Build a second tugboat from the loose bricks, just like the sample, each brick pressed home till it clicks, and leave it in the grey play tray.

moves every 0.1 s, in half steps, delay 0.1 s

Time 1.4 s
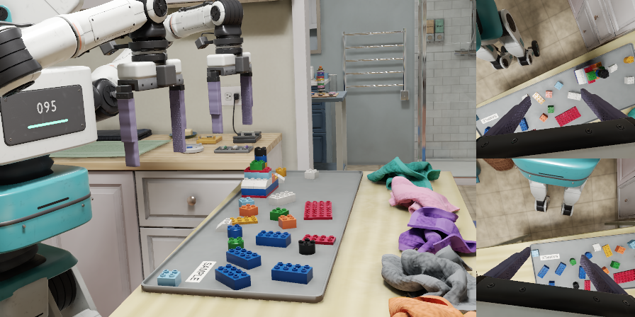C511 R463551521500600500551500586128e420502463 L498551607500600500551500586128e449492664

hold
R500502500 L500502500
Re500496498 Le501496502
Re501492496 Le503490505
Re501488494 Le505486505
Re502484492 Le505484505
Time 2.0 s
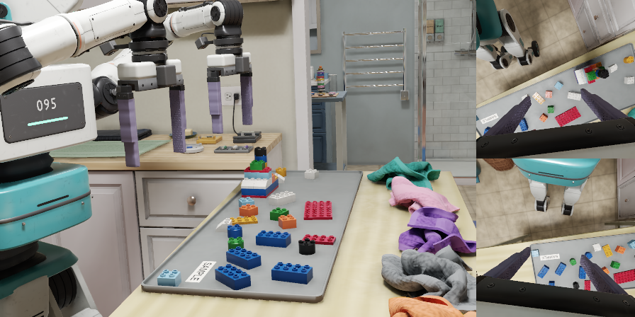C511 R463551521500600500551500586128e420502462 L498551607500600500551500586128e449491664

Re502482492 Le504480507
Re504482493 Le504478507
Re504482493 Le505478505
Re501484494 Le505478505
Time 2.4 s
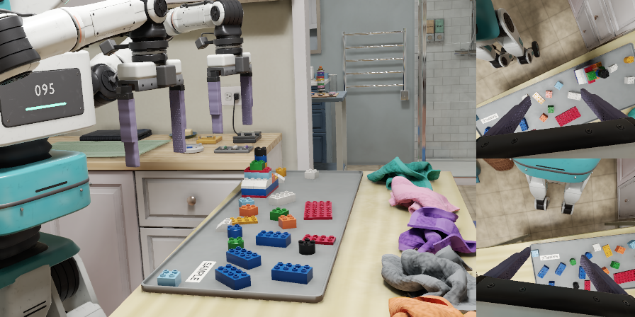C511 R463551521500600500551500586128e421498461 L498551607500600500551500586128e450487666

R500500500e501484494 L500500500e505482503
Re501488496 Le503486503
R500498500 L500498500
hold
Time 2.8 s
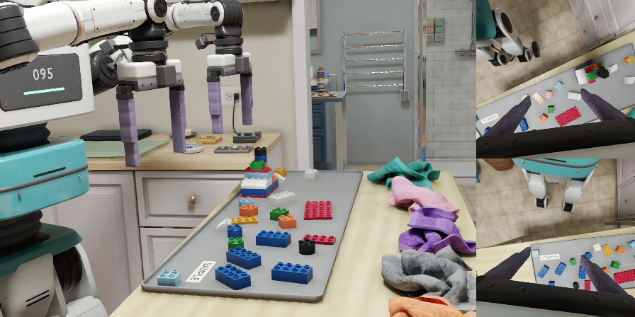C511 R463551521500600500551500586128e421494460 L498551607500600500551500586128e451482666

hold
hold
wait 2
B500500503
B500500509
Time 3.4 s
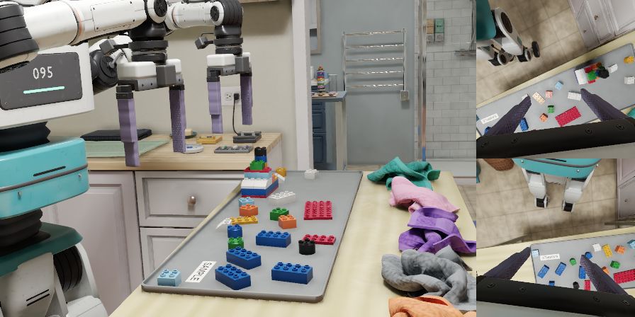C511 R463551521500600500551500586128e421494460 L498551607500600500551500586128e451482666

B500500516
B500500523
L500500502 B500500529
R500500502 B500500535
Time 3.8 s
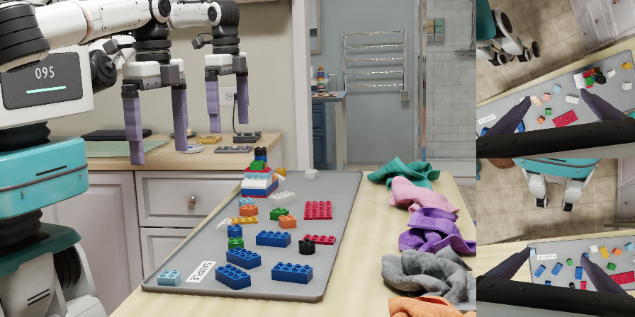C511 R465551525500600500547500588128e425494462 L495551612500600500547500588128e446482670

B500500542
B500500548
L500500502 B500500553
B500500558
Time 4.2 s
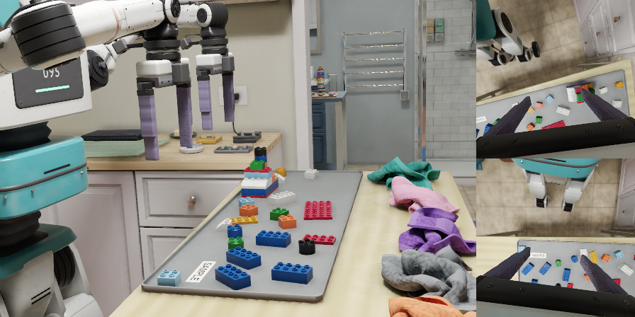C511 R468551536500600500536500593128e437494469 L487551627500600500536500593128e431482678

B500500562
R501500502 B500500567
B500500571
B500500574
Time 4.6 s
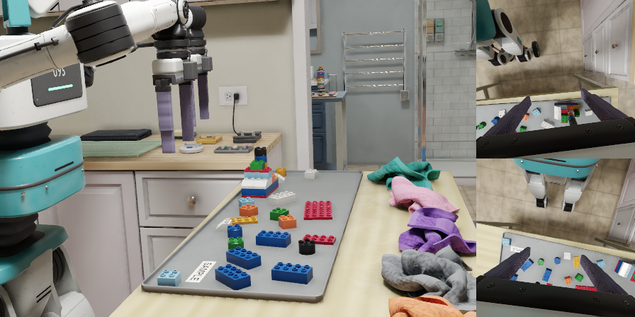C511 R470551554500600500517500598128e453494482 L472551647500600500517500599128e407483686

B500500577
B500500579
B500500581
B500500582
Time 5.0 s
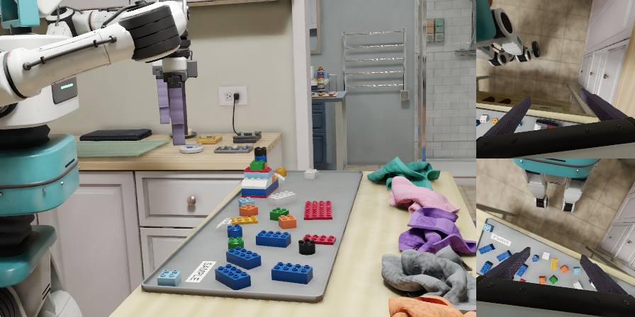C511 R469551576500600500494500600128e469494502 L448551667500600500494500600128e376483689

B500500583
B500500583
L498500500 B500500582
B500500581
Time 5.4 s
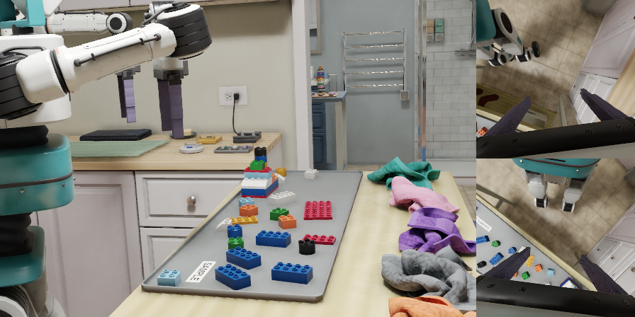C511 R461551599500600500468500595128e480494527 L418551681500600500468500595128e343483685

B500500580
B500500577
B500500574
B500500571
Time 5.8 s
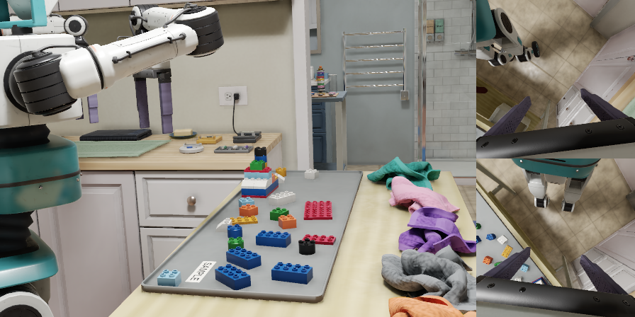C511 R448551618500600500446500584128e484494553 L387551687500600500446500584128e313483672

B500500568
B500500564
B500500559
B500500553
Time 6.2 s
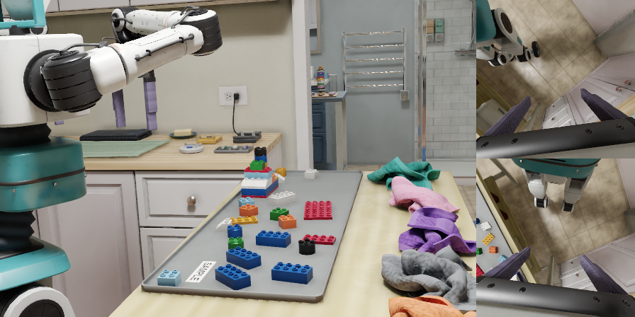C511 R434551632500600500430500571128e483494576 L359551686500600500430500571128e290483656

L502500500 B500500548
R502500499 B500500543
B500500537
B500500530
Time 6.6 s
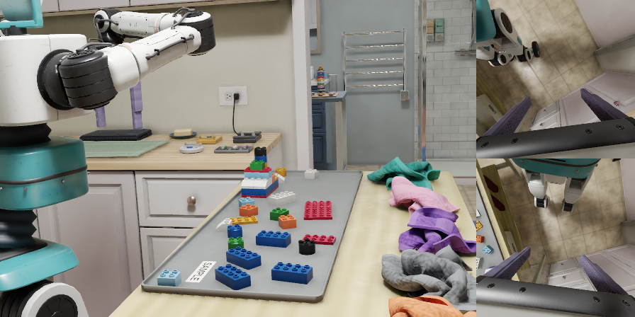C511 R422551639500600500420500560128e479494591 L340551682500600500420500560128e276483642

B500500523
B500500517
L502500500 B500500510
B501500504
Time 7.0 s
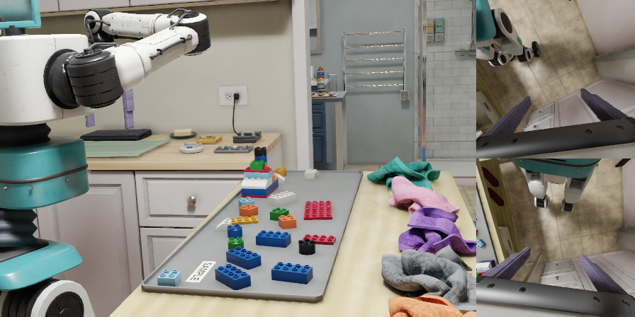C511 R416551642500600500415500553128e476494599 L331551679500600500415500553128e270483634

B507500500
B518500499
B530500500
B541500500
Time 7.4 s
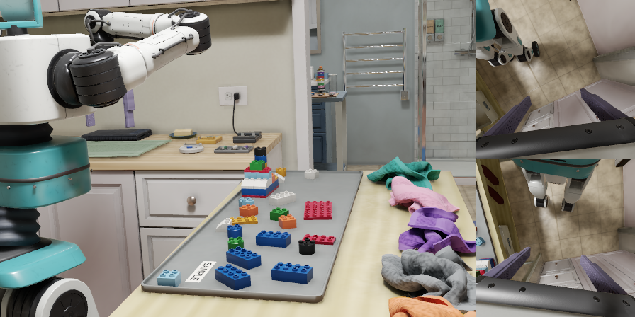C511 R417550645500600500415500553128e478494602 L332551681500600500415500553128e272482637

B549500500
B556500500
B561500501
B564500500
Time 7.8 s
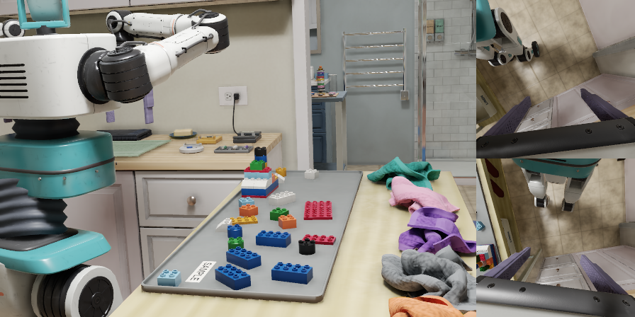C511 R428551663500600500415500553128e489494620 L343551699500600500415500553128e283482654

B564500500
B562500500
R500500498 B558500500
B551500500
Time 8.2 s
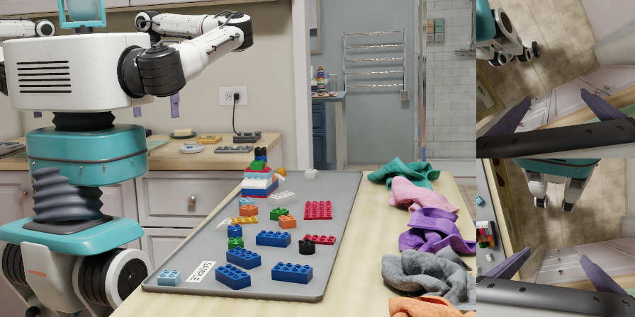C511 R443551688500600500415500553128e504494644 L358551724500600500415500553128e298482678

B543500500
B533500500
B522500500
B510500500
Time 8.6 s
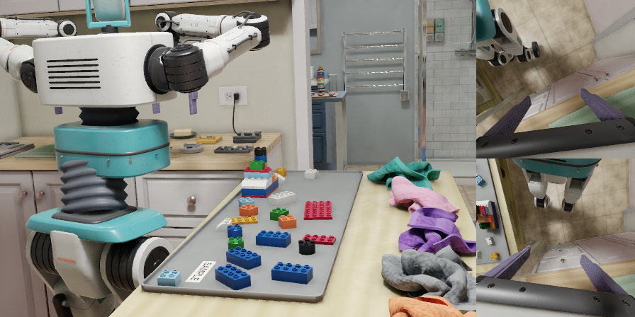C511 R454551704500600500415500553128e514494661 L369551741500600500415500553128e308482695

L499498498 B502500498
B499500492
B499500484
B500500475
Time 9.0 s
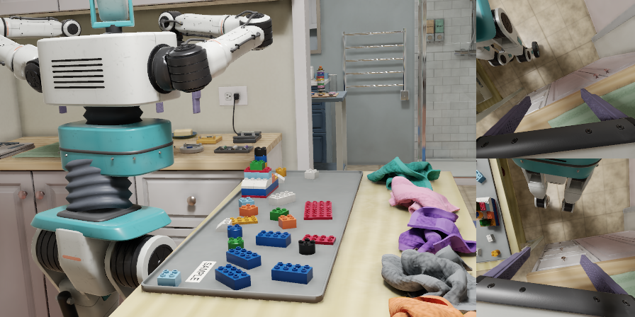C511 R456551706500600500416500554128e516494662 L371551743500600500416500553128e310482698

L502500500 B501500468
L502500500 B501500461
B500500454
B500500448
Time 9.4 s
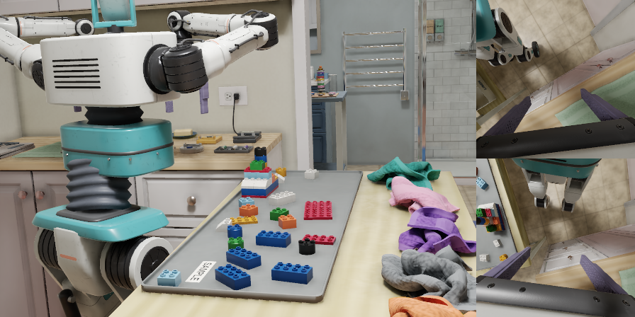C511 R464551702500600500421500561128e520494653 L383551747500600500421500561128e318482708

R502500499 B500500442
L502500500 B500500437
B500500432
B500500428
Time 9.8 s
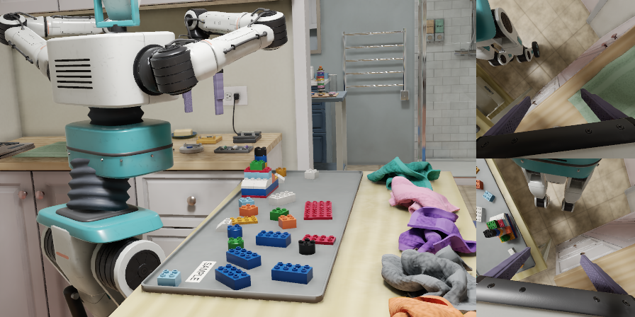C511 R477551692500600500433500574128e524494634 L405551751500600500433500574128e335482724

B500500425
B500500422
B500500420
B500500419
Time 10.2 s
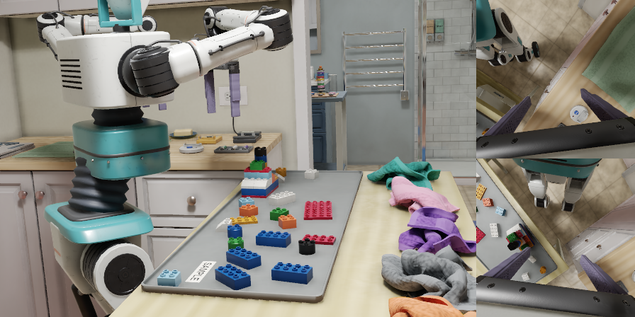C511 R492551676500600500452500588128e524494609 L436551750500600500452500588128e361482740

B500500419
B500500419
B500500420
B500500421
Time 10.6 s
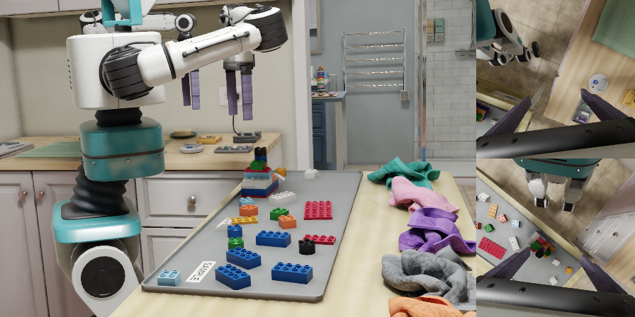C511 R503551656500600500475500597128e517494583 L467551741500600500475500597128e393482751

B500500424
B500500427
B500500431
B500500436
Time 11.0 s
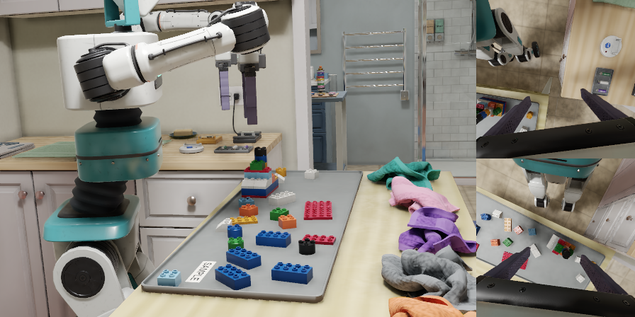C511 R509551634500600500499500600128e505494560 L494551726500600500499500600128e424482753

B500500441
B500500447
B500500453
B500500459
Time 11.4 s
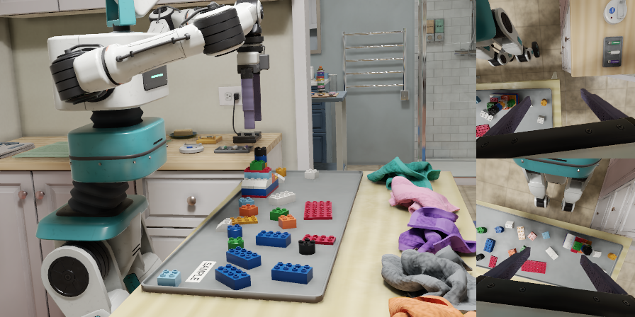C511 R510551617500600500517500599128e493494545 L512551710500600500517500599128e448482749

R500500502 B500500466
B500500474
L498500501 B500500482
B500500489
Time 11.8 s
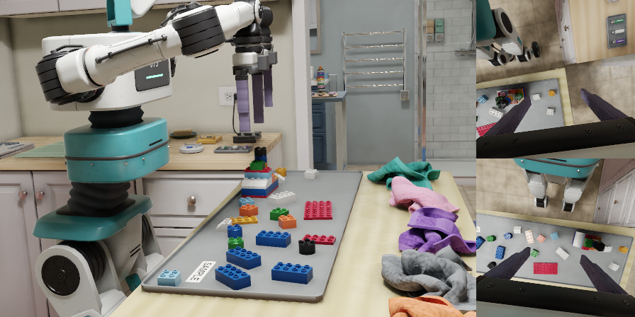C511 R509551607500600500528500596128e484494537 L521551699500600500528500596128e461482745

L500500502
hold
R500500502
hold
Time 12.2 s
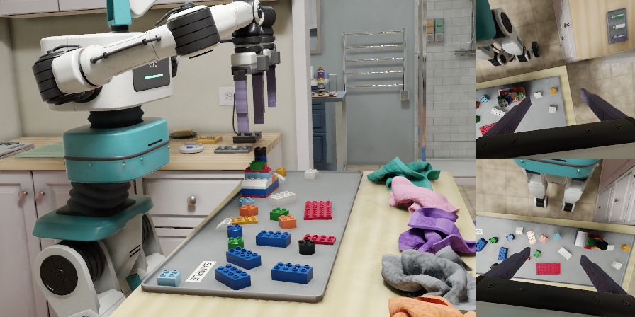C511 R509551606500600500529500596128e482494536 L522551698500600500529500596128e463482744

hold
hold
Le506522508
Le516552517
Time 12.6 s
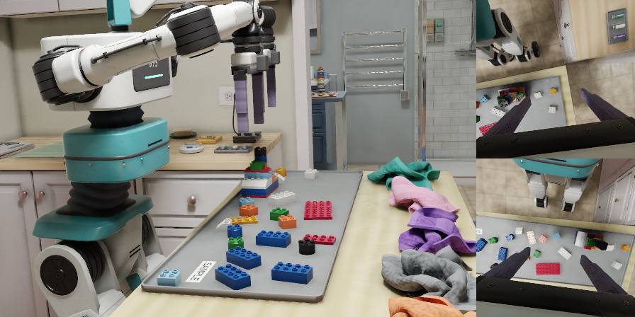C511 R509551606500600500529500596128e482494536 L522551698500600500529500596128e463482744

Le522568518
Le525572515
Le527572509
Le528574505
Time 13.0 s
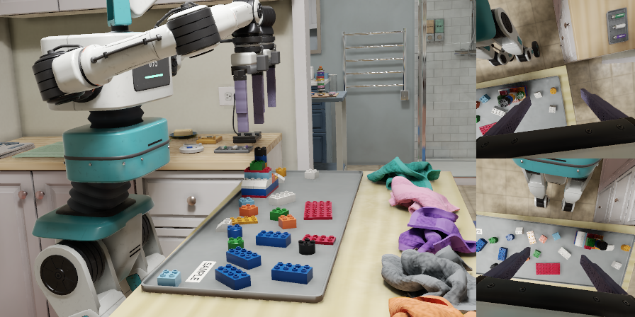C511 R509551606500600500529500596128e482494536 L522551697500600500529500596128e467496748

Le529572499
Le526562496
hold
hold
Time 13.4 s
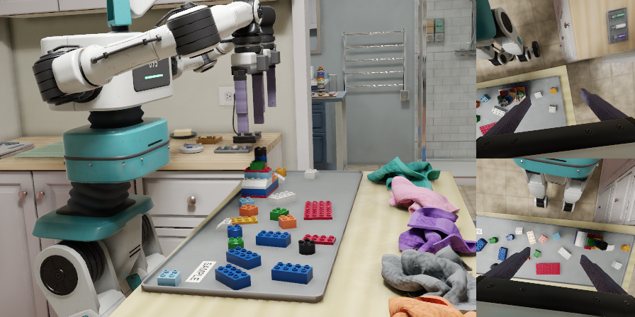C511 R509551606500600500529500596128e482494536 L522551697500600500529500596128e474511748

Le502504499
hold
hold
R497508487500504500500 L501510496500498500500e496490501
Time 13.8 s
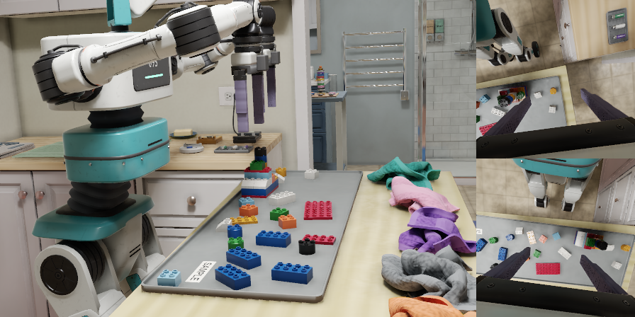C511 R509551606500600500529500596128e482494536 L522551698500600500529500596128e474513748

R497516472500508500460 L501518490500498500460e487470503
R495522453500510500460 L502524482500496500460e479426501
R493524438500514500460 L504528476500494500460e487420495
R491526423500516500460 L505532470500494500500
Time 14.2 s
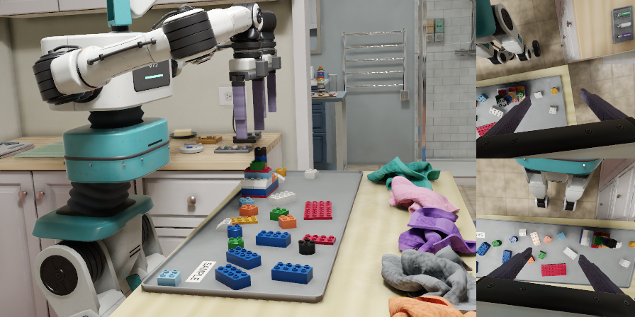C511 R508554598500600500535500594109e481496531 L523555695500600500527500596128e472504748

R489528413500516500460 L509534465498496500460
R489530406500514502460 L509534465498496500460
R487530404500514502460 L507534463500494498460
R488530402500514500460 L507536463500494498478
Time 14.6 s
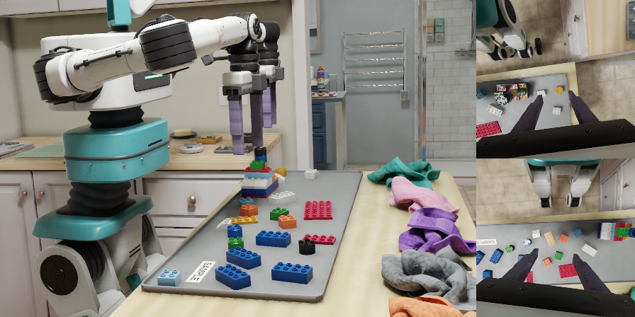C511 R505561579500600500546500589080e472501514 L524563688500600500523500597054e474493745

R488532402500516500475 L507538463498494500500
R488532402498516500500 L507538463498494500500
R488532402498514501500 L507536465498494500500
R488530402500514502500e433514454 L506536467498496500500
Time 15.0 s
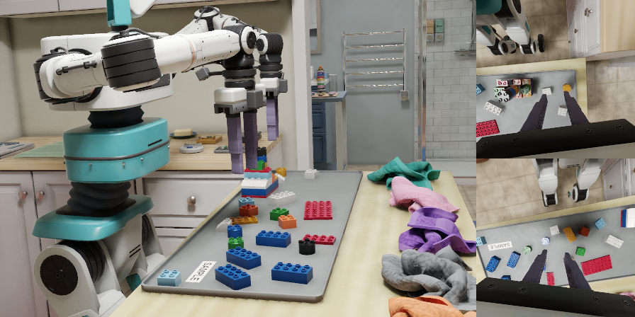C511 R503568557501600500556499583044e458506499 L526572679500600501519499598043e482484738

R490530402500516500500e428510457 L506536468498496500500
R490530402498516500500 L505538472500494500500
R487532404498516500500 L504536476500494500500
R488532402498514500500 L504534484
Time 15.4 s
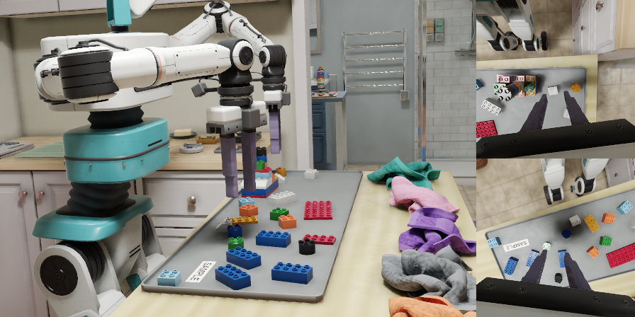C511 R500575535500600501566499575044e443510489 L527580673499600501515499599043e490481731

R488532402500514502500 L502534490498498500500
R488530402500516500500 L501534496
R489530404498516500500 L500530500
R488528408498514500500 L500526500
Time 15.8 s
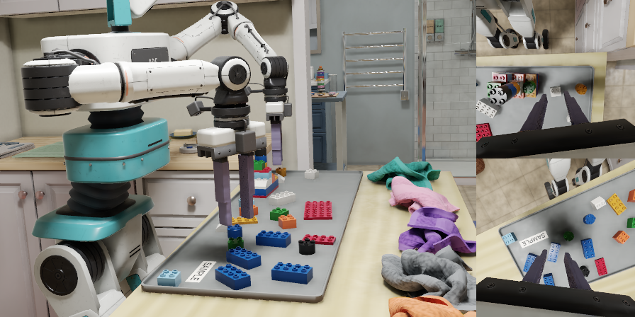C511 R497582513500600501574499567044e429513485 L527587671499600500513500599043e495482727

R491528415500514500500 L500520500
R492528426498516500500 L500512500
R492526440498516500500
R494520457498512500500
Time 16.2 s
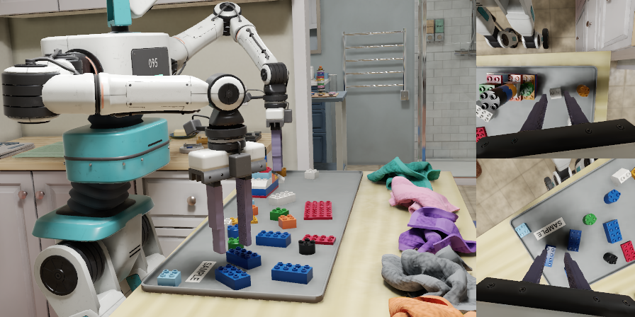C511 R495588496500600500581500558044e422515483 L527591671500600500513500599043e496483726

R496516474500508500500
R499510487
hold
hold
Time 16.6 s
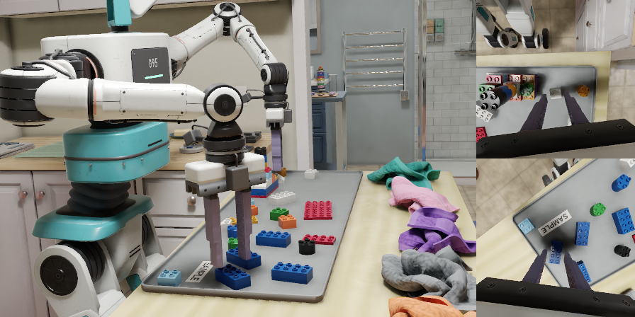C511 R495591491500600501584500554044e420516483 L527591671500600500513500599043e496483726

hold
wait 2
R501500502e504490499
Re504492501
hold
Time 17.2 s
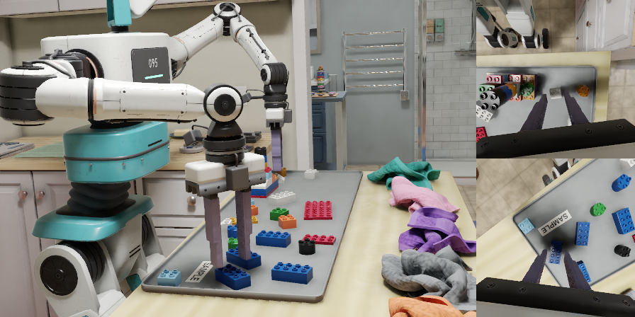C511 R495591491500600500584500554044e420515483 L527591671500600500513500599043e496483726

hold
hold
R500512498
R500524498
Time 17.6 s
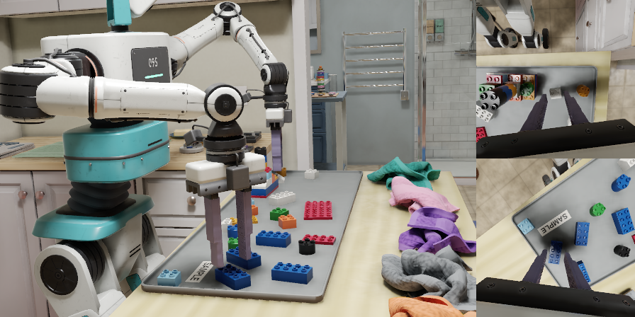C511 R495591491500600500584500554044e421515483 L527591671500600500513500599043e496483726

R500530500
R500528500
R500520500
R500512500
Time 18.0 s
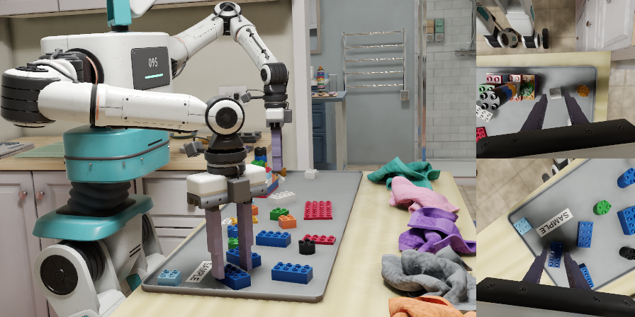C511 R495597491500600501584500554044e421517483 L527591671500600500513500599043e496483726

hold
hold
R500500500498500500474
hold
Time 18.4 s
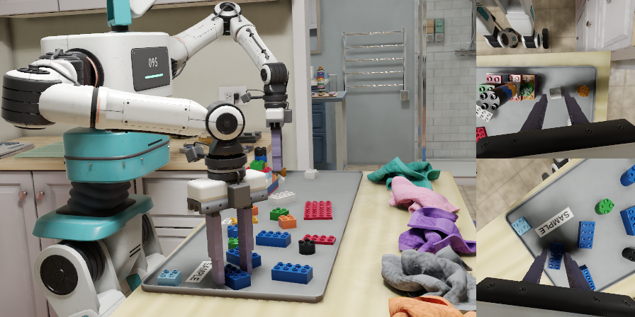C511 R495598491500600500584500554044e421517483 L527591671500600500513500599043e496483726

hold
hold
hold
hold
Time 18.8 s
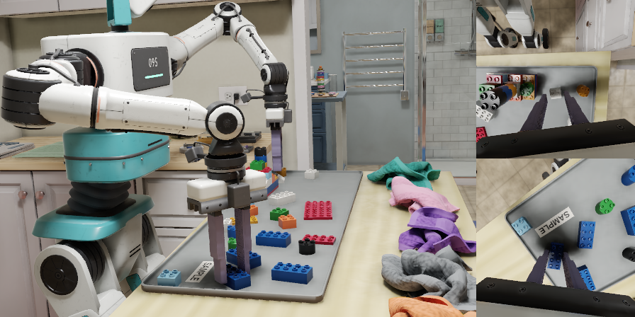C511 R495598491500600500584500554031e421517483 L527591671500600500513500599043e496483726

hold
hold
R500482500
R501464502500502500500
R505456512500504500500
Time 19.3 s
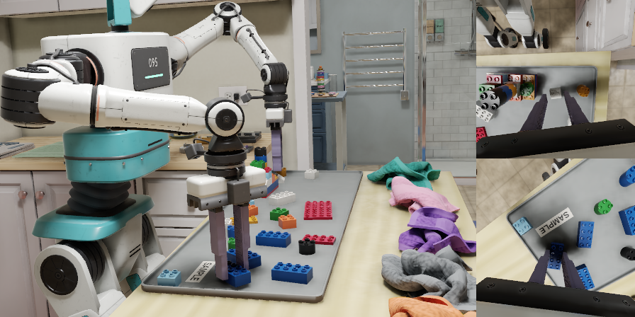C511 R495596491501600500584500554030e421517483 L527591671500600500513500599043e496483726

R510458525500508500500
R520466542500512502500
R528476559501516502500
R535486575502516500500
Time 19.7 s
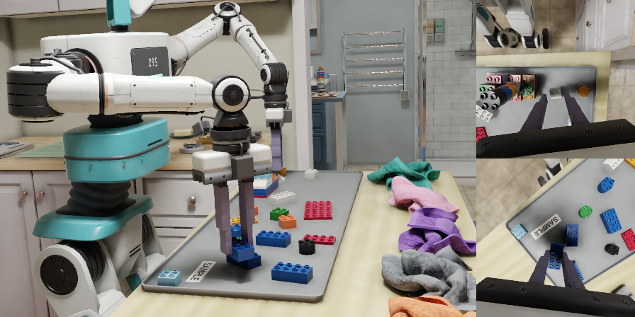C511 R498587498500600499588500548030e424515483 L527591671500600500513500599043e496483726

R539492584500516500500
R541494589500516500500e565494519
R542496593500518498500e566492523
R542500593500518498500
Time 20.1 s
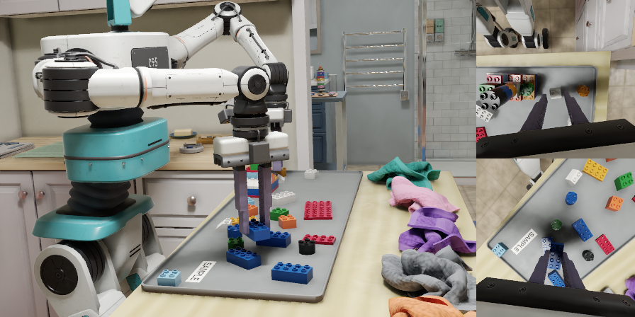C511 R507585517500600500593501536030e437514487 L527591671500600500513500599043e497482726

R542502593502516499500
R544502594502516500500
R544500594500516500500
R544502594500518498500
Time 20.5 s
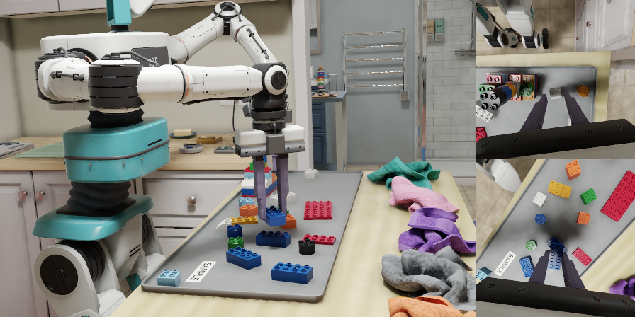C511 R517586538499600500597501524030e453515494 L527591671500600500513500599043e497482726

R542502593500518498500
R542502593500516498500
R544504594500516498500e565500570
R544504596500516500500e559498575
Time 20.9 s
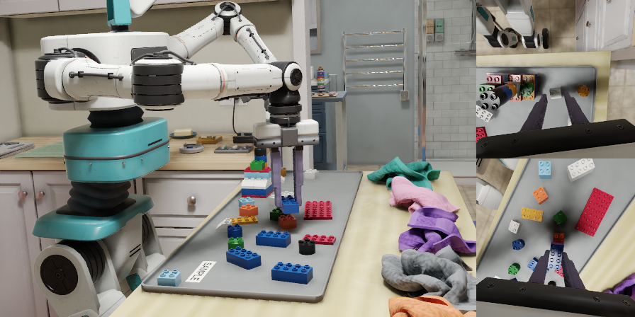C511 R526586559500600500599500511030e468516507 L527591671500600500513500599043e497482726

R542504593500516498500e555498578
R541506589500516498500e548504580
R539506582502516499500
R532508570502518499500
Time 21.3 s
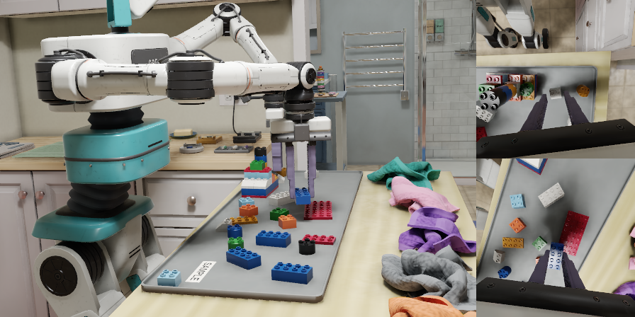C511 R535587579499600500600501498030e480516525 L527591671500600500513500599043e496483726

R527512556500516498500
R519516540500512498500
R512520526500508498500
R505522512
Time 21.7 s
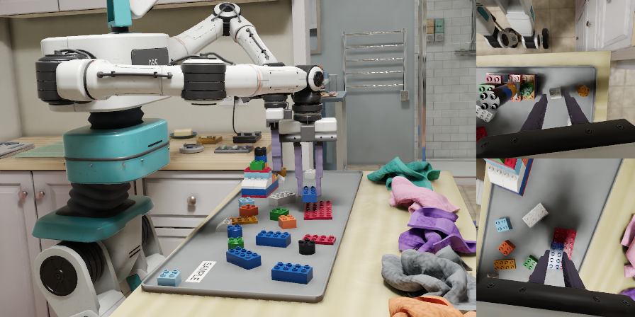C511 R540590590500600500599500487030e485518538 L527591671500600500513500599043e496483726

R501518502500502500500
R500510500
R500504500
hold
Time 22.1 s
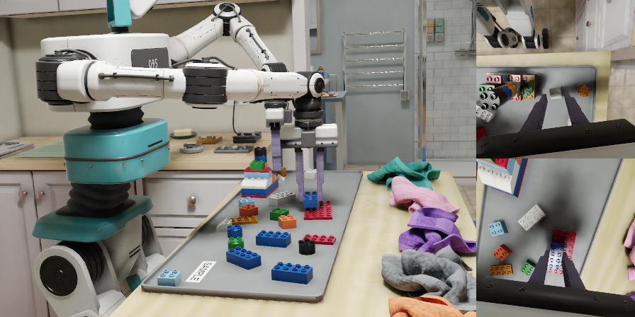C511 R541594591500600500599500485030e486520540 L527591671500600500513500599043e496483726

hold
R500504500
R500510500
R500510500
R500508498
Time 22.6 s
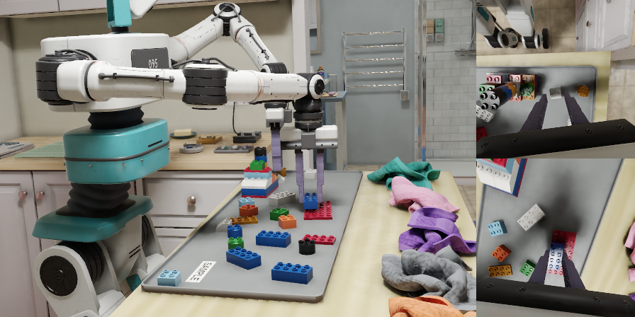C511 R541595591500600500599500485030e486520540 L527591671500600500513500599043e496483726

R500506498
R500506500
hold
R500504500
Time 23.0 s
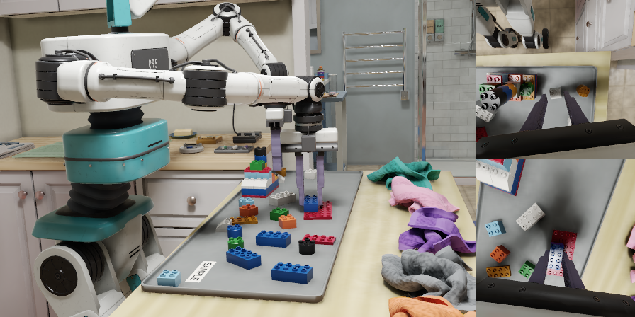C511 R541596591500600500599500485030e486521540 L527591671500600500513500599043e496483726

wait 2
R500514500
R500524500
R500532500
R500540500
R500538500
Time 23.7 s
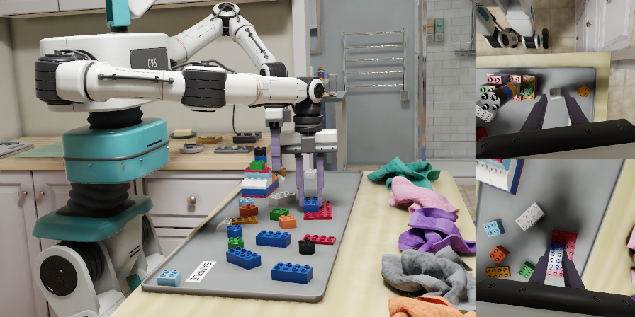C511 R541597591500600500599500485030e486521541 L527591671500600500513500599043e496483726

hold
R500528500
R500520500
R500516500
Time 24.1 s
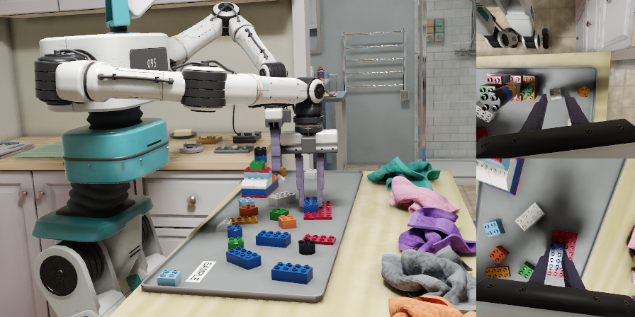C511 R541597591500600500599500485030e486521541 L527591671500600500513500599043e496483726

hold
hold
R500508500
R500502500500498500511
hold
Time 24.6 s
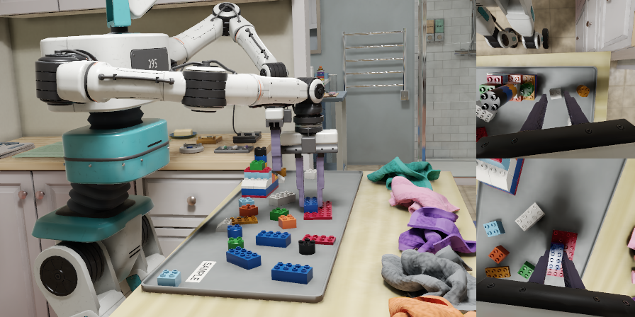C511 R541597591500600500599500485030e486521541 L527591671500600500513500599043e496483726

R500500500500500500500
R500500500
hold
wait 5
R498490500
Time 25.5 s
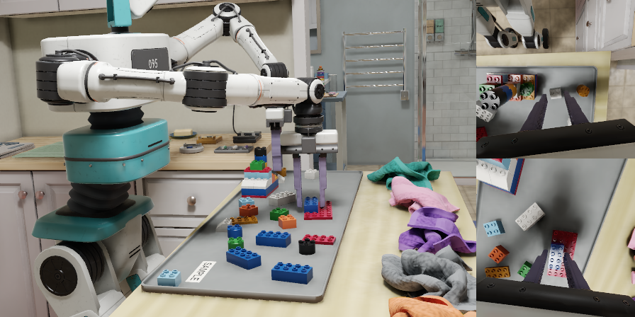C511 R541597591500600500599500486041e486521540 L527591671500600500513500599043e496483726

R498480500
R500474498
R500474498
R495478488500506500500
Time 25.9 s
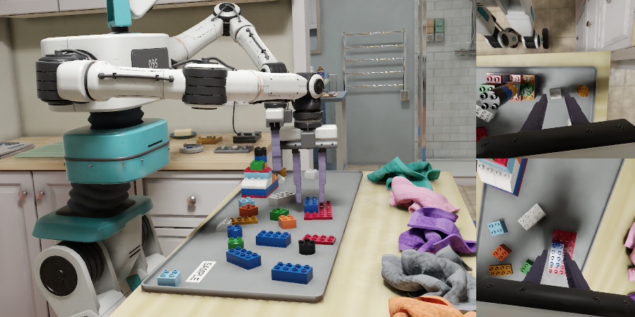C511 R541593591500600500599500486041e486519540 L527591671500600500513500599043e496483726

R486484476500512500534
R478488457500516500500
R469492443500520500500
R460498428500522502500
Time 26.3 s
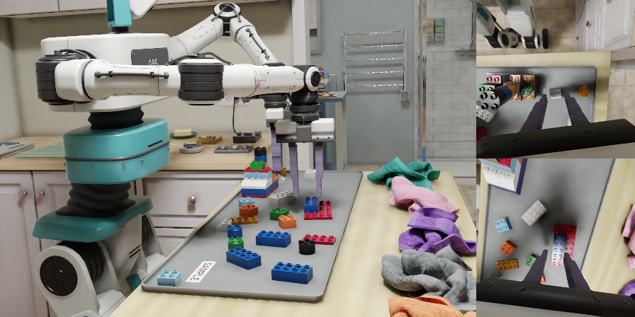C511 R538589585500600500598499478041e484517533 L527591671500600500513500599043e496483726

R457500417500522502500
R454502412500522500500
R451502409500522500500
R449502407501520502500
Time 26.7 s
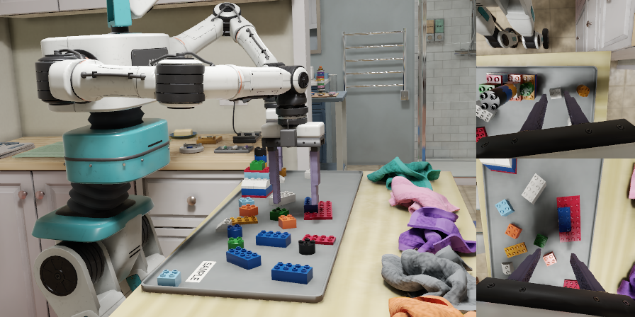C511 R529589568501600500592499462075e475517515 L527591671500600500513500599043e496483726

R451502407501520502500
R451504409500522502500
R451504409500522502500
R451504407500522502500
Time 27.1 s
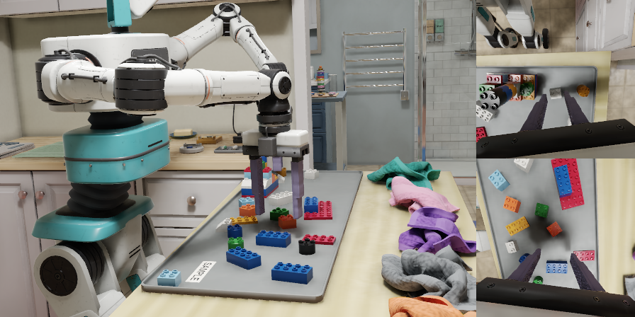C511 R518590547501600500585500447075e459517499 L527591671500600500513500599043e496483726

R451502407500522502500
R454502412498522501500e429492463
R457504419498522501500e433494471
R464504431500522500500e440494477
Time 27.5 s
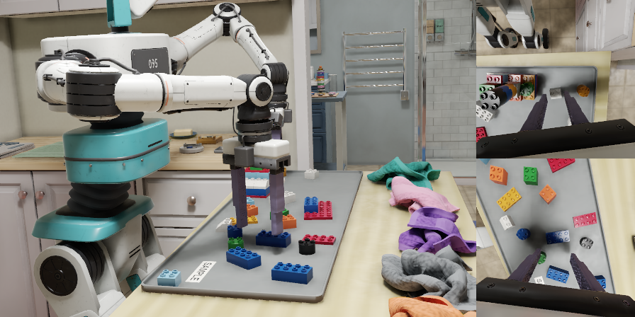C511 R507590527500600500575500434075e442516489 L527591671500600500513500599043e496483726

R471504445500520500500
R479502462500516502500
R486500476500512502500
R493500488
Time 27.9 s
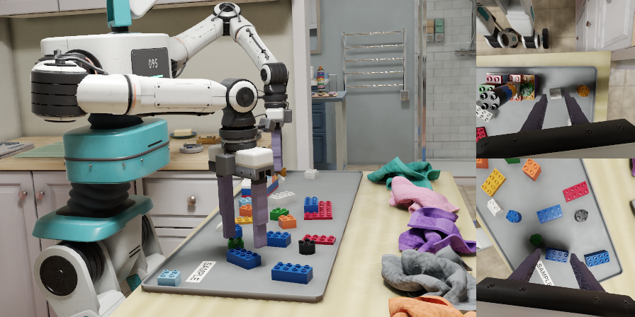C511 R500591515500600500564500423075e432516485 L527591671500600500513500599043e496483726

R499500496
hold
hold
R502514500
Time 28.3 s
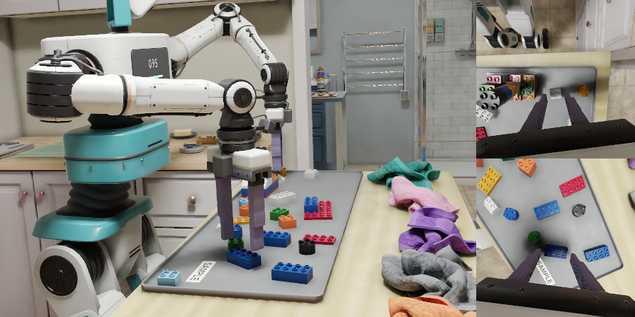C511 R500591513500600500562500422075e430516485 L527591671500600500513500599043e496483726

R502526500
R502530500
R502528500
R500522500
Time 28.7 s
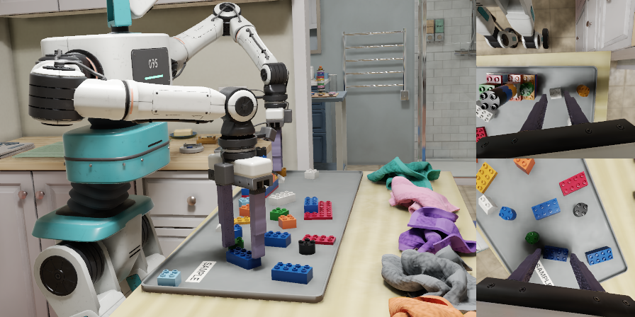C511 R500595513500600500562500422075e431517485 L527591671500600500513500599043e496483726

R500512500
R500506500
hold
hold
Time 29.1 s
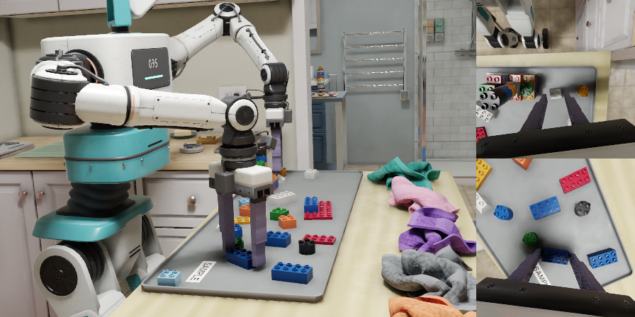C511 R500599513500600500562500422075e432518485 L527591671500600500513500599043e496483726

R500500500500500500474
hold
hold
hold
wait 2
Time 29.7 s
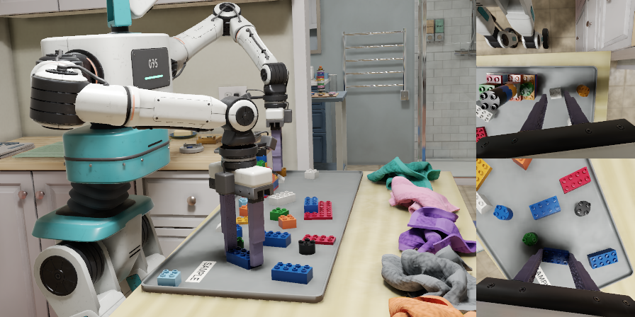C511 R500599513500600500562500422063e432518485 L527591671500600500513500599043e496483726

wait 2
R500490500
R500478500
R500472500
R502470500500502500500
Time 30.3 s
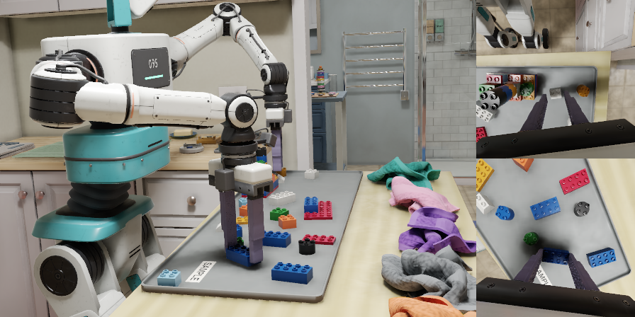C511 R500596513500600500562500422062e431518485 L527591671500600500513500599043e496483726

R508468510500506500500
R516470525500510500500
R526478544500516500500
R537486559500522500500
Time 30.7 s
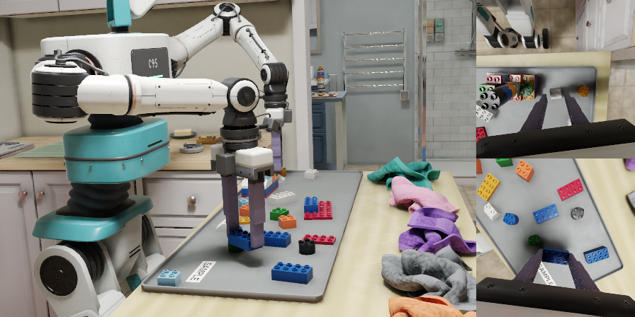C511 R502590515500600500559500419062e433516486 L527591671500600500513500599043e496483726

R546492571500524500500
R552494579500524500500
R555498586500524500500e580494543
R557498591500522498500
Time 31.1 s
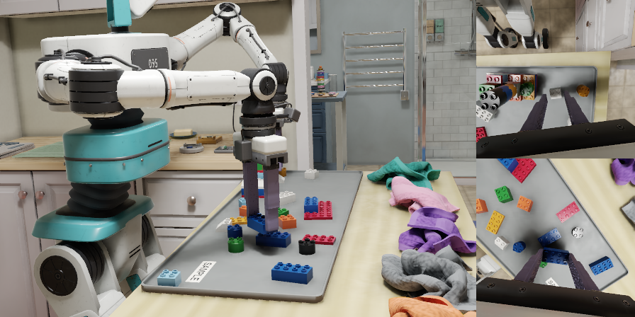C511 R511587531499600500544500410062e448516492 L527591671500600500513500599043e496483726

R559498591500522498500
R559500591500524498500
R559500591500524498500
R557500591500522498500
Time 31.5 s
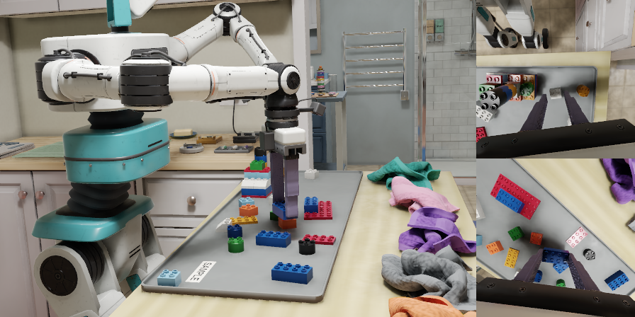C511 R524587551499600500527500404062e465516505 L527591671500600500513500599043e496483726

R557502591500522498500
R557504591500524498500
R555502586500524498500
R552502579500522498500
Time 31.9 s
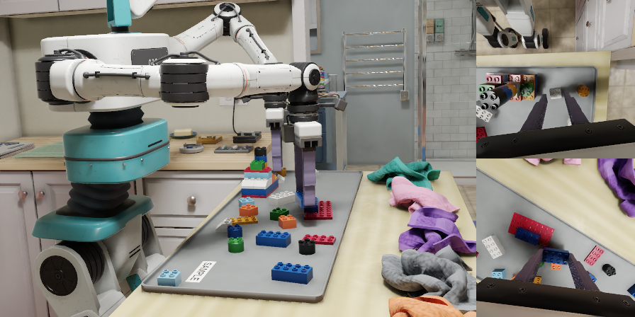C511 R537588571499600500509500400062e479517523 L527591671500600500513500599043e496483726

R545504567500522498500
R536506554499522498500
R526506537499518498500
R517508523500512498500
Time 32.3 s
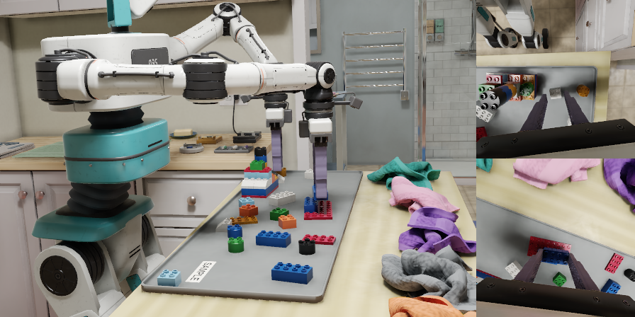C511 R546588587499600500491500400062e486517542 L527591671500600500513500599043e496483726

R508510510
R503508503500502500500
R500504500
hold
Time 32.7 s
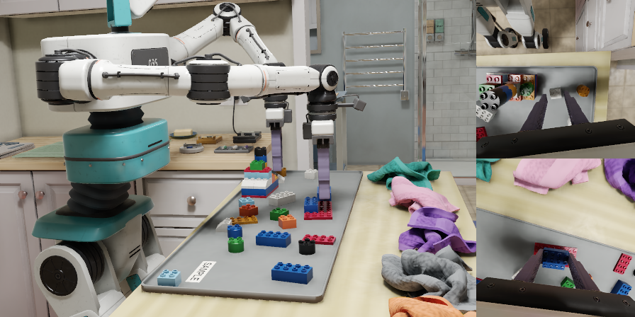C511 R549590590500600500485500401062e487518547 L527591671500600500513500599043e496483726

hold
hold
R502506500500498500500
R504512499
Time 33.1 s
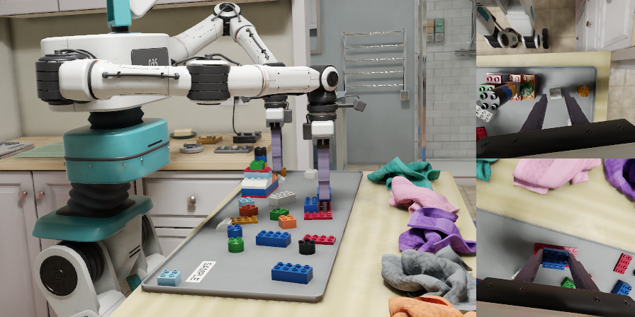C511 R549590590500600500486500401062e487518547 L527591671500600500513500599043e496483726

R502516499
R500518500
R500516500
R500514500
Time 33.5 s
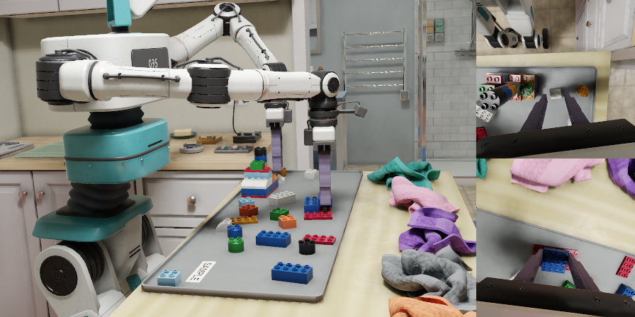C511 R549594590500600500486500401062e487520547 L527591671500600500513500599043e496483726

R500510500
R500508500
R500506500
R500506500
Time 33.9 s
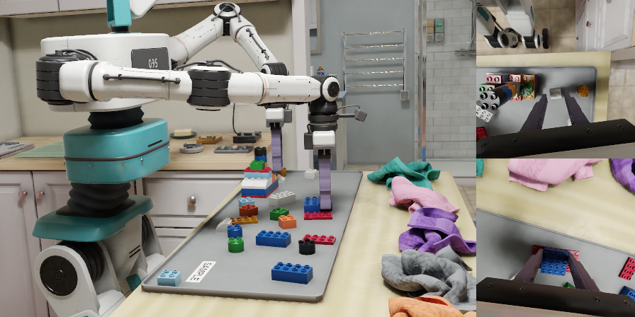C511 R549596590500600500486500401062e487521548 L527591671500600500513500599043e496483726

R500506500
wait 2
R500516500
R500526500
R500534500
R500542500
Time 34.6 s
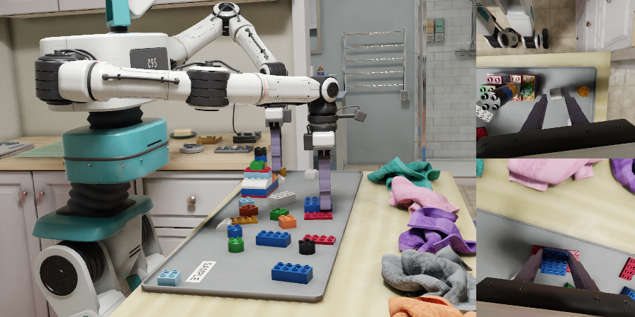C511 R549597590500600500486500401062e487522548 L527591671500600500513500599043e496483726

R500540500
hold
R500530500
R500520500
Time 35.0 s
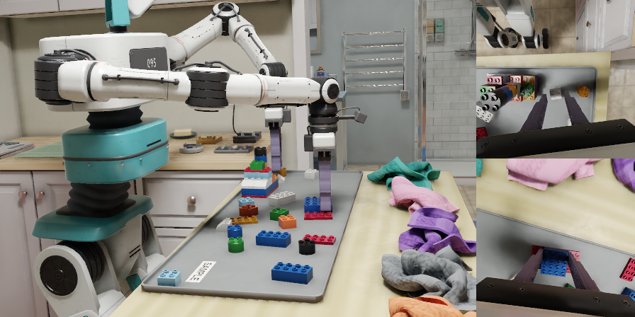C511 R549597590500600500486500401062e487522549 L527591671500600500513500599043e496483726

R500518500
hold
hold
hold
R500510500
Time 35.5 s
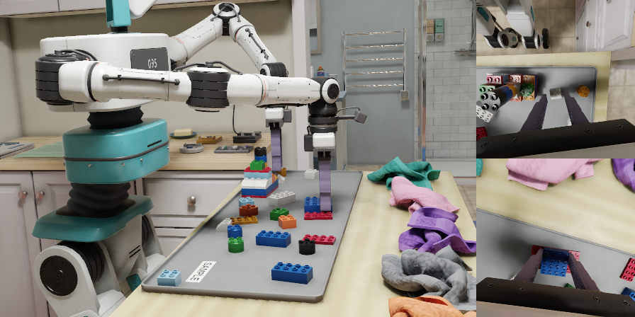C511 R549597590500600500486500401062e487522548 L527591671500600500513500599043e496483726

R500504500500500500511
R500502500
hold
hold
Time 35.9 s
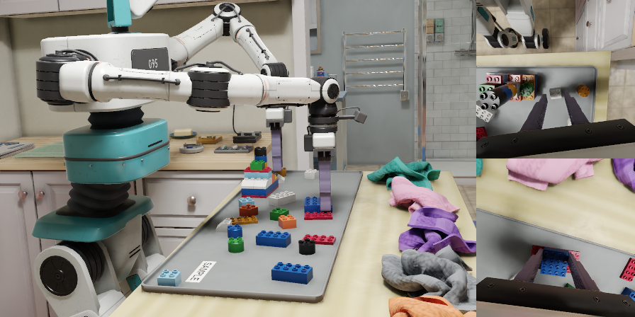C511 R549597590500600500486500401062e487522547 L527591671500600500513500599043e496483726

hold
hold
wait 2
R500490500
R500478500
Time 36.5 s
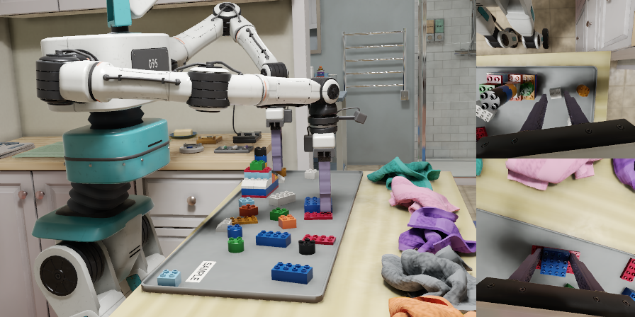C511 R549597590500600500486500401073e487522548 L527591671500600500513500599043e496483726

R500472500
R499474498500498500500
R495478486500492500500
R490482473500484500503
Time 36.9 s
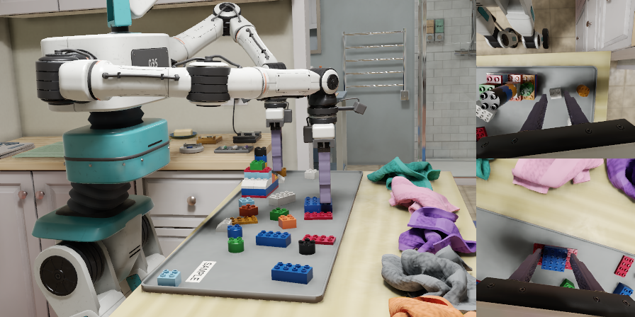C511 R549591589500600500488500401073e487519546 L527591671500600500513500599043e496483726

R485490453500476500500
R481494435500470502500
R477498418500468502500
R474500409500468500500
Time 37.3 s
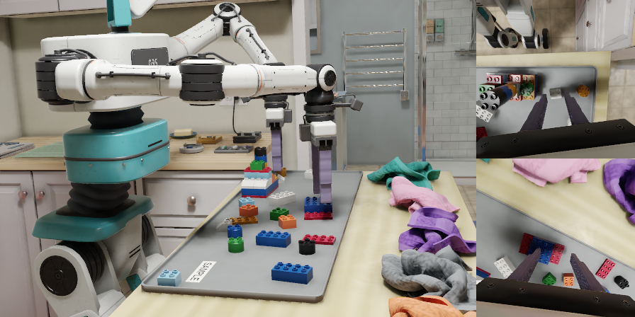C511 R545589577500600500507500400076e485518536 L527591671500600500513500599043e496483726

R471500402500468500500
R470500399500466502500
R468502397500466502500
R468504397500468502500
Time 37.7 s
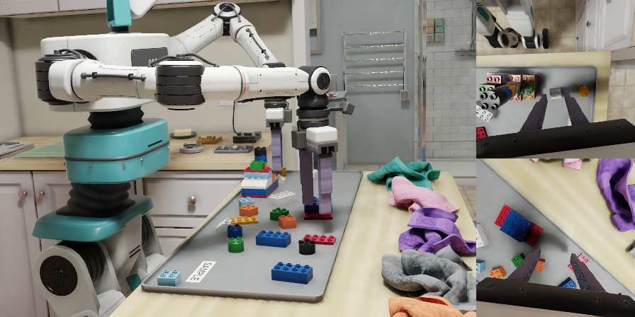C511 R539589556500600500532500405076e476517518 L527591671500600500513500599043e496483726

R468504397500468502500
R470502399500468500500
R470502398500468500500
R468504397500466502500
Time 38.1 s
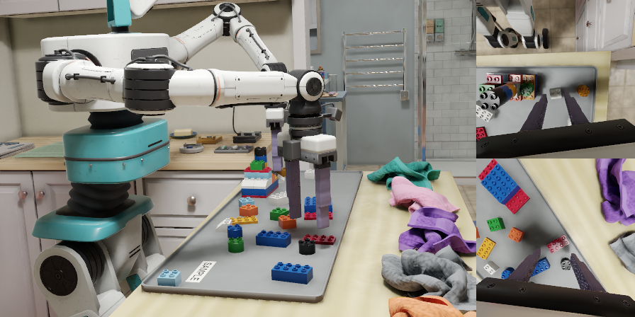C511 R532590533501600500555500416076e465517504 L527591671500600500513500599043e496483726

R468504397500466502500
R470502399500468500500
R473502402500468500500
R474504409500468502500e466490479
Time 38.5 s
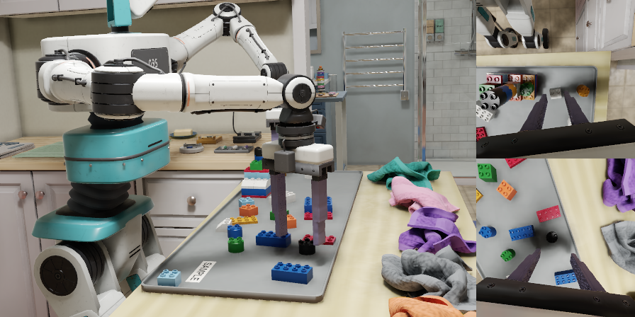C511 R525590510500600501574500433076e453517495 L527591671500600500513500599043e496483726

R478504424498466501500e475490485
R483500438498468500500e478498488
R487500455500474500500
R490504473500482500500
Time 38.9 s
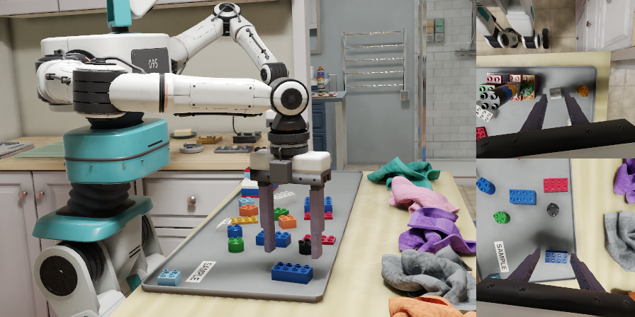C511 R521591494500600500588500452076e447516491 L527591671500600500513500599043e496483726

R497502487
hold
hold
hold
hold
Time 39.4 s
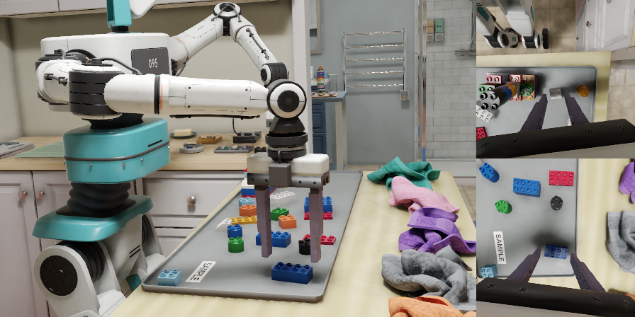C511 R520591492500600500590500457076e445517490 L527591671500600500513500599043e496483726

hold
R500512500
R502524500
R502532500
R500530500
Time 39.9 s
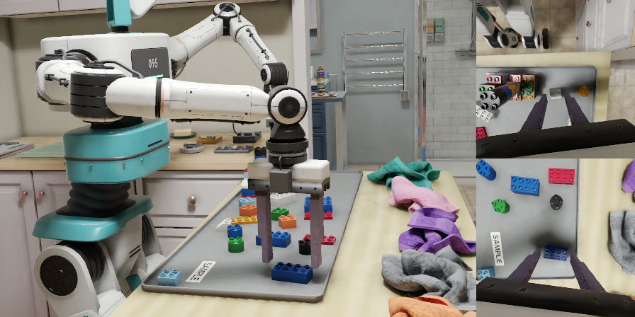C511 R521594492500600500590500457076e446517491 L527591671500600500513500599043e496483726

R499522498
R500512498
R500506500
hold
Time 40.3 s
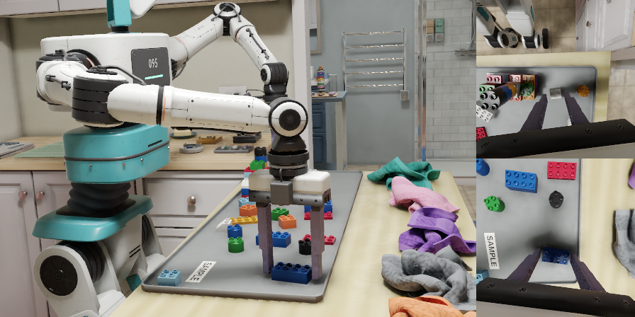C511 R521599492500600500590500457076e446519491 L527591671500600500513500599043e496483726

hold
R500500500500500500473
hold
hold
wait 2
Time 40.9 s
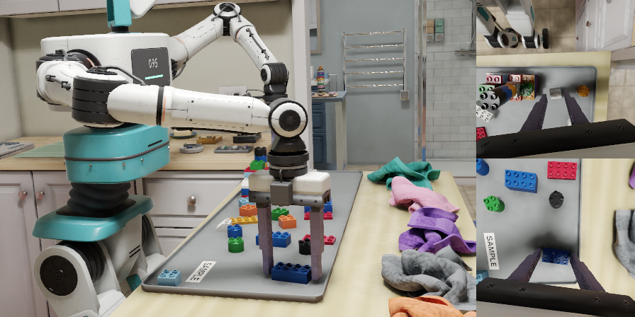C511 R520599492500600500590500457066e446520491 L527591671500600500513500599043e496483726

hold
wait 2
R500482500
R500464502
R503456513500498500500
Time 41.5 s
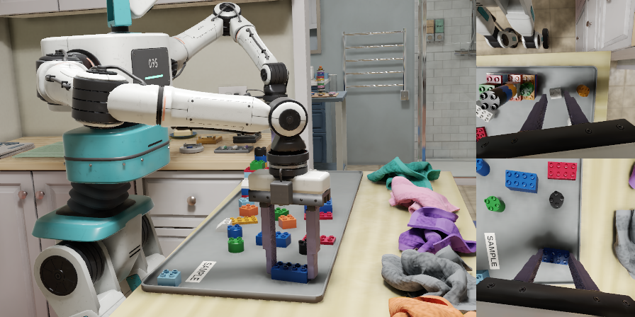C511 R520597492500600500590500457062e446519491 L527591671500600500513500599043e496483726

R508458527500494500500
R514468549500492500500
R519478565500492502500
R521488580500492502500
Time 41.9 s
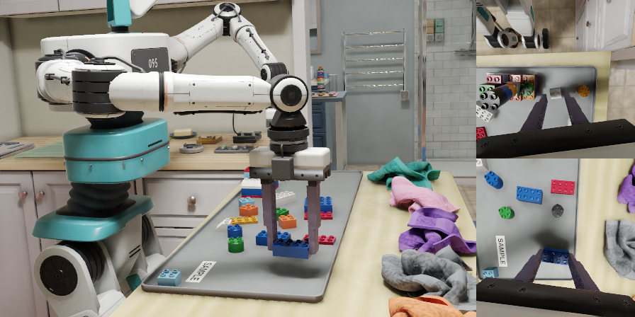C511 R522589498501600500592499460062e447516491 L527591671500600500513500599043e496483726

R524494591502492500500
R526498600502492500500
R527500604500490500500
R528502602500490498500
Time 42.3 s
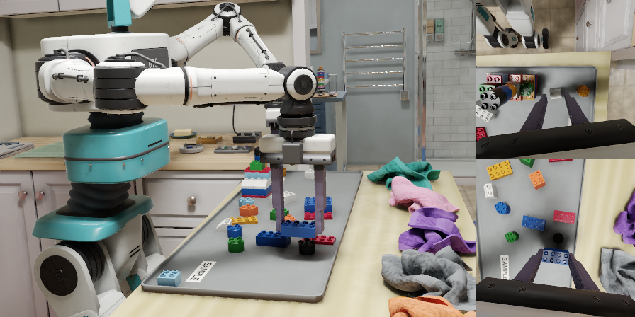C511 R527587517500600500594500466062e456516496 L527591671500600500513500599043e496483726

R528504602500492498500
R528504602502492500500
R527504604502492500500e554494555
R527504604500492498500e551494558
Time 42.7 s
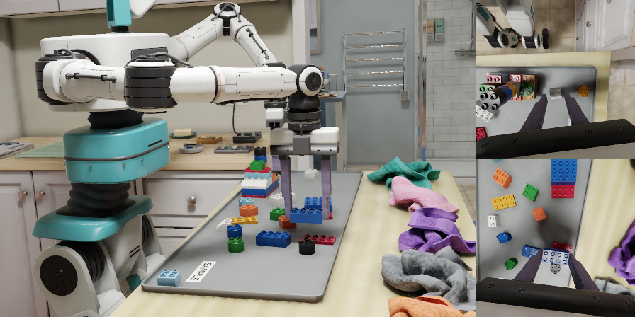C511 R533587540500600500596500473062e467516506 L527591671500600500513500599043e496483726

R528504602500490498500e550500564
R527506596500490500500e545504567
R525506589500492500500e537510565
R520506577500492498500e531508557
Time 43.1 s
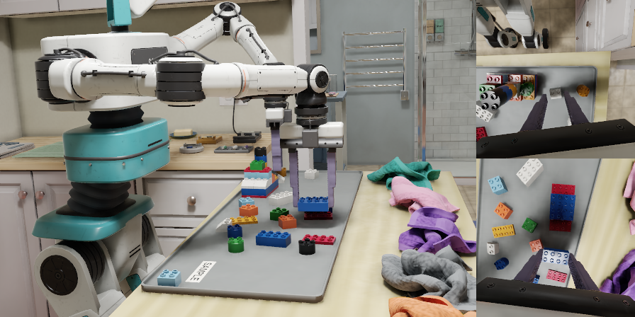C511 R539589562499600500598500480062e478516520 L527591671500600500513500599043e496483726

R517506562500492498500
R512506542500494498500
R508506527502496500500
R505504514
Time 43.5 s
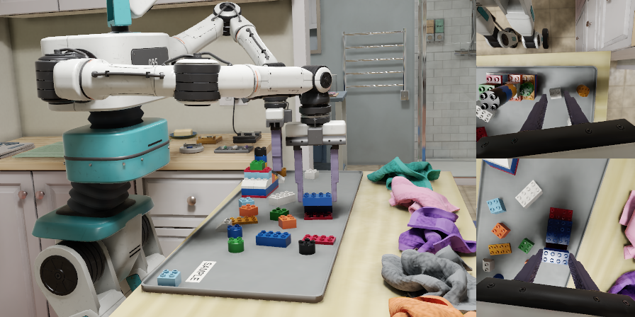C511 R543590577500600500599500485062e483517531 L527591671500600500513500599043e496483726

R501500504500498498500
hold
R500500498500500500500
hold
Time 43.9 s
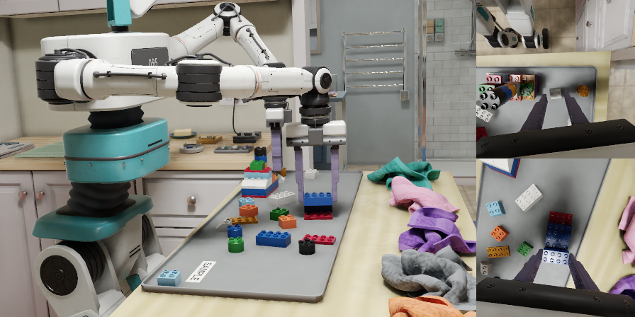C511 R543590578501600500599499486062e484518532 L527591671500600500513500599043e496483726

hold
R498506501
R498512501
R498516500
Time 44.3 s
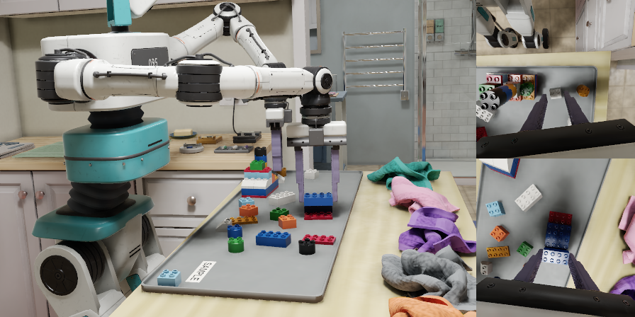C511 R543591578500600500599500486062e484518533 L527591671500600500513500599043e496483726

R500516500
R500516500
R500514502
R500512502
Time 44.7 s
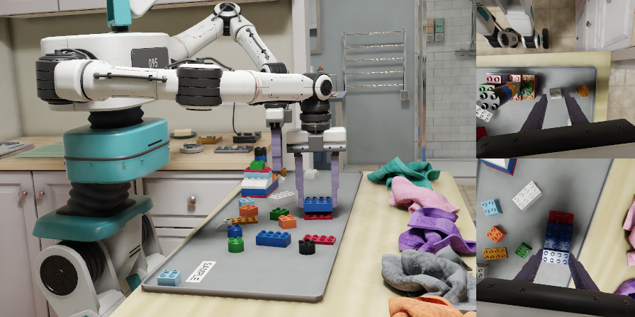C511 R543594578500600500599500486062e484520533 L527591671500600500513500599043e496483726

R500508500
R500506500
R500508500
hold
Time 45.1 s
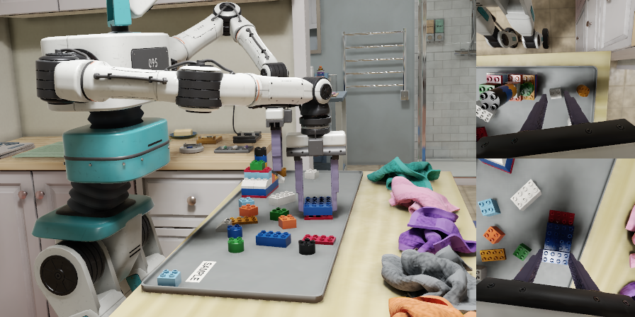C511 R543596579500600500599500486062e484521533 L527591671500600500513500599043e496483726

hold
R500502500
R500498500
hold
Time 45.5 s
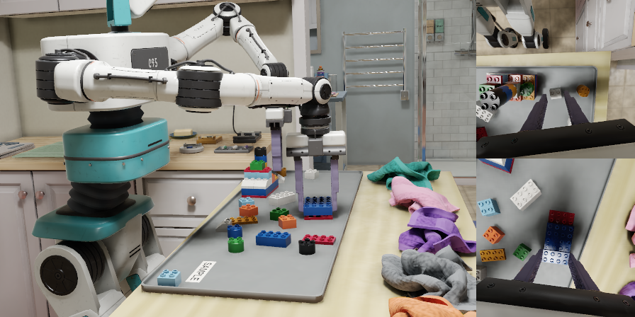C511 R543596579500600500599500486062e484521533 L527591671500600500513500599043e496483726

R502498500
hold
R500502500
R500506500
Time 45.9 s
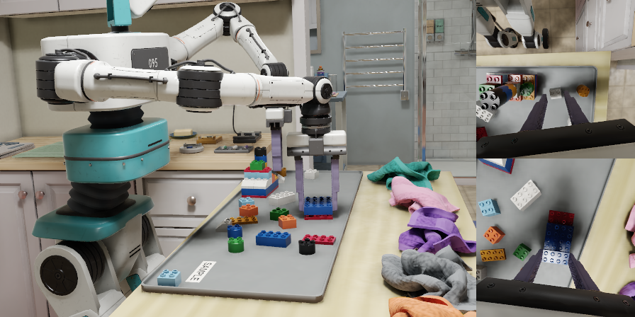C511 R543596579500600500599500486062e484520533 L527591671500600500513500599043e496483726

R500508498
hold
hold
R500516500
R500524500
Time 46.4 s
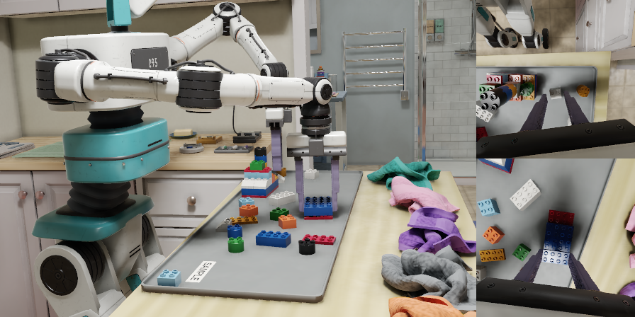C511 R543596579500600500599500486062e484521534 L527591671500600500513500599043e496483726

R500534500
R500542500
R500540500
R500538500500500500500
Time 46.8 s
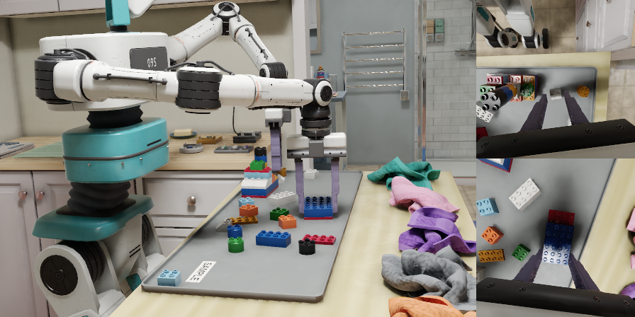C511 R543597579500600500599500486062e484521534 L527591671500600500513500599043e496483726

R500530500
R498520500
R498518500
hold
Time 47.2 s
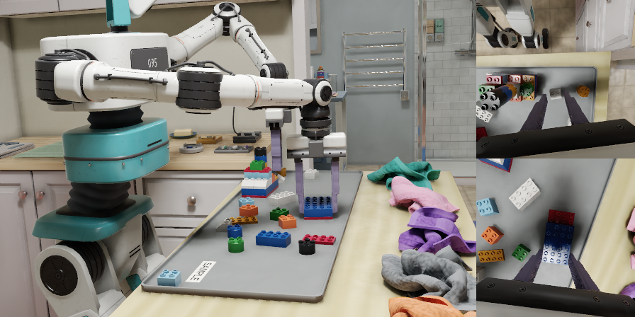C511 R543597579500600500599500486062e484521534 L527591671500600500513500599043e496483726

hold
R500510500
R500504500500500500511
R500502500
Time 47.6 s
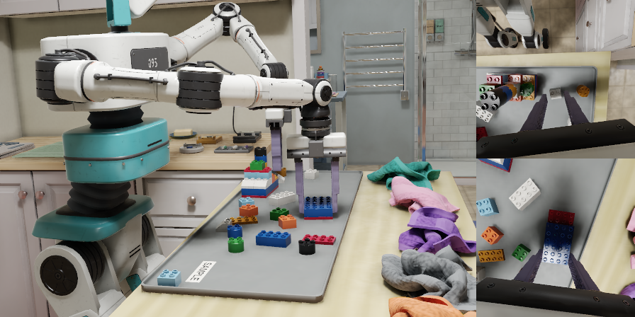C511 R543597579500600500599500486062e484521534 L527591671500600500513500599043e496483726

hold
hold
hold
hold
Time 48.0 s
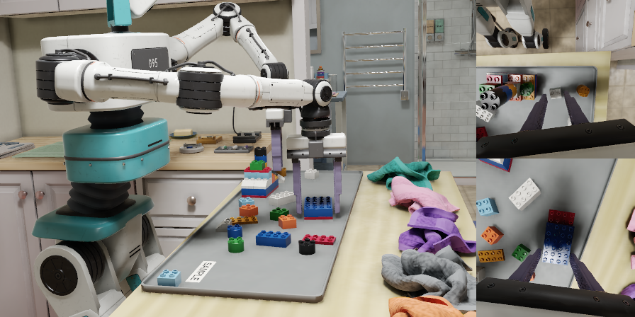C511 R543597579500600500599500486073e484521534 L527591671500600500513500599043e496483726

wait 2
R500490500
R500478500
R500472498
R499474498
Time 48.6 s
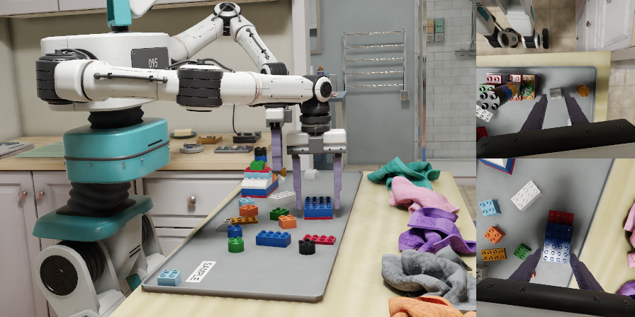C511 R543594579500600500599500486073e484520533 L527591671500600500513500599043e496483726

R492480490500502500500
R485486480500506500503
R474492463500510500500
R465496450500512502500
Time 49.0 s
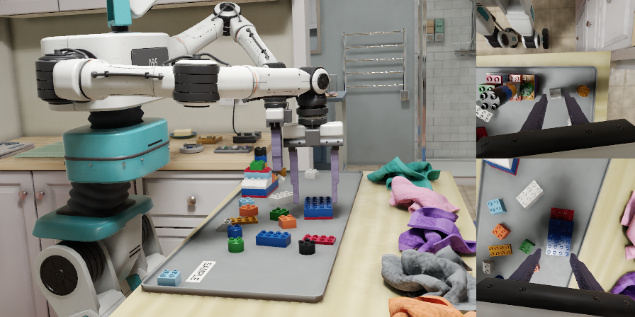C511 R541590575501600500599499483073e482518530 L527591671500600500513500599043e496483726

R456498437501512502500
R450500430502512500500
R447502423500512500500
R445504422500512502500
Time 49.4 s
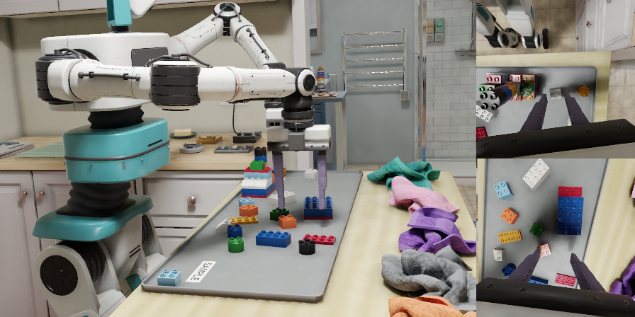C511 R531590561501600500597499474076e474517515 L527591671500600500513500599043e496483726

R447504425500512502500
R450502430500512502500
R457502440500512502500
R467504452500510502500
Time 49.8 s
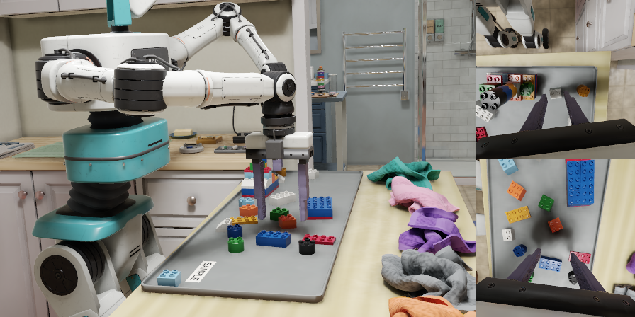C511 R520590545500600500594500465076e461517501 L527591671500600500513500599043e496483726

R477504467500508502500
R485502478500506500500
R492500490
hold
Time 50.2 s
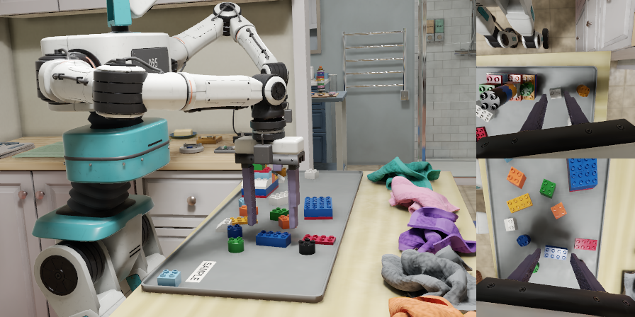C511 R515591538501600500592500460076e454517495 L527591671500600500513500599043e496483726

hold
hold
hold
R500512498
R502526499
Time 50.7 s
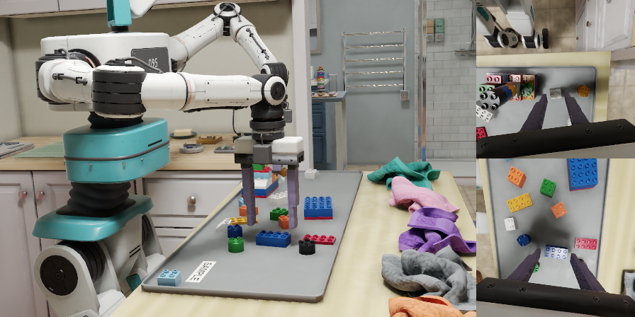C511 R515591538500600500592500460076e453517495 L527591671500600500513500599043e496483726

R502532500
R500528500
R500520500
R500514500
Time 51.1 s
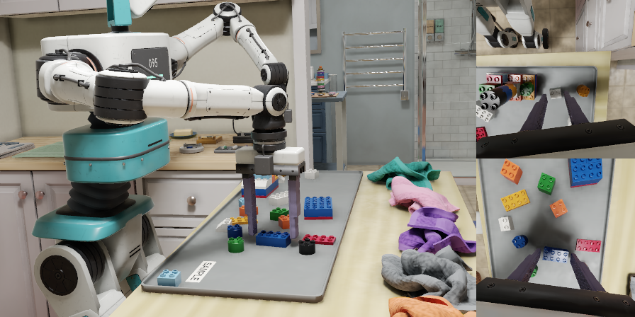C511 R515597538500600500592500460076e454520495 L527591671500600500513500599043e496483726

hold
hold
R500500500500500500473
hold
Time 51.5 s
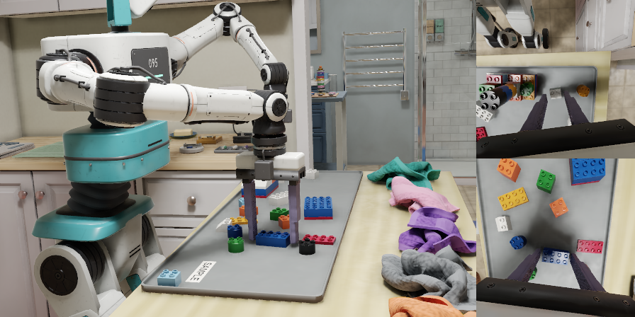C511 R515599538500600500592500460076e454521496 L527591671500600500513500599043e496483726

hold
hold
hold
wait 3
R500482500
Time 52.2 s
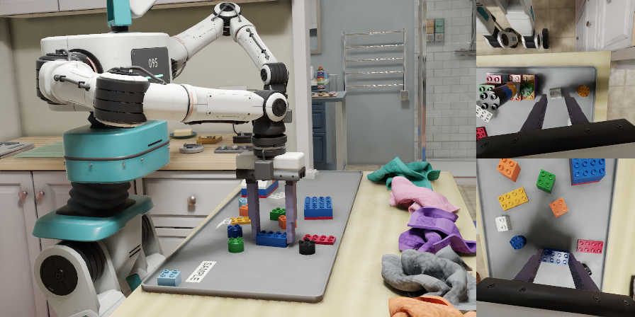C511 R515599538500600500592500460062e454521496 L527591671500600500513500599043e496483726

R500464502
R505456512500498500500
R513460524500496502500
R521468540500494502500e533480523
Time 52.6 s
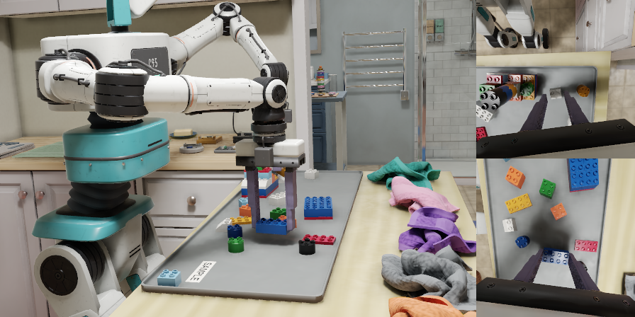C511 R516591540500600500592500461062e454518496 L527591671500600500513500599043e496483726

R527478556500492500500
R534486568500490500500
R538492578500490500500
R542498585500492498500
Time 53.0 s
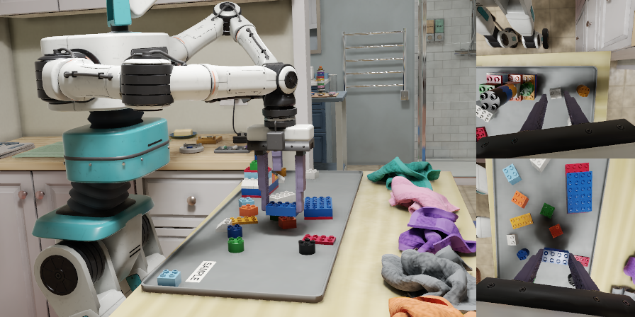C511 R523587553499600500594501467062e464515503 L527591671500600500513500599043e496483726

R544500587500492498500
R543502589500490498500
R541502589500490498500
R542504587500492498500
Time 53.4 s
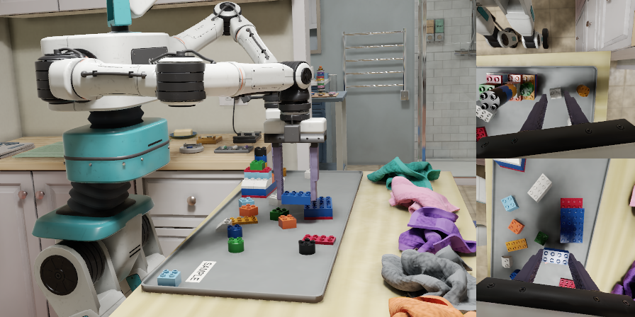C511 R532587572499600500597501474062e477516518 L527591671500600500513500599043e496483726

R544504587500492498500
R542504585500490498500
R538504578500490498500
R533506566500492498500
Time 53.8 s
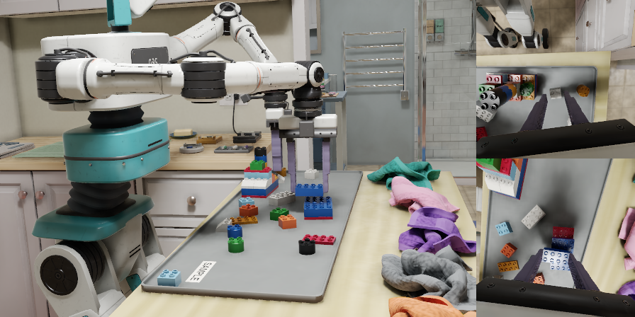C511 R541588591499600500598501481062e485517538 L527591671500600500513500599043e496483726

R526506554500492498500
R519508538500492498500
R513508522
R506508510
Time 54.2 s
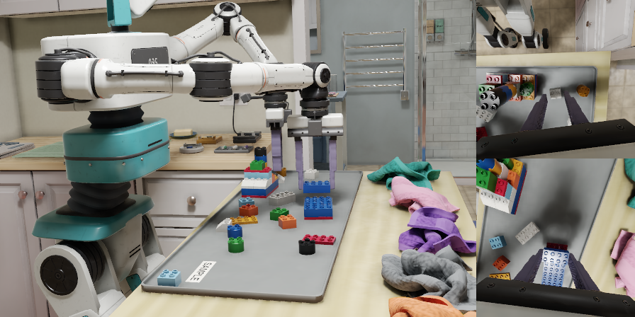C511 R546589602500600500599500486062e488518553 L527591671500600500513500599043e496483726

R501506502
R500504500
hold
hold
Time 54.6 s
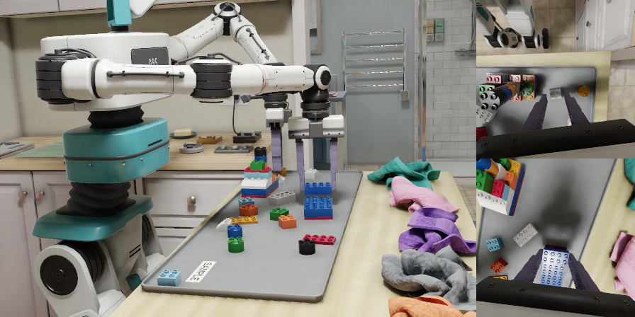C511 R547590603500600500599500486062e488518555 L527591671500600500513500599043e496483726

hold
R500506500500498500500
R500512502
R500516502
R500516500
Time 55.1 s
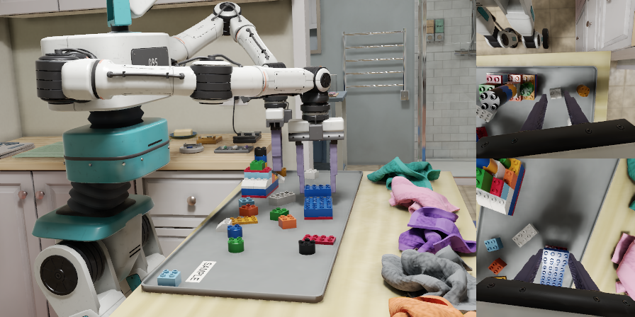C511 R546592603500600500599500487062e488519555 L527591671500600500513500599043e496483726

R500516498
R500514498
R500510500
R500508500
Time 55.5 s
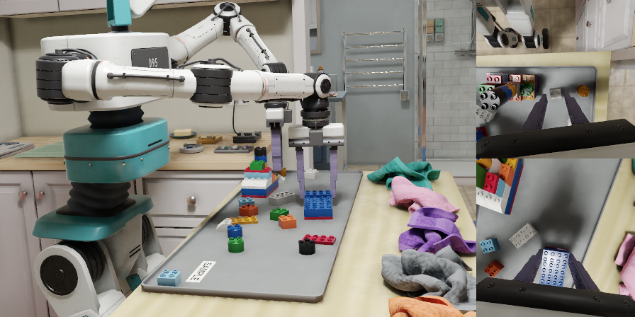C511 R546595603500600500599500487062e488521555 L527591671500600500513500599043e496483726

R500506500
R500506500
R500506500
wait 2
R500516500
R500526500
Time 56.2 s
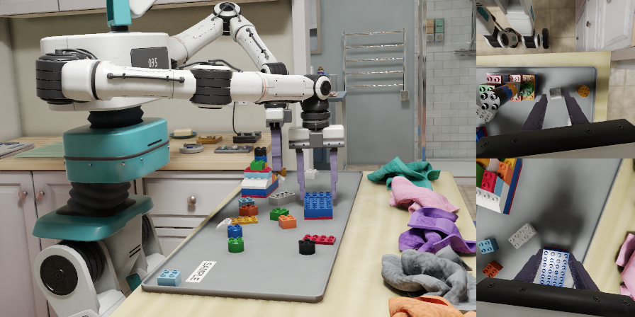C511 R547596603500600500599500487062e488521556 L527591671500600500513500599043e496483726

R500534500
R500542500
R500540500
hold
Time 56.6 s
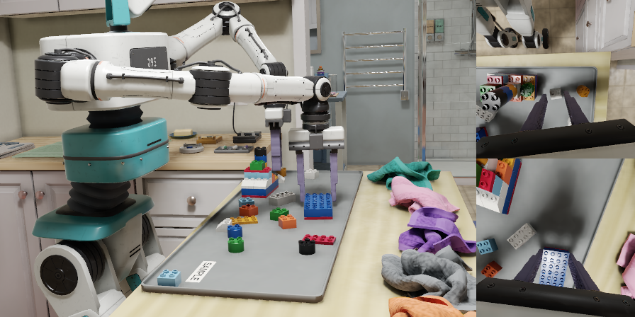C511 R547597603500600500599500487062e488522556 L527591671500600500513500599043e497483726

R500530500
R500520500
R500518500
hold
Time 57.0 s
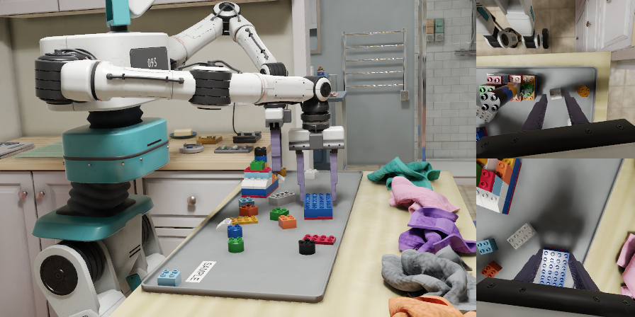C511 R547597603500600500599500487062e488522556 L527591671500600500513500599043e496483726

hold
hold
R500510500 L502514500
R500504500500500500511 L502526500
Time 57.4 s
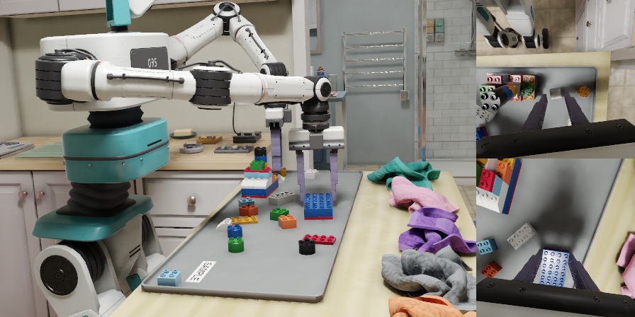C511 R547597603500600500599500487062e488522556 L527591671500600500513500599043e496483726

R500502500 L502530500
L500528500
L500522500500500498500
L500514500
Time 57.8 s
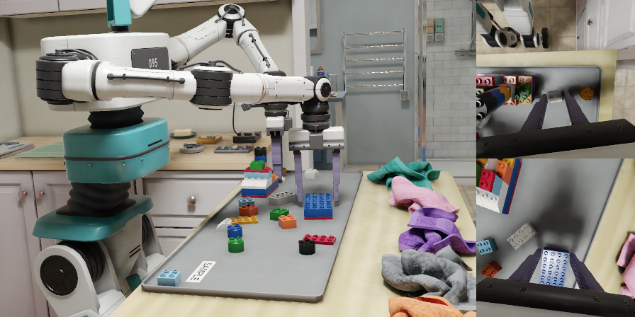C511 R547597603500600500599500487073e488522556 L527597671500600500513500599043e499484724

hold
hold
L500500500500500500474
hold
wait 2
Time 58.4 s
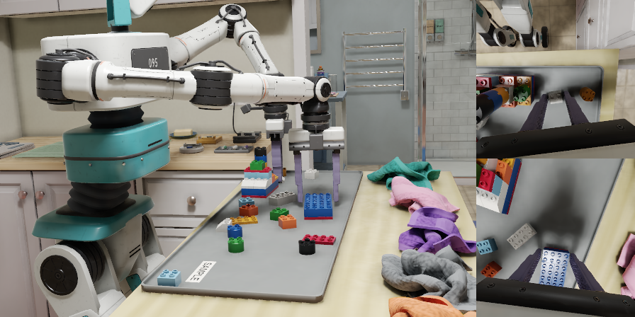C511 R547597603500600500599500487073e488522556 L527598671500600500513500599043e500485724

hold
hold
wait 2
R500490500 L500482500
R500478500 L500462502
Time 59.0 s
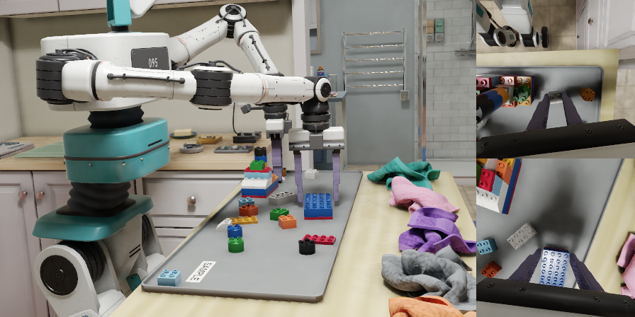C511 R547597603500600500599500487073e488522556 L527599671500600500513500599030e500485724

R500472500 L498446510
R496474499 L493440519
R487478493 L490440531
R475484483500500502470 L489440536
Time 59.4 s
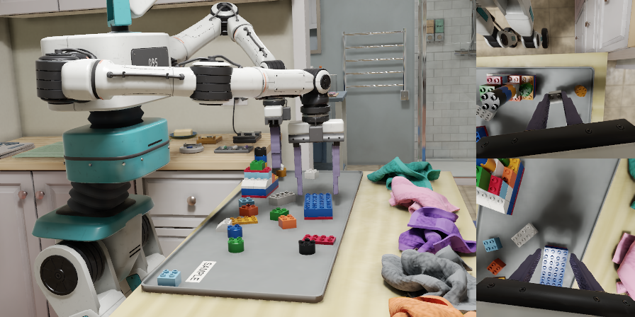C511 R546592602500600500599500487073e488519555 L527588673501600500513500599030e493482729

R457490473 L491446529
R441494462500500500500 L495456519
R430498451 L498476510
R419500446
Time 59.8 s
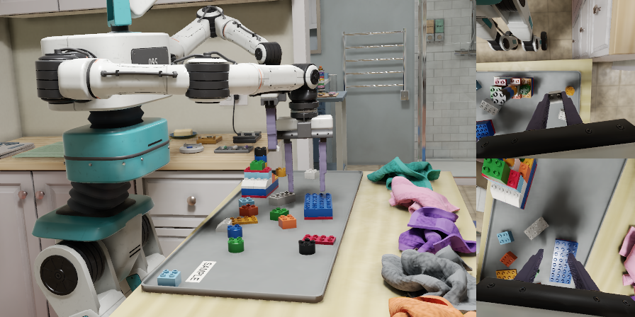C511 R538589597501600500599499487052e486517542 L525576679501600499513501599030e483484737

R411502442 L500500500
R408504440
R406504439
R408504440
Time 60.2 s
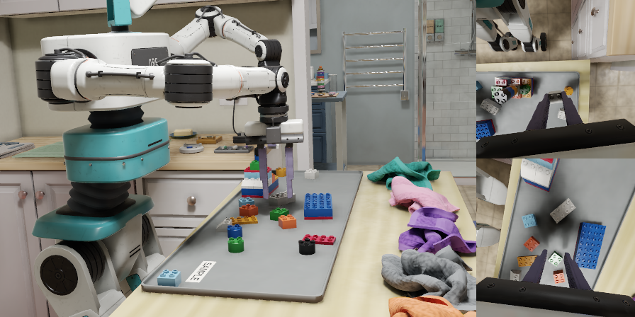C511 R519589584501600500599499487043e478517521 L524575679500600500513500599030e482484737

R412504441
R417506446
R429506453499502504500
R443504463
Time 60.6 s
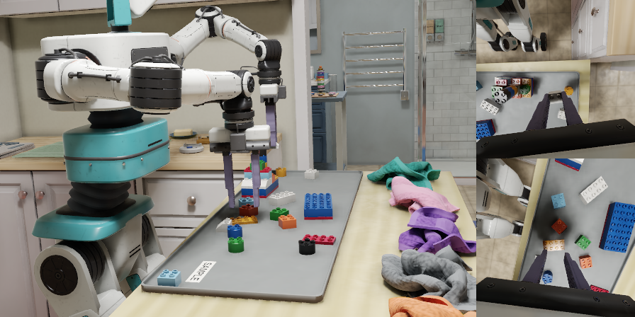C511 R500590572501600500599499487043e465517504 L524575679500600500513500599030e482484737

R459504473
R475504483e481496485
R487502493e493490494
R496500499500500500500e497498497
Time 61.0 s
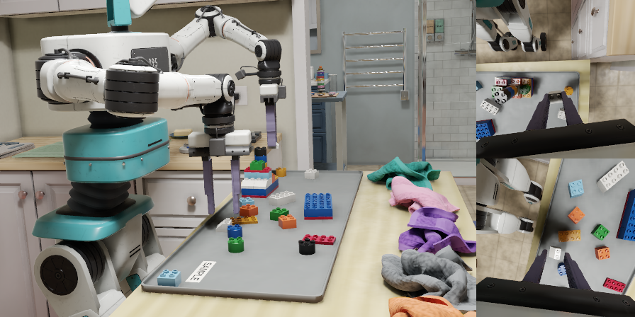C511 R490591565500600500599500486043e458517498 L524575679500600500513500599030e483484737

Re500500500
hold
hold
hold
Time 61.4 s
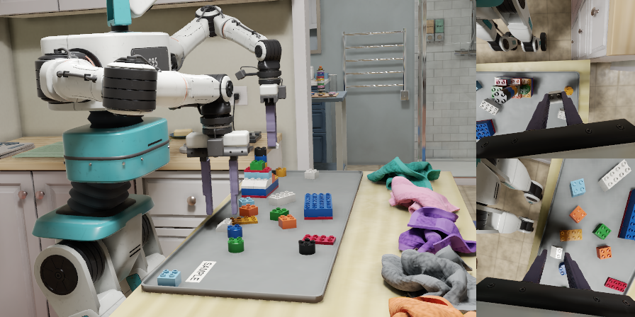C511 R490591565500600500599500486043e457516498 L524575679500600500513500599030e483484737

L499500504500502500500
L499500510500504500500
L499500520500506500500
L499502529502508500500
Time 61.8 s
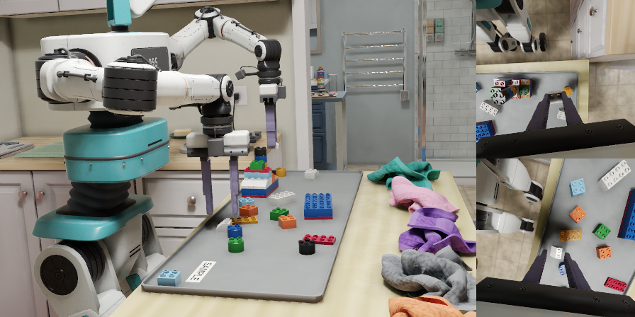C511 R490591565500600500599500486043e457516498 L524575681500600500515500599030e482485738

L496504534502512499500
L494508533502516500500
L491512529500520500500e477560527
L488516522500524502500e479574528
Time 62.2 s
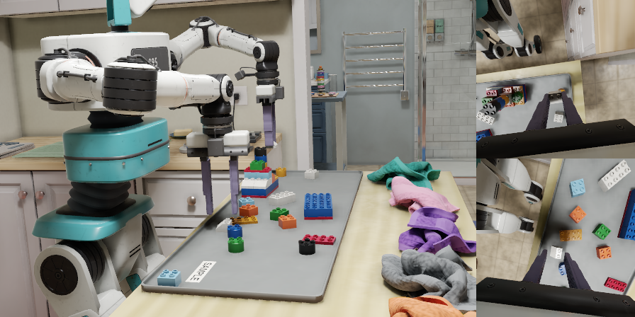C511 R490591565500600500599500486043e457516498 L523576688500600500526500597030e477492743

L487520511500530502500e490572516
L489520501500534502500e495570511
L492520492500536502500e501572504
Re500500498 L494518482500538502500e514572495
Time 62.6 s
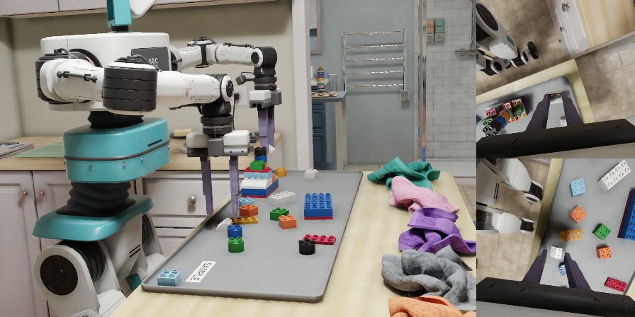C511 R490591565500600500599500486043e457516498 L521580689499600499548502588030e473508748

L496516474500538500500e519568490
L503510472500538498500e524556486
L503510474500534498500e525544482
L504504476500528498500e523532483
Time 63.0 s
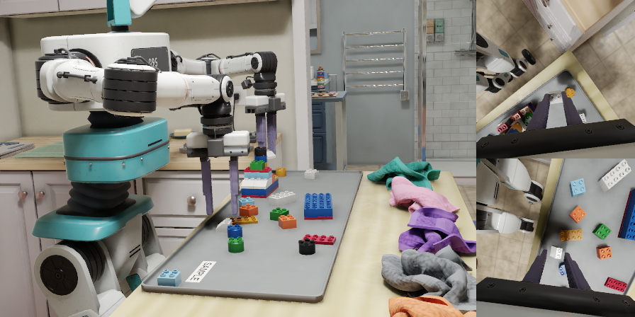C511 R490591565500600500599500486043e457517498 L521583684499600499571501570030e477522746

L503502480500520498500e518524486
L501500486500512498500e513516489
Le505504495
hold
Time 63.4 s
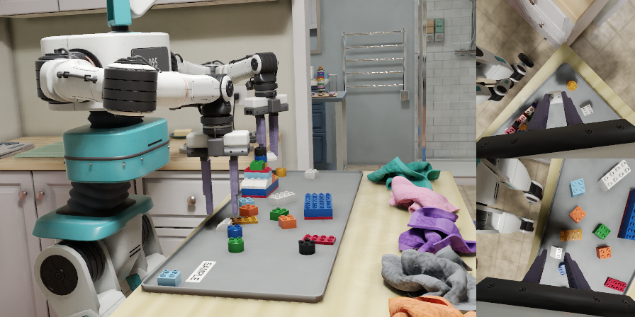C511 R490591565500600500599500486043e457517498 L521584680500600500580500560030e481528743

L500500502500500500500
hold
hold
L504500491500504502500
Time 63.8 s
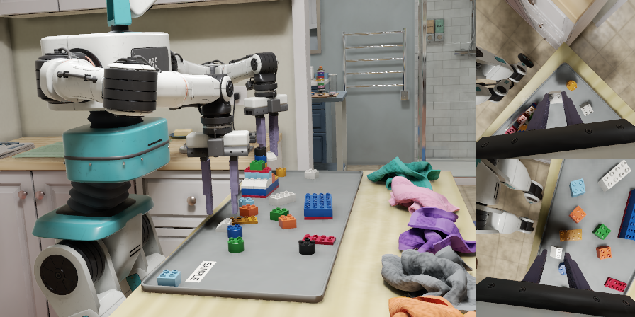C511 R490591565500600500599500486043e457517498 L521584680500600500580500560030e481528743

L512502478500508502500
L521504464500512500500
L529504450500516498500e551540453
L534502432500518498500e566520442
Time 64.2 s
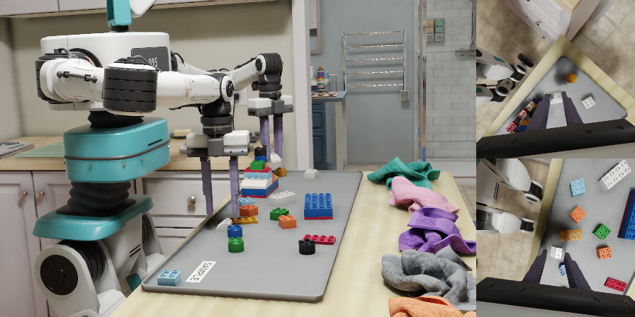C511 R490591565500600500599500486043e457517498 L525584674500600500584501554030e486535738

L539502421500518500500e571506438
L540504415500518500500e571496433
L537504410498518500500e565488432
L536502406498518500500e560478433
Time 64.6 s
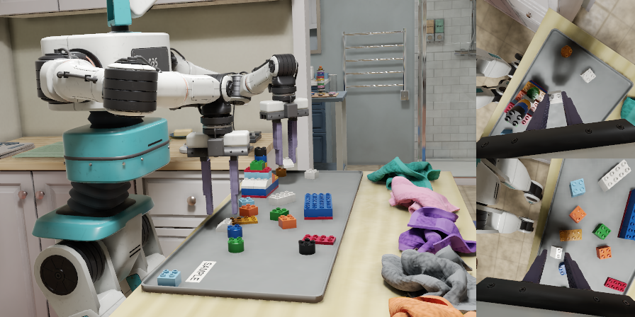C511 R490591565500600500599500486043e457517498 L533585657499600501591500542030e502537725

L534502406499518498500e556480425
L532504405499518498500
L528504406498518500500
L524504405498518500500
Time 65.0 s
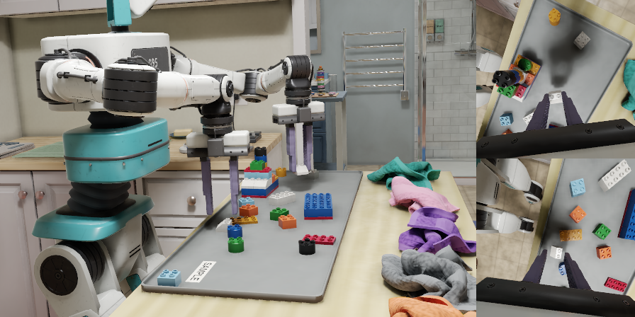C511 R490591565500600500599500486043e457517498 L541586636499600500596501529030e514534707

L522504405499518498500
L519504402499518498500
L517504401498518500500
L512504402498518500500
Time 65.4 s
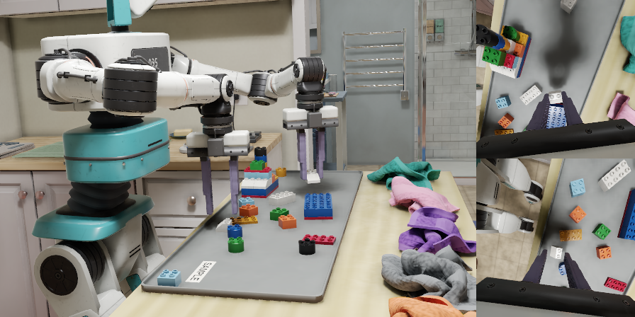C511 R490591565500600500599500486043e457517498 L545587614499600500599501515030e521534686

L510502402499518498500
L508504403499518498500
L507504407498518500500
L504504420498518500500
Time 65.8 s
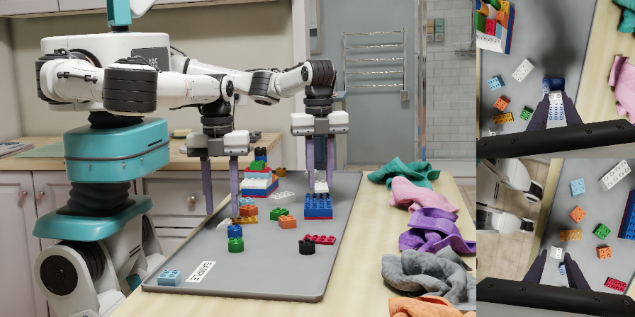C511 R490591565500600500599500486043e457517498 L547587593499600500600501501030e521532665

L500504434499518498500
L500506451499516498500
L500506467498510500500
L500506484500506500500
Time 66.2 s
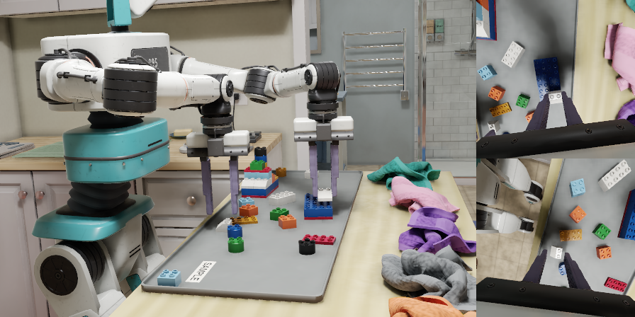C511 R490591565500600500599500486043e457517498 L548589580500600500599500488030e518529649

L500502494500502500500
hold
L500500500
hold
L500504502
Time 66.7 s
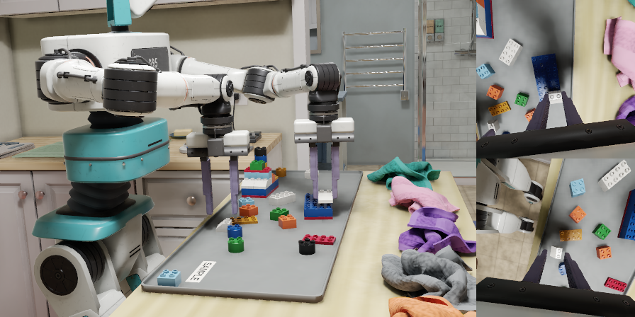C511 R490591565500600500599500486043e457517498 L548589578500600500599500487030e517529647

L500510502
L500512500
L500508500
L498506500
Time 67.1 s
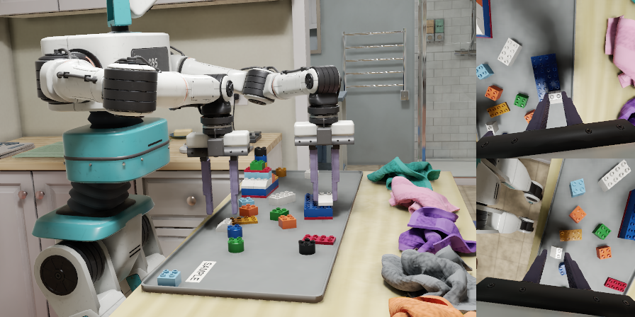C511 R490591565500600500599500486043e457517498 L548591579500600500599500487030e517530647

L500506500
L500506500
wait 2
L500514500
L500522500
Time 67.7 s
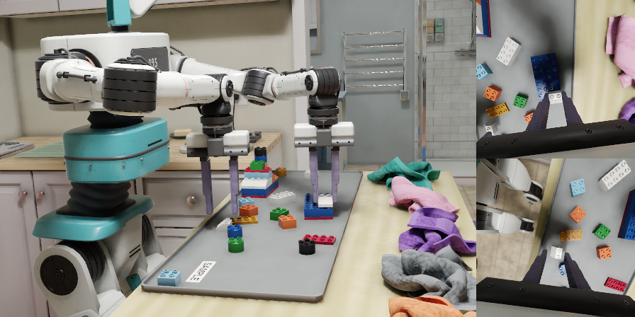C511 R490591565500600500599500486043e457517498 L547591579500600500599500487030e517530647

L500528500
L500528500
hold
hold
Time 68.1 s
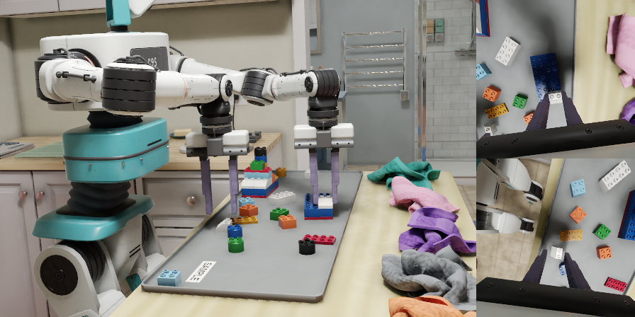C511 R489591565500600500599500486043e457517498 L547592579500600500599500487030e517531647

L500520500e501500504
L500514500e501498504
L500512500
hold
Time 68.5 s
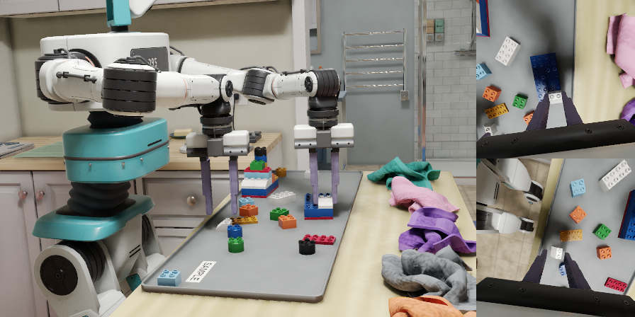C511 R490591565500600500599500486043e457517498 L547592579500600500599500487030e517530647

hold
R502514499 L500508500
R504530499 L500502500500500500511
R502536499
R500534500
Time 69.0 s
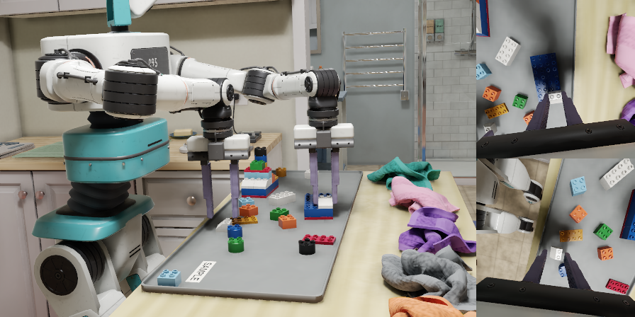C511 R490594565500600500599500486043e457518498 L547592578500600500599500487030e517530647

R500526500
R500516500
hold
R500502500
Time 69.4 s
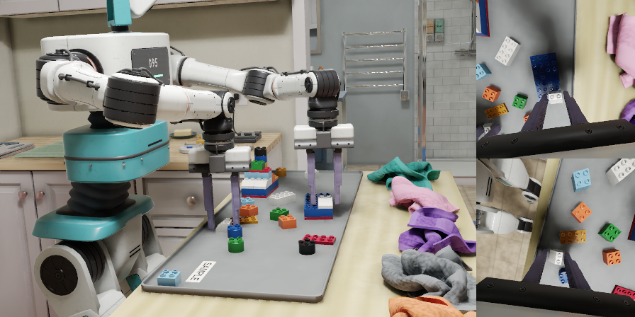C511 R490600565500600500599500486043e458521498 L547592578500600500599500487041e517530647

R500500500500500500474
hold
R500500500
hold
hold
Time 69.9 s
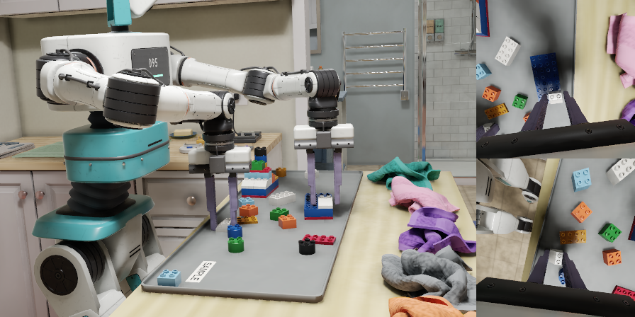C511 R490600565500600500599500486031e458522498 L547592579500600500599500487041e517530647

hold
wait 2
R500492500 L500490500
R500484500500498500500 L500480500
R500480500500492500500 L500474500
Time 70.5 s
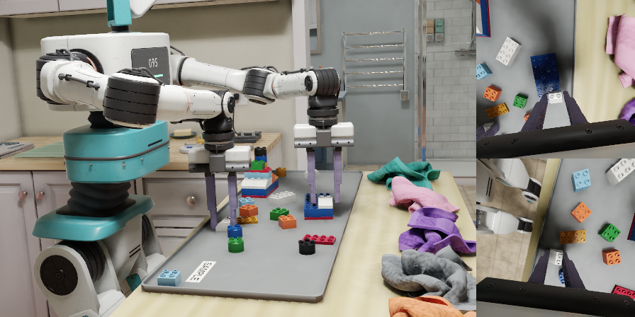C511 R490599565500600500599500486031e458521498 L547591578500600500599500487041e517530647

R502478500500486500500 L500474502
R506476501500478500500 L497474514500498500500
R508476502500470500500 L493472527500496500503
R512478503500468500500 L489472545500494502500
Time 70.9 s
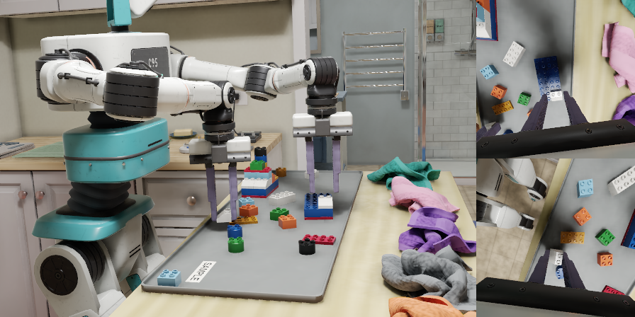C511 R491594565500600500600500500031e458519498 L547585580500600500599500488041e518527649

R516480504500470502500 L485474560500492502500
R521484507500470500500 L481474574502490500500
R527488509500468500500e517486513 L478474585502490500500e517482589
R535492509500468500500 L477474591501492502500e515458605
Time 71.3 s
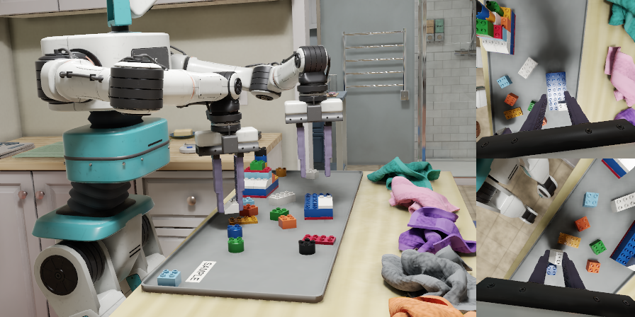C511 R495590567500600500597500524031e460516500 L543579594501600499600499494044e522528663

R542494513500470500500 L475474597501492502500e506470598
R546496514500470498500 L475476597501490502500e496478596
R547496512500468498500 L475476597501490502500e490470598
R545498511500468498500 L475476597501492502500e482478595
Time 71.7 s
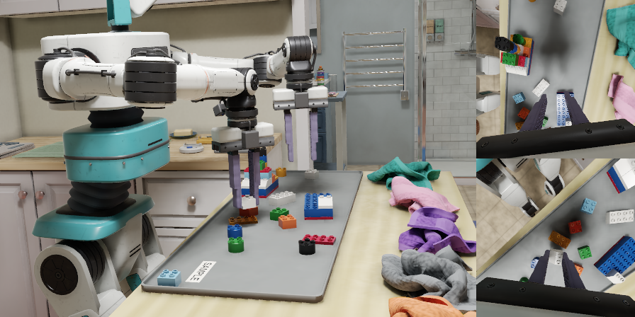C511 R504588569500600500589500547031e465514504 L538573616501600500600499501044e523522685

R544498513498468500500 L474478596501492502500e474490593
R546498514498468500500 L474480596501490502500e469490591
R544498513500470498500 L476482595501490502500
R544496513500470498500 L479484592500490502500
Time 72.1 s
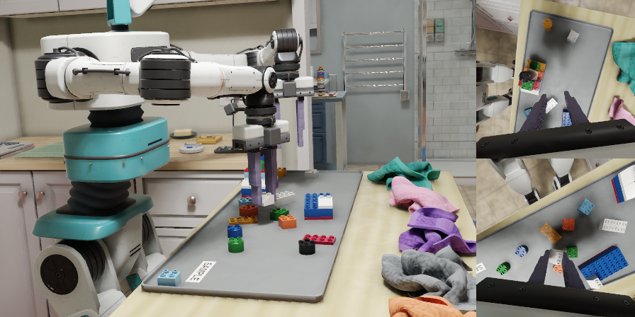C511 R514588572500600500574501567031e471514510 L532568637500600500600500508044e518518706

R545496511500468498500 L480488586500492502500
R545498511500468500500 L481494574501492502500
R545500511500468500500 L485496558502492500500
R544500513500468500500 L490498541502492500500
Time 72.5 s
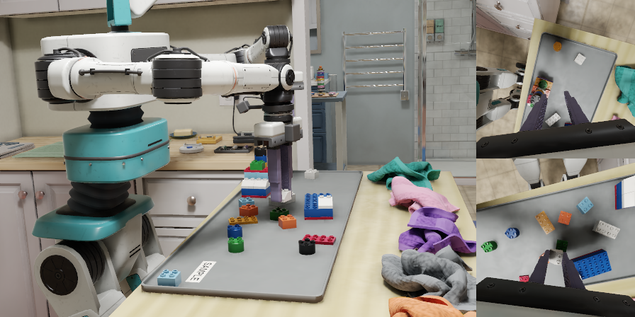C511 R524587575500600500556500583031e475514516 L528566654500600499599500515044e508517723

R544498513500470498500 L494498525
R542498513500470498500 L497498512
R541498510500468498500
R535498509500468500500
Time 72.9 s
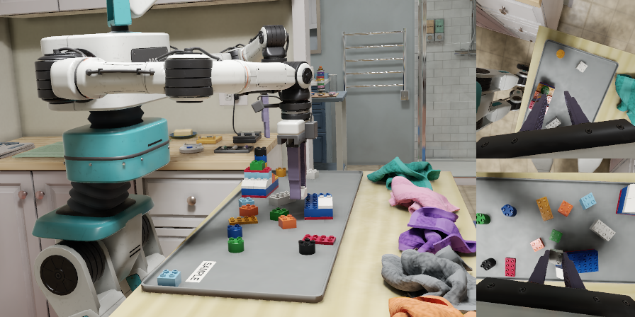C511 R533587578500600500535500594031e480515524 L527566659500600500598500518044e503517728

R527500507498470500500
R519500505499476498500
R514498503500484498500
hold
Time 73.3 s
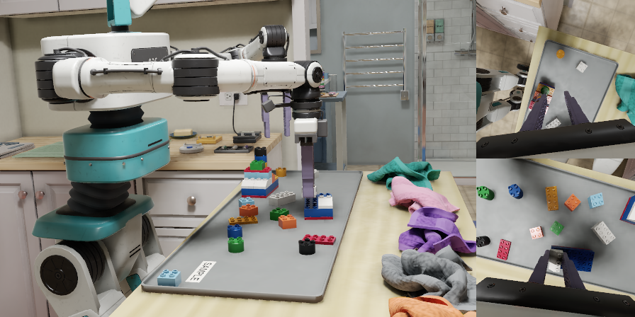C511 R539587579500600500515500599031e482515529 L527566659500600500598500518044e503517728

R502500500500498500500
hold
hold
R498506501
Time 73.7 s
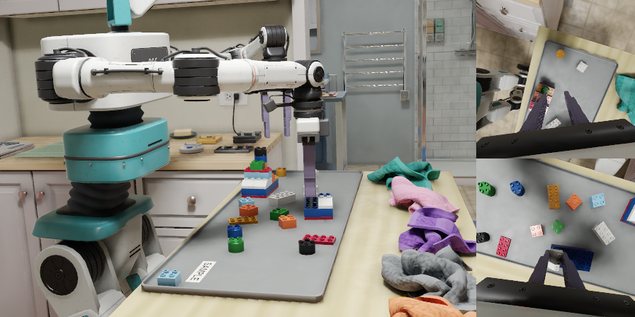C511 R539587579500600500513500599031e483515530 L527566659500600500598500518044e503517728

R498512501
R498516500500498500500
R500518498
R500518498
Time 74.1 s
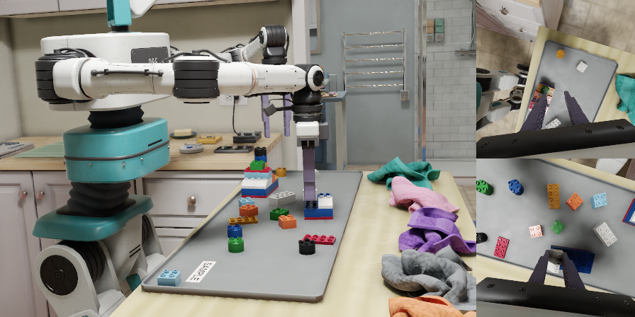C511 R539589579500600500512500599031e483516530 L527566659500600500598500518044e503517728

R502514500
R502510500
R500508500
R500506500
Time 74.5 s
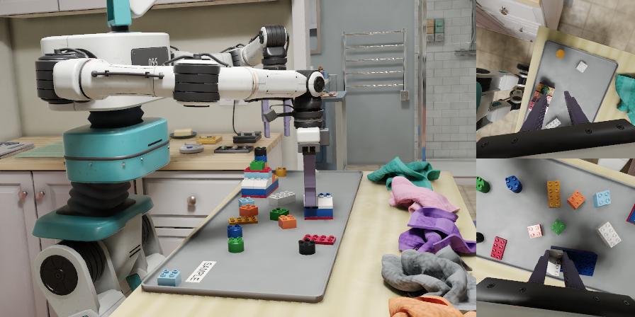C511 R539592579500600500512500599031e483518530 L527566659500600500598500518044e503517728

R500506500
hold
hold
R500502500
R500500500500500500511
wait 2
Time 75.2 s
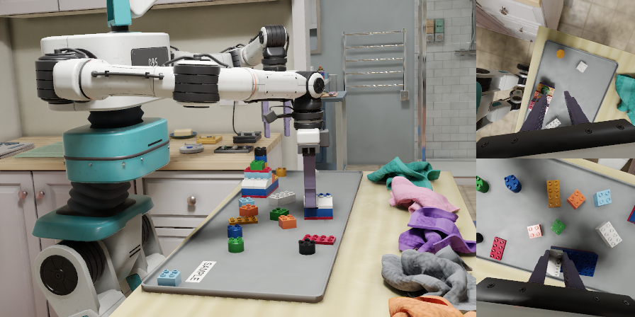C511 R539593579500600500513500599031e483518530 L527566659500600500598500518044e503517728

hold
R500498500
R500486500
R500474500
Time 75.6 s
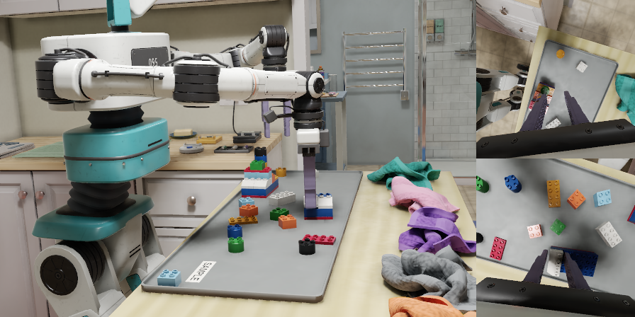C511 R539592579500600500512500599042e483518530 L527566659500600500598500518044e503517728

R500468498
R500470494
R496482483
R496494474
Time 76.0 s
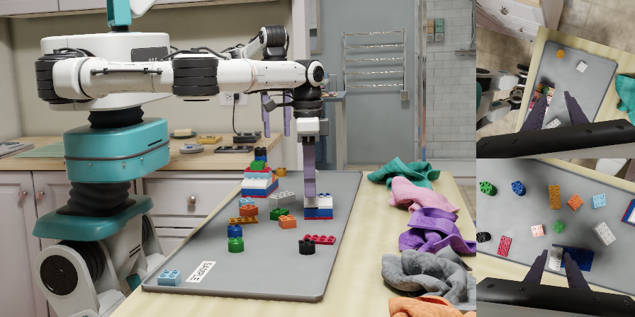C511 R539586578500600500512500599042e482515529 L527566659500600500598500518044e503517728

R497504479
R499512489
R499522496
R500526500
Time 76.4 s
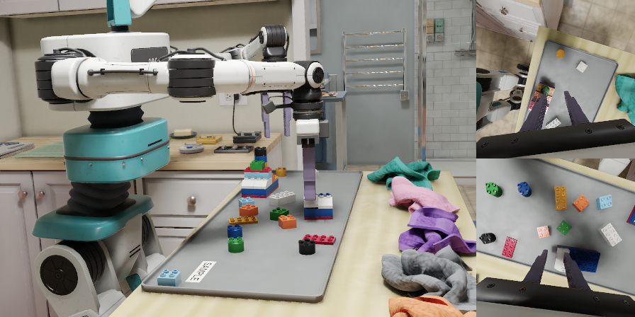C511 R539587574500600500512500599042e481515526 L527566659500600500598500518044e503517728

R499532498
R499536496
R499540496
hold
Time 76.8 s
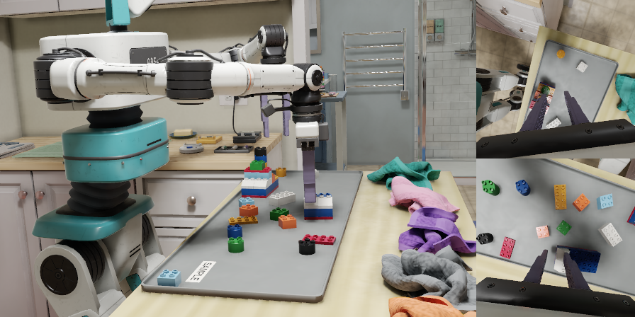C511 R539588574501600502512498599041e481516526 L526565659500600500598500518044e503517728

R499530498
R499520498
R500510498
R500504500
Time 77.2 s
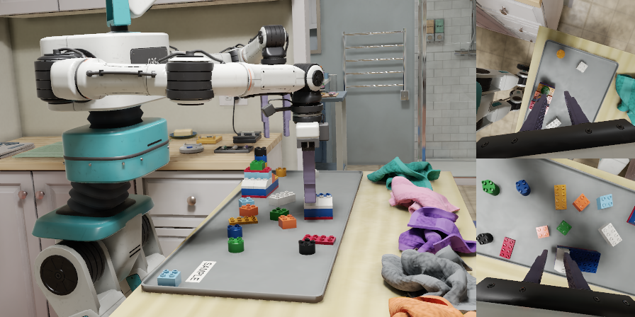C511 R539588574501600502512498599042e480516525 L527566659500600500598500518044e503517728

R500502500
hold
hold
R500496500
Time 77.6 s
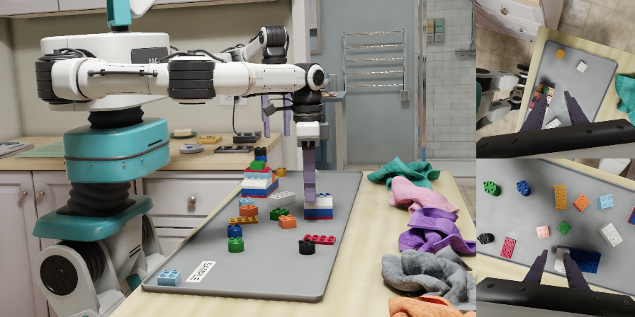C511 R539588574500600500512500599042e481516526 L527566659500600500598500518044e503517728

R498490500
R491486494500494500500
R481488487500486500503
R466490479500476500500
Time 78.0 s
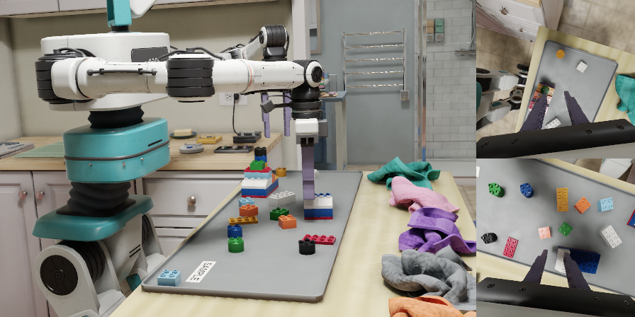C511 R537586573500600500509500600042e480515525 L527566659500600500598500518044e503517728

R457494473500472500500
R455500472500470502500 L500500500500498500500
R459506475500470502503
R468514481500478502500
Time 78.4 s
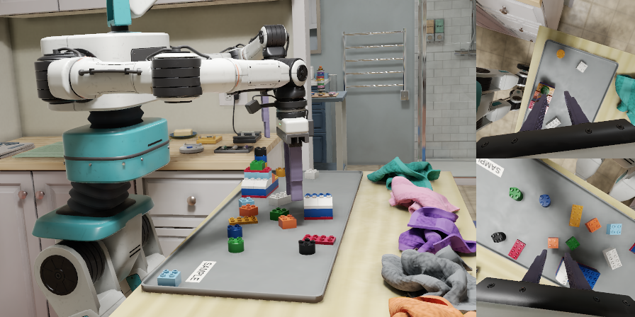C511 R528585568500600500488500599045e475514516 L527566659500600500598500518044e503517728

R479522486500486500500
R491526494500492500500
R499524498
R500514502
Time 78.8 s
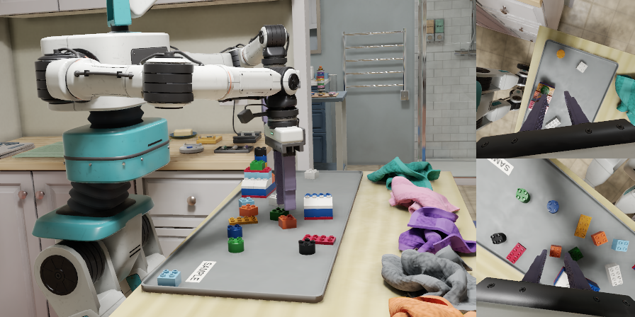C511 R524590565500600500478500598045e472516512 L527566659500600500598500518044e503517728

hold
R500500500
hold
R500502500
R500512498
R500524498
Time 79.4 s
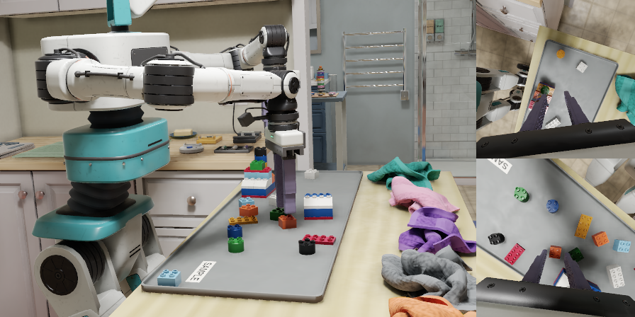C511 R524591565500600500478500598045e472517512 L527566659500600500598500518044e503517728

R500530498
R500530500
R500522500
R500512500
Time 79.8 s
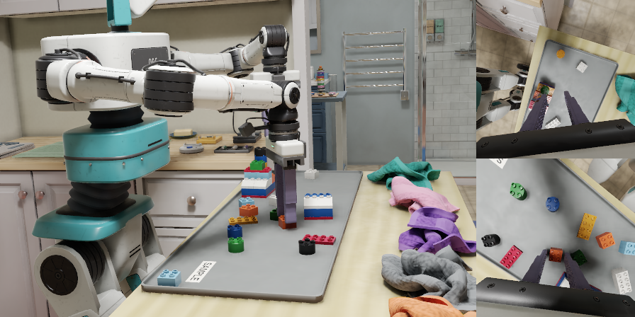C511 R524597565500600500478500598045e472520512 L527566659500600500598500518044e503517728

hold
R500502500
R500500500500500500473
hold
hold
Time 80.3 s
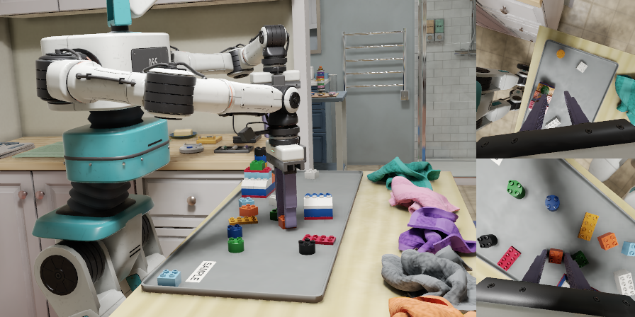C511 R524599565500600500478500598045e472520512 L527566659500600500598500518044e503517728

hold
hold
hold
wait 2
R500484500
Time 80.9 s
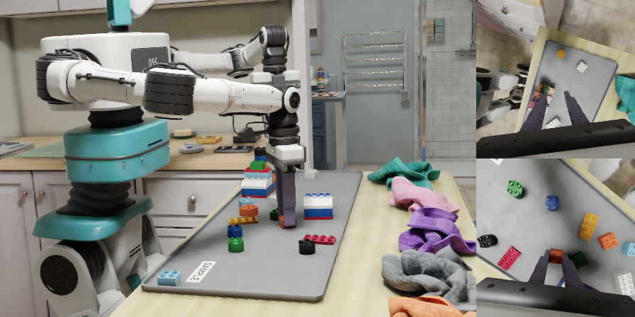C511 R524599565500600500478500598030e472520512 L527566659500600500598500518044e503517728

R500466500
R500454500
R501450502
R506452510500504502500
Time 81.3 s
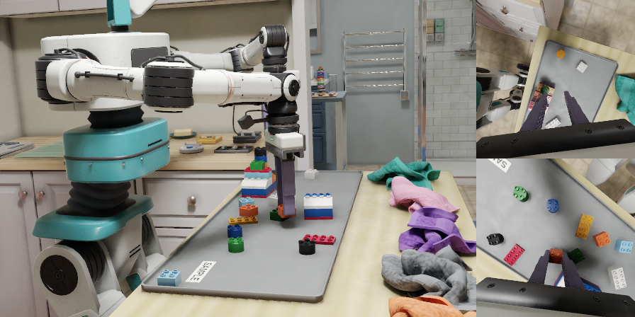C511 R524591565500600500478500598030e472517512 L527566659500600500598500518044e503517728

R511456521500510502500
R520466534500514500500
R527480548500516500500
R533492558500518500500
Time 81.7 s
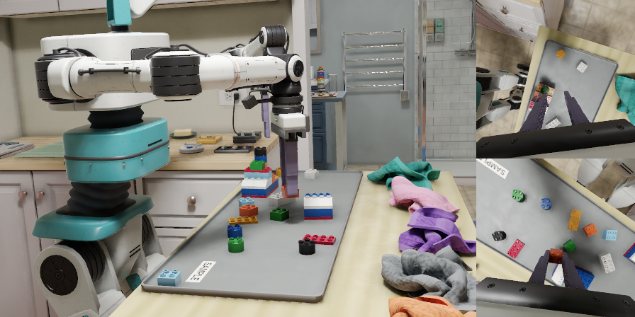C511 R528582571500600500486500599030e475513516 L527566659500600500598500518044e503517728

R539496566500518498500
R539502568500518498500
R537506565500518498500
R533510558500518498500
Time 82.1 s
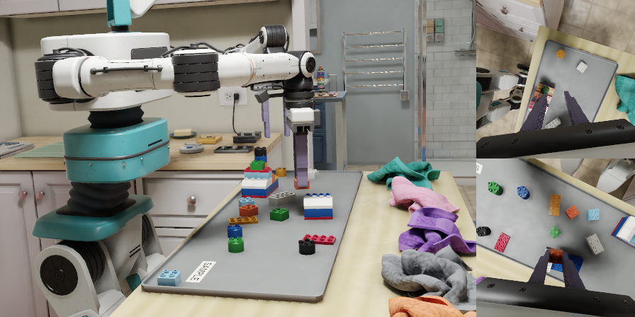C511 R536582585499600500500500600030e483513530 L527566659500600500598500518044e503517728

R526514546500518498500
R519520532500514498500
R512524519500508498500
R506524510500504500500
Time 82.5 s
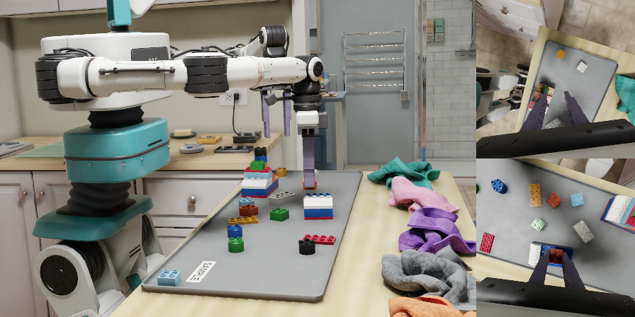C511 R541586594500600500512500599030e487515542 L527566659500600500598500518044e503517728

R501520502
R500512500
hold
hold
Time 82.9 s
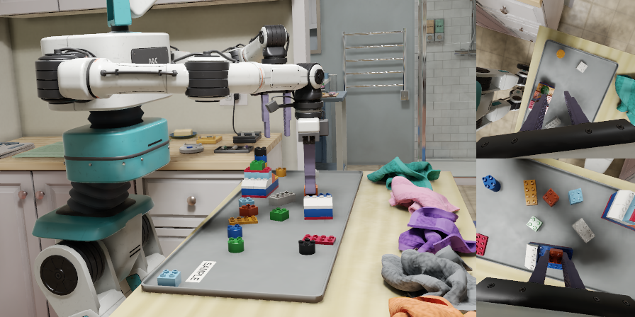C511 R541589595500600500513500599030e487517544 L527566659500600500598500518044e503517728

R500506500
R500510500
R500510500
R500508500
R500506500
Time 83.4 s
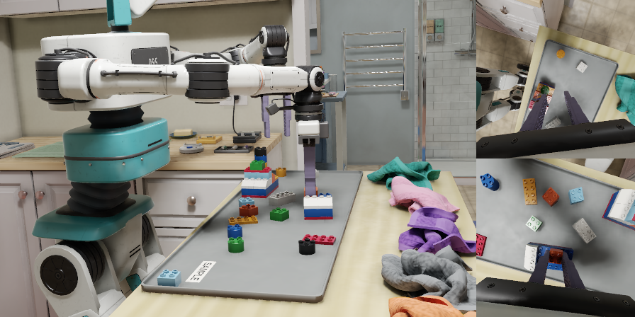C511 R541591595500600500513500599030e487518544 L527566659500600500598500518044e503517728

R500506500
hold
hold
R500514500
R500522500
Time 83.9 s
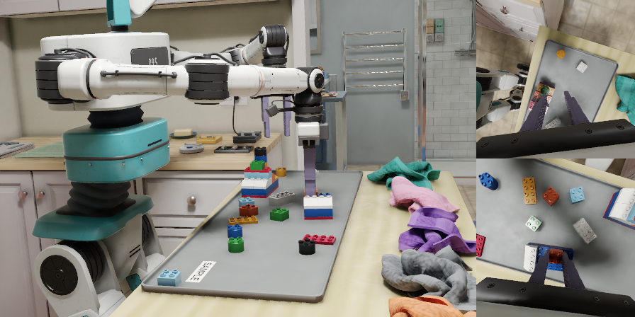C511 R541591595500600500513500599030e487518544 L527566659500600500598500518044e503517728

R500526500
R500526500
hold
hold
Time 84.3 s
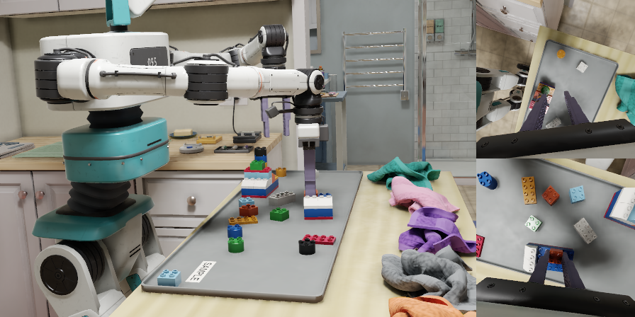C511 R541592595500600500513500599030e487519544 L527565659500600500598500518044e503517728

R500520500
R500514500
R500512500
hold
hold
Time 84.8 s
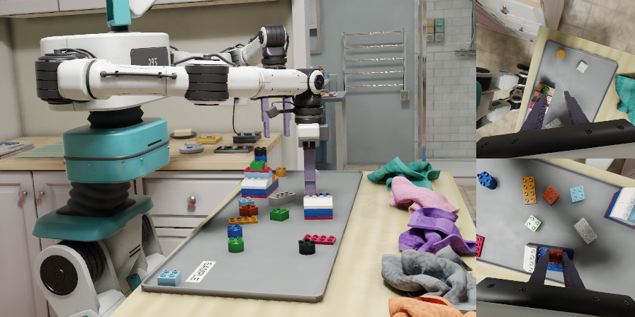C511 R541592595500600500513500599030e487519544 L527566659500600500598500518044e503517728

R500506500
R500502500500500500511
hold
hold
hold
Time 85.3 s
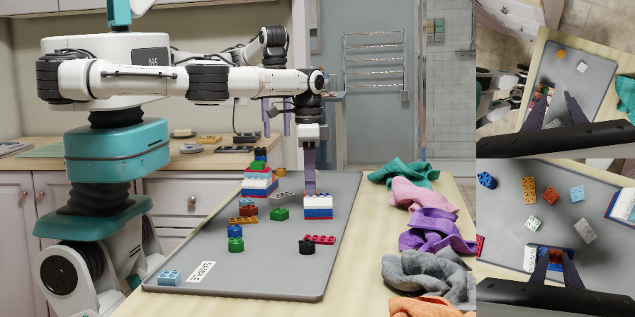C511 R541592595500600500513500599030e487518544 L527566659500600500598500518044e503517728

hold
R500500500
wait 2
R500490500
R500478500
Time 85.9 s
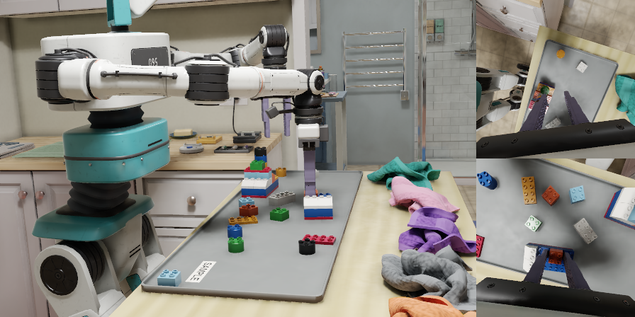C511 R541592595500600500513500599041e487519544 L527566659500600500598500518044e503517728

R500474500
R498474500500502500500
R488478499500508500500
R474482497500516500503
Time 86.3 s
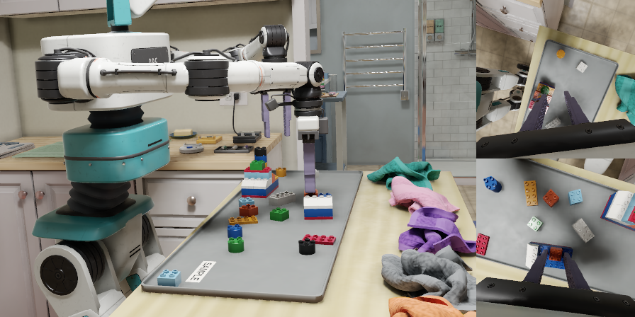C511 R541587595500600500513500599041e487516543 L527566659500600500598500518044e503517728

R456488495500524500500e491486463
R442494494500530500500e487490455
R428500492500532500500e484496450
R417506493501532502500e480500448
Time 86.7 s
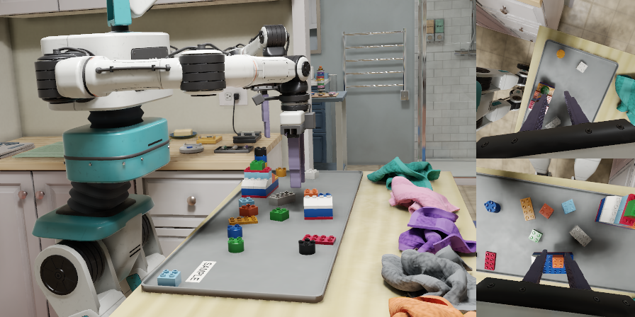C511 R532584594501600500530500595044e485513536 L527566659500600500598500518044e503517728

R415512493501532502500e481502452
R418516492500532502500
R428520492500534502500
R441522495500532502500 L500500500
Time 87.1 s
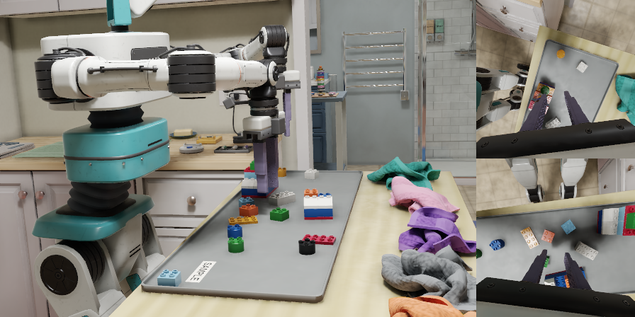C511 R514586592501600500552500585044e480513525 L527566659500600500598500518044e503517728

R459520498501524502500
R476516498501518502500
R488508499
hold
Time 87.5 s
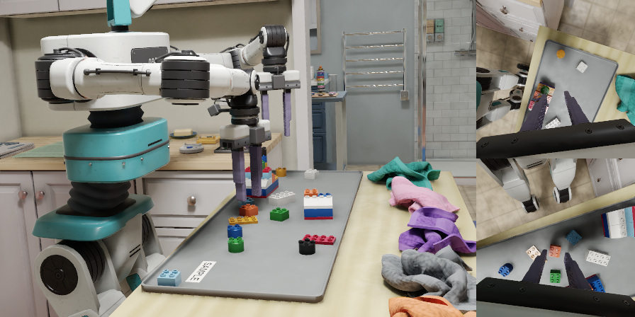C511 R504591591500600500568500573044e478516521 L527566659500600500598500518044e503517728

R500500500
hold
R500502500
R500514500
R502524499
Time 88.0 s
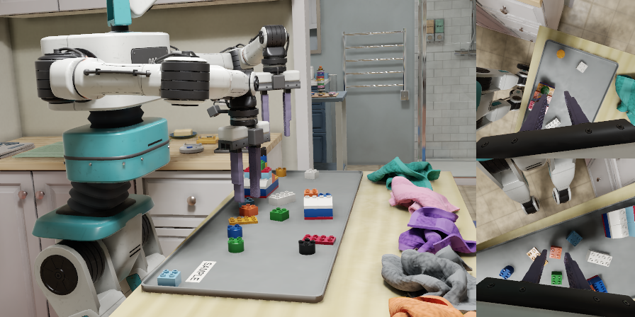C511 R504591591500600500569500573044e478516521 L527566659500600500598500518044e503517728

R502530500
R500528500
R500522500
R500512500
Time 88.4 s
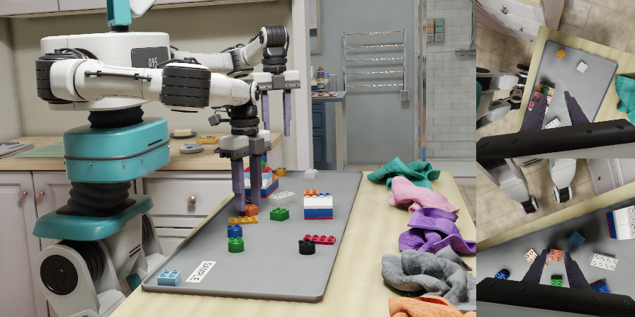C511 R504597591500600500568500573044e478519521 L527566659500600500598500518044e503517728

hold
R500502500
R500500500498500500473
R500500500
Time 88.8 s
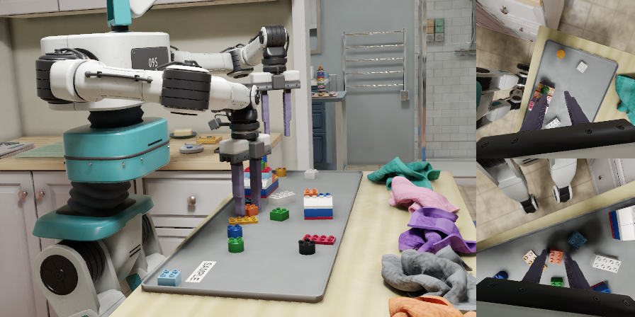C511 R504599591500600500568500573044e478520522 L527566659500600500598500518044e503517728

hold
hold
hold
hold
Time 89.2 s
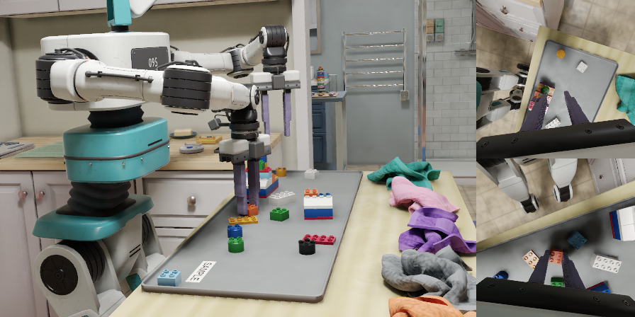C511 R504599591500600499568501573030e478520522 L527566659500600500598500518044e503517728

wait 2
R500484500
R502466500
R512456501500494500500
R522456502502486500500
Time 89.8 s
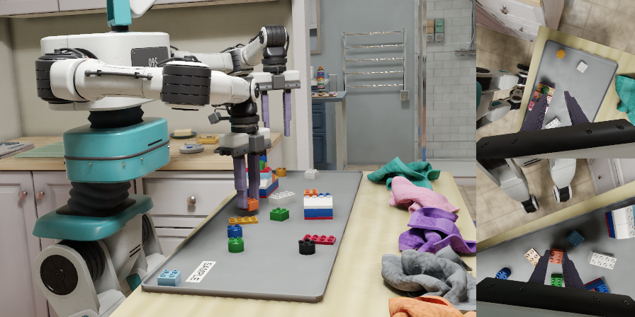C511 R505594591500600500568500573030e478518522 L527566659500600500598500518044e503517728

R541460502500480500500
R557466502500476500500
R571472506500474500500
R577478505500472500500
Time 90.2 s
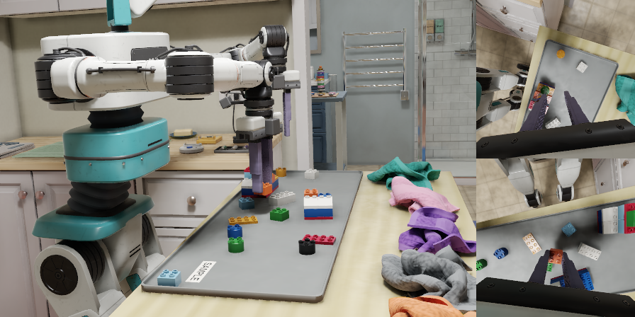C511 R515585592499600500555500583030e480514525 L527566659500600500598500518044e503517728

R583486505500472498500
R588494504500472498500
R585500505499472498500
R579504506499474498500
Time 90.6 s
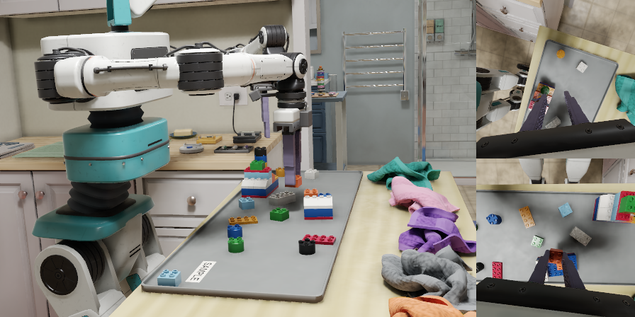C511 R533583593499600500536500593030e484513534 L527566659500600500598500518044e503517728

R567506505501474496500
R555508502501474496500
R539508500499478498500
R525510500498486500500
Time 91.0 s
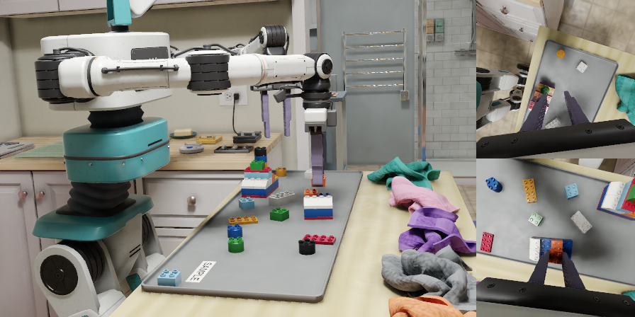C511 R547584594500600500518500598030e487514547 L527566659500600500598500518044e503517728

R512508501500492498500
R504506501
hold
R500502500
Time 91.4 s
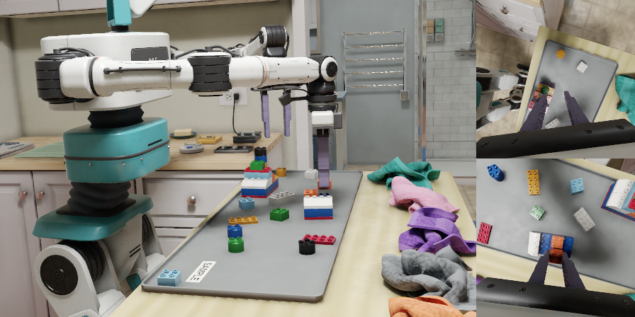C511 R549585594500600500512500599030e488515550 L527566659500600500598500518044e503517728

hold
hold
R500506500
R502512500
R502516500
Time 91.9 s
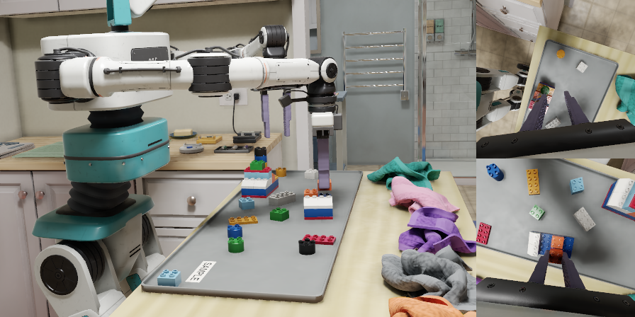C511 R549586594500600500513500599030e488515550 L527566659500600500598500518044e503517728

R500516500
R498516500
R498514500
R500512500
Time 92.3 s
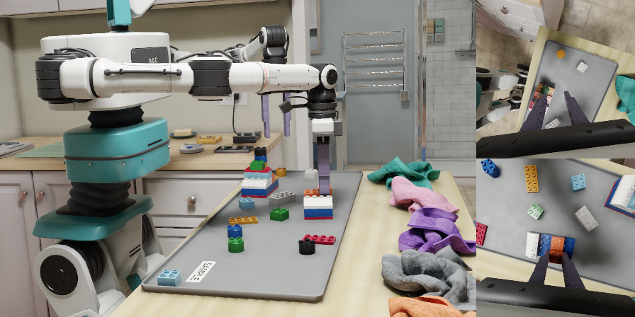C511 R549590594500600500512500599030e488517550 L527566659500600500598500518044e503517728

R500508500
R500506500
R500506500
R500506500
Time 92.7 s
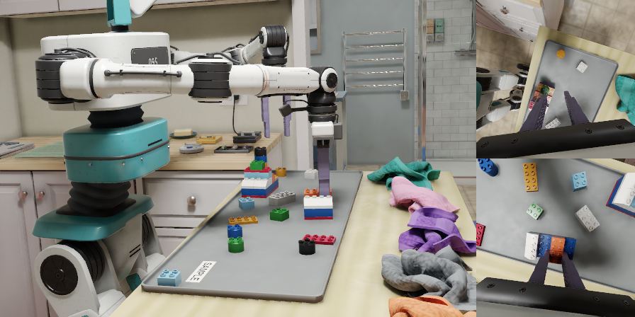C511 R549591594500600500513500599030e488518550 L527566659500600500598500518044e503517728

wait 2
R500514500
R500522500
R500526500
R500528500
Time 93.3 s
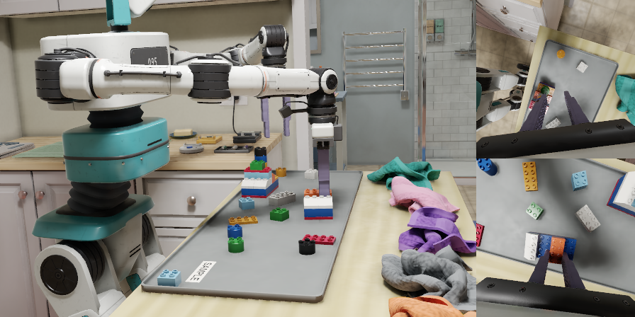C511 R549592594500600500513500599030e488518551 L527565659500600500598500518044e503517728

hold
R500526500
R500520500
R500514500
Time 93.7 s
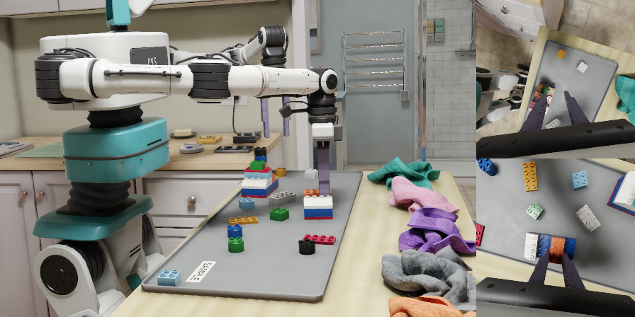C511 R549592594500600500513500599030e488518552 L527566659500600500598500518044e503517728

R500512500
hold
hold
R500506500
R500502500500500500511
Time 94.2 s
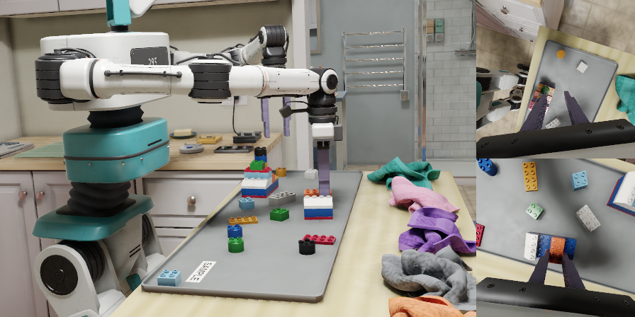C511 R549592594500600500513500599030e488518551 L527566659500600500598500518044e503517728

hold
hold
hold
R500500500
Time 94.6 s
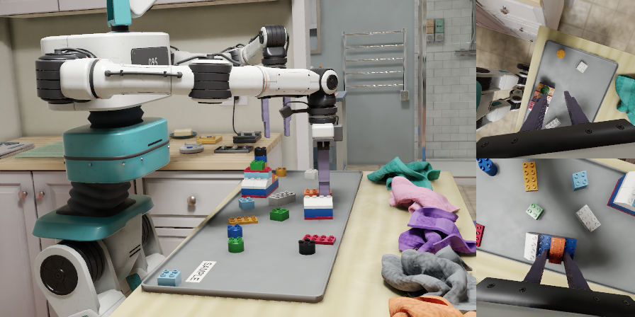C511 R549593594500600500513500599041e488518551 L527566659500600500598500518044e503517728

hold
hold
R500490500
R500480500
R500474500
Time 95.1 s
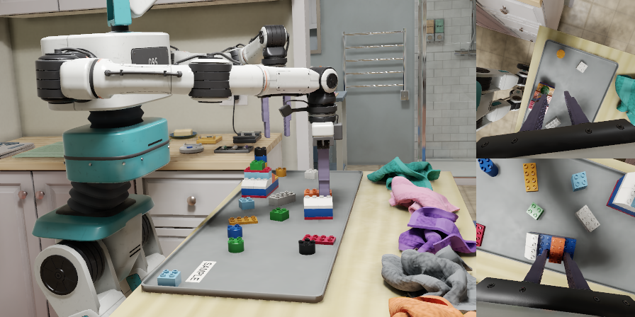C511 R549591594500600500513500599041e488518551 L527566659500600500598500518044e503517728

R498474500
R495478505500508500500
R487484511500516500534
R479488519500524500500
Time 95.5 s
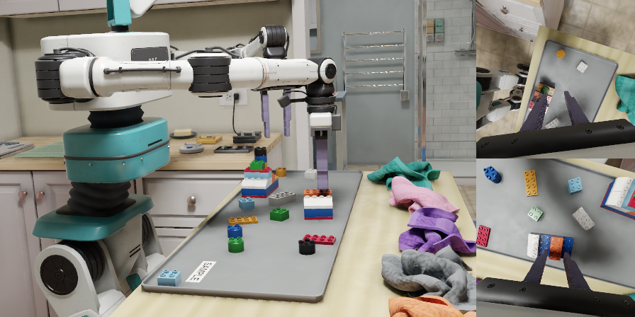C511 R548586595500600500517500599041e488515550 L527566659500600500598500518044e503517728

R471492526500530500500
R463496532500532500500
R460498535500532500500
R457502539501532502500
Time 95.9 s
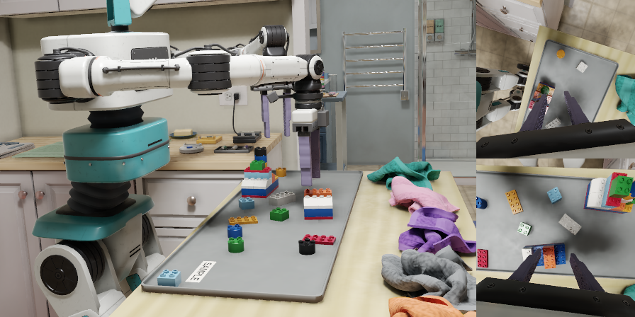C511 R541584601501600500538500592075e488514548 L527566659500600500598500518044e503517728

R455506540501532502500
R455512538500532500500
R458516537500532500500
R463520532502532500500
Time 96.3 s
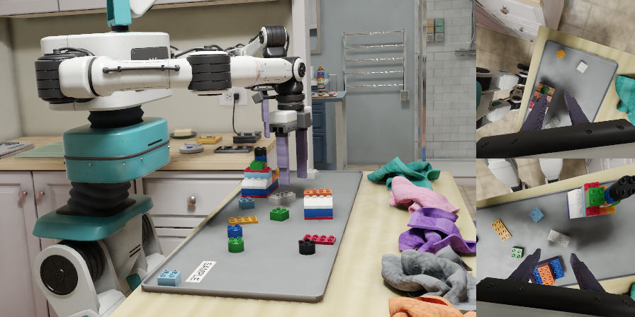C511 R532586609500600500560500580075e488514548 L527566659500600500598500518044e503517728

R471520526502530500500
R480518515500524502500
R487516511500516502500
R494510507500508500500
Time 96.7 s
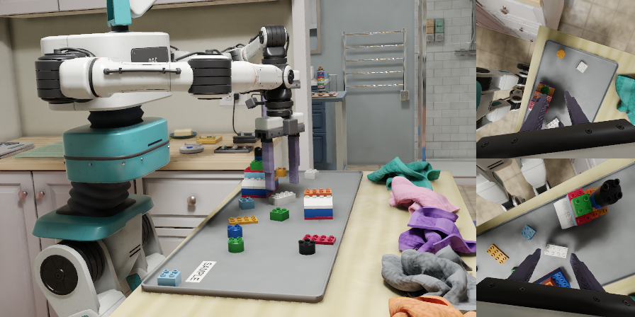C511 R526590614500600500575500566075e488516550 L527566659500600500598500518044e503517728

R500504502
hold
hold
R502512500
R502524500
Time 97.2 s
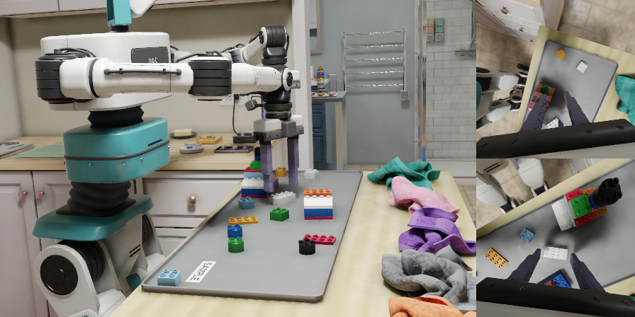C511 R525591615500600500576500565075e488517550 L527566659500600500598500518044e503517728

R500530500
R500528498
R500522500
R500512500
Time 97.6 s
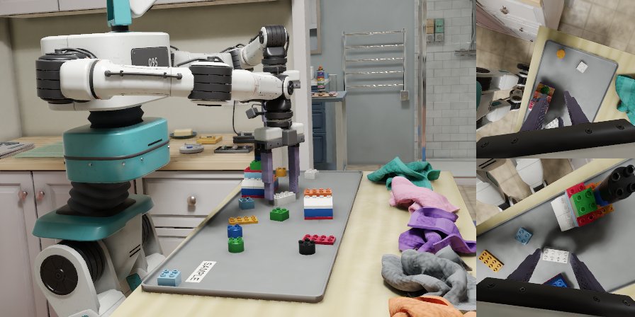C511 R526597615500600500576500565075e488520551 L527566659500600500598500518044e503517728

R500506500
hold
hold
R500500500500500500474
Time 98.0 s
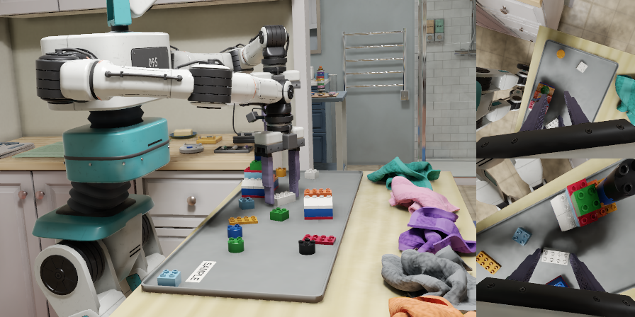C511 R526599615500600500576500565075e488521551 L527566659500600500598500518044e503517728

hold
hold
hold
hold
hold
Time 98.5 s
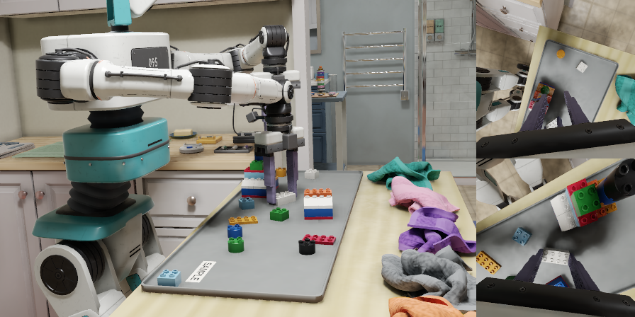C511 R526599615500600500576500565062e488521551 L527566659500600500598500518044e503517728

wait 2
R500482500
R500464498500502500500
R504452493500510500500
R510450486500518500500
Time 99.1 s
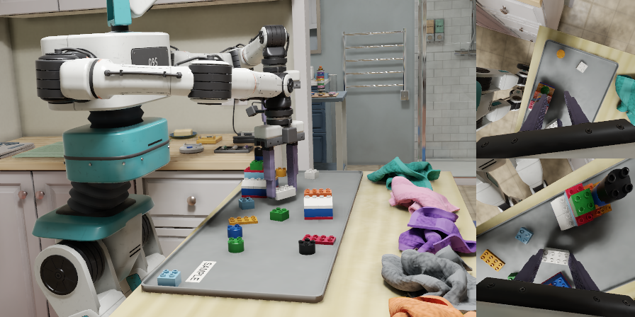C511 R526593614500600500577500564062e488519550 L527566659500600500598500518044e503517728

R517450475500526500500
R523454465500532500500
R528468455500536502500
R533484453500536500500
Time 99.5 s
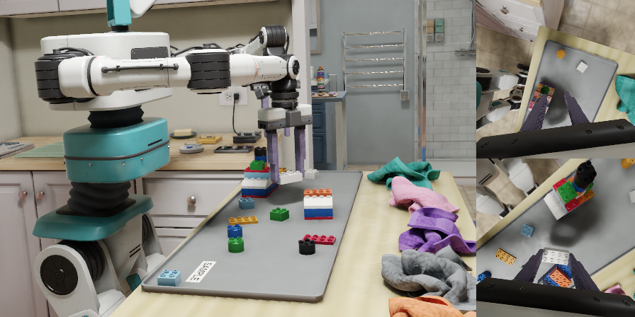C511 R530583608500600500589500546062e487513547 L527566659500600500598500518044e503517728

R536494447500536500500
R537500445500536500500
R534504447500534500500
R531508450499534498500
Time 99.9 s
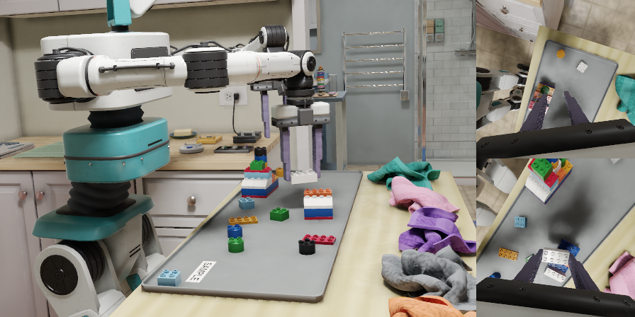C511 R538582596499600500598500519062e487512542 L527566659500600500598500518044e503517728

R527510457499536498500
R523512467500534500500
R516512477500526500500
R510512486500518500500
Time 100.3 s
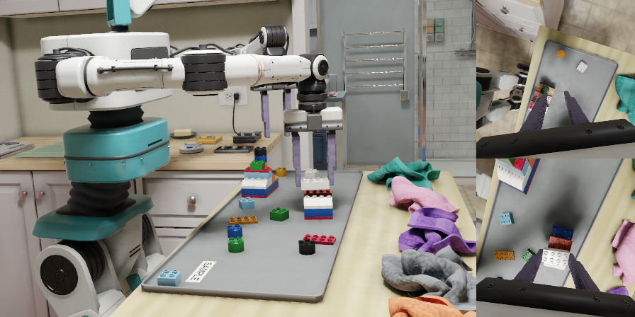C511 R543584588500600500600500494062e486513540 L527566659500600500598500518044e503517728

R506508493500510500500
R502502499
hold
hold
hold
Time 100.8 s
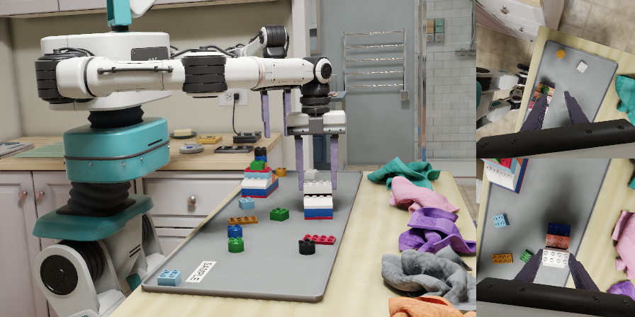C511 R544586586500600500599500487062e486514539 L527566659500600500598500518044e503517728

hold
R500506502
R500510502
R500510500
R502508500
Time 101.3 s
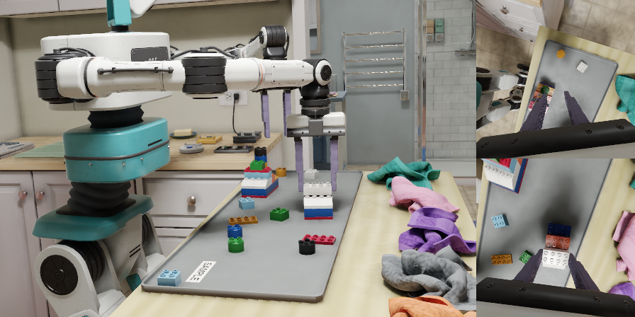C511 R544587587500600500599500487062e486515540 L527566659500600500598500518044e503517728

R500508500
R500506500
R500504500
hold
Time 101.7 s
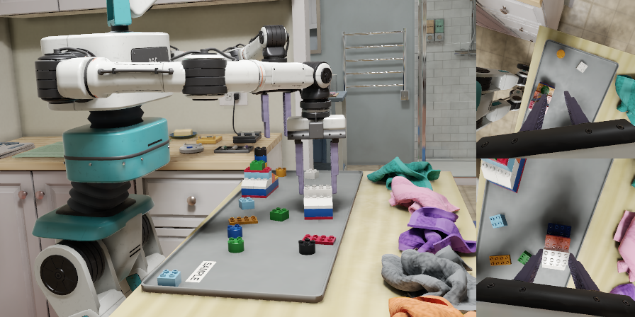C511 R545588587500600500599500487062e486516540 L527566659500600500598500518044e503517728

hold
R500510500
R500516500
R498514500
R500510500
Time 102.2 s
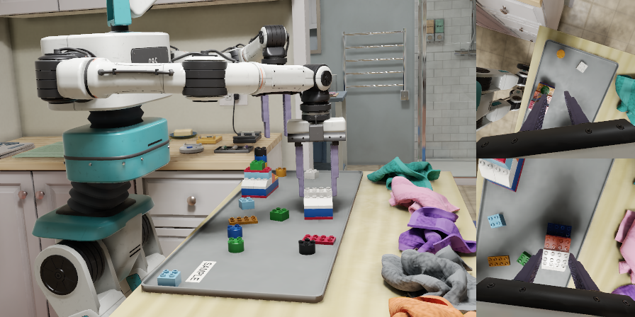C511 R544590587500600500599500488062e486517540 L527566659500600500598500518044e503517728

R500508500
R500506500
hold
hold
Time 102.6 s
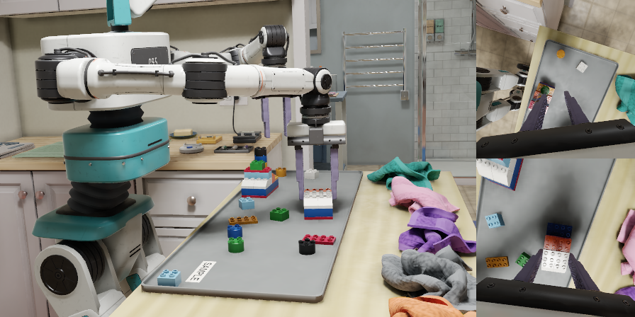C511 R544591587500600500599500487062e486517540 L527566659500600500598500518044e503517728

R500514500
R500524500
R500532500
R500540500
R500538500
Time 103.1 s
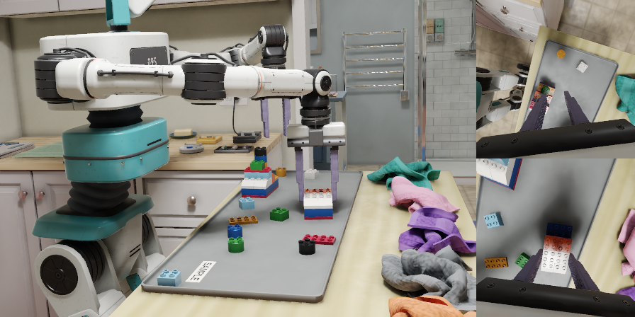C511 R544592587500600500599500487062e486518540 L526565659500600500598500518044e503516728

hold
R500528500
R500520500
R500516500
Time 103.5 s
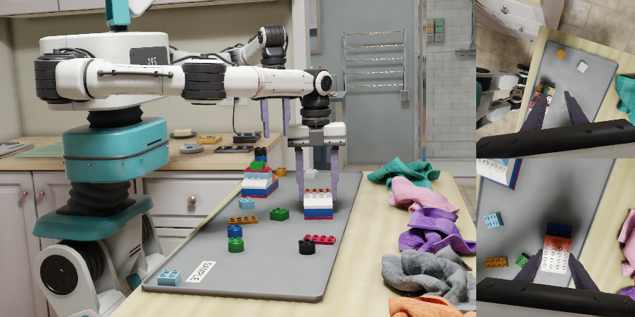C511 R544592587500600500599500487062e486518541 L527566659500600500598500518044e503517728

hold
hold
R500510500
R500502500500500500511
hold
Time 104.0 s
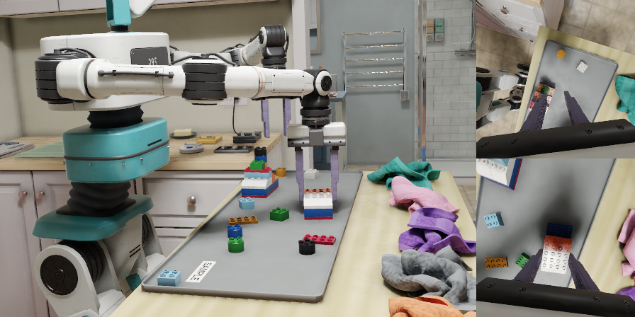C511 R544592587500600500599500487062e486518540 L527566659500600500598500518044e503517728

hold
hold
hold
hold
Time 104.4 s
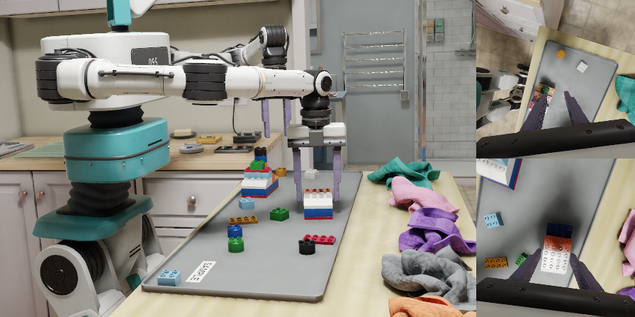C511 R544593587500600500599500487073e486518540 L527566659500600500598500518044e503517728

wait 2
R500488500 L498500493
R500478500 L493500486
R500474500 L489500479
R499474498 L485500469500498500500
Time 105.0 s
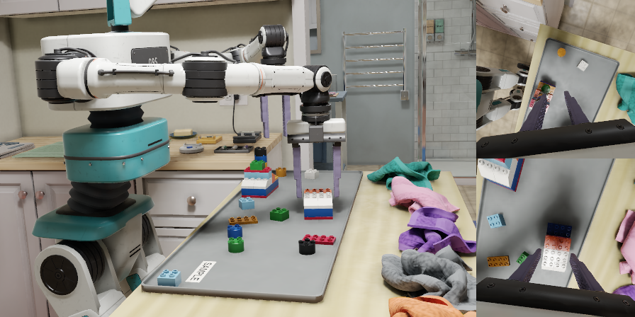C511 R544589587500600500599500487073e486517540 L526566657500600500598500518044e504517727

R492478490 L483500463
R483484477500502500470 L480502458500498500500
R471490462 L479504453500498500500
R459494448500502500500 L477504451
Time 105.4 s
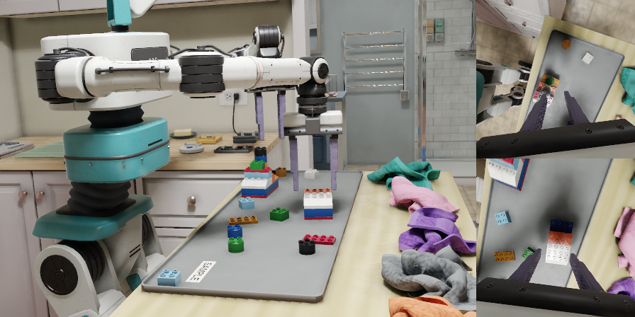C511 R542585583500600500599500487073e485514536 L522566649500600500598500520044e509517721

R448500437 L477506451500498500500e525498459
R442502429500502502500 L477510451e525498459
R437504424e448496419 L477518451500498502500
R434506419500502502500 L479524453500498502500
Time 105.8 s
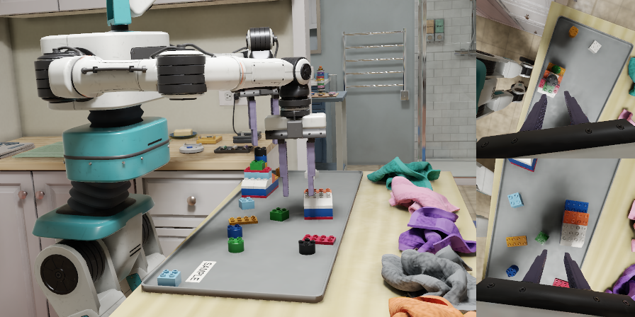C511 R530585569501600500599499485043e477513519 L517568638500600501598500521044e515517712

R436502418500504500500 L479528451498498500500
R434506419 L475532450
R434506419 L477532451500498500500
R434506419499502504500 L477536451
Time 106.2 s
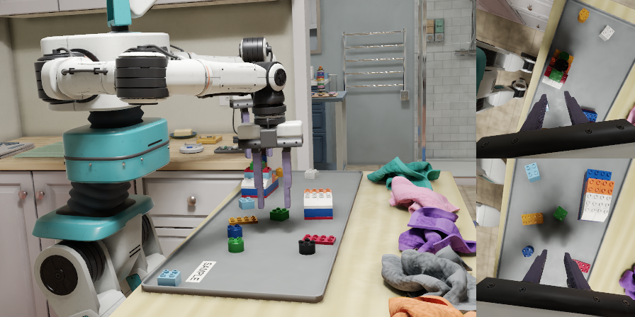C511 R516586551501600500599499484043e462513502 L512574627500600500597500523044e519520702

R436506420 L477536451498498500500
R436506420500502502500 L479534453
R434508419 L478534455500498500500
R434508419500502500500 L480534458500498500500
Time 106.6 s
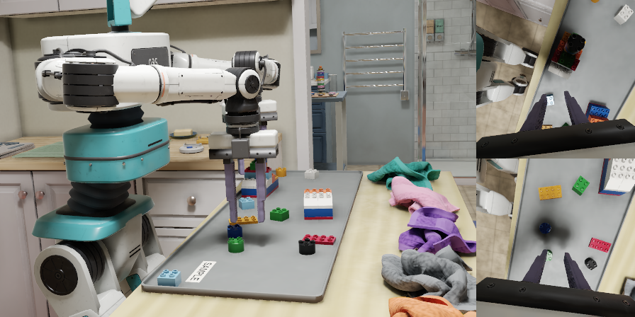C511 R501587533501600500598499482043e443513489 L507582616500600500597500524044e522524691

R434506419500504502500 L483532463
R435506422 L487530472498498500500
R435506422500502502500 L491526479
R436506420 L493520488
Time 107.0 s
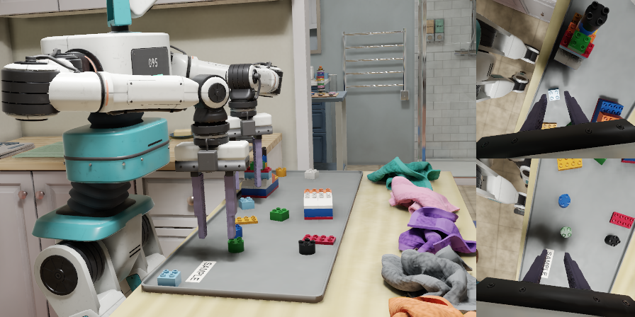C511 R487589515500600500598500480043e422514483 L504589609500600500597500526044e522529682

R437506422500502500500 L498510493
R442506429 L500504498
R451506440500502502500
R461506451
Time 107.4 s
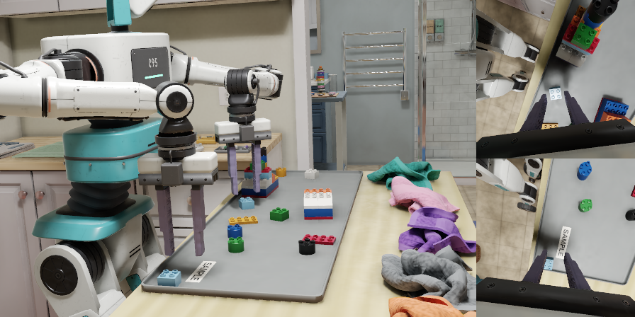C511 R473590499500600501598500479043e401515483 L503591607500600500597500526044e522530680

R474504465498502501500
R483502477
R492502490500502500500
hold
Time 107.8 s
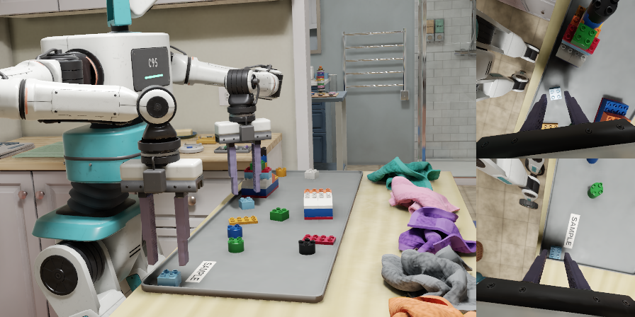C511 R468591492500600500598500478043e394514484 L503591608500600500597500525044e522530680

hold
hold
L500512500
L500524500
L500530500
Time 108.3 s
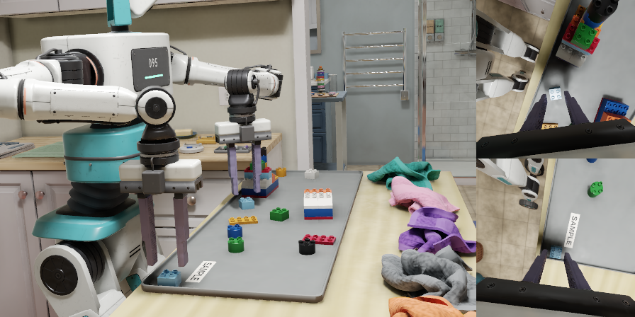C511 R468591492500600500597500477043e394514484 L503592608500600500597500525044e522531680

L500530500
L500522500
L498512500
hold
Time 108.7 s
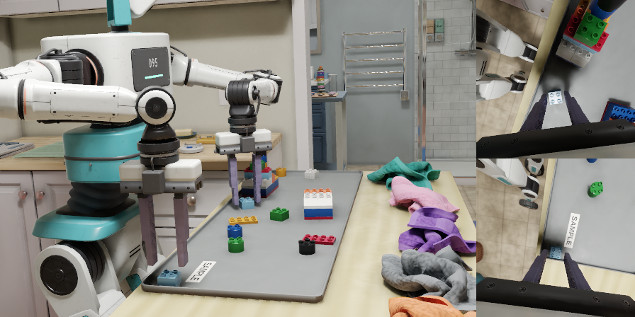C511 R468591492500600500597500477043e394514484 L503598607500600500597500525044e521534681

L500502500
L500500500500500500473
hold
hold
hold
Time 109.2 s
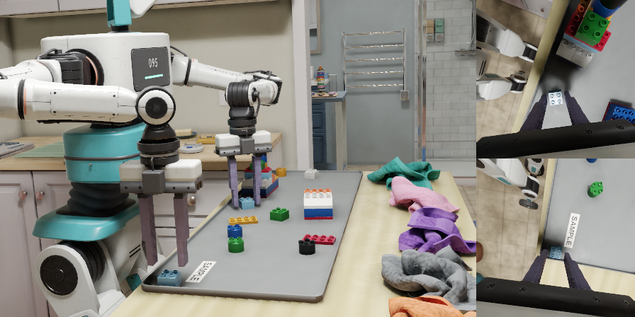C511 R468591492500600500597500477043e394514484 L503599607500600500597500526040e521534681

hold
hold
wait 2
L500482500
L502464499
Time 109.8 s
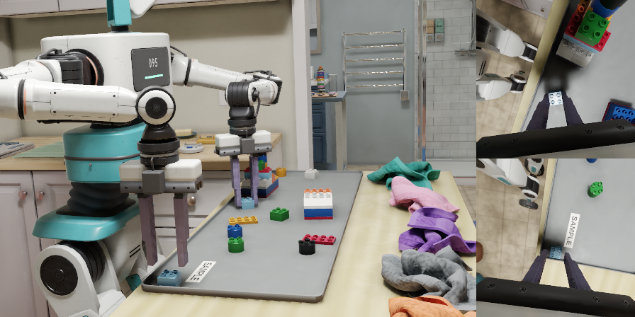C511 R468591492500600500597500477043e394514484 L503598608500600500597500526030e521534681

L512456493500504500500
L526458486502510500500
L543462476502514500500
L558468467500518500500
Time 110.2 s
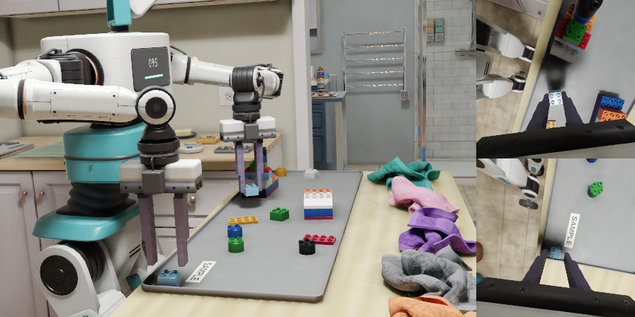C511 R468591492500600500597500477043e394514484 L507589605500600500598500521030e522530679

L574474461498520500500
L584478455498520500500
L586488454499520498500e501478455
L584494453499520498500e500476452
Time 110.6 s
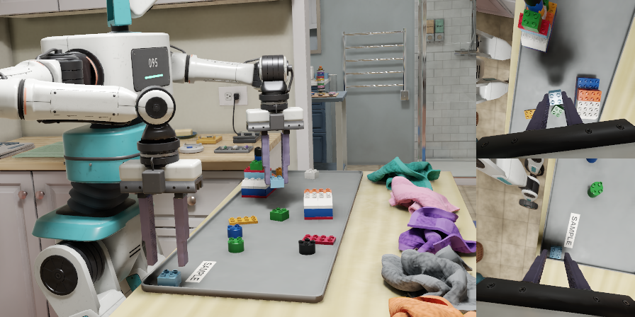C511 R468591492500600500597500477043e394514484 L524583596499600500600501506030e523525672

L572500460499520498500
L559504470499520498500
L543508478499516498500
L526508486500510498500
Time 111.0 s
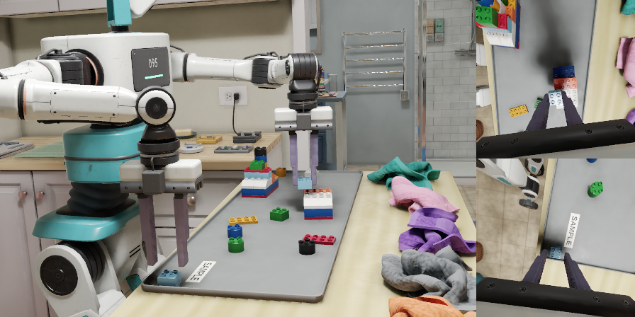C511 R468591492500600500597500477043e394514484 L538583589499600500600501491030e523522663

L512506493
hold
hold
hold
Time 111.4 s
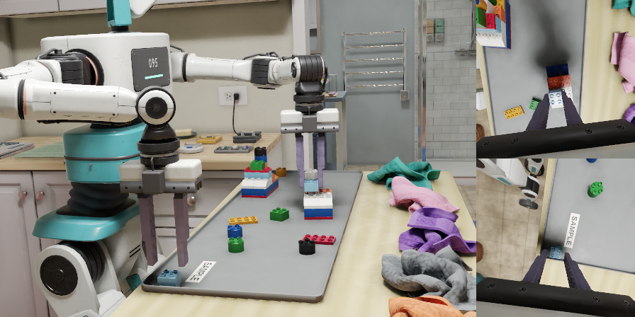C511 R468591492500600500597500477043e394514484 L541584587500600500599500488030e522522659

L498504500
L498510500
L498510500
L498508500
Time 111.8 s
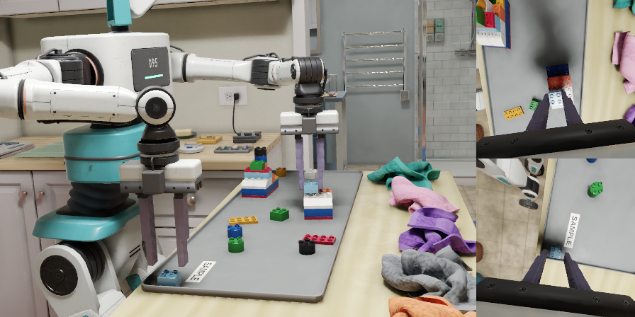C511 R468591492500600500597500477043e394514484 L541586587500600500599500488030e522522660

L500506500
L500506500
hold
L500504500
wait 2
L500514500
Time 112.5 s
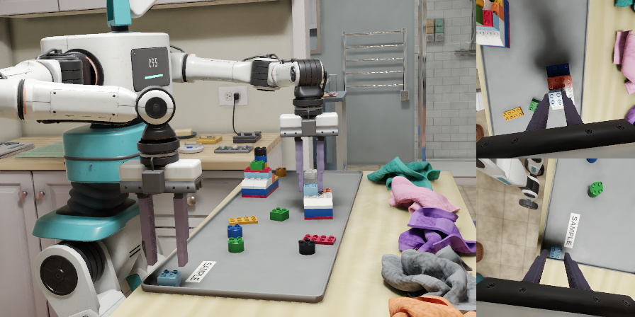C511 R468591492500600500597500477043e394514484 L540587587500600500599500488030e522523660

L500522500
L500524500
L500526500500500500500
hold
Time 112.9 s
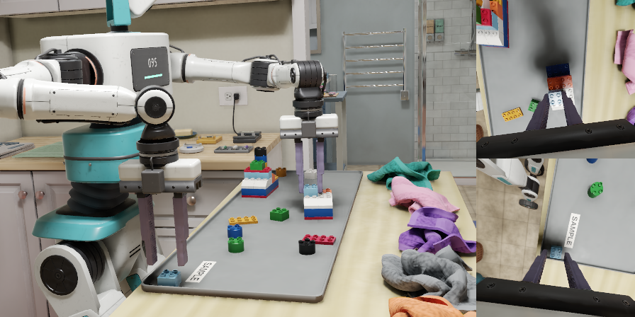C511 R468591492500600500597500477043e394514484 L540587587500600500599500488030e522523660

hold
L500518500
L500512500
hold
hold
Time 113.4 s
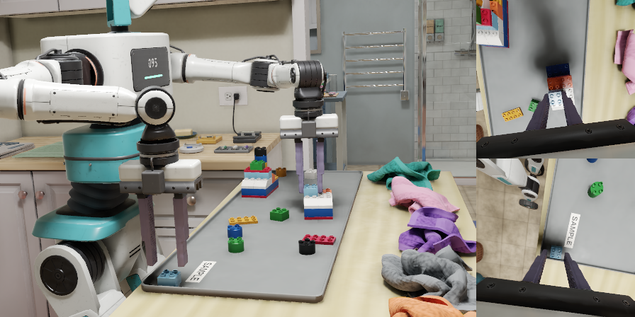C511 R468591492500600500597500477043e394514484 L540587587500600500599500488030e522524660

R502512500 L500506500
R502526499 L500502500500500500511
R500530498
R500528500
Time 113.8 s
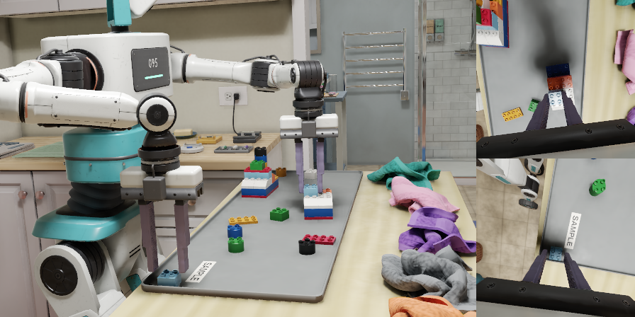C511 R468595492500600500597500477043e394515484 L540587587500600500599500488030e522524660

R500522500
R502512500
R500506500
hold
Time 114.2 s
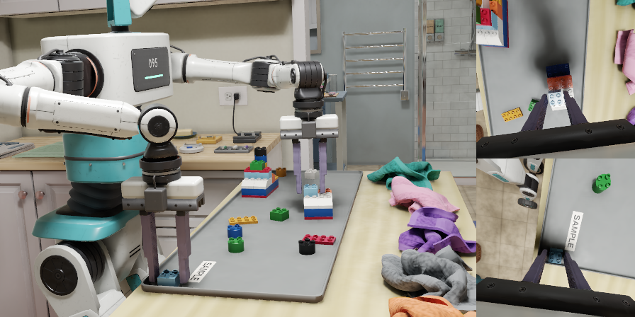C511 R468598492500600500597500477043e395515484 L540588587500600500599500488041e522524660

hold
R500500500500500500474
hold
hold
hold
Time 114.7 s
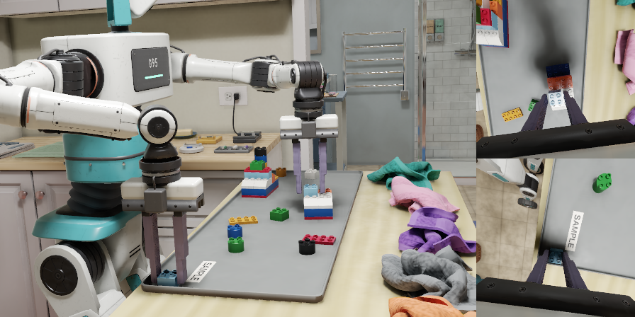C511 R468599492500600500597500477031e395515484 L540588587500600500599500488041e522524660

hold
hold
R500482500 L500490500
R501464502500498500500 L500478500
R508456510500490500500 L500474500
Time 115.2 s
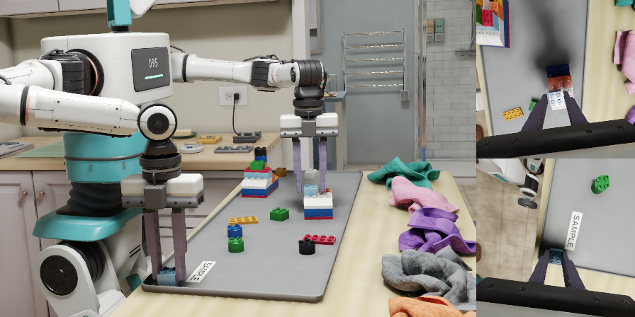C511 R468596492500600500597500477030e395515484 L540586587500600500599500488041e522523660

R519458521500482500500 L498474501
R532466537500474500500 L492480508500498500500
R545472551500468500500 L485486519500496500534
R554480563500464500500 L472490530500494500500
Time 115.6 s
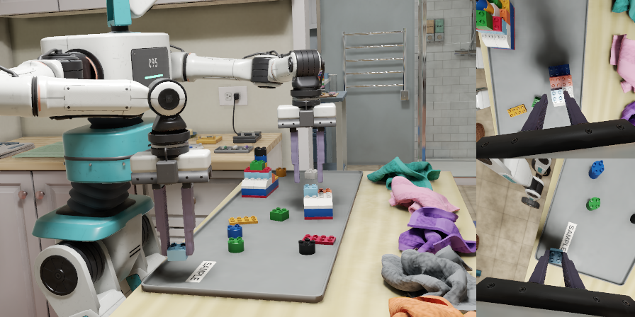C511 R473588498500600500600500493030e398514483 L539581588500600500599500489041e522521661

R560484571500464500500e584486494 L461494540500494500500e507498547
R565486576500464500500 L450498549500494500500
R569486579500464500500 L444502558501492502500
R568490581500464500500 L439506561501492502500
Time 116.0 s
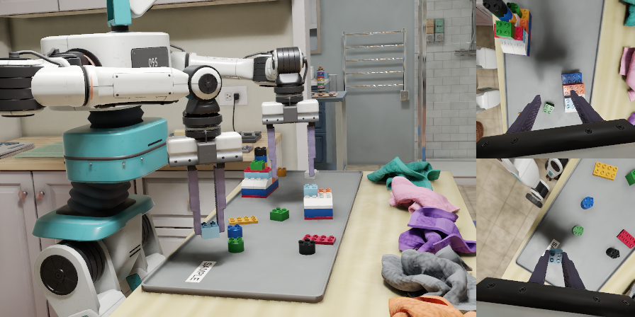C511 R487584514500600500598500521030e416512482 L530580598501600499600499493075e524521671

R569492579500464498500 L437510560500492502500
R569492579502464499500 L437512560500492502500
R568490581502464499500e592492536 L443514556501492502500
R568492581500464498500e592490544 L453514548501492502500
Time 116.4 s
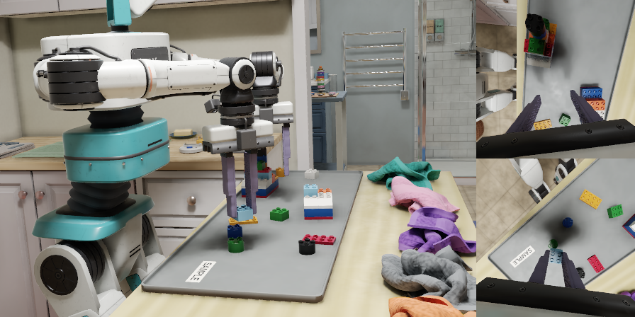C511 R502582532499600500588500547030e438512487 L516582611501600499600499500075e523524684

R569492579500464498500e590492552 L461514540501494502500
R569492579500464500500e583492556 L472514528501496502500
R569492579500464498500 L482510516502496500500e498504510
R569494579500464498500 Le500498502
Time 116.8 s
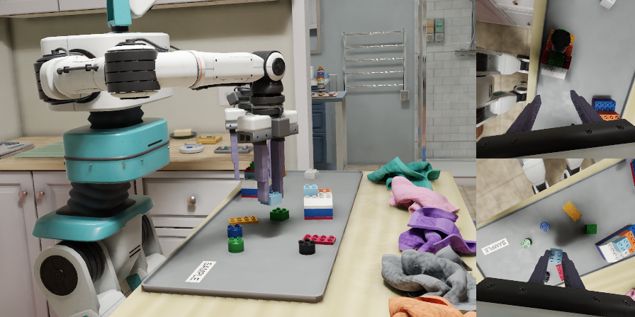C511 R517580550499600500572501570030e459510499 L508585619500600500600500504075e521526692

R569492579500466498500 L498500501
R569496579500466498500
R569496579500464498500
R565496576500464498500
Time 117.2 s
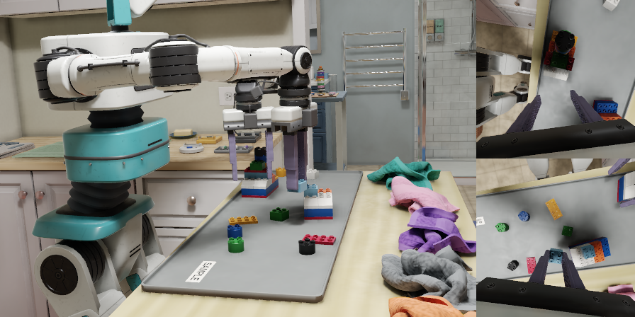C511 R532579568499600500550500586030e475509516 L508585619500600500600500505075e521526692

R560498571500464498500
R551502558500464498500
R544504548500466498500
R531506533500472498500
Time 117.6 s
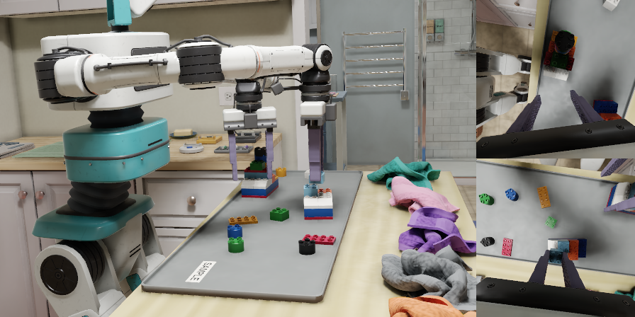C511 R544578582499600500525500597030e484510535 L508585619500600500600500505075e521526692

R520508519500480498500
R508510508
R501510502
hold
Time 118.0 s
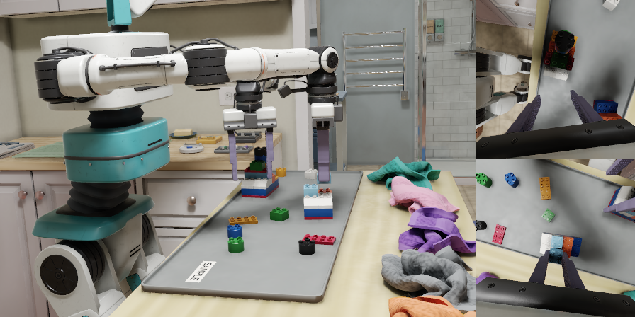C511 R548580586500600500512500599030e487511543 L508585619500600500600500505075e521526692

hold
hold
R502506499
R504512499
R502516499
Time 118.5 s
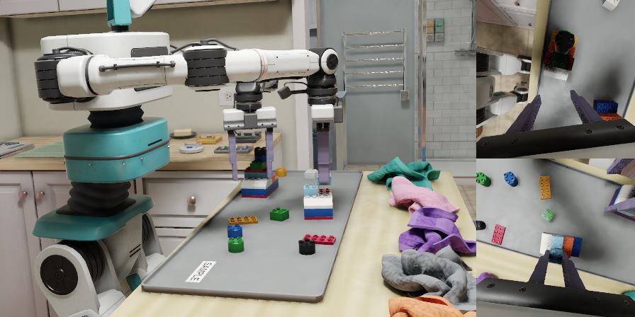C511 R548581586500600500513500599030e487512543 L508585619500600500600500505075e521526692

R500516500
R498516500
R498514500
R500512500
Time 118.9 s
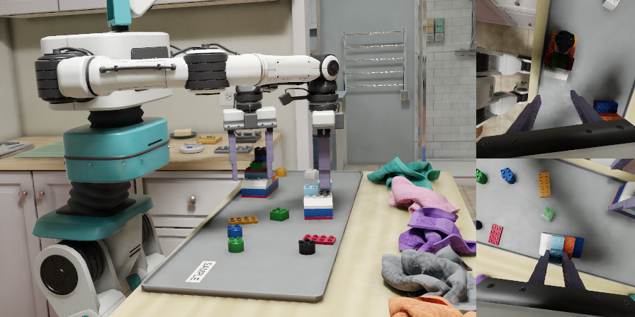C511 R548585586500600500513500599030e487514543 L508585619500600500600500505075e521526692

R500508500
R500506500
R500506500
hold
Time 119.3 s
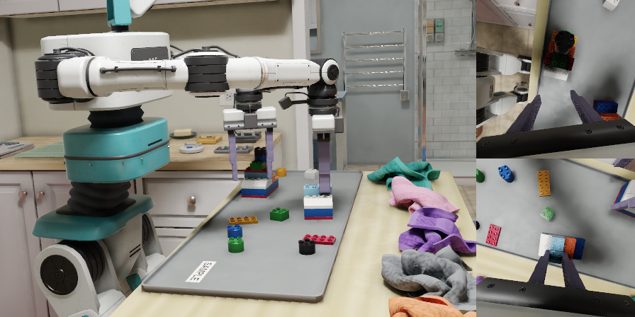C511 R548587586500600500513500599030e487515543 L508585619500600500600500505075e521526692

hold
R500514500
R500522500
R500526500
R500526500
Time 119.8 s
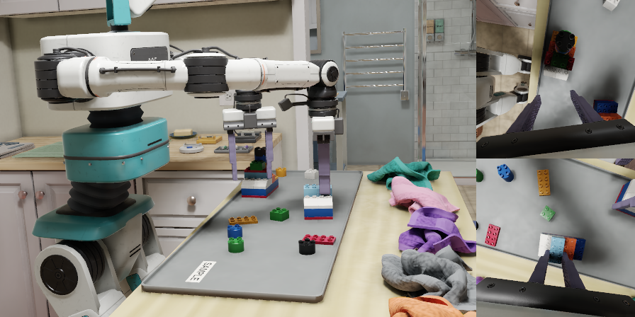C511 R548587586500600500513500599030e487515543 L508585619500600500600500505075e521526692

hold
hold
R500518500
R500512500
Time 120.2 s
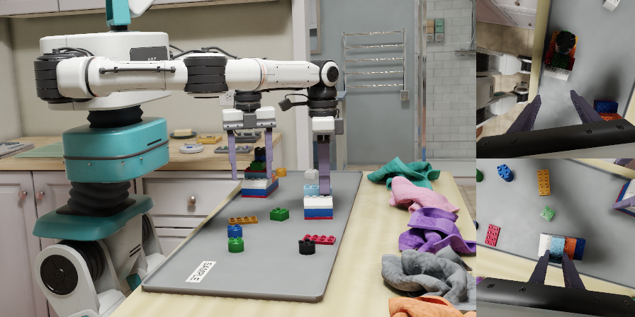C511 R548587586500600500513500599030e487515544 L507585619500600500600500505075e521526692

hold
hold
R500506500
R500502500500500500511
hold
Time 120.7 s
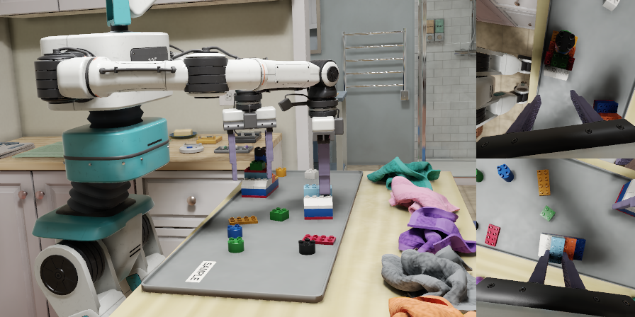C511 R548587586500600500513500599030e487515543 L508585619500600500600500505075e521526692

hold
hold
hold
hold
R500488500 L500504492
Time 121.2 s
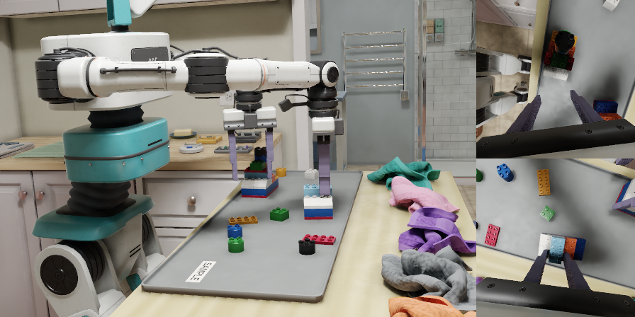C511 R548588586500600500513500599041e487515543 L508585619500600500600500505075e521526692

R500478500 L498506483
R500474498 L494504474500498500500
R500474498 L493504463
R497478487500502500500 L493506455
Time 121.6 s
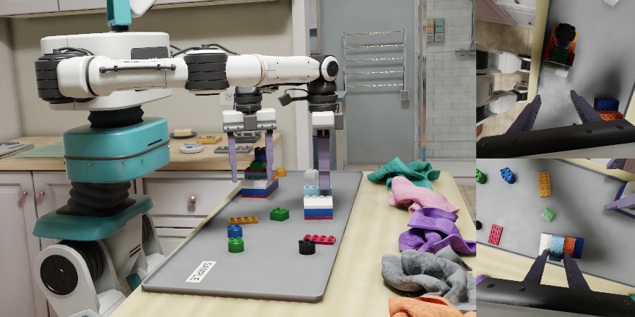C511 R548584586500600500513500599041e487513543 L507586616500600500600500505075e522527689

R494484474500504500503 L492508449
R490488456500506500500 L489506444498498500500
R486494441500508500500 L488506443
R484500426500510500500 L489508444
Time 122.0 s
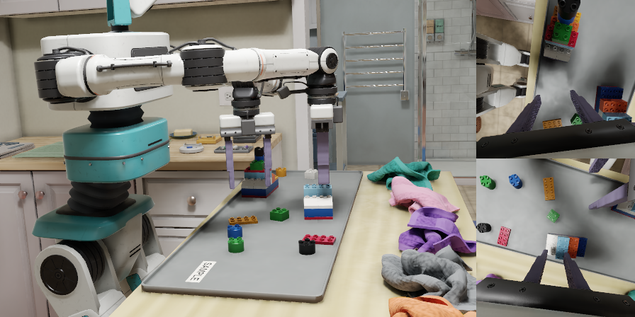C511 R547580580500600500516500599041e485511538 L505587605500600500600500506075e523528677

R482504415500510500500 L490508442500498500500
R480512408500508502500 L490506442e495498445
R478520408500508502500 L489506444e493492445
R479526410500510500500 L491506446e490498448
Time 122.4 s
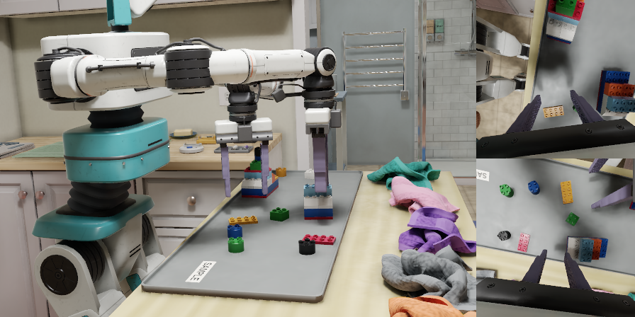C511 R543581562500600500523500597044e479511523 L503589592500600500600500507075e522529664

R482528417500510500500 L492506449498498500500
R483528430500510502500 L492506457
R486528443500510502500 L494506466
R492526459500506500500 L496504476500498500500
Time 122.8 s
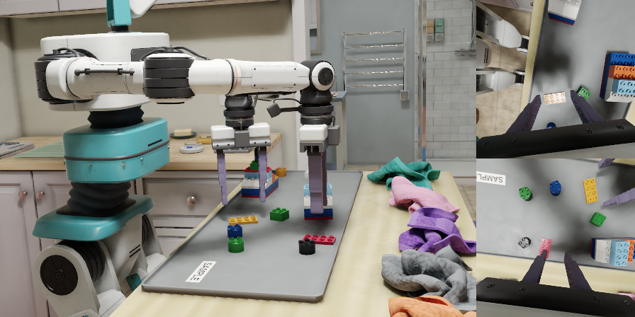C511 R539587544500600500530500595044e472514511 L501590581500600500600500508075e520529654

R496520474500504500500 L498504485
R497510489 L500502494
R499504496
hold
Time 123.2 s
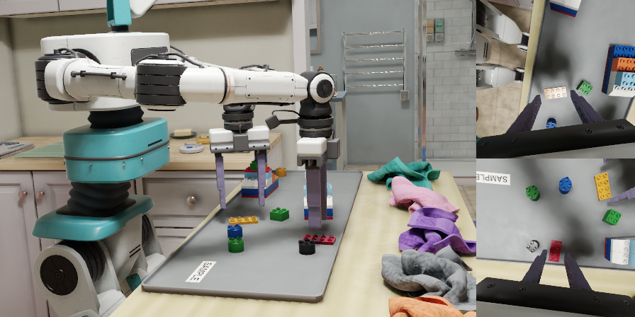C511 R538591538500600500533500594044e469516508 L501591577500600500600500509075e518529650

hold
L500514500
L498530500
L498536500
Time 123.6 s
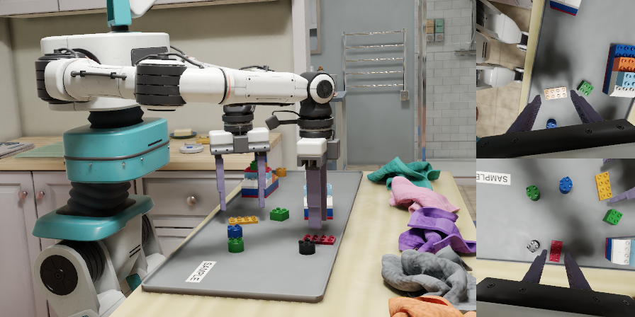C511 R538591538500600500533500594044e469516508 L501593577500600500600500509075e518529650

L500534500
L500524500
L500514500
L500506498
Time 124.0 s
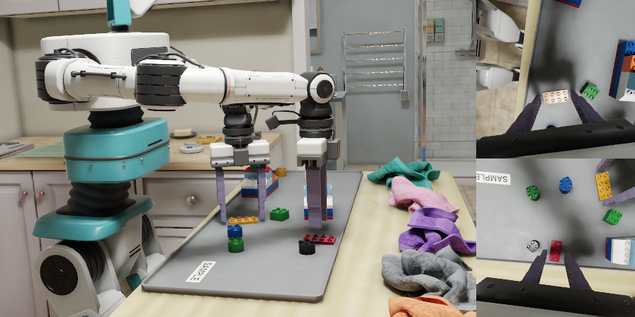C511 R538591538500600500533500594044e469516508 L500599577500600500600500509075e517533650

hold
L500500500
L500500500500500500474
hold
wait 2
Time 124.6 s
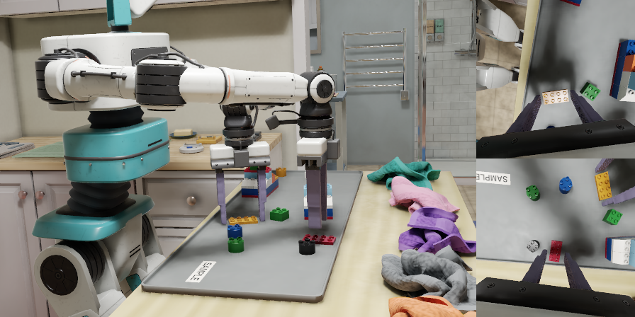C511 R538591538500600500533500594044e469516508 L500600577500600500600500509075e517533650

hold
hold
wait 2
L500484500
L501466502
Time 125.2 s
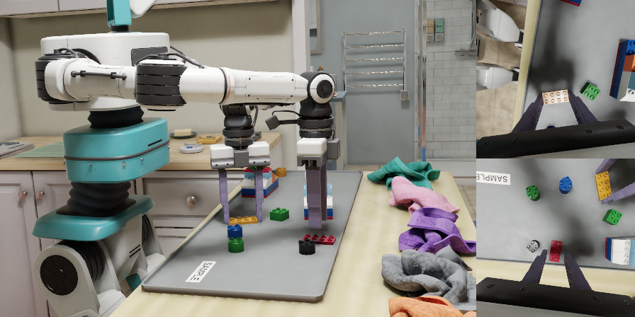C511 R538591538500600500533500594044e469516508 L500600577500600500600500509062e517533650

L513456507500502500500
L525452515500506500500
L542448523500508500500
L556448531500508500500
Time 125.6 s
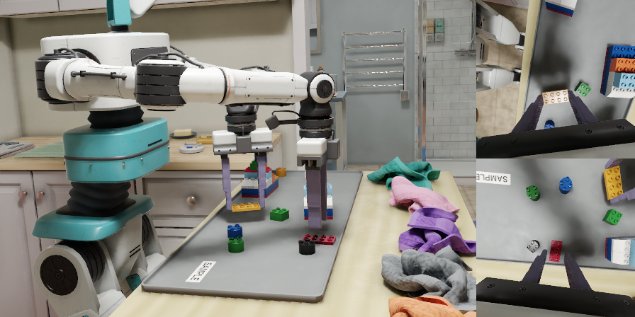C511 R538591538500600500533500594044e469516508 L503591578500600500600500507062e519529652

L571452539500508500500
L581460545500510500500e515470547
L587474547500510500500e512476550
L589486547500508500500e509484548
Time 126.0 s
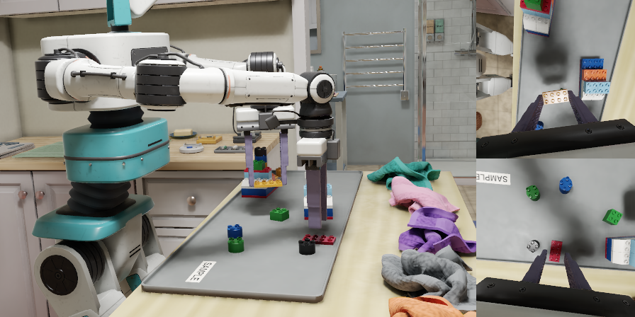C511 R538591538500600500533500594044e469516508 L518580587500600499600500500062e522523662

L585498546502508499500
L580506543500510498500
L569512538500510498500
L556516531500508500500
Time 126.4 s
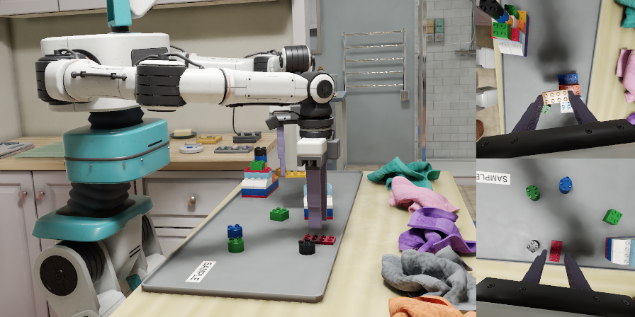C511 R538591538500600500533500594044e469516508 L537579597499600500600501493062e524521671

L538522520500506500500
R500500500 L524526512500504498500
L511524507
L503522503
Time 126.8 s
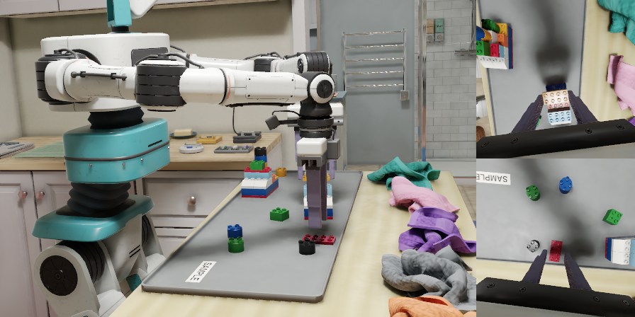C511 R538591538500600500533500594044e469516508 L546584602499600500599500488062e524522673

hold
hold
hold
L498506500
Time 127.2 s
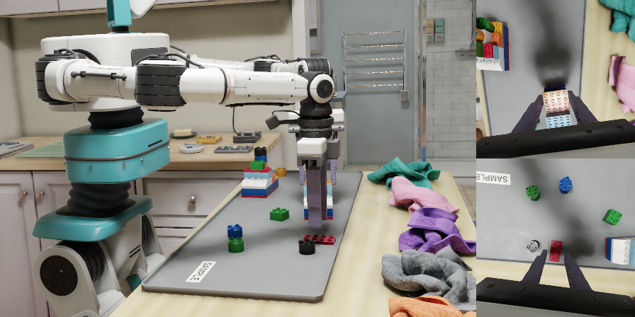C511 R538591538500600500533500594044e469516508 L547587602500600500599500488062e524524674

L498512501
L500516502
L500518500
L500518498
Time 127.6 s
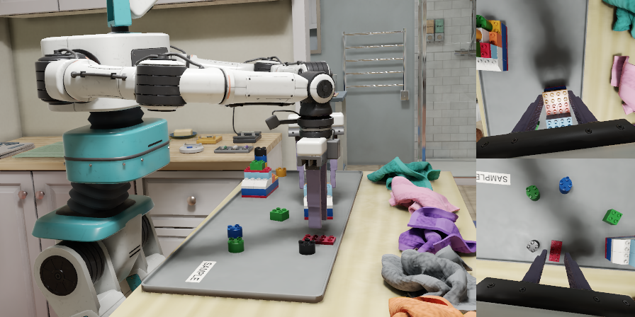C511 R538591538500600500533500594044e469516508 L546589603500600500599500488062e523525674

L500514498
L500510498
L500508500
L500506500
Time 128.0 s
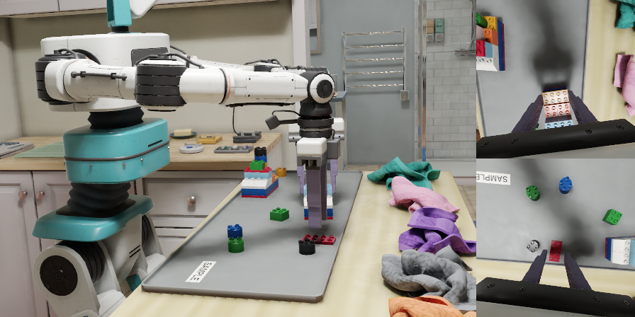C511 R538591538500600500533500594044e469516508 L546592602500600500599500488062e523527674

L500506500
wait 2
L500514500
L500524500
L500534500
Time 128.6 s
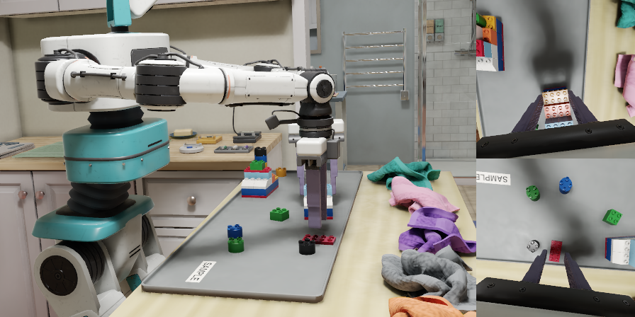C511 R538591538500600500533500594044e469516508 L546593602500600500599500488062e523527674

L500542500
L500540500
L500538500
L500530500
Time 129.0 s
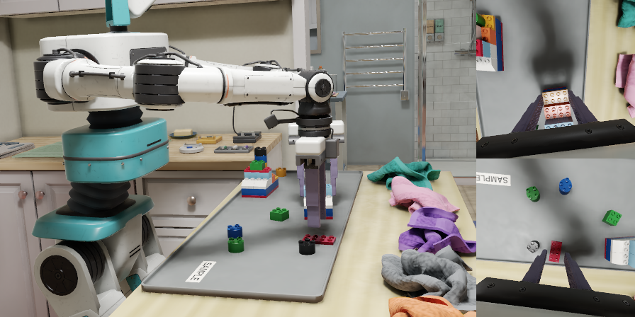C511 R537591538500600500533500594044e469516508 L546594602500600500599500488062e523528673

L500520500
L500518500
hold
hold
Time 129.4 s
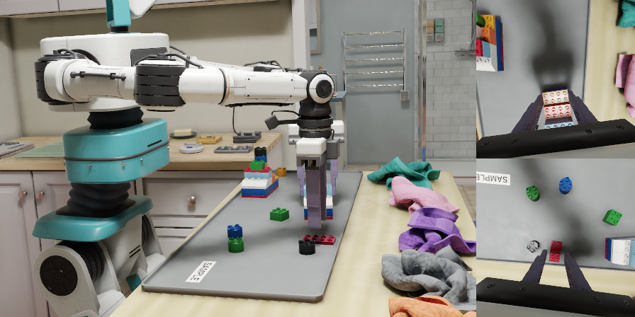C511 R538591538500600500533500594044e469516508 L546594602500600500599500488062e523528673

hold
R502516499 L500510500e501494504
R502530499 L500502500498500500511e501494504
R500538500
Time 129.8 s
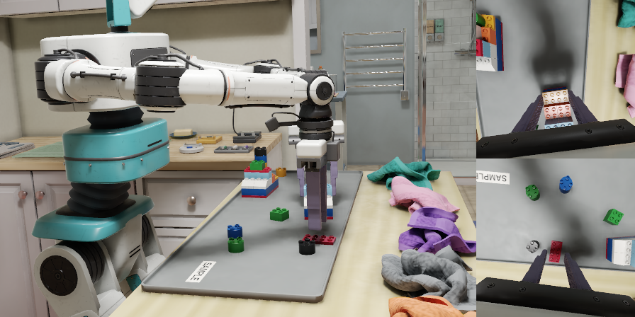C511 R538593538500600500533500594044e469517509 L546594602500600500599500488062e523527673

R500534500
R500526500
R502514500
R500506500
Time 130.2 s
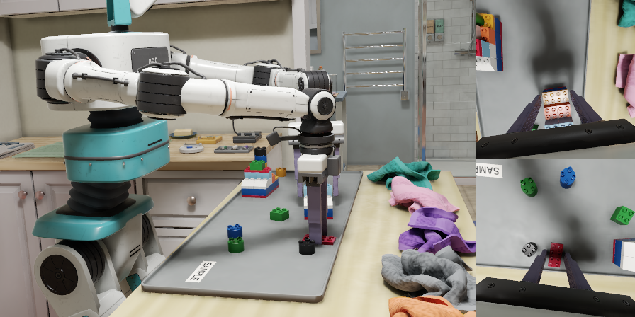C511 R538599538500600500534500594044e469520509 L546594602500600500599500488073e523527674

hold
R498502500500500500473
hold
R500500500
hold
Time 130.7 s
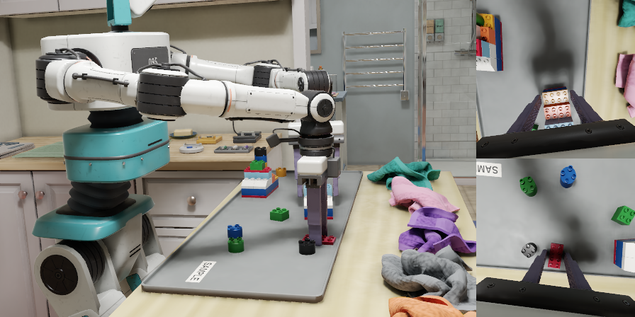C511 R538600538500600500533500594044e469520509 L546594602500600500599500488073e523527674

hold
hold
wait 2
R500488500 L500484500
R500474502 L500472502
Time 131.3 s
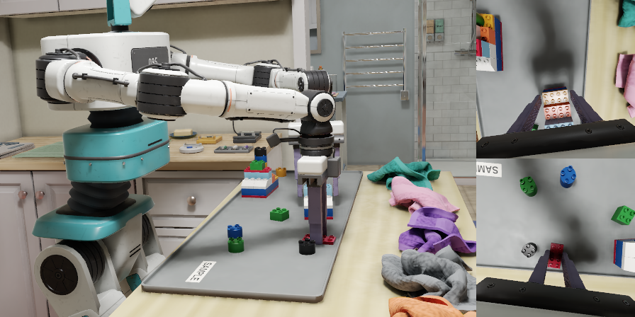C511 R538600538500600500534500594031e469520509 L546594602500600500599500488073e523527674

R502466509 L501474513500504500500
R504464517500498500500 L501484527500508500470
R504464532500494500500 L504490549500510500500
R506464543500492500500 L506496567500512500500
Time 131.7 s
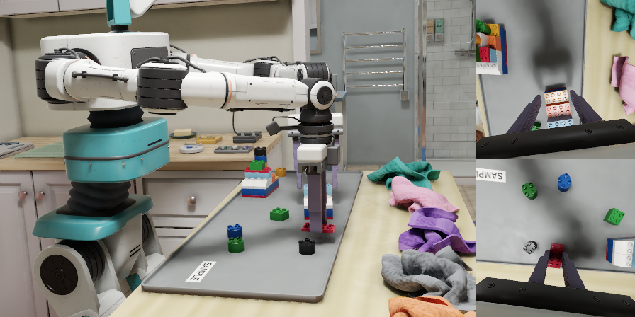C511 R538593539500600500533500594031e470517509 L547589605500600500599499485073e523525677

R507466553500492500500 L506500582501514502500
R508470560500494500500 L507502593501514502500
R509472564500494500500 L508504599500514500500e480492588
R508472566500492500500 L507504603500514500500
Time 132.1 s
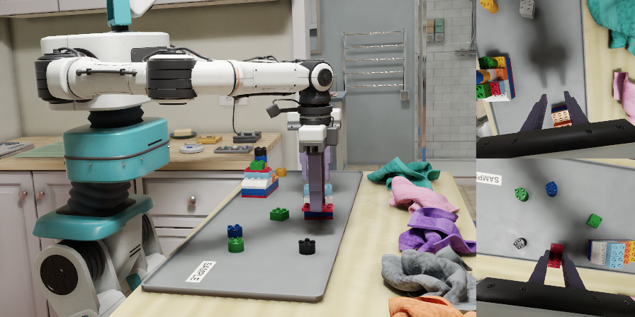C511 R540586551500600500528500596031e474514514 L548588623500600500597500475043e521525693

R509476568500492500500 L508504605502514500500
R509480568500494500500 L508506605502514500500
R509488568500494500500 L506506605500514502500
R508494566500492500500 L507504603500514502500
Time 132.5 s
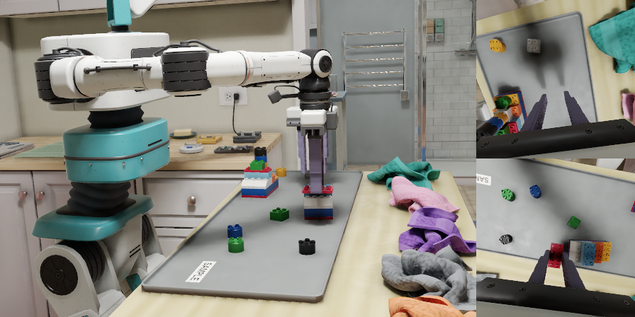C511 R541580566500600500522500597031e479511523 L550589646500600500593500464043e514523712

R509500562500492500500 L508504599502514500500
R508502558500494498500 L507506593502514500500
R506504551500494498500 L507506578500514500500
R504504540502492500500 L505504563500514500500
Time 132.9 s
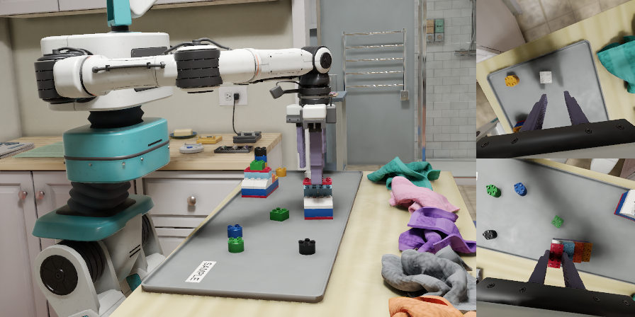C511 R543580580500600500517500599031e484511534 L551590668500600500589500454043e504522726

R503506528502494500500 L503504544502512500500
R504504517 L503502528502508500500
R502502509 L501500513
R501500502500498500500
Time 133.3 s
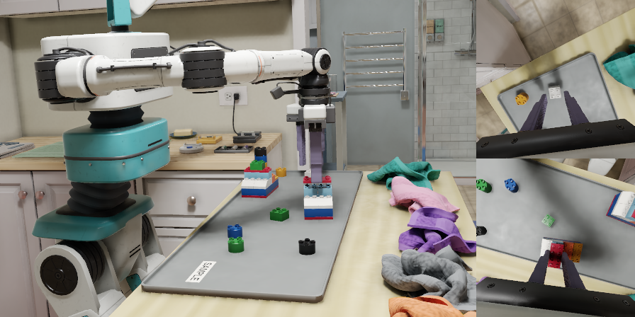C511 R544581586500600500513500599031e486512539 L552591678499600500585500447043e499521732

L500500500
hold
R500502500
R500506500
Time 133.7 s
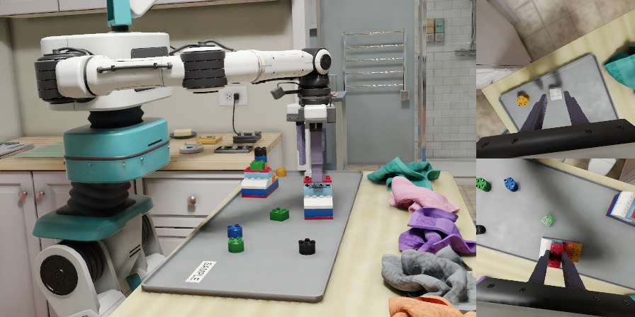C511 R544581587500600500512500599031e486512539 L552591679499600500584500446043e499521732

R500512500
R500512500
R500508500
R500506500
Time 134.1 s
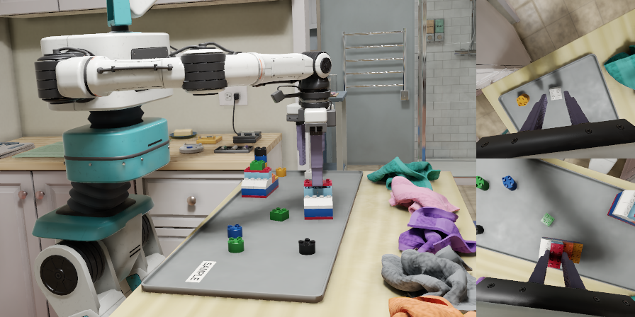C511 R544583587500600500512500599031e486513539 L552591679499600500585501447043e499521732

R500508500
hold
hold
R500516500
R500526500
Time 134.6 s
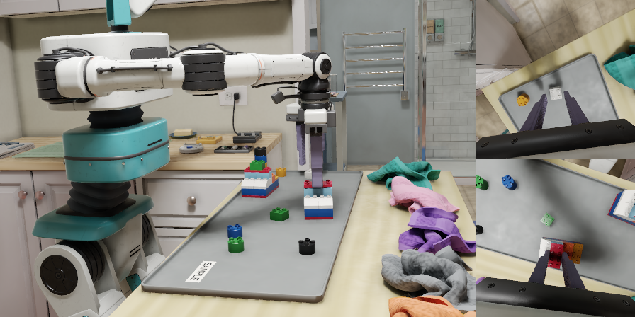C511 R544583587500600500512500599031e486513539 L552591679500600500585500447043e499521732

R500534500
R500538500
R500540500 L502504499500500500500
L504504499
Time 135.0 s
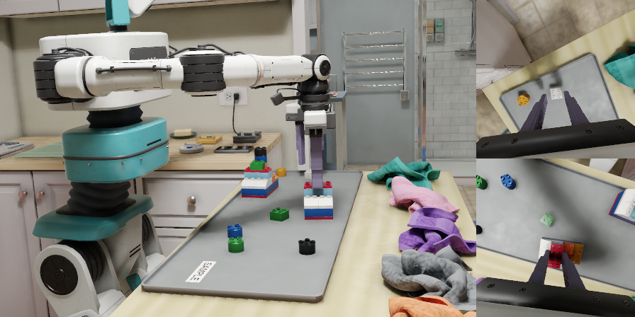C511 R544584587501600500512500599031e486514540 L552591679500600500585500447043e499521732

R500530500
R500520500
R500518500
hold
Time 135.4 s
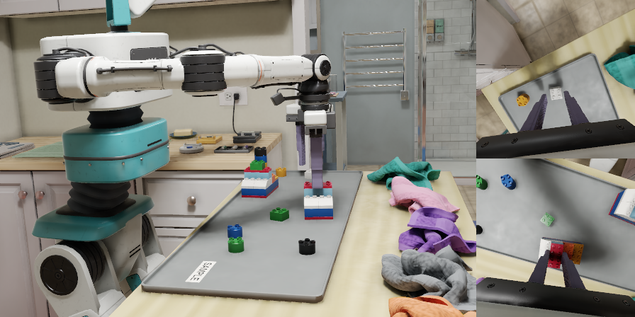C511 R544584587500600500512500599031e486514540 L552591679500600500585500447043e499522732

hold
hold
R500510500 L502514500
R500502500500500502511 L502526500e500500500
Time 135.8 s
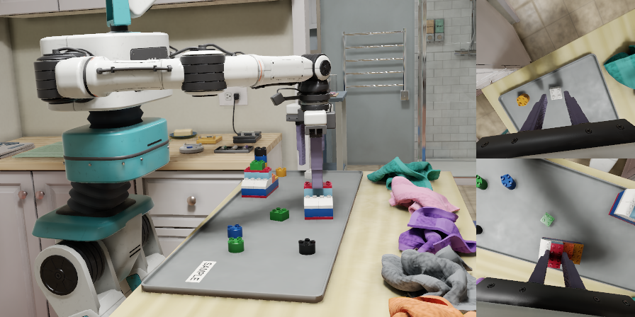C511 R544584587500600500512500599031e486514539 L552591679500600500585500447043e499521732

L502532499e500500500
R500502500500500500500 L500528498
L500522500
L500514500
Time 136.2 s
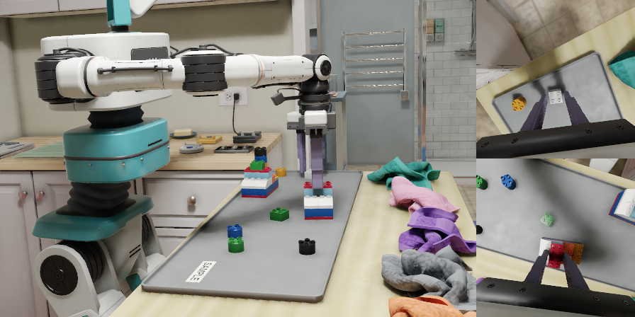C511 R544584587500600500512500599042e486514540 L552598679500600500585500447043e499522731

hold
hold
L500500500500500500474
hold
hold
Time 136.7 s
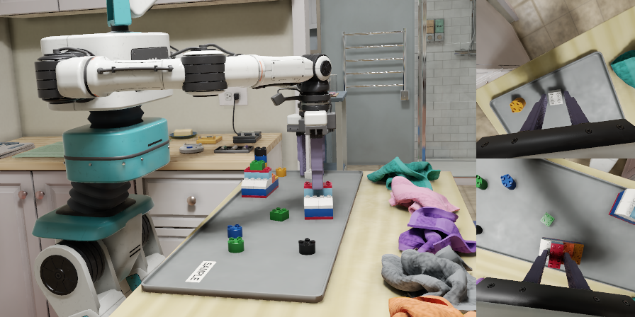C511 R544584587500600500512500599042e486514539 L552599678500600500585500447043e499523731

hold
hold
hold
R500484500 L500484500
R499472498500502500500 L500466498
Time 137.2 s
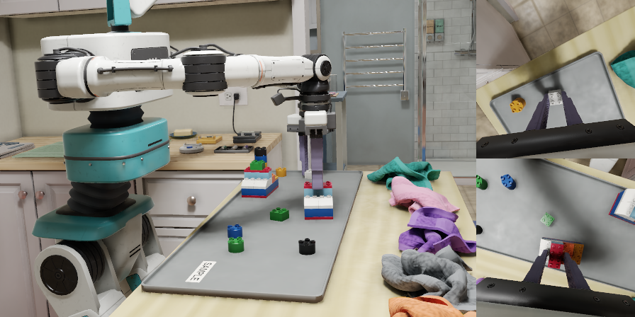C511 R544584587500600500512500599042e486514540 L552599679500600500585500447030e499523731

R492472492500508500500 L499456487500498500500
R485482484500516500503 L496456474500494500500
R478488472500526500500 L495464453500490500500
R468494463500534500500 L496472435500488500500
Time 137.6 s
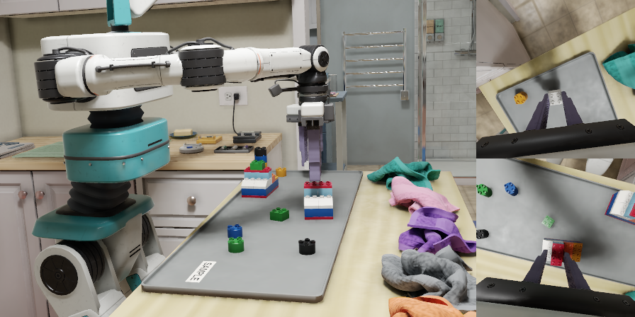C511 R543579585500600500519500598042e485511537 L552590676500600500586500448030e500521731

R460498455500536500500 L495480420500488500500
R456500447500536502500 L493484412500488500500
R452502445500534502500 L493486405500488500500e544500439
R450504444502534500500e459494434 L492488401500488500500e544498431
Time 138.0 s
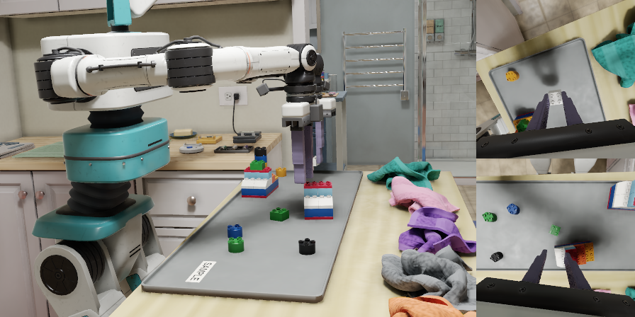C511 R535578575500600500544500590045e480510524 L551585659500600500590500456030e509521721

R449508442502536500500 L491492399498486500500e541496428
R449512442500536502500 L490492401498486500500e535502426
R449516442500534502500 L492492401498488500500e533502420
R451518442500534502500 L492492401500488500500
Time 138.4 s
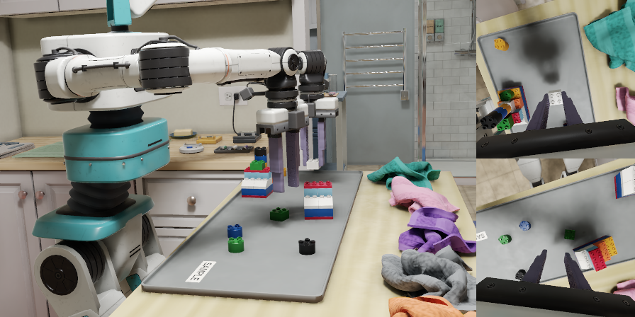C511 R523579563501600500566499575045e470510509 L549583637500600500594500466030e518521705

R451518442500536502500 L493492399500488500500
R451518442500536502500 L493492399498488500500
R449518442500534500500 L493494405498488500500
R448518444500534500500 L493494414499488498500
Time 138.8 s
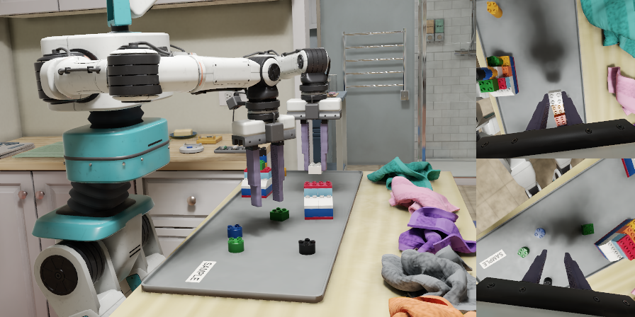C511 R512583550500600500584500554045e458511498 L547581615499600500597501475030e523521685

R452520446500536502500 L494492426499488498500
R455520449500536502500 L495494439500488500500
R463516458500534500500 L499496456500490500500e498486460
R470516465500532500500 L499496473498492500500e500488477
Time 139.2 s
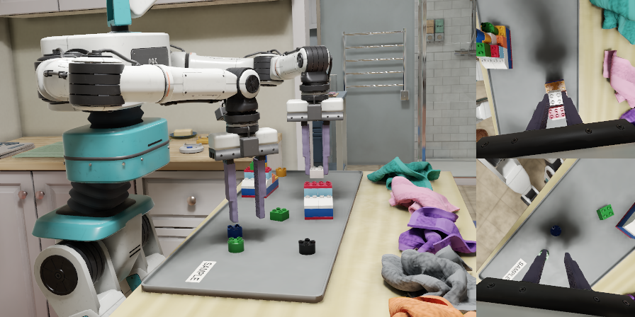C511 R502588537500600500596500529045e444514490 L546580598500600500599500484030e524520669

R477514476500526502500e471500491 L499496489e500496492
R485510484500518502500e485496494 Le499502496
R496506493500510500500
R499504498
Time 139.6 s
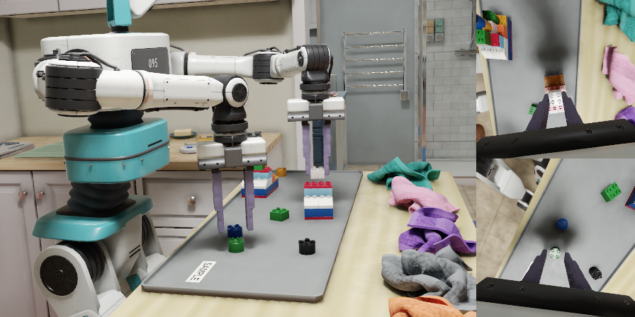C511 R497590532500600500600500510045e437514487 L545579594500600499599500488030e524519666

hold
hold
L500506502
L501512502
L501516502
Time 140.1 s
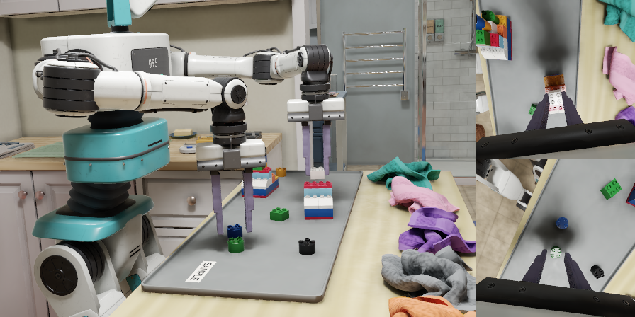C511 R496591531500600500600500508045e436514487 L545579595500600499599500488030e524519667

L500518500
L498516500
L498512500
L500512498
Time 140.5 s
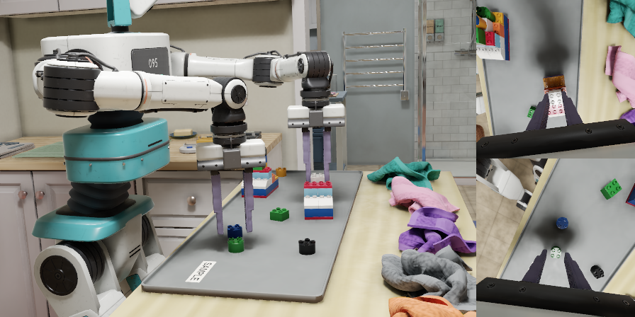C511 R496591531500600500600500508045e437514487 L545583595500600499599500488030e523521667

L500516498
L500514498
L500510500
L500506500
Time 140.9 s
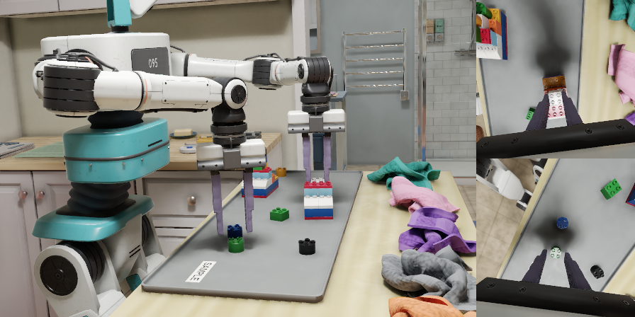C511 R496591531500600500600500508045e437514487 L545586594500600499599500488030e523523667

L500506500
hold
hold
L500514500
L500522500
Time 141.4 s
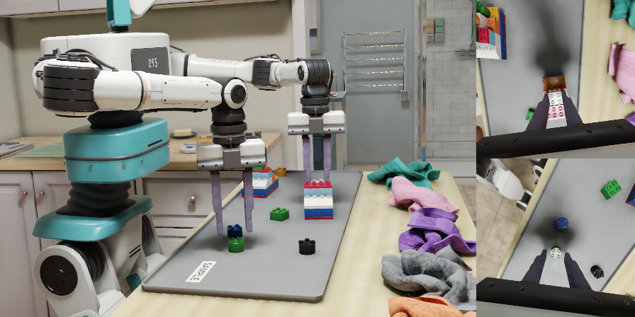C511 R496591531500600500600500508045e437514487 L545587594500600499599500488030e523523667

L500524500
L500526500
hold
L500526500500500500500
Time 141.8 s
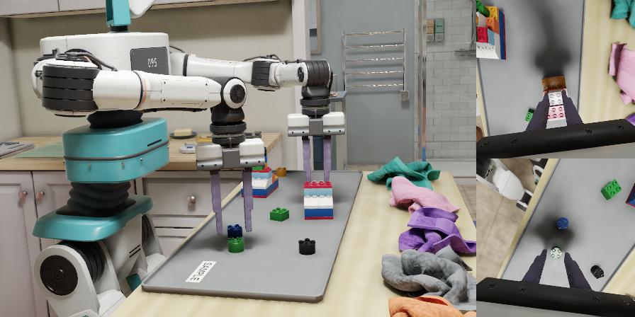C511 R496591532500600500600500508045e437514487 L545588594500600500599500488030e523524666

L500520500
L500514500
L500512500
hold
hold
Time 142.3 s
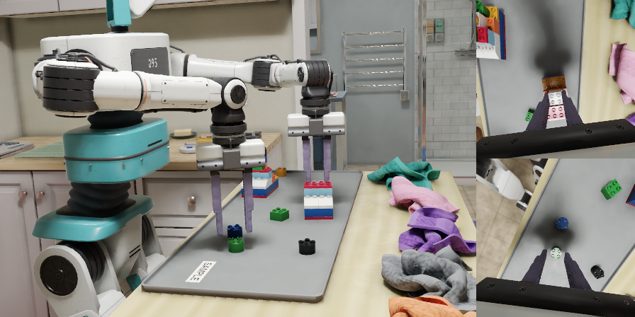C511 R496591531500600500600500508045e437514487 L545588594500600500599500488030e523524666

R502512499 L500506500
R502526499 L500502500500500500511
R502532500
R502528500
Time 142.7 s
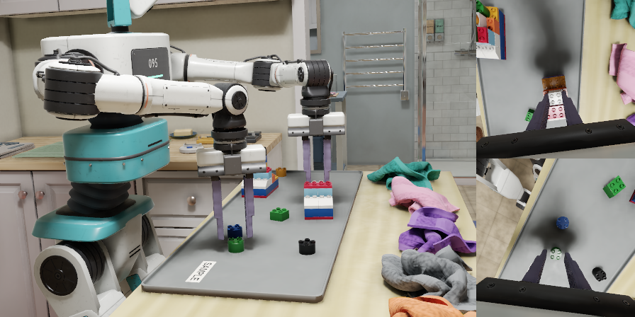C511 R496595531500600500600500508045e437515487 L545588594500600500599500488030e523524666

R500520500
R500512500
R500506500
hold
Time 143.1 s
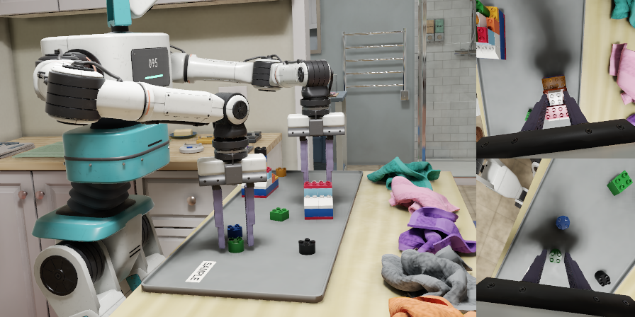C511 R497598531500600500600500508045e437517487 L545588594500600500599500488041e523524666

hold
R500500500500500500473
hold
hold
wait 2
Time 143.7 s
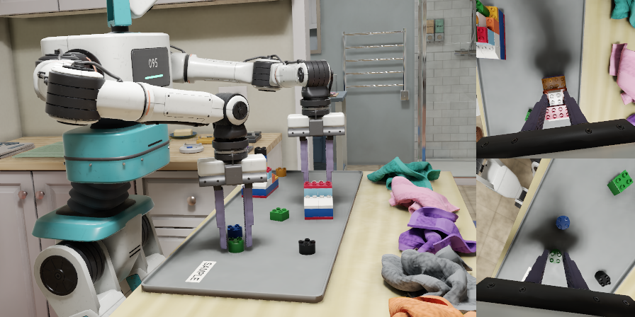C511 R497598531500600500600500508031e437517487 L545588594500600500599500488041e523524666

hold
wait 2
R500484500 L500488500
R500468500 L500478500
R508456510500502500500 L500472500
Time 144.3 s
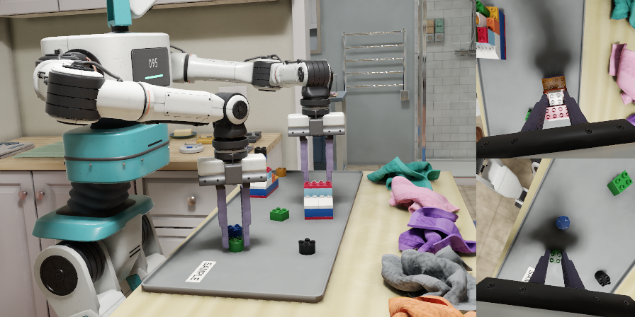C511 R497597531500600500600500508029e437517487 L545587594500600500599500488041e523523666

R517454523 L500474502
R528458538500504502500 L499482514500502500500
R538462553500506500500 L497490528500504500503
R547466568500506500500e569478536 L495494546500506500500
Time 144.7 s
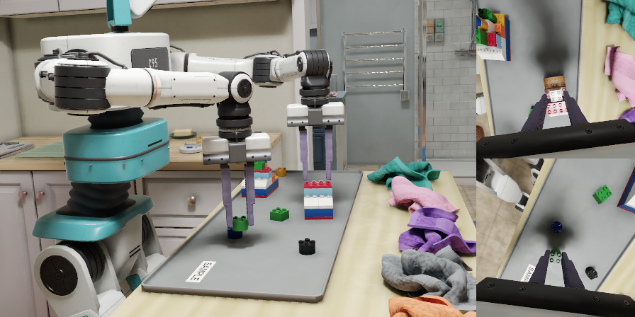C511 R500588536500600500600500506029e442514489 L545582596500600500599500487041e523521668

R553468575500506500500e579480547 L490498564500510500500e502498565
R556470582500506500500e581484556 L488502580500510502500e498496582
R557474585500506498500 L486504589500510502500
R559478585500506498500 L484510597502510500500
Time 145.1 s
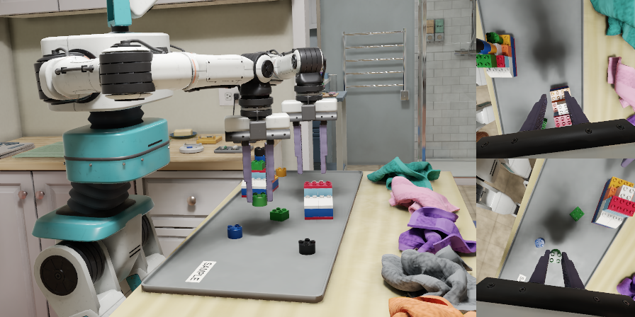C511 R511580552499600500600501502029e459510499 L543581609500600499598499481044e524521682

R559482585500506498500 L485510599502510500500
R561486586500506498500 L485510599501510502500
R561492586500506498500 L485510599501510502500
R559496583500506498500 L485512601500508500500
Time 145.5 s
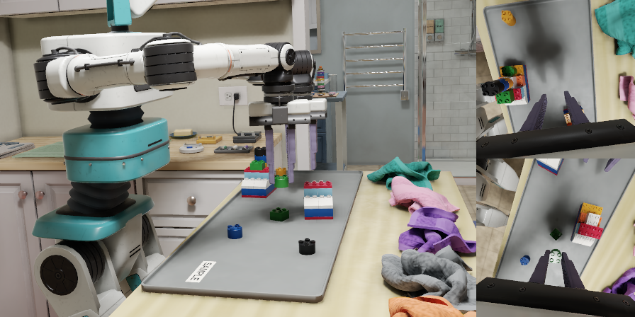C511 R524576571499600500600501497029e474508516 L540583631500600500596500473044e519522703

R559500583500504498500 L485512601500508500500
R558502581500504498500 L483514601502510500500
R554504573500506498500 L485514599501510502500
R546508561500506498500 L485512599501510502500
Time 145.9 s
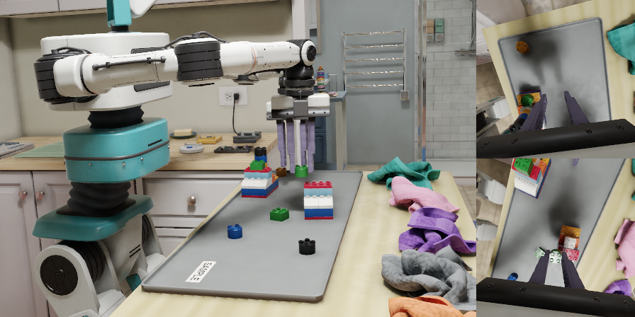C511 R537576590499600500600501493029e485508537 L536586653501600499594499466044e507522723

R537510549501506496500 L485512599500510500500
R527514534 L484512595500510500500
R517514521500502498500 L486512587502510500500
R508516510500502500500 L487512575502510500500
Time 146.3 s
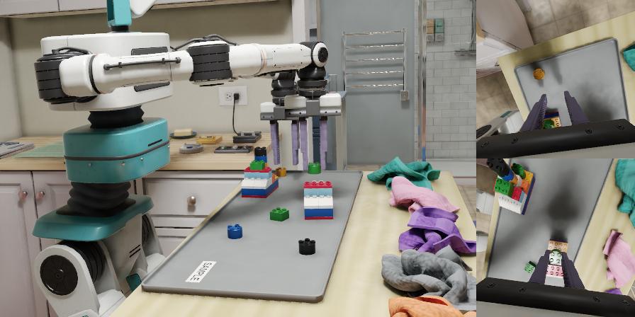C511 R545578601500600500599500489029e488510552 L533588675500600499591499459044e492519738

R503514503 L491510562500508500500
L493508544500506500500
R500502498 L497508526502504500500
L499504512
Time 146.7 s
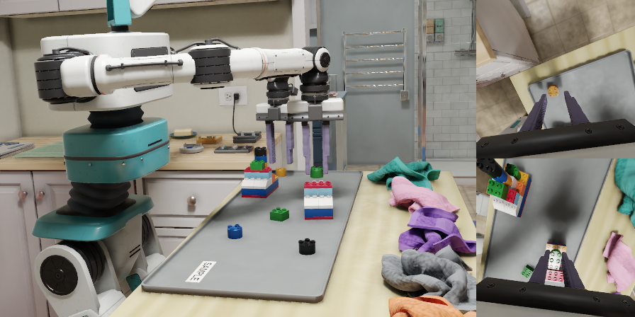C511 R546580603500600500599500488029e488511555 L531591689500600499588499453044e481517745

hold
L500500500500500500500
hold
R500502500
R501506502
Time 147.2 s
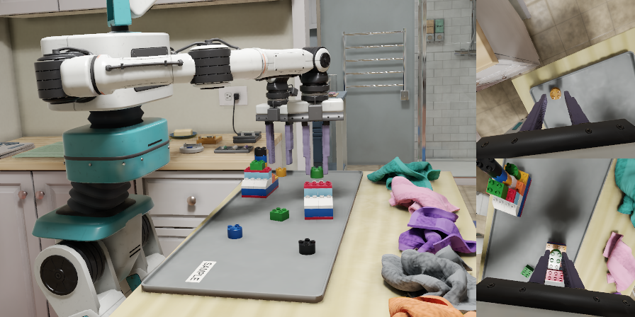C511 R546580603500600500599500488029e488511555 L531591690500600500588500453044e480516745

R501512502
R501516502
R500516500
R500518498
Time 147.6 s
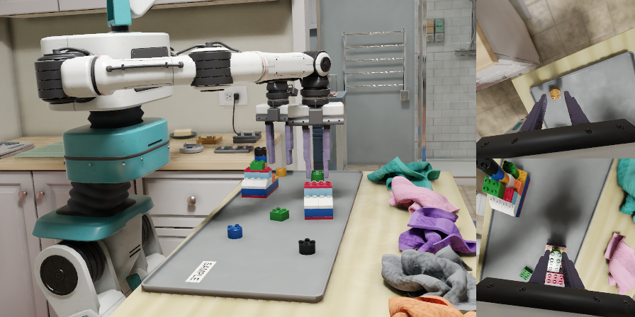C511 R547583603500600500599500488029e488513555 L531591690500600500588500453044e480516745

R500520498
R500520500
R500518500
R500512500
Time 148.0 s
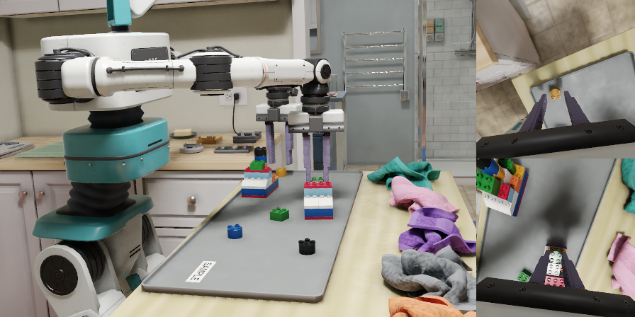C511 R546587603500600500599500488029e488515555 L531591690500600500588500453044e480516745

R500506500
R500506500
R500506500
R500506500
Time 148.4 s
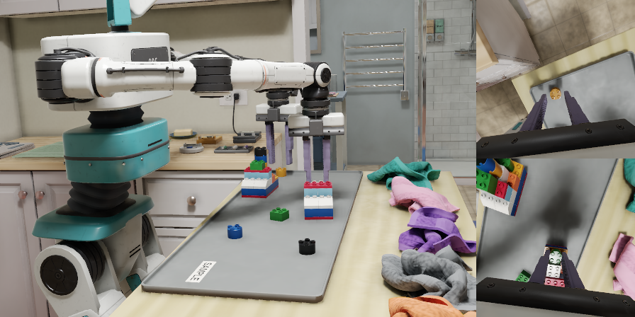C511 R547589603500600500599500488029e488516555 L531591690500600500588500453044e480516745

R500506500
hold
R500504500
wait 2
R500514500
R500522500
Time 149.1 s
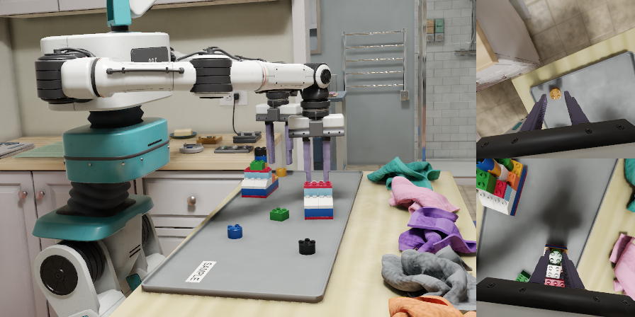C511 R547590603500600500599500488029e488516555 L531591690500600500588500453044e480516745

R500526500
R500526500
hold
hold
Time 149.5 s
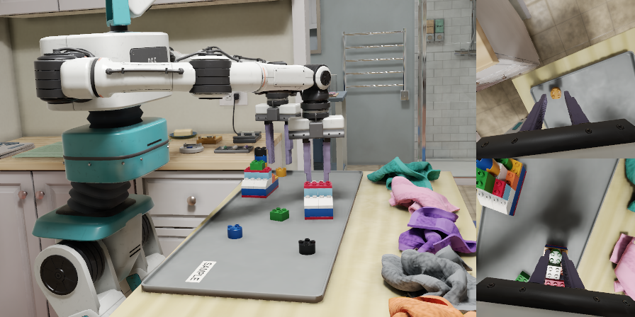C511 R547590603500600500599500488029e488517556 L530591690500600500588500453044e480516745

R498518500
R498512500
hold
hold
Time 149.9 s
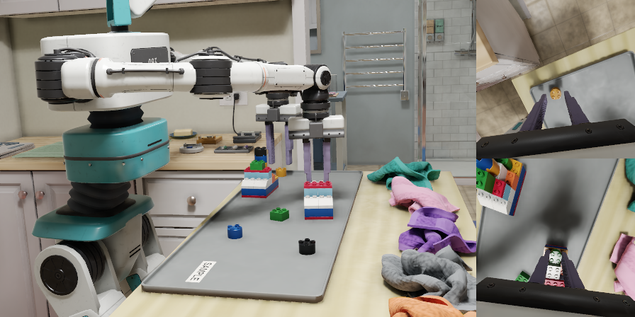C511 R547590603500600500599500488029e488517555 L531591690500600500588500453044e480516745

R500506500 L500512500
R500502500500500500512 L502526500
L502530500
L502528500
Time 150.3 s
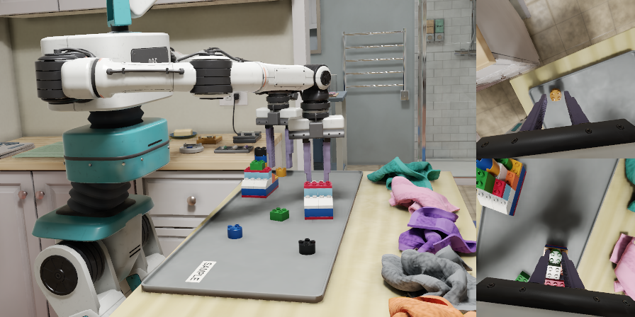C511 R547590603500600500599500488029e488517555 L531595690500600500588500453044e480517745

L500522500
R500500500 L500514500
hold
hold
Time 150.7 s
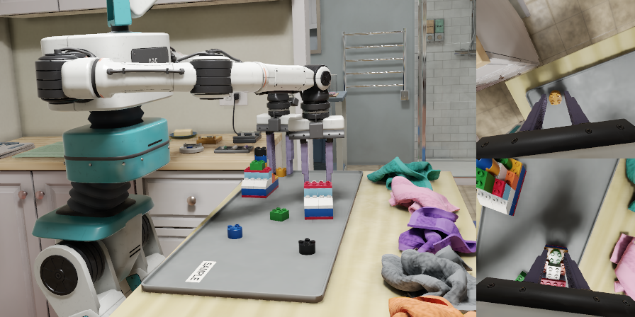C511 R547591603500600500599500488041e488517555 L531599690500600500588500453044e481518745

L500500500500500500473
hold
hold
hold
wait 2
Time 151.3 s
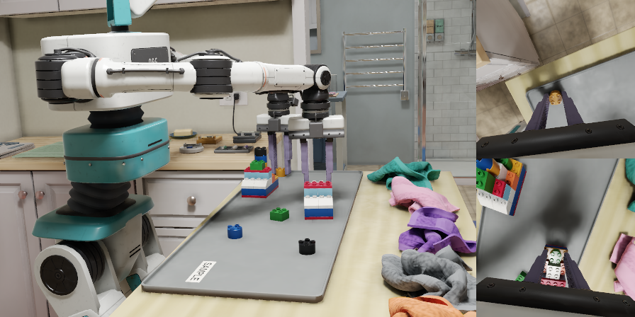C511 R547590603500600500599500488041e488517555 L531599690500600500588500453030e481518745

hold
hold
R500486500 L500484500
R500470500 L499466498
R498460500 L501456488500498500500
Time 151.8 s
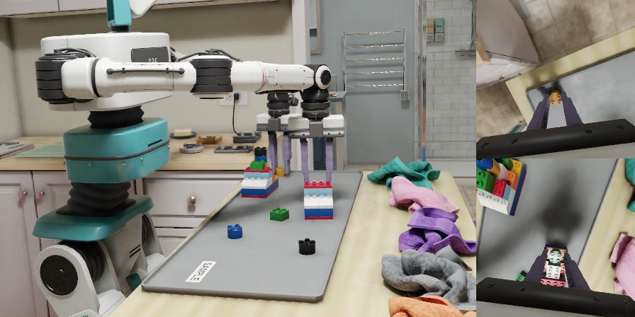C511 R547589603500600500599500488041e488516555 L531597690500600500588500453029e481517745

R496460499 L504456474500496500500
R492464492 L508464452500494500500
R482470481500502502503 L510472435500492500500e553504470
R467480467 L512478420500490502500
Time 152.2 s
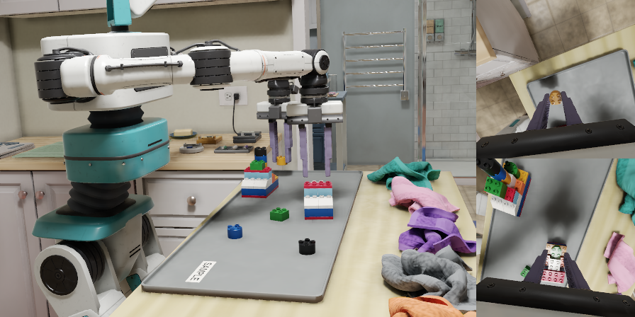C511 R546581602500600500599500488041e488512553 L532588684500600500589499455029e484518743

R456488456500502500500 L514480411500490500500
R446494445500504500500 L514486404500490500500
R439498439 L515486401500490500500
R434502434500504502500 L517488399498490500500
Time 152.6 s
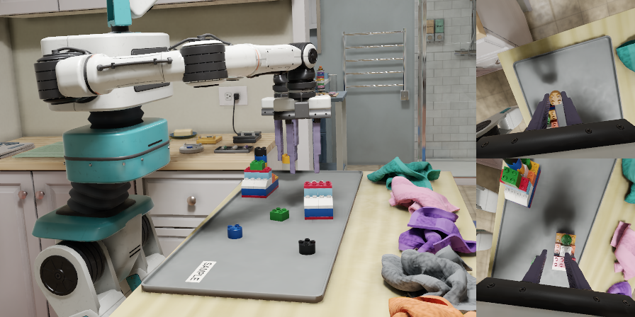C511 R537577593501600500599499486044e485509537 L535584665500600500593500462029e500520732

R431506431 L517488399498490500500
R429510430500504502500 L515490401500490500500
R429514430 L515490399500492498500e549498413
R429520430500502502500 L515492401499492498500e541494413
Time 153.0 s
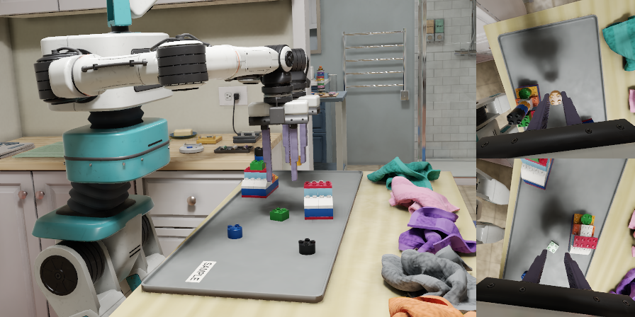C511 R522578578501600500599499483044e476509518 L538581643499600500595501470029e514522713

R429526430500504502500 L515492401498490500500e536492408
R432528435e439510439 L515494401498490500500
R439530439500504502500e438506445 L517492399499490498500
R449528448500504502500 L516494405499490498500
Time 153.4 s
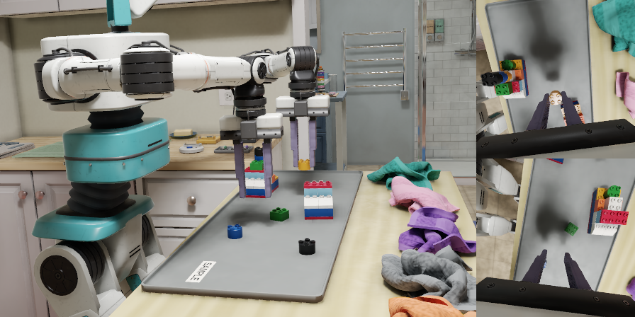C511 R506583563501600500598499481044e462511502 L542580621499600500597501476029e522520693

R457528458 L514498413500490500500
R470524472500502502500 L513500425498490500500
R480522482 L509502438499492498500
R492512492 L506502458499494498500
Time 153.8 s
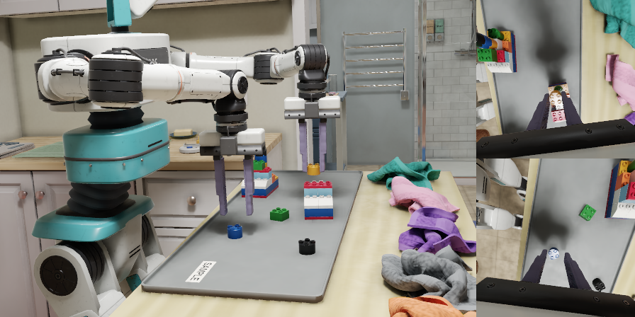C511 R497589554500600500598500479044e452513494 L545579601499600500599501484029e524519673

L504502474498496500500
R500500500 L503502488
L501500496500498500500
L500500500
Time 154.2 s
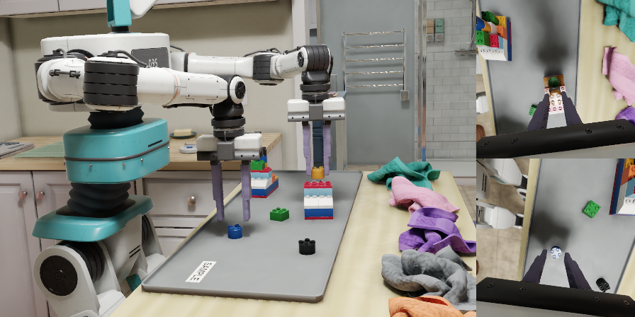C511 R496591552500600500598500478044e451514493 L546579595500600499599500487029e524519667

hold
hold
hold
L498508501
L498514501
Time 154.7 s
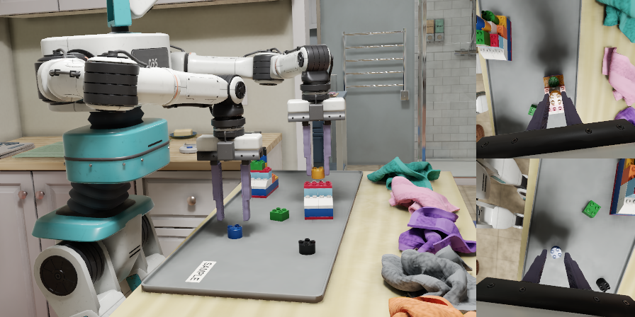C511 R496591552500600500598500478044e451514493 L546579595500600500599500488029e523519666

L498512501
L500508500
L500506498
L500506498
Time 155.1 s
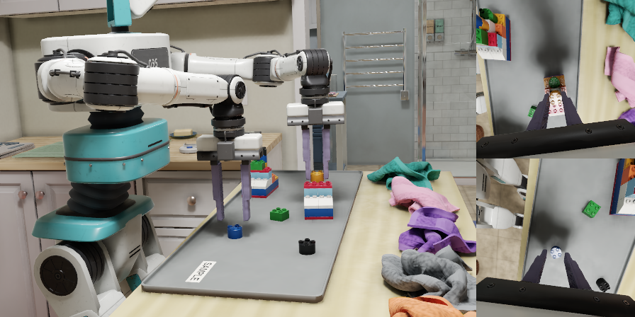C511 R496591552500600500598500478044e451514493 L545582595500600500599500488029e523521667

L500506500
hold
hold
L500514500
L500522500
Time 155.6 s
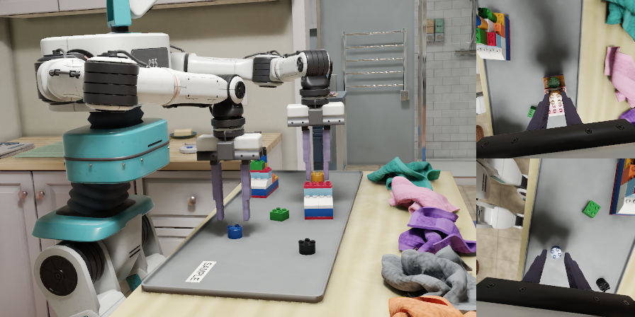C511 R496591553500600500598500478044e451514493 L545582595500600500599500488029e523521667

L500526500
L500526500
hold
hold
L500520502
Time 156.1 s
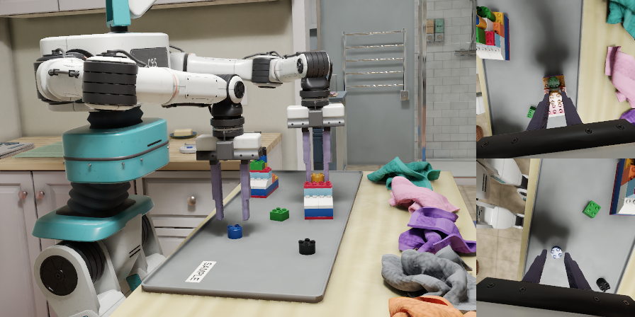C511 R496591553500600500598500478044e451514493 L546583595500600500599500488029e523522666

L500514502
L500512500
hold
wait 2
R502512499 L498506500
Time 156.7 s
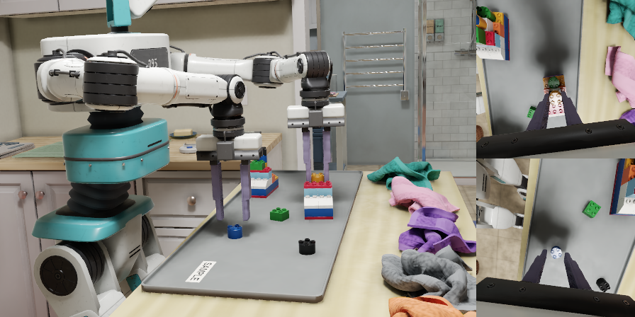C511 R496591553500600500598500478044e451514493 L546583595500600500599500488029e523522667

R502526499 L500502500502500500512
R502532499
R500528500 L500502500500500500500
R500520500
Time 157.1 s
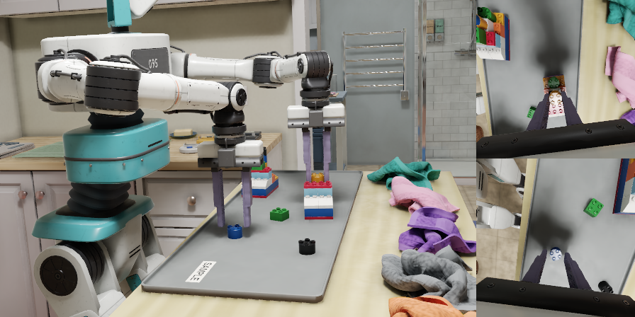C511 R496595552500600500598500478044e451516493 L546583595500600500599500488035e523521666

R500514500
hold
hold
R502500500500500500473
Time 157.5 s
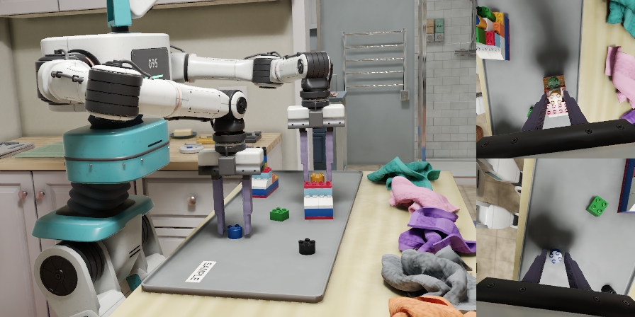C511 R496599552500600500598500478044e451518494 L546583595500600500599500488041e523522666

hold
R500500500
hold
hold
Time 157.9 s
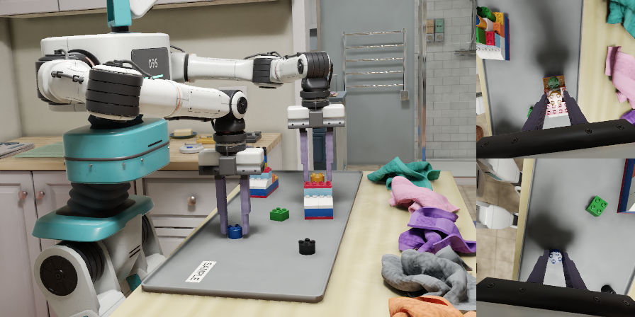C511 R496598552500600500598500478031e451518494 L546583595500600500599500488041e523522666

hold
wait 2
R500492500 L498488500
R500482500 L498478500
R502476500500504500500 L500474500
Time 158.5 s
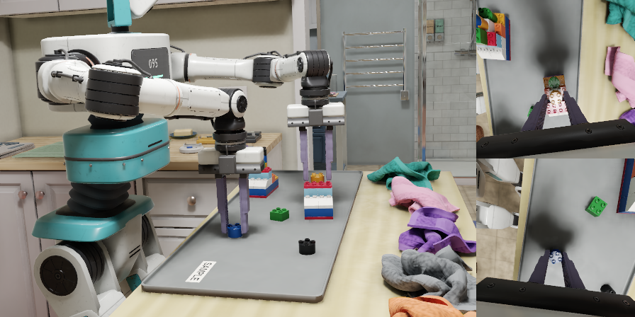C511 R496597552500600500598500478030e451517494 L545581595500600500599500488041e523521666

R503474503500506500500 L499474504
R507472506500510500500 L499478512500502500500
R510468511500512500500 L498484524500504500503
R518466517500512500500 L497490543500506500500e503492546
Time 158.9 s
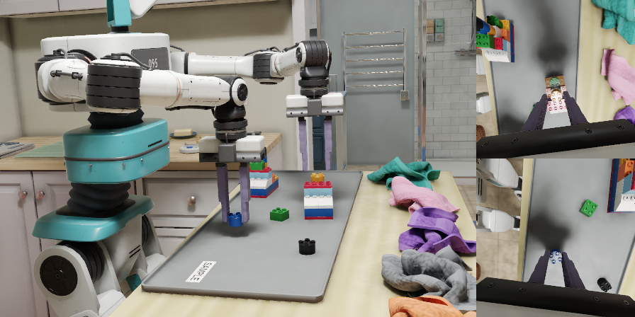C511 R497591553500600500596500472030e452515494 L545576597500600500599500487041e524519667

R527468523500512500500 L495496559500508500500e502496558
R537468532500512500500 L494502573500510502500e499504570
R546468538500512500500 L493506583500510502500e494508579
R560468550500512500500 L492512589502508500500e489510586
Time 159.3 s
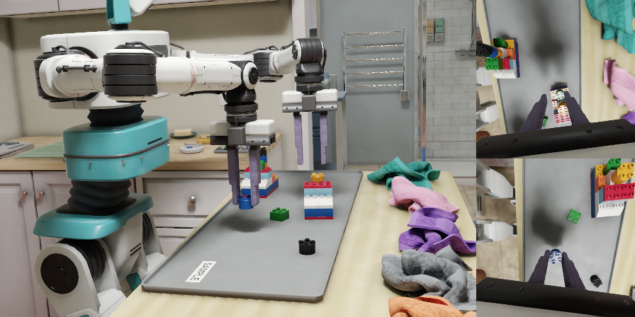C511 R504584559500600500593500464030e458511498 L544576610500600499598500481044e524518680

R571466561500512498500 L492516589502508500500e482510586
R576470567500512498500 L491522586501510502500e480508579
R576472565500512498500e558484574 L492524580500510502500
R575476564500512500500 L493526568500508500500
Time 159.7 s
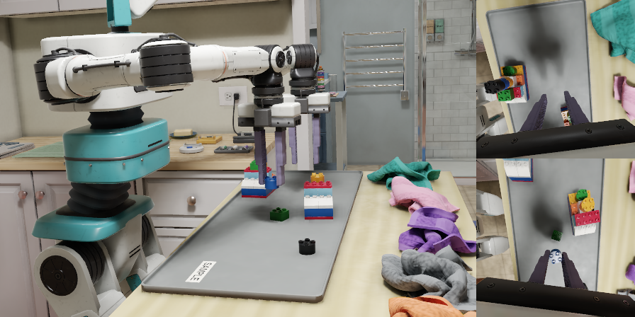C511 R519577573499600500589501455030e471509511 L542580630500600500596500474044e520520699

R575478564500512498500 L496524557502508500500
R571490561500512498500 L496522540502506500500
R568498556500512498500 L498518524500504500500
R558504548499512498500 L499510512
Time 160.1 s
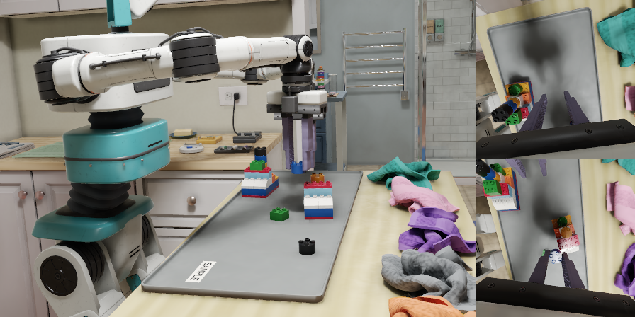C511 R535573587499600500585501447030e482506530 L541585641500600500595500469044e515522711

R548506539499510496500
R532508527501508496500 L500500498
R521508516500506498500
R511506507
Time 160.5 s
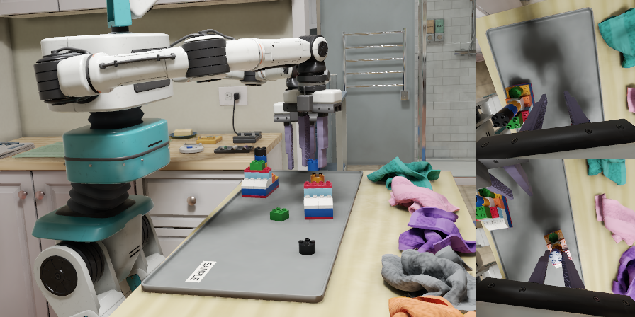C511 R544574594500600500581500441030e487507545 L541585642500600500595500468044e514522712

hold
hold
hold
R502504500
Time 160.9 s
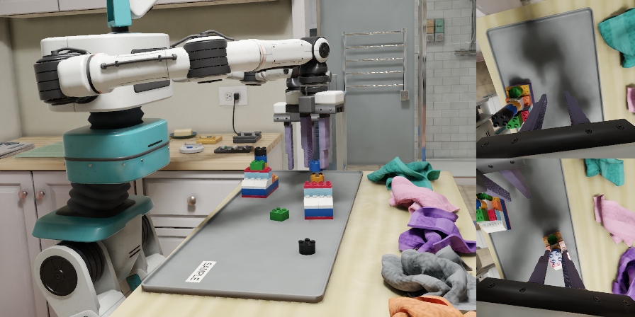C511 R545575595500600500580500440030e487508547 L541585642500600500595500468044e514522712

R504510501
R502510500
R500508500
R500508500
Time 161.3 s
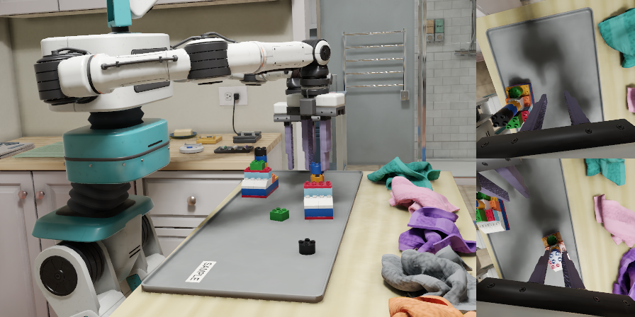C511 R546576595500600500580500440030e487508547 L541585642500600500595500468044e514522712

R500508500
hold
hold
R500514500
R500522500
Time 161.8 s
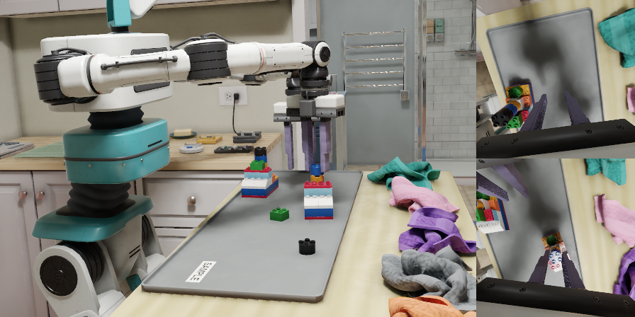C511 R546577595500600500580499440030e487509547 L541585641500600500595500468044e514522712

R500526500
R500526500
hold
hold
R500518500
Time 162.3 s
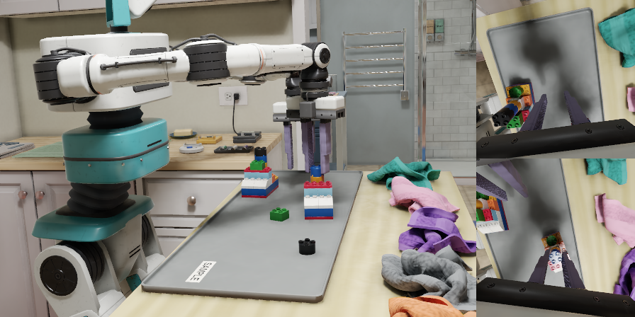C511 R546578595501600500580499440030e488509547 L541585642501600500595499468044e514522712

R500512500
hold
hold
R500506500
R500502500500500500511
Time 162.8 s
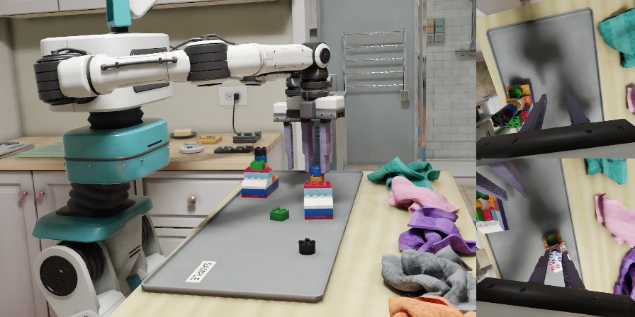C511 R546578595500600500580500440030e487509547 L541585642500600500595500468044e514523712

hold
hold
hold
R500500500
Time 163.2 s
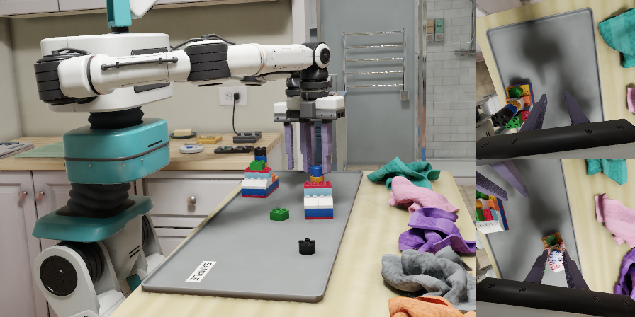C511 R546578595500600500580500440041e487509547 L541585642500600500595500468044e514523712

hold
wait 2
R500490500 L498498500500502500500
R500480500 L499494498500504500500
R500474500 L498490493500506500500
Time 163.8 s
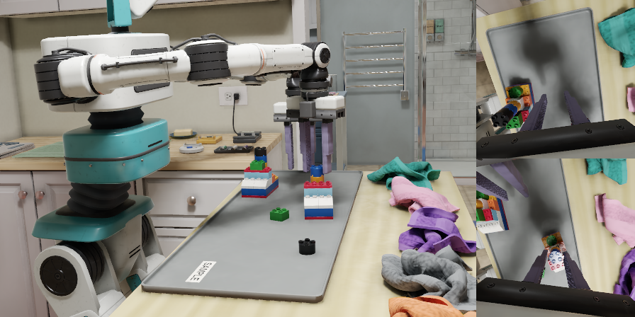C511 R546577595500600500580500440041e487509547 L541585641500600500595500468044e514522712

R500474498 L497490487500508500500
R497478489500502502500 L495490480500508500500
R494484474500506502503 L490488473500508500500
R491490454500508500500 L487488462500508500500
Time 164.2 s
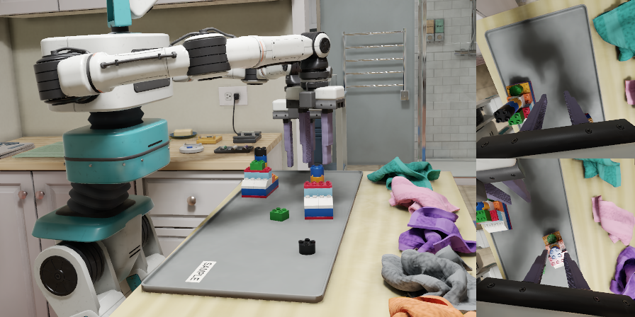C511 R545572594500600500580500440041e487506547 L540583639500600500593499463044e516522710

R487494437500510500500 L484488449500508500500
R483500421500510500500 L479488435500508500500
R481506413500510500500 L475488426500508500500
R478514406500510500500 L475490419500508500500
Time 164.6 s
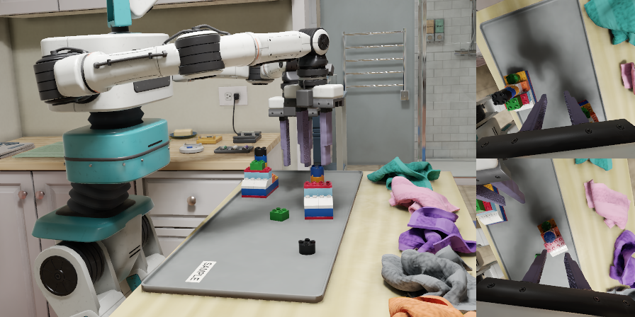C511 R543570581500600500575500434044e484505534 L537580628500600500590500457044e520521701

R479522402500510502500 L473490419500508500500
R479528402500510502500 L473492419500508500500e513490425
R479532404500512500500 L475494419500508500500
R477536403500510500500 L475496419500508500500
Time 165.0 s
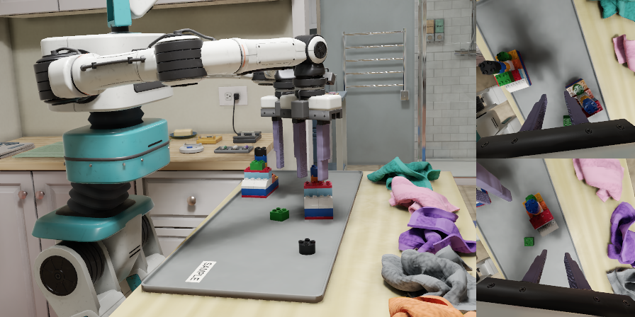C511 R538574560500600500570500429044e476507518 L531578610500600500587500451044e523520684

R477536401500510500500 L475500421500508500500
R480536406500510502500 L476508424498508500500
R483536413500510502500 L476518430498508500500
R485534428500512500500 L480534441498510500500
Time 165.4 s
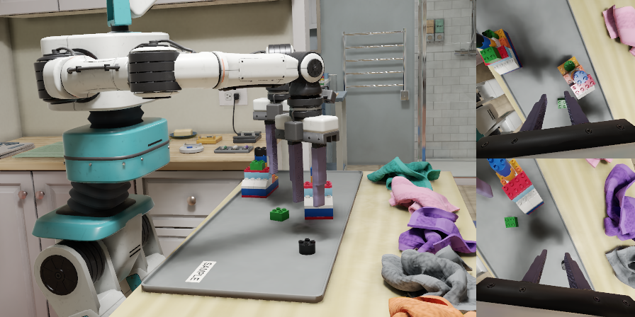C511 R533582538500600500564500423044e466511505 L525578592500600500584500446044e523520667

R486532441500510500500 L486546451498508500500
R490526458500508500500 L490552465500506500500
R494522474500506500500 L493548478500504500500
R497512487 L496528491498502500500
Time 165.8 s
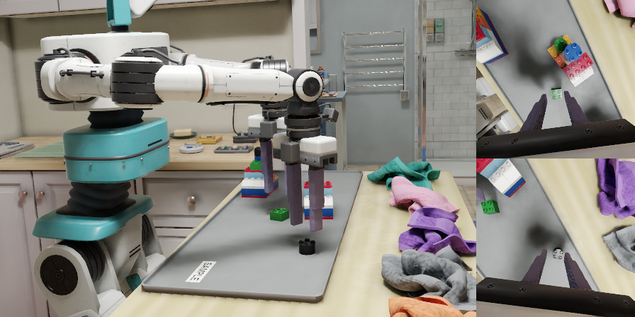C511 R531589525500600501558501419044e460515500 L522587581500600501581500441044e521524656

R500504498498500500500
hold
L500500500
L500502500
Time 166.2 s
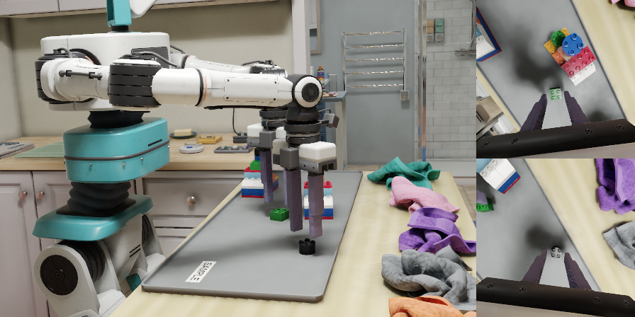C511 R530591523500600500557500418044e460515499 L521591580500600500580500440044e520526655

L498512500
L498524500
L500530500e498510500
L500528500e499508498
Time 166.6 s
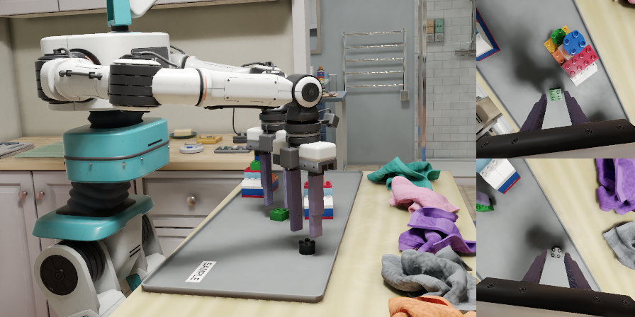C511 R530591523500600500557500418044e460515499 L521594580500600500580500440044e520528655

L500520500e499506498
L500512500
L500506500
L500502500
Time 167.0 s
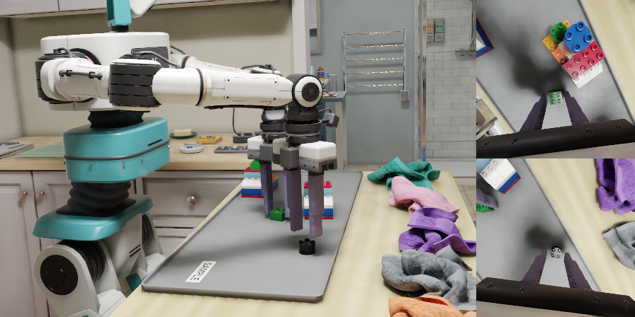C511 R530591523500600500557500418044e460515499 L521598580500600500580500440044e520529655

hold
L500500500500500500473
hold
hold
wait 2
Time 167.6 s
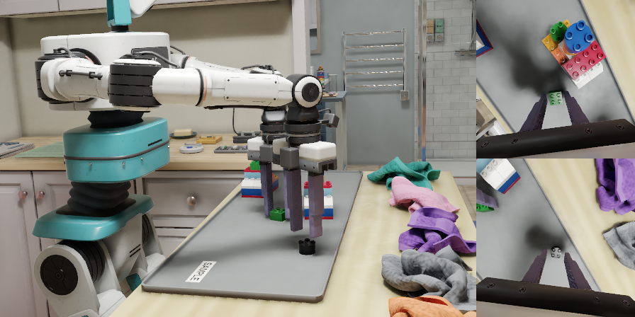C511 R530591523500600500557500418044e460515499 L521599580500600500580500440033e520529655

hold
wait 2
L500476500
L500452500
L500436500
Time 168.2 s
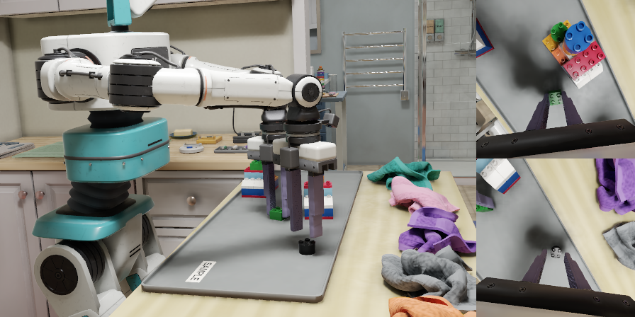C511 R530591523500600500557500418044e460515499 L521597580500600500580500440030e520529655

L502432500
L512430503500492500500
L521434505500484502500
L536446511502476500500
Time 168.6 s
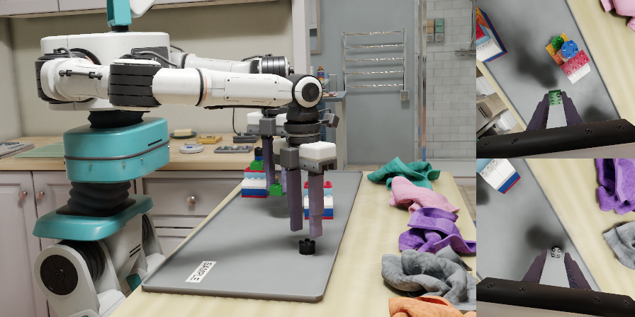C511 R530591523500600500557500418044e460515499 L522582580500600500582499442030e521522655

L550458515502468500500
L562470518500466500500
L567478519500466500500e503480513
L560488517500466500500
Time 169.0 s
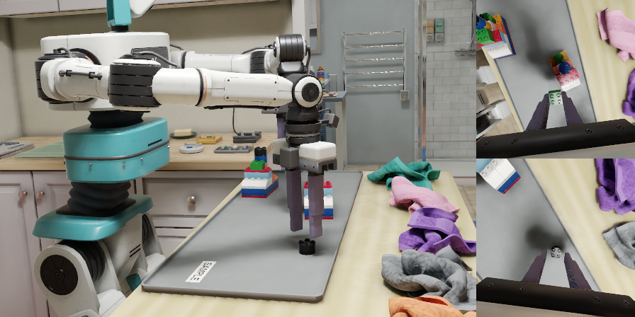C511 R530591523500600500557500418044e460515499 L533572583500600500592500461030e522517657

L548492512500468498500
L535496509500474498500
L523500506500482498500
hold
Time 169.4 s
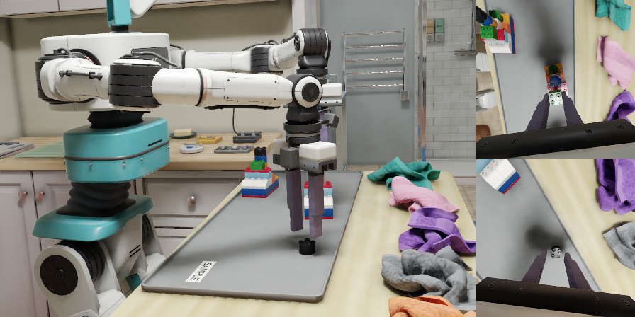C511 R530591523500600500557500418044e460515499 L543570586499600500599501484030e522514657

L502500500
L500500500500500500500
hold
L498502500
L496510499
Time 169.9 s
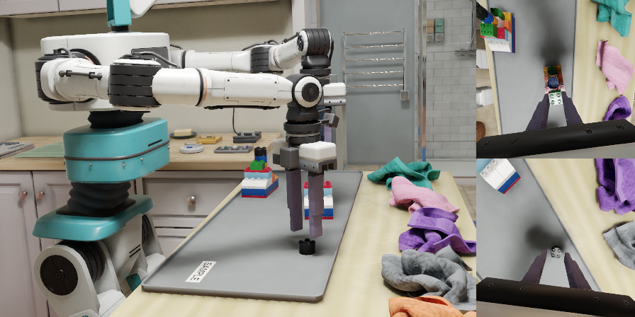C511 R530591523500600500557500418044e460515499 L545570587500600500599500488030e522514657

L496518499
L498520500
L500520500
L500518500
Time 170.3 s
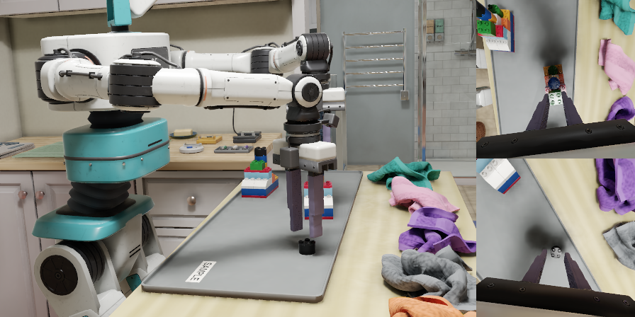C511 R530591523500600500557500418044e460515499 L544573587500600500599500488030e522516658

L500518500
L500518500
L500518500
L500514500
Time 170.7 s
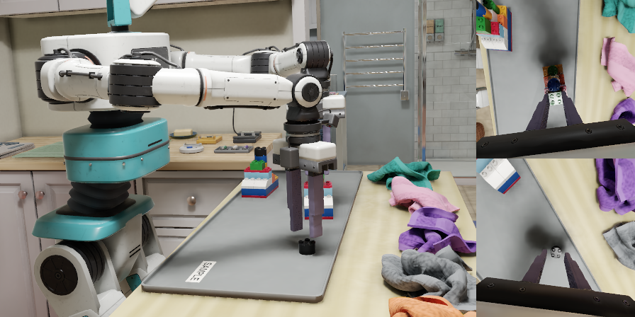C511 R530591523500600500557500418044e460515499 L544577587500600500599500488030e522518658

L501508502
L501506502
L500506500
L500506500
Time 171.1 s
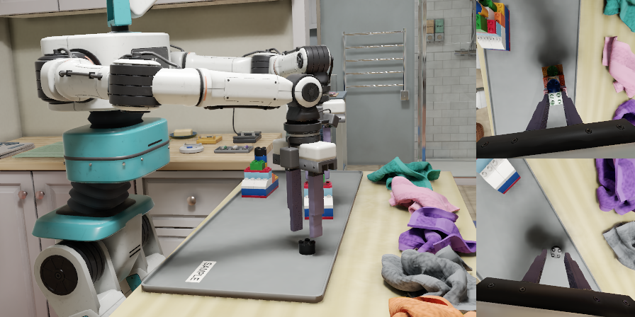C511 R530591523500600500557500418044e460515499 L544580587500600500599500488030e522520658

L500506500
hold
hold
L500514500
L500522500
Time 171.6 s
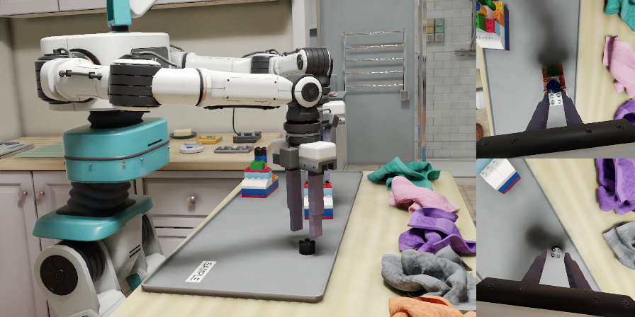C511 R530591523500600500557500418044e460515499 L544580587500600500599500488030e522520658

L500524500
L500526500
hold
R502502499
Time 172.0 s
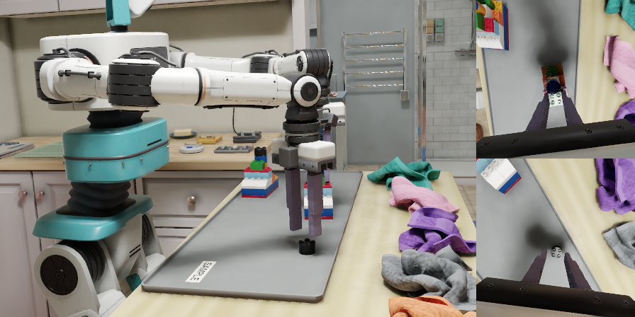C511 R530591524500600500557500418044e460515499 L544581587500600500599500488030e522520658

L500520500
L500512500
hold
hold
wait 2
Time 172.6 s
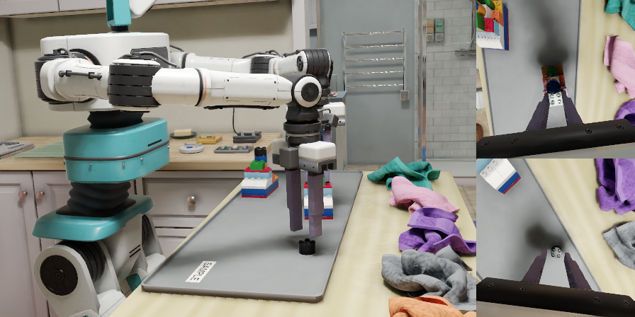C511 R530591523500600500557500418044e460515499 L544581587500600500599500488030e522521658

R502514499 L500506500
R502526499 L500502500500500500511
R502532499
R500528500
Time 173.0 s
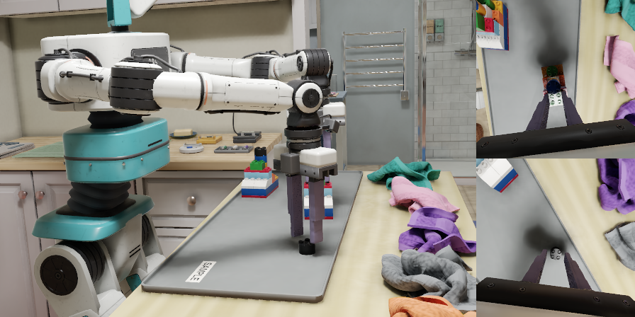C511 R531594523500600500557500418044e460516500 L544581587500600500599500488030e522521658

R500520500
R500514500
hold
hold
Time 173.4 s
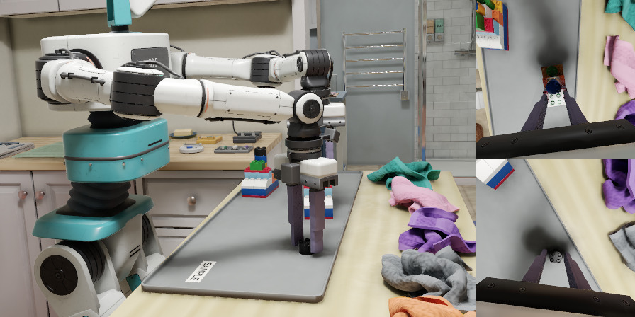C511 R530599523500600500557500418044e460519500 L544581587500600500599500488041e522521658

R500500500500500500473
hold
hold
hold
hold
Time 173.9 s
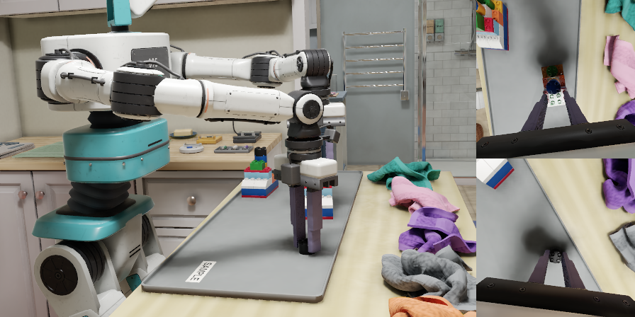C511 R530599523500600500557500418030e460519500 L544581587500600500599500488041e522521658

hold
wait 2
R500482500 L500484500
R501466502 L500466500e501474502
R503456511500494500500 L498458500e500474498
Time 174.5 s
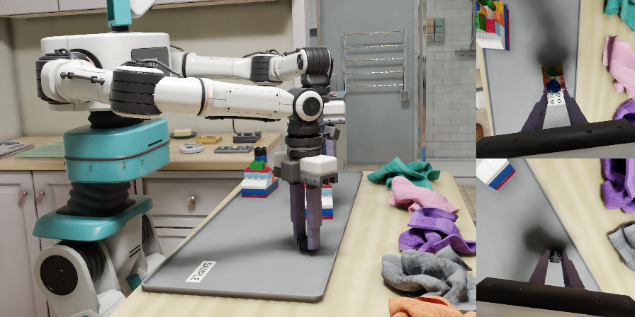C511 R531596523500600500557500418029e460518500 L544579587500600500599500488041e522520658

R506456526500486500500 L499460504e502480500
R509456546500480500500e519480515 L499470512
R511458563500474502500e527476525 L499478527
R517452579500472500500 L497486543
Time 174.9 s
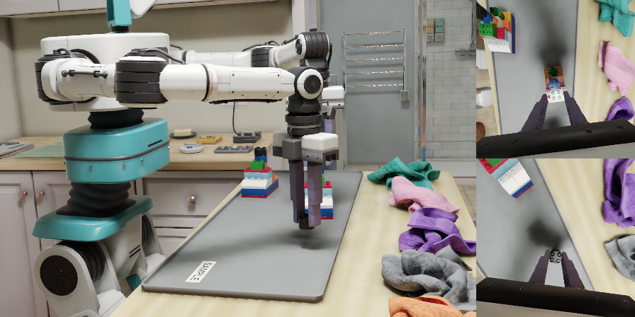C511 R532586531500600500566500425029e462514501 L544571588500600500599500488041e523515659

R517460587500474500500 L495498561
R522460594502474500500 L494500573
R521462598502472500500 L493504583
R521462598500472500500 L493512591
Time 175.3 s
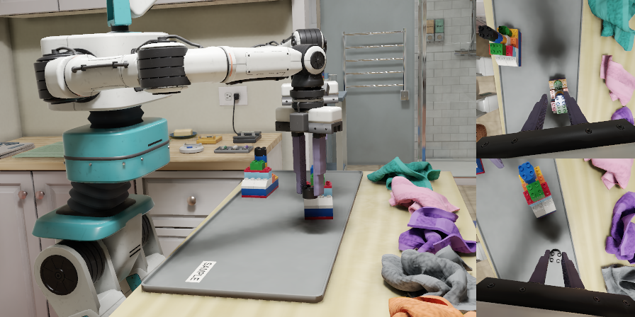C511 R536577550500600500581500441029e470509510 L543570603501600500599499488041e524515672

R521464598500474500500 L491518593
R521470598500474498500 L491522593
R519478596500472498500 L493522593
R520486594500472500500 L492526595
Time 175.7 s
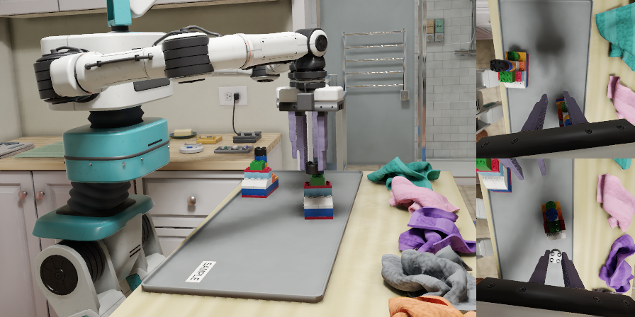C511 R540570572500600500591500459029e480506525 L541574623501600500599499488041e522519692

R519494587500474500500 L493526593
R514500574500474498500 L494526589
R512504559500474498500 L494526581
R508508541502478500500 L493524568e464500559
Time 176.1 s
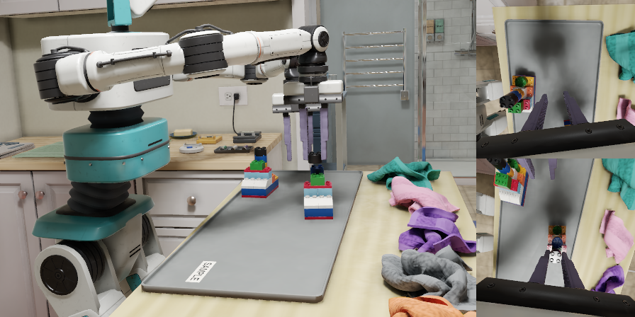C511 R544569590500600500598500479029e486505541 L540580643500600500599499488041e515522712

R506508526502486500500 L496524557e470496546
R503506511500494498500 L498520541
R501502502 L496516526
R500500500500500500500 L499508512
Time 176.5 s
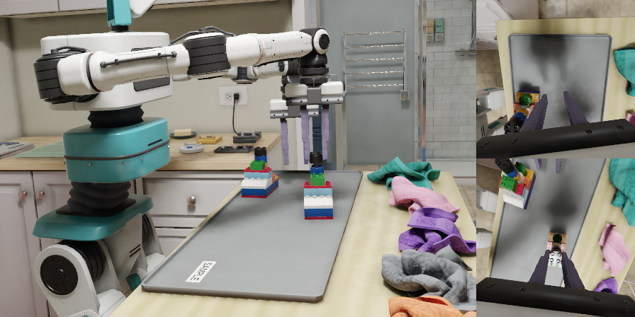C511 R545570595500600500599500488029e487506547 L539585655500600500599500488041e508522722

hold
hold
hold
R502506500500498500500
R502510500
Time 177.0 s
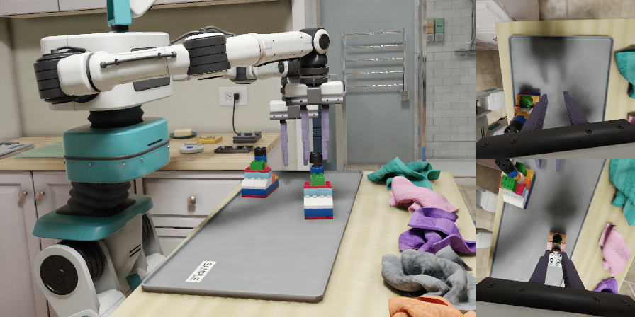C511 R545570595500600500599500488029e487506547 L539585655500600500599500488041e507522723

R502510500
R502508500
R500508498
R500506498
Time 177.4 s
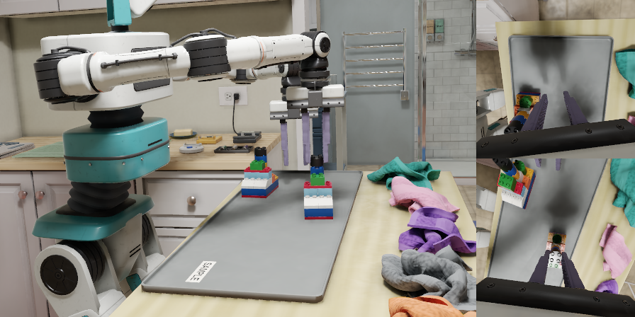C511 R546572595500600500599500489029e487507547 L539585655500600500599500488041e507522723

hold
hold
R500514500
R500522500
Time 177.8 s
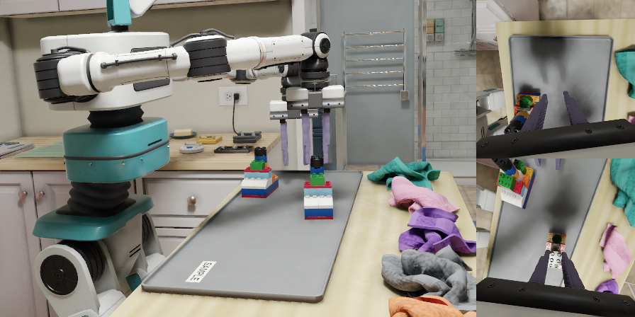C511 R546572595500600500599500489029e487507547 L539585655500600500599500488041e507522723

R500526500
R500526500
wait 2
R500520500
R500514500
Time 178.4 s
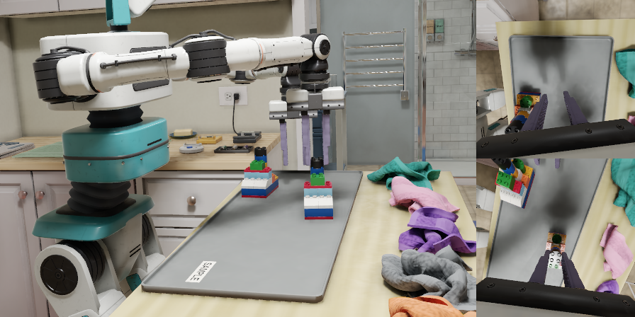C511 R546573595500600500599500488029e487508548 L538585655500600500599500488041e507522723

R500512500
hold
hold
R500506500
R500502500500500500512
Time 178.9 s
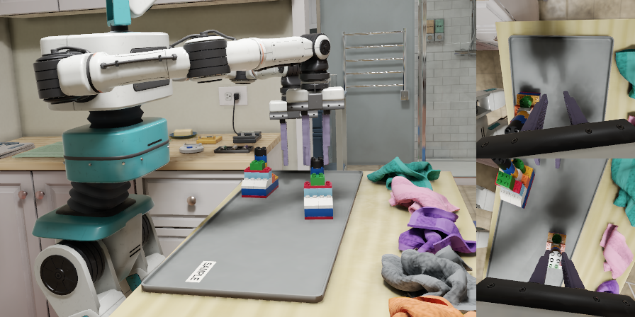C511 R546573595500600500599500488029e487508547 L539585655500600500599500488041e507522723

hold
hold
hold
R500500500
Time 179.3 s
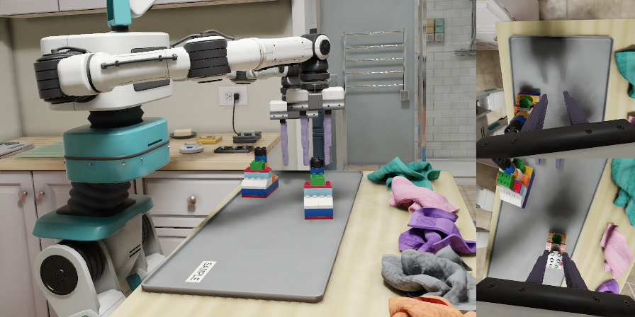C511 R546573595500600500599500488041e487508547 L539585655500600500599500488041e507522723

hold
hold
hold
R500490500
R500480500
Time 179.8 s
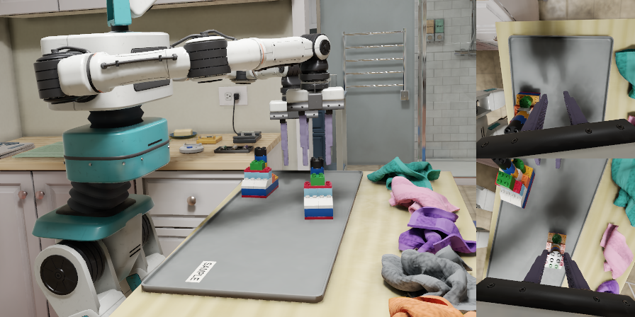C511 R546573595500600500599500488041e487508547 L539585655500600500599500488041e507522723

R500474500
R498474500
R494476490
R489480479500500502519
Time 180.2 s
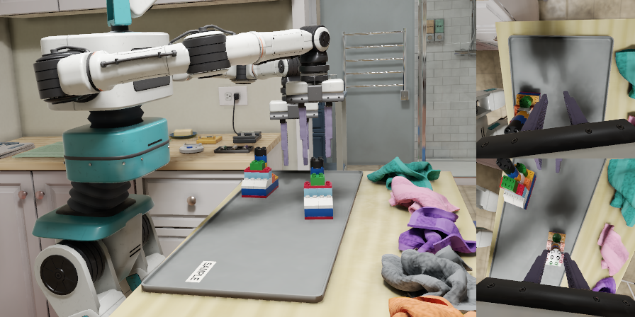C511 R545568595500600500599500488041e487505547 L539585655500600500599500488041e507522723

R480482464
R473482452
R466484440
R461486432
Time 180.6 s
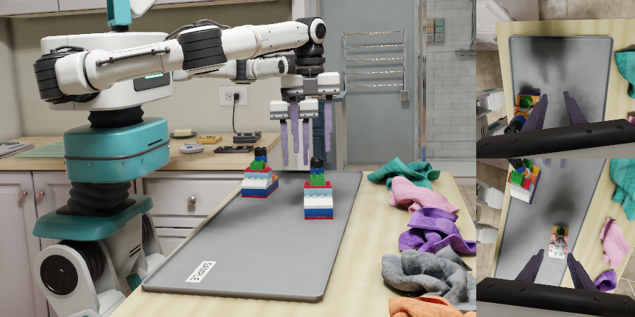C511 R541564588500600500599500488060e485503539 L539585655500600500599500488041e507522723

R459486426
R457486425
R459486428
R461486432
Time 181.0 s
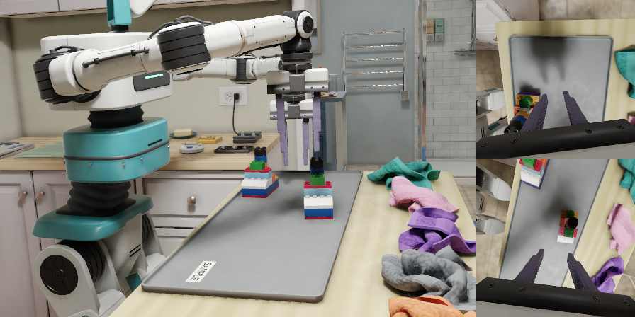C511 R533560572500600500599500488060e477501521 L539585655500600500599500488041e507522723

R467488442
R473490452e468492463
R482490466e475490475
R488492481
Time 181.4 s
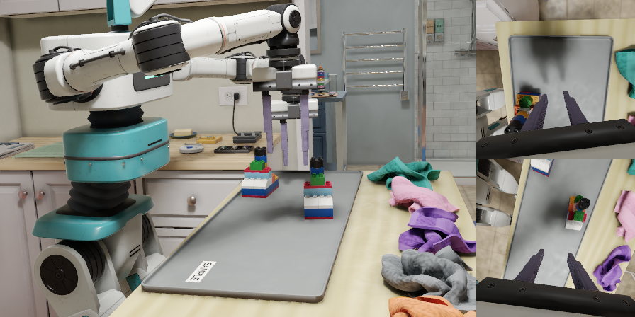C511 R525558559500600500599500489060e469500510 L539585655500600500599500488041e507522723

R494496490
R499500498500500500500
hold
hold
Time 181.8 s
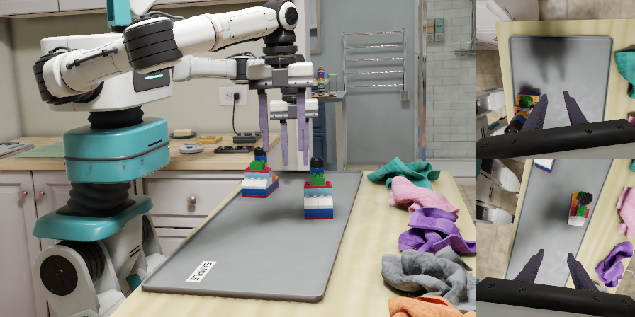C511 R523556556500600500599500489060e467500508 L539585655500600500599500488041e507522723

R502500500
hold
R500500500
hold
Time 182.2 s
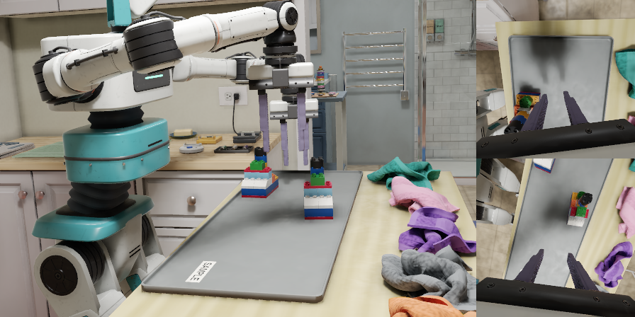C511 R524557556500600500599500488060e467500508 L539585655500600500599500488041e507522723

hold
hold
hold
hold
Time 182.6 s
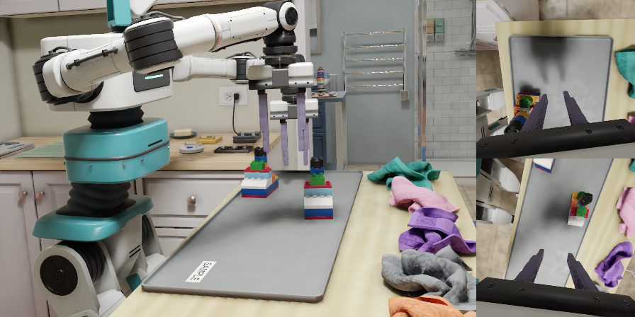C511 R524557556500600500599500488060e467500508 L539585655500600500599500488041e507522723

hold
hold
hold
hold
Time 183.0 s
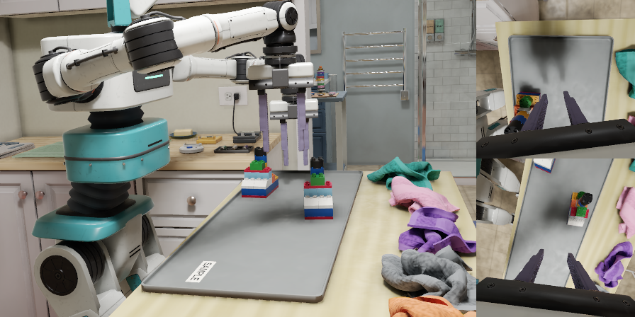C511 R524557556500600500599500488060e467500508 L539585655500600500599500488041e507522723

done
